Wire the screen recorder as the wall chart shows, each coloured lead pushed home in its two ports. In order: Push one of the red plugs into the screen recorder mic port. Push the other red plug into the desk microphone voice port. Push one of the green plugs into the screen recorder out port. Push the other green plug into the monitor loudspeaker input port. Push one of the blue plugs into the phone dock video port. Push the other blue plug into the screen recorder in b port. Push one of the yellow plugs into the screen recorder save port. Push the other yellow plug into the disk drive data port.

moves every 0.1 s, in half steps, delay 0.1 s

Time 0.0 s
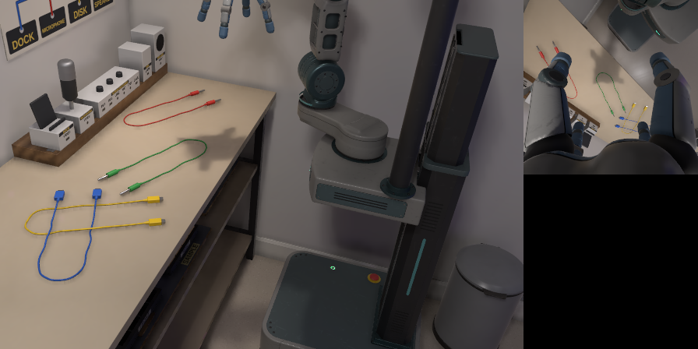C534 R492615596500600500473500404160t500407658i593500658m500593658r407500658e553587608

hold
B500500502
B500500508
B500500516
B500500525
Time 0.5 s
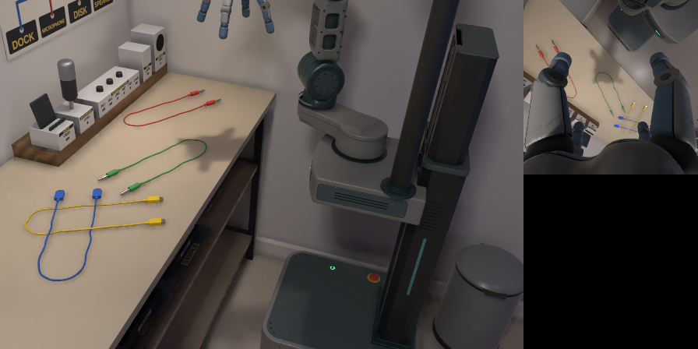C534 R492615594500600500475500403160t500407658i593500658m500593658r407500658e553587607

B500500532
B500500538
R501500498 B500500544
B500500551
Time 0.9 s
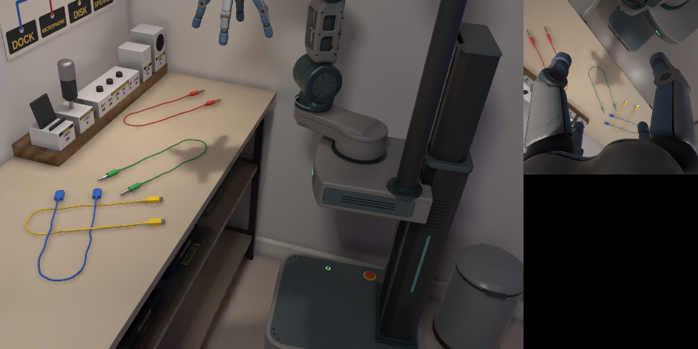C534 R491615583500600500484500401160t500407658i593500658m500593658r407500658e550587603

B500500557
B500500562
B500500567
R499500497 B500500571
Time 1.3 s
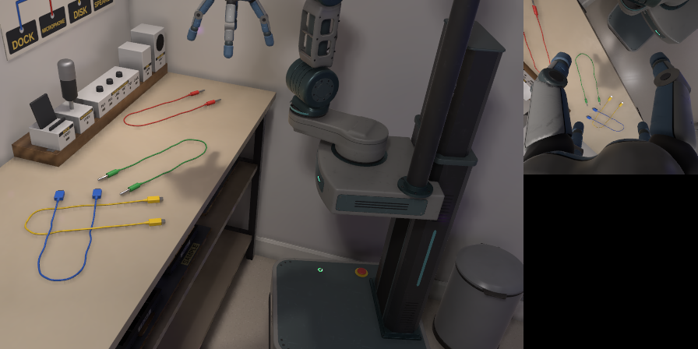C534 R491615560500600500505500400160t500407658i593500658m500593658r407500658e545587592

B500500574
B500500577
B500500579
B500500581
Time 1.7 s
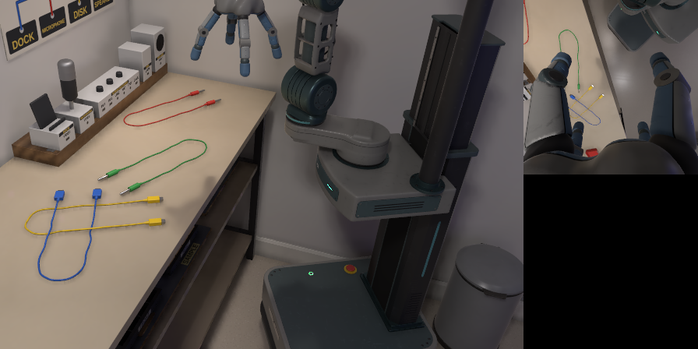C534 R498616535500600500529500404160t500407658i593500658m500593658r407500658e543587578

B500500581
B500500581
B500500580
B500500579
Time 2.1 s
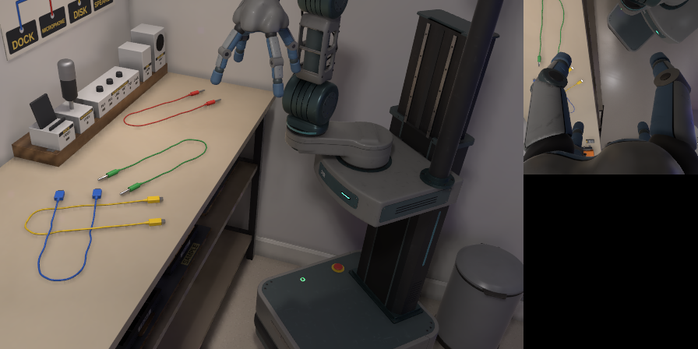C534 R511616511500600500552500414160t500407658i593500658m500593658r407500658e544587564

B500500576
B500500573
B500500569
B500500565
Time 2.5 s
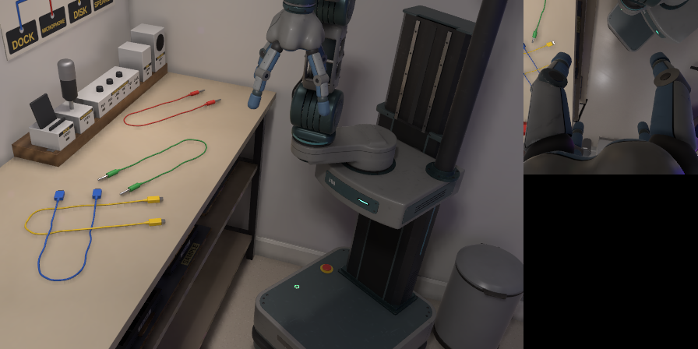C534 R526616495500600500568500427160t500407658i593500658m500593658r407500658e547587555

R499500502 B500500559
B500500554
B500500547
B500500541
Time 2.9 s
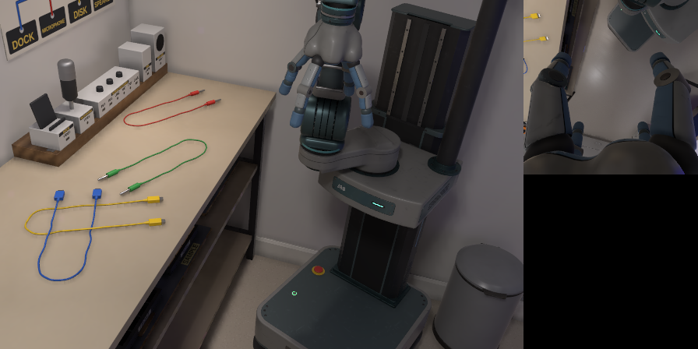C534 R543616483500600500581500442160t500407658i593500658m500593658r407500658e552587544

B500500534
B500500527
B500500519
R497500501 B500500512
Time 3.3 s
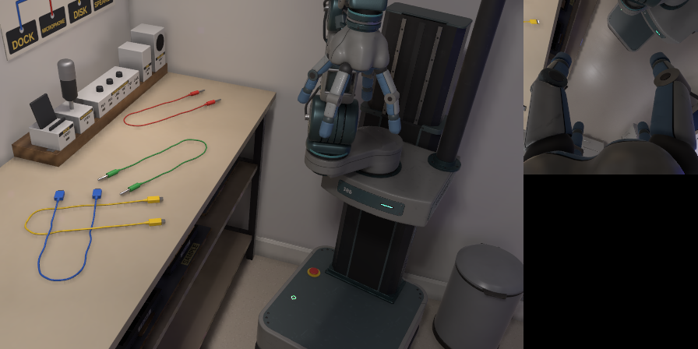C534 R552616478500600500586500449160t500407658i593500658m500593658r407500658e555587540

B501500505
B510500501
B525500499
B538500499
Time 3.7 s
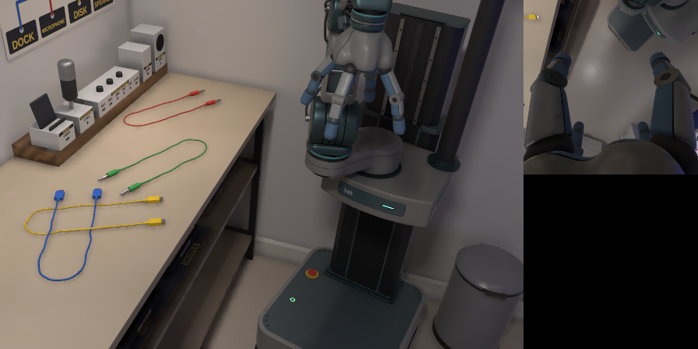C534 R550615474500600499586500450160t500407658i593500658m500593658r407500658e553587536

B544500500
B542500500
B531500500
R501498503 B514500500
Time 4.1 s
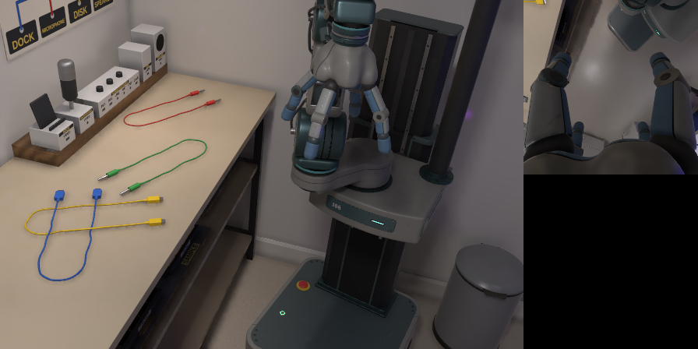C534 R541616458500600500586500450160t500407658i593500658m500593658r407500658e544587520

B502500497
B500500490
B502500481
B504500473
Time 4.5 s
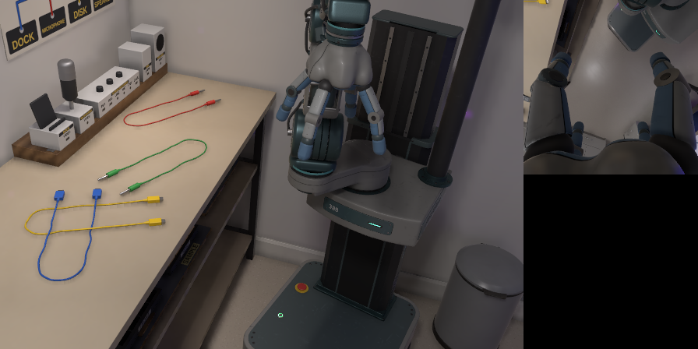C534 R539615459500600500585500448160t500407658i593500658m500593658r407500658e543587520

B505500466
R499500502 B506500460
B507500454
B508500447
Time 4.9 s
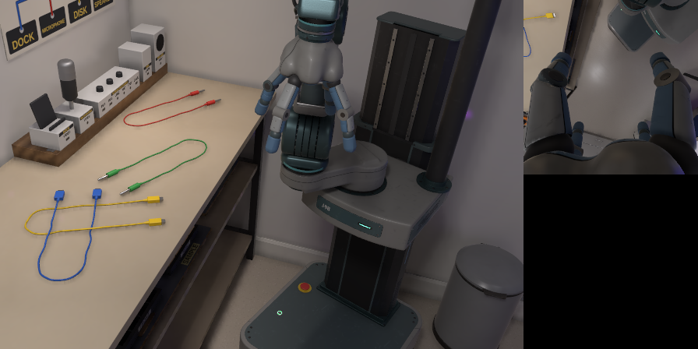C534 R525616463500600500578500437160t500407658i593500658m500593658r407500658e537587524

B509499441
B510499437
R497500501 B511499433
B511499429
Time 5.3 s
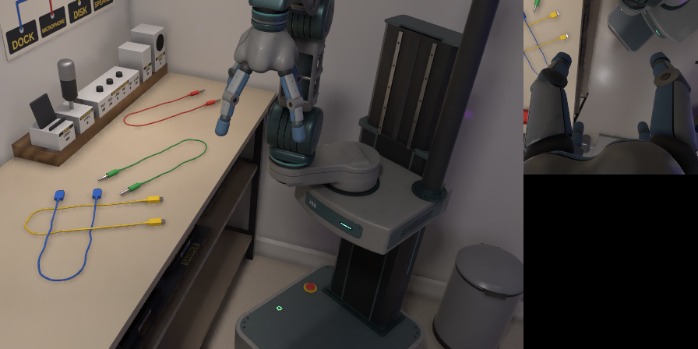C534 R505616473500600500564500423160t500407658i593500658m500593658r407500658e529587531

B512499425
B512499423
B512499421
B512499419
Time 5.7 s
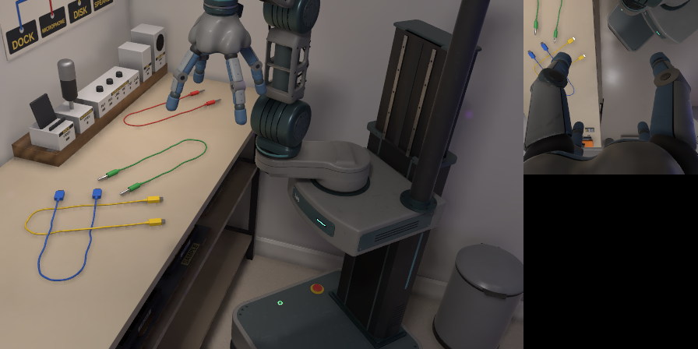C534 R485616491500600500544500410160t500407658i593500658m500593658r407500658e522587541

B513499419
B513499419
B512499420
B512499422
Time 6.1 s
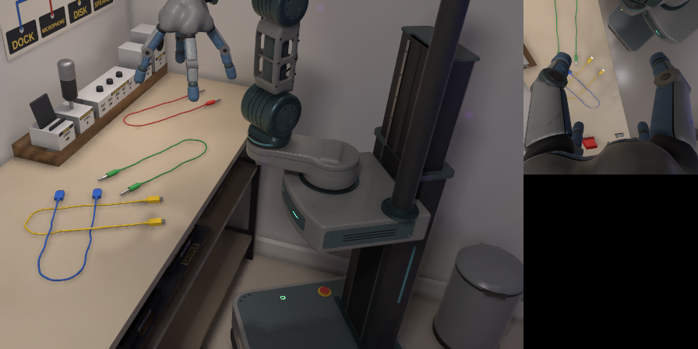C534 R470616511500600500523500403160t500407658i593500658m500593658r407500658e518587550

B512499425
B511499429
B510499433
B510499437
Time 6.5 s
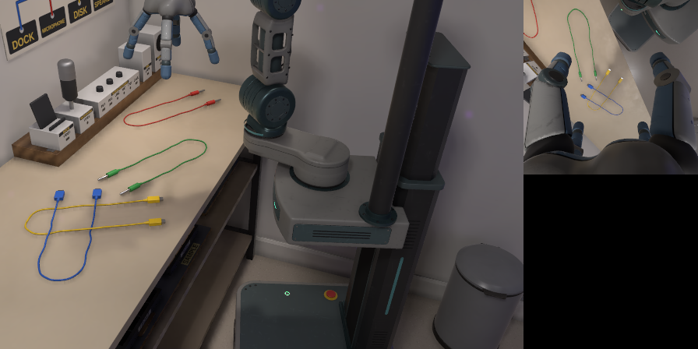C534 R459616538500600500498500400160t500407658i593500658m500593658r407500658e515587565

B509499442
B508499447
B507499453
B506499460
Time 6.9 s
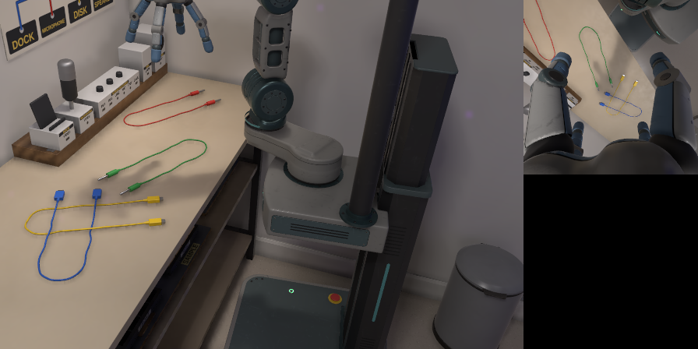C534 R456616555500600500482500402160t500407658i593500658m500593658r407500658e515587572

B505499467
R501498498 B504500474
B503500482
R499500497 B502500489
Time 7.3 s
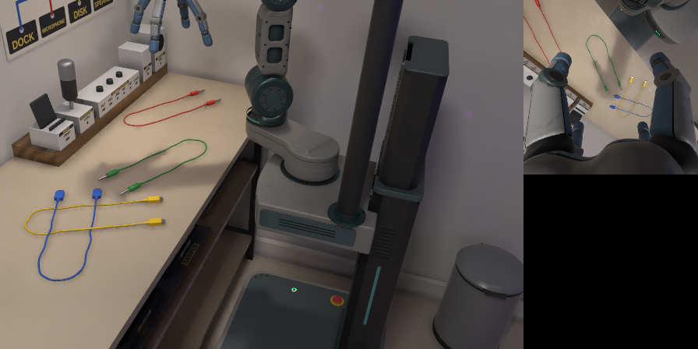C534 R455615566500600500472500404160t500407658i593500658m500593658r407500658e516587578

hold
hold
hold
hold
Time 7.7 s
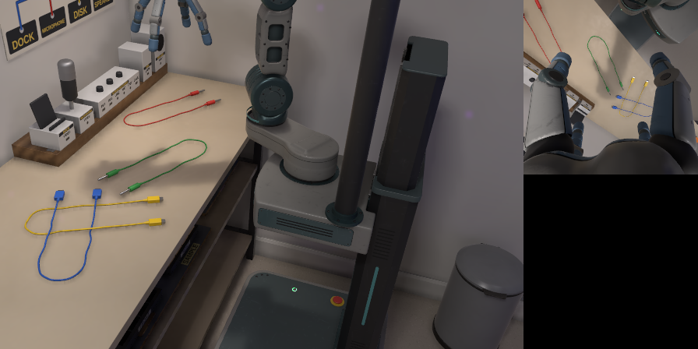C534 R455615567500600500472500404160t500407658i593500658m500593658r407500658e516587578

Re497500512
hold
Re495502517
hold
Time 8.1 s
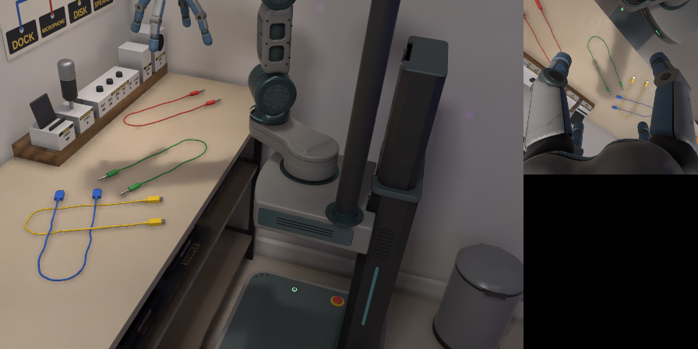C534 R455615566500600500472500404160t500407658i593500658m500593658r407500658e515587581

Re494506513
R499504502498500504500t500512500i488500500m500488500r512500500
R500512509497500507500
R498520514496500514500t500511500i489500500m500489500r511500500
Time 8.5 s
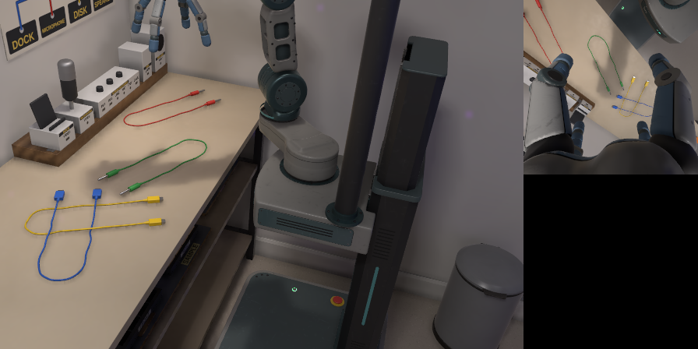C534 R455617567497600499472499404150t500416658i585500658m500585658r415500658e517588583

R497530523495500522500t500510499i490500499m500490499r510500499
R498538530494500528500t500511500i489500500m500490500r510500500
R497544536494500533500t500511500i489500500m500489500r511500500
R494548534494500534500t500512500i489500500m500489500r511500500
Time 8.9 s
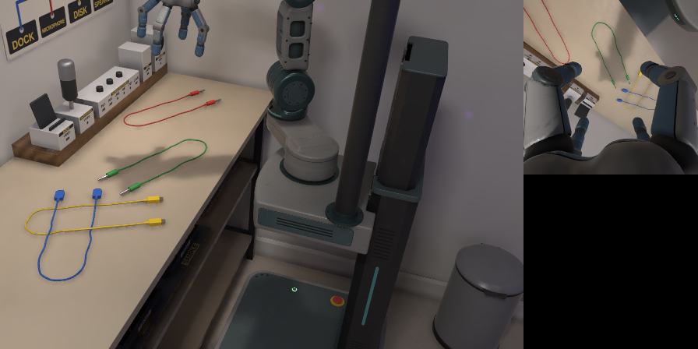C534 R453625573478598496473490404125t500429658i573500658m500573658r427500658e533587589

R494548533493500536500t500511500i489500500m500489500r511500500
R497546531492502534500t500511500i489500500m500489500r511500500
R498546530493508530500t500512500i489500500m500489500r511500500
R495542526493516525500t500512500i489500500m500489500r511500500
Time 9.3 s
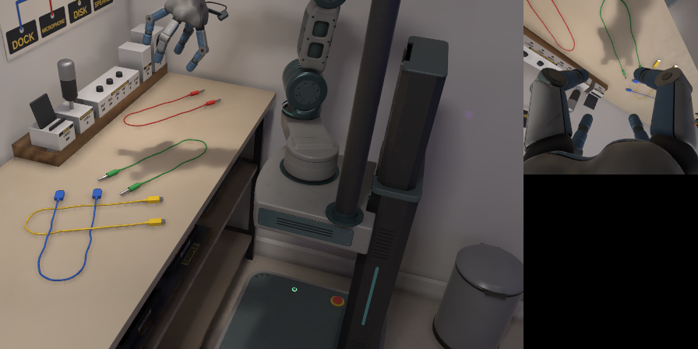C534 R452635580456589492474479406099t500443658i560500658m500561658r439500658e551588591

R496536524492524518500t500512500i489500500m500489500r511500500
R497532523490530513500t500512500i488500500m500488500r512500500
R495532522490532513500t500513500i488500500m500488500r512500500e524496500
R495532522492532514500t500513500i487500500m500487500r513500500
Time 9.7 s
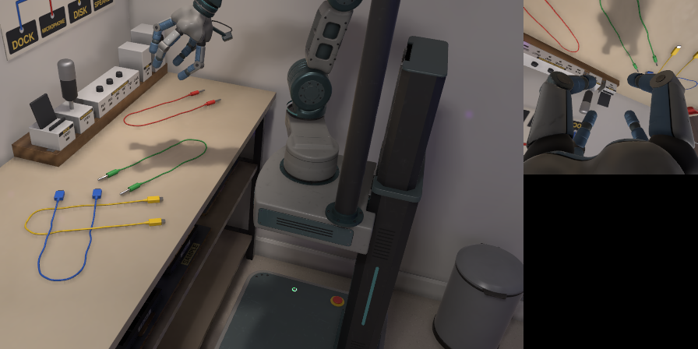C534 R450641584445584496461470413074t500456658i549500658m500549658r451500658e557589592

R497530521494530515500t500513500i487500500m500487500r513500500
R494532519494530513500t500506499i487500499m500487499r513500499
R496532520494532513500t500506499i488500499m500488499r512500499
R497530521495532515500t500506499i493500498m500493498r507500498
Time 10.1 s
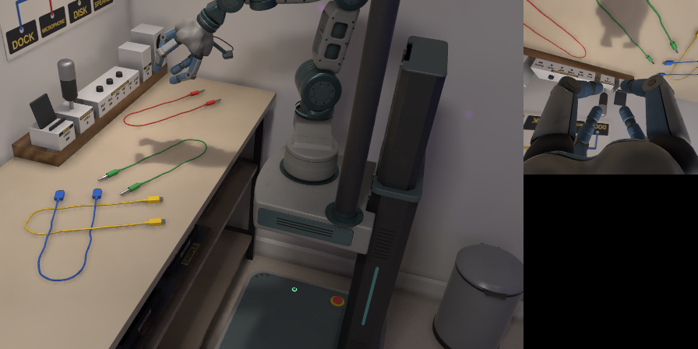C534 R449649590436577507444460428044t500469657i532500657m500533657r467500657e561588593

R496532520496532514500t500516494i479500491m500479491r521500491
R496532520498532514500t500504499i493500498m500493498r507500498
R496532520498530514500t500511495i479500491m500479491r521500491
R496528518500528515500t500497502i503500502m500503502r497500502
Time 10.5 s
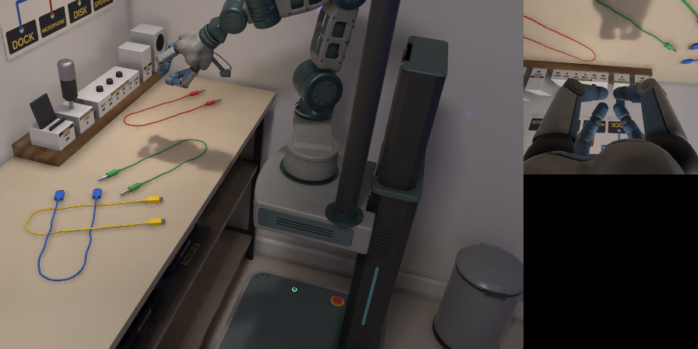C534 R448656594431570520433451444019t500480654i518500653m500518653r482500653e558588594

R496524514501524513500t500493503i509500505m500509505r491500505
R496518509500518509500
R497512507500512504500i509500504
R500508504501508503500
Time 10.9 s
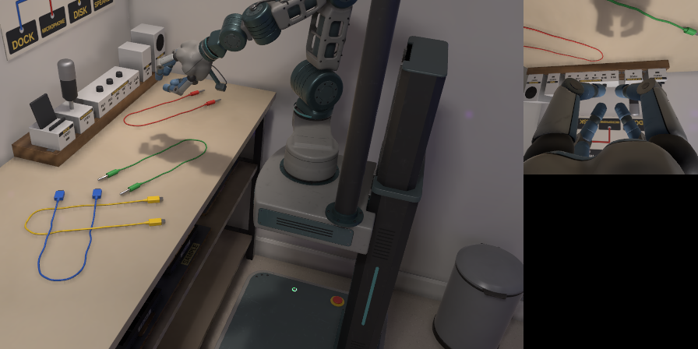C534 R447660597430565530430446453033t500474657i526500657m500526657r474500657e553587593

hold
hold
hold
R501502507500506500500
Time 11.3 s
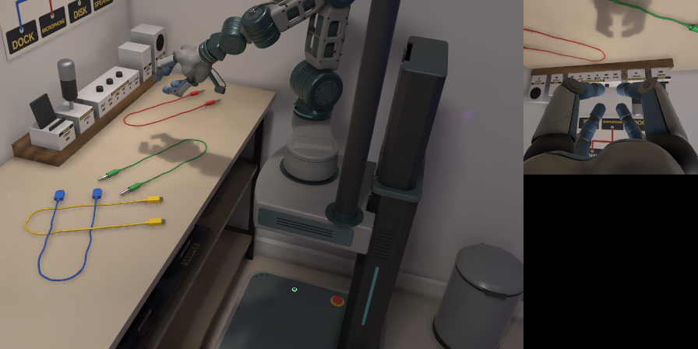C534 R447660597430564532429446454035t500473657i527500657m500527658r473500658e552587593

R503506514500512500500
R506510522500520500500
R509512528500526500500
R513514534502532501500
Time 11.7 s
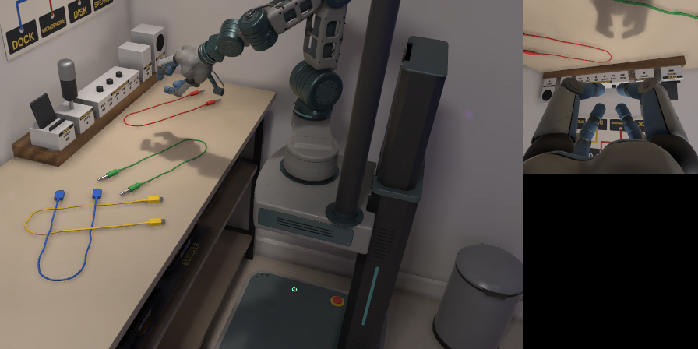C534 R449662602435564541424446465035t500473657i527500657m500527658r473500658e548587591

R513518541502534501500
R511518540501536503500
R513516541502538501500
R513516541502536501500
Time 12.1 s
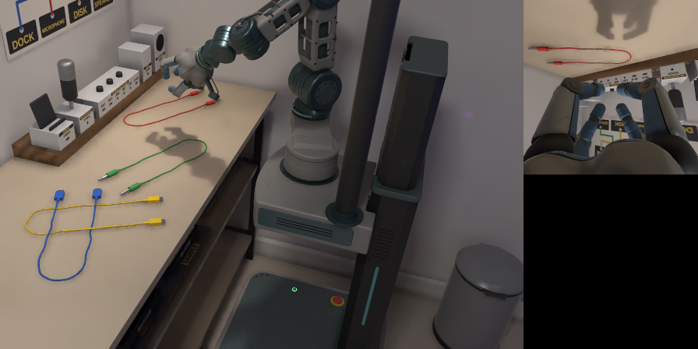C534 R452666612448563557418445486035t500473657i527500657m500527658r473500658e539588587

R512518542500536500500
R514518543500536500500
R513516541502536501500
R513516541502536501500
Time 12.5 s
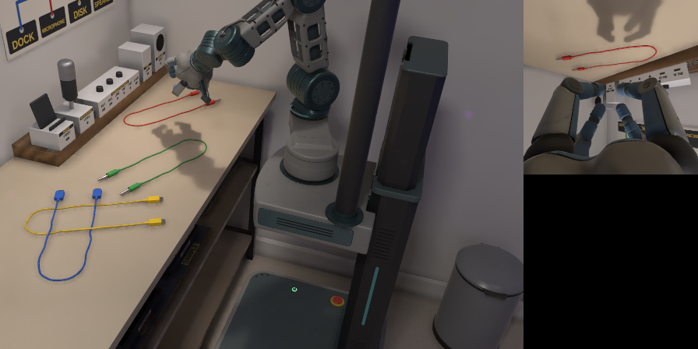C534 R455670621465563569417445508035t500473657i527500657m500527658r473500658e530590583

R512518542502536501500
R512518542502536501500
R510518542503536499500
R510518542501536498500
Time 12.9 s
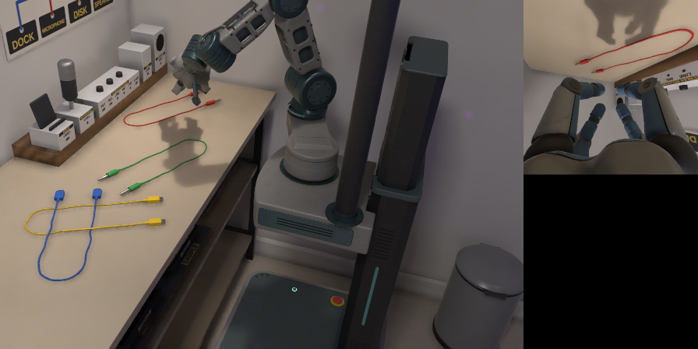C534 R458674631485562577422444530035t500473657i527500657m500527658r473500658e518593581

R510518542500536500500
R512518542502536501500e446530505
R513520541502536501500e447536507
R513522541502536501500
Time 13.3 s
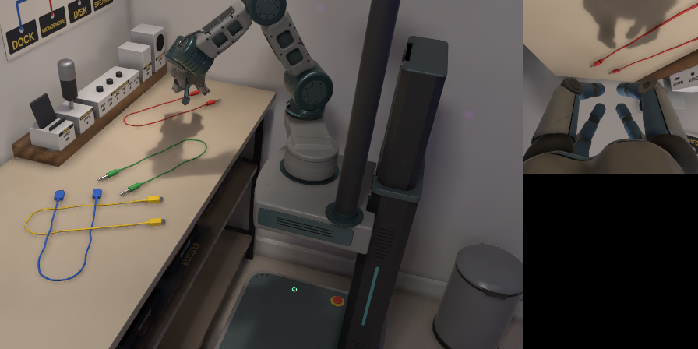C534 R461678640507562578434444550035t500473657i527500657m500527658r473500658e506600582

R510522542502536501500
R508524541501536498500
R511524540501536498500
R511524540502536501500
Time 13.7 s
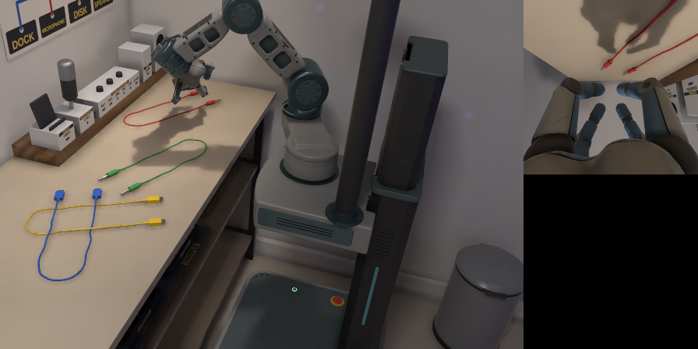C534 R464683649529561574450444566035t500473657i527500657m500527658r473500658e493607587

R510524542502534501500
R508526541501534498500e436532531
R509526539501534498500e436526531
R508524532502532501500e443528530
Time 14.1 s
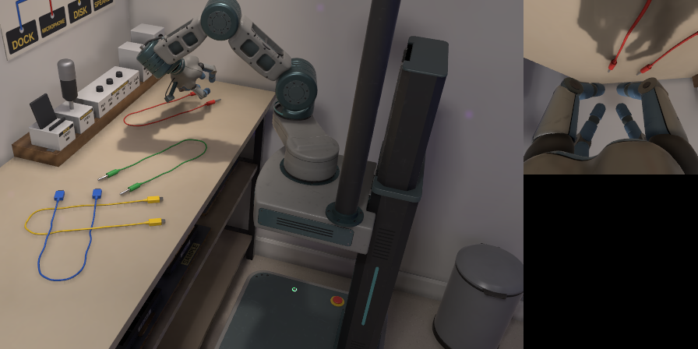C534 R467688656545561565466444576035t500473657i527500657m500527658r473500658e483612592

R509520528502528501500e453528527
R507516523500520500500e469520521
R504510515500512500500e478512515
R504504506
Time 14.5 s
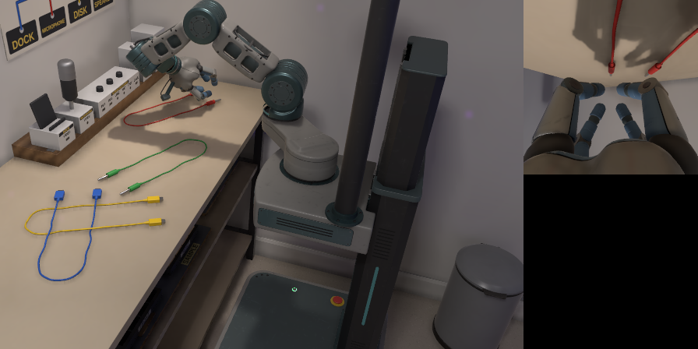C534 R469692662557561555482444581035t500473657i527500657m500527658r473500658e472618598

hold
hold
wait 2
R499502502
R501506503
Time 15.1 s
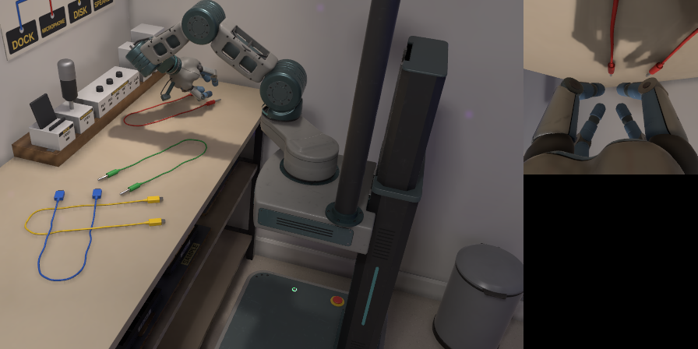C534 R469692662557561555482444581035t500473657i527500657m500527658r473500658e472618598

R503510503
R503510503e490498502
R503510503500502500500e488496501
R502510501e491496500
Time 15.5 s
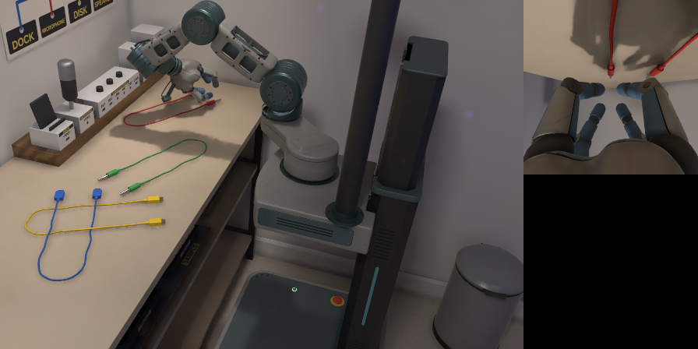C534 R469694663558560555482444581035t500473657i527500657m500527658r473500658e471618599

R503510503500500500500
R503510503
R501510503
R501510503
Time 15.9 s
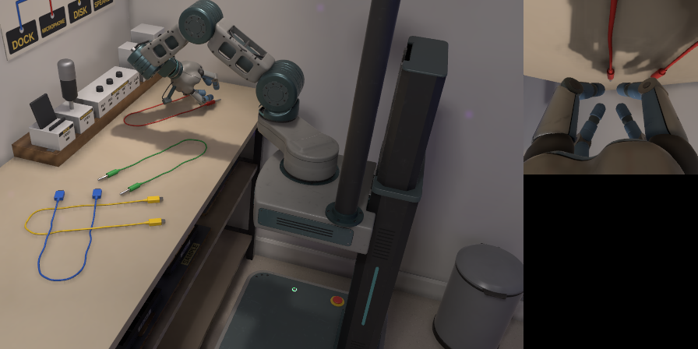C534 R470697664558560555482444581035t500473657i527500657m500527658r473500658e470619599

R503510503
R503510503
R504510502
R504510502500502500500
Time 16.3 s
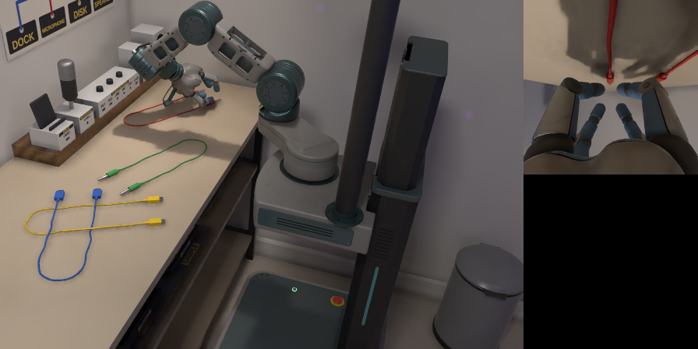C534 R470699664558560555482444581035t500473657i527500657m500527658r473500658e470620600

R503510503
R501510503
R500510500
R500508500
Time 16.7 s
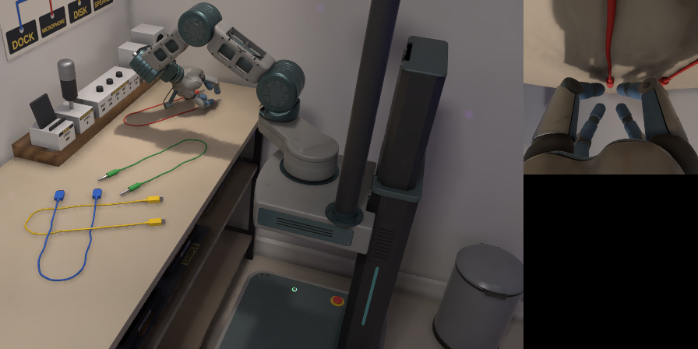C534 R471701665558560554483444581035t500473657i527500657m500527658r473500658e469621600

R500508500
R500508500
R500508500
R500510500
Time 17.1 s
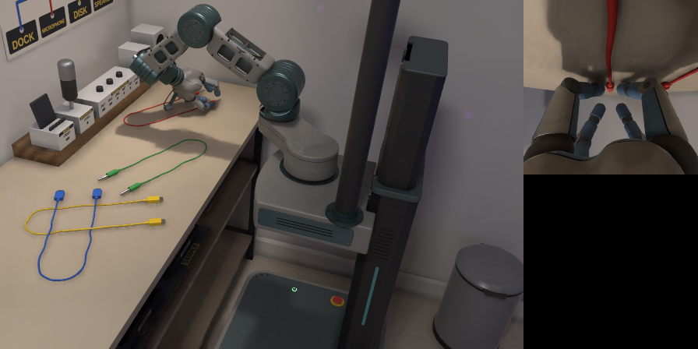C534 R471703665558560554483444581035t500473657i527500657m500527658r473500658e469622601

R500510500
R500500500
Rt500498501
Ri502500501
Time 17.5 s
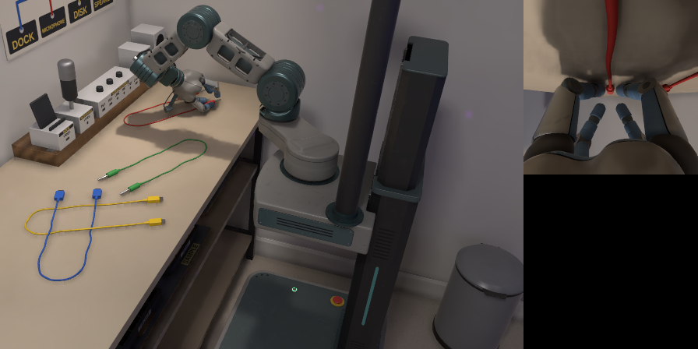C534 R471704665558560554483444581034t500474657i526500657m500527658r473500658e469622601

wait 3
R500502500
R500504500
R500506500t500498501i502500501
R498506499t500505501i495500501m500494500r506500500
R498508499t500503500i497500499m500496499r504500499
R498508499t500507497i488500495m500487495r513500495
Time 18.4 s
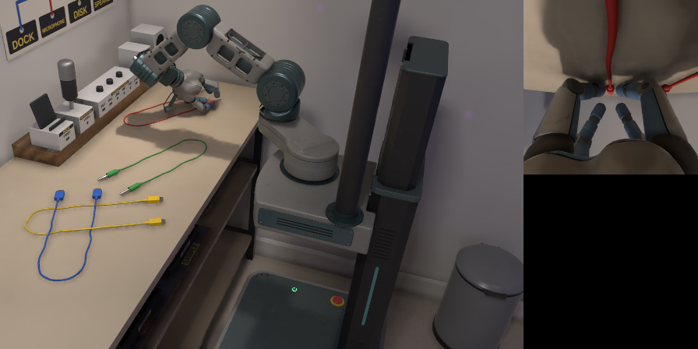C534 R470704664558560554483443581027t500478657i522500657m500524658r476500658e468623601

R498508499t500512494i480500490m500479490r521500490
R496506498t500513494i479500490m500478489r522500489
R496504498t500510496i483500492m500487494r513500494
Rt500510495i482500491m500491495r509500495
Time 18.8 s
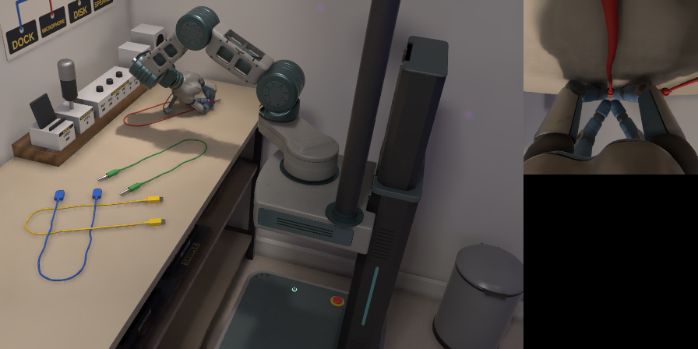C534 R470705664559560554483443581009t500482655i518500655m500510651r490500651e468624600

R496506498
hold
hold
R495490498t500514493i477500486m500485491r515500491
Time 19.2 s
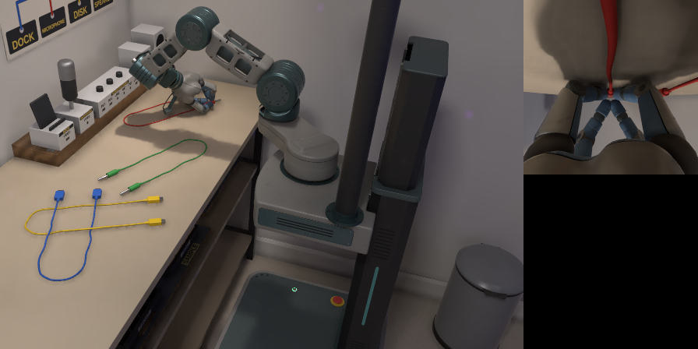C534 R470705664559560554483443581009t500482655i517500655m500510652r490500652e468624600

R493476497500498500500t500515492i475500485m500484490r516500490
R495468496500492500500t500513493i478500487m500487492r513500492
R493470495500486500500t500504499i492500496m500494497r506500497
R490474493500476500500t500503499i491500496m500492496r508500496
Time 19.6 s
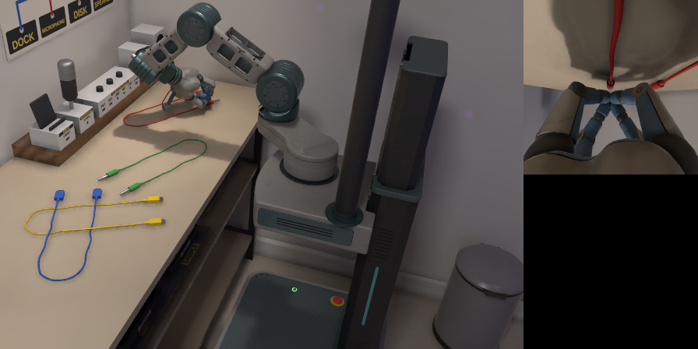C534 R469700663556560557480444580002t500488652i510500652m500510652r491500652e469621599

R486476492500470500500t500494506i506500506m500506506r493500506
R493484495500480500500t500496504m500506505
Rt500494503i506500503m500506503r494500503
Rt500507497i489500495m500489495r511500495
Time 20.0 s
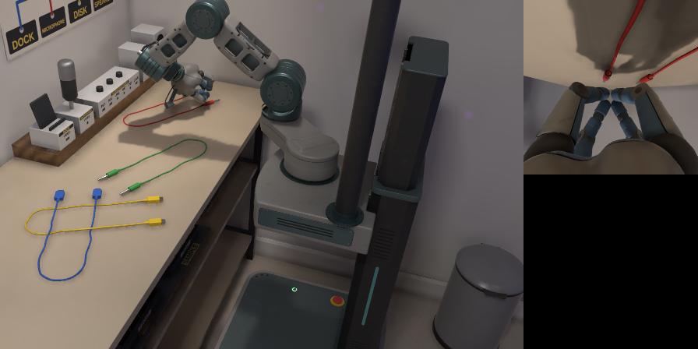C534 R466696662546560565467444576013t500483657i515500657m500515657r485500657e475613595

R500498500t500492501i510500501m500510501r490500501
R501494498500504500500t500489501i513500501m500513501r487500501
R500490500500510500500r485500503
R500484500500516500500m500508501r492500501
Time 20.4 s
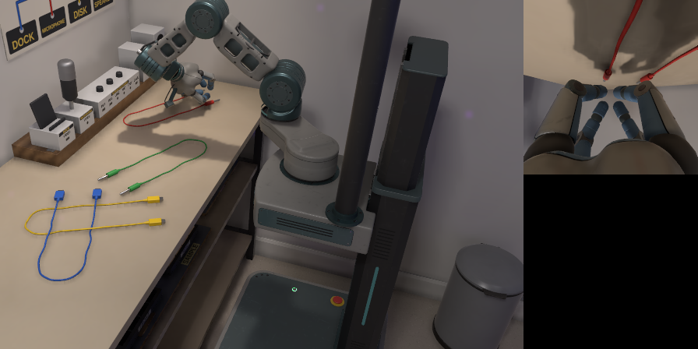C534 R467695662549560563470444577031t500474657i524500657m500524657r476500657e474614596

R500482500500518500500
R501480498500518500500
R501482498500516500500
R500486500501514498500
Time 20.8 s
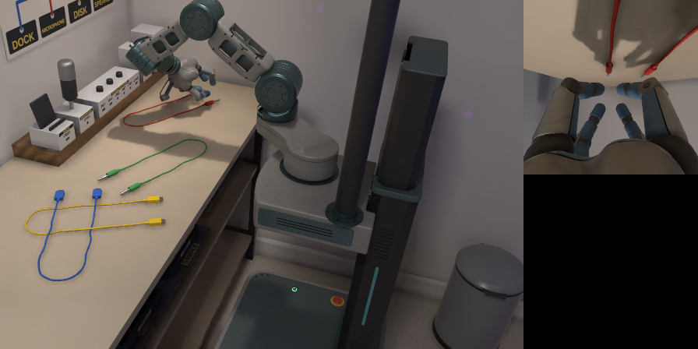C534 R467691662556561556480444580035t500473657i527500657m500527657r473500657e470615597

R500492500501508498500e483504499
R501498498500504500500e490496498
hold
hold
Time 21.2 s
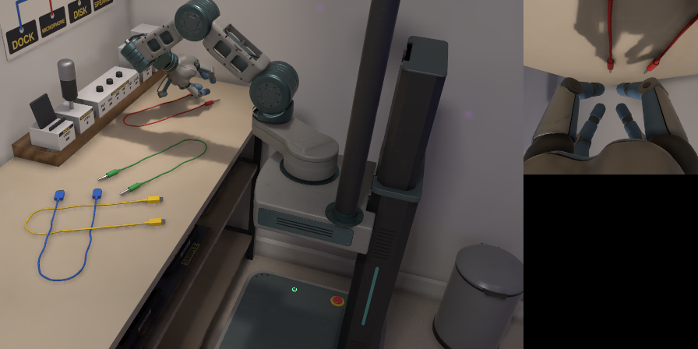C534 R467690662559561554484444581035t500473657i527500657m500527657r473500657e468616597

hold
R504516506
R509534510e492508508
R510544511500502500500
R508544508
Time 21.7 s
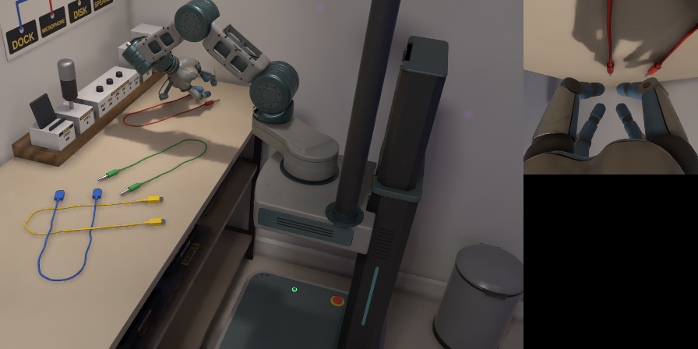C534 R468695663559560554484444581035t500473657i527500657m500527657r473500657e467618598

R508536508
R505526504
R500522500
R500520500
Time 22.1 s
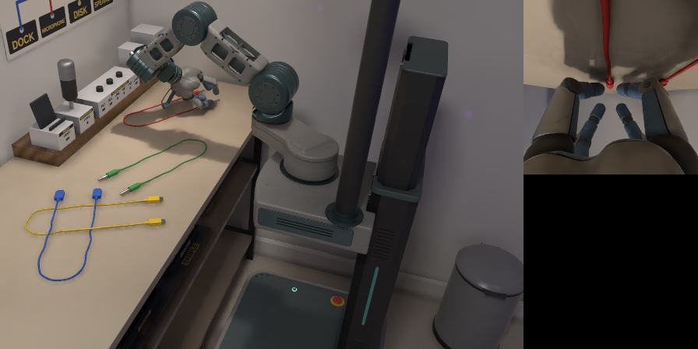C534 R470702664559560553484444581035t500473657i527500657m500527657r473500657e465621600

R500514500
R498508499500500500500t500505500i495500500m500494500r506500500
R496508498t500502500i499500500m500497499r504500499
R496508498t500506498i490500496m500488495r512500495
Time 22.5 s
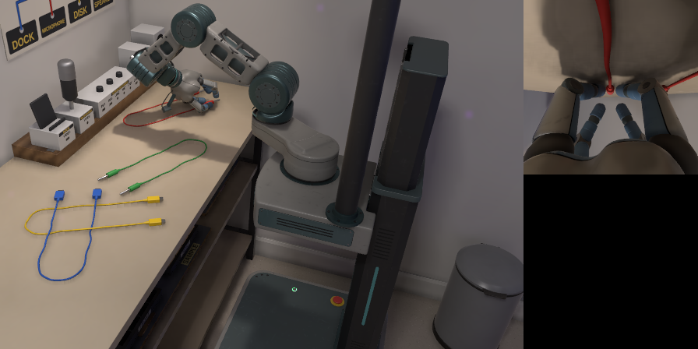C534 R470704664559560553484444581031t500476656i524500656m500526657r474500657e465622600

R498506499t500510495i483500492m500480490r520500490
R496506498t500511495i481500491m500479490r521500490
R496506498m500486493r514500493
Rt500509496m500492496r508500496
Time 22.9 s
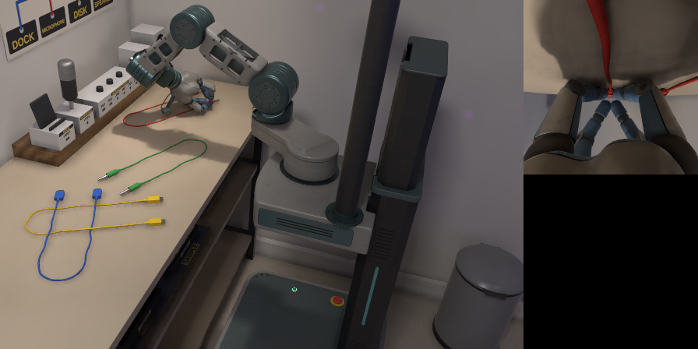C534 R469705664559560553484444581010t500481655i518500654m500510651r490500651e464623600

R496506498
hold
R496506498
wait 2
R495492498t500513493i478500487m500487491r513500491
R493476497i477500486m500485490r515500490
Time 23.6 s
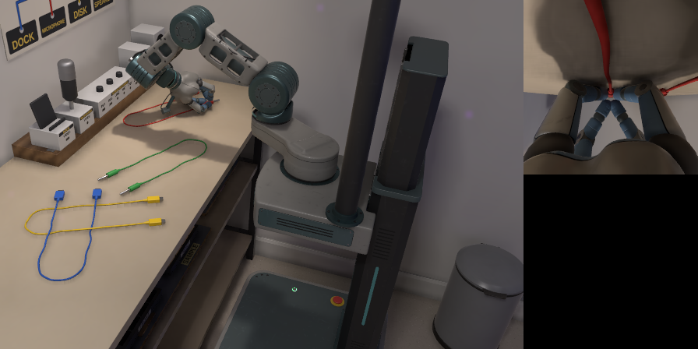C534 R468705663559560553484444581009t500482655i518500655m500510651r490500651e464622599

R493468495500492500500t500512494i480500489m500488493r512500493
R493470495500484500500t500506497i488500494m500497498r503500498
R492474494500476500500t500503499i493500497m500501501r499500501
R488474493500470500500
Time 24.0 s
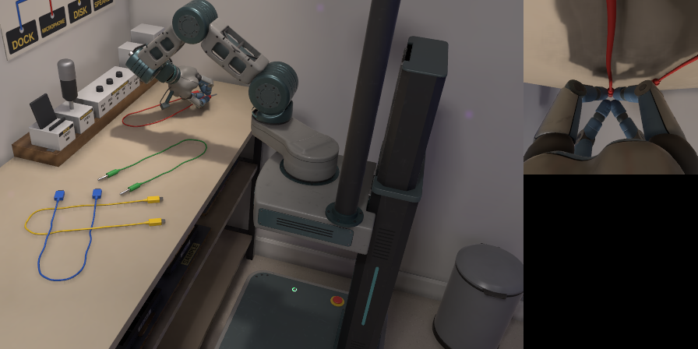C534 R467699663555560558478444580010t500481655i518500655m500510651r490500651e466618597

R484472491500466500500i492500496
R482474490500464500500
R482476490500464500500
R483476488500464500500t500506497i490500495m500497498r503500498
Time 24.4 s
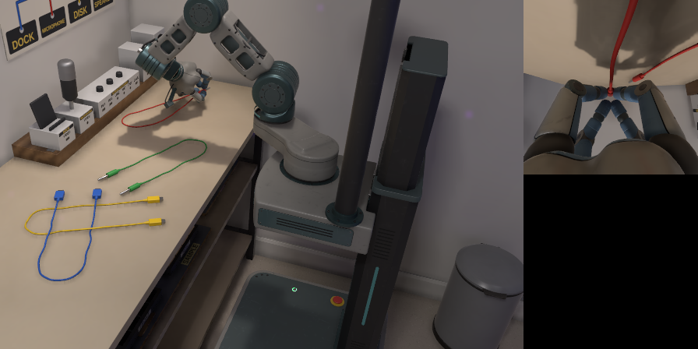C534 R462693661535560572455444569012t500480655i518500655m500512652r489500652e476606591

R481478489500464500500t500505498i492500496m500498499r502500499
R479480489500464500500
R479484489500464500500
R479486489500464500500
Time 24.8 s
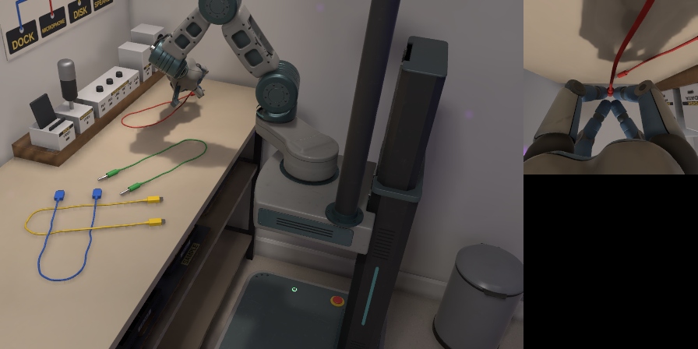C534 R457689658515560579438444555012t500480655i518500655m500512652r489500652e485600588

R476488490500464500500
R476490490500464500500t500506497i490500495m500497498r503500498
R474494489500464500500t500505498i492500496m500498499r501500499
R474496489500464500500t500506497i490500495m500497498r503500498
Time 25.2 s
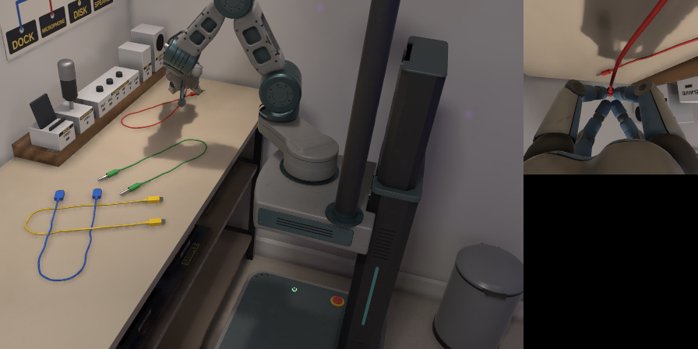C534 R452686656493560580426444536012t500481655i518500655m500511652r489500652e493595587

R473498488499464502500t500505498i492500496m500499499r501500499
R473500488497464501500
R473500488498464499500
R473500488500462500500t500507497i489500494m500495498r504500498
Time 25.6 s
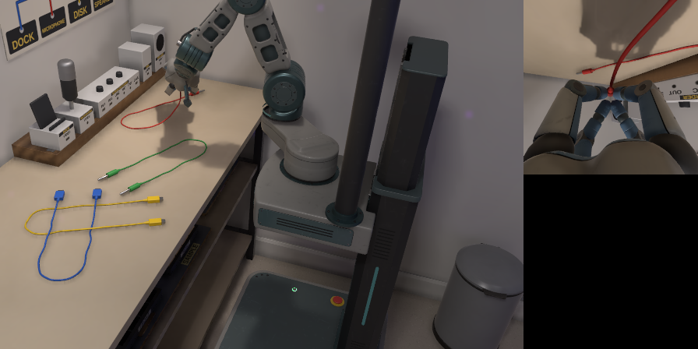C534 R445686653472560575419444515012t500480655i518500655m500512652r489500652e501593588

R473502488500462500500t500506497i491500495m500497499r503500499
R473500488500464500500t500507497i489500494m500496498r504500498
R473500488498464499500t500509496i486500493m500493497r507500497
R471500487497462501500t500507496i488500494m500495497r505500497
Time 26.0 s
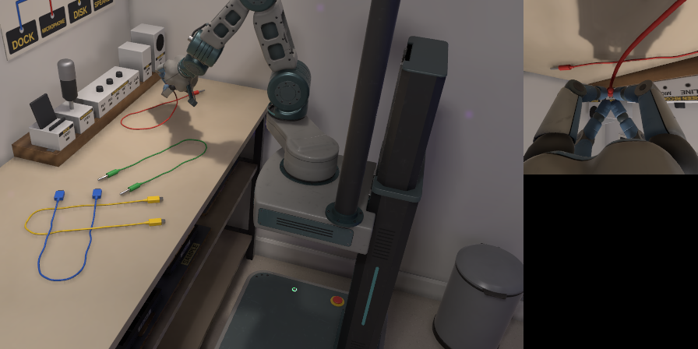C534 R438686650453560564418444492011t500481655i518500655m500511652r490500652e508592592

R473500488499462502500t500508496i486500493m500494496r506500496
R473502488500464500500t500510495i483500491m500491495r509500495
R473504486500464500500t500512494i480500489m500488493r512500493
R474504484497462501500t500514493i478500487m500486491r514500491
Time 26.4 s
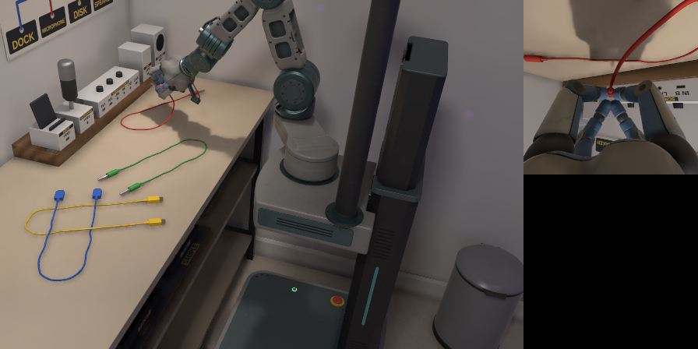C534 R431687647437560549423444470009t500481655i517500654m500510651r490500651e514592597

R477506483497462501500t500515492i477500486m500485490r515500490
R479506482500464500500
R479508484500464500500
R480508487498466499500
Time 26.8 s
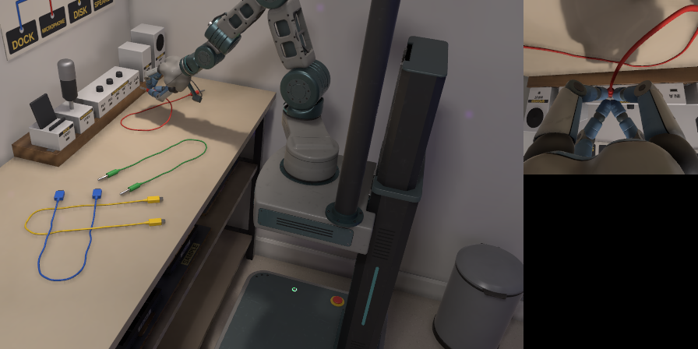C534 R427688643427560533432444452009t500482655i517500654m500509651r491500651e517593601

R479510493497476501500
R474510495499484502500
R470510500t500512494i481500489m500489493r511500493
R472510505t500507497i489500494m500496498r503500498
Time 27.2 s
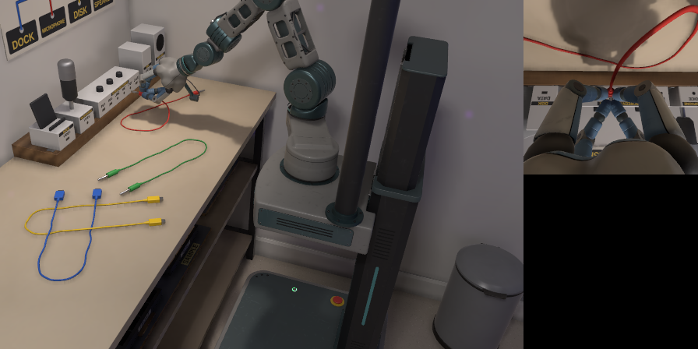C534 R421690641422560520441443442009t500482655i517500654m500509651r491500651e514597608

R481506503t500504499i493500497m500501501r499500501
hold
R502500501500500500500r501500500
Rm500498499
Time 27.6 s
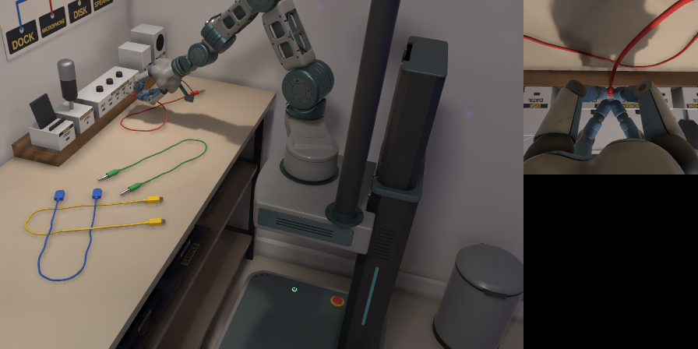C534 R418691641422560520441443442012t500480656i518500655m500512653r489500653e512598609

hold
R497500501
R497502501500502500500
R497502501501502503500
R497502501501502503500
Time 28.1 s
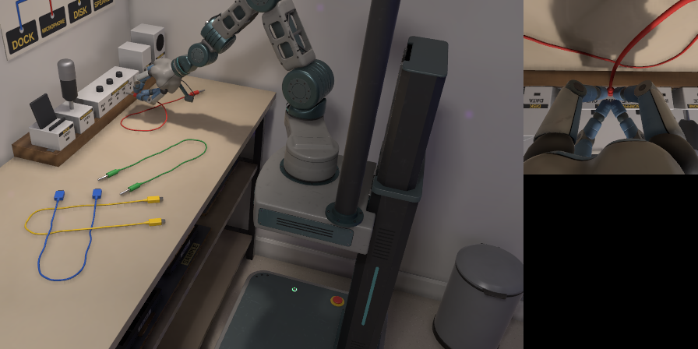C534 R418691642422559521441443442012t500481656i518500655m500512653r489500653e512598609

R495502502
R490502502
R490500502
R490498502
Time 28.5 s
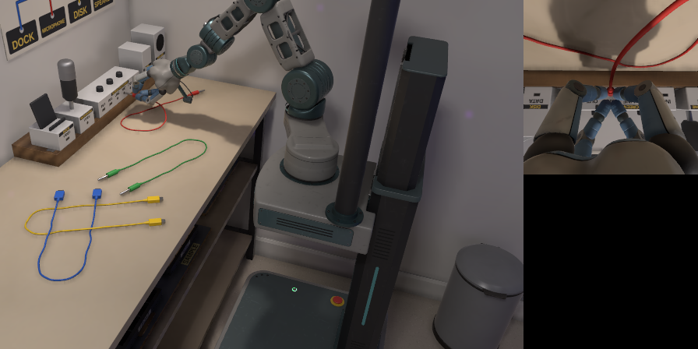C534 R416692642422559521441443443012t500481656i518500655m500512653r489500653e510599609

R490498502
R490500502
hold
hold
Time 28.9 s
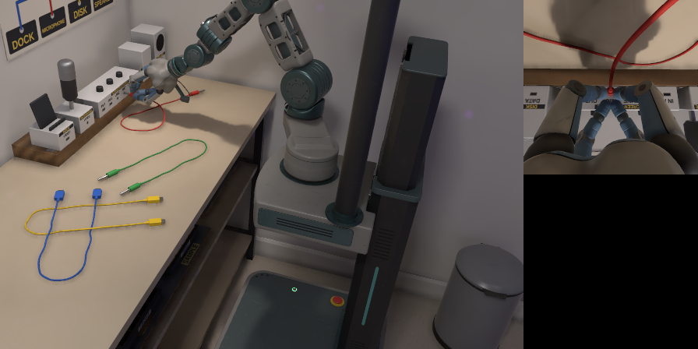C534 R414691643422559521441443443012t500481656i518500655m500512653r489500653e509599609

R500500500
hold
Rt500506496i490500494m500496497r504500497
R496500500t500508496i487500493m500493496r507500496
R492500503i486500493m500493496
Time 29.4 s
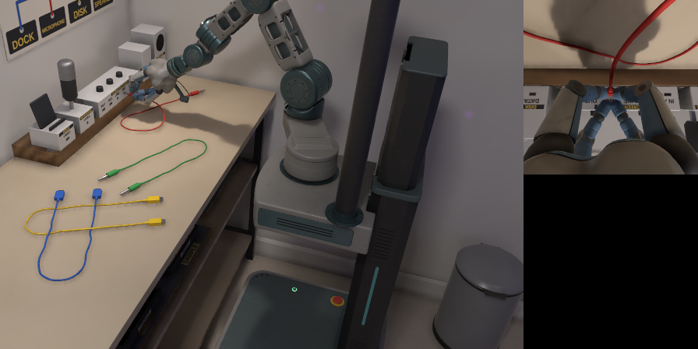C534 R414691643422559521441443443011t500481655i518500655m500511652r489500652e509600609

R489500504t500510496i485500493m500492496r508500496
R488498503t500513494i481500490m500489494r511500494
R485498504501502503500t500515493i477500487m500485491r515500491
R482498505t500517491i474500484m500482488r518500488
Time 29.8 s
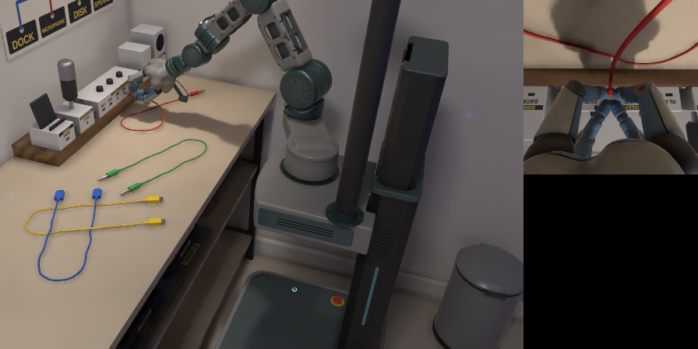C534 R413691643422559521441443443009t500482655i517500655m500510652r490500652e507600609

R485500504t500520489i471500481m500479485r521500485
R485498504t500522487i468500477m500476482r524500482
R481498505t500523486i466500475m500474480r525500480
R478498506r526500480
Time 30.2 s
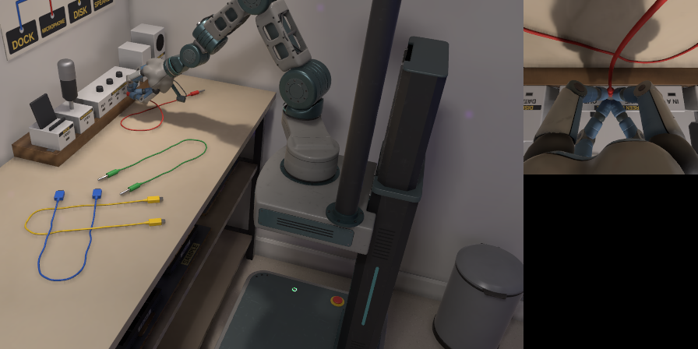C534 R412692644422559522441443443007t500483655i516500654m500509651r491500651e507600610

R475498507
R473498508
R470498509
R473502508
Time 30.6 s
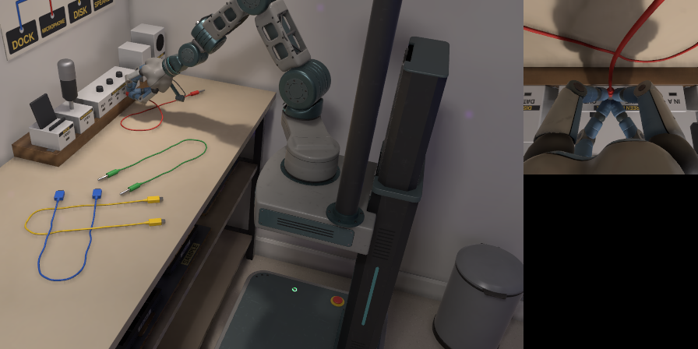C534 R410691644422559522441443443005t500485654i515500654m500509651r492500651e505601610

R477500507501500503500
R474500508
R473500508
R497502501501500503500
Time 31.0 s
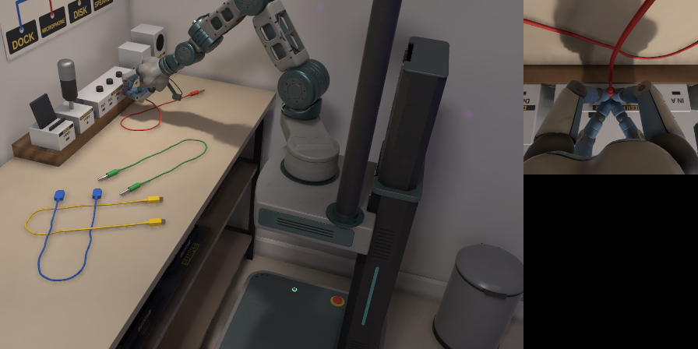C534 R408691645423560521440443444005t500485654i515500654m500509651r492500651e504601610

hold
hold
hold
hold
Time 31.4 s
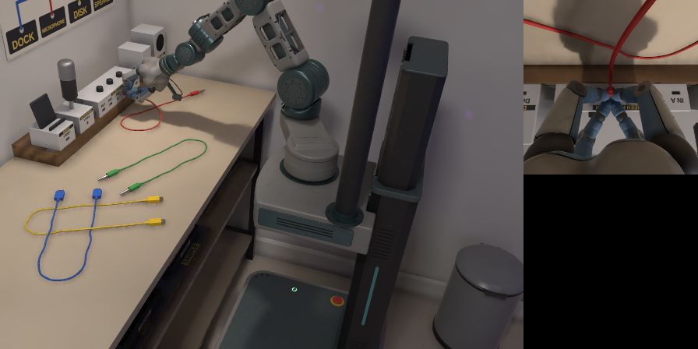C534 R409691645422559521441443443005t500484654i515500654m500509651r492500651e505601610

hold
R496500500501500503500
R498500499i467500476r525500480
Rt500513493i477500485m500484489r516500489
R500500500t500499500i496500498m500503501r496500501
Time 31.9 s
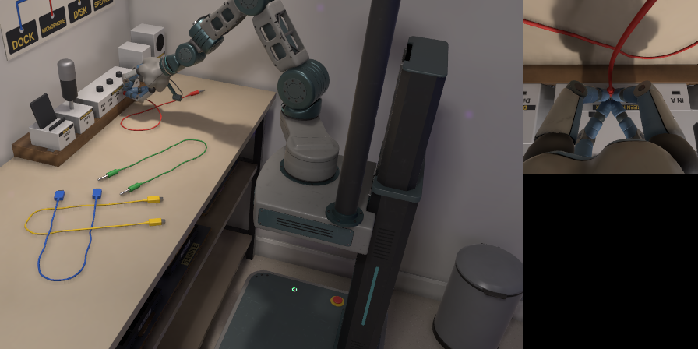C534 R409691644422559522441442443005t500484654i515500654m500509651r492500651e505601610

R505500498t500488503i512500503m500518506r481500506
R508502497t500486504i514500504m500519506r481500506
R515502496t500486504i516500504
R517492496t500493502m500509502r491500502
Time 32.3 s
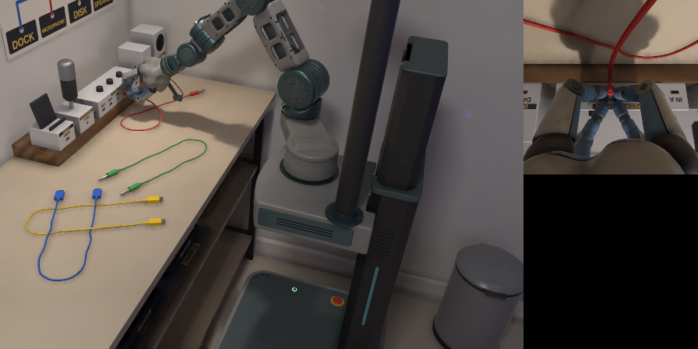C534 R410691644422559522441442443031t500473657i525500657m500523656r477500656e506600609

R517482496499504493500t500499500i503500500m500505501r495500501
R517470496497508488500t500502499i499500499m500502500r498500500
R522462501493510482500
R530460511491512476500i498500500
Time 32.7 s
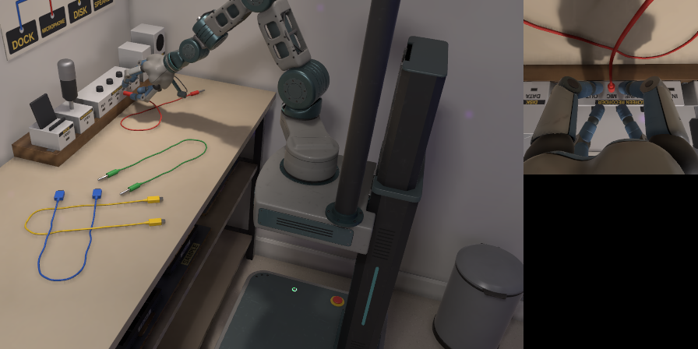C534 R414687643426564523436445447040t500470657i530500657m500529657r471500657e511596605

R539466526491516472500t500501500
R545474537491518472500
R548482545488518473500
R548490549486516472500
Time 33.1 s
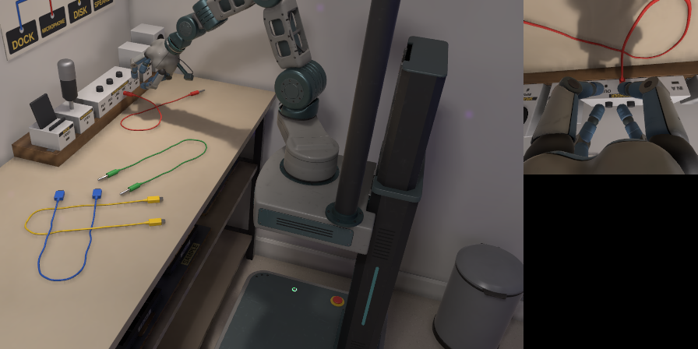C534 R423680649443578526420456459039t500471657i529500657m500529657r471500657e515593603

R547494551486516472500
R545498552485516474500
R545502552484518476500
R547506553484518476500
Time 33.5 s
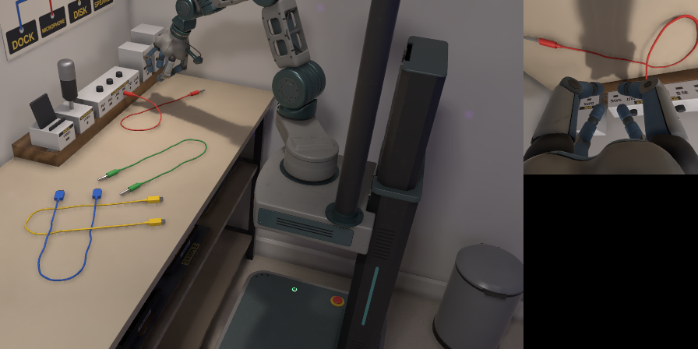C534 R434680661463590522409469473039t500471657i529500657m500529657r471500657e512595608

R545512548484516476500
R543518545483516475500
R542526544482516477500
R541532542482516477500
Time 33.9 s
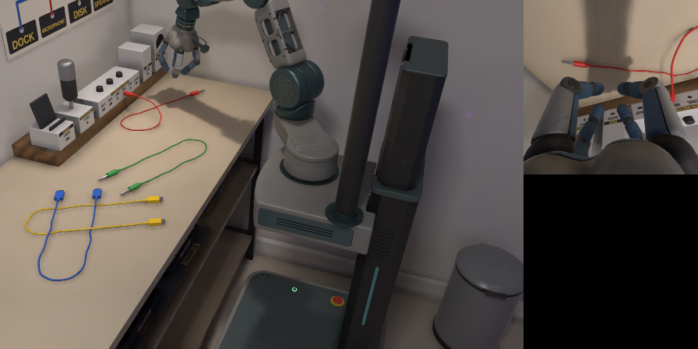C534 R445683671483598513402484489039t500471657i529500657m500529657r471500657e506600617

R538534534483516479500
R529532528486514483500
R522526520490510489500
R514518513492506492500
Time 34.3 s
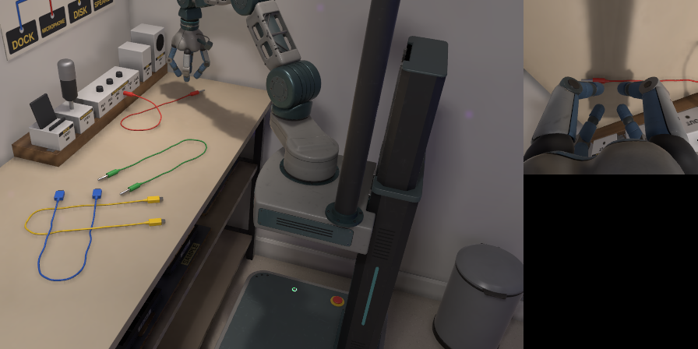C534 R452690678498600502400498500039t500471657i529500657m500529657r471500657e501608625

R507508505
hold
R500500500
hold
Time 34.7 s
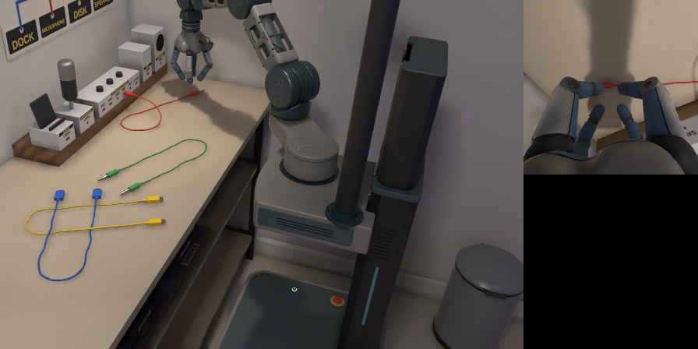C534 R454692679500600500400500502039t500471657i529500657m500529657r471500657e500610626

R500502500
R499516502
R499534502
R501546503
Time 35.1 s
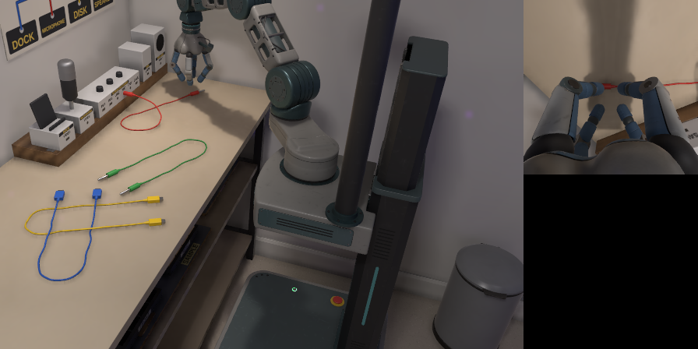C534 R454695679500600500400500502039t500471657i529500657m500529657r471500657e500611627

R501548503
R499540502
R500530500
R500524500
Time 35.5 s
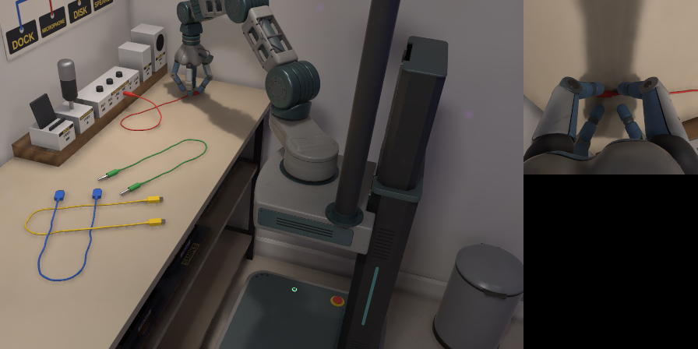C534 R454704680500600500400500502039t500471657i529500657m500529657r471500657e498614629

R501522498
R500514500
R500506500
hold
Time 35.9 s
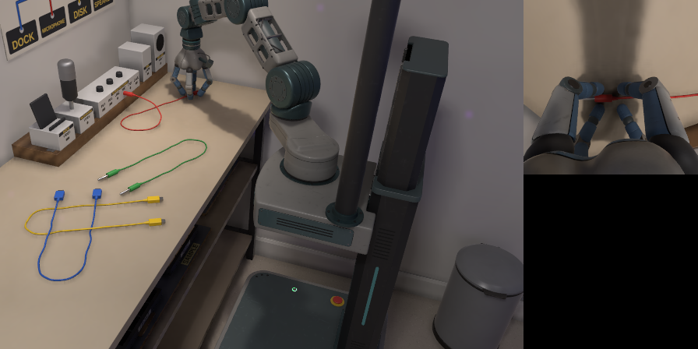C534 R454706680500600500400500502039t500471657i529500657m500529657r471500657e498615629

Rt500505500i494500500m500495500r505500500
Rt500511500i488500500m500489500r511500500
Rt500512500m500489500
R500508500t500510500i490500500m500489500r511500500
Rt500505497i492500496m500492496r509500496
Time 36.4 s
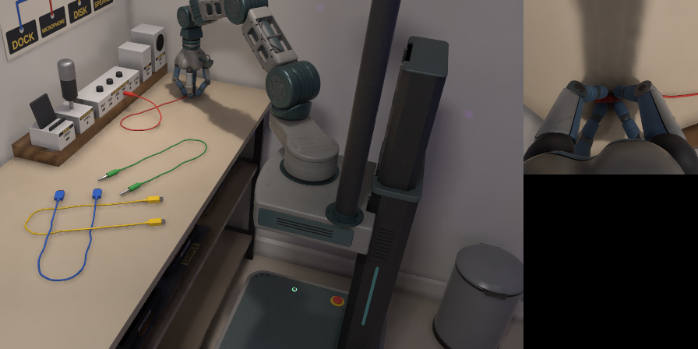C534 R454706680500600500400500502018t500481658i518500657m500518657r479500658e498614629

Rt500510493i484500490m500485490r518500489
Rt500515490i479500486m500480486r525500484
Ri482500488m500483489
Rt500515492i481500488m500482489
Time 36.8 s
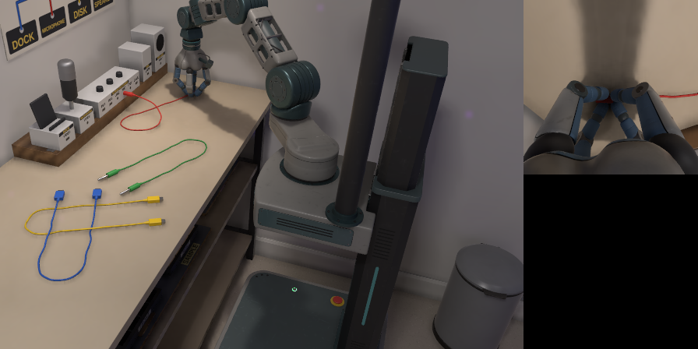C534 R454707680500600501400500502011t500483656i513500654m500513654r481500656e498615629

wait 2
R501506498
R501504498
R501492498
R498478499
R496474500500494500500t500513494i485500491m500485492r521500489
R495480502500488500500t500510496i489500494m500490495r516500492
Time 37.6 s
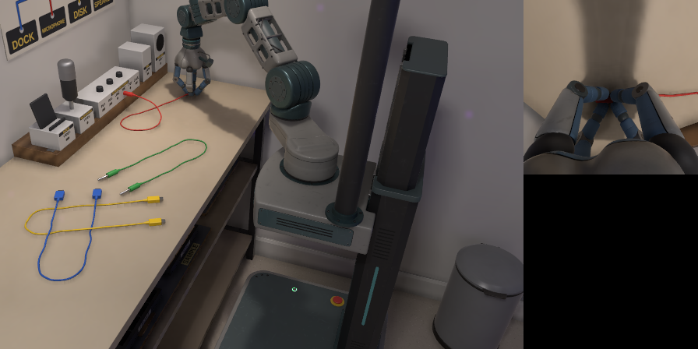C534 R454704680500600500400500502011t500483656i513500654m500513654r481500656e498614628

R492488503500480500500
R490492507500472500500m500489494
R490496507500468500500
R490500507500466500500t500512494i486500492m500486493r520500490
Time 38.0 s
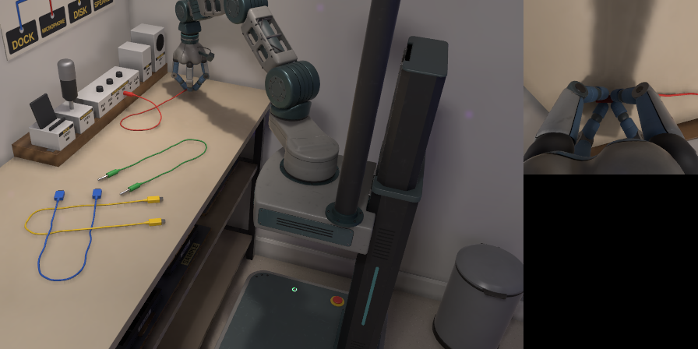C534 R452701681500600500401500484012t500482656i513500654m500513654r481500656e497615629

R492500509500466500500t500514493i483500490m500484491r522500488
R495502511500468500500t500516492i481500488m500482489r525500486e501520513
R499508513500468500500
R502510516500470500500m500482489
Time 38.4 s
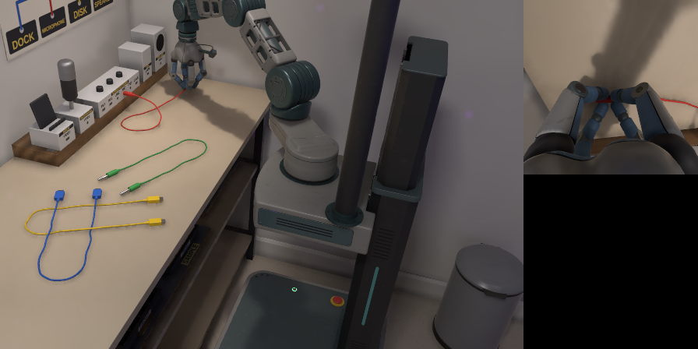C534 R451702683500600500408500460011t500483656i512500654m500513654r481500656e497618631

R501510512500476500500
R501510507500482500500
R503512508t500513493i484500491m500485491r521500488
R502518505t500510495i488500494m500489494r517500491
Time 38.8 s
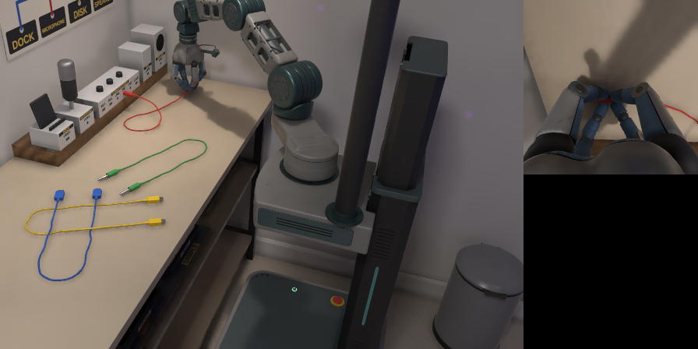C534 R451704685500600500416500445011t500483656i512500654m500513654r481500656e497621633

R501514503
R500504500
Rt500511495
hold
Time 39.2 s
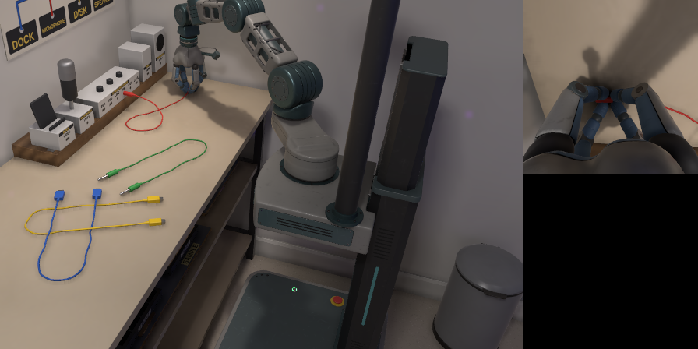C534 R451706686500600500416500446012t500482656i513500655m500513654r481500656e496622633

R500500500500498500500i488500493
Rt500506497i494500496m500495497r511500494
Rt500496500i506500501m500506501r499500499
Rt500490501i515500503m500514503r491500501
Rt500489501i516500503m500516503r490500501
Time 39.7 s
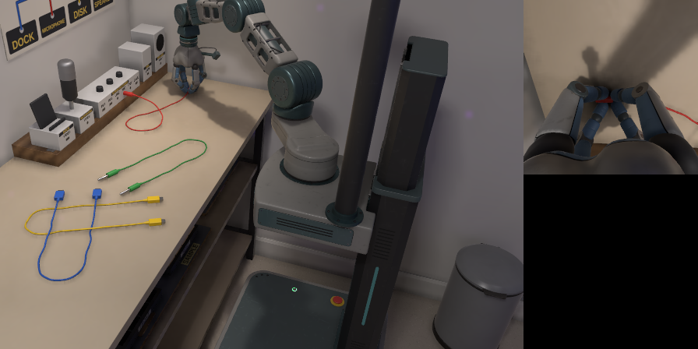C534 R451706686500600500417500445016t500480656i515500655m500516655r480500656e496622633

Rt500491501m500512502r490500501
Ri505500501m500505501r495500501
Rt500497500i502500500
hold
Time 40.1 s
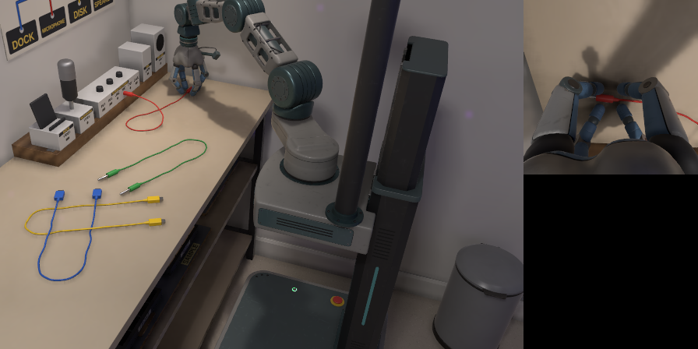C534 R451706686500600500417500445040t500470657i528500658m500529657r471500657e496622633

Rt500501500
hold
R500498500t500502500r501500500
R500492500
R500472500
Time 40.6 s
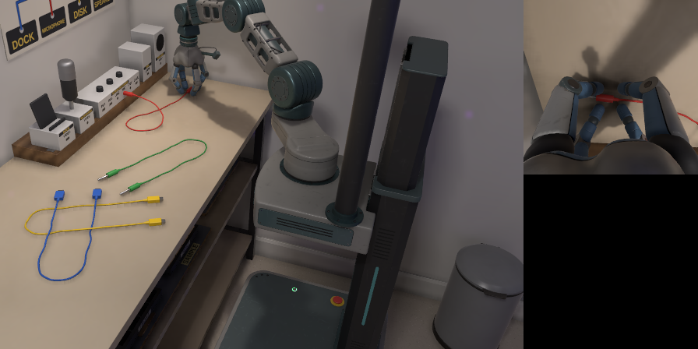C534 R451706686500600500417500445039t500471657i529500657m500529658r471500658e497621633

R500454500500502500500i499500500m500499500
R501460498501512507500t500504499i493500498m500493498r507500498
R501476498503522512500t500501500i499500500m500499500r501500500
R503488499504528515500t500505498i492500497m500491497r508500497
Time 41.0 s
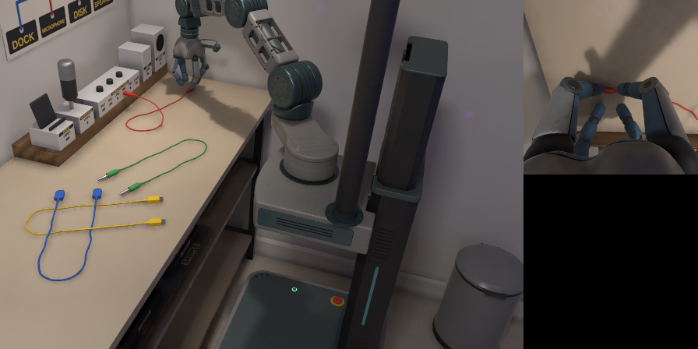C534 R451698686496600502412497452033t500473657i526500657m500525657r475500657e500616631

R501492498505530518500t500500501i502500501m500502501r498500501
R501494498507532518500
R503494499510532517500t500498501
R500494496511530516500
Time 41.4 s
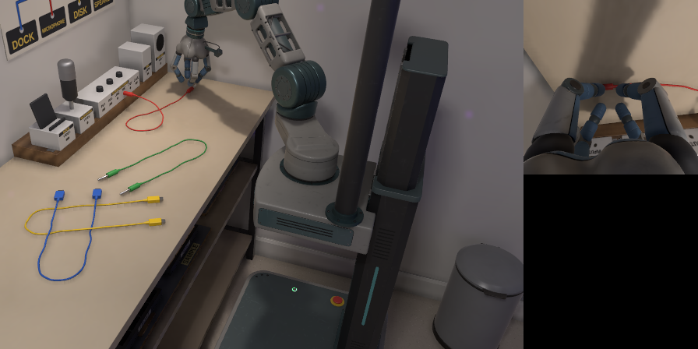C534 R451697685484598510404487474034t500473658i527500657m500526657r474500657e506609628

R502494496511530516500
R503494499511532516500
R501494498511532514500
R499494497512530512500
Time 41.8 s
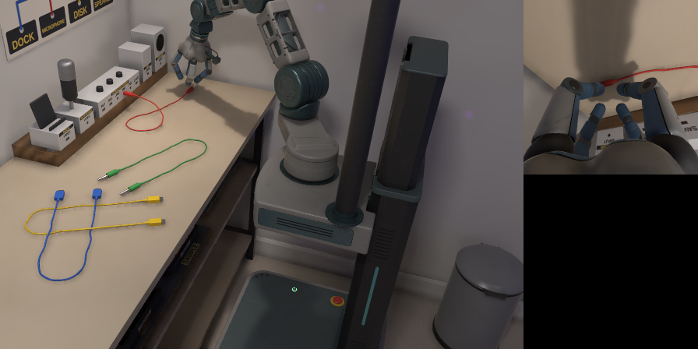C534 R451695685477595522403477495035t500473657i527500657m500527658r473500658e510603622

R500494496513530510500
R501494498515530511500
R499494497515530511500
R500496496516532509500
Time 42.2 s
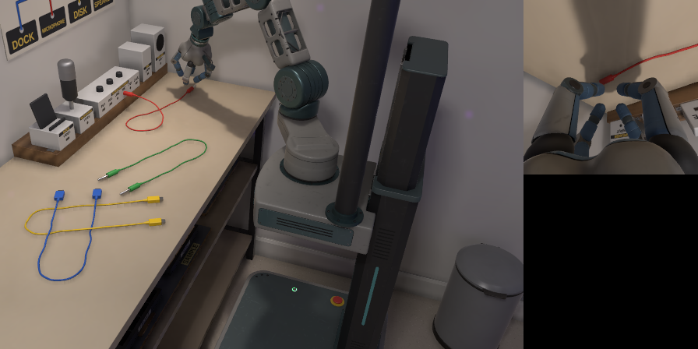C534 R451694685475589538406468514035t500473657i527500657m500527658r473500658e511599616

R500496496516532507500
R497494497518530508500
R499494497517532505500
R499494497517532505500
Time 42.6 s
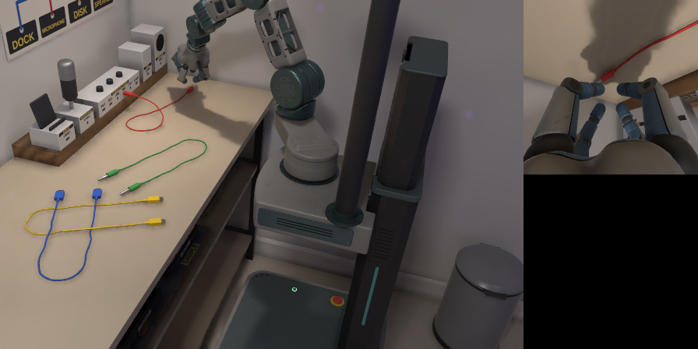C534 R451693685481582554414460532035t500473657i527500658m500527658r473500658e506598611

R497496497518530504500e465508480
R497496497519532502500
R496496498519532502500
R495496498519530502500
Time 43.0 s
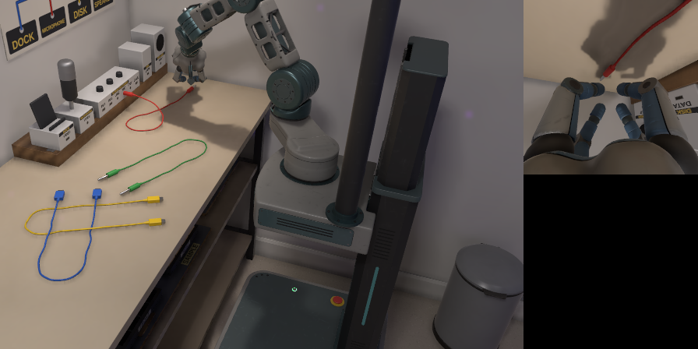C534 R451691685493574567424452545035t500473657i527500658m500527658r473500658e497600606

R499494497520530500500
R499494497518530499500
R497496497516526498500
R498498499512518499500
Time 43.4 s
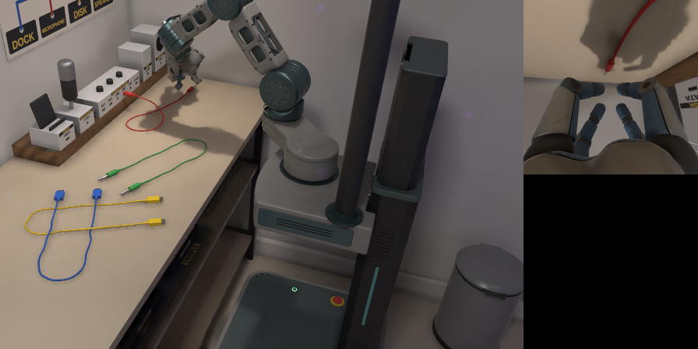C534 R451690685508565576435446553035t500473657i527500658m500527658r473500658e486605603

R500498500507512499500
R500500500504508500500
R500500500503506499500
R498500499503504499500
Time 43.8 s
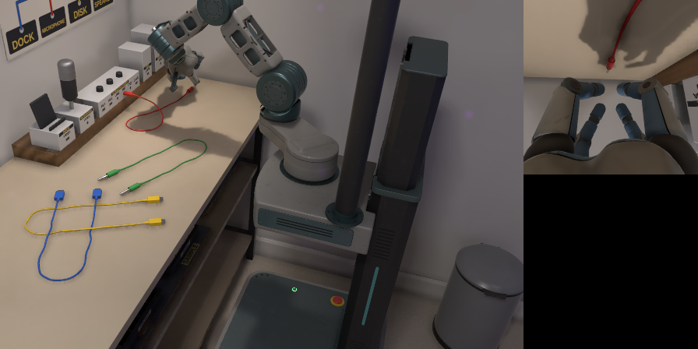C534 R451690685514562578439444556035t500473657i527500658m500527658r473500658e481607602

R500500500503504499500
R500500500
hold
hold
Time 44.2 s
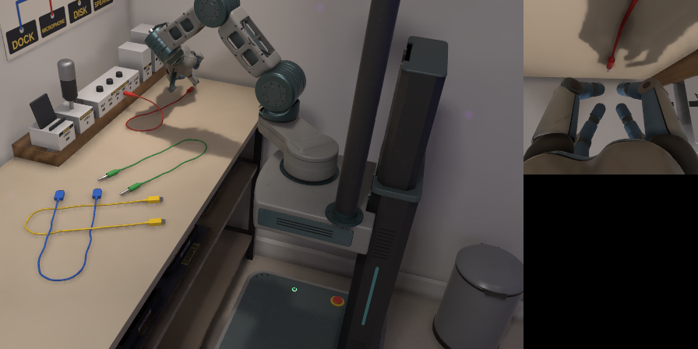C534 R451690685516561578439444556035t500473657i527500658m500527658r473500658e480608602

R501512503501504498500
R501524507501510498500
R500534509500514500500
R500540509500516500500
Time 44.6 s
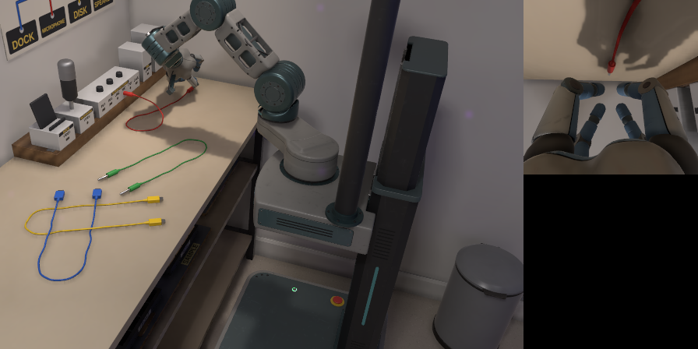C534 R451694686521560577443444560035t500473657i527500658m500527658r473500658e476612603

R501536507502514501500
R498528504502508501500
R501522503500504500500
R501520503
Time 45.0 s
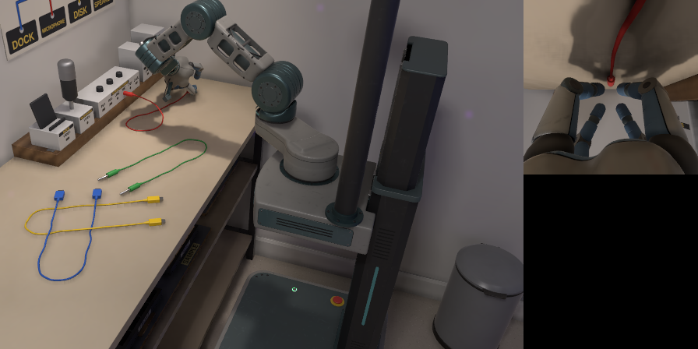C534 R451701687527560575447444564035t500473657i527500658m500527658r473500658e471619605

R500518500
R500516500
R498510499
R499508497t500505500i495500500m500494500r506500500
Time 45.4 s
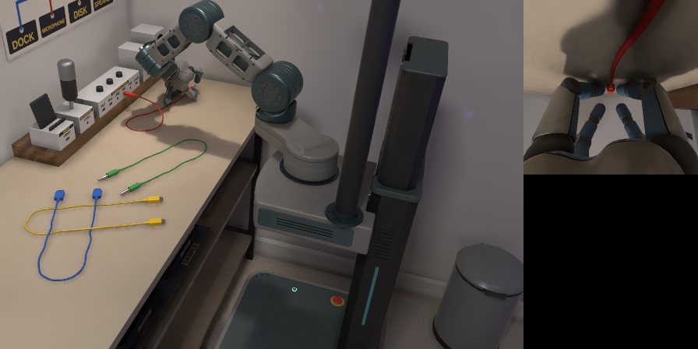C534 R451704687527560575448443564034t500474657i526500657m500527658r473500658e470621606

R499508497t500503500i498500500m500496499r504500499
R499508497t500506498i489500496m500487495r513500495
R499508497t500511495i482500491m500479490r520500490
R500508496t500512494i480500490m500479489r521500489
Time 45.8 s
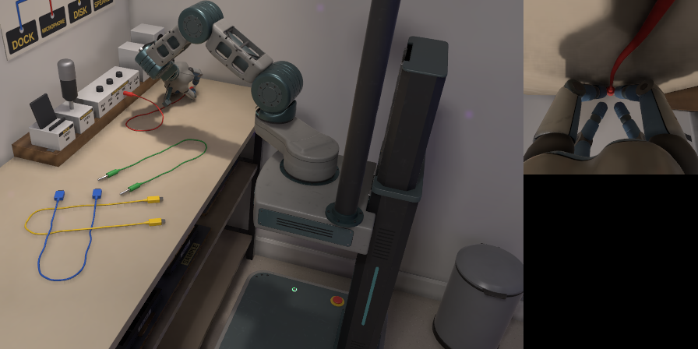C534 R451705687527560575448444564016t500480655i519500655m500515654r485500654e469621606

Rm500486492r514500492
R497506497m500492495r509500495
Rr508500496
R497508497
hold
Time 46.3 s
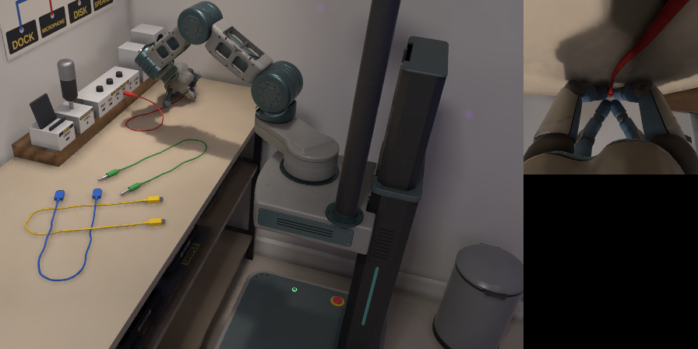C534 R451705686527560576448443564009t500482655i518500655m500510651r490500651e469621605

hold
R496490494t500513493i477500486m500486491r514500491
R495474491498498499500t500514492i476500485m500485490r515500490
R494460484500492500500t500512494i479500488m500488493r512500493
R491456476500484500500t500507497i487500494m500496498r504500498
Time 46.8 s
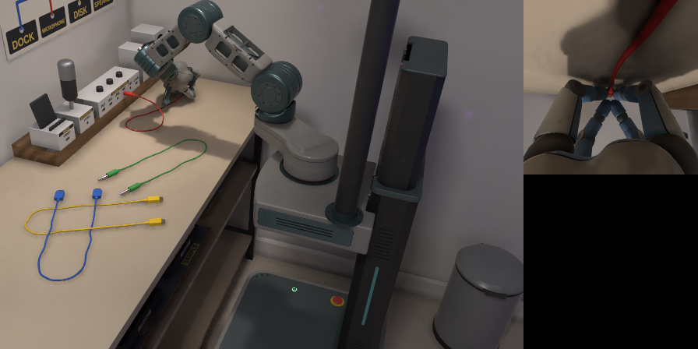C534 R450702685526560575447444563008t500482654i517500655m500509651r491500651e471617603

R484450462500474500500t500504499i492500496m500500501r500500501
R477444448500468500500
R476444439500466500500t500506498i489500495m500497499r503500499e563442462
R474448439500464500500t500508496i486500493m500493496r507500496e564448465
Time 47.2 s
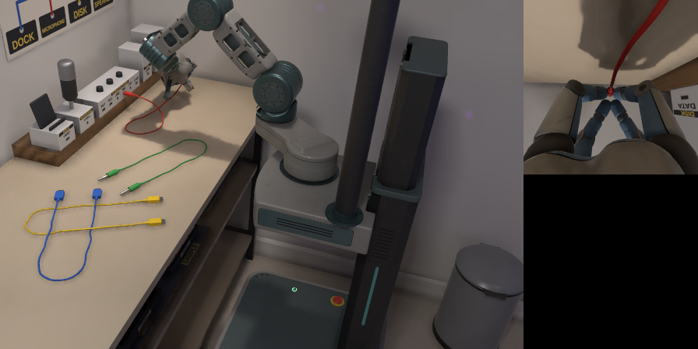C534 R446690675510560579435444551012t500481655i518500655m500511653r489500653e481605596

R475456437500464500500t500510495i483500491m500490494r510500494
R471464431500464500500t500512494i480500489m500488492r512500492
R471472426500462500500t500509495i484500491m500492494r508500494
R471480426498462499500t500511494i481500489m500489493r511500493
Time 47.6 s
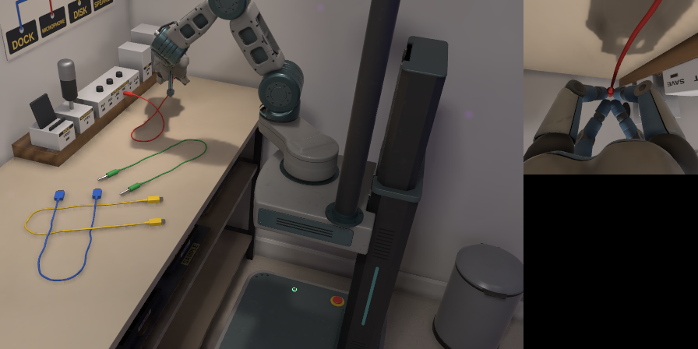C534 R439681661487560579424443531009t500481655i517500655m500510652r490500652e493596588

R471490422498464499500t500510495i483500491m500491495r509500495
R470498419500464500500t500511495i481500490m500490494r510500494
R470500419500464500500t500506497i489500494m500497498r503500498
R470500419500464500500t500504499i492500496m500499500r501500500
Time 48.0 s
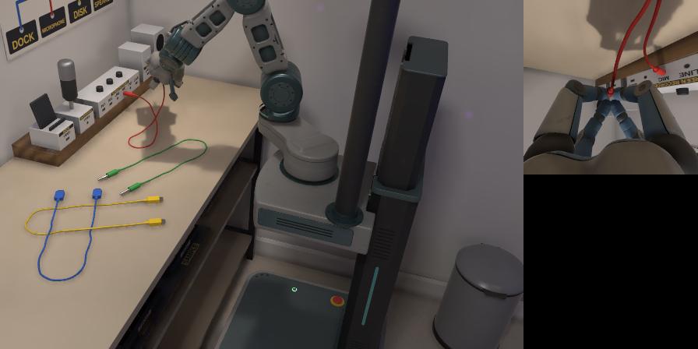C534 R432679643466560573418443508009t500482655i517500655m500510652r490500652e501592583

R471500417500462500500t500506497i488500494m500496498r504500498
R471500417500462500500t500506498i489500495m500497499r503500499
R470504419498462499500t500505498i491500496m500498499r502500499
R469506421498464499500t500506497i490500495m500497498r503500498e522500501
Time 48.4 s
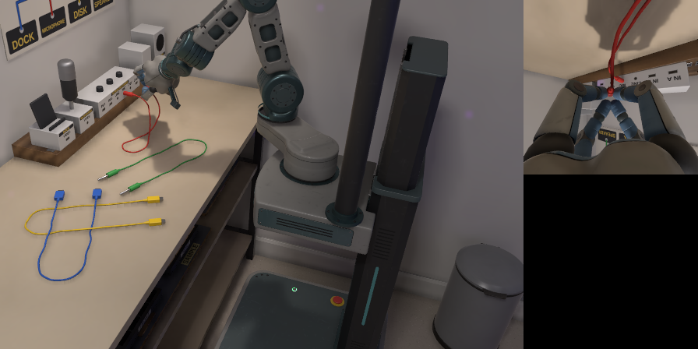C534 R426679625447560560419444485011t500481655i518500655m500511652r489500652e506590581

R468510423500464500500e516504503
R470514424500462500500e508506501
R466520422500462500500t500508496i486500492m500494496r506500496e499506497
R468524425497462501500t500506497i489500494m500497498r503500498
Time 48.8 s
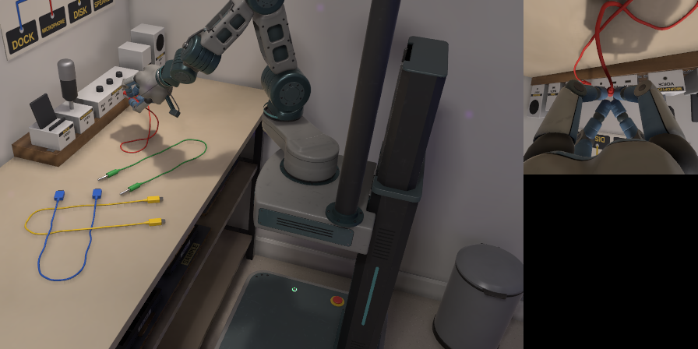C534 R418682607433560544426444463010t500481655i518500655m500511652r489500652e507591580

R468528429497464501500t500508497i486500493m500494497r506500497
R469528436500466500500t500510495i484500491m500491495r509500495
R468522453500472500500t500512494i481500489m500489493r511500493
R468518473498482499500t500513493i478500487m500486491r514500491
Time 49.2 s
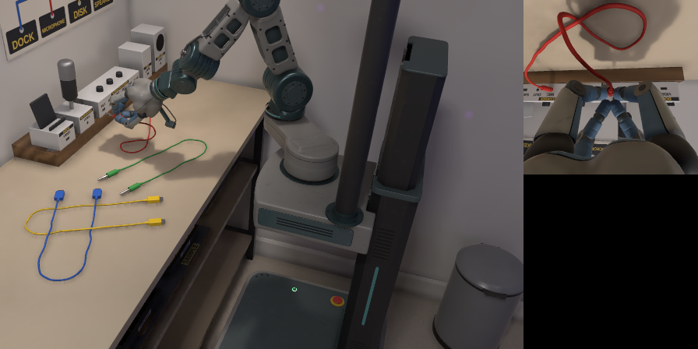C534 R411688592424560525438444445009t500482655i518500655m500510652r490500652e503593579

R466514492498492499500t500515492i475500485m500484490r516500490
R468512499t500512493i479500487m500487492r513500492
R481506503t500507497i487500494m500496498r504500498
Rt500503499i492500496m500500501r500500501
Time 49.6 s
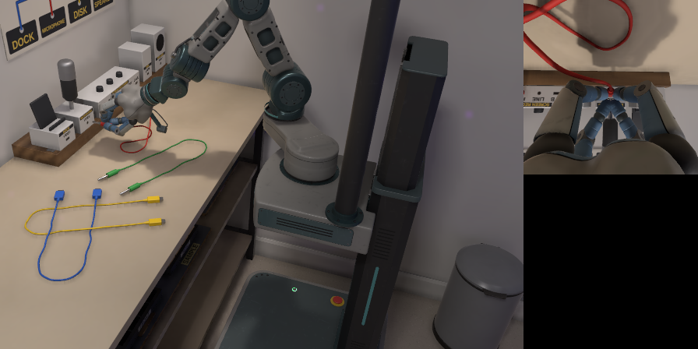C534 R404691590423560520441444442008t500482655i517500655m500509651r491500651e498595579

Rr501500500
Rm500499499
Rm500498498
hold
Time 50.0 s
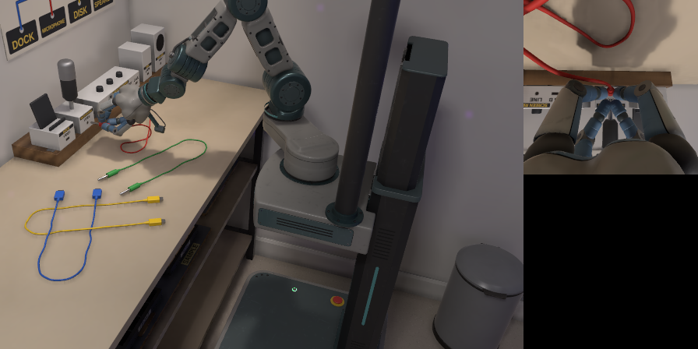C534 R404690590423560520441444442011t500481655i518500655m500511652r489500653e498595580

R500502500
R498502499501500503500
R496502500
R494502499501500503500
R492502499500500504500
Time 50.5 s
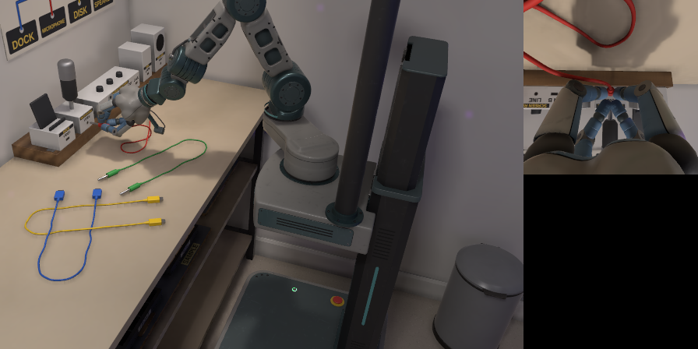C534 R403691590422559520442443442011t500481656i518500655m500511652r489500653e497596579

R491502500
R491502500
R490500502
R490500502
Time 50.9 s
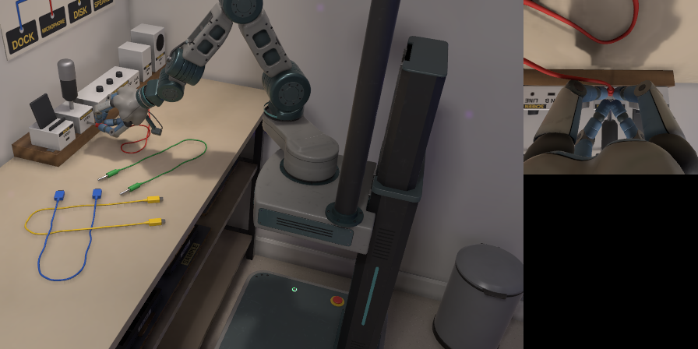C534 R401691590421558520443442442011t500481656i518500655m500511652r489500653e495597579

R492500503
R492500503
hold
hold
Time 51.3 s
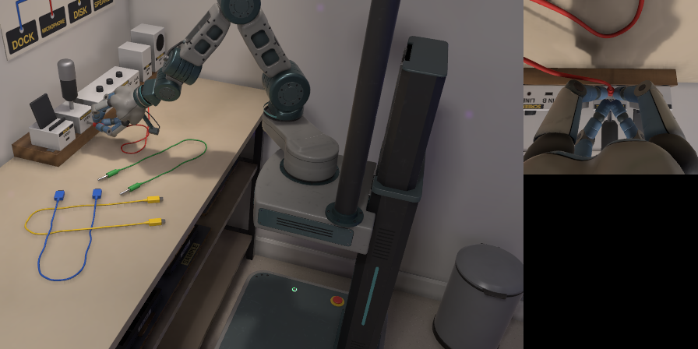C534 R399691591421558520443442442011t500481656i518500655m500511652r489500653e494597579

hold
R497500501t500508496i487500493m500493496r506500496
R493500501i485500492m500492496r507500495
R490500502t500510496i484500492m500491496r509500495
R488500503t500511495i482500491m500490495r510500495
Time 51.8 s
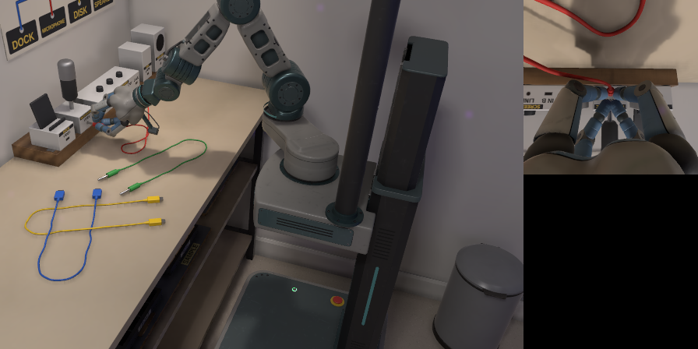C534 R399691591421558520443442442010t500481655i517500655m500510652r490500652e493597579

R485498504t500514494i478500488m500486492r514500492
R485498504t500516491i474500484m500482488r518500488
R487500505t500519489i471500481m500479485r521500485
R485498504t500521487i467500477m500476482r524500482
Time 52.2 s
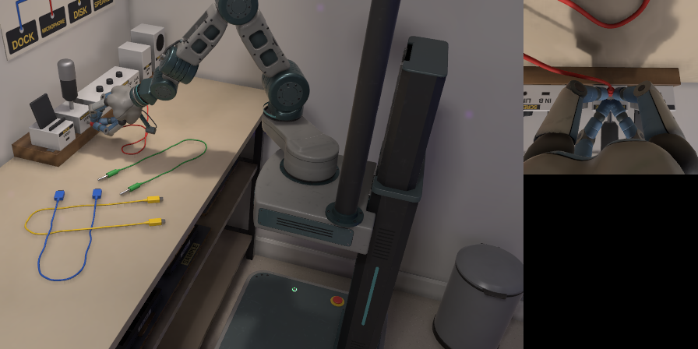C534 R397692591421558520442442442007t500483655i517500655m500509652r491500652e492598580

R482498505t500523486i465500474m500473479r527500479
R480498506
R477498507
R474498508
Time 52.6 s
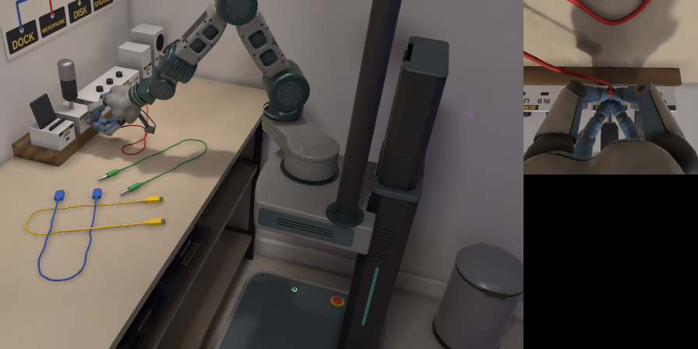C534 R396692591422559520442443442006t500484654i516500654m500508652r491500652e492598580

R474500508
R480498506
R480498506
R477500507
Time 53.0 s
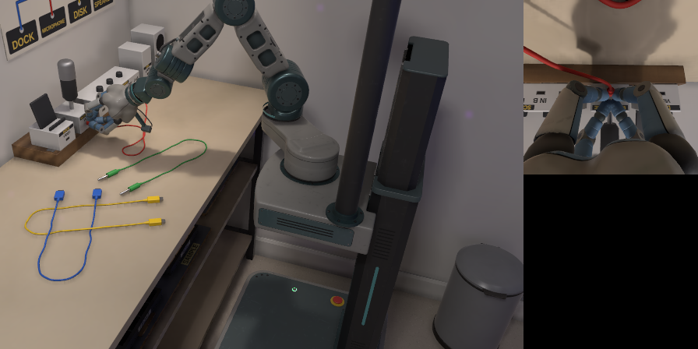C534 R394691592422559520442443442005t500484654i516500654m500508652r491500652e490599580

R473500508
R470500509
R497502501501500503500
hold
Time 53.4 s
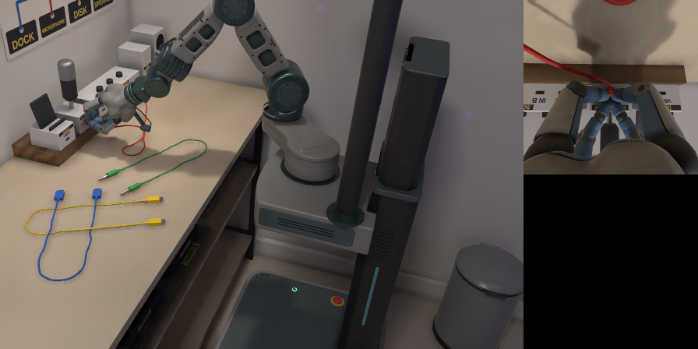C534 R394691592422559520442443442005t500484654i515500654m500508652r491500652e491598580

hold
hold
hold
hold
R496500500501500503500
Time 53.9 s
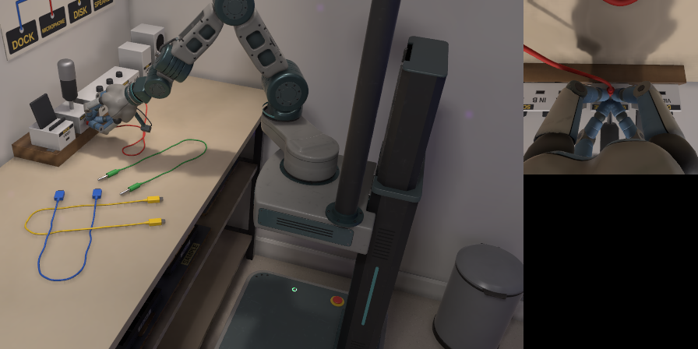C534 R394691592422559520442443442005t500484654i515500654m500508652r491500652e491598580

R497500501t500521487i467500476
Rt500514492i476500485m500483488r517500488
R500500500t500499500i497500497m500503500r497500500
R504500500t500489503i512500503m500518505r482500505
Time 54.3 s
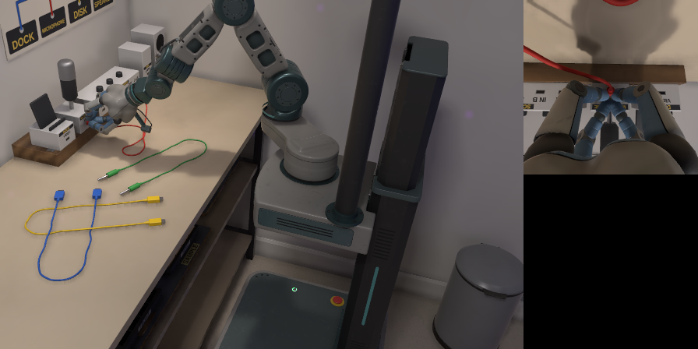C534 R394691592421558520443442441007t500483654i515500654m500509652r490500652e491598580

R508502497t500487504i515500504m500519506r481500506
R515502496t500487504i516500504
R517492496t500493502m500510503r489500503
R519480497500494500500t500499500i503500501m500504501
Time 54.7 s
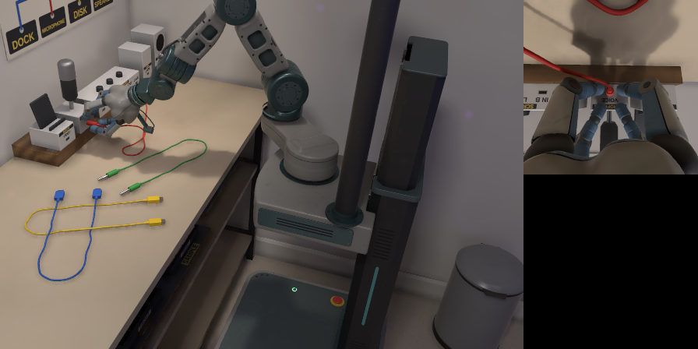C534 R397691591421558520443442441039t500469658i530500658m500527657r473500657e493597580

R520470494500484500500t500502499i498500500m500499500r501500500
R524462484500476500500t500506498i492500498m500492498r508500498
R530460472499470497500t500501499i498500499m500499499r502500499
R533468455499466497500t500506498i491500497m500492497r507500497
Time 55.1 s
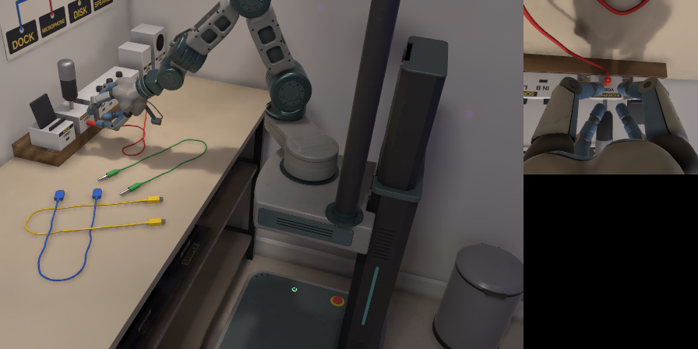C534 R402683588419558508453443433032t500473657i526500657m500524657r475500657e504593585

R534478443498464499500t500500501i501500501m500503501r497500501
R539488436498462499500
R543492438501462498500
R544496439501464498500t500499500
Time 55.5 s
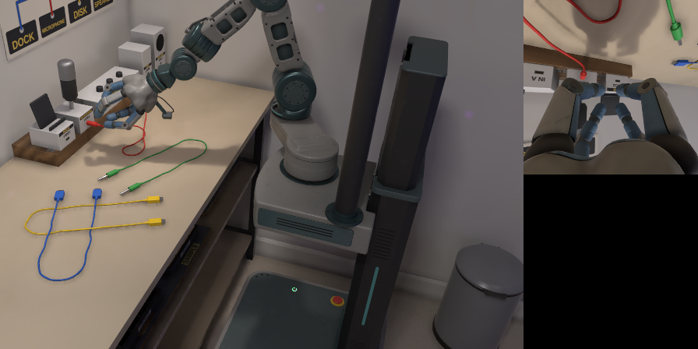C534 R409680576420558488469443424033t500473657i526500657m500526657r474500657e512591587

R545500437498464499500i501500500
R546504439498464499500
R545506441499462497500
R545512441499462497500
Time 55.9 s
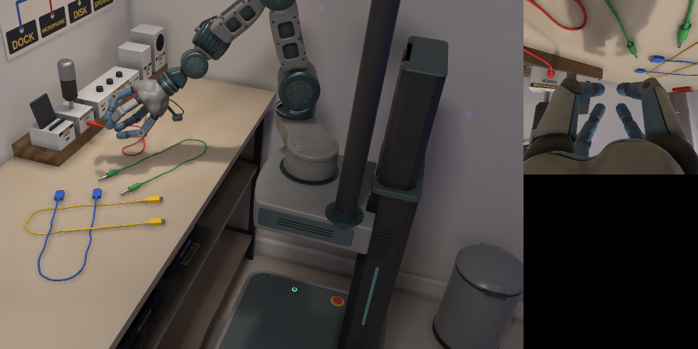C534 R421680560427559465493443418035t500473657i527500658m500527658r473500658e517590590

R543518442501464498500
R543522442501464498500
R542526444498464499500
R536530452498468499500
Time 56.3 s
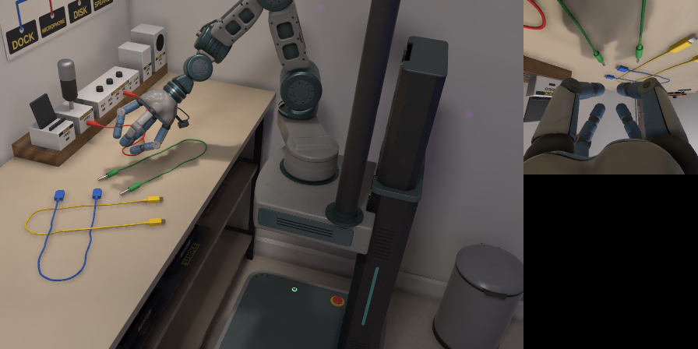C534 R430684547439560448515444419035t500473657i527500658m500527658r473500658e514592591

R530528461501472498500
R523522468501478498500
R515516480500484500500
R508508491
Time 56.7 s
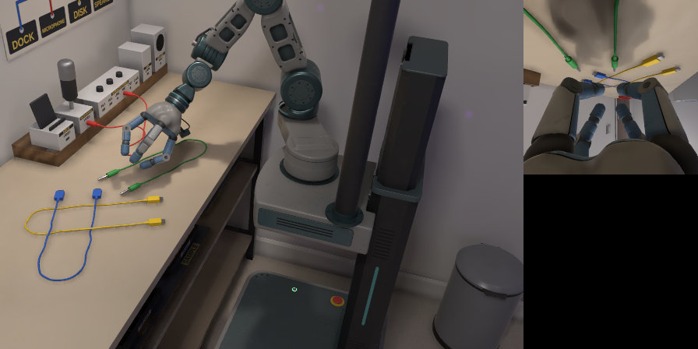C534 R435689541448560439527444422035t500473657i527500658m500527658r473500658e509594591

hold
R500500500
hold
hold
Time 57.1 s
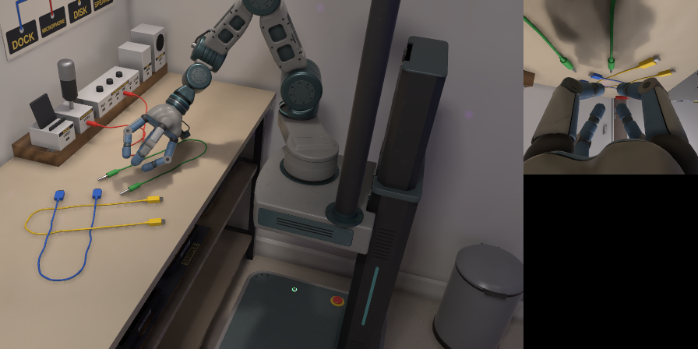C534 R436690540450560438528444422035t500473657i527500658m500527658r473500658e508595591

hold
R496518494
R491534490
R490544487
R492546488
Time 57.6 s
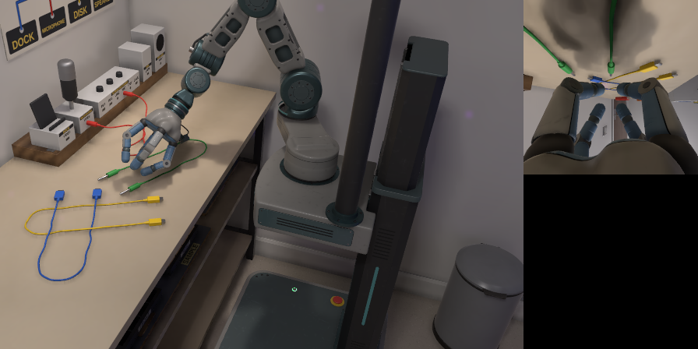C534 R435694539450560438528444422035t500473657i527500658m500527658r473500658e502598590

R495538491
R497528497
R500522500
R500520500
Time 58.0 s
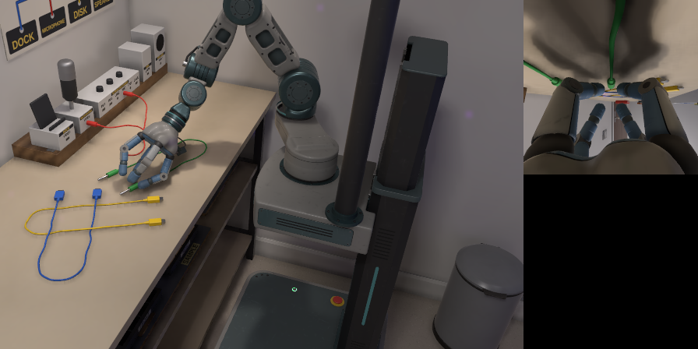C534 R434702537450560438528444422035t500473657i527500658m500527658r473500658e495602590

R500514500
R504508502t500505501i495500501m500494500r506500500
R504510502t500502501i498500500m500496499r504500499
R504510502t500506498i490500496m500487495r513500495
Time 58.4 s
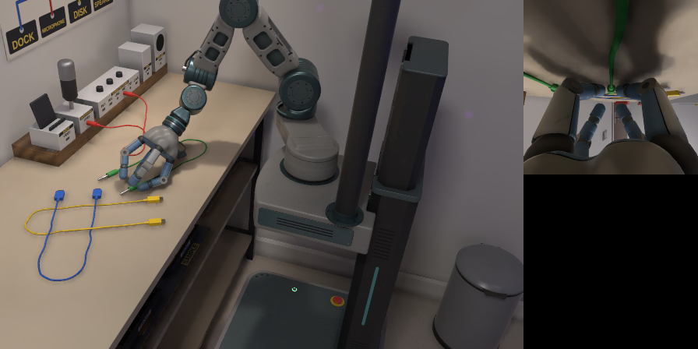C534 R434704537449560438529444422029t500477657i522500657m500525658r475500658e494603590

R503508503t500511494i482500491m500479490r521500490
R503508503t500512494i480500490m500478489r522500489e503508503
R504506502t500510495i483500491m500486492r514500492
R504506502t500509496m500492496r508500496
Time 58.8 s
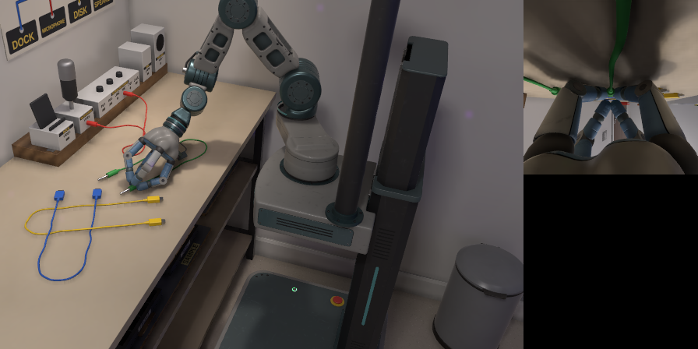C534 R434705538449560438529444422009t500481655i518500655m500510651r490500651e495604590

R504508502
hold
hold
R503494503t500513493i478500487m500486491r514500491
R503478508t500514493i476500486m500484490r516500490
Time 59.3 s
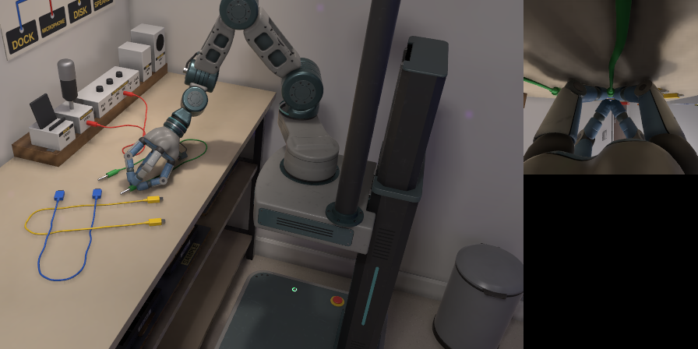C534 R434705538449560438529444422009t500482655i518500655m500510652r490500652e495604590

R499460517498506499500t500513494i479500488m500488492r513500492
R498452530500512500500t500507497i488500494m500496498r504500498
R496446549500518500500t500504498i492500496m500500499r500500499
R493442565500522500500
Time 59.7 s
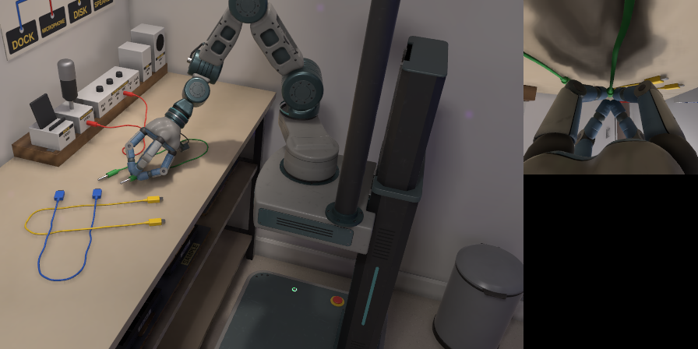C534 R434696543446560441524444421010t500481655i517500655m500510652r490500652e505597592

R492440577500526500500m500499499r501500499
R491444581500528500500
R490452587500530500500t500507497i490500496m500496499r504500499
R489464591500530500500t500506497i492500496m500498499r502500499
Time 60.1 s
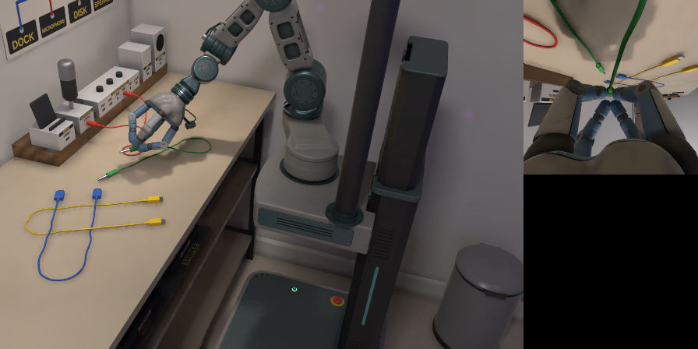C534 R432684560435560453507444418012t500480656i517500655m500511652r488500652e521591595

R488476597500528500500
R487486599500528500500
R489496600500528500500
R489498600502528501500
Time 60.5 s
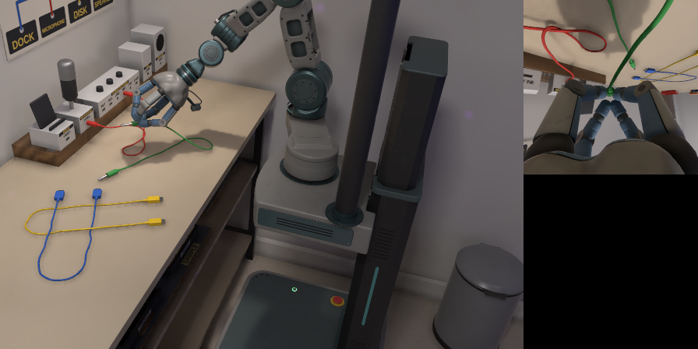C534 R429679582427560468489443418012t500479656i517500655m500511652r488500652e526590598

R488500602502528501500
R489500600502528501500
R489502600500528500500
R489502600500528500500
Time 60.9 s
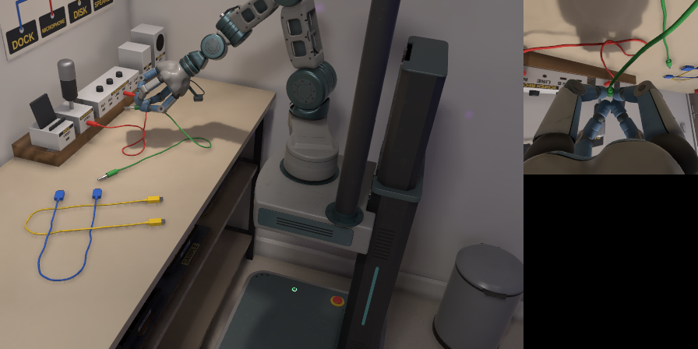C534 R427679604422560484473444422012t500479656i517500655m500511652r488500652e526591601

R491506601502530501500
R496512599502530501500t500507497i491500495m500496498r504500498
R501520597500528500500
R504526596500528500500t500506498i492500496m500498499r502500499e488518527
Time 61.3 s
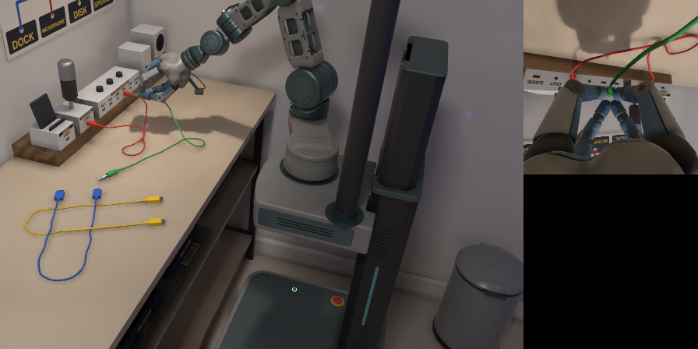C534 R425681627420560501457444429012t500480656i517500655m500511652r489500652e523593606

R506530592502528501500
R506528581502526501500t500508497i489500495m500495498r505500498
R494526563500520500500t500510495i486500493m500492496r508500496
R483520545500512500500t500512494i483500491m500490494r511500494
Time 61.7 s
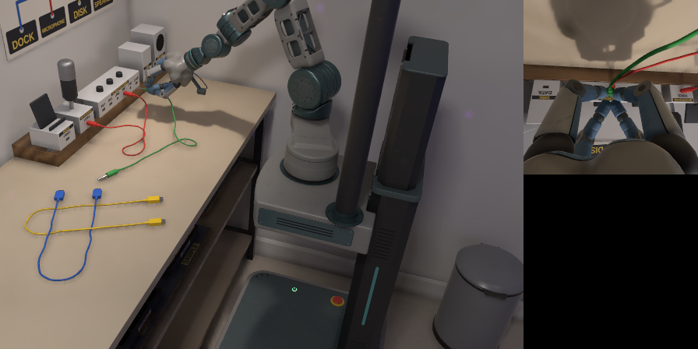C534 R426687646422560517444444439012t500480656i516500655m500510652r489500652e519597612

R476514529t500511495i486500492m500492495r508500495
R474510515t500506497i493500496m500499499r501500499
R482506505
hold
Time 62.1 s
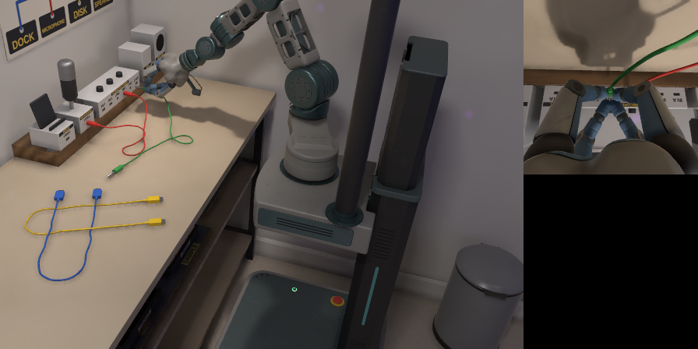C534 R421691652422560519442444441012t500480656i516500655m500510652r489500652e514600614

R500498500502502501500r502500499
hold
R501500498
hold
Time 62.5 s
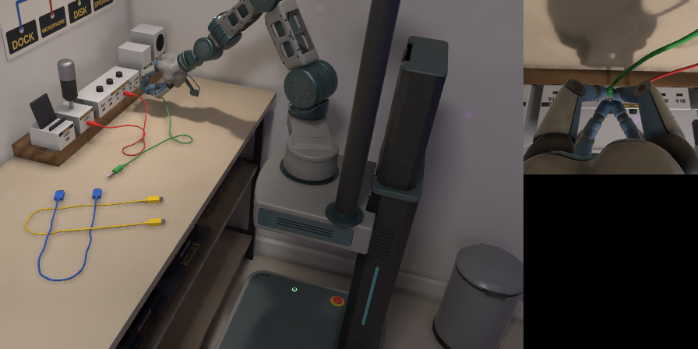C534 R421690652422559521442444441012t500479656i516500654m500511652r489500652e514600614

hold
R497502501498498499500
R496504500
R494504499501498498500
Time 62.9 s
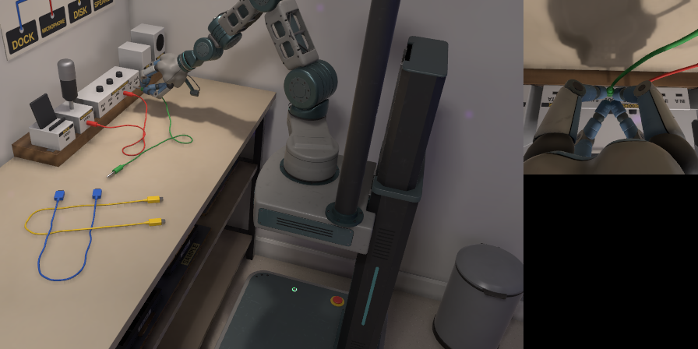C534 R421691652422560520442444441012t500479656i516500654m500511652r489500652e514600615

R492502499501496498500
R491502500
R492500503
R490500502
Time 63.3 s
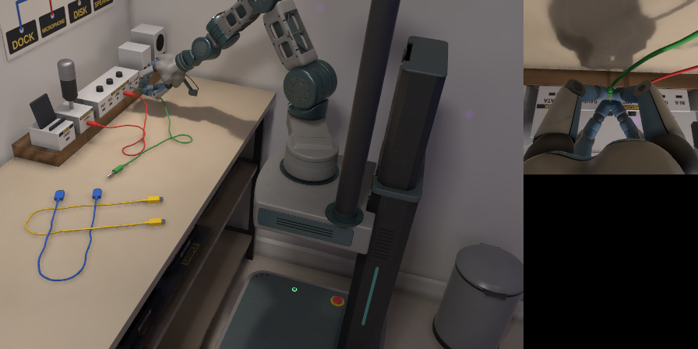C534 R419691652422560518442445440012t500479656i516500654m500511652r489500652e513601615

R490500502
R490500502
R492498503
R495500502
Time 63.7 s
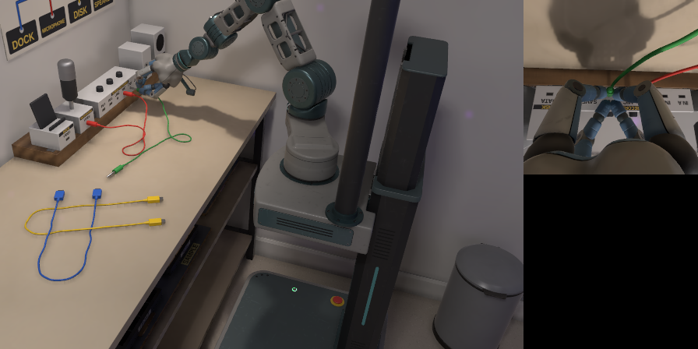C534 R417691653423561518442445440012t500479656i516500654m500511652r489500652e511602616

hold
hold
hold
R498500499t500509496i488500494m500494497r506500497
R495500502t500510495i487500493m500493496r508500496
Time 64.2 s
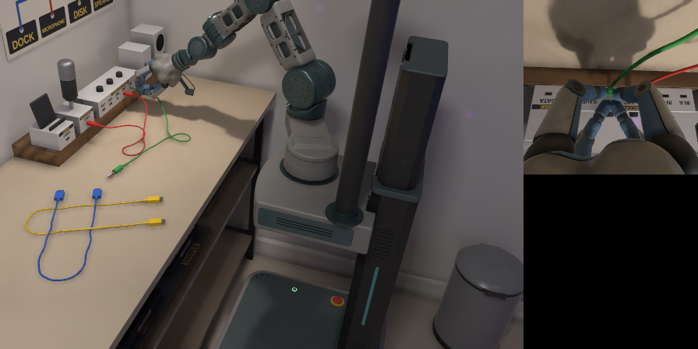C534 R417691653423560518442445440012t500479656i516500654m500511652r489500652e511602616

R490498502t500511495i486500493m500492496
R489498504
R488500503t500513494i483500490m500489493r511500493
R486500503t500516492i479500487m500485490r515500490
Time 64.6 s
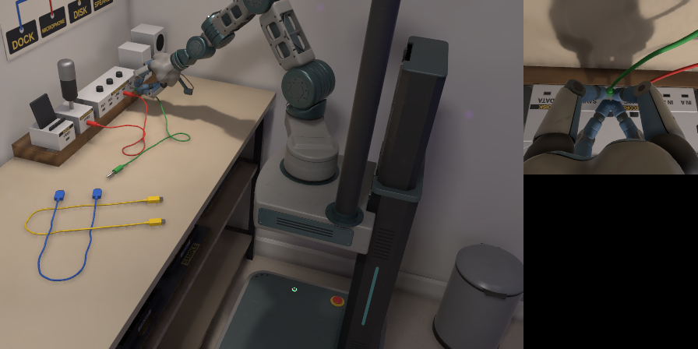C534 R415691653423561518442445440011t500480655i516500654m500510652r490500652e510602616

R488500503t500518490i475500484m500482487r519500487
R488498503t500521488i472500481m500479485r521500485
R483498504t500523487i469500478m500476482r524500482
R481498505t500524485i468500476m500475480r526500480
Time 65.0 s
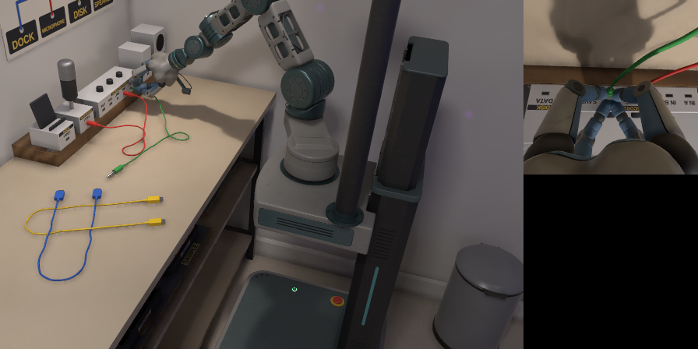C534 R414692654423561518442445440009t500481655i515500654m500509651r491500651e508603616

R481498505t500524486
R481500505
R482498505
R481498505
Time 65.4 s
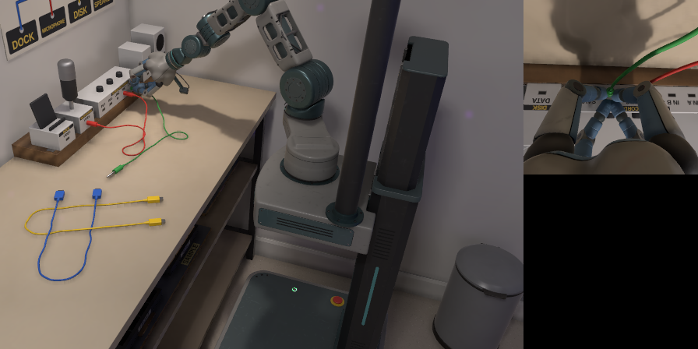C534 R412691654423561518442445440008t500481655i514500653m500508651r491500651e507603616

R481500505
R478498506
R475498507
R470498509
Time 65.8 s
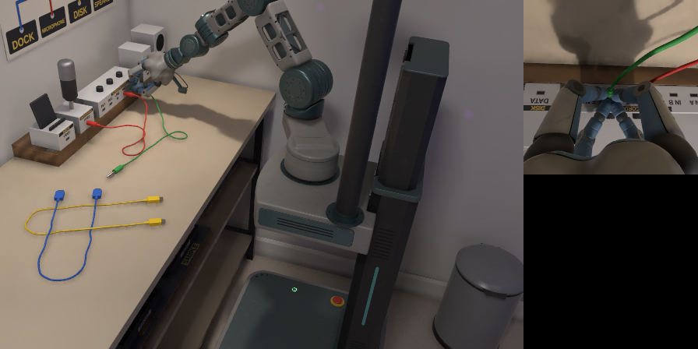C534 R411692655424562518441445441008t500481655i514500653m500508651r491500651e506604616

R497502501500500500500
R497500501501500503500
hold
hold
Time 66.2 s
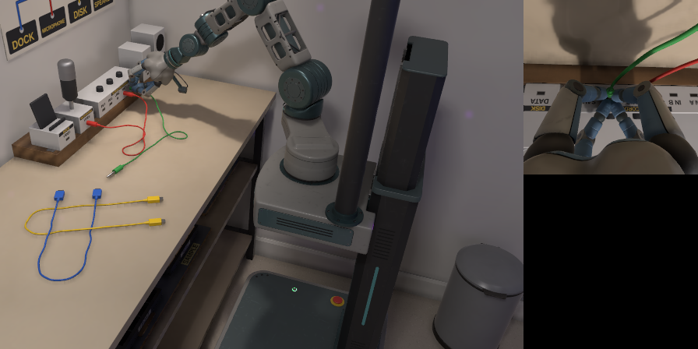C534 R411692654424562518441445441008t500481655i514500653m500508651r491500651e507603616

hold
R495500502
R495500502501500503500
R496498500503500503500
R498498499t500520488i473500481m500478484r522500484
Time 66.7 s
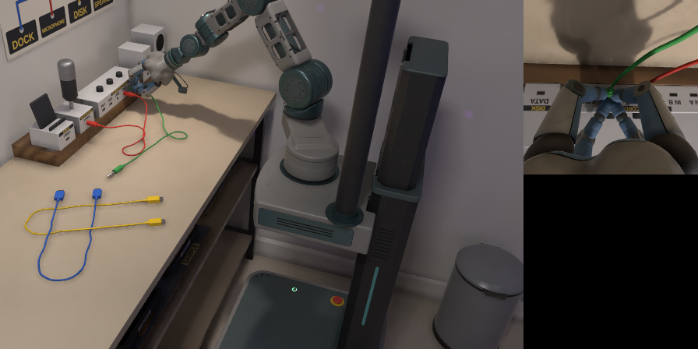C534 R411692654423561518442445441008t500481655i514500653m500508651r491500651e507603616

Rt500509496i488500493m500490494r510500494
R498498499t500499500i501500500m500501500r499500500
R503500497t500497500i503500500m500503500r497500500
R508500497t500496500i504500500m500504500r496500500
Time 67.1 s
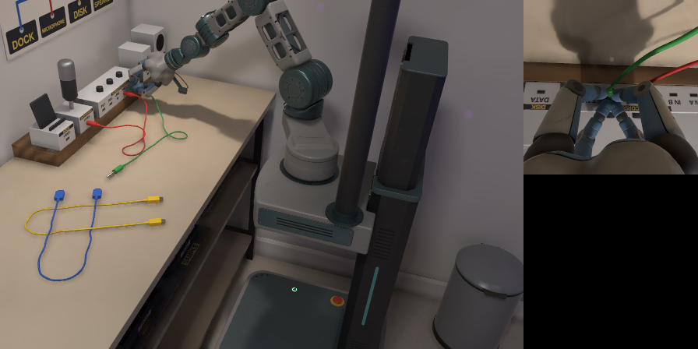C534 R411691654423560519442445440013t500479656i516500654m500510652r489500652e507603616

R515500496
R519496495
R520480494500492500500i502500500
R520466489500484500500t500501500i503500501m500506502r494500502
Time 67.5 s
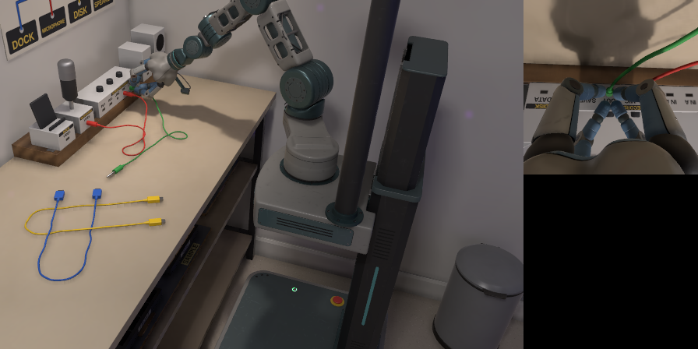C534 R414690653422560518443445440019t500476655i519500654m500513652r486500652e511601616

R520460474498476499500t500499501i505500503m500509504r491500504
R516460453498468499500t500498501i506500503m500511504r490500504
R511468430500464500500t500497502m500509504r492500504
R505480415499462502500i504500501r494500502
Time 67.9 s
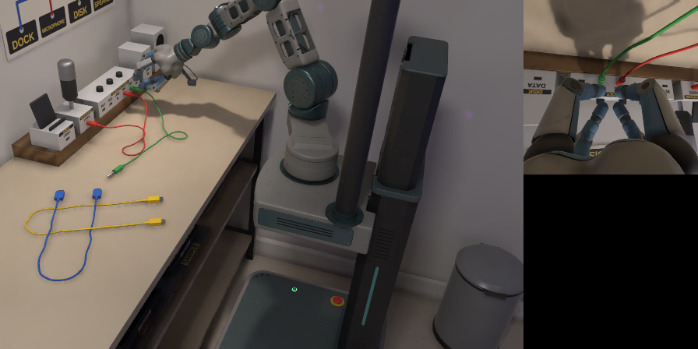C534 R418682645421561503455445430029t500475656i524500656m500522655r478500655e518599615

R500488406497462501500i503500501m500504502
R500494404498462499500i502500501r498500501
R499496402500462500500
R499498403500462500500
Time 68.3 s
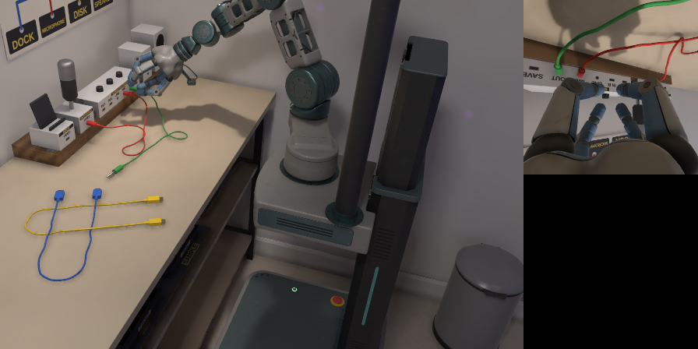C534 R419680627422560483474444421035t500473658i527500657m500527657r473500657e518598614

R498500405498462499500
R498500405498462499500
R499502403498462499500
R500506404500462500500
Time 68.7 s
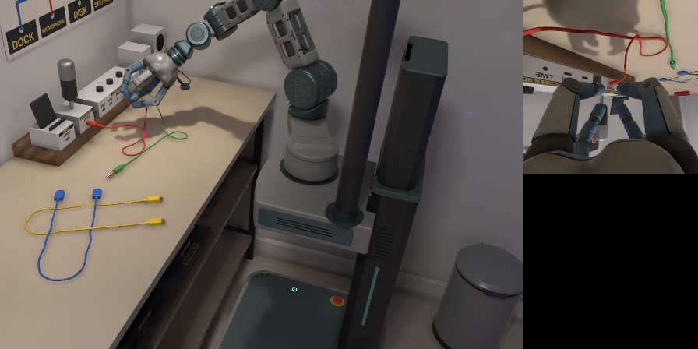C534 R419679603432561460500444417035t500473658i528500657m500527658r473500658e513599611

R500512406500462500500
R499516408498464499500
R501520409498464499500
R503524409500464500500
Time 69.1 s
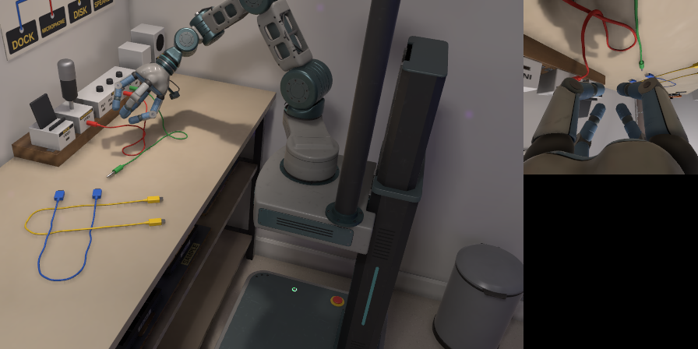C534 R419682584444561444520444420035t500473658i528500657m500527658r473500658e507601610

R502526416500466500500e455528489
R501526424498468499500
R503522444498476499500
R501516459500482500500
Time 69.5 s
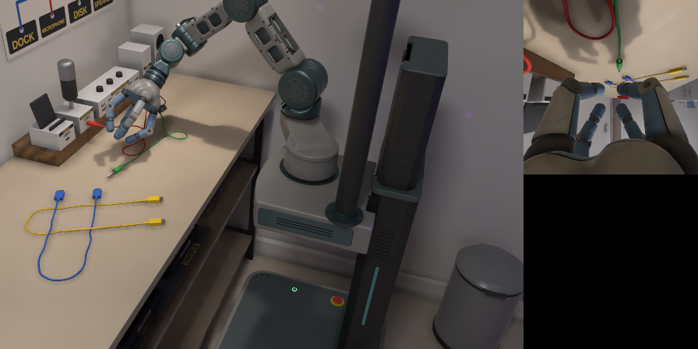C534 R420688564462560430541443429035t500473658i528500657m500527658r473500658e495607607

R501508478
hold
hold
R500500500
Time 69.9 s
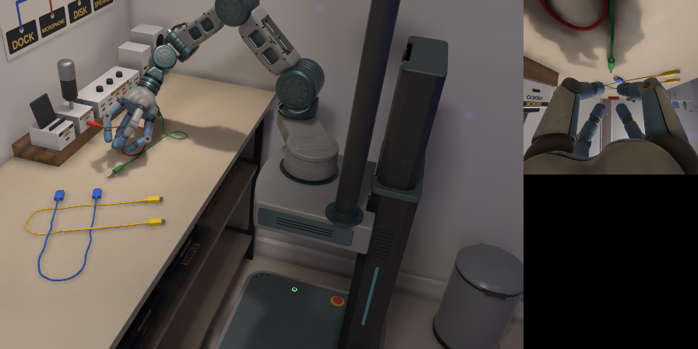C534 R420690560466561428545444431035t500473658i528500657m500527658r473500658e493608606

hold
R498514495
R498530490
R495542487
R495546487
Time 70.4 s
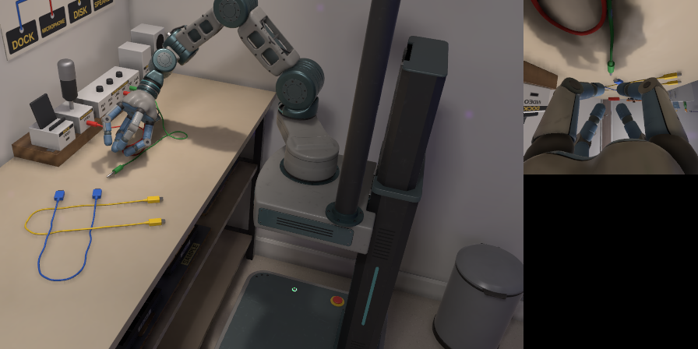C534 R420693559466560428545444431035t500473658i528500657m500527658r473500658e491609606

R496540489
R498530495
R501522498
R500520500
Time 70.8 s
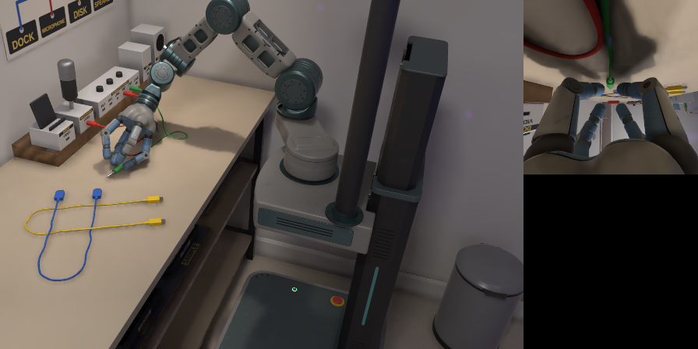C534 R419701556466560428545444431035t500473658i528500657m500527658r473500658e487613605

R500516500
R501510503t500503500i497500500m500496500r504500500
R503510503t500506500i494500500m500493499r507500499
R502510505t500505498i492500497m500489496r511500496
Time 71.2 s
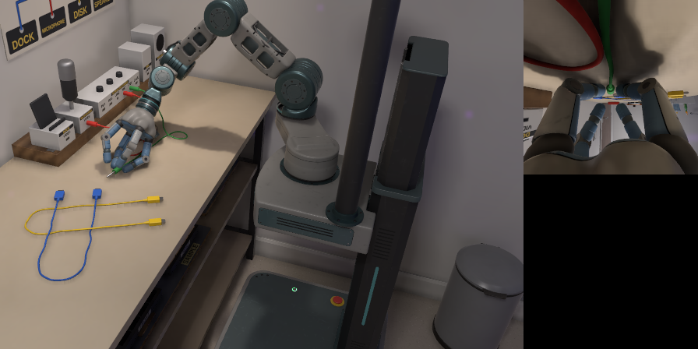C534 R419704557465560428545444431030t500477657i523500656m500526658r475500658e486615606

Rt500510495i484500492m500481491r519500491
R501508503t500511494i482500490m500480489r520500489
R503506503m500486492r514500492
R503506503i483500492m500492496
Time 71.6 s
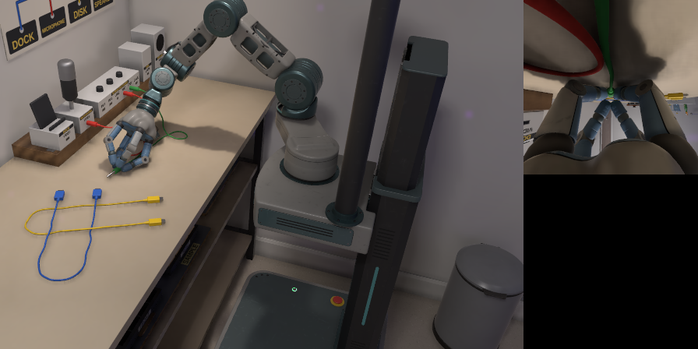C534 R419705557465560428545444431009t500482655i518500655m500510651r490500651e485616606

R503506503r508500496
R503508503
hold
hold
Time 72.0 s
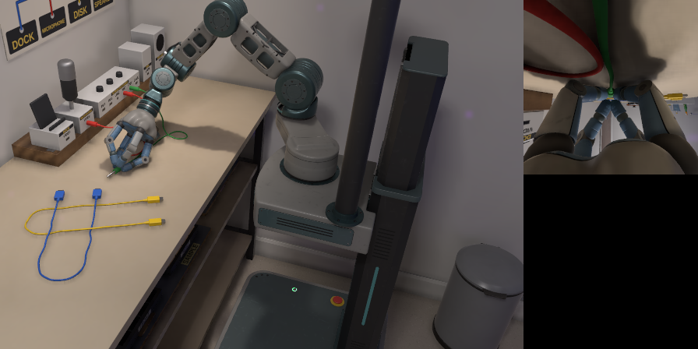C534 R419705557465560428546444431009t500482655i518500655m500510651r490500651e485616606

R502492505t500512494i480500489m500489493r511500493
R502478510501502498500t500514492i477500486m500485490r515500490
R504462521500506500500t500513494i479500488m500488493r512500493
R504456535500510500500t500507497i488500494m500496498r504500498
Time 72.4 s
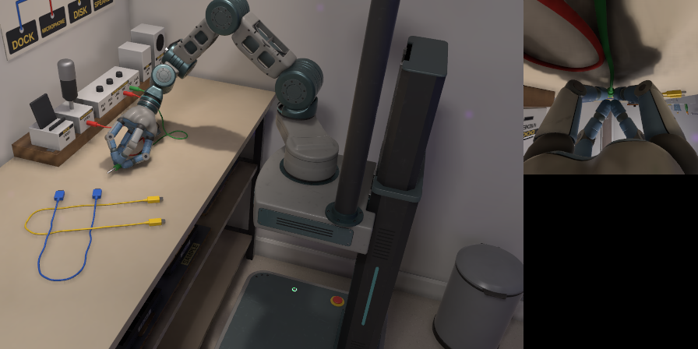C534 R420701560464561429544444430008t500482654i518500655m500509651r491500651e489613607

R507452553500516500500t500504499i492500496m500501500r499500500
R510450572500522500500
R511446584499526502500m500499500r501500500
R512448588499526502500r502500499
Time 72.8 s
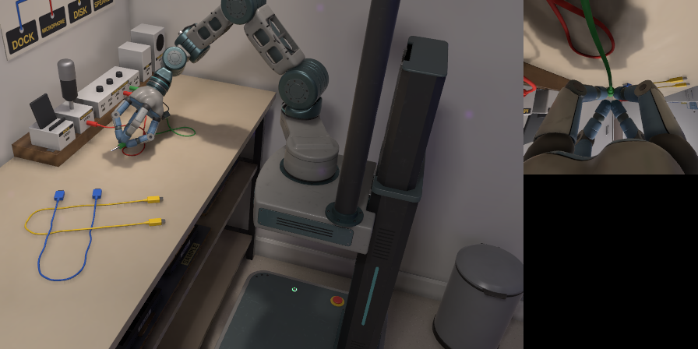C534 R422690575453560436533444424012t500481656i518500655m500512652r489500652e500605610

R513454589498526499500
R515462592498526499500
R515470596500526500500
R516478599500526500500
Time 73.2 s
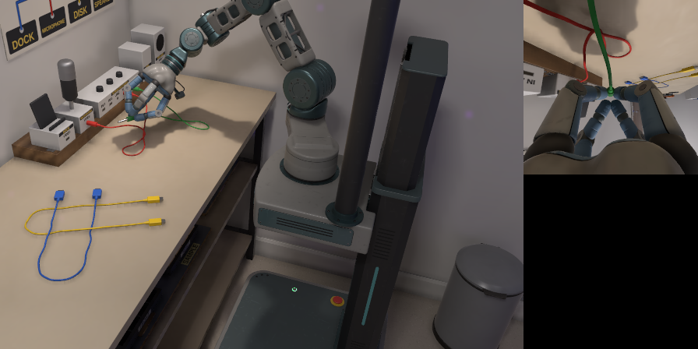C534 R424681595441560446517444419012t500481656i518500655m500511653r489500652e512601614

R516486599500526500500
R516494599500526500500
R517498601500526500500
R517500601500526500500
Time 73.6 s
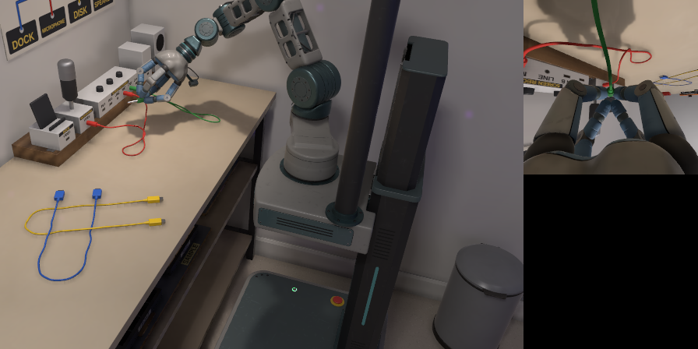C534 R428679617432560458501443418012t500481656i518500655m500511653r489500652e519601619

R518500599502526501500
R518500599502526501500
R518500599500526500500e525512522
R518500599500526500500
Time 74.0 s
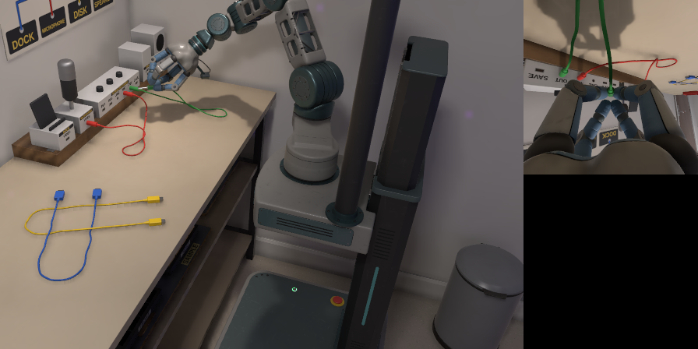C534 R431679640425560472485444419012t500481656i518500655m500511653r489500652e524603625

R518502599500526500500
R518504599500526500500
R516506599500526500500
R516508599503528499500
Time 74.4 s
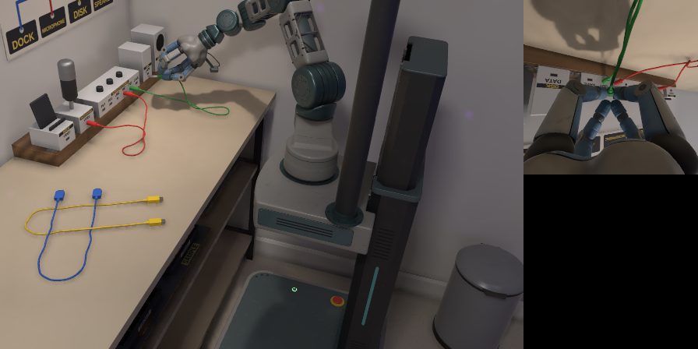C534 R435680662421560487469443424012t500481656i518500655m500511653r489500652e527606630

R516512599503528499500
R518516599500526500500t500506497i489500495m500497498r504500498
R518520599500526500500t500505498i491500496m500498499r502500499
R517522595502526501500t500506497i490500495m500497498r503500498
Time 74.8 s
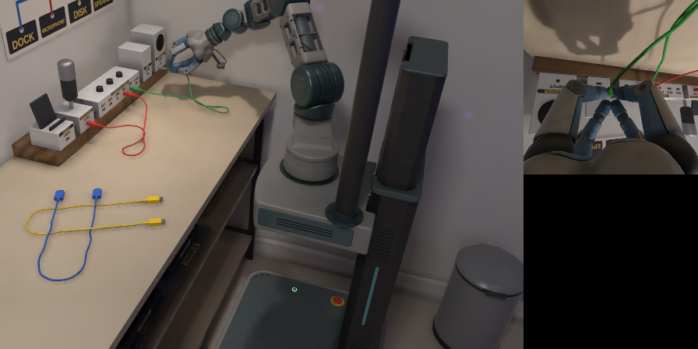C534 R439683684420561503455444431011t500481656i518500655m500511652r489500652e527611636

R515522590502526501500r503500498
R513522584500524500500t500508496i486500493m500494497r506500497
R501520568500520500500t500510495i483500491m500491495r509500495
R485518548502514501500t500512494i481500489m500489493r511500493
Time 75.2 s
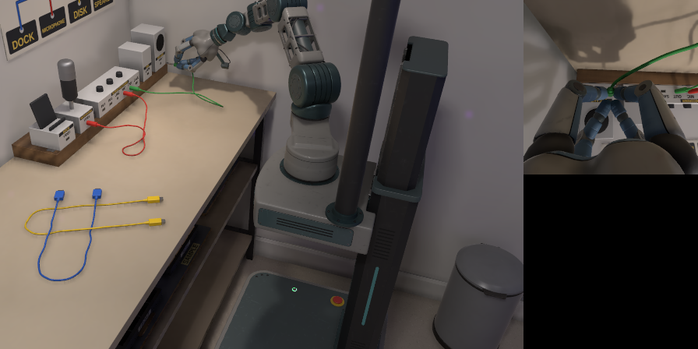C534 R441688702422560516444443440010t500481655i518500655m500510652r490500652e526617642

R476514529t500514493i478500487m500487491r513500491
R475510517t500512494i480500489m500489493r511500493
R483504508t500506497i489500494m500497498r503500498
Rt500504498i492500496m500501500r500500501
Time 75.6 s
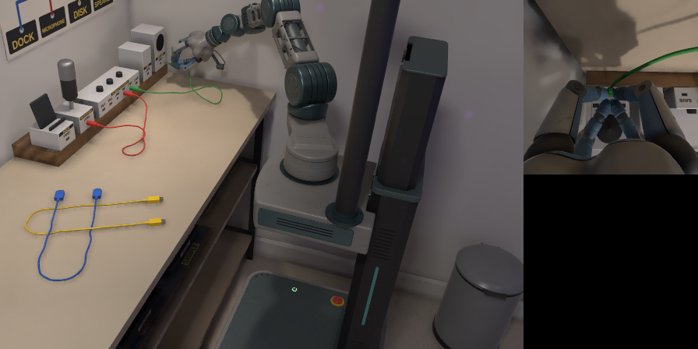C534 R436690707422560519442444441009t500482655i518500655m500510651r490500651e522621644

hold
Rm500499500r501500500
Rr502500499
R498502499
R496504500
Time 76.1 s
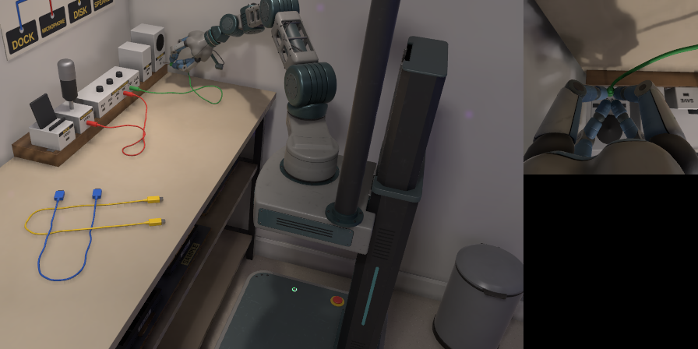C534 R436690707422560519442444441012t500481655i518500655m500512652r489500653e522621644

R495504502501500498500
R495502502
R493502501
R490502502
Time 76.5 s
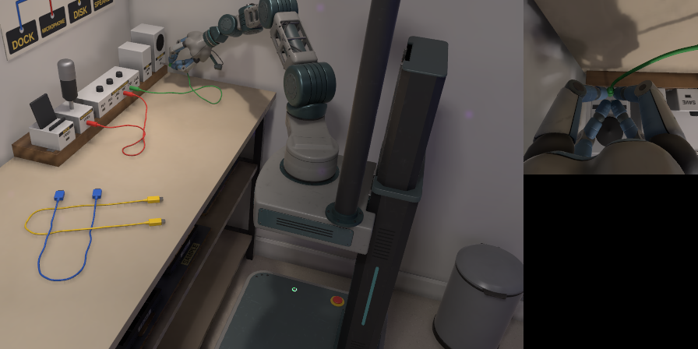C534 R435691707423561519442445441012t500481655i518500655m500512652r489500653e521622644

R490500502
R490498502
R490498502
R490500502
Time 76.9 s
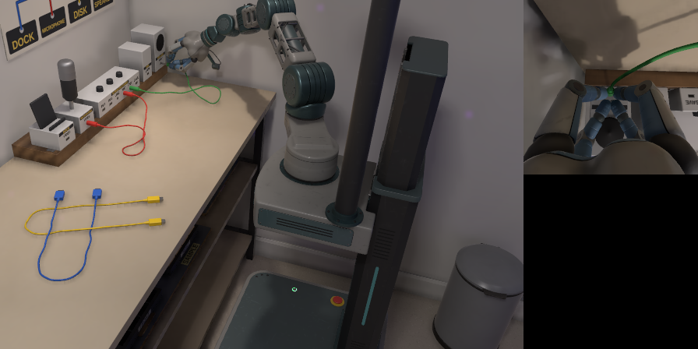C534 R433691708423561519442444441012t500481655i518500655m500512652r489500653e519623644

hold
hold
R500500500
hold
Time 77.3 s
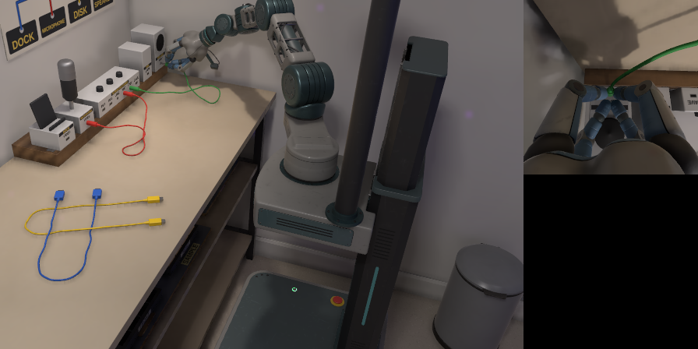C534 R432691708423561519442444441012t500481655i518500655m500512652r489500653e519623645

Rt500507497i489500494m500496497r504500497
R496500500t500509496i486500493m500493496r507500496
R492500503r507500496
R489500504t500510496i485500492m500492496r507500496
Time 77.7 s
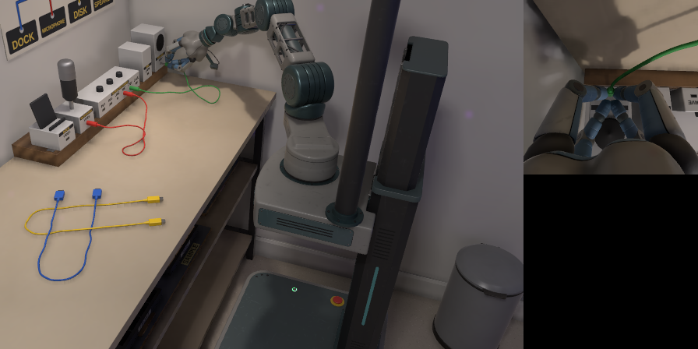C534 R432691709423561519442445441010t500481655i518500655m500511652r490500652e518624645

R488498503t500511495i483500491m500491495r509500495
R486498503t500513493i479500488m500487492r513500492
R486500503t500516491i475500484m500484489r517500489
R486500503t500518489i471500481m500480486r520500486
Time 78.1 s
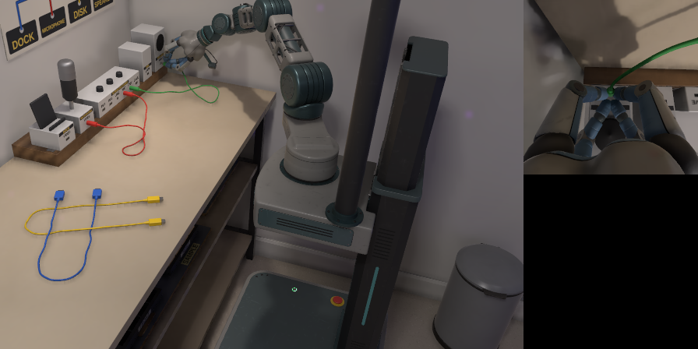C534 R430691709423561519441445441008t500483655i517500655m500510651r491500651e517625645

R484500502t500520488i468500478m500477483r523500483
R481500503t500522486i465500475m500474480r525500480
R481500505r525500480
R478500506
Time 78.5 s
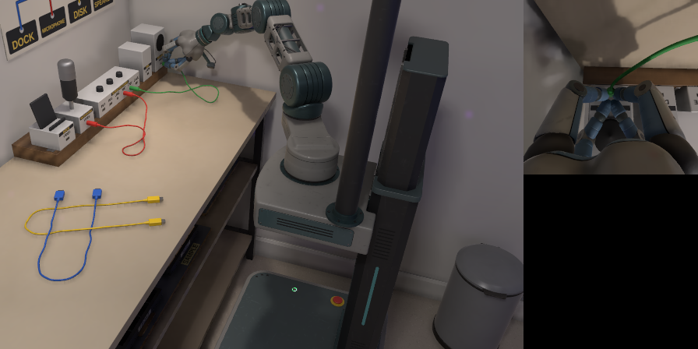C534 R428691710423561519441445441006t500484654i517500654m500509651r492500651e516626645

R481500505
R481500505
R481498505
R478500506
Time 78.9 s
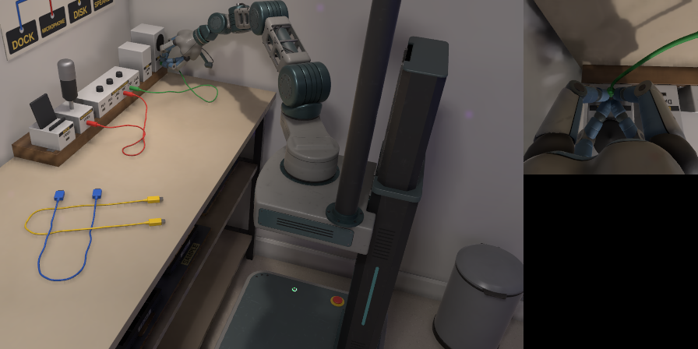C534 R427691710423561519441445441005t500485653i517500654m500509651r492500651e514628646

R473500506501498503500
R471500507
R470500509
R497502501502500501500
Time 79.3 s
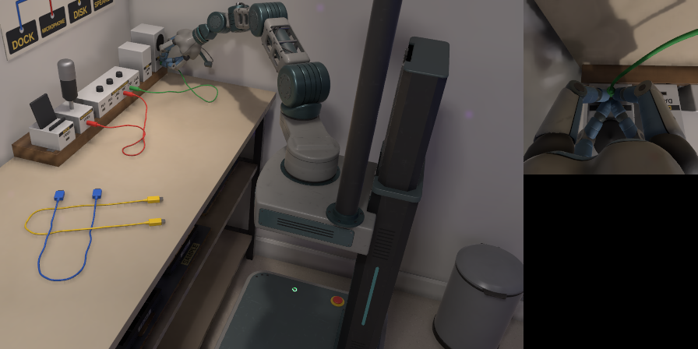C534 R426691710424562518441444441005t500484653i516500654m500509651r492500651e513629646

hold
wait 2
R497502501
hold
R497502501501500503500
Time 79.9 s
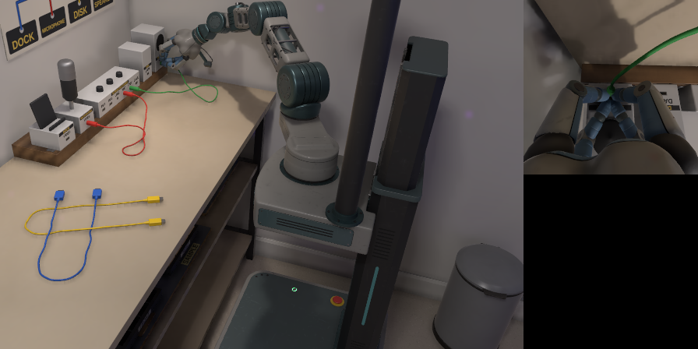C534 R426691710424562518441445441005t500484653i515500654m500509651r492500651e514628646

R500502500
Rt500519489i470500479m500477483r522500483
Rt500508496i484500490m500491494r508500494
R503502499t500494502i504500501m500511504r489500504
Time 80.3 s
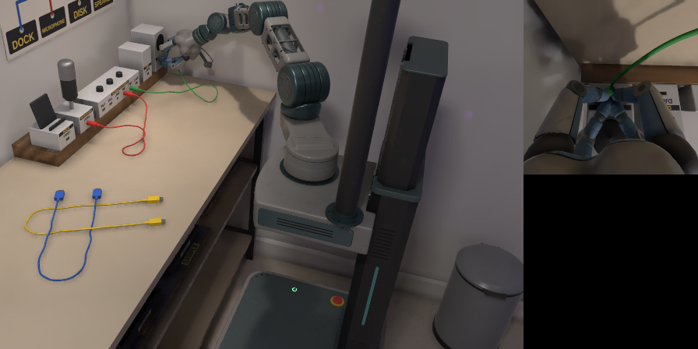C534 R426691710423561519442444441006t500484654i515500654m500509651r491500651e514628646

R507502499t500487504i513500504m500520507r480500507
R512502497t500486504i516500504m500518506
R515500496t500487504i516500504m500517506r482500506
R514484493500502500500t500496501i509500502m500513503r485500504
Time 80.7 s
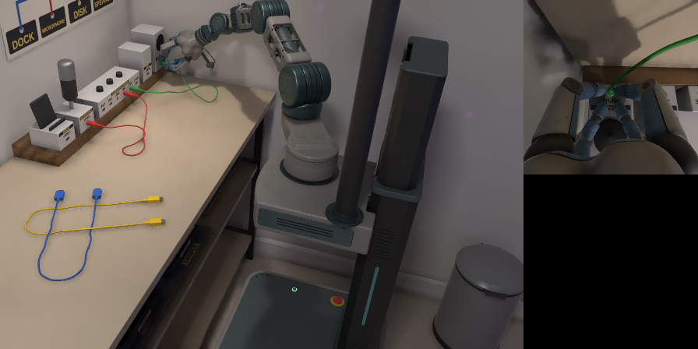C534 R429691710423561519442444441036t500470658i529500657m500525657r476500656e516626645

R516466488500506500500t500501500i501500500m500510502r488500503
R515458470500510500500t500499499i501500499m500505500r487500501
R509462439500514500500m500501499r497500499
R501470413500518500500i501500500m500499499r502500499
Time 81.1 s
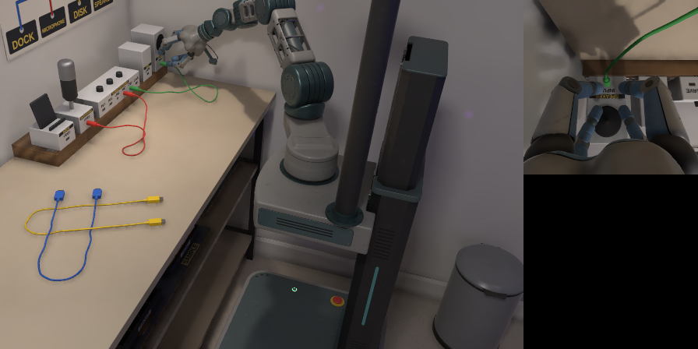C534 R432684703424560524438444445046t500468657i532500657m500534658r463500658e519613637

R493482396500518500500
R490492393501516498500
R488496392499516497500
R486496391498518499500r501500500
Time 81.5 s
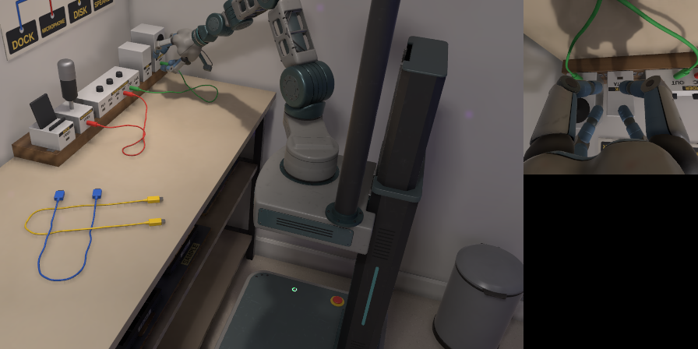C534 R430680680428560534431444454046t500468657i532500658m500533657r467500658e518598618

R486496393498518499500
R487498394499518497500
R486498391501516498500
R485500391500516500500
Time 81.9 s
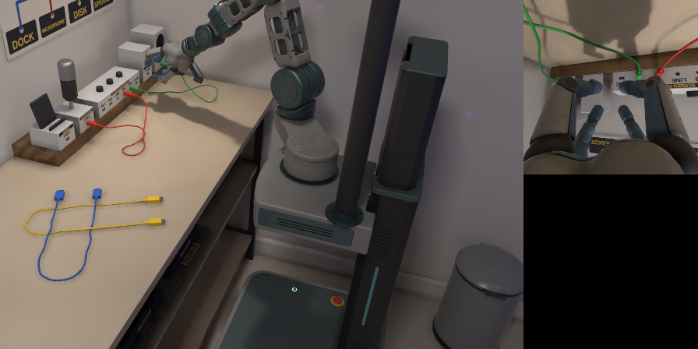C534 R428679657433560543426444463046t500468657i532500658m500533657r467500658e516591601

R484500392498518499500
R482500392499518497500e474492434
R483502390501518498500e471496441
R486502393500520500500e461500444
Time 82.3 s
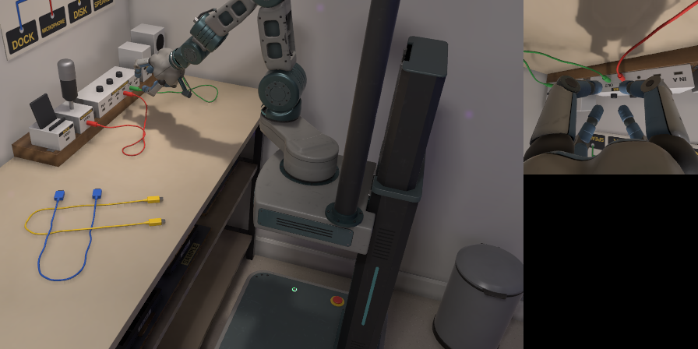C534 R425679634439560551422444472046t500468657i532500658m500533657r468500658e512589586

R484500392500520500500
R482500392500518500500
R482502392500518500500
R485502391501520498500
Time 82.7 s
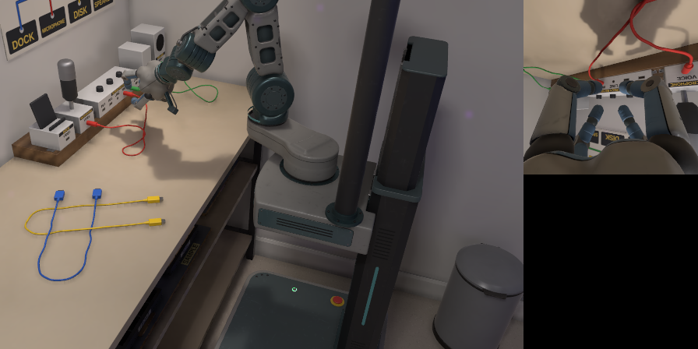C534 R422679614444560557420443482046t500468657i532500658m500533657r468500658e505589576

R486504391501520498500
R485506391500518500500
R485508391500518500500
R486508391500518500500
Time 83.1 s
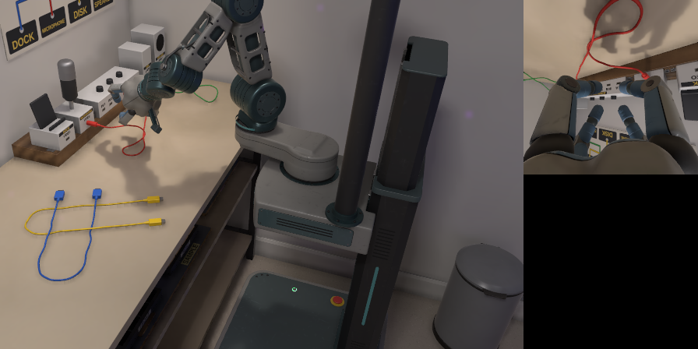C534 R420680591453560564418443493046t500468657i532500658m500533657r468500658e494590559

R487508394500518500500
R487510394500518500500
R487512394500518500500
R487514394500518500500
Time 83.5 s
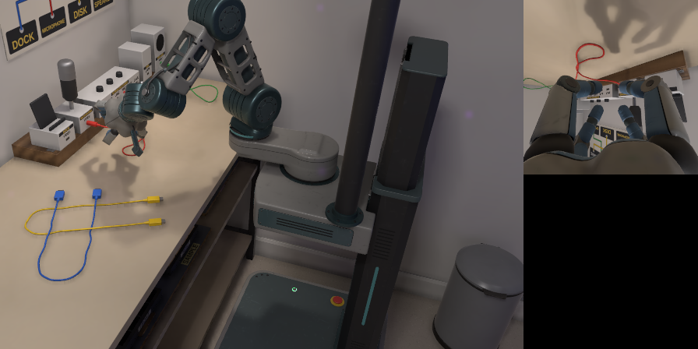C534 R417682565463560571418443505046t500468657i532500658m500533657r468500658e482596534

R487514394500516500500
R487516394500516500500
R488516397500516500500
R489516401500516500500
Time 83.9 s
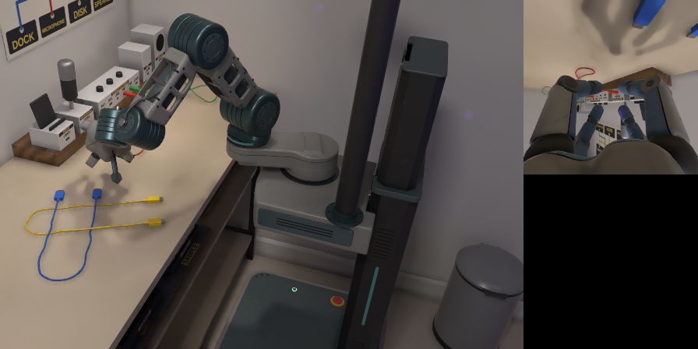C534 R415685542473561575419444516046t500468657i532500658m500533657r468500658e475605514

R489516410502514501500
R492516424502512501500
R495512446500508500500e488534438
R497506468500504500500e496516459
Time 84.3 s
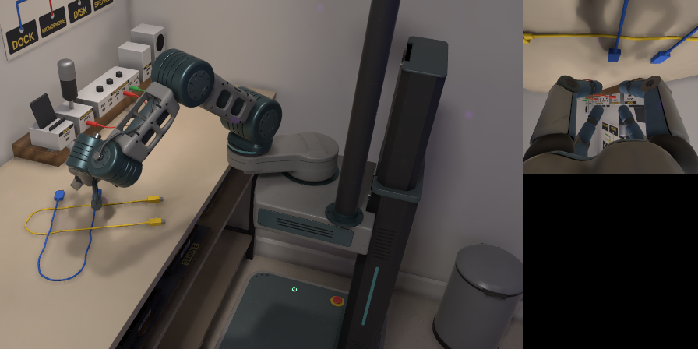C534 R413689525480560577421444524046t500468657i532500658m500533657r468500658e471616497

R499502487500502500500
hold
hold
hold
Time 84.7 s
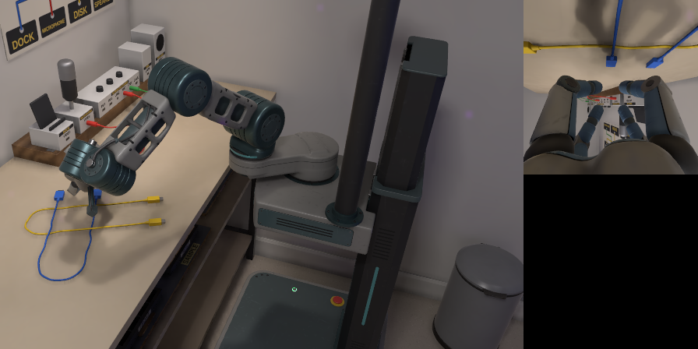C534 R413689523481560577421444524046t500468657i532500658m500533657r468500658e470617495

hold
hold
R499498502
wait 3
R498516505498502499500
R495534511494506499500e488504501
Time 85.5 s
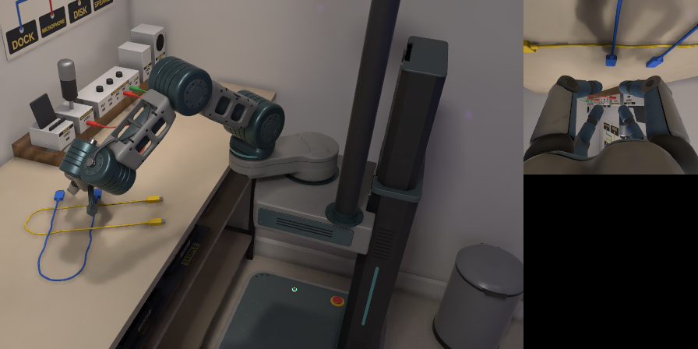C534 R413689524481560577421444524046t500468657i532500658m500533657r468500658e470617495

R496544514492508499500
R498544510492508499500
R498536510
R498528505496502498500
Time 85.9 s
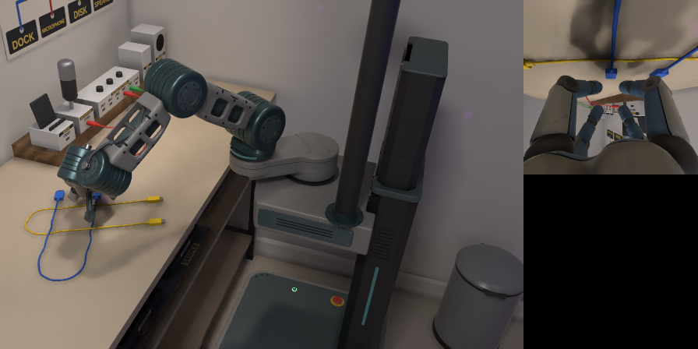C534 R412698526486564575422446532046t500468657i532500658m500533657r468500658e467619496

R500522500498500499500
R500520500
R500512500
R501506498t500505500i494500500m500494500r507500500
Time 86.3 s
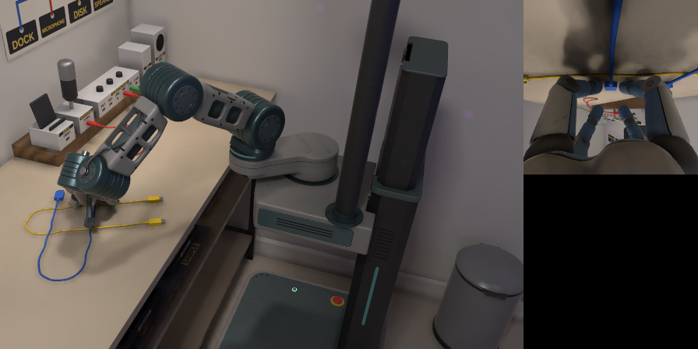C534 R412703527486565575422446532045t500468657i531500657m500533657r468500658e466621496

R501506498t500511501i489500500m500488500r513500500
R500506496i489500501m500488500r513500500
R502506496t500502500i499500500m500497500r501500499
R501506498t500509494i483500491m500486492r515500491
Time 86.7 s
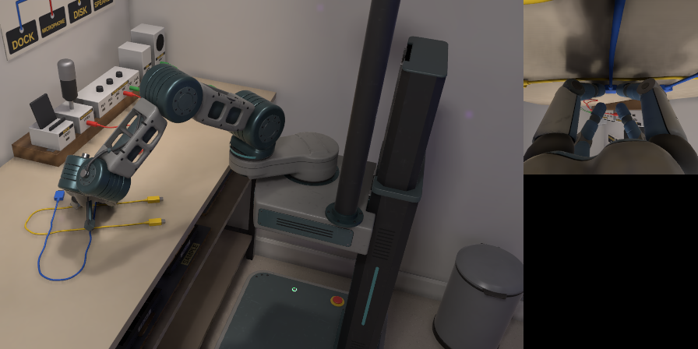C534 R412704526486565575422446532028t500475659i525500659m500523658r479500658e466621495

Rt500521486i467500477m500471480r530500479
Rt500528481i457500467m500462470r539500469
Rm500473478r527500478
Rt500525485i462500472m500479483r521500483
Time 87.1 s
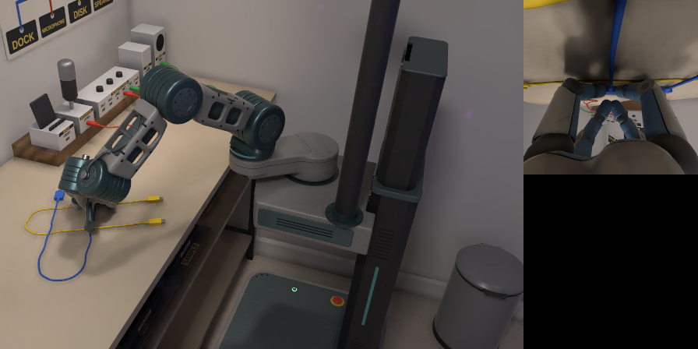C534 R412704526486565575422446532014t500477655i522500656m500509649r493500648e466622495

Rt500519490i469500480m500485490r514500491
Rt500514493i476500486m500492495r507500496
Rt500510496i482500491m500498499r502500500
Rr502500498
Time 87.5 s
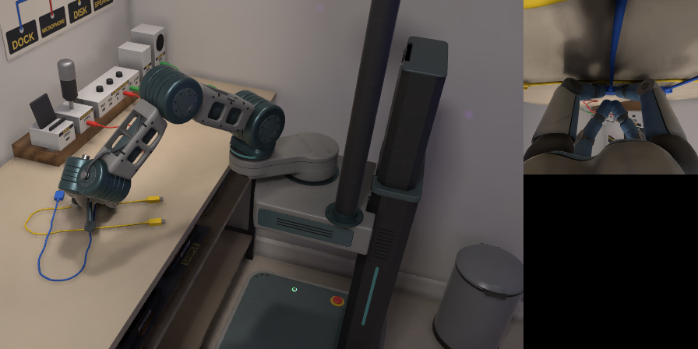C534 R412704526486565575422446532015t500476655i523500656m500510650r492500649e466621495

R500498500m500496498r503500498
R500486500t500514494i477500487m500491495r508500495
R499472502m500492495r507500495
R497466507500494500500t500511495i481500490m500496498r504500498
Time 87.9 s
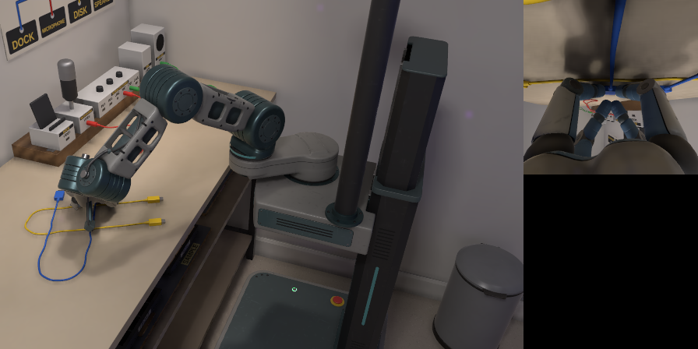C534 R412702526486565575422447532016t500475656i523500656m500511650r491500650e466620496

R494466513500486500500
R494462519502478501500
R492460523502470501500
R489460530502466501500
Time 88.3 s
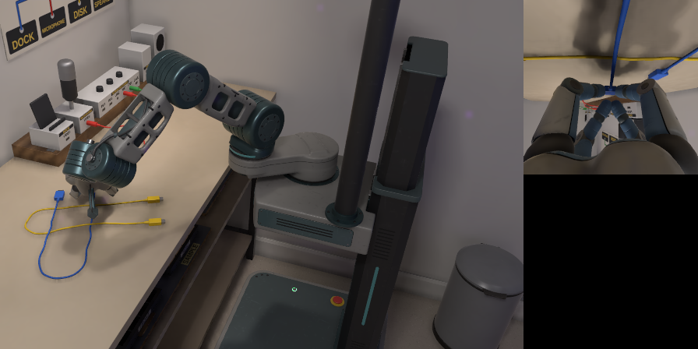C534 R411694529477565573419446522017t500475656i523500656m500511651r491500650e471610502

R487464534502466501500
R488470538502466501500t500513494i479499489m500493496r506500496
R488476538502464501500t500512495i482499490m500496497r504500497
R485484544502464501500i482499490r504500498
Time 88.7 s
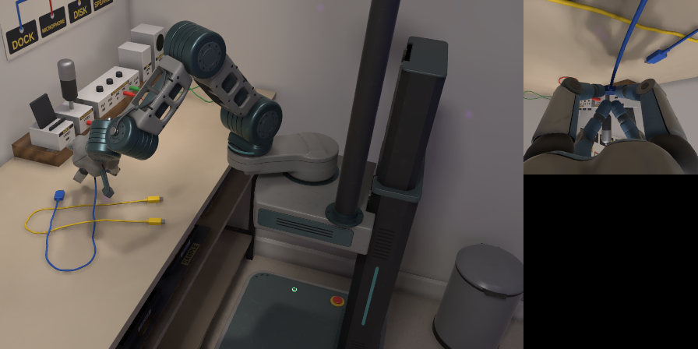C534 R407687536458563565416445499017t500475656i523500656m500511651r491500650e478600515

R482490547502466501500i482499490
R481496548500466500500i481499491
R482500551500464500500i481499491
R484500552501464503500t500515493i477499487m500491495r508500495
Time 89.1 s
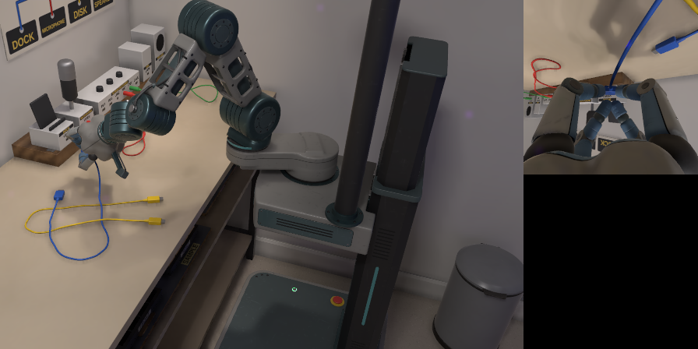C534 R403685546442562552420445476017t500475656i523500656m500512650r491500650e483594529

R484500552501464503500t500518491i472499483m500487491r512500491
R486504553500464500500t500517491i473499484m500488492r511500492
R487508553500466500500i473499483m500488492r511500492
R489510550499466502500t500520490i468499480m500484490r515500490
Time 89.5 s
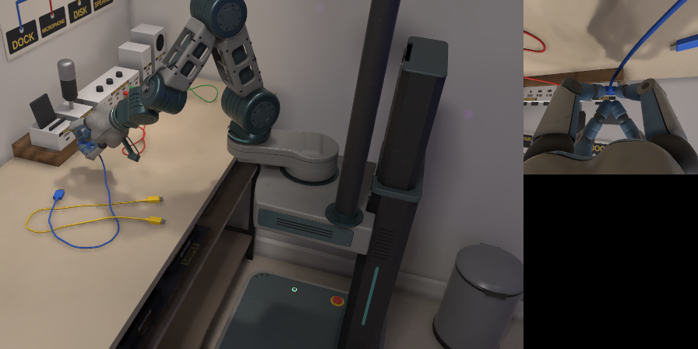C534 R399686557429561535430445455015t500476655i523500656m500511650r492500649e486592546

R490510544499468502500t500523487i465499476m500480486r518500486
R487510536499478502500t500526485i461499472m500477482r522500483
R480510526500488500500t500527484i460499470m500475481r523500481
R473510517500494500500t500524486i462499473m500478483r520500484
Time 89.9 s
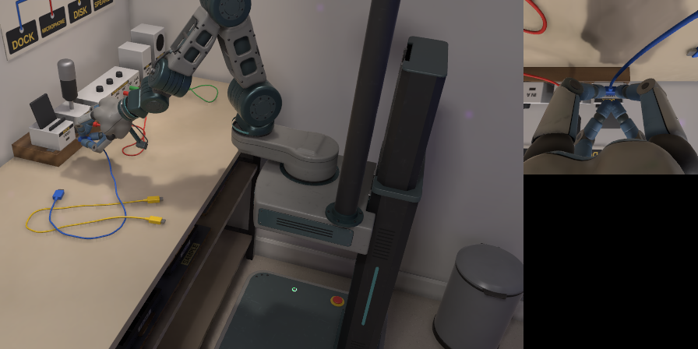C534 R396688565423560521440444443014t500476655i522500656m500510649r493500648e486592557

R474510515t500519490i469499480m500485490r513500491
R483506508t500514494i476499487m500492495r506500496
Rt500510497i482499491m500497499r501500500
Rt500510496i482498491r502500499
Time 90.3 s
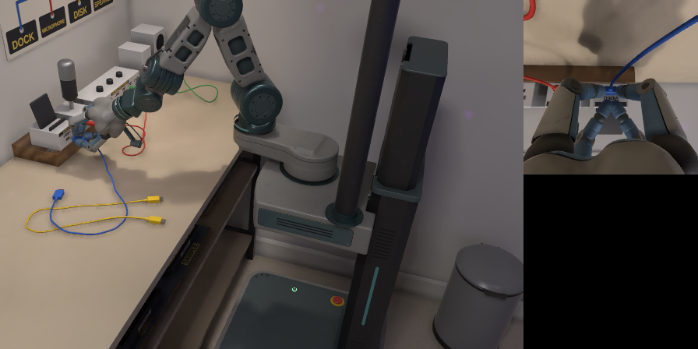C534 R392690567423560520441444442016t500476655i523500656m500511650r492500649e483593558

Rt500511495i482498491m500496498
Ri482498491
Rt500512495i482498491
Ri482498491
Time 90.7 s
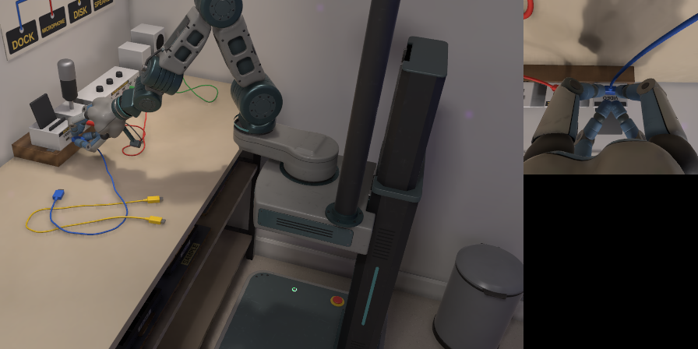C534 R392690567423560520441444442018t500475656i523500656m500512651r491500650e483593558

R503500499i482498491
Ri482498491
Ri482498491
Ri482498491
Ri482498491
R498502499t500513494i481498490m500494496r504500497
R497502501501498498500i481498490
R495502502502498496500i481498490r505500497
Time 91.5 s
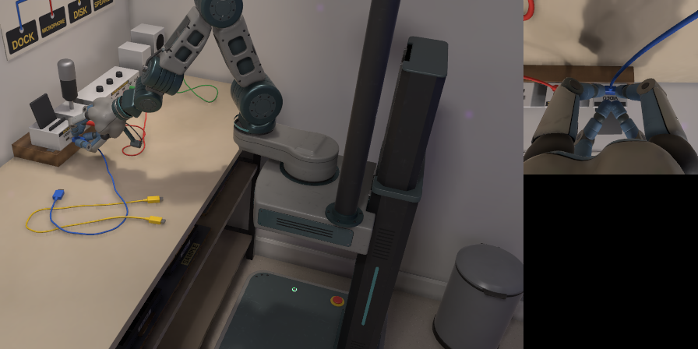C534 R392690567423560520441444442017t500475656i523500656m500511650r491500650e483593558

R493502501502500495500i481497490
R491504500502500495500i481497490
R493504501504500495500i481497490
R494502504i481497490
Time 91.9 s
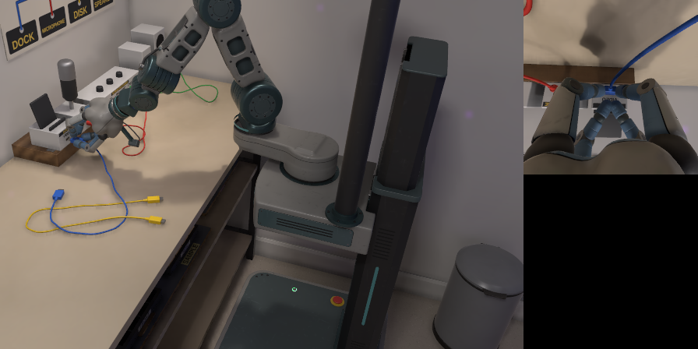C534 R390691567425563520440447440017t500475656i523500656m500511650r491500649e482594558

R493500501501500498500i481497490
R493500501i481497490
R492498503i481497490
R489498504t500514493i478497488m500492495r507500496
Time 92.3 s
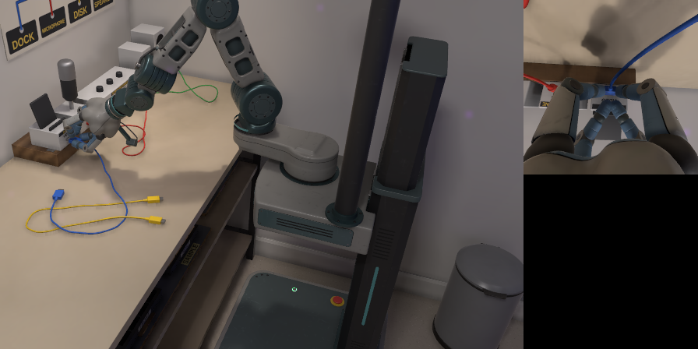C534 R389691567426564521439448440017t500475656i523500656m500511650r491500649e481594558

R489500504t500518491i474497485m500488492r511500493
R487500505t499521489i469497481m500483489r515500489
R484500506t499524487i465497477m500480486r519500486
R483498508t499526485i462497473m500476482r522500483
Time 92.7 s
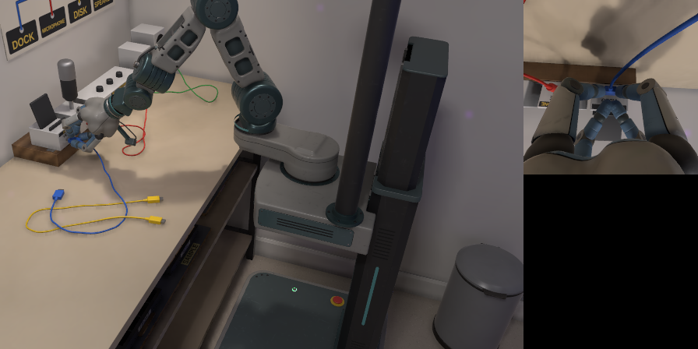C534 R388691568426564521439449440016t500476655i522500655m500511650r493500649e481594559

R482500507t499529482i458497468m500473478r525500479
R479500508t499528483i458497468r524500480
R476500509
R497502501500500500500t500528483
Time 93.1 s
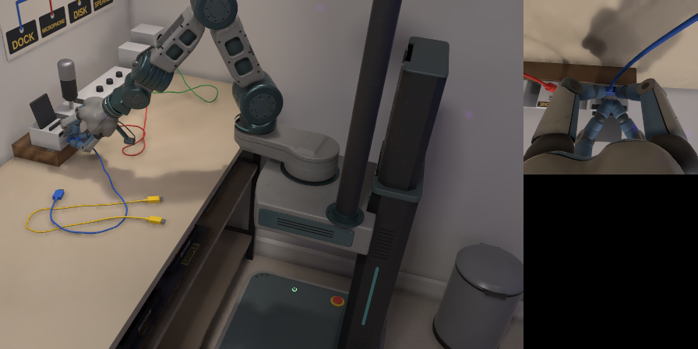C534 R388691568427565521438449440015t500476655i522500655m500510650r494500648e480594559

R504504500500500500500
hold
hold
hold
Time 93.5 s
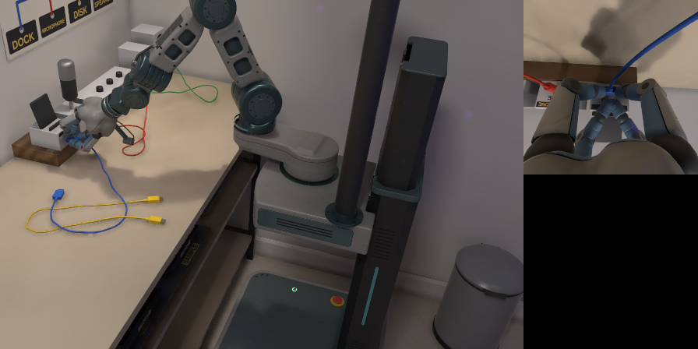C534 R387691568426564521439449440015t500476655i522500655m500510650r494500648e480594559

hold
R498498504501502503500
R496498505
R491498505
R489498506
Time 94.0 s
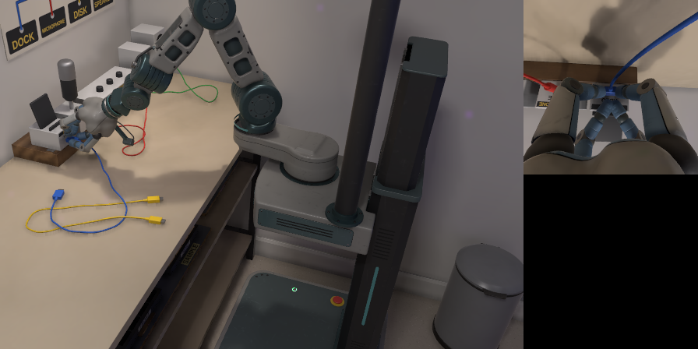C534 R387691568426564521439449440015t500476655i522500655m500510650r494500648e480595558

hold
hold
R494498504
R499498502t500522488i467500478m500479485r518500486
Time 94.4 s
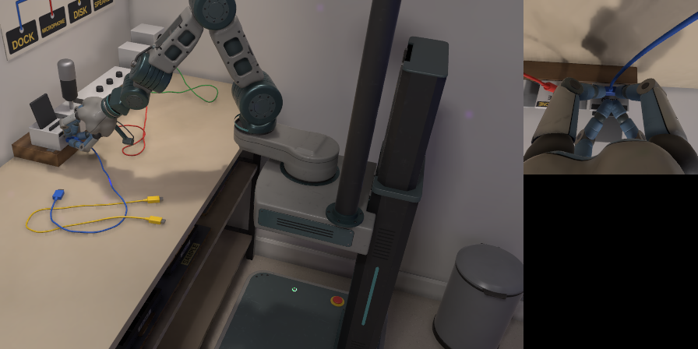C534 R387691568426564521438449440015t500476655i522500655m500510650r494500648e480595559

R502500501t500508497i488500495m500493496r507500496
R502500501t500499500i501500500m500501500r499500500
R506500501t500497500i503500500m500503500r497500500
R512500499t500496500i504500500m500504500r496500500
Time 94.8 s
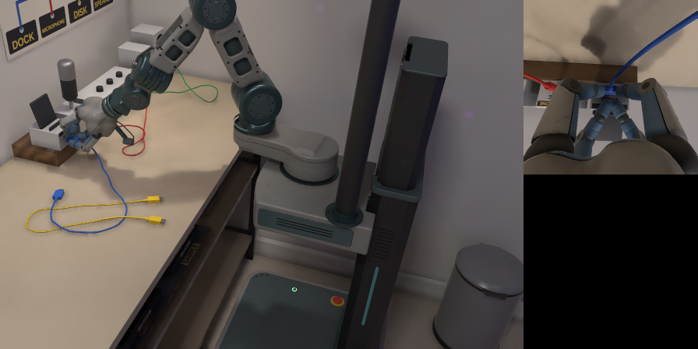C534 R387691568425563521439448440020t500474655i525500656m500513651r491500649e480594558

R517498496t500492501i507500500m500512503r485500504
R517492496t500491501i508500500m500515505r481500506
R513486495500504496500t500496501i506500501m500515505r482500506
R510480493498512490500t500499501i503500501m500511504r487500505
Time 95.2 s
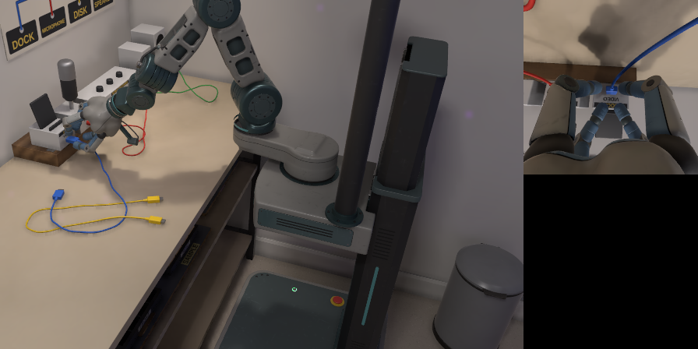C534 R391689567427564522437449441042t500466656i533500656m500527655r475500654e483593558

R511472490495520487500t500501501
R514466484494524484500r496500502
R514468478492528483500m500502501r498500501
R513474471490530483500r498500500
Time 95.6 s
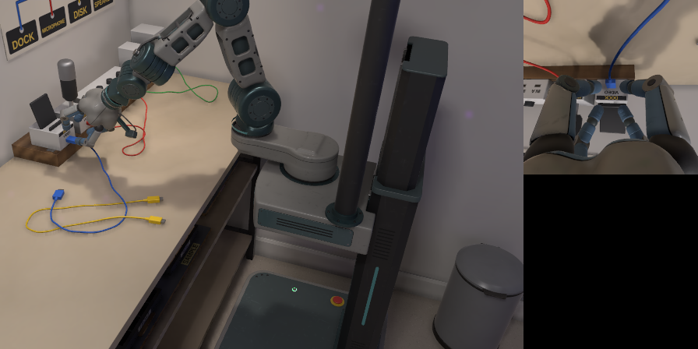C534 R394683564439573530423454455047t500466657i534500657m500533657r468500657e487591554

R510482463488530482500
R510486456488530482500r499500500
R505490454489530484500
R499494452488528484500
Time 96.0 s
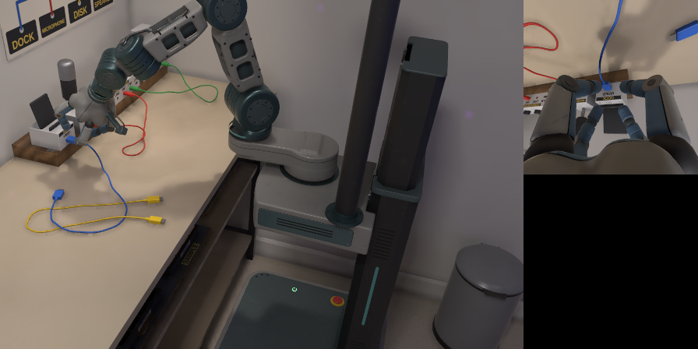C534 R397680555456583535410462478048t500466657i534500657m500533657r466500657e484592547

R495496452487528485500
R491496455487530485500
R488498453484530486500
R486502452483528488500
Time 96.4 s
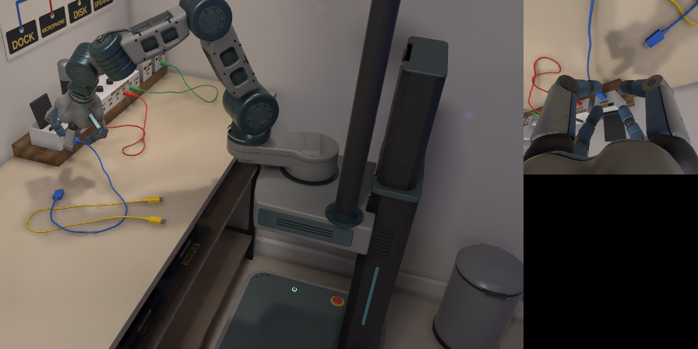C534 R395679545474591533404472502048t500466657i534500657m500533657r466500657e475596539

R485502454483528488500
R484504456482528490500
R485510459482528490500
R489512460482528492500
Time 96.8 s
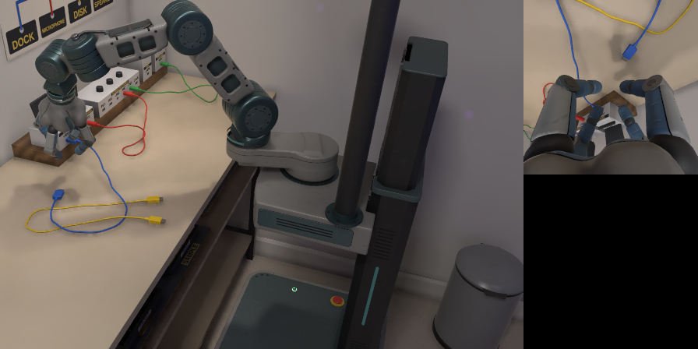C534 R393680536486595526405480523048t500466657i534500657m500533657r466500657e469601534

R491518461481528494500
R493522462481528494500
R494526464480528496500
R495528467479528497500
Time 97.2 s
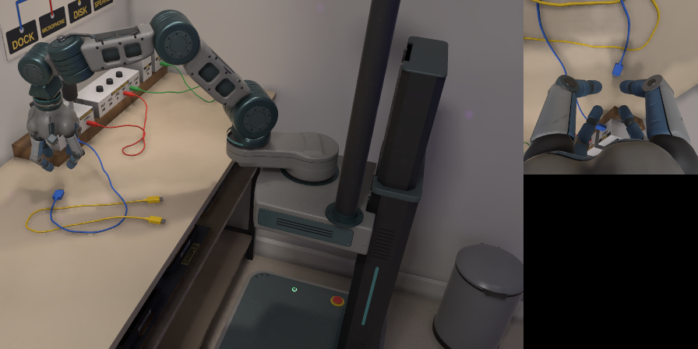C534 R391686526497599513413491548048t500467657i534500657m500533657r466500657e461607533

R497528472479526497500
R497524477483520499500
R498518484487514499500
R500512489489510500500
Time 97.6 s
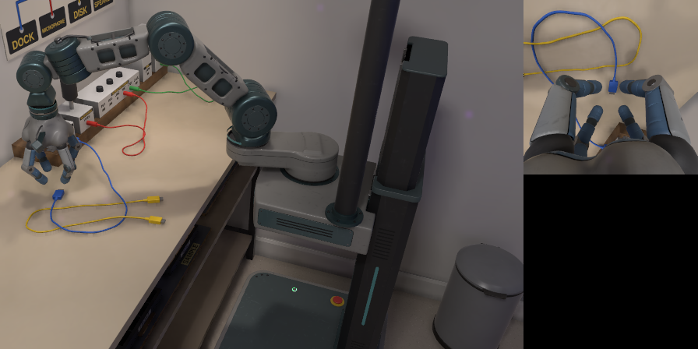C534 R391691520500600503421498562048t500467657i534500657m500533657r466500657e459608537

R500506496
hold
R500500500500500500500
R500500500
hold
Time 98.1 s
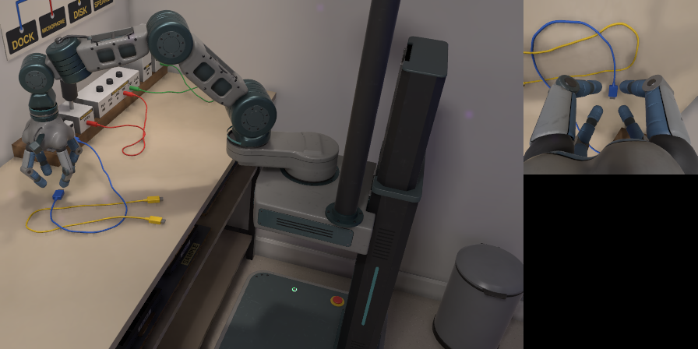C534 R391692520500600500423500564048t500467657i534500657m500533657r466500657e458608537

R500502500
R497516501500504500500
R496534505500506500500
R495546507500508500500
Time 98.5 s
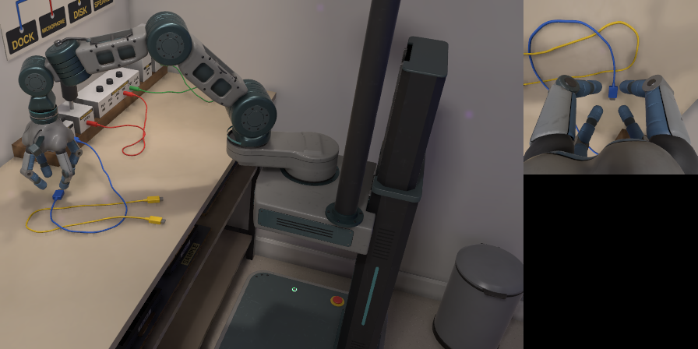C534 R390695520500600500424500565048t500467657i534500657m500533657r466500657e457609537

R495548507500508500500
R496540505500506500500
R499532502
R500524500
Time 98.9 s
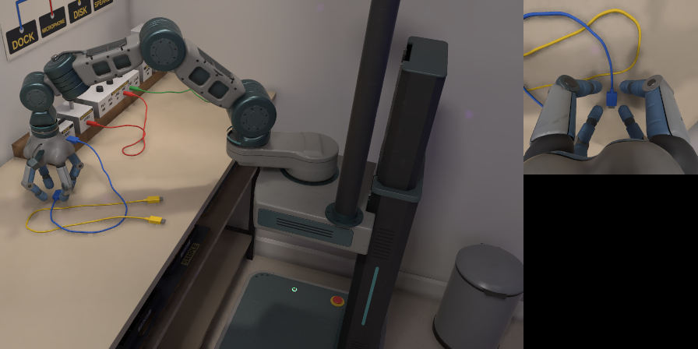C534 R390704521501600500427500569048t500467657i534500657m500533657r466500657e455613537

R500522500499500502500
R500514500
hold
Rt500511500i489500500m500489500r511500500
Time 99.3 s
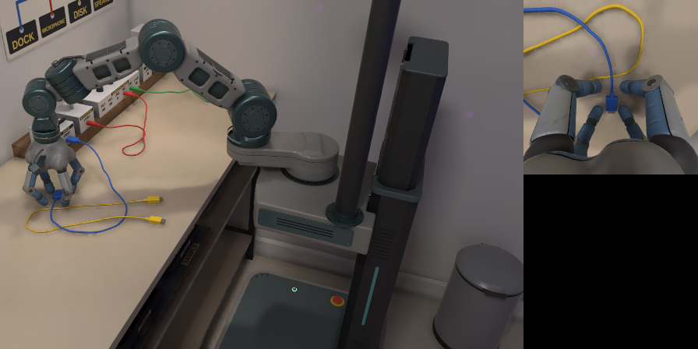C534 R390706521500600500427500569047t500467657i534500657m500533657r466500657e454613537

hold
Rt500512500i489500500m500488500r512500500
R500508500t500503498i494500497m500494497r506500497
Rt500510494i482500490m500479489r520500489
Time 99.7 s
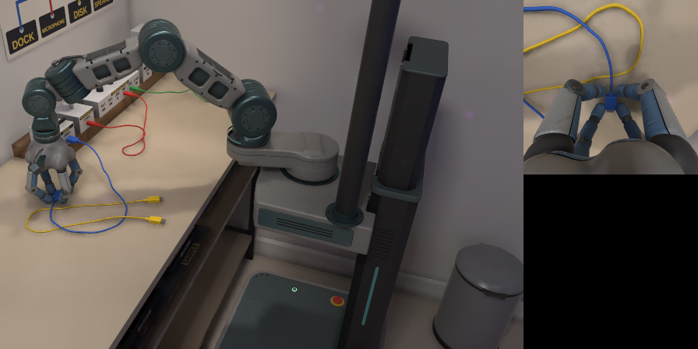C534 R389706521499600500427500569027t500479657i522500657m500525658r474500658e454613537

Rt500518488i470500480m500466478r533500478
Rt500519488i470500479m500464476r536500476
Rt500516490i474500482r536500476
Rt500514492i476500484m500464476
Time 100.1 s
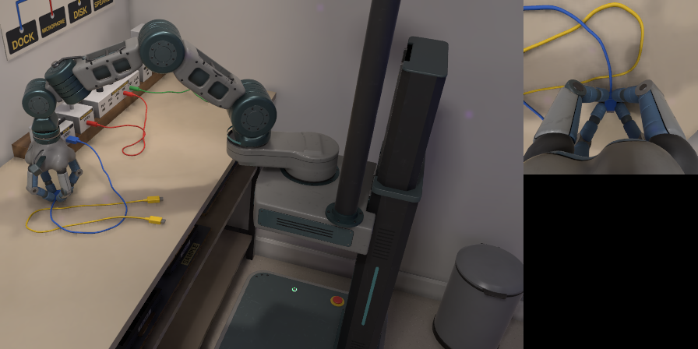C534 R389707521499600500427499569020t500484652i515500652m500523656r476500656e454613537

Rt500513493r536500476
Rt500512493
R500506500
Rm499464476r536501476
Rt500512494i478501486m499464476r536501476
R502498501i478501486m499464476r537501476
R502484501i478501486m499464476r537501476
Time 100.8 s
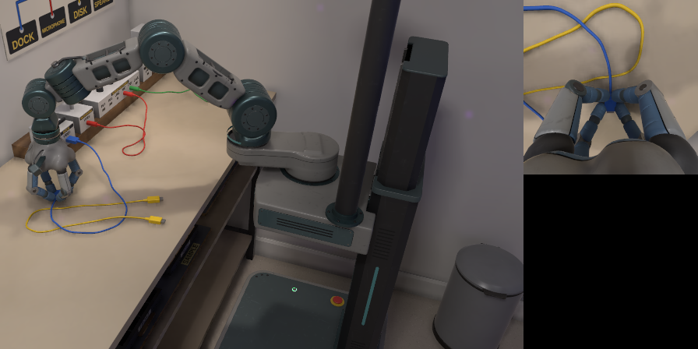C534 R390707521500600500427500569019t500485652i515500652m500523656r476500656e454613537

R507474503500496500500t500509495i481501488m499466478r534501478
R515474506500488500500t500504499i488502494m498474485r527502485
R526484511498480499500i488502494m498474485r527502485
R536492518498472499500t500505498i488502494m498473485r527502485
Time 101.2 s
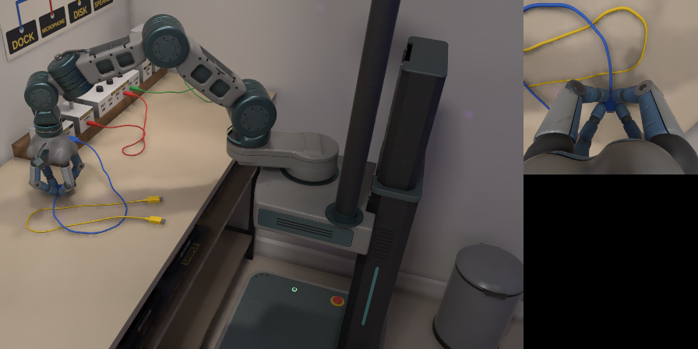C534 R393702522500600500422500562020t500484653i516500653m500523656r476500656e458609539

R538494523500466500500t500507496i485502491m498472483r529502483
R533498523501464498500i485502491m498472483r529502483
R519502530501466498500t500509495i481502489m498468480r532502480
R501508538500466500500t500511493i478502486m498465476r536502476
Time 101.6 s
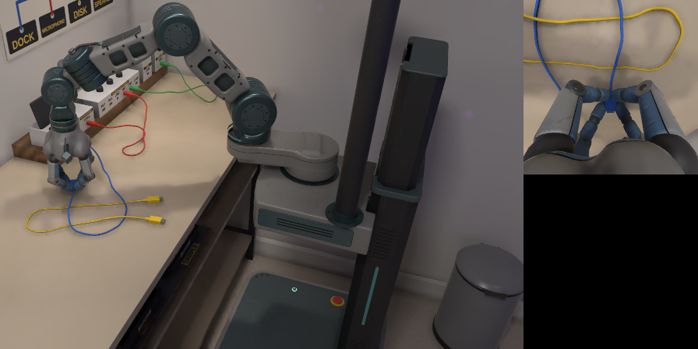C534 R399702527500600500410500543020t500484653i515500652m500523656r476500656e462605542

R488510536500470500500t500512493i477502485m498464475r537502475
R485512529501476498500i478503485m498463474r537502474
R488514517500484500500i478503485m498463474r538502474
R493518510t499509496i481503488m497466477r535503477
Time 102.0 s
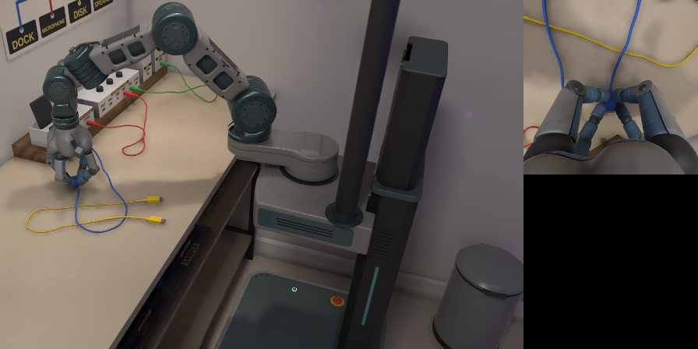C534 R397704534500600500403500522019t500485652i514500652m500523656r476500656e460607547

R498516505500498500500t500508496i484500491m500474486r527500486
hold
hold
hold
R500500500t500506497i487500492m500476487r524500487
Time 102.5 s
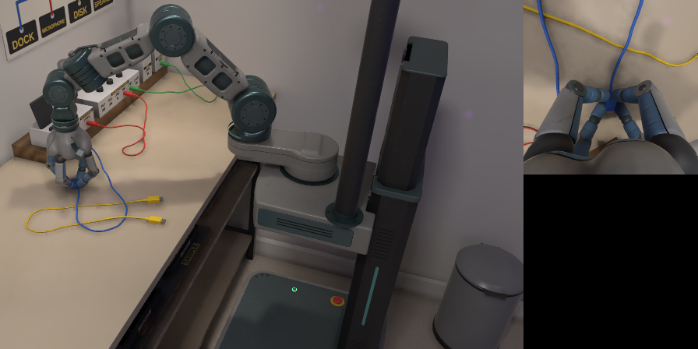C534 R396706535500600500402500522020t500485652i515500652m500523656r475500656e459607547

Rt500496501i499500499m500489494r512500494
Rt500486504i514500504m500505500r497500500
Rt500482505i518500505m500510501r491500501
Rt500485504i519500505m500511502r490500502
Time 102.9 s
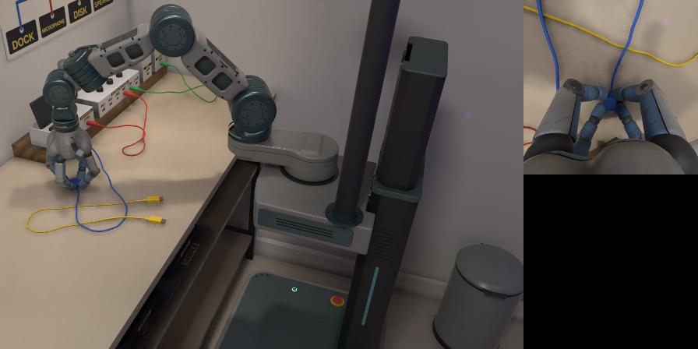C534 R396706535500600500402500522036t500473656i524500655m500528656r472500657e459607547

Ri511500502m500509501r491500501
Rt500498501i504500501m500504501r496500501
Rt500500499m500501500r498500500
Rt500501500
Rm500499500r501500500
R499500502
R499498502
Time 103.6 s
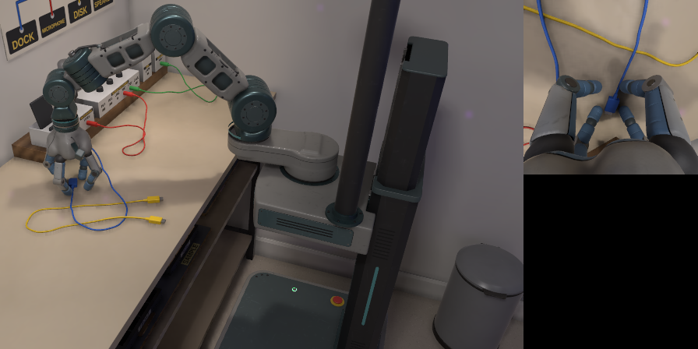C534 R396706535500600500402500522049t500467658i534500658m500535657r465500658e459607547

R500484500m500499500
R500462500
R501456498505500504500t500501500i498500500m500498500r502500500
R501466498514500508500
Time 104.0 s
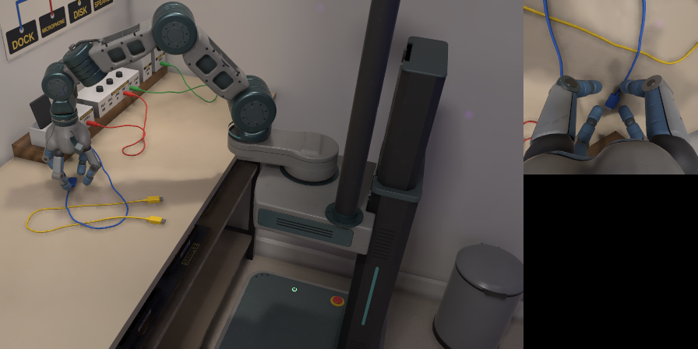C534 R396700535499600501402499522048t500467658i534500658m500534657r466500658e462605547

R502478495522500514500
R502484495528500517500
R504486495531500518500
R502488496531500518500
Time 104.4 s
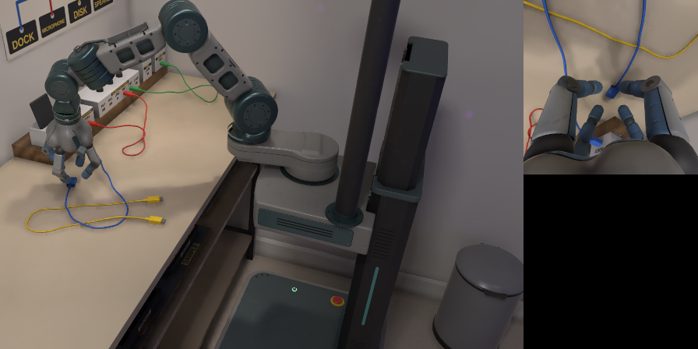C534 R396696535487597519403484520046t500468658i532500658m500532657r468500658e467602539

R502490495531500518500
R502490495531500518500
R503488497531500520500
R503490497531500520500
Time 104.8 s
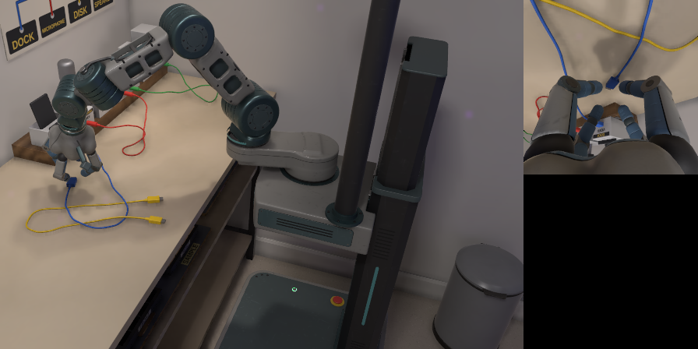C534 R397693534475588539407467515046t500468658i532500658m500532657r468500658e470602528

R502490496531500518500
R502490495533500519500
R502490495531500518500
R503492497528500517500
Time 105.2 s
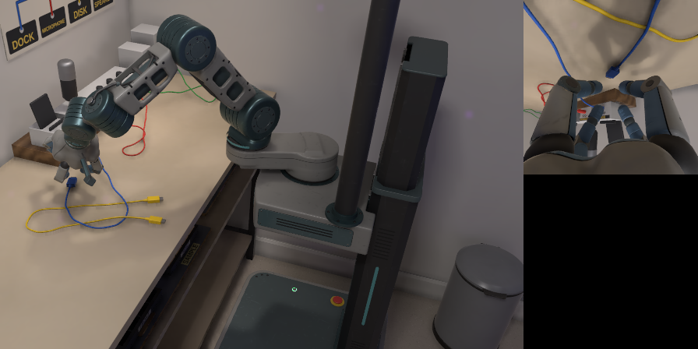C534 R397691534463573558413452506046t500468658i532500658m500532657r468500658e470605517

R501494498522500514500
R501494498515500511500
R501496498510500507500
R501498498507500503500
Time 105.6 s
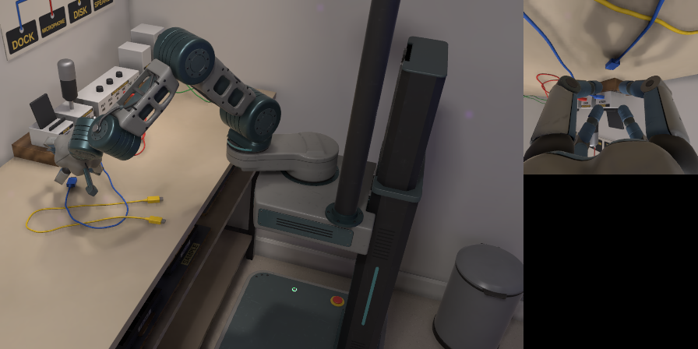C534 R397689534458562566417445499046t500468658i532500658m500532657r468500658e470608511

R500500500505500502500
hold
hold
R500500500
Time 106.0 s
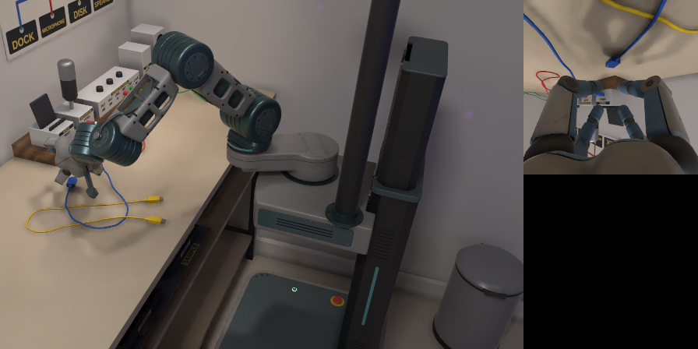C534 R397689534457560567417444498046t500468658i532500658m500532657r468500658e470609509

hold
R500502500500502500500
R499506502498506499500
R496510505498512499500
R493516506498518499500
R490520507496524498500
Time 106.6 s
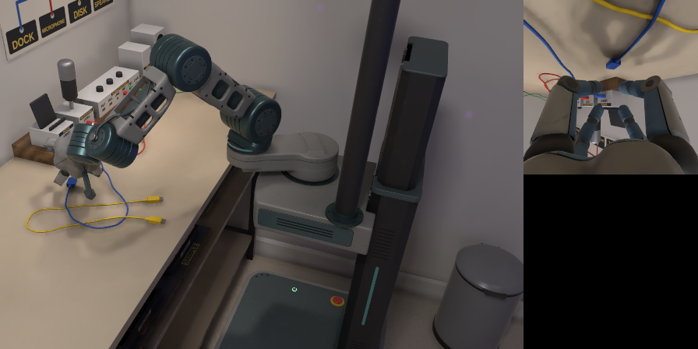C534 R396691535462561570417444504046t500468658i532500658m500532657r468500658e467613507

R488524508496528498500
R487526510496530498500
R488524508496528498500
R490520507496524500500
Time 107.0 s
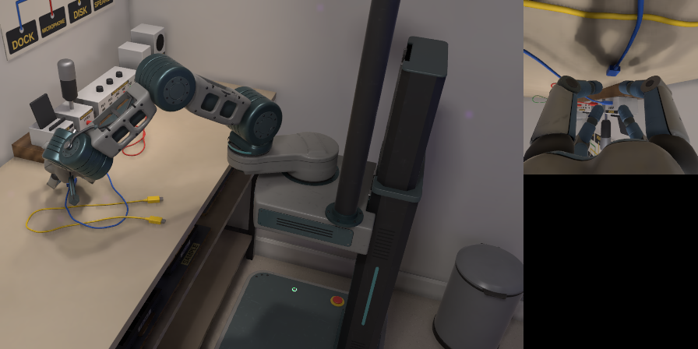C534 R394696537478564574419446523046t500468658i532500658m500532657r468500658e458625503

R494518504497518501500
R497516503500510500500
R499518502500504500500
R499520502
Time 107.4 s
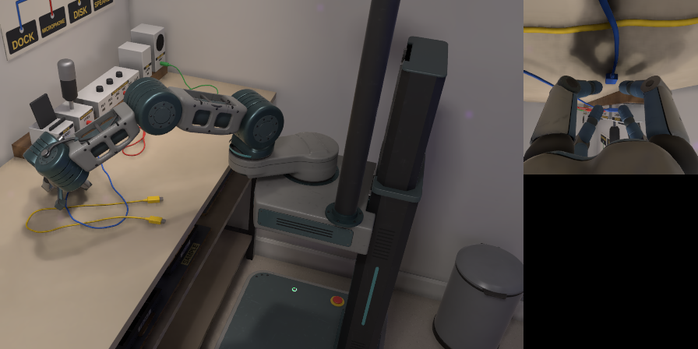C534 R393700537487565575422446533046t500468658i532500658m500532657r468500658e455633501

R499518502e499502493
R498514499e500500489
R502508496
R499508497t500511500i489500500m500488500r512500500
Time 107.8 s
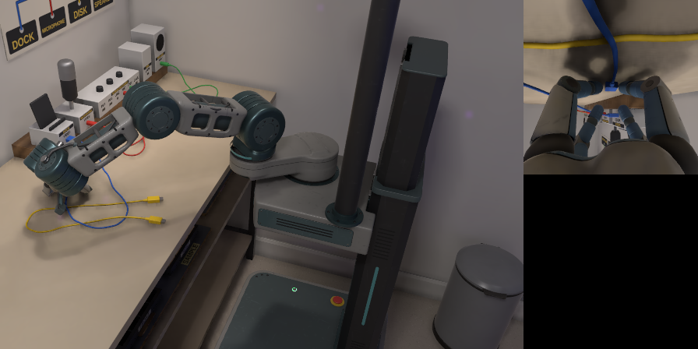C534 R393703538487565575423446533044t500469657i531500657m500532657r468500658e455634500

R500508496t500511500i489500500
Rt500510501i490500501m500488500r512500500
R501506498t500509494i485500492m500486492r514500492
Rt500520486i468500478m500473480r528500480
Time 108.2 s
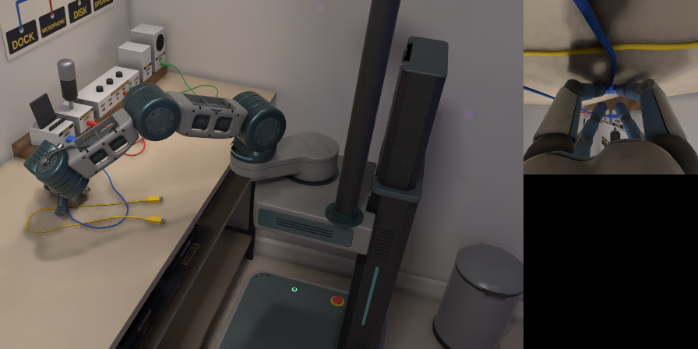C534 R393703537487565575423446533026t500476659i525500659m500521657r480500658e455634500

Rt500526481i460500470m500468474r532500474
Rt500527483i460500470m500476480
Ri460500470m500477482
Rt500527484r523500482
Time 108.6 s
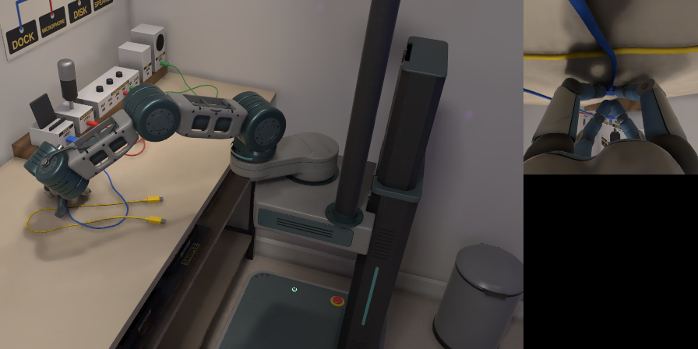C534 R393704537487565575423446533013t500477655i523500656m500509649r492500649e455635499

hold
hold
R502486501
R502470505
R505456513500494500500t500522488i465500476m500483488r517500487
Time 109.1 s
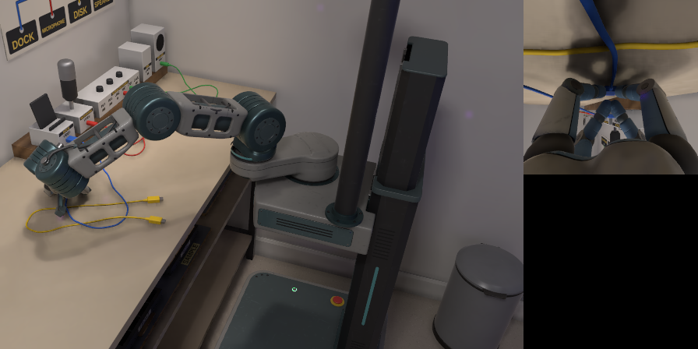C534 R393701537487565575422446533013t500477655i523500656m500509649r492500649e455633500

R508450526500486500500t500517492i472500483m500490494r511500493
R514440543500476500500t500512495i480500489m500497498r503500498
R519434561500470500500m500496498r504500498
R525436572500468500500t500516492i474500485m500491494r509500494
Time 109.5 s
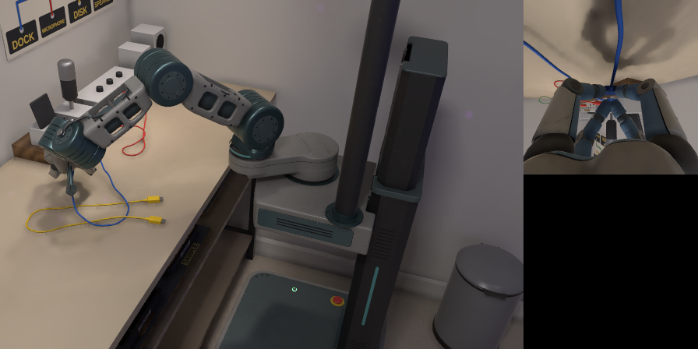C534 R395691544477565573419446522015t500476656i523500656m500510650r490500650e460618506

R527444577501466498500t500519490i470500481m500486491r514500491
R528458585501464498500t500522488i466500477m500482488r518500487
R530470592500464500500t500525486i462500473m500479485r521500484e575438592
R531484599500466500500t500527483i459500469m500476481r524500480
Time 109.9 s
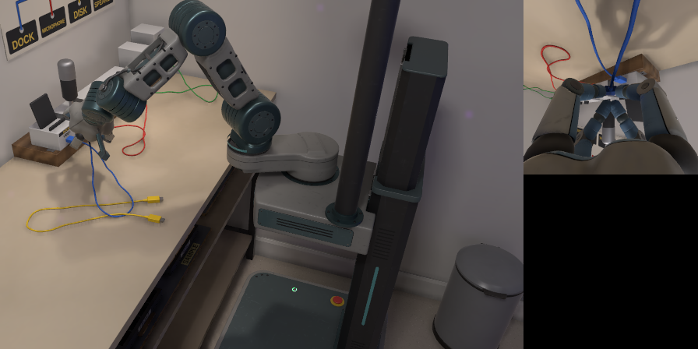C534 R401679564456564563416446497013t500477656i523500656m500509649r491500649e479594530

R532496601501466498500t500527484r524500481
R533500604501466498500r523500481
R533500604498464499500
R529504602498464499500
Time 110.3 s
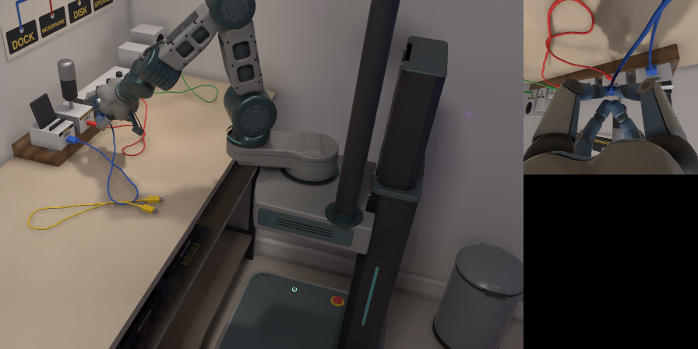C534 R406679582443564552419446478012t500477655i523500656m500509649r492500649e491589546

R527510603500464500500
R523518602500464500500
R519524600498464499500
R515532596498466499500
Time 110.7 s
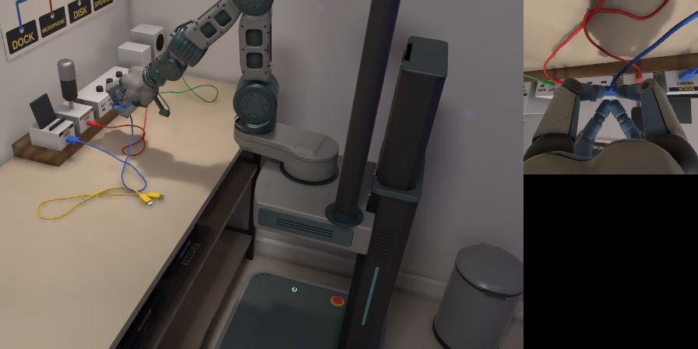C534 R412682607431564533429446455012t500477655i523500656m500509649r492500649e505588573

R508534586499468502500
R495530566499476502500
R484522547500484500500
R475518526t500524486i461500472m500480484r521500484
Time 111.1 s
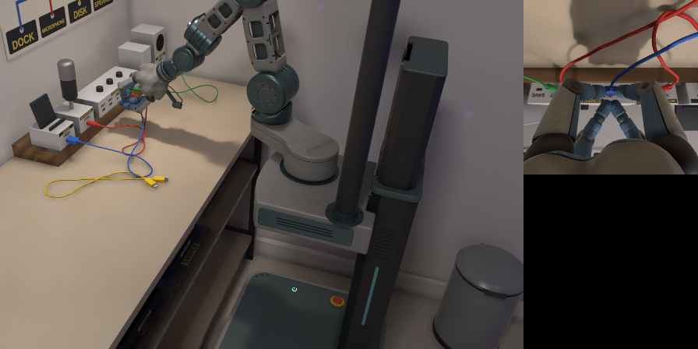C534 R411688621425563520439446443012t500477655i523500656m500509649r492500649e502591591

R474514515498496499500t500525486i461500471m500479484r521500483
R483506508t500520490i466499478m500485489r516500489
R494502504t500515493i473499484m500492494r509500494
Rt500510496i481499490m500499499r502500499
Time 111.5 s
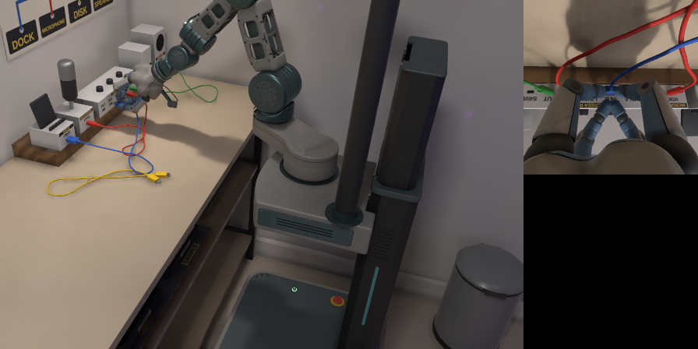C534 R408690623425564518440445442014t500477656i523500656m500509649r491500649e499592594

Ri481499490m500498499
Ri481499490
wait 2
R499500497
hold
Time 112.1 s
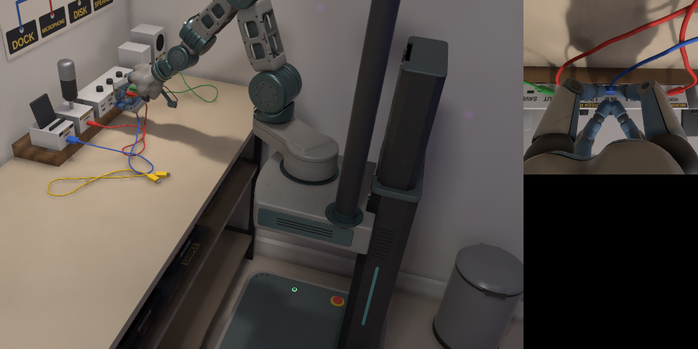C534 R408690623425564518439445442016t500476656i523500656m500511650r490500650e498593594

hold
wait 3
Rt500512495i480499489m500495497r505500497
R499500502i479499489
R497502501501500498500i479499489
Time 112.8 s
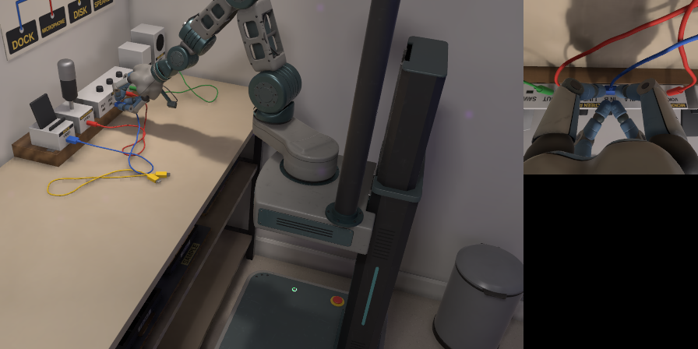C534 R407690623425564518439445442016t500476656i523500656m500511650r490500650e498593594

R495502502502500496500i479499489
R493502501502500496500i479499489
R494502499502500496500i479499489
R496502500502500496500i480498489
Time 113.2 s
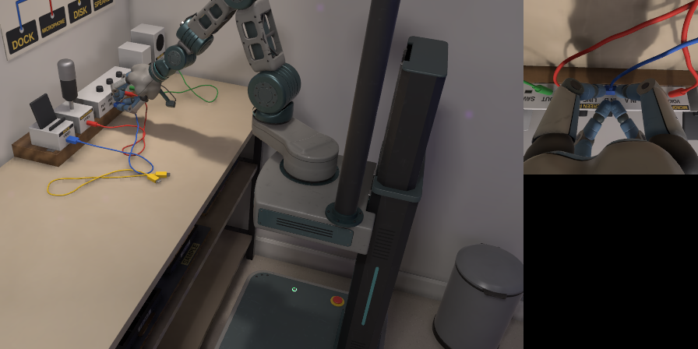C534 R406690623427566519438448441016t500476656i523500656m500511650r490500650e497593593

R493500501i480498489
R492500503i479498489
R492500503i480498489
R492500503i480498489
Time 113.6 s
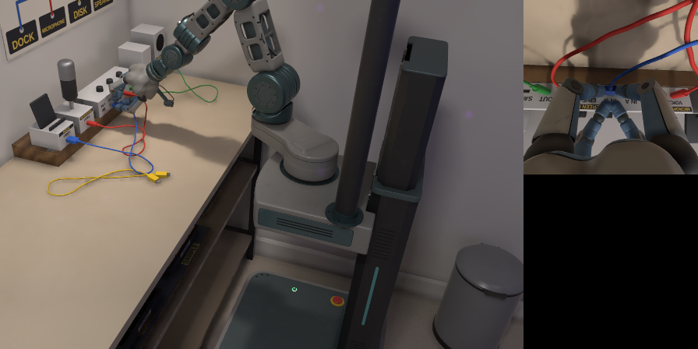C534 R405691624428566519437449441016t500476656i523500656m500511650r490500650e496593593

R489498504t500515493i476498486m500492495r508500495
R488500503t500518491i471498483m500487492r513500492
R487500505t500522489i467498479m500483489r517500488
R487500505t500525486i463498474m500480485r520500484
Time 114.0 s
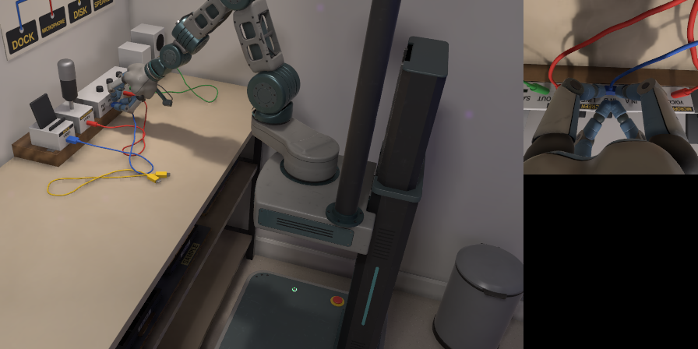C534 R404691624428567519437449441014t500476656i523500655m500510649r491500649e495594593

R484498506t500527484i460498470m500477482r523500481
R482498505t500529482i458498467m500475479r525500479
R482500505i458498468
R484498506t500528483i458498468m500475480
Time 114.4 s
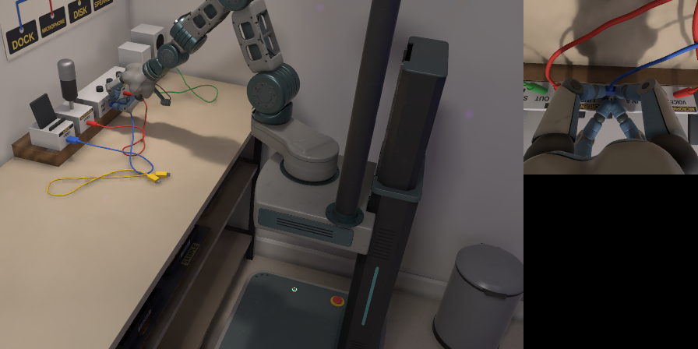C534 R403691624428567519437449442013t500477655i522500655m500509649r492500649e494594593

R480498506i458498468
R477498507i458498468
R497502501500500500500t500529482
R497500501501500503500
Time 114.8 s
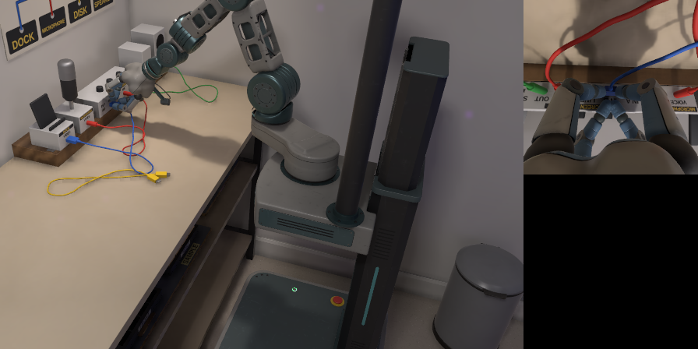C534 R403691624429568519436449442013t500477655i522500655m500509649r492500649e494594593

hold
hold
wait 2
R496498500503500503500
R497498501t500522487i467500478m500481485r519500485
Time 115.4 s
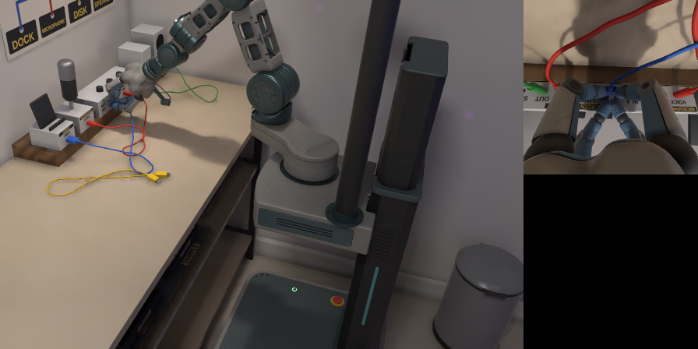C534 R403691624428567519437449442013t500477655i522500655m500509649r492500649e494594593

R498500499t500508497i488500495m500493496r507500496
R500500500t500499500i501500500m500501500r499500500
R504500500t500497500i503500500m500503500r497500500
R510500498t500496500i504500500m500504500r496500500
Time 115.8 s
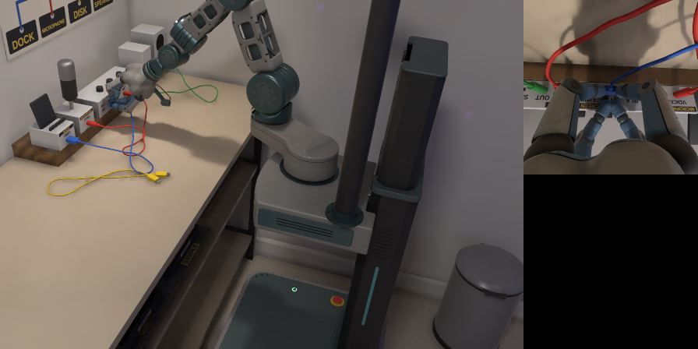C534 R403690624428566520437449441016t500475656i524500656m500510649r490500650e494594593

R515498496t500493500i507500500m500513504r486500504
R518494495t500491501i509500501m500516506r483500506
R515484496499508497500t500495501i506500501m500516506r483500506
R513476495498516495500t500494501i508500501m500516504r484500504
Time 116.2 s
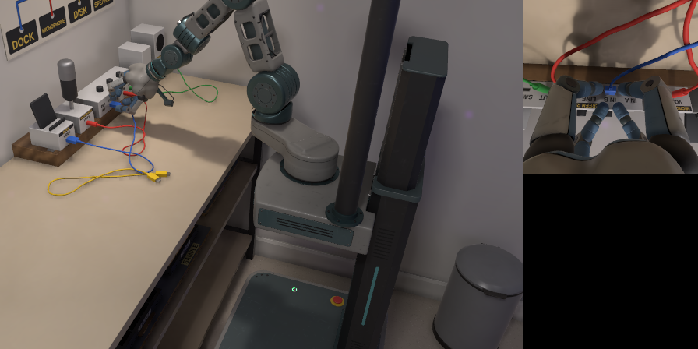C534 R406690623428566520437449442038t500466656i532500656m500524654r476500654e498592591

R515470487496522489500t500496501m500512503r488500503
R515468480495528487500
R517470470495532487500
R518476460495534487500m500502500r498500500
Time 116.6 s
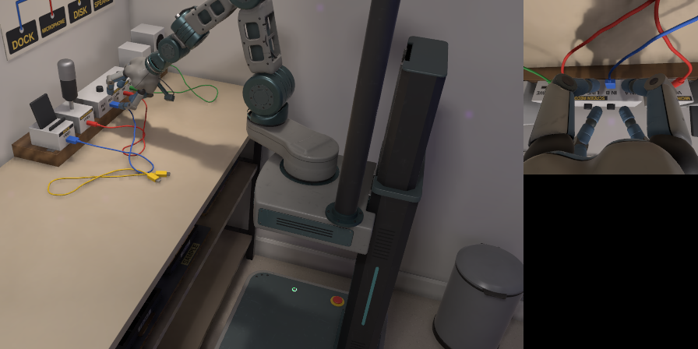C534 R410683620437572530424452456056t500462657i538500657m500537657r463500657e502589580

R518484453493534486500
R516490448492534488500m500501500
R517492446492536488500
R517494446490536489500
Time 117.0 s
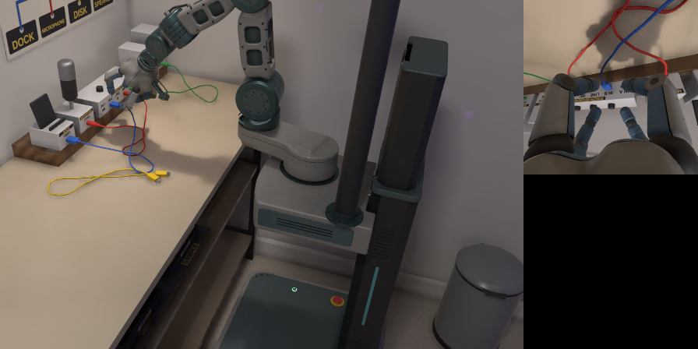C534 R414680610453579539412458479057t500462657i539500657m500538657r462500657e501588569

R519496447490534489500
R521496448490534489500
R521496446489534491500
R523500447488534493500
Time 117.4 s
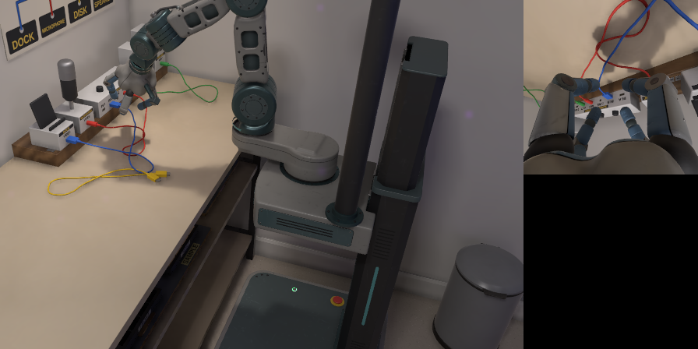C534 R419679599470586542407464506058t500462657i539500657m500538657r462500657e498588562

R524500450488534493500
R524500450488534493500
R524500450487534494500
R523500451485532494500
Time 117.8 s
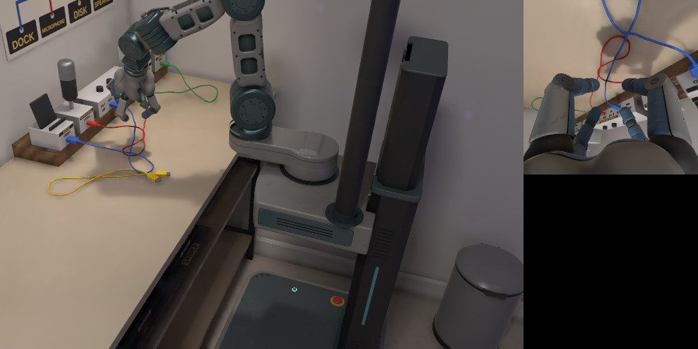C534 R425679588485590540410470533058t500462657i539500657m500538657r462500657e496588556

R525500452485532495500
R525504452486534496500
R525506452486534498500
R523506453486532498500
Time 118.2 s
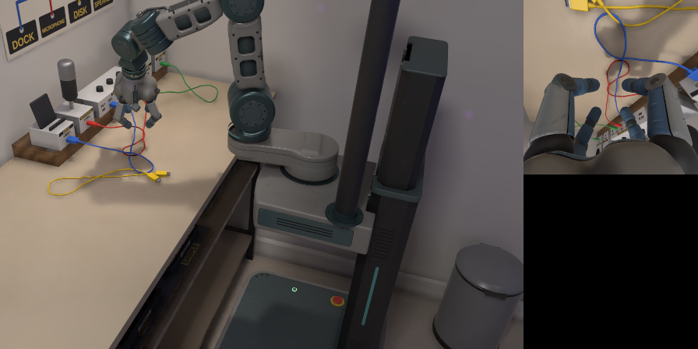C534 R430680578495594533419477554058t500462657i539500657m500538657r462500657e496588554

R524508456485532500500
R524510456485534500500
R525512454484534502500
R526516455486532503500
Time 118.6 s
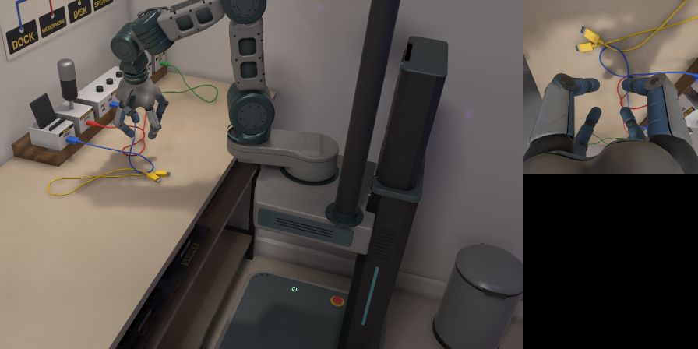C534 R435682568503597523436484575058t500462657i539500657m500538657r462500657e498588552

R526516457485532504500
R524518456485534504500
R524520456485534504500
R523522458487532505500
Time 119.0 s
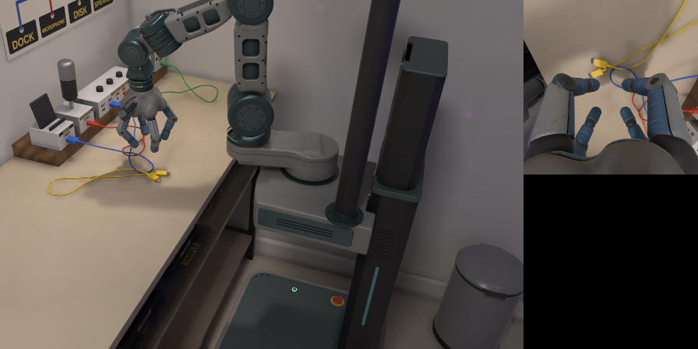C534 R442686556504599510460492591058t500462657i539500657m500538657r462500657e503587549

R521522463488530508500
R518520469489526506500
R515514476491518505500
R509510484495512502500
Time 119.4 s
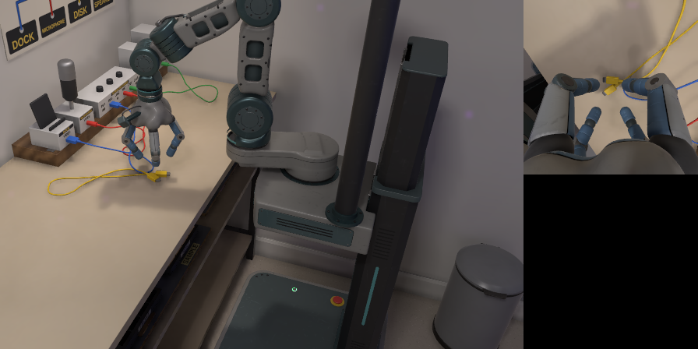C534 R445690549501600502478498598058t500462657i539500657m500538657r462500657e506587548

R505504493497506501500
R501502498
hold
hold
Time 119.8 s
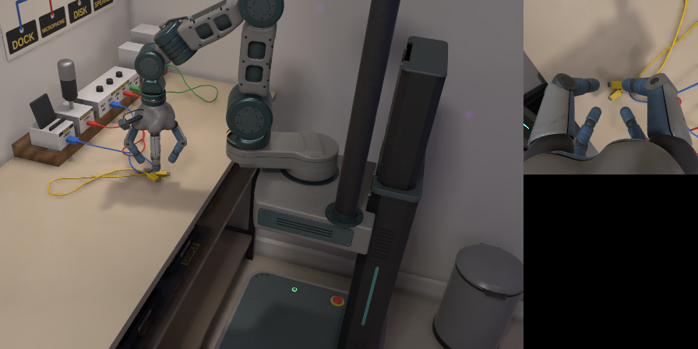C534 R447692547500600500484500599058t500462657i539500657m500538657r462500657e507587547

hold
hold
R501500503
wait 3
R506510496t500506500i495500500m500494500r506500500
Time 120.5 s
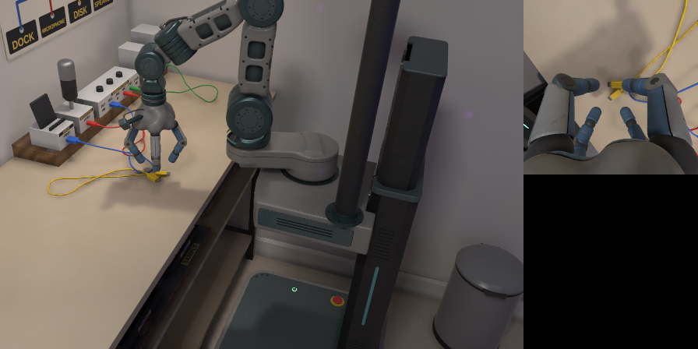C534 R447692547500600500484500599058t500462657i539500657m500538657r462500657e508587547

R515520491500498500500t500502499i497500499m500496499r504500499
R518526488500496500500t500511496i484500495m500483494r517500494
R518528488t500505500i496500500m500496500r504500500
R515524491500498500500t500502501
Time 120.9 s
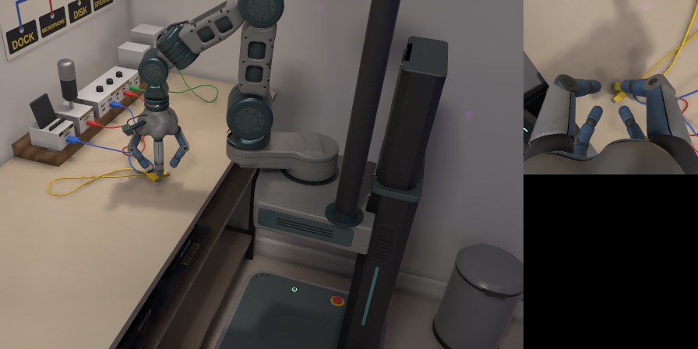C534 R450696545500600500482500598041t500469655i530500655m500529655r471500655e507587547

R511518494500498500500t500500502i501500503m500501503r498500503
R507514494t500502501i499500502r501500502e496500463
R510516493500498500500t500506498i492500497m500492497r508500497e494500434
R510520491t500501500i499500500m500499500r501500500e489500441
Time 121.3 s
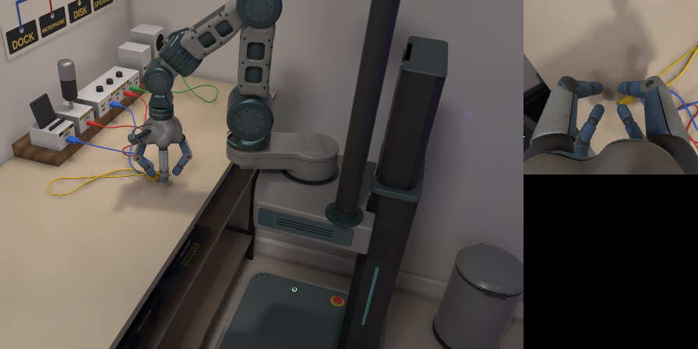C534 R452700544500600500481500598039t500471657i530500657m500529657r471500657e506587539

R510524498i500500501e484500462
R504524502i502500502e480502480
R497520501t500500501e479502493
R491512505e481502498
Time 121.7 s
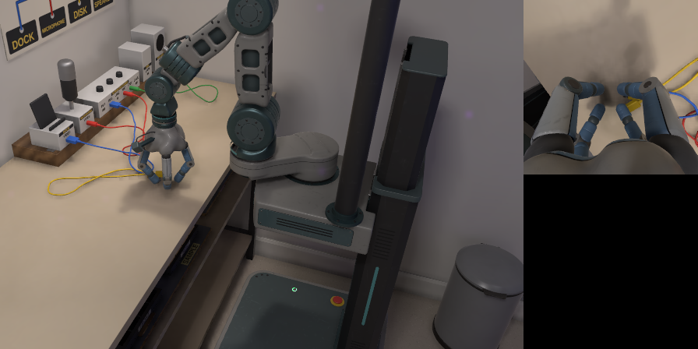C534 R453705543500600500481500598037t500471657i529500658m500528657r472500657e502588534

R487504510e485502500
R487500510e487502501
R487500510e487502501
R487502510e487502499
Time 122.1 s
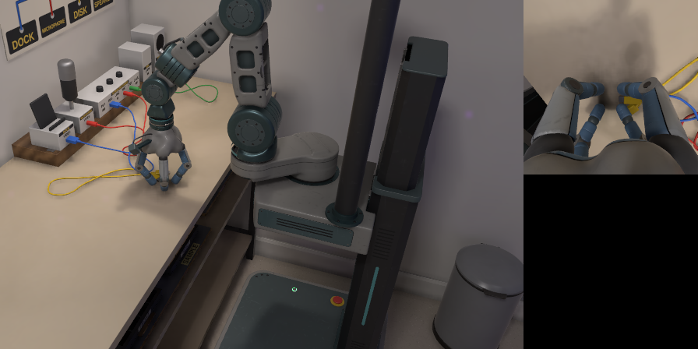C534 R451706545500600500481500598037t500472658i528500658m500528657r472500657e498588534

R488502508t500509500i491500500m500493501r508500501e489502500
R491502505t500511500i489500500m500489500r511500500
R494504504t500503499i496500499m500497499r503500499
R497504503t500510494i482500491m500482491r517500491
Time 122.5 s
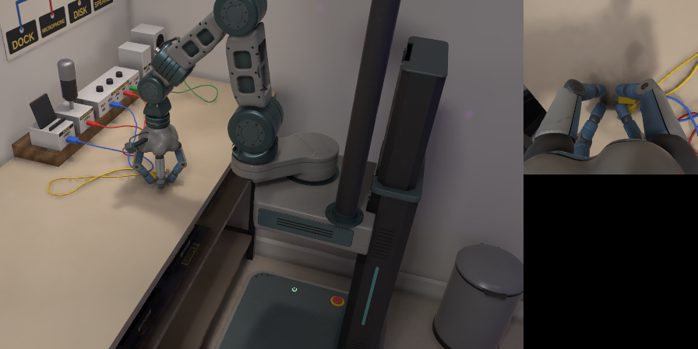C534 R449706546500600500481500598023t500480658i522500658m500523658r479500658e497589534

R497506503t500518488i469500480m500469480r528500481
Rt500523486i463500474m500462474r534500476
Rt500515491m500464475r522500484
Rt500512492r518500486
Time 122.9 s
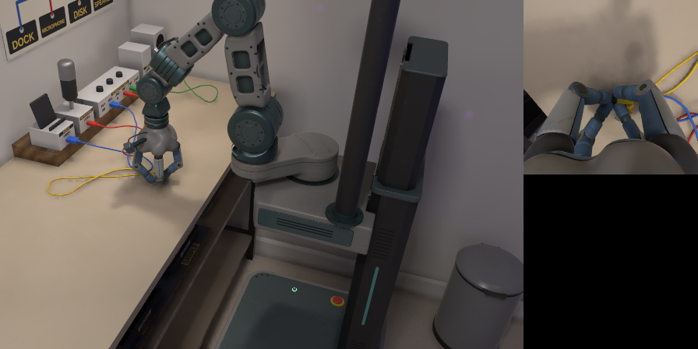C534 R448707546500600500481500598012t500490651i520500656m500521656r493500649e496589535

R500502500r518500487
Rt500511492i466500476m500465476r517500487
Rt500506496i473500483m500472483r510500493
Rt500500499i481500490m500480490r502500499
Rt500494503i489500495m500489495r493500503
Rt500489505i498500499m500498499r485500506
Ri499500500m500498500r486500506
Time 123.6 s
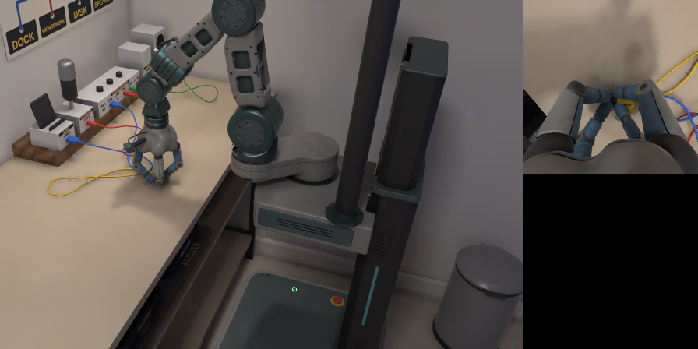C534 R448707546500600500481500598019t500484654i521500656m500522656r487500652e496589535

R500494500t500498501i492500497m500491497r496500502
R501480503t500512493i476500487m500476487r517500490
R502470505500496500500t500522487i463500475m500463475r532500479
R502470510500492500500t500519488i464500474m500463474
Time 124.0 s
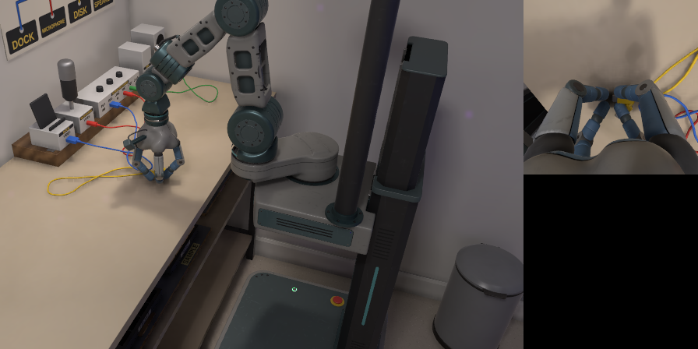C534 R448703547500600500479500598013t500489650i520500656m500521656r493500648e499588534

R501478512500486500500t500510495i467500478m500467478r515500490
R503486514500476500500t500504498i475500485m500474485r506500496
R504492517500468500500t500498502i484500491m500483491r498500501
R503496519500464500500t500492504i492500497m500491496r490500505
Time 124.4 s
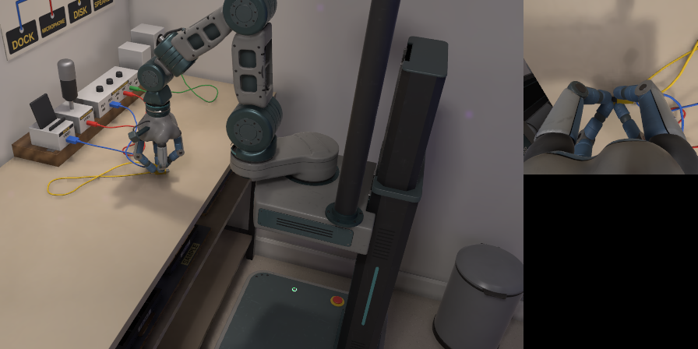C534 R449699550499600500463500593015t500488651i520500656m500522656r493500649e502588535

R504498521498462499500t500489505i499500500m500498499r484500507
R506498522498462499500m500498499
R505498524500464500500t500504498i484500492m500483492r505500497
R506498522500464500500t500518490i469500481m500469481r525500485
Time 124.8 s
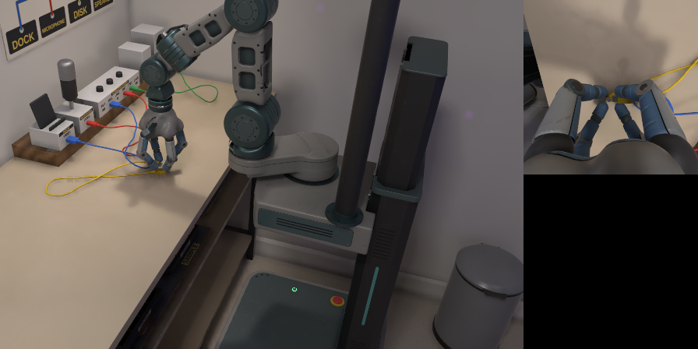C534 R450699555500600499439500579025t500479655i521500657m500523657r480500654e503588538

R506498522500464500500t500523486i463500474m500462474r532500478
R505498524500464500500t500515491m500464475r522500485
R503498523500464500500t500506497i471500482m500471482r510500494
R503498523500464500500t500501500i479500488m500478488r501500499
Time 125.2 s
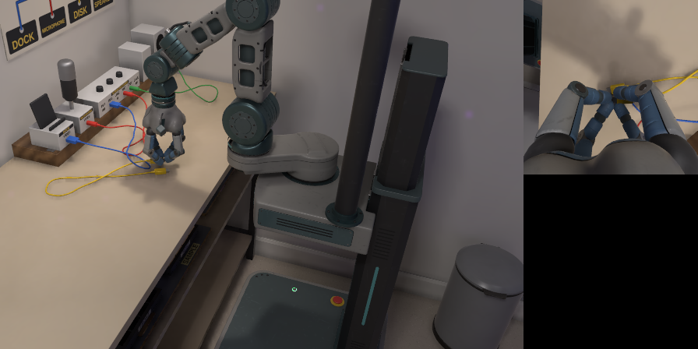C534 R451699560500600499419500559013t500489650i519500656m500521656r494500647e503588542

R505498524500464500500t500495503i488500494m500487494r494500504
R505498524500464500500t500490505i497500499m500496499r486500507
R503500523500464500500t500489505i499500500m500498500r485500507
R503500523500464500500t500497501i492500496m500491496r495500502
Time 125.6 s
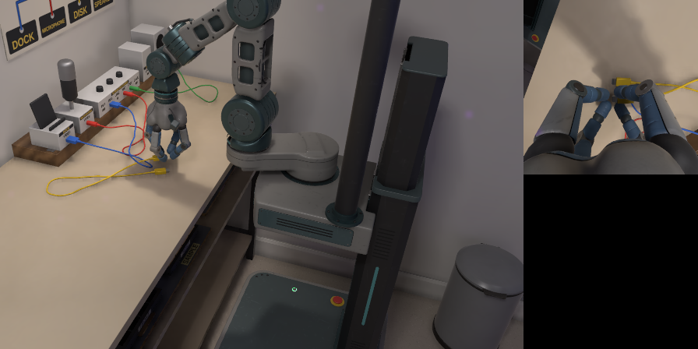C534 R451698565500600499406500535024t500480655i522500657m500523657r483500653e504587545

R505500524500462500500t500512494i476500487m500476487r515500491
R505500524500462500500t500523487i464500475m500463475r531500479
R505502533500464500500i464500475m500463475
R507504549500464500500t500509494i468500478m500467478r515500490
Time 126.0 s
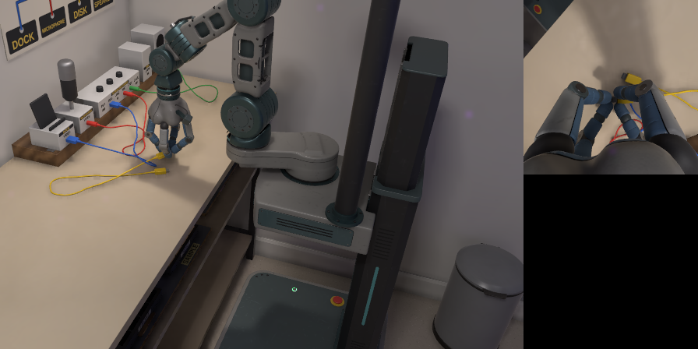C534 R452698571500600499400500507013t500489650i519500656m500521656r494500647e504587549

R507504560500464500500t500503498i475500486m500474485r505500497
R506506561500464500500t500498502i484500492m500482491r498500502
R508508562502464501500t500492504i492500496m500491496r490500505
R508510562502464501500t500488505i499500499m500498499r484500507
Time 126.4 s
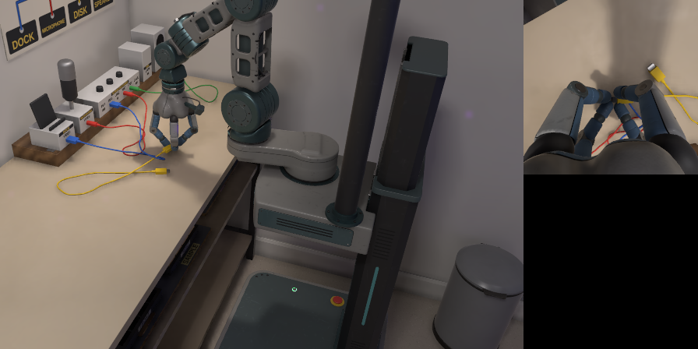C534 R454700584500600500402500480017t500486653i520500656m500522657r491500650e502588558

R506508561500464500500t500491504m500498499
R506508561500464500500t500504498i484500492m500483492r505500498
R506510561500464500500t500518490i469500481m500469481r524500485
R507510560500464500500t500523486i463500475m500463474r532500478
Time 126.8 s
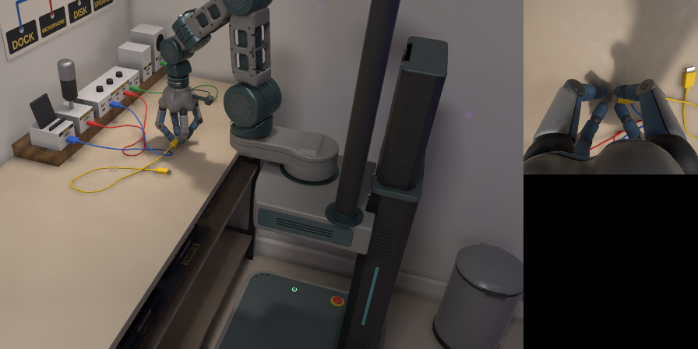C534 R455702598500600500411500454017t500485652i520500656m500522656r489500650e499588568

R505508553500468500500t500516490m500464475r522500484
R504508541502474501500t500506497i471500482m500471482r510500494
R503512528502482501500t500500501i479500489m500478489r501500500
R503518514t500495503i488500494m500487494r493500504
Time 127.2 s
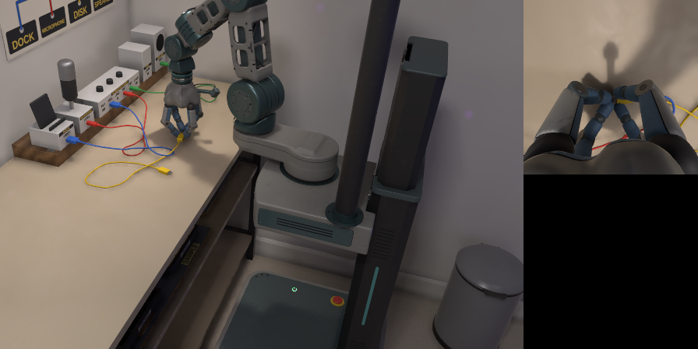C534 R456704607500600500422500437014t500488651i520500656m500521656r493500648e497589575

R502516505500498500500t500490505i497500499m500496498r486500507
Rt500490505i499500500m500498499r485500507
R500500500t500497501i492500496m500491496r495500502
Rt500512494i476500487m500476487r515500491
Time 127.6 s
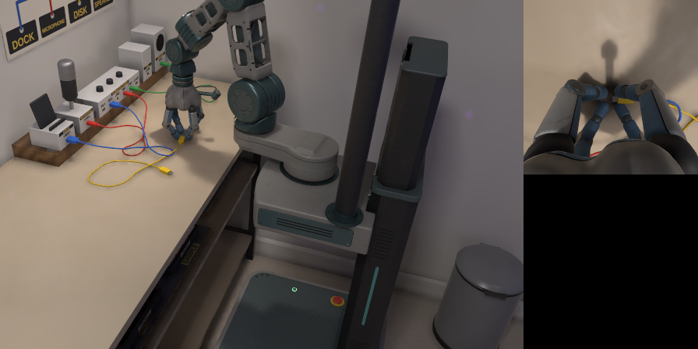C534 R456706608500600500423500436025t500479656i522500657m500523657r480500654e496589577

Rt500522486i464500475m500463475r531500479
Rt500519488i464500475m500463475
Rt500511493i466500476m500465476r517500488
Rt500505498i473500484m500472483r507500496
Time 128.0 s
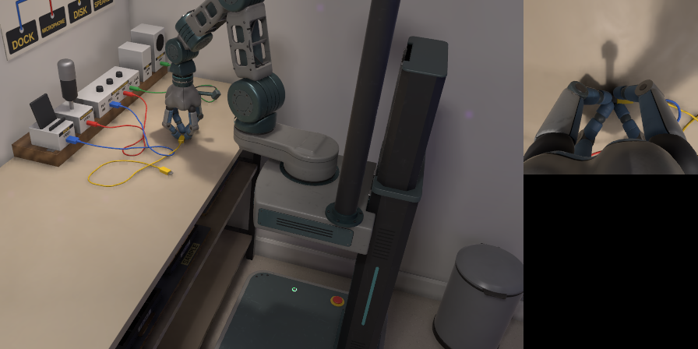C534 R456706608500600500423500436013t500489650i519500656m500521656r494500647e496589577

Rt500499501i481500490m500480490r500500501
Rt500493504i490500496m500489495r492500505
Rt500488505i499500499m500498499r484500507
Ri499500499m500498499r485500506
Rt500498501i492500496m500491496r496500502
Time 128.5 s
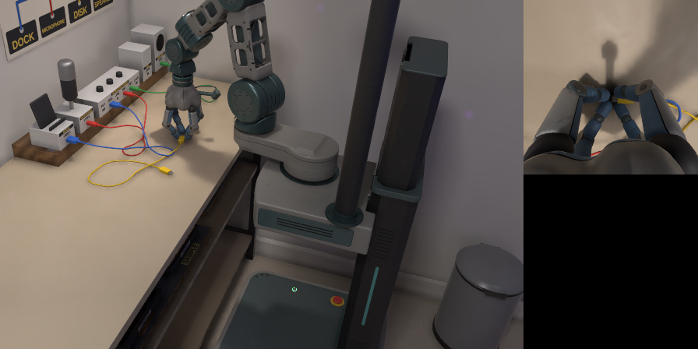C534 R456706608500600500423500436024t500480655i522500657m500523657r484500653e496589577

Rt500513494i476500487m500476487r517500491
Rt500523487i464500476m500463476r532500479
Rt500520488i464500475m500463475
Rt500510494i467500478m500466478r515500490
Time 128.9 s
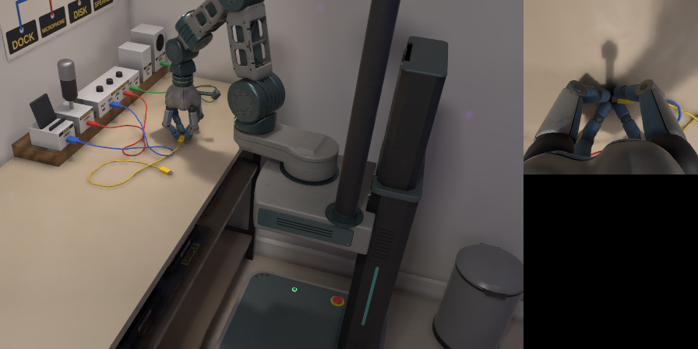C534 R456706608500600500423500436013t500489650i520500656m500521656r494500647e496589577

Rt500504498i474500485m500474485r506500497
Rt500498501i482500491m500482491r498500501
Rt500493504i491500496m500491496r490500505
Rt500488506i499500500m500499500r483500508
Rm500498499
Rt500503498i485500493m500485493r503500498
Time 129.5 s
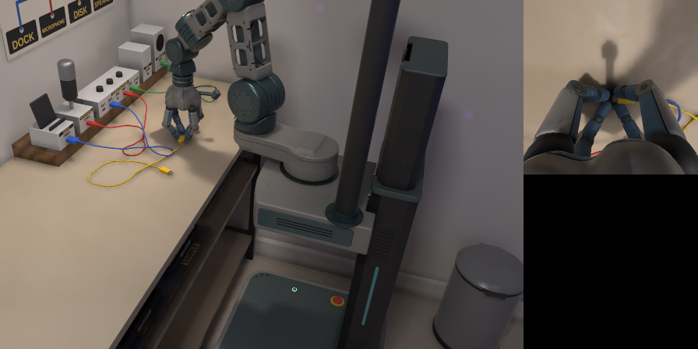C534 R456706608500600500423500436021t500482655i521500656m500523657r486500652e496589577

Rt500517490i470500482m500470482r523500486
Rt500524485i463500474m500462474r533500477
Rt500516490m500464475r524500484
Rt500507496i471500481m500470481r511500493
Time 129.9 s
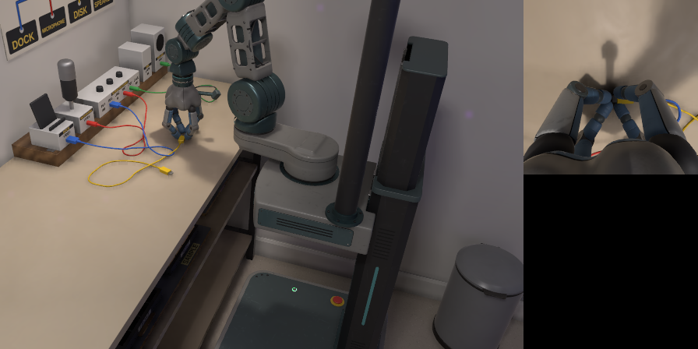C534 R456706608500600500423500436013t500489650i519500656m500521656r494500647e496589577

Rt500501500i479500488m500478488r502500499
Rt500495503i487500493m500486493r494500503
Rt500490505i496500498m500495498r486500507
Rt500489505i499500499m500498499r485500507
Rt500496502i493500497m500493497r493500503
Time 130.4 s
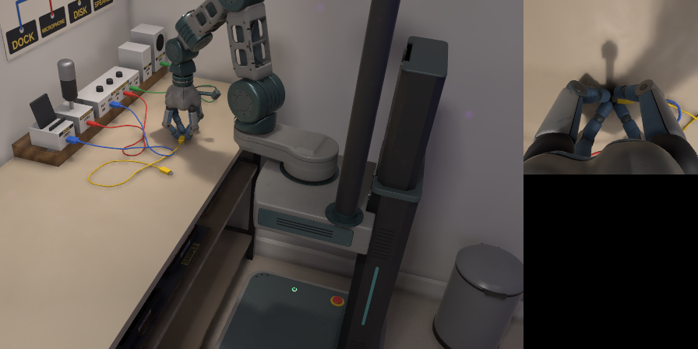C534 R456706608500600500423500436022t500482654i521500656m500523657r486500652e496589577

Rt500511495i478500488m500477488r514500492
Rt500522488i465500477m500464477r530500481
Rt500520488i464500475m500463475r529500481
Rt500510493i467500478m500466477r516500489
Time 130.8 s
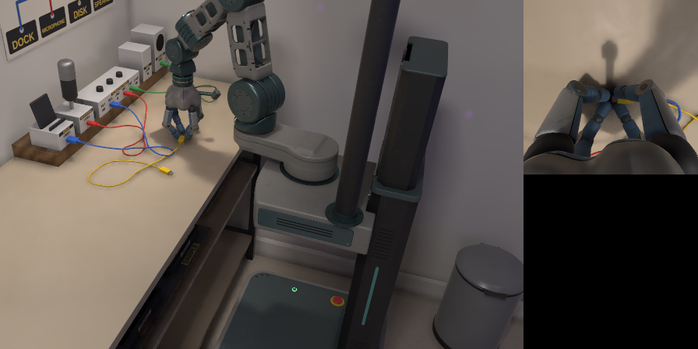C534 R456706608500600500423500436013t500489651i520500656m500521656r494500647e496589577

Rt500504497i474500485m500474484r506500496
Rt500498501i483500491m500482490r498500501
Rt500493504i491500496m500491496r490500505
Rt500488506i499500500m500499500r483500508
Rr486500507
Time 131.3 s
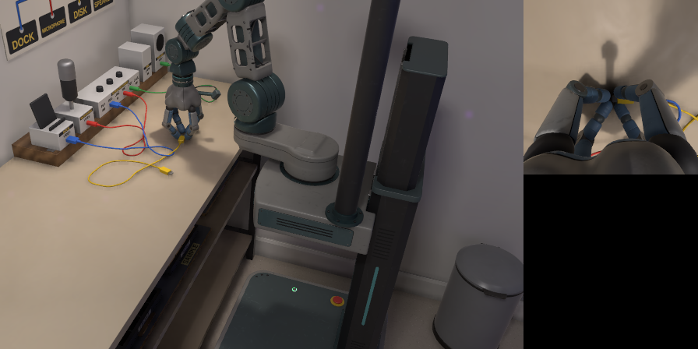C534 R456706608500600500423500436019t500484653i521500656m500522656r489500650e496589577

Rt500504498i484500492m500483492r504500498
Rt500518490i469500481m500469481r524500485
Rt500523486i463500474m500462474r532500478
Rt500516490i465500475r523500484
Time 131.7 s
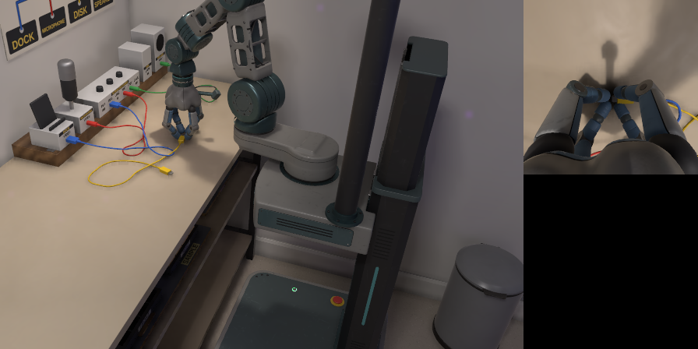C534 R456706608500600500423500436013t500489650i520500656m500521656r494500647e496589577

Rt500506497i472500482m500470482r510500494
Rt500501500i480500489m500478488r501500500
Rt500495503i488500495m500487494r493500504
Rt500490505i497500499m500496498r486500507
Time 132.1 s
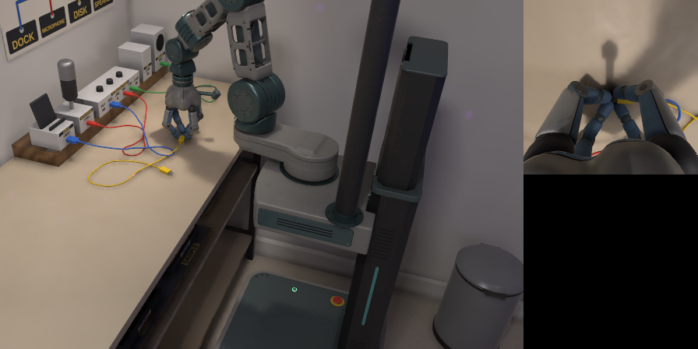C534 R456706608500600500423500436016t500487652i520500656m500522656r492500649e496589577

Rt500489505i499500500m500498499r485500507
Rt500496502i493500497m500493497r493500503
Rt500511494i478500488m500477488r514500492
Rt500522487i465500476m500464476r530500480
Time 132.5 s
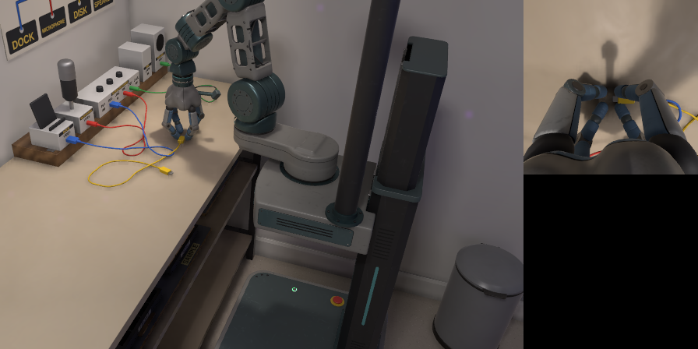C534 R456706608500600500423500436025t500479656i521500657m500523657r480500654e496589577

Rt500520488i464500475m500463475r529500481
Rt500510494i467500478m500466477r516500489
Rt500504498i475500485m500473484r506500496
Rt500498501i483500491m500481490r498500501
Rt500493504i492500496m500490496r490500505
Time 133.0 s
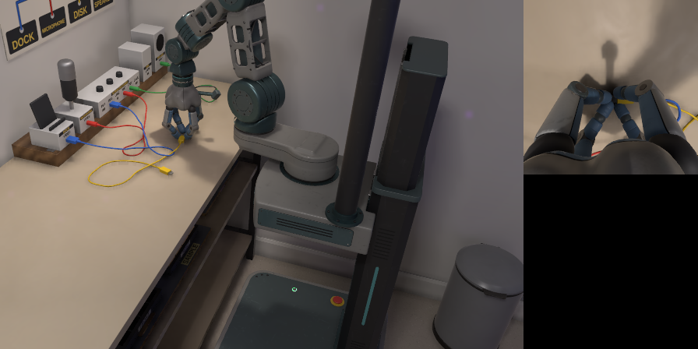C534 R456706608500600500423500436015t500488651i520500656m500522656r493500648e496589577

Rt500488506i499500500m500498500r484500508
Rm500498499r486500506
Rt500503498i485500493m500485492r503500498
Rt500517490i471500482m500470482r523500486
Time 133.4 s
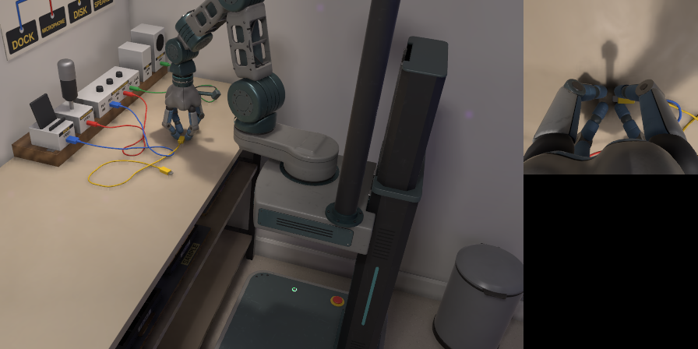C534 R456706608500600500423500436025t500478656i522500657m500523657r480500654e496589577

Rt500523486i463500474m500462474r532500478
Rt500516490m500464475r524500484
Rt500507497i471500482m500470482r511500494
Rt500501500i479500488m500478488r502500499
Rt500495503i487500494m500486493r494500503
Rt500490505i496500498m500495498r487500506
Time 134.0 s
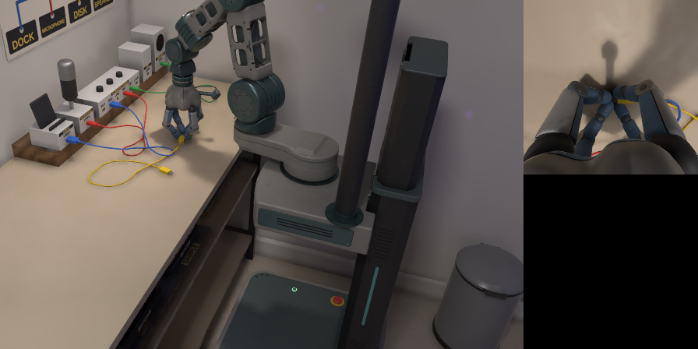C534 R456706608500600500423500436015t500488651i520500656m500522656r493500648e496589577

Rt500489505i499500500m500498500r485500507
Rt500496502i494500497m500493497r493500504
Rt500511495i478500488m500477488r513500493
Rt500522488i465500477m500464477r530500481
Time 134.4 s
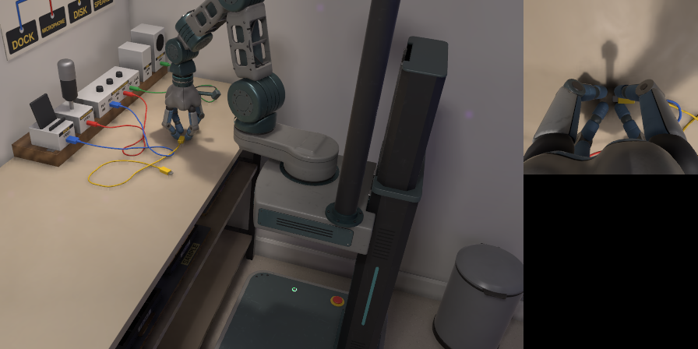C534 R456706608500600500423500436025t500479656i522500657m500523657r481500654e496589577

Rt500520488i464500475m500463475r529500480
Rt500511493i466500477m500465477r517500488
Rt500504497i474500484m500473484r507500495
Rt500499500i482500490m500481490r499500500
Rt500493503i490500495m500490495r491500504
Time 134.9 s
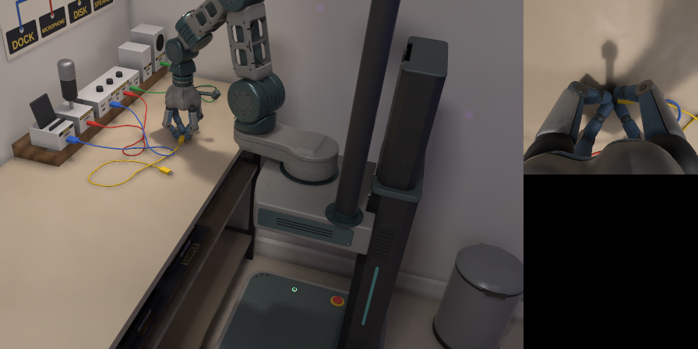C534 R456706608500600500423500436014t500488651i520500656m500521656r493500648e496589577

Rt500488506i499500500m500498500r484500508
Rt500490505m500498499r486500507
Rt500503499i486500493m500485493r503500499
Rt500517490i471500482m500470482r523500486
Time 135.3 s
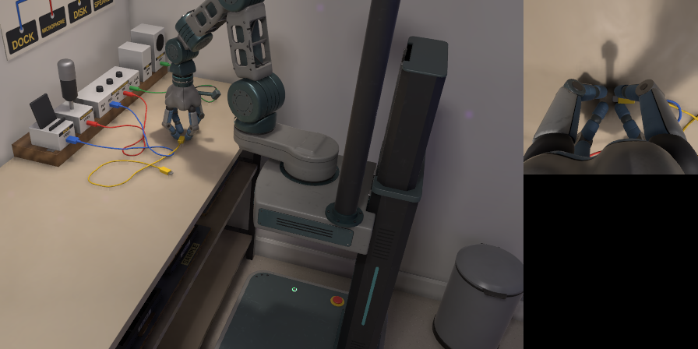C534 R456706608500600500423500436025t500478656i522500657m500523657r480500655e496589577

Rt500523486i463500474m500462474r532500478
Rt500516490i464500475m500464475r523500483
Rt500510494i466500478m500465477r515500489
Rt500500499i479500487m500477486r503500497
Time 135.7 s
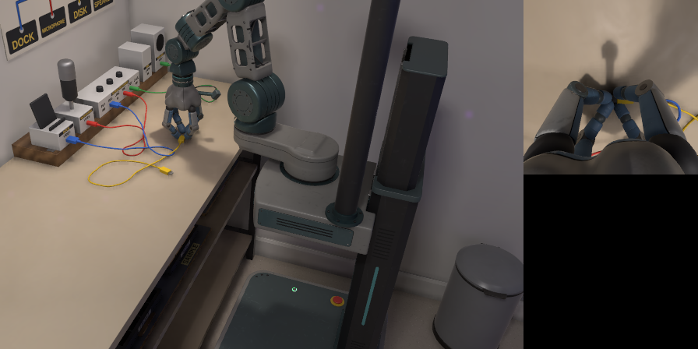C534 R456706608500600500423500436013t500489650i519500655m500521656r494500647e496589577

Rt500486505i499500498m500497497r484500506
Rt500478508i511500502m500509501r474500510
Rt500480507i512500502m500510502r475500509
Rt500489503i511500502m500510502r484500505
Rt500497501i505500501m500505501r494500502
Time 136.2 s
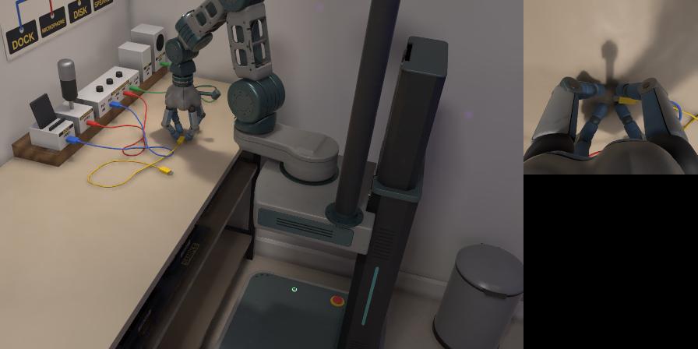C534 R456706608500600500423500436038t500470657i527500657m500527657r474500655e496589577

Rt500501500i501500500m500501500
Ri499500500
R500498500r501500500
R500488500m500499500
R500466500e515494476
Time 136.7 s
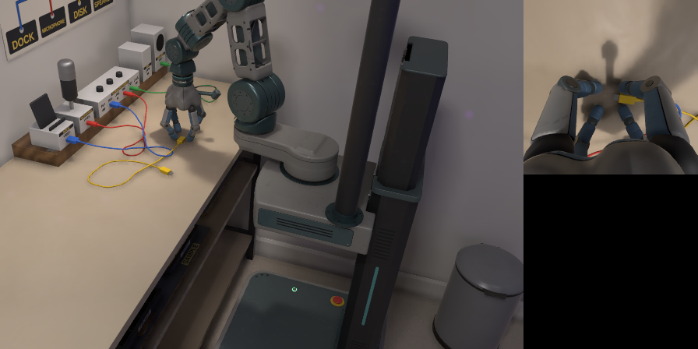C534 R456705608500600500423500436045t500468658i531500657m500532658r468500657e497589576

R500454500501504503500t500502499i498500499m500498499
R500464496501514507500t500507498i491500497m500491497r508500497
R501482494501524512500t500502499i498500499m500498499r501500499
R501490494504530517500t500507498i490500497m500490497r510500497
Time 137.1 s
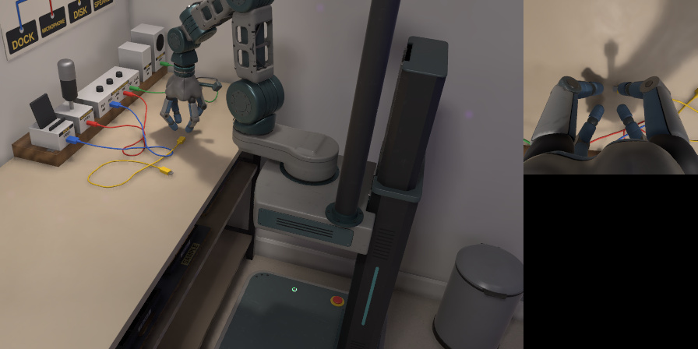C534 R456698607495600501417497444035t500472656i526500656m500526656r472500656e502588570

R501492494505532518500t500498501i503500502m500503502r498500502
R501494494505532518500
R501496494506532516500
R501494492507530514500e512500453
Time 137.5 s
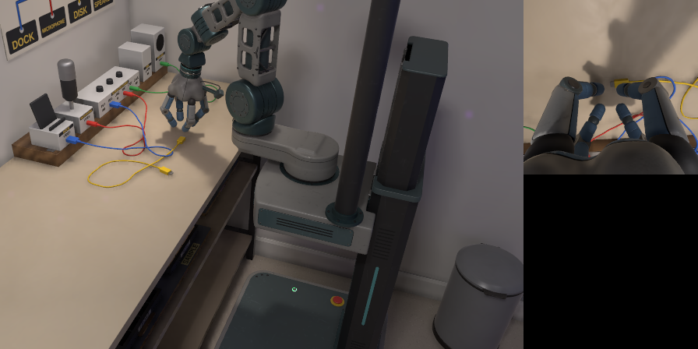C534 R456696606483598508407487466038t500471657i528500657m500528657r471500657e509587562

R500494491507530514500e491500435
R498496490509532515500m500501500e483500429
R500496491511532514500e488500433
R503494493512532512500e493500440
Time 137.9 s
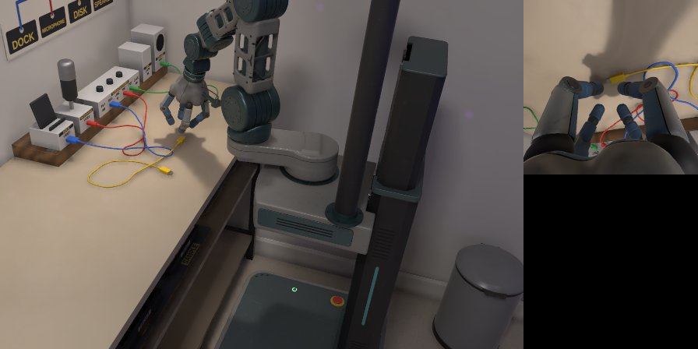C534 R456695604475595519403478487040t500470657i529500658m500529658r471500658e507587548

R501494494512532512500e499500447
R499494493514532513500
R501494492515532511500
R501494494516532509500
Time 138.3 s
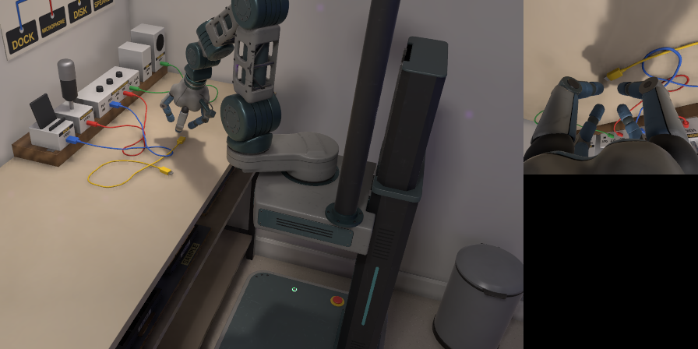C534 R456694603473590535405469508040t500470657i529500658m500530658r471500658e507588538

R500496491516532509500
R500496491516532509500e491500472
R499494493516532507500e485502474
R498494490517532505500
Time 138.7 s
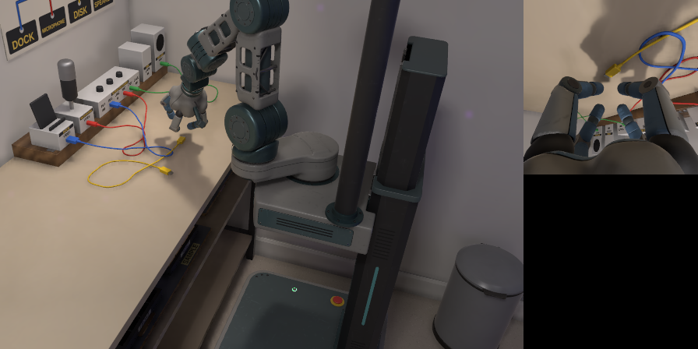C534 R456693602478583551412461526040t500470657i529500658m500530658r470500658e506588533

R497494492517532505500
R496494494518532504500e469514482
R497496492518532504500
R498496490519532502500
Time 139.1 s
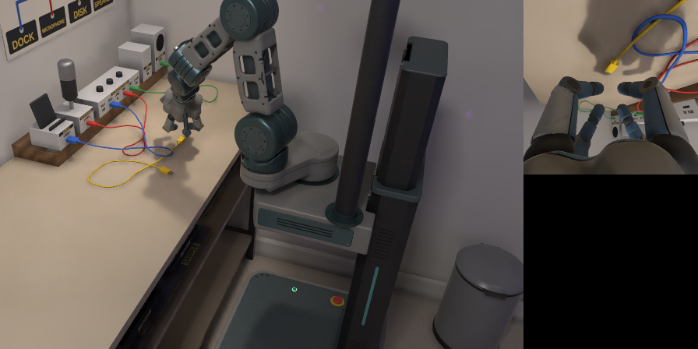C534 R455691600489575565421453541040t500470657i529500658m500530658r470500658e500590529

R496494494517532501500
R496496494518532499500
R497496492518530499500
R497496492515526500500
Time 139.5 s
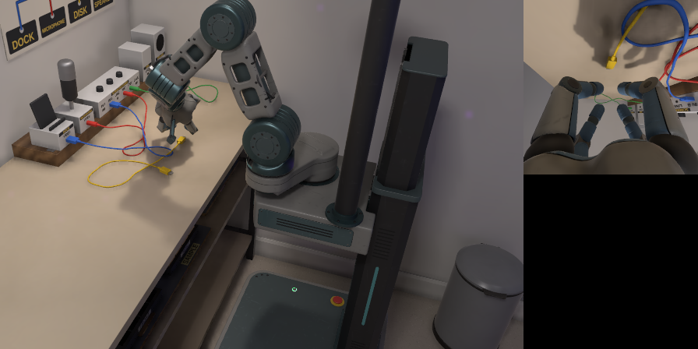C534 R455690599505566575432447551040t500470657i529500658m500530658r470500658e488596526

R498498495512520499500
R499500497507512499500
R500500500504508500500
R500498500503506499500
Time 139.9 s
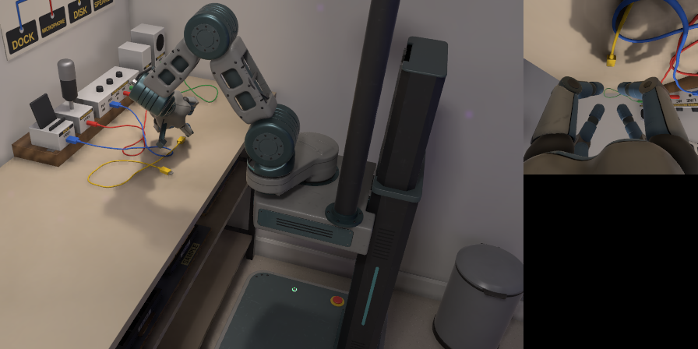C534 R455689598514561578438444555040t500470657i529500658m500530658r470500658e482599525

R500498500503504499500
hold
hold
R500504500
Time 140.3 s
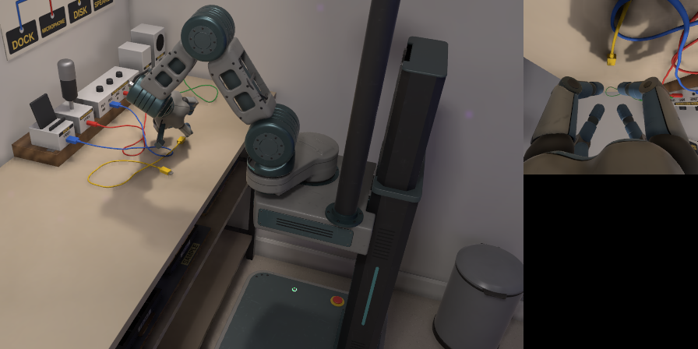C534 R455689598515560578439444556040t500470657i529500658m500530658r470500658e481600525

R499518502500502500500
R498534504500504500500
R498544505500506500500
R498546504500506500500
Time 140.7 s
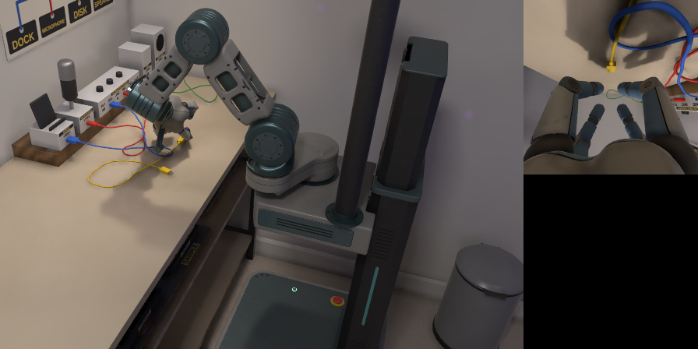C534 R455695599518560578441444557040t500470657i529500658m500530658r470500658e476604527

R499536502
R499526502
R499522502
R500520500
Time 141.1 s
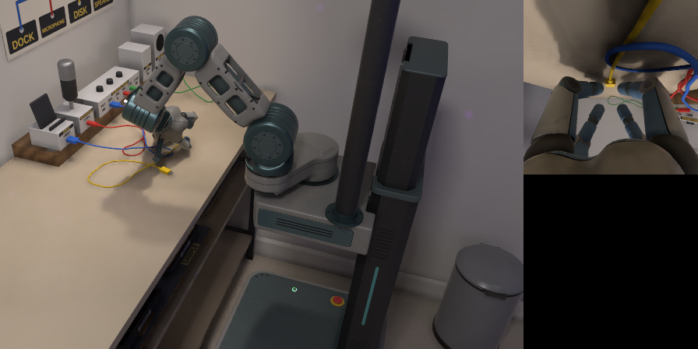C534 R455702599519560578441444558040t500470657i529500658m500530658r470500658e471608528

R501512498
R501506498t500505500i494500500m500493500r506500500
R499508497t500511501i488500501m500487500r513500500
Rt500510501m500487500
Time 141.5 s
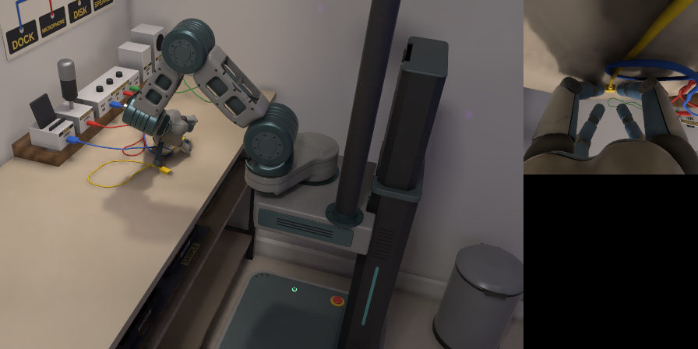C534 R455704599519560578441444558029t500476657i523500657m500525658r475500658e470609528

R499506497t500503498i494500496m500493496r508500496
Rt500514490i476500484m500479486r521500486
Rt500524482i462500470m500467473r533500473
Rt500527482i459500468m500468473r532500473
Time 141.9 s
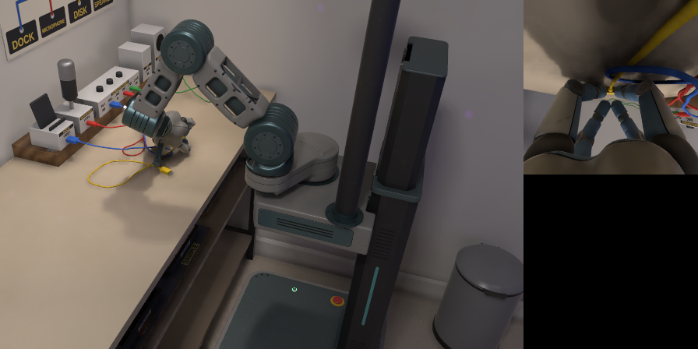C534 R455705599519560578441443558011t500479655i520500656m500509651r491500651e470609528

Rt500528483i458500468m500471477r528500477
Rt500523487i464500475m500478484r522500484
R500500500t500518491i471500482m500484490r515500490
Rt500513495i479500489m500492496r508500496
Rt500512495i480500489m500493496r507500496
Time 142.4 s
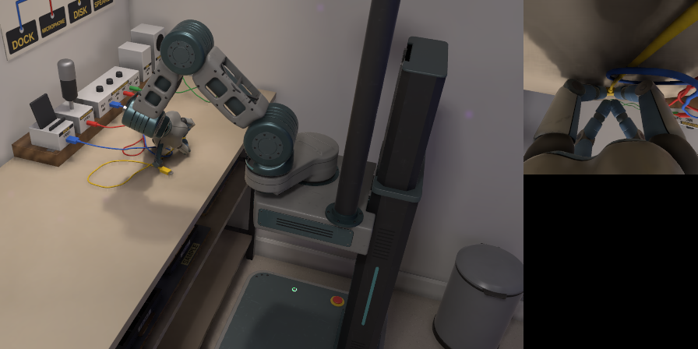C534 R455705598519560578441443558011t500479655i520500656m500509651r491500651e470609528

R500502500t500515493i475500486m500488493r512500493
R500500500t500520489i468500479m500481487r519500487
R499486502t500523487i464500476m500477484r522500484
R498472504i465500477m500479485r521500485
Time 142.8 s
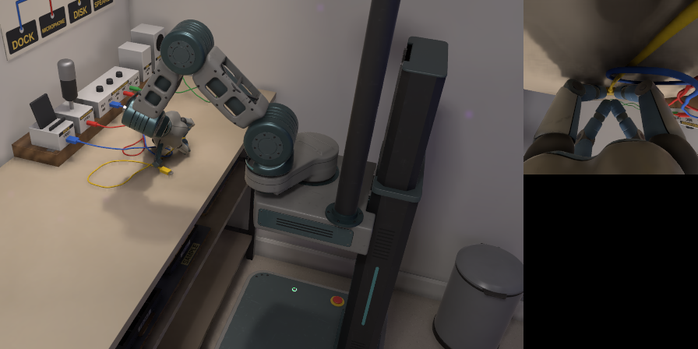C534 R454704598519560577441444558010t500479655i520500656m500509651r491500651e471608527

R496464509500494500500t500517492i473500484m500486491r514500491
R494464515500486500500t500512495i480500489m500493496r507500496
R490464522500476500500
R486460531500470500500t500513494m500492495
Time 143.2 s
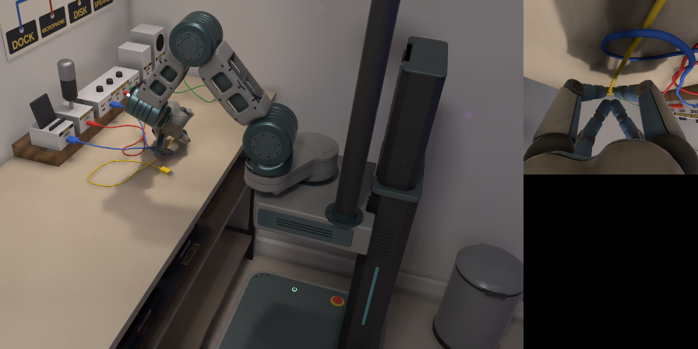C534 R453696602511560579436444552012t500478656i520500656m500510652r490500651e477602528

R484458537500466500500
R482460540500464500500
R480464541500464500500t500515492i478500487m500489493r511500493
R478470545500464500500
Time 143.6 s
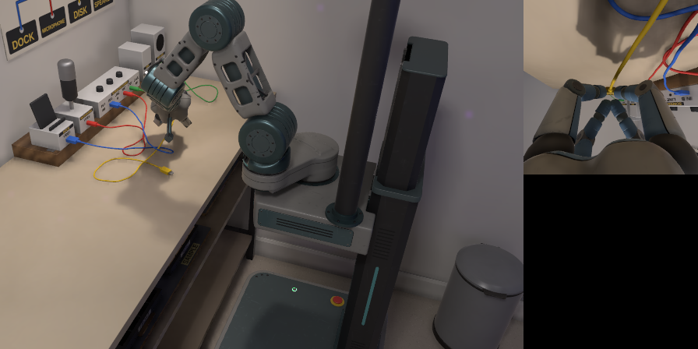C534 R448687610490560579424444533012t500478656i520500656m500510652r490500651e488595532

R477478547500464500500t500518491i473500484m500485490r515500490
R477484549500464500500t500520489i469500480m500481487r519500487
R476490550499464502500t500523487i465500476m500478483r522500484
R474494554497464501500t500526485i461500472m500474480r526500480e522492540
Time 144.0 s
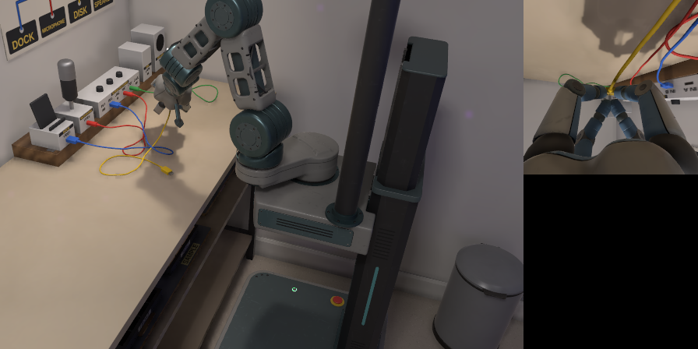C534 R442683620469560574418444512011t500479656i520500656m500509651r491500651e495591540

R473498556498464499500t500528482i458500467m500471476r529500476
R471500555500462500500
R471502557499462502500
R472500558499464502500
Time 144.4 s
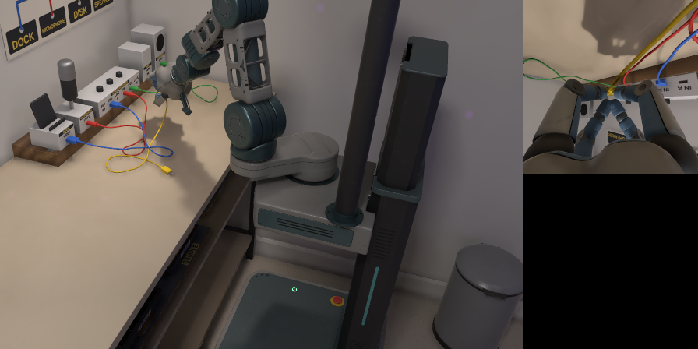C534 R436683632451560563418444490010t500479655i519500656m500508651r492500651e496590552

R473500556497464501500
R472502558497462501500
R474504559499462502500
R477508558499462502500
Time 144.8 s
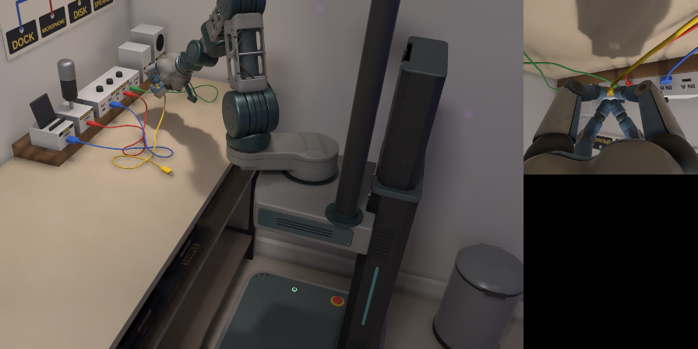C534 R430683644436560548423444469010t500479655i519500656m500508651r492500651e496592571

R480512557497462501500
R483516558498462499500
R487520555498464499500
R485520548499468502500
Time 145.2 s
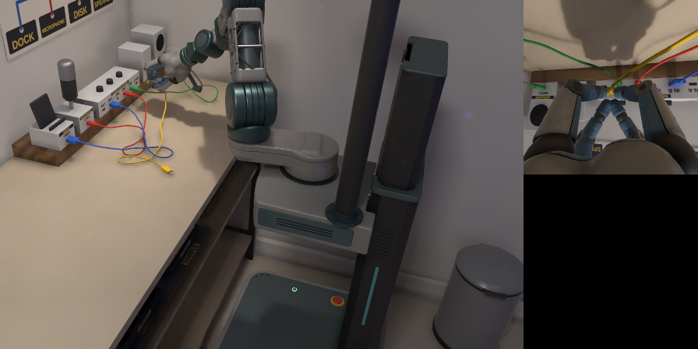C534 R426686656426561529434444450010t500479655i519500656m500508651r492500651e497599593

R481518538499476502500
R477516527498484499500
R473514517t500526484i461500470m500474479r526500479
R475512513t500521489i467500478m500481486r519500486
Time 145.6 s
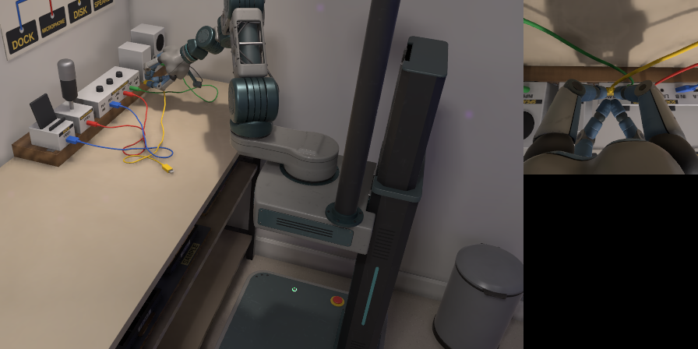C534 R421689663423561519441444442010t500479655i519500656m500508651r492500651e496605605

R484506506t500516493i475500485m500488492r512500492
Rt500512495i480500489m500493496r507500496
R500500500
Rm500492495
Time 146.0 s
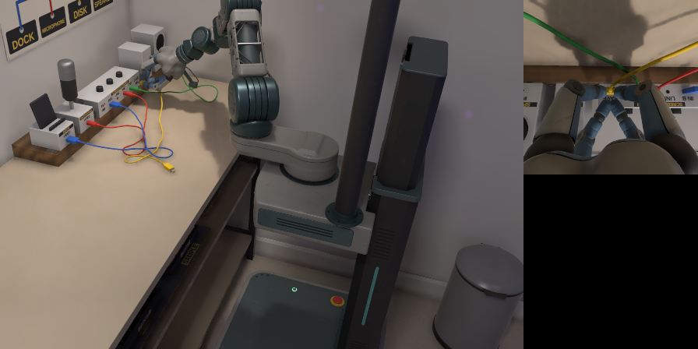C534 R419690664423561519441444442012t500478656i520500656m500510652r490500652e495606606

hold
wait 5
R498502499502500501500t500514493i479499488m500490494r509500494
R496504500504500502500
R496504500504500502500
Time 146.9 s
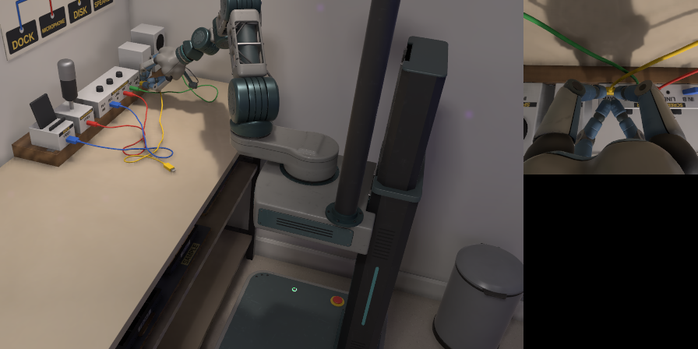C534 R418690664423560520441444441012t500478656i520500656m500510652r490500651e494606606

R496504500504500500500
R495504502
R492502503
R492500503
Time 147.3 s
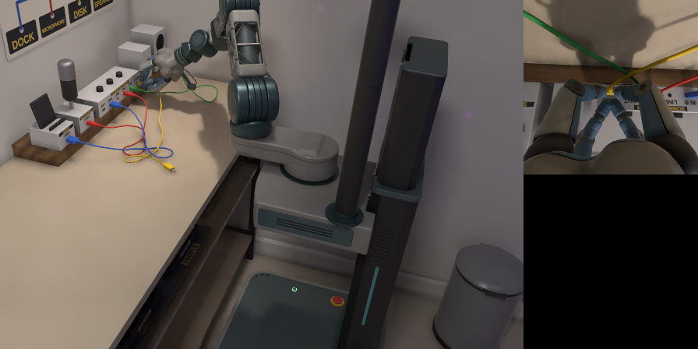C534 R417691664423560521441445440012t500478656i520500656m500510652r490500651e493607606

R490498502
R488500503t500517491i474499485m500486491r514500491
R488500503t500520489i469499480m500481487r518500487
R485500504t500523487i465499476m500478483r522500484
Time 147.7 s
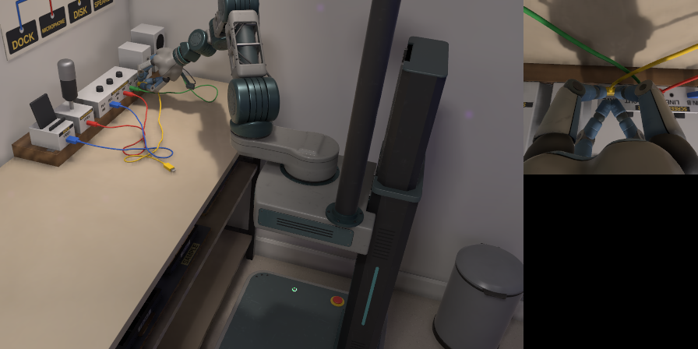C534 R416691664423560521441446441011t500479655i520500656m500509651r491500651e493607606

R482500505t500526485i461499472m500474480r526500480
R482500505t500528482i458499467m500471475r529500476
R481500505t500529481i457499465m500470474r530500474
R478500506i457499465
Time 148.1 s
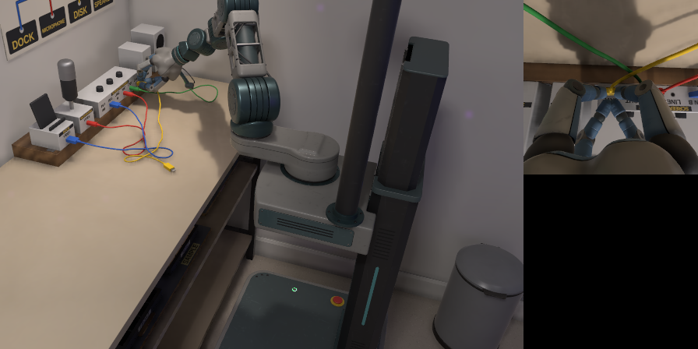C534 R415691664423561521441446441009t500480655i520500656m500508651r492500651e492608606

R478500506
R478498506
R475498507
R497500501502500501500
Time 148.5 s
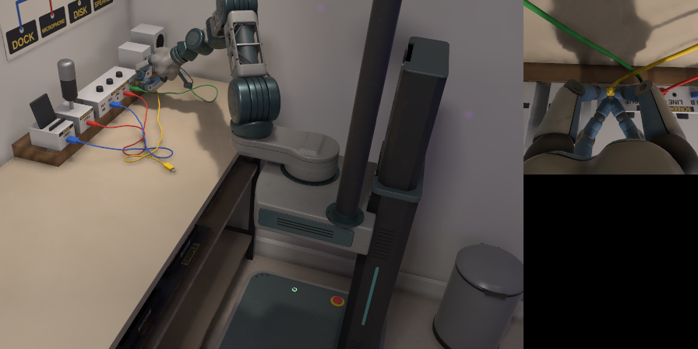C534 R414691665424561521440446441009t500480655i520500656m500508651r492500651e492608606

hold
hold
hold
hold
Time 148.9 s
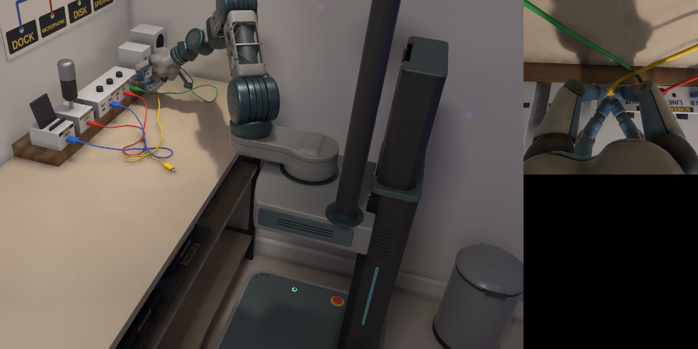C534 R415691665424561521440446441009t500480655i520500656m500508651r492500651e492607606

hold
R496498500503500503500
R498498499t500522487i465500476m500476481r524500482
Rt500508497i487500494m500491495r509500495
R500498500t500499500i501500500m500501500r499500500
R505500498t500497500i503500500m500503500r497500500
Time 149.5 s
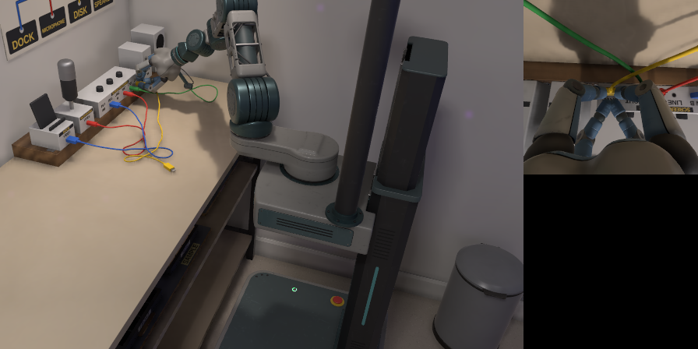C534 R415691664423560522441446440011t500479656i521500656m500509652r491500651e492607606

R510500498t500496499i504500499m500504499r496500499
R515498496t500492501i508500500m500513503r488500503
R518492495t500491501i509500500m500515504r485500504
R516484494499506497500t500495502i507500501m500514505r486500505
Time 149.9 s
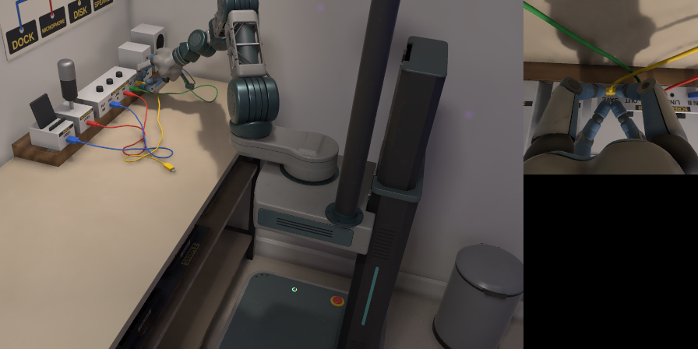C534 R417690664423560522441446440027t500472656i527500656m500517653r483500653e494606605

R515474491496514494500t500494501i508500501m500515503r485500503
R514466482496524489500i505500501r489500502
R516466474495530487500
R515470461495532487500
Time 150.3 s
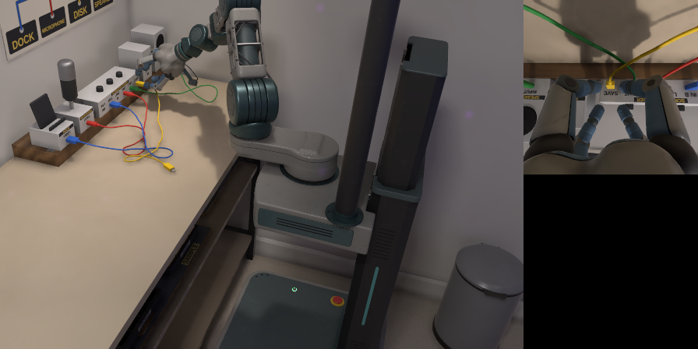C534 R421685661430564530431448450050t500465657i535500657m500533657r467500657e494599592

R515478452493534486500
R510486441491534485500
R510490437490536487500
R511492435490536487500
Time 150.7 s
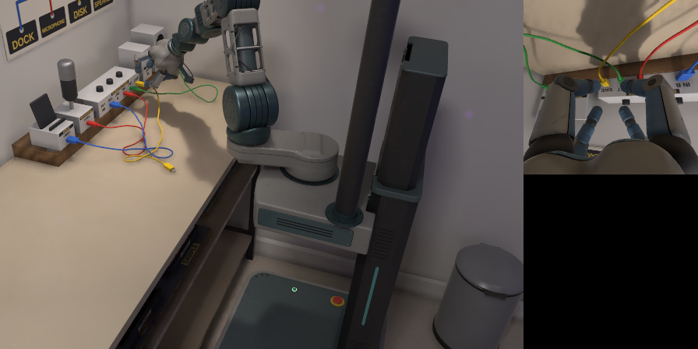C534 R424681651445572542417453472052t500464657i535500657m500535657r465500657e492593572

R511494435490534487500
R512494438490534489500
R514496438489536491500
R515498437487536490500
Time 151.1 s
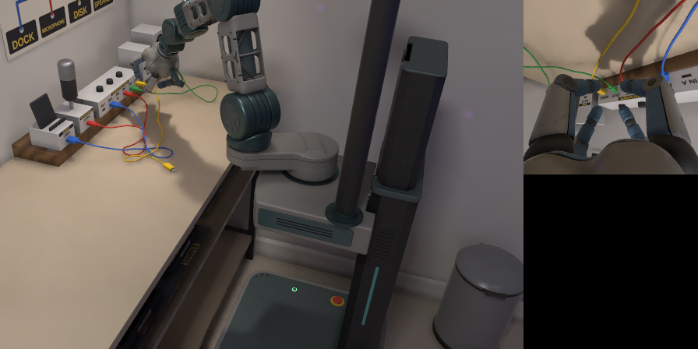C534 R428679637462579548409458498052t500464657i535500657m500535657r465500657e492591557

R515498437487534490500
R516498439486534492500
R518500440486534492500
R518500438485534494500
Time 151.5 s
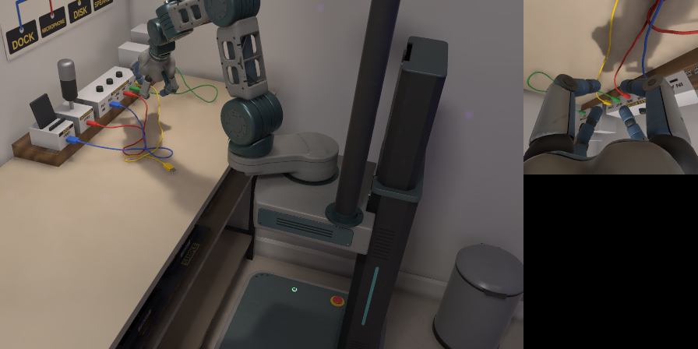C534 R432679624479586547410465525052t500464657i535500657m500535657r465500657e491590549

R517500437485536494500
R518500440485536495500
R518502440484534497500
R519504441486534498500
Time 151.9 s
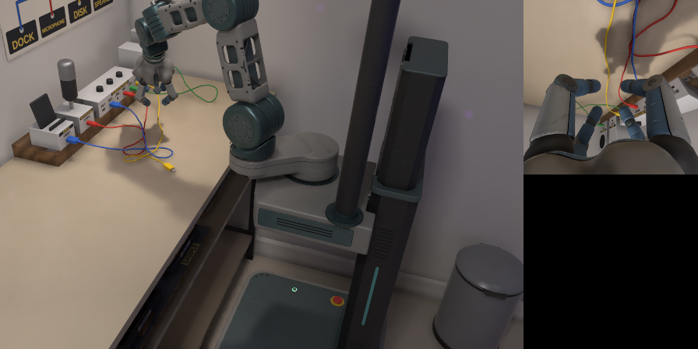C534 R436679610494591541419472551052t500464657i535500657m500535657r465500657e491590544

R517504442486534498500
R517506442485534500500
R519508443485534500500
R520510443484534502500
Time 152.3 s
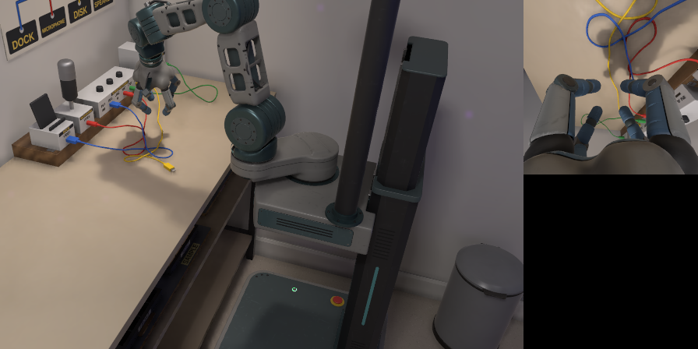C534 R440680597503595531435478573052t500464657i535500657m500535657r465500657e492590540

R520512443483534504500
R520512445485534504500
R520514445485532504500
R520516445487532505500
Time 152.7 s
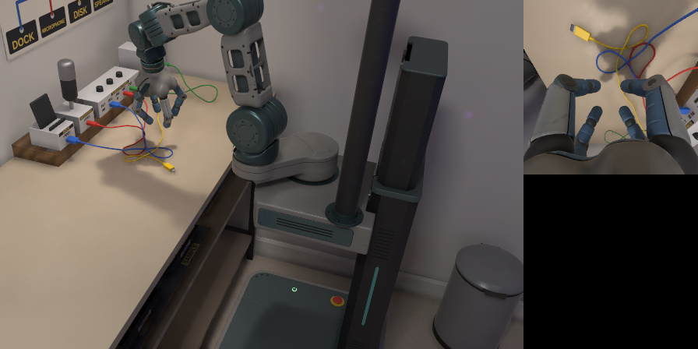C534 R445683585507598519457486589052t500464657i535500657m500535657r465500657e495590537

R520518445486534507500
R520520445486534507500
R519520447488534508500
R519520452490530509500
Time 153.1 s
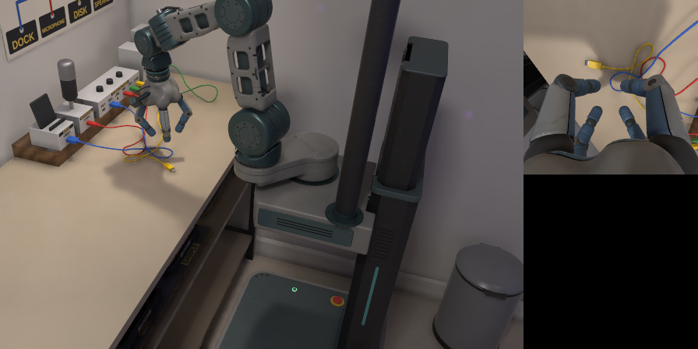C534 R449687574506599509478493597052t500464657i535500657m500535657r465500657e499589534

R517518457490526509500
R512514468492520508500
R506510481496514505500
R504504491
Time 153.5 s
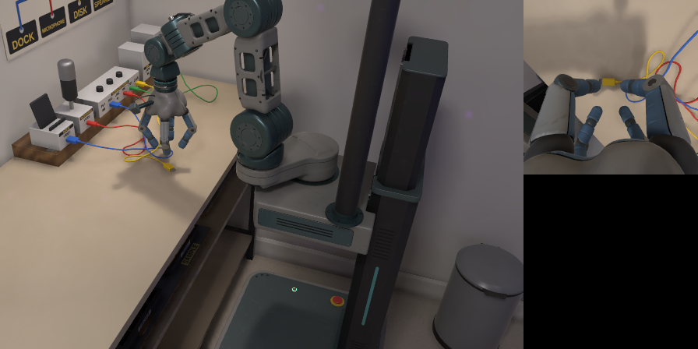C534 R452691564500600501499499600052t500464657i535500657m500535657r465500657e504588531

hold
hold
R504516495t500504500i495500500m500496500r504500500
R510534491498498499500
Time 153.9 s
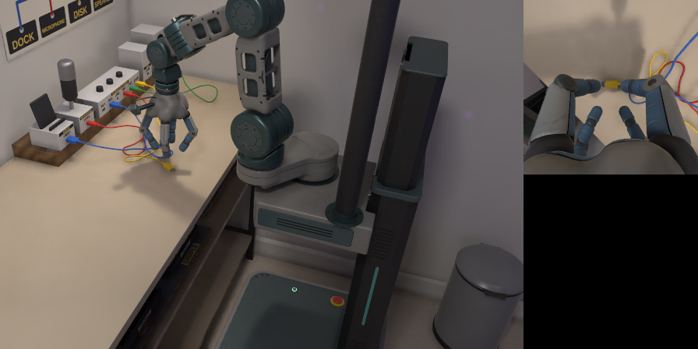C534 R452692563500600500501500600052t500464657i535500658m500535657r465500657e504588531

R513544490500496500500t500504500i496500500
R513546490t500506498i490500496m500491497r510500497
R510540491500498500500t500501500i499500500m500500501r501500500
R506530496t500507498i488500496m500489497r511500497
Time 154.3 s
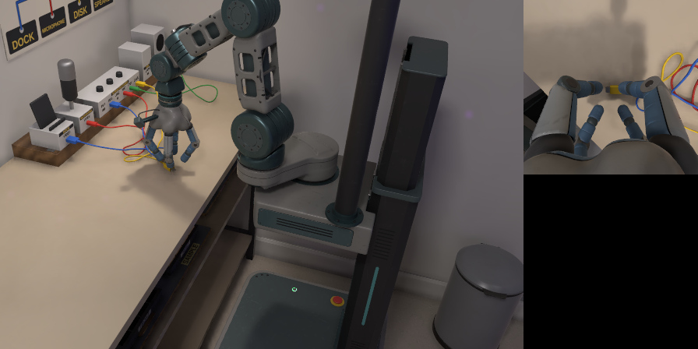C534 R455701561500600500499500600039t500470656i528500656m500529656r472500656e501589532

R503526499t500498502i504500502m500503502r497500502
R500522500t500498501m500503501
R500514500r494500502
hold
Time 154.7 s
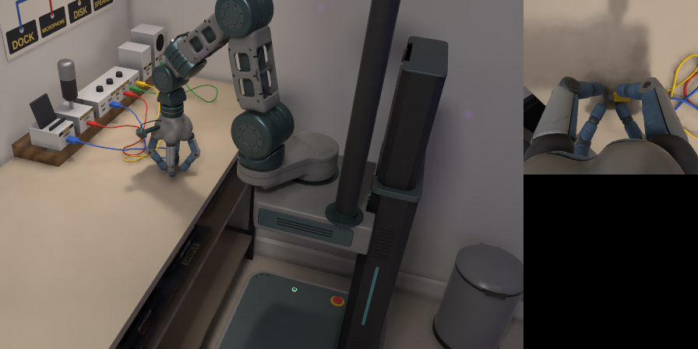C534 R455706560500600500498500600039t500470657i528500657m500529657r471500657e498590534

hold
Rt500505500i496500500m500495500r505500500
Rt500511500i489500500m500489500r511500500
R500504500t500511500r511500500
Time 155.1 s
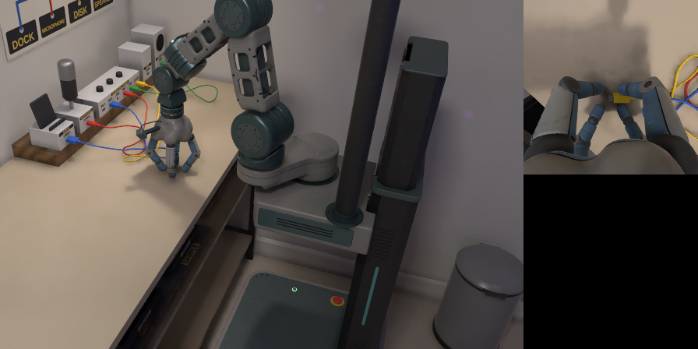C534 R455706560500600500498500600033t500474657i526500657m500526657r474500657e498590534

Rt500504499i494500498m500494498r506500498
Rt500510493i481500489m500481489r518500489
Rt500518487i468500478m500468478r529500479
Rt500520487i465500475m500464475r530500478
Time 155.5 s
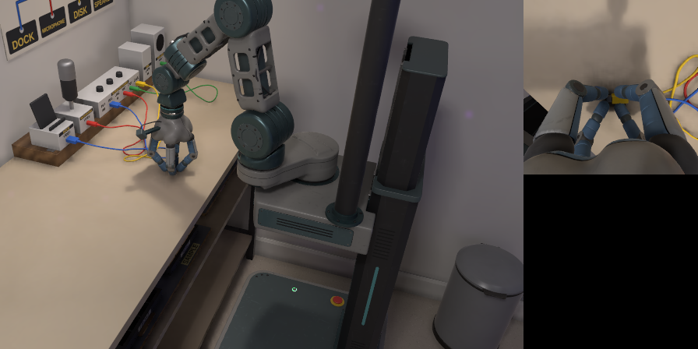C534 R455707560500600500499500600018t500484653i521500656m500521656r487500652e498590534

Rt500512493m500466477r522500484
Rr520500486
Ri466500477
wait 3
R500504500
R502502501
R501488503
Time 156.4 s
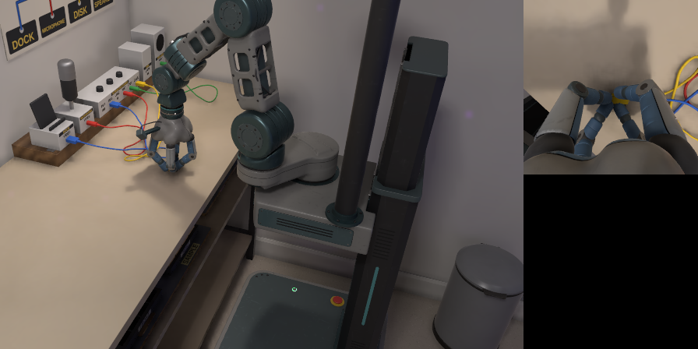C534 R455707560500600500499500600012t500490650i520500655m500520655r493500649e498590534

R502474505500498500500
R503476508500490500500
R504486511500480500500
R504492515500470500500
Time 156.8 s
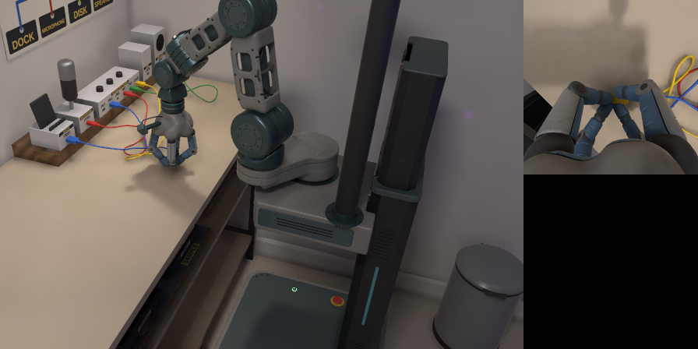C534 R456703562500600500493500600012t500490650i520500655m500520655r493500649e501589533

R505496518500466500500
R506498520500464500500
R506498520500464500500e498502504
R506498520500464500500e497502503
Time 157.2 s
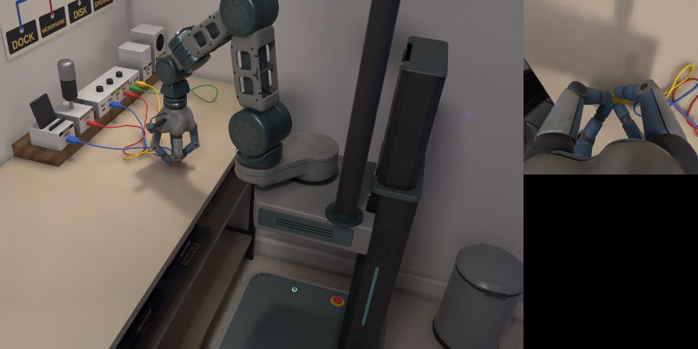C534 R457702566500600500468500595012t500490650i520500655m500520655r493500649e501589534

R506498520500464500500e497502507
R507498523501464498500
R507498523501464498500
R506498520500464500500
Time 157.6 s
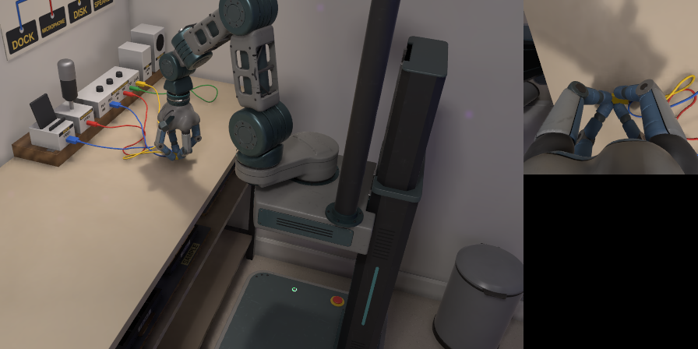C534 R459701570500600500443500582012t500490650i520500655m500520655r493500649e501589536

R506498520500464500500
R506498520500464500500
R506498520500464500500
R506500522500464500500
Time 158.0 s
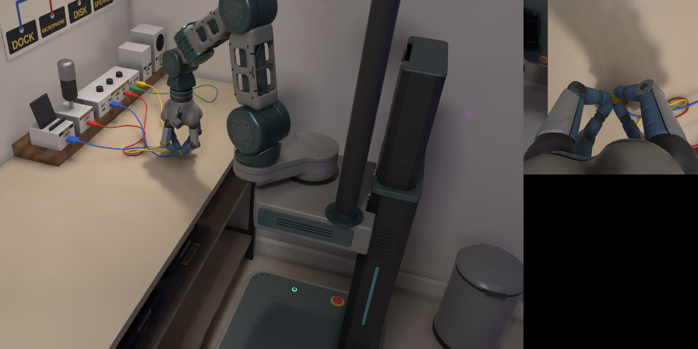C534 R460701575500600500423500564012t500490650i520500655m500520655r493500649e501589538

R507500523500464500500
R506498520500464500500
R506498520500464500500
R506500522500464500500
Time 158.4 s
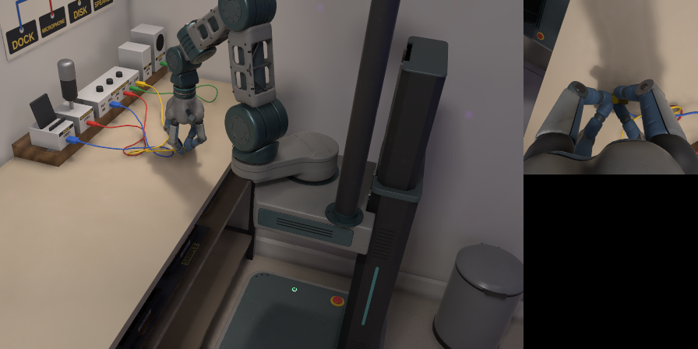C534 R462701579500600500409500540012t500490650i520500655m500520655r493500649e500589541

R506500522500464500500
R504500521500464500500
R505500524500464500500
R507500538500464500500
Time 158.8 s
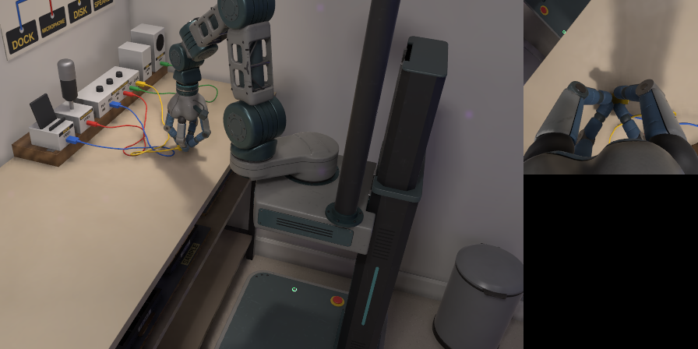C534 R463701584500600500401500514012t500490650i520500655m500520655r493500649e499589544

R511500555500464500500
R510502561500464500500
R509504563500464500500
R507504564500462500500
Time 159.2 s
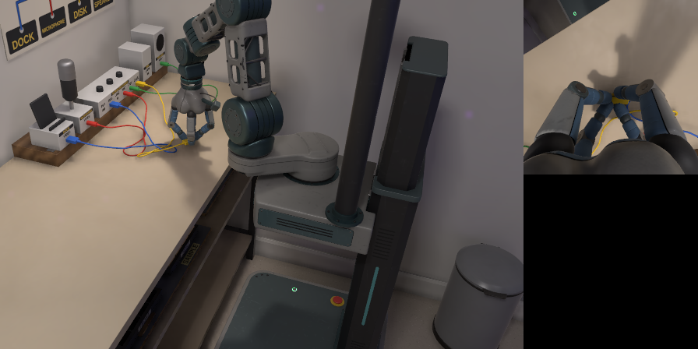C534 R465701596500600500401500487012t500490650i520500655m500520655r493500649e497589553

R507504564500462500500
R507504564502464501500
R506506561502464501500
R506506561500466500500
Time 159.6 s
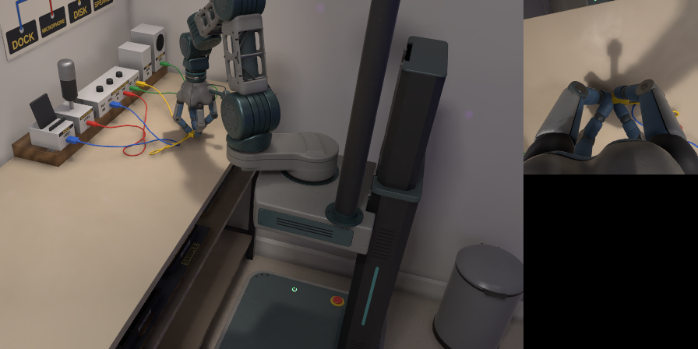C534 R466702610500600500409500459012t500490650i520500655m500520655r493500649e494591564

R507504560500466500500
R505504548502472501500
R503508534502478501500
R502514520500488500500
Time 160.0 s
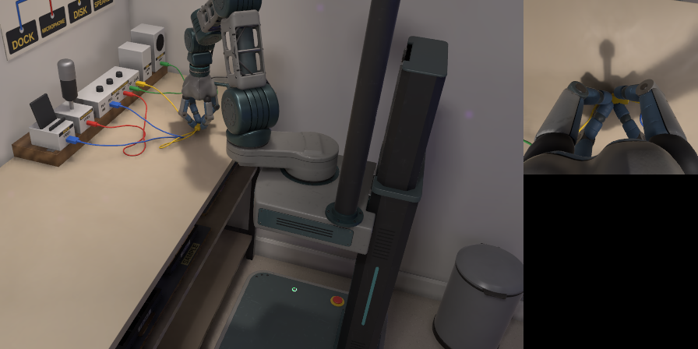C534 R467703620500600500419500441012t500490650i520500655m500520655r493500649e493592571

R501518512500496500500e493512512
hold
hold
R500502500
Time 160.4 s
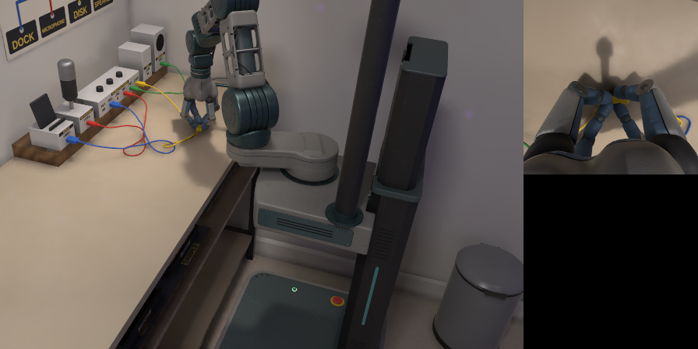C534 R467706623500600500423500436012t500490650i520500655m500520655r493500649e492594574

hold
R500500500
R498488499
R496476500
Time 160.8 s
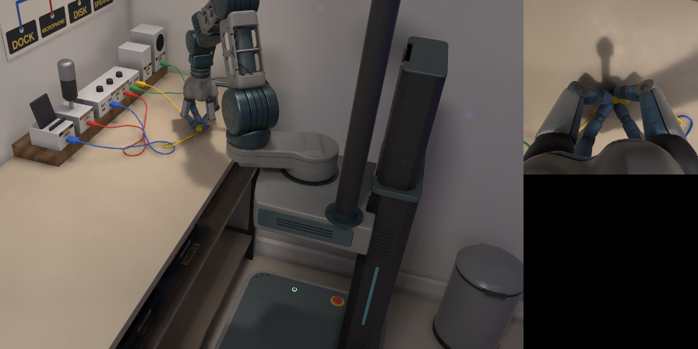C534 R468706623500600500423500437012t500490650i520500655m500520655r493500649e492594574

R482472505500498500500
R466478509500496500500
R446490513500494500500
R436498518500492500500
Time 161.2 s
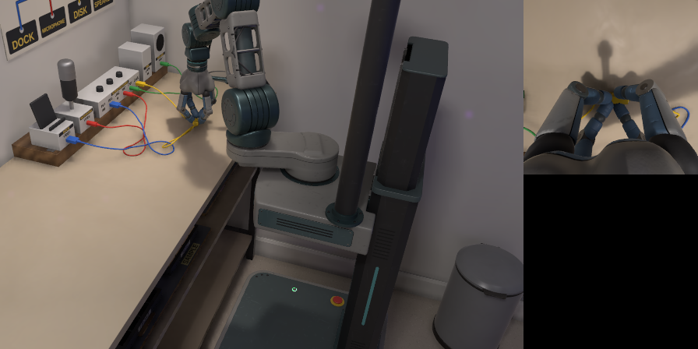C534 R462701625500600500424500435012t500490650i520500655m500520655r493500649e490594574

R438504517500492500500
R451510513
R468514508501498503500
R482518505501498503500
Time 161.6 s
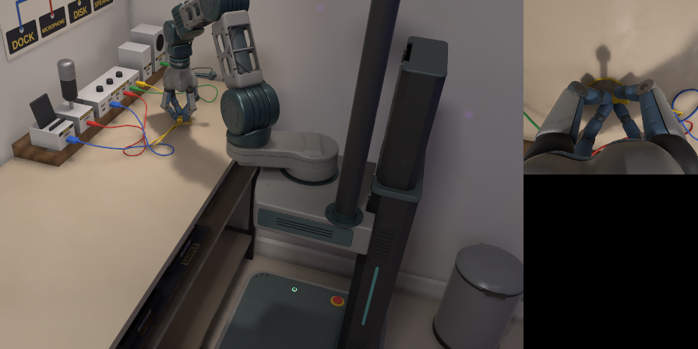C534 R450702628501600500427501432012t500490650i520500655m500520655r493500649e484598579

R492520503
R497520501
R500512500
hold
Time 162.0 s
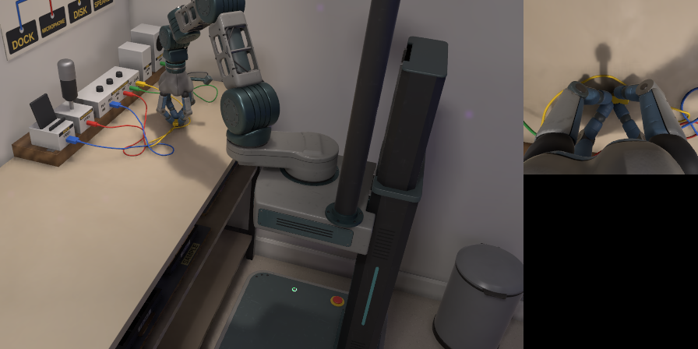C534 R448706628500600500427500431012t500490650i520500655m500520655r493500649e483599580

hold
R501486503i467501477
R499476506i467501477
R497476521i467501477
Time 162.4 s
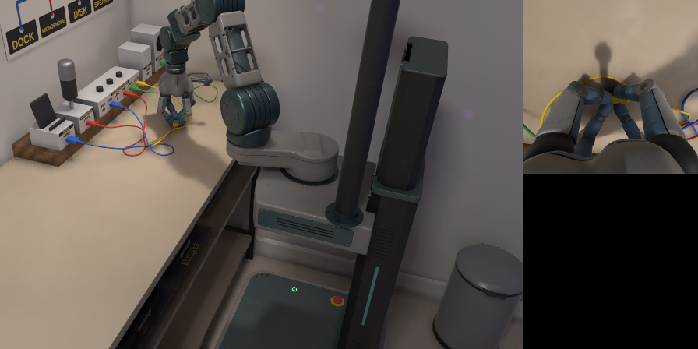C534 R448704629500600500427500431012t500490650i520500655m500520655r493500649e484599580

R495484537
R494494550498500499500i467501478m499466477
R493502551i467501478m499466477
R494512539i467501478m499466477
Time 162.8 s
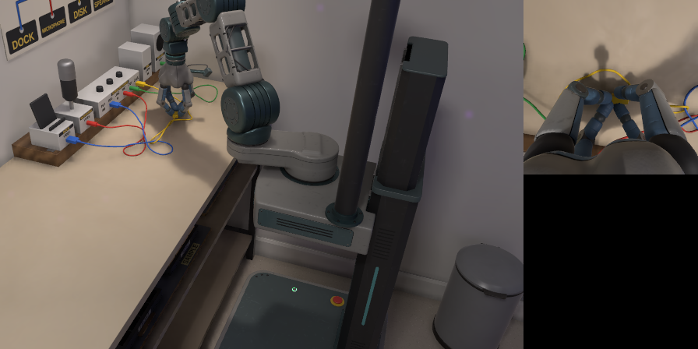C534 R447702637500600500427500431012t500489650i521500655m500520655r493500649e482601587

R497518523i467501477m499466477
R498518510i467501477m499466477
R500518504i467501478m499466477
R499512502i467501478m499466477
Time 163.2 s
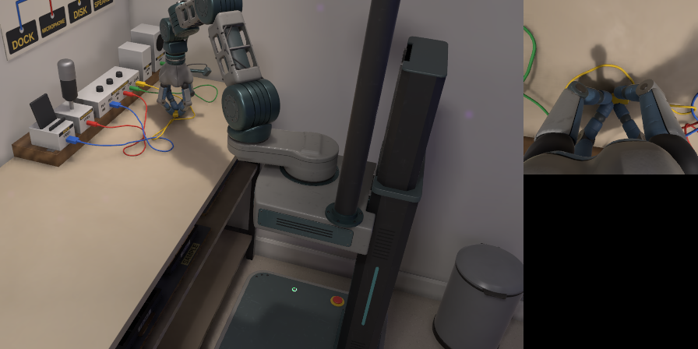C534 R447705642500600500427500431012t500489650i521500655m500520655r493500649e481604591

Ri467501478m499466477
Ri467501478m499466477
Ri467501478m499466477
Rt500507496i474501485m499474484r514500491
Rt500503499i491500496m500491496r505500497
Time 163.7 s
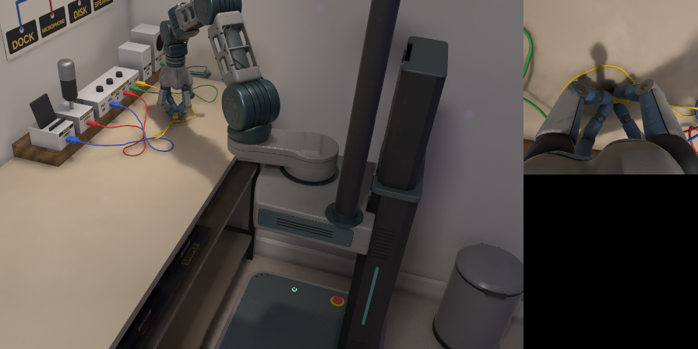C534 R446706642500600500427500431012t500489650i521500656m500520655r493500649e481604591

Rt500499500i501500500m500501500r499500500
Rt500497500i503500500m500503500r497500500
Rt500495500i504500500m500504500r496500500
Rt500490503i507500500m500507500r488500504
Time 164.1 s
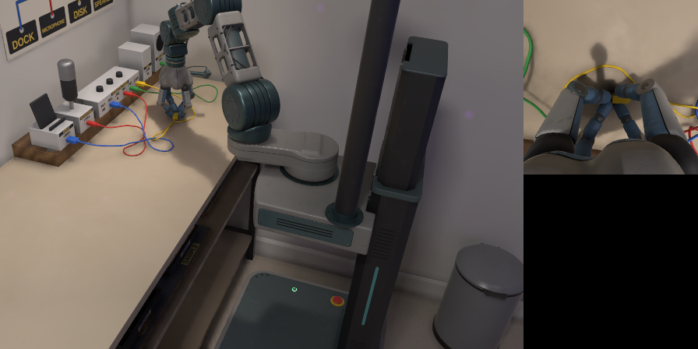C534 R446706642500600500427500431018t500487651i524500656m500524656r490500650e481604591

Rt500488505i508500501m500508501r485500506
Rt500488505i505500501m500505501r485500506
Rt500492504m500502501r489500504
Rt500495502r493500502
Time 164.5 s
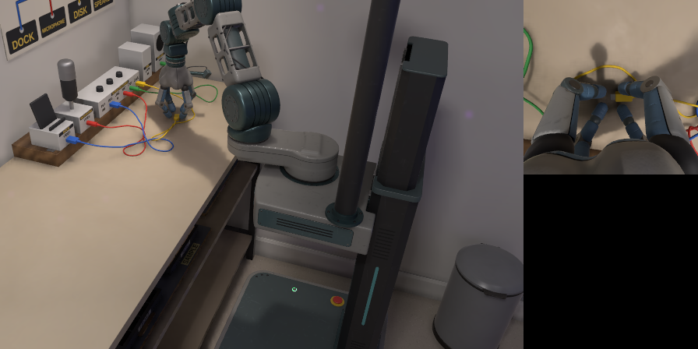C534 R446706642500600500427500431038t500473656i531500657m500531657r475500655e481604591

hold
R500496500t500498500r497500501
R500490500
R500472500
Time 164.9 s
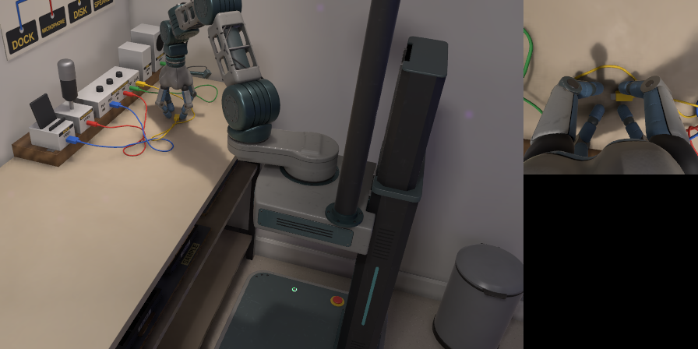C534 R446706642500600500427500431042t500470657i531500657m500531657r470500657e481603590

R501456498500502500500r500500501
R502462496501510507500t500505499i492500498m500493498r507500498
R500478496501520513500t500499500i499500500m500499500r501500500
R501488494502528516500t500506498i489500496m500490496r511500496
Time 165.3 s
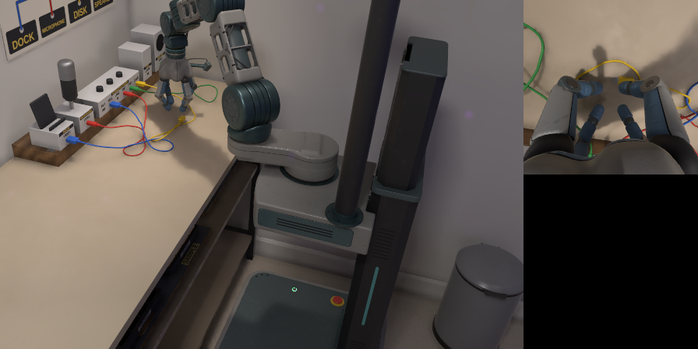C534 R447699641498600501425499434041t500470657i530500657m500530657r470500657e484601588

R502490495502530516500t500499501i502500501m500502501r498500501
R502492495504530517500
R502494495505532518500
R501494492505532518500
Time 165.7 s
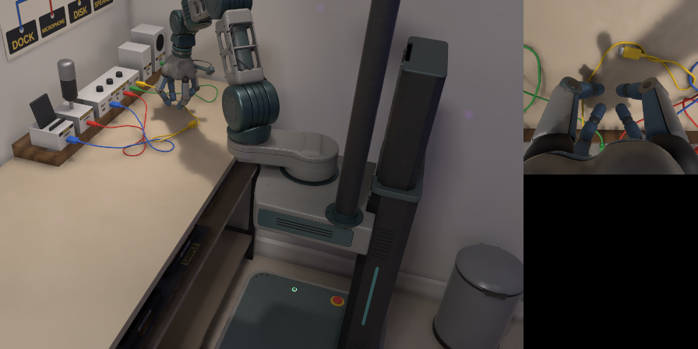C534 R446697640485599505412489454038t500471657i528500657m500528657r472500657e489597582

R501494494508530517500
R501494494509530515500
R501496492509530515500
R501494492509530515500
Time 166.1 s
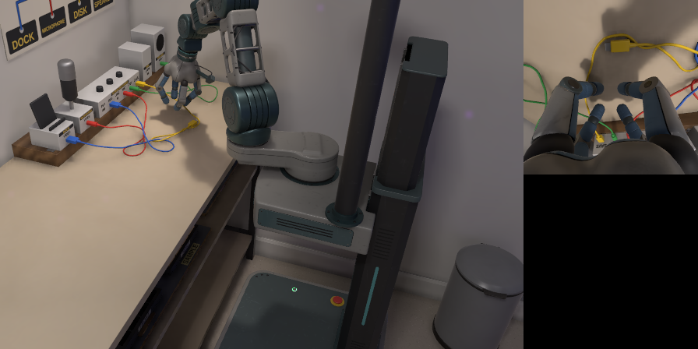C534 R446695639475596515406479475039t500471658i529500657m500529657r471500658e493594575

R501494492511530514500
R501494492511530514500
R500494491512530512500
R501496494513532510500
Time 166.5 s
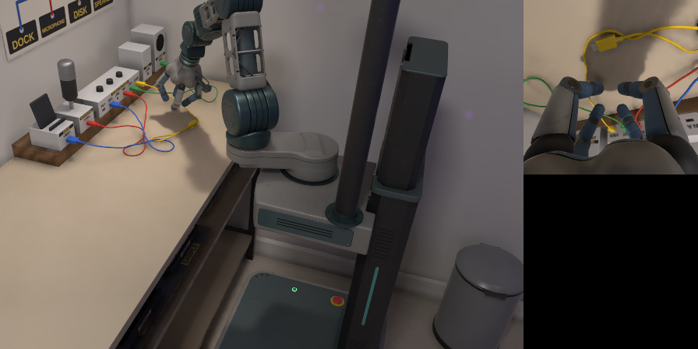C534 R446694637470591527405471492039t500471658i529500657m500529657r471500658e494592569

R500496491515532511500
R500494491515530511500
R499494493516530509500
R499496493516532507500
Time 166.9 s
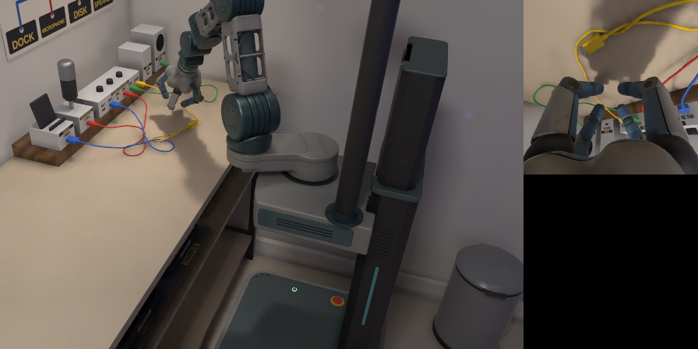C534 R446693636471584546408462513039t500471658i529500657m500529657r471500658e494591559

R498496490516532507500
R498496490516530507500
R499494493517530505500
R497494492518530504500
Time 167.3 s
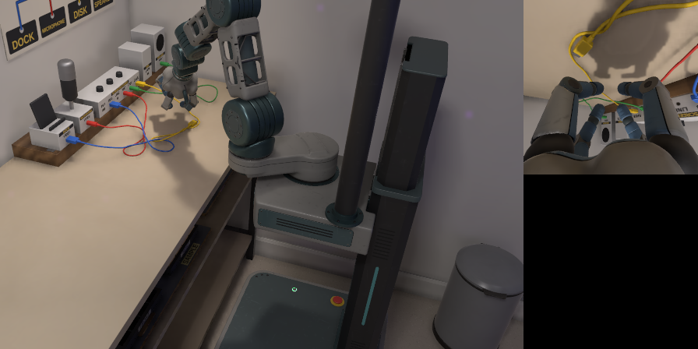C534 R446692635479576561416454529039t500471658i529500657m500529657r471500658e490593553

R497494492518532504500
R497496492517532501500
R498496495517530501500
R498496495515524500500
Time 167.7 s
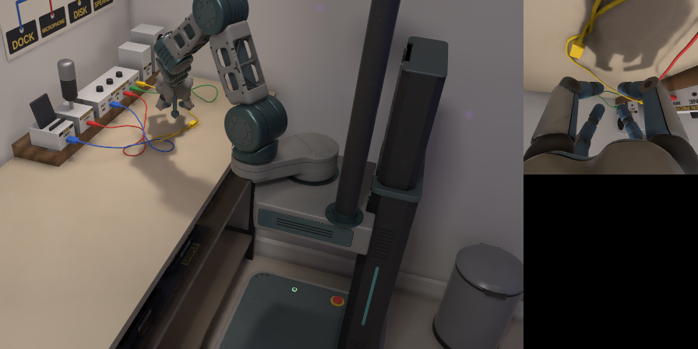C534 R446690634493567574425448541039t500471658i529500657m500529657r471500658e482597549

R498496495513518501500e469526486
R497498497507512499500
R501500498504508500500
R500500500503506499500
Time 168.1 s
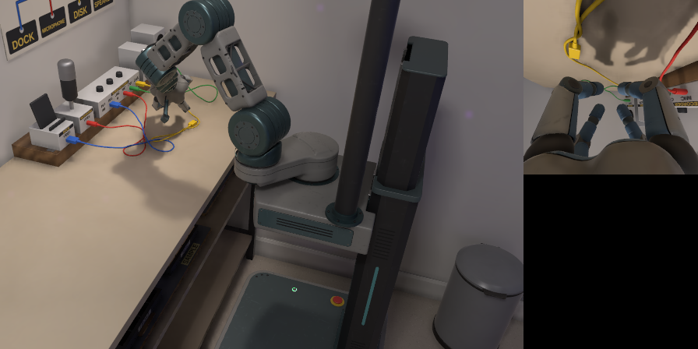C534 R446689633503562579431444546039t500471658i529500657m500529657r471500658e477600547

R501500498503504499500
hold
hold
hold
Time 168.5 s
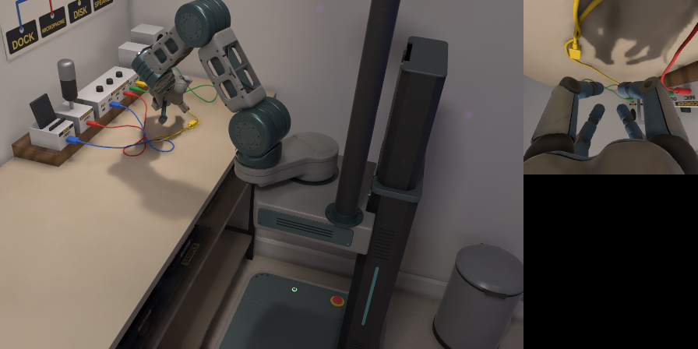C534 R446689633505560580432444547039t500471658i529500657m500529657r471500658e476601547

R505500498500506500500t500490500i510500500m500510500r490500500
R511502494500512500500
R518504488500518500500r491500500
R525506483500522500500m500504500
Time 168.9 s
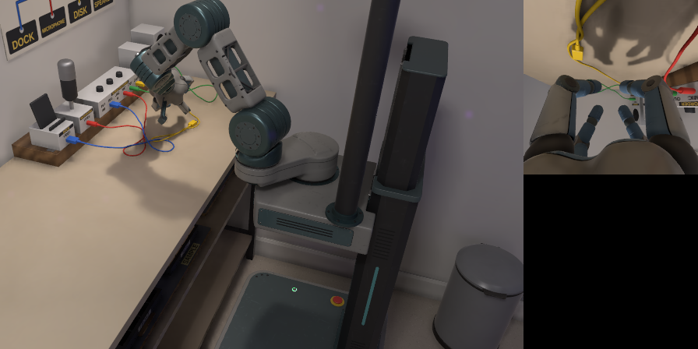C534 R448690632509560579435444551056t500462658i537500658m500537657r463500658e475602546

R531506479500526500500
R534506478500530500500
R530506481500528500500
R527506483501524498500
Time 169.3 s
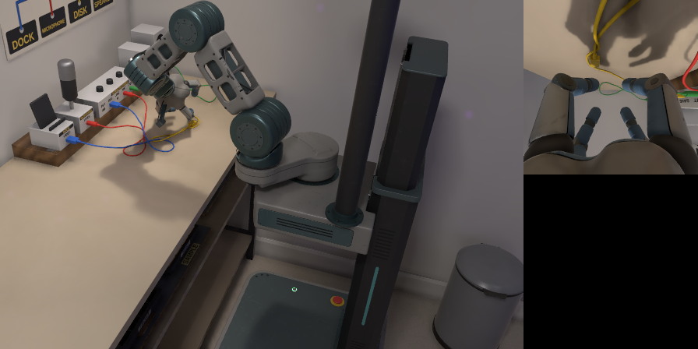C534 R455691627525561576446444563059t500461658i539500657m500539657r461500658e472605545

R520504489501518498500
R514504493500512500500
hold
R501500498500502500500
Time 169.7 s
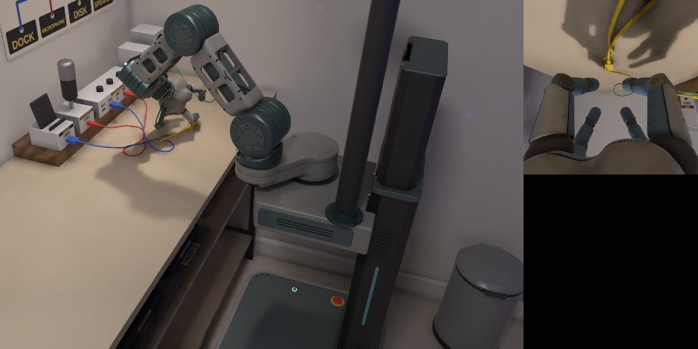C534 R459692625534560572454443568059t500461658i539500657m500539657r461500658e470606545

hold
R500500500
R502502501t500505500i495500500m500495500r506500500
R502514505500498500500
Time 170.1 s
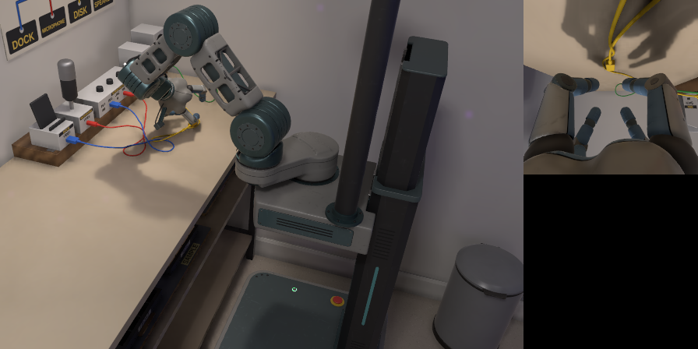C534 R459692625534560572454444569058t500462658i539500657m500538657r461500658e470606545

R503526508t500505500
R505532509500498500500t500505499i493500498m500493498r508500498
R505530509500498500500t500501500i499500500m500499500r501500500
R504526506
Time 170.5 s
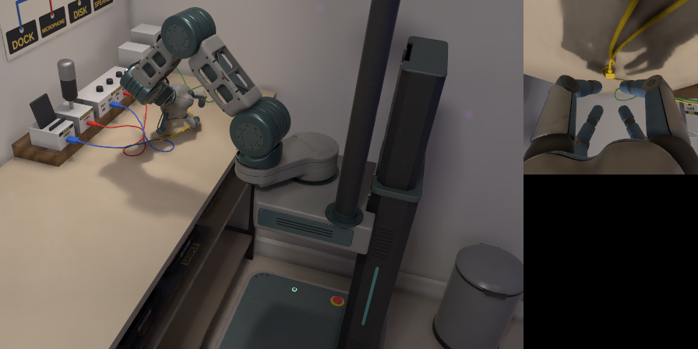C534 R460698626533560573453444568045t500468657i532500657m500532657r469500657e468609548

R501522503
R502520501r498500500
R500518500
R500512500
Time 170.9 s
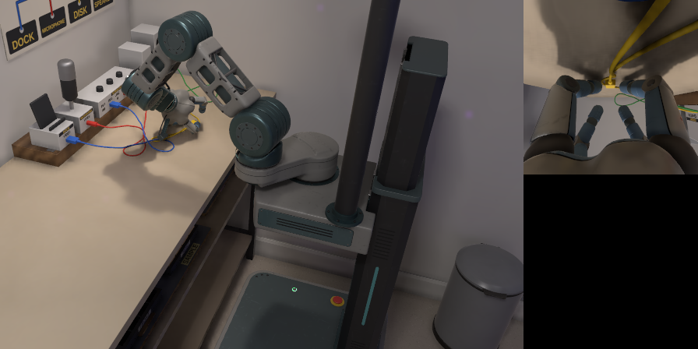C534 R460703627533560573453444568047t500467657i533500657m500533657r466500657e466611549

R498506499t500506500i495500500m500495500r506500500
R499508497t500511500i489500500m500489500r512500500
R499508497t500511500m500488500
R499504497t500512500i490500501m500488500r512500500
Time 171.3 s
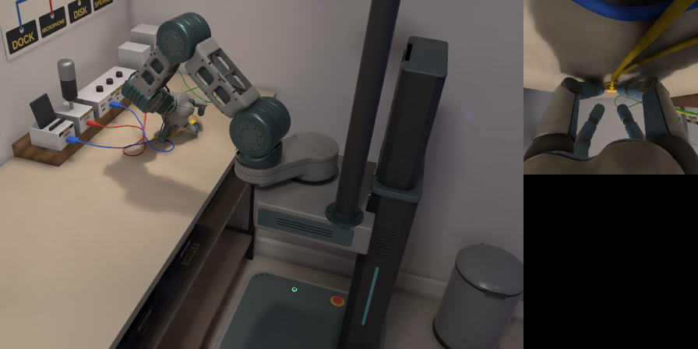C534 R460704626533560573453444568030t500476658i524500657m500525657r475500658e465612549

R499502497t500501500i501500500r504500500
R499504497t500508496i489500495m500490495r511500495
R499506497t500517492i477500489m500481490r520500490
Rt500521489i470500484m500476485r526500485
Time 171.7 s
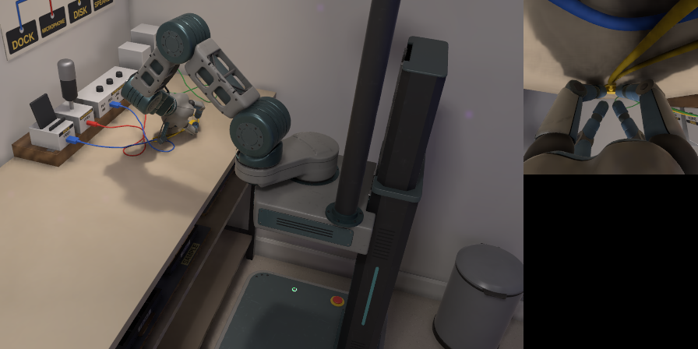C534 R460704626533560573453443568018t500479657i522500657m500516655r484500656e465612549

R499504497t500520490m500482489r519500489
hold
Rm500486491
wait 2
R497488501t500527484i462500474m500475481r525500481
R497472503498498499500t500532479i455500466m500469474r531500474
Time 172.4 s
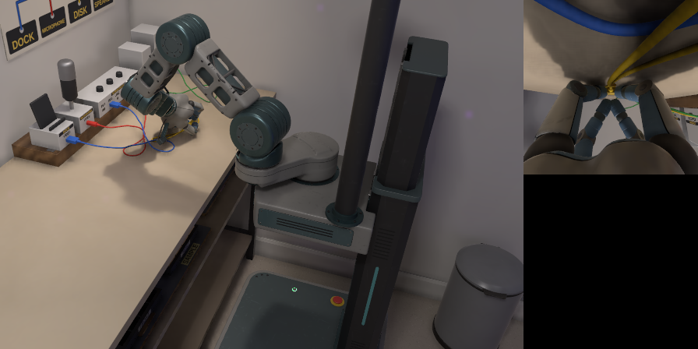C534 R460704626533560573453443568010t500480657i521500657m500509652r491500652e465612549

R497464507500492500500t500532479i455500465r532500473
R497466512500486500500m500469474
R492466518500476500500
R487466525500468500500
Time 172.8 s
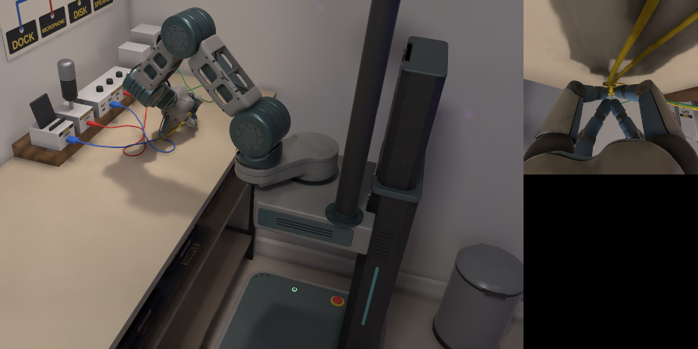C534 R459697628527560575448444564008t500481656i521500657m500508652r492500652e471606548

R485464529500466500500
R486464531500464500500
R483468534500464500500
R483472534500464500500
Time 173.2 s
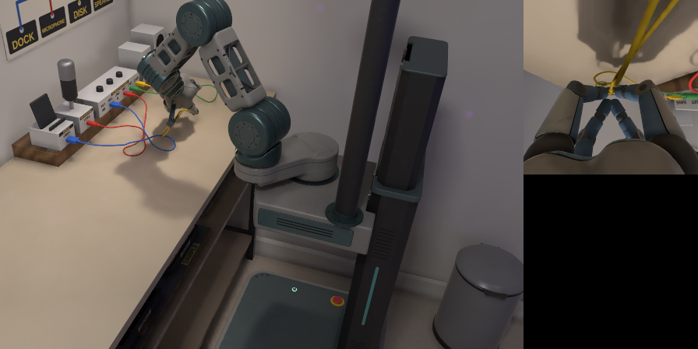C534 R455689634506560580433444548008t500481656i521500657m500508652r492500652e481598548

R482478536499464502500
R481482538499464502500e542482514
R480486541500464500500
R477490542500462500500
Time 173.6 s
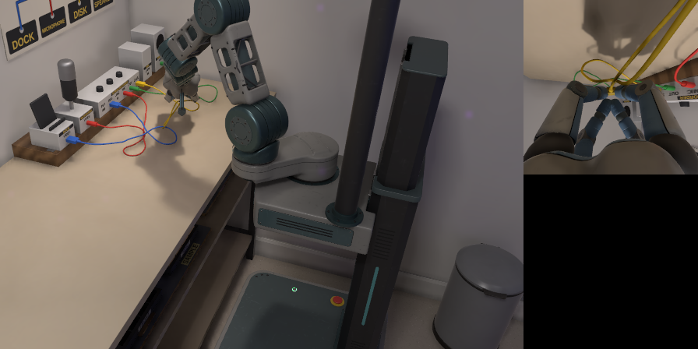C534 R450685642485560578422444529008t500481656i521500657m500508652r492500652e489594552

R478496545499462502500
R477498547499464502500
R475500546497464501500
R475500546497462501500
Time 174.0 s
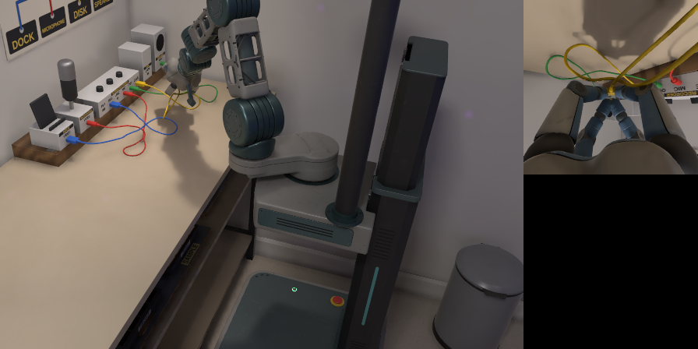C534 R444684652465560572418444507008t500482656i521500657m500508652r492500652e493593563

R477502547499462502500
R477502549499462502500
R475502548500462500500
R475502548500462500500
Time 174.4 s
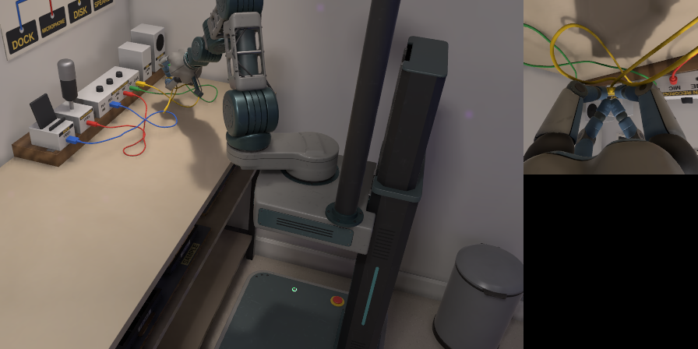C534 R439683662447560560419444484008t500482656i521500657m500508652r492500652e496595578

R479504548499462502500
R481508548497462501500
R485512550497462501500
R487516549499462502500
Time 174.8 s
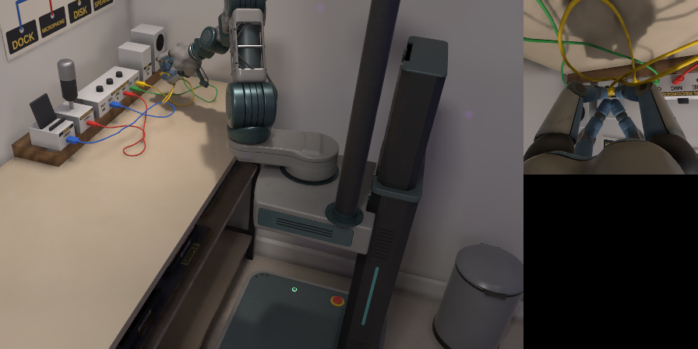C534 R434684671433560543426444463008t500482656i521500657m500508652r492500652e499601597

R488516547499464502500
R488516543498468499500
R484516532498476499500
R481516524500484500500
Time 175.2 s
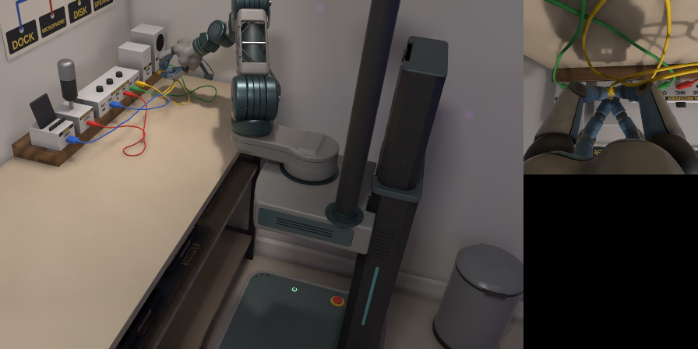C534 R431687681424561525437444446008t500482656i521500657m500508652r492500652e501610615

R475512517
R474510515
R482506507
hold
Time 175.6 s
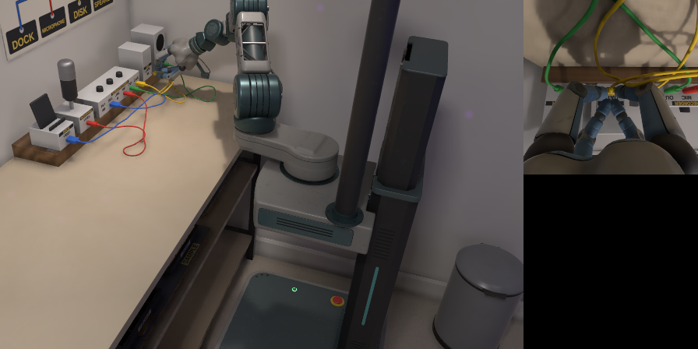C534 R425690684423561521440444443008t500482656i521500657m500508652r492500652e499614619

hold
hold
Rt500532479i453500463m500468472r532500472
R500502500499498502500t500532478i453500462r533500471
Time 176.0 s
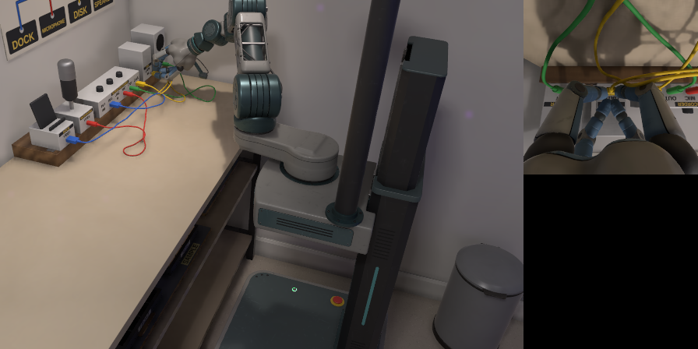C534 R425690684423560521440444443008t500482656i521500657m500508652r492500652e499614619

R499502502497498501500m500467471
R497504503496500500500i452500461
R495504502494500499500
R496504500494500499500
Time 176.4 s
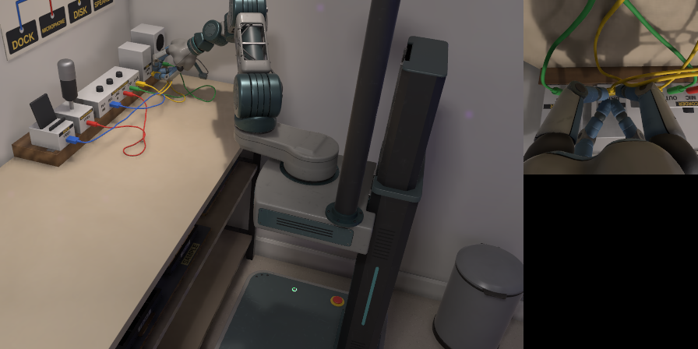C534 R424690685423561519441442445006t500483655i522500658m500508652r492500652e499615621

R497504501494500499500
R495502502
R492500503
R490500502
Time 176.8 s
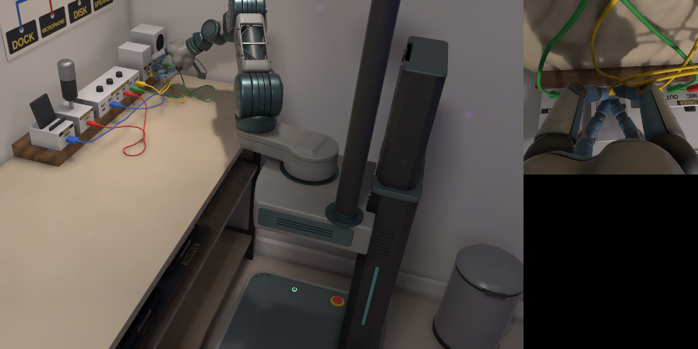C534 R423691685423562517440440446006t500483655i522500658m500508652r492500652e498616622

R493500501
R490500502
R488500503
R486500503
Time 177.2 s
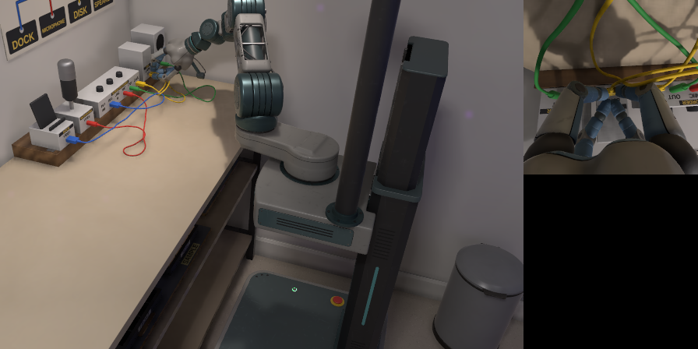C534 R423691685423562517440440447006t500483655i522500658m500508652r492500652e498617622

R484500502
R481500503
R479500504
R474500504
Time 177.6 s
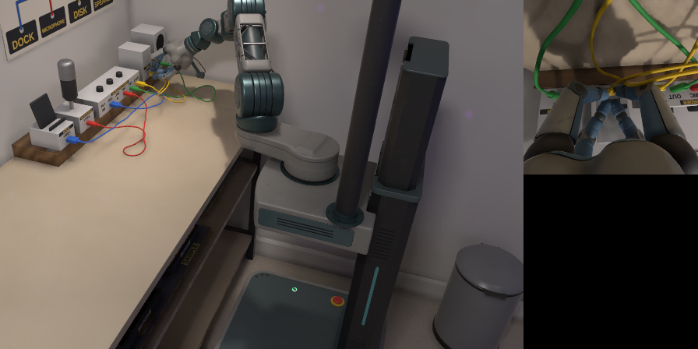C534 R422691686424563517440440447006t500484655i523500658m500508652r492500652e498617623

R472500505
R498502499
hold
hold
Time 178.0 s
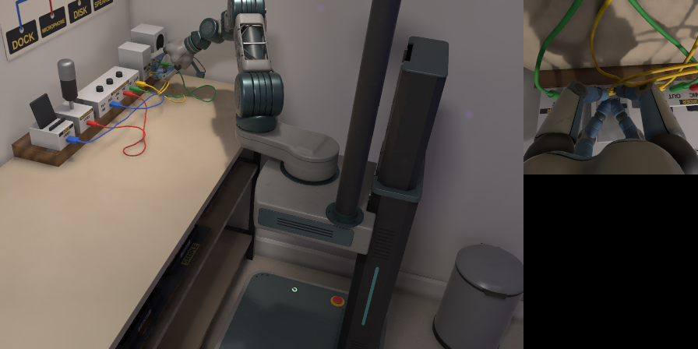C534 R423691685423562517440440447005t500484655i523500658m500508652r492500652e498616622

R494500499500500500500
hold
R494500499
R498500499501498503500
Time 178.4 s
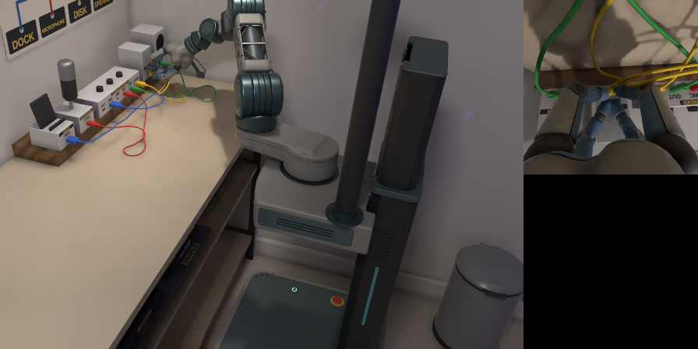C534 R423691685424562517440440447005t500484655i523500658m500508652r492500652e498616622

R504498495
R509496495
R513494495502500501500
R512494499
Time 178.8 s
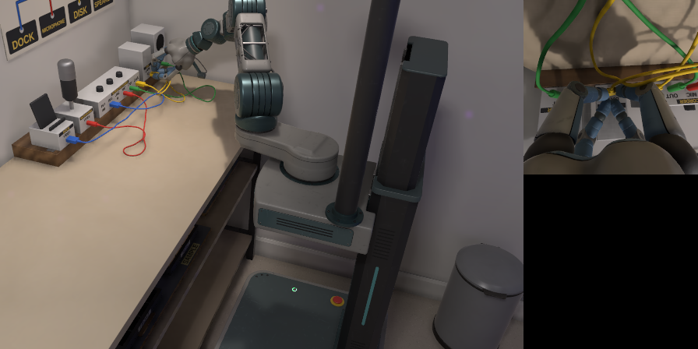C534 R424690685423561517441440446006t500484655i523500658m500508652r492500652e499615621

hold
hold
hold
R518498495
R533496490
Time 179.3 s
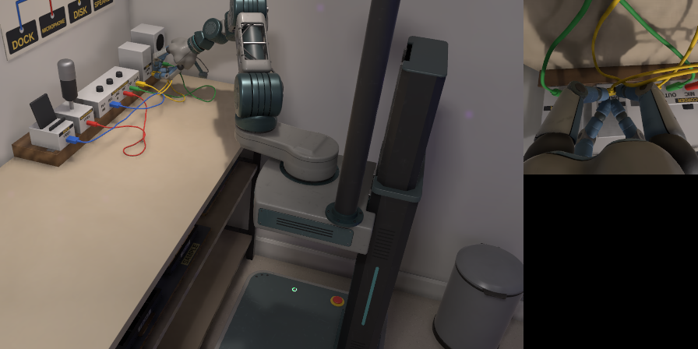C534 R425690684423561517441440446006t500484655i523500658m500508652r492500652e500614621

R540494489
R541496487
R535500489500508500500
R528502491500516500500
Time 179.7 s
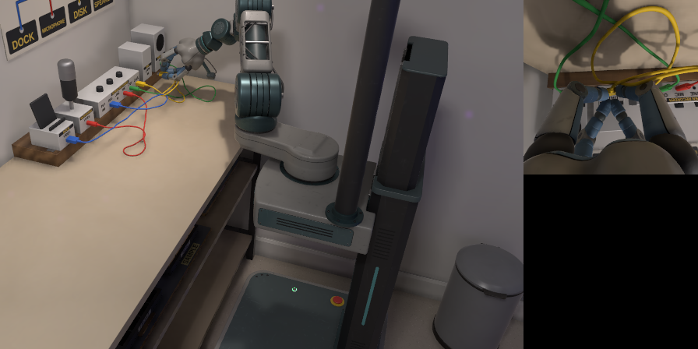C534 R434689682423561518440440447006t500484655i523500658m500508652r492500652e504611618

R525502489500526500500
R527504488503532499500
R531506485503536499500
R530508487501538498500
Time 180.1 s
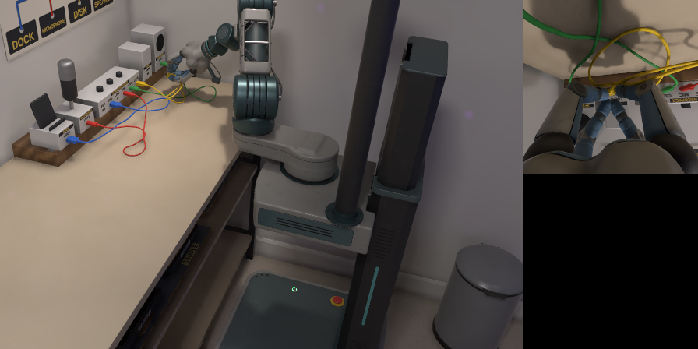C534 R439689680427561532432440457006t500484655i523500658m500508652r492500652e504607610

R529508489501536498500
R529506489503536499500
R531506489503538497500
R530506487502538496500
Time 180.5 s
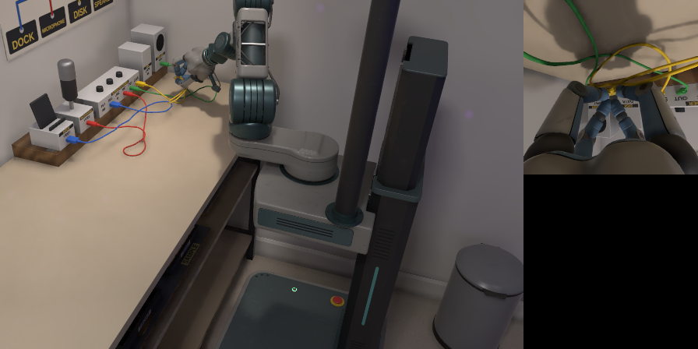C534 R447691678441560553422441480006t500484655i523500658m500508652r492500652e501601596

R529506489501538498500
R529508489501538498500
R529508489502538496500
R526508490502538496500
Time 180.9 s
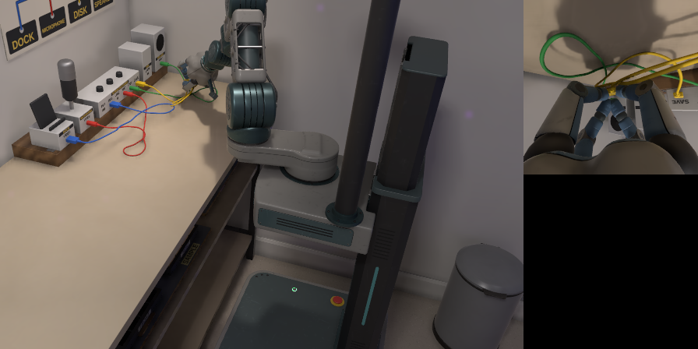C534 R454693676459561568418442502006t500484655i523500658m500508652r492500652e496599587

R524510491501536498500
R518512493501534498500
R515512496501528498500
R511512496501522498500
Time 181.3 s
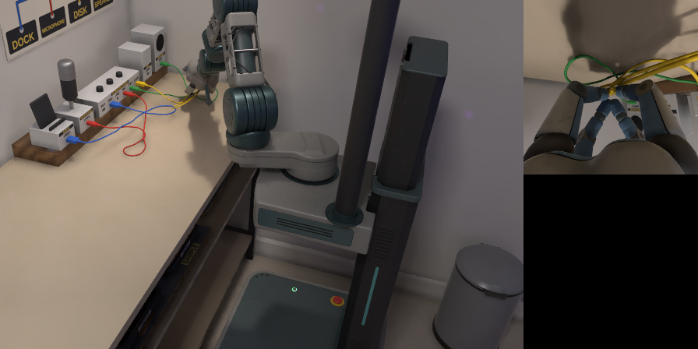C534 R460695674478560577421443522006t500484655i523500658m500508652r492500652e490600582

R508518497
R508526497
R507530499
R503528499
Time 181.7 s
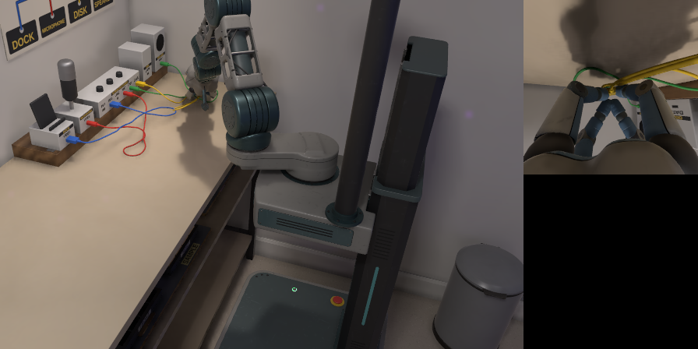C534 R462699674484560578422443528006t500484655i523500658m500508652r492500652e487603583

R500518500
hold
hold
hold
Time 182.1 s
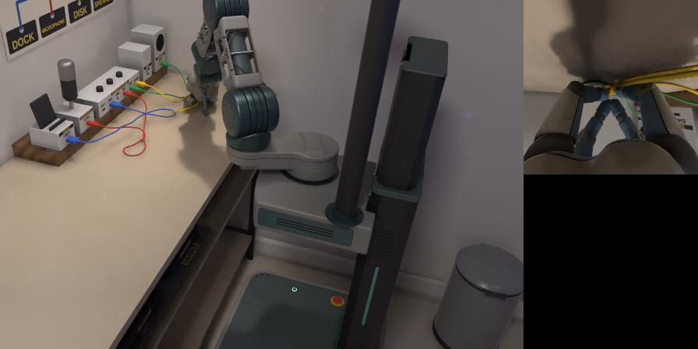C534 R462703674484560578422443528006t500484655i523500658m500508652r492500652e486604585

R497484501
R496470500
R493470501500494500500
R489476504499486502500
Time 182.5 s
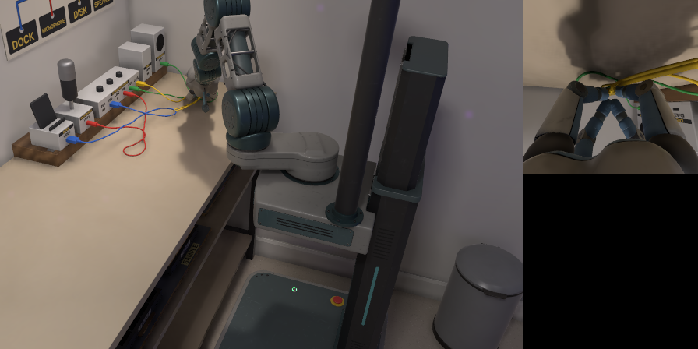C534 R461698674482560578422443526006t500484655i523500658m500508652r492500652e488602582

R485478509498478505500
R478476510498470505500
R475476511498466505500
R473478512497464507500
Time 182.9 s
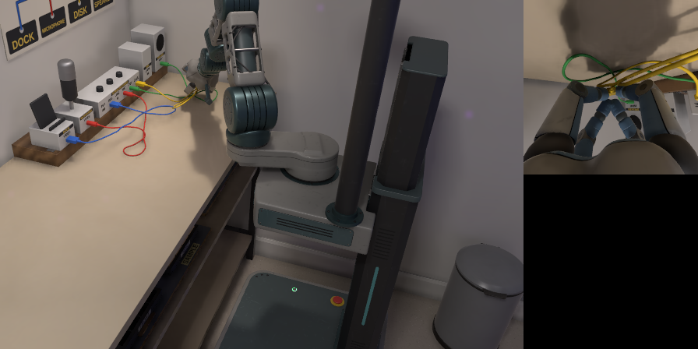C534 R457693675466561572420441511006t500484655i523500658m500508652r492500652e494598585

R470480513497464507500
R470480513495464507500
R468484512495464507500
R469486515495464507500
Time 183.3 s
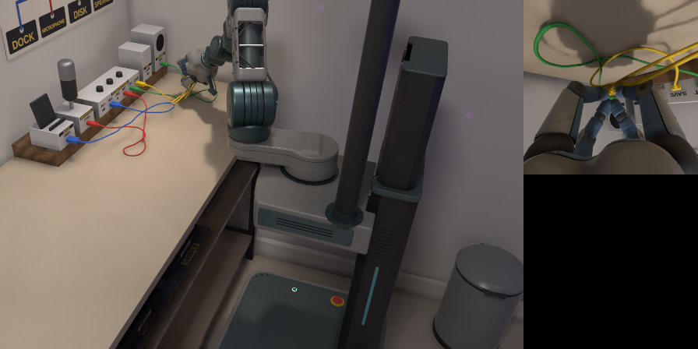C534 R450689678446561559422438493006t500484655i523500658m500508652r492500652e500598593

R468490514495462507500
R468492514495462507500e517528556
R467498516496464505500e513530560
R465502515494464504500e511534566
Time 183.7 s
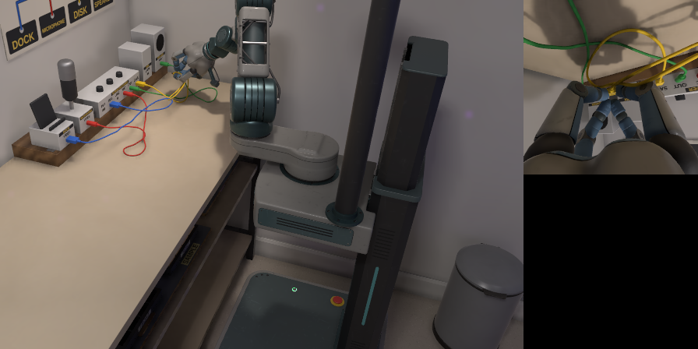C534 R442687680431560540429435475006t500484655i523500658m500508652r492500652e503603605

R466504518494464504500
R465504515494466504500
R466504513494468504500
R470506513494472504500
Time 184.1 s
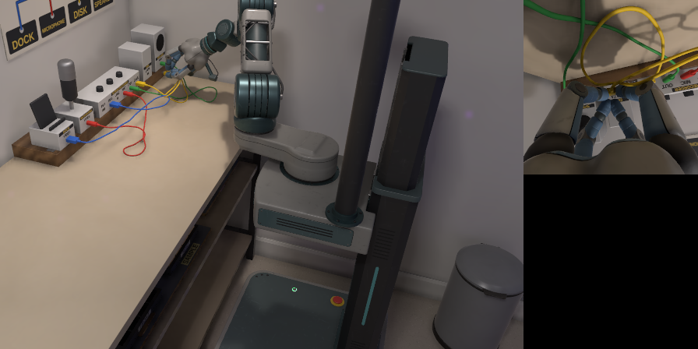C534 R434688683422560518438432461006t500484655i523500658m500508652r492500652e505612620

R470506513497480503500
R469506511499488502500
R468506508
R472506509
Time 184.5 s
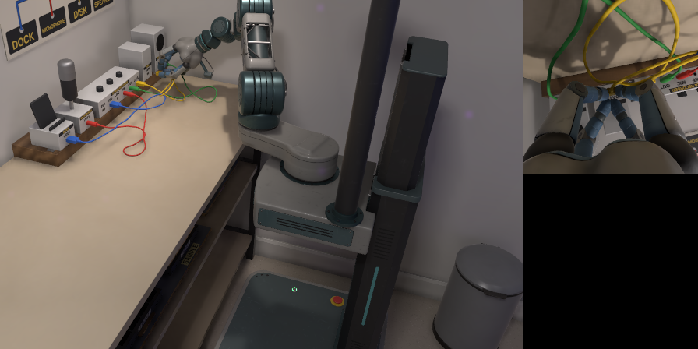C534 R427690685420560508443430456006t500484655i523500658m500508652r492500652e503618627

R482504505
hold
R500500500
hold
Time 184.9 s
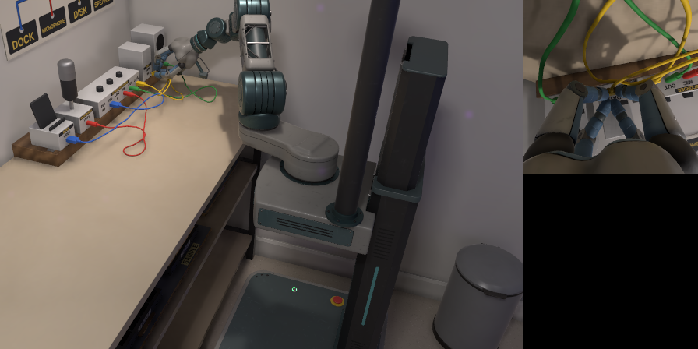C534 R425690686420559509443430456006t500484655i523500658m500508652r492500652e502619628

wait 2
R498500499
R496502498
R496504498
R496506500
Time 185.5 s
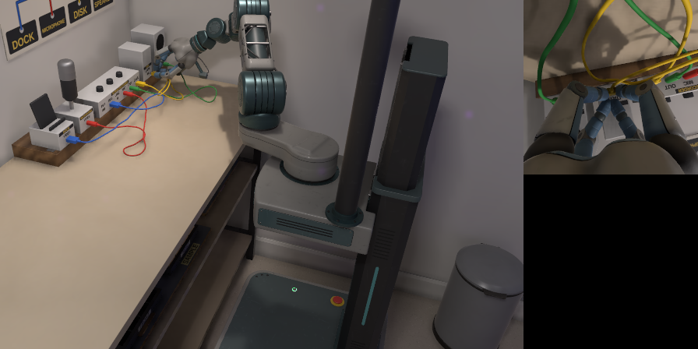C534 R425690686420559509443430456006t500484655i523500658m500508652r492500652e502619628

R494504499
R493502501
R493498501
R492500503
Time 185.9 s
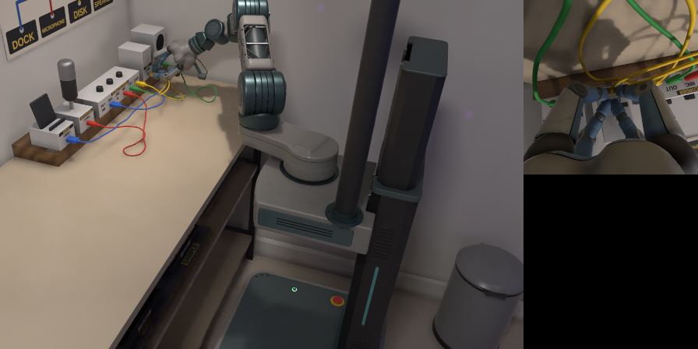C534 R423691686420559509443430456006t500484655i523500658m500508652r492500652e501620628

R494500504
R500500500
R500500500500500500500
hold
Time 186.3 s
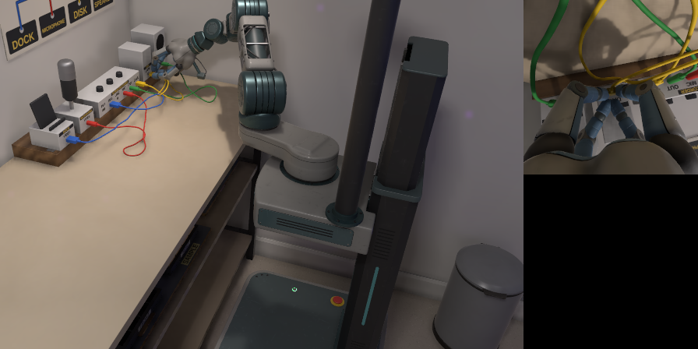C534 R423691686420560509443430456006t500484655i523500658m500508652r492500652e501620628

hold
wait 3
R500500500
R503500499
hold
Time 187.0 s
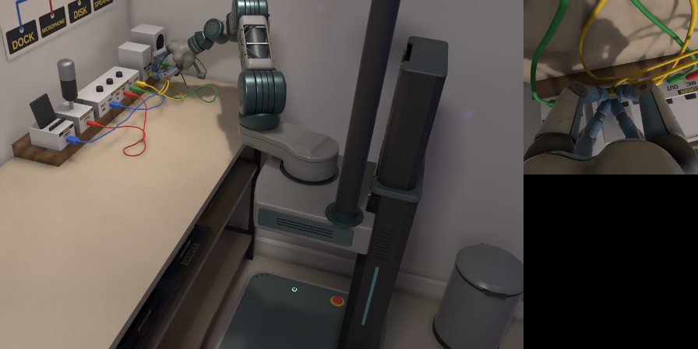C534 R423691686420560509443430456006t500484655i523500658m500508652r492500652e501620628

R502498501
R501498503
R497498503
R495500502
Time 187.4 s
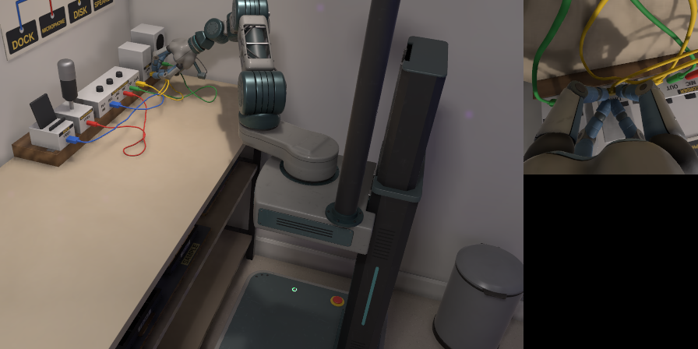C534 R423691686420560509443430456006t500484655i523500658m500508652r492500652e501620628

R492500503
hold
R493500501
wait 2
R500500500500500500500
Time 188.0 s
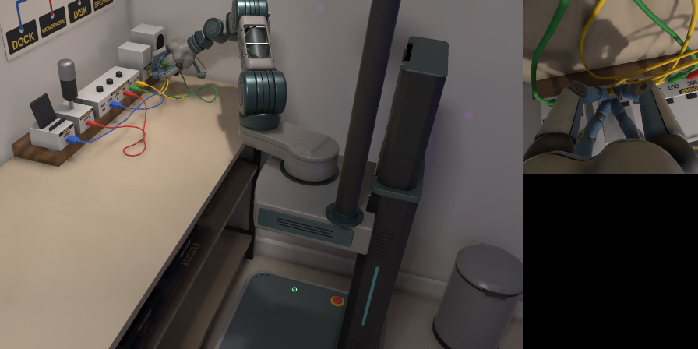C534 R423691686420560508443431456005t500484655i523500658m500508652r492500652e501621629

hold
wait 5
R496500500
hold
R494500499
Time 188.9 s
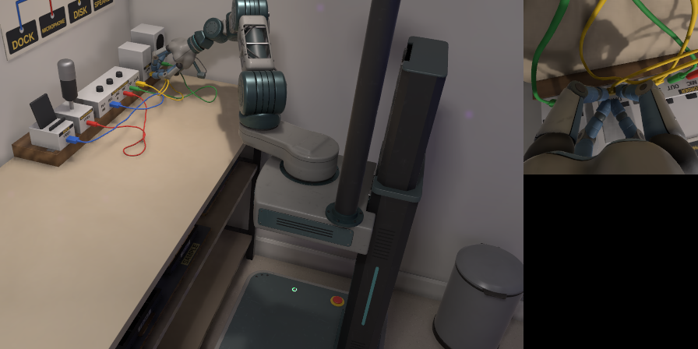C534 R423691686421560508443431456005t500484655i523500658m500508652r492500652e501620629

R491500500
R488500501
R488500501
R486500503501500503500
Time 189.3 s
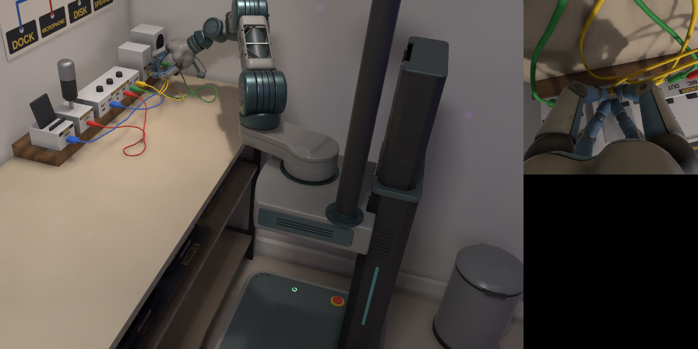C534 R423691686421560508443431456005t500484655i523500658m500508652r492500652e500621629

R486500503
R486500503
hold
R497502501500500500500
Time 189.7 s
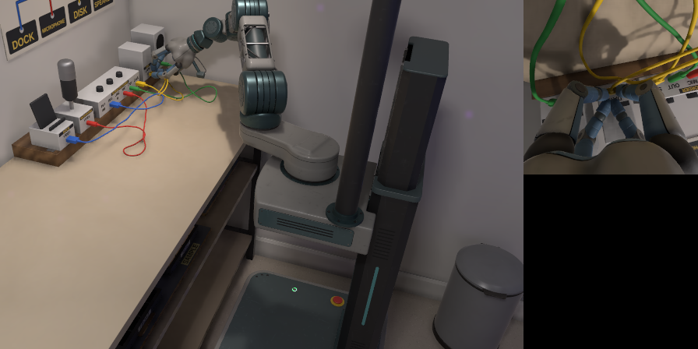C534 R423691686421560508443430456005t500484655i523500658m500508652r492500652e500621629

R498502499
hold
hold
hold
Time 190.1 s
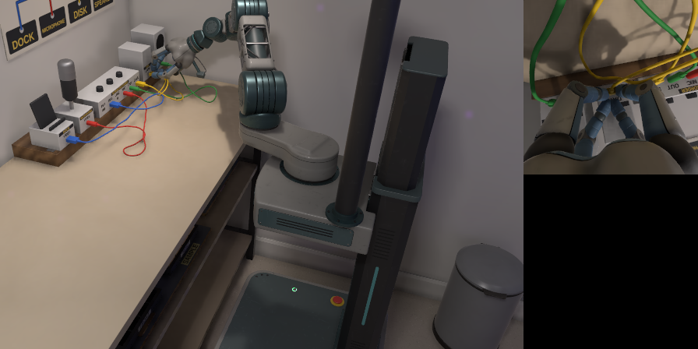C534 R423691686421561508443431456005t500484655i523500658m500508652r492500652e500621629

R497500501
R496500500501500503500
R496500500504500502500
R494500499506500501500
R494500499507500499500
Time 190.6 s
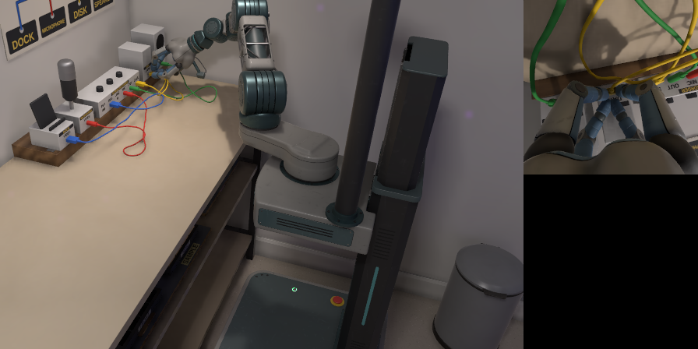C534 R423691686420560509443431455005t500484655i523500658m500508652r492500652e500620628

R494500499507500499500
R492500499502500501500
R493500501497500503500
R493500501495500502500
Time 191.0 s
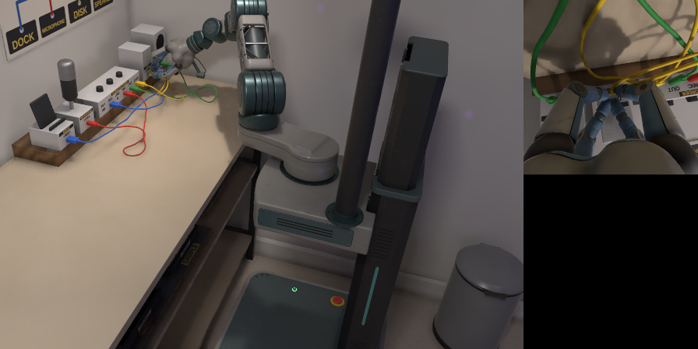C534 R423691686421560510442432454005t500484655i523500658m500508652r492500652e500620628

R491500500495500502500
R491500500499500502500
R491500500504500502500
hold
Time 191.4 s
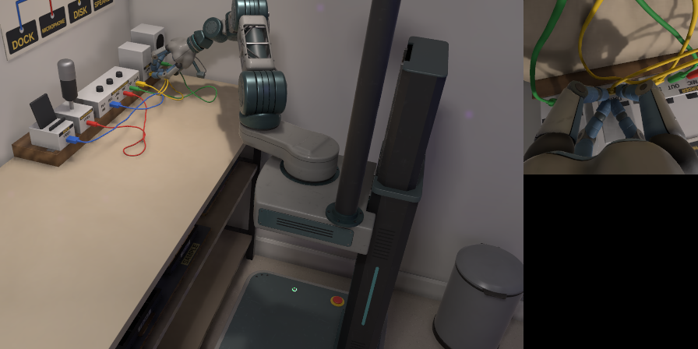C534 R423691686421560509443431456005t500484655i523500658m500508652r492500652e500620628

hold
hold
hold
R489502500
R487502499
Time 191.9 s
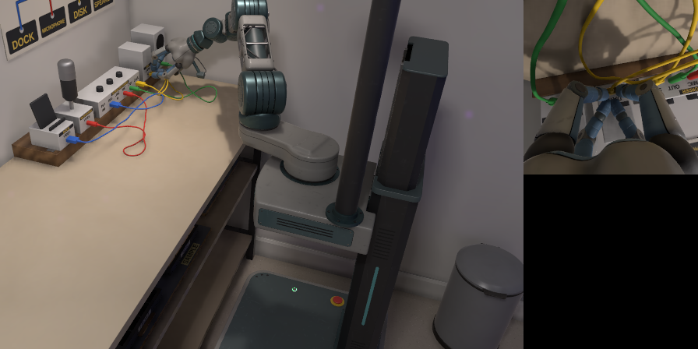C534 R423691686421560509443431455005t500484655i523500658m500508652r492500652e500620628

R485500500
R482500501
R480502502502498501500
R479502504
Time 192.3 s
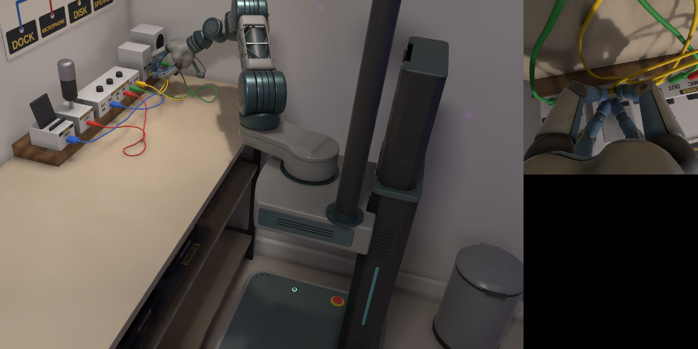C534 R422691686421561509442432455005t500484655i523500658m500508652r492500652e500620628

R477500503
R474502504
R472502503
R498502499502500501500
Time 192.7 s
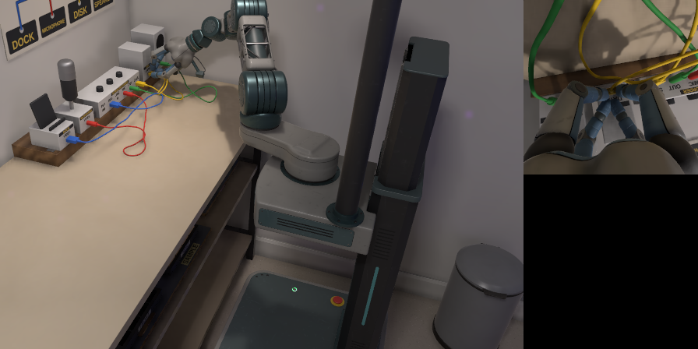C534 R422691687421561509442432455005t500484655i523500658m500508652r492500652e500621629

hold
hold
hold
hold
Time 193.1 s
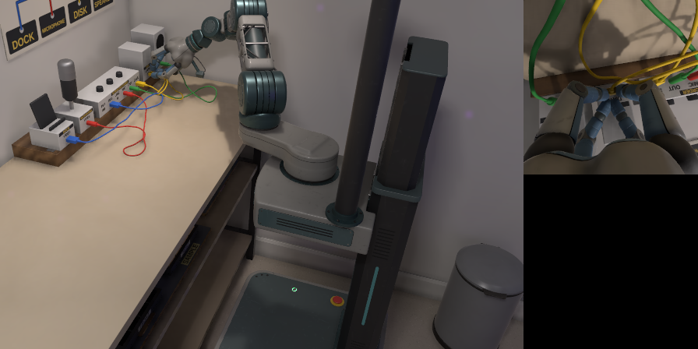C534 R422691686421561509442432455005t500484655i523500658m500508652r492500652e500620628

R496502500
R496502500499500502500
hold
hold
hold
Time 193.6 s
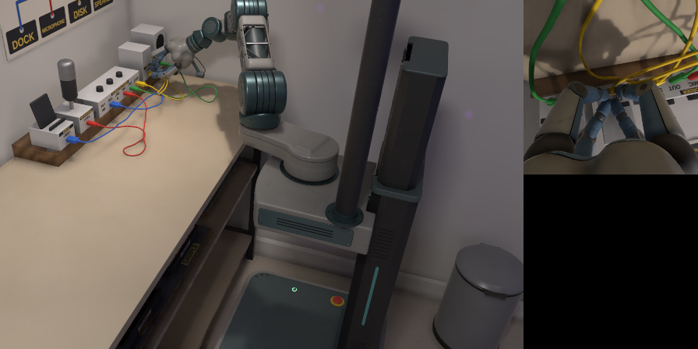C534 R422691687421561509442432455005t500484655i523500658m500508652r492500652e500620629

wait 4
R492500499501500503500
R490500498
R487500499502500501500
R485500500
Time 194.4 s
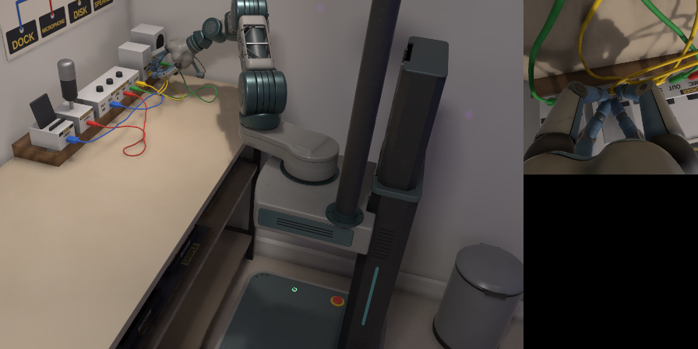C534 R422691687421560509443431455005t500484655i523500658m500508652r492500652e500620629

R482500501
R480500502
R478502501
R477502503
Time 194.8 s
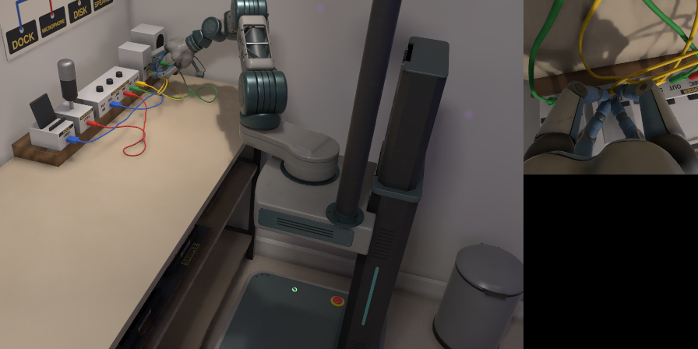C534 R422691687421561509442432455005t500484655i523500658m500508652r492500652e500621629

hold
hold
hold
R476504500
R474506500
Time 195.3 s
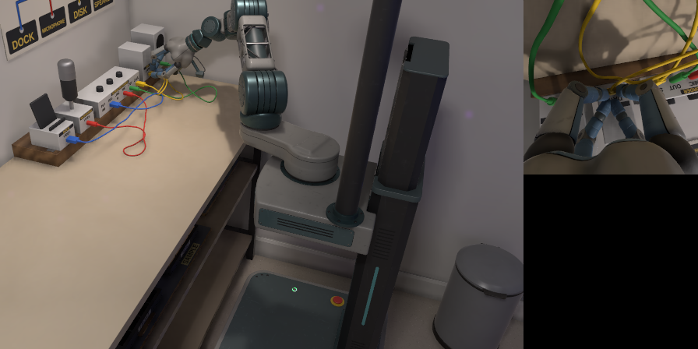C534 R422691687421561509442432455005t500484655i523500658m500508652r492500652e500621629

R473506501
hold
hold
R478504499
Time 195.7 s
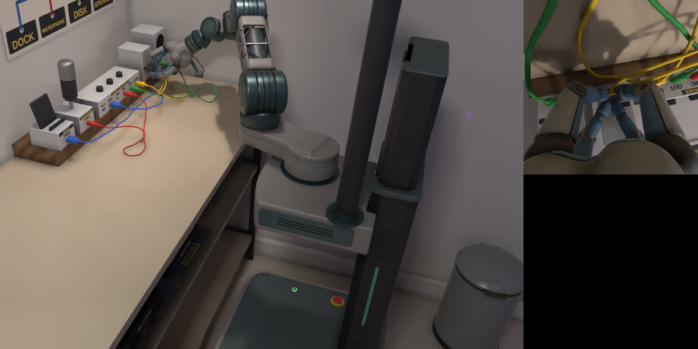C534 R421691687421561509442432455005t500484654i523500658m500508652r492500652e499621629

hold
hold
R486502498
R493502495t500528481m500468472
Rt500519488i461500473m500478483r522500482
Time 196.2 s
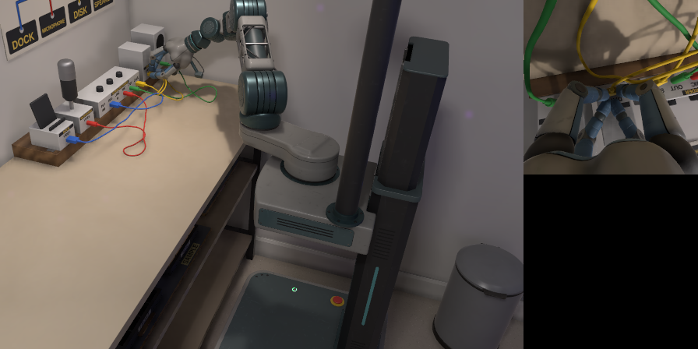C534 R421691687421561509442432455005t500484654i523500658m500508652r492500652e499620628

R497504497t500501498i485500491m500502498r498500498
R500502496t500487503i505500499m500520505r480500505
R506502496t500485503i508500500m500522506r478500506
R515498496t500485503i509500500r482500505
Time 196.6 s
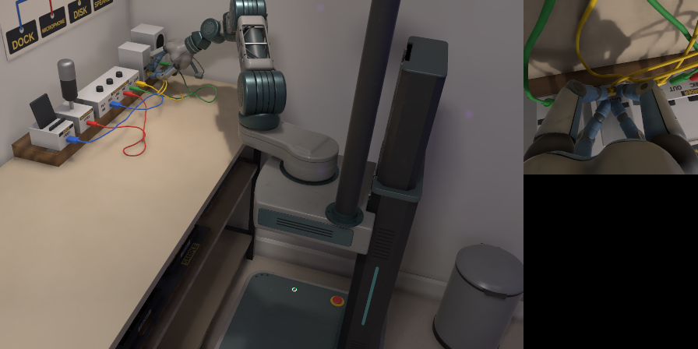C534 R421691686421560509443432454020t500478656i525500657m500517654r483500654e500620628

R518492495t500492501i508500500m500512503r488500503
R518476493t500499500i504500500r493500501
R525460493t500502500m500502500r498500500
R537442490502500501500i498500500
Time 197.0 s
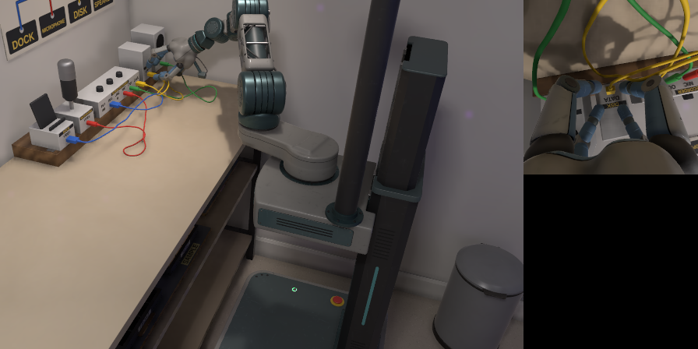C534 R425688685420560510443432454045t500467658i533500657m500532658r468500657e502616626

R547434483503500499500t500494500i505500500m500506500r493500500
R552434466505500498500t500489500i510500500m500511500r489500500
R553442449508500497500
R549454432507500499500t500494500
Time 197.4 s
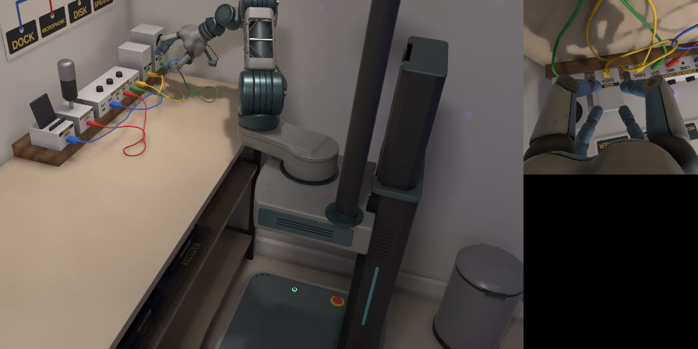C534 R436674680421560512442434453059t500461658i539500657m500538658r461500657e508604614

R542466418505498498500r497500500
R541472411506498496500
R541472411508498497500
R541472411507500499500
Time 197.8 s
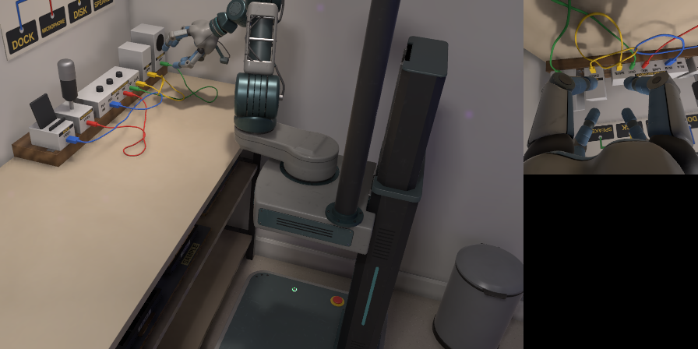C534 R446667662422560516441437449066t500457658i543500657m500543658r457500657e510594594

R542472414505500498500
R541472411506498496500
R540472413506498496500
R536476422505498498500
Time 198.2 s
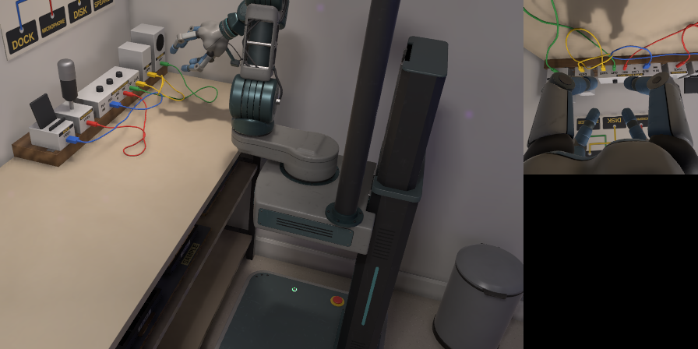C534 R455660643423560520440441446066t500457658i543500657m500543658r457500657e510588573

R531480435503498497500
R523484451
R515490465501498498500
R509496484
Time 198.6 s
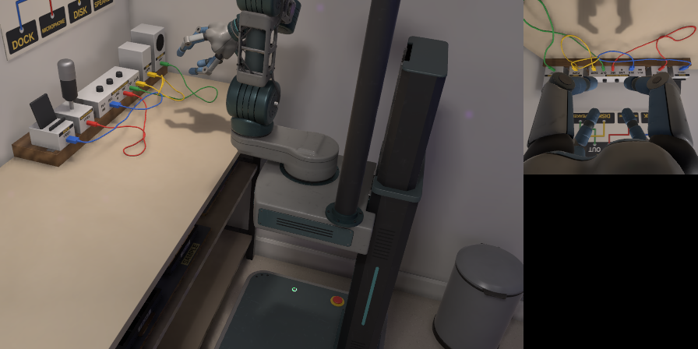C534 R461656631424561522439444444066t500457658i543500657m500543658r457500657e506587561

R502498495500500500500
hold
R500500500
hold
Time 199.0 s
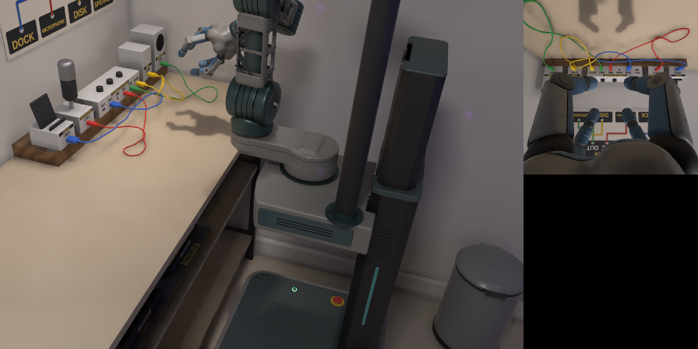C534 R461656629424561522439444443066t500457658i543500657m500543658r457500657e506587560

hold
hold
hold
hold
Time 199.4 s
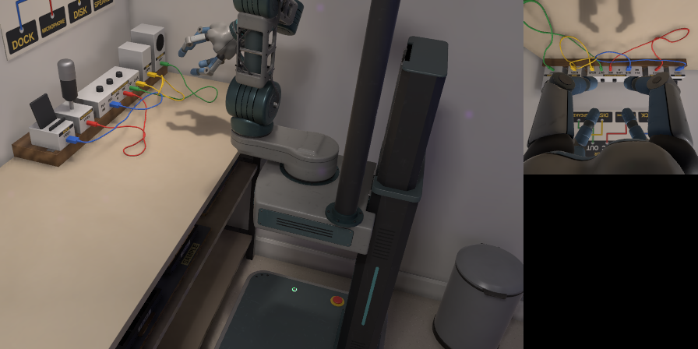C534 R462656629424561522439444443066t500457658i543500657m500543658r457500657e506587560

hold
hold
hold
hold
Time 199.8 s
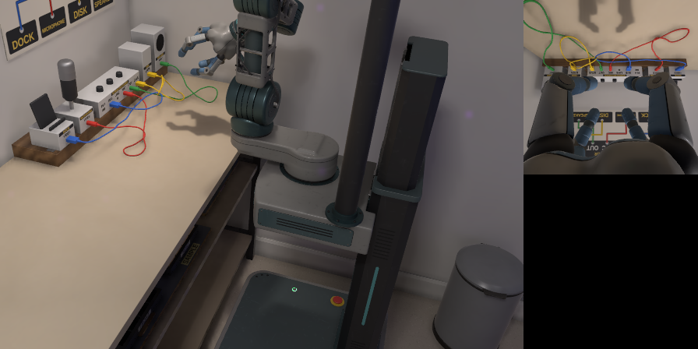C534 R462656629424561522439444443066t500457658i543500657m500543658r457500657e506587560

hold
hold
hold
hold
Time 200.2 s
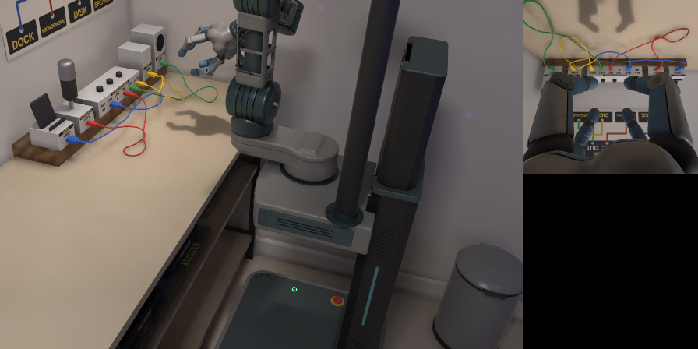C534 R462656629424561522439444443066t500457658i543500657m500543658r457500657e506587560

done
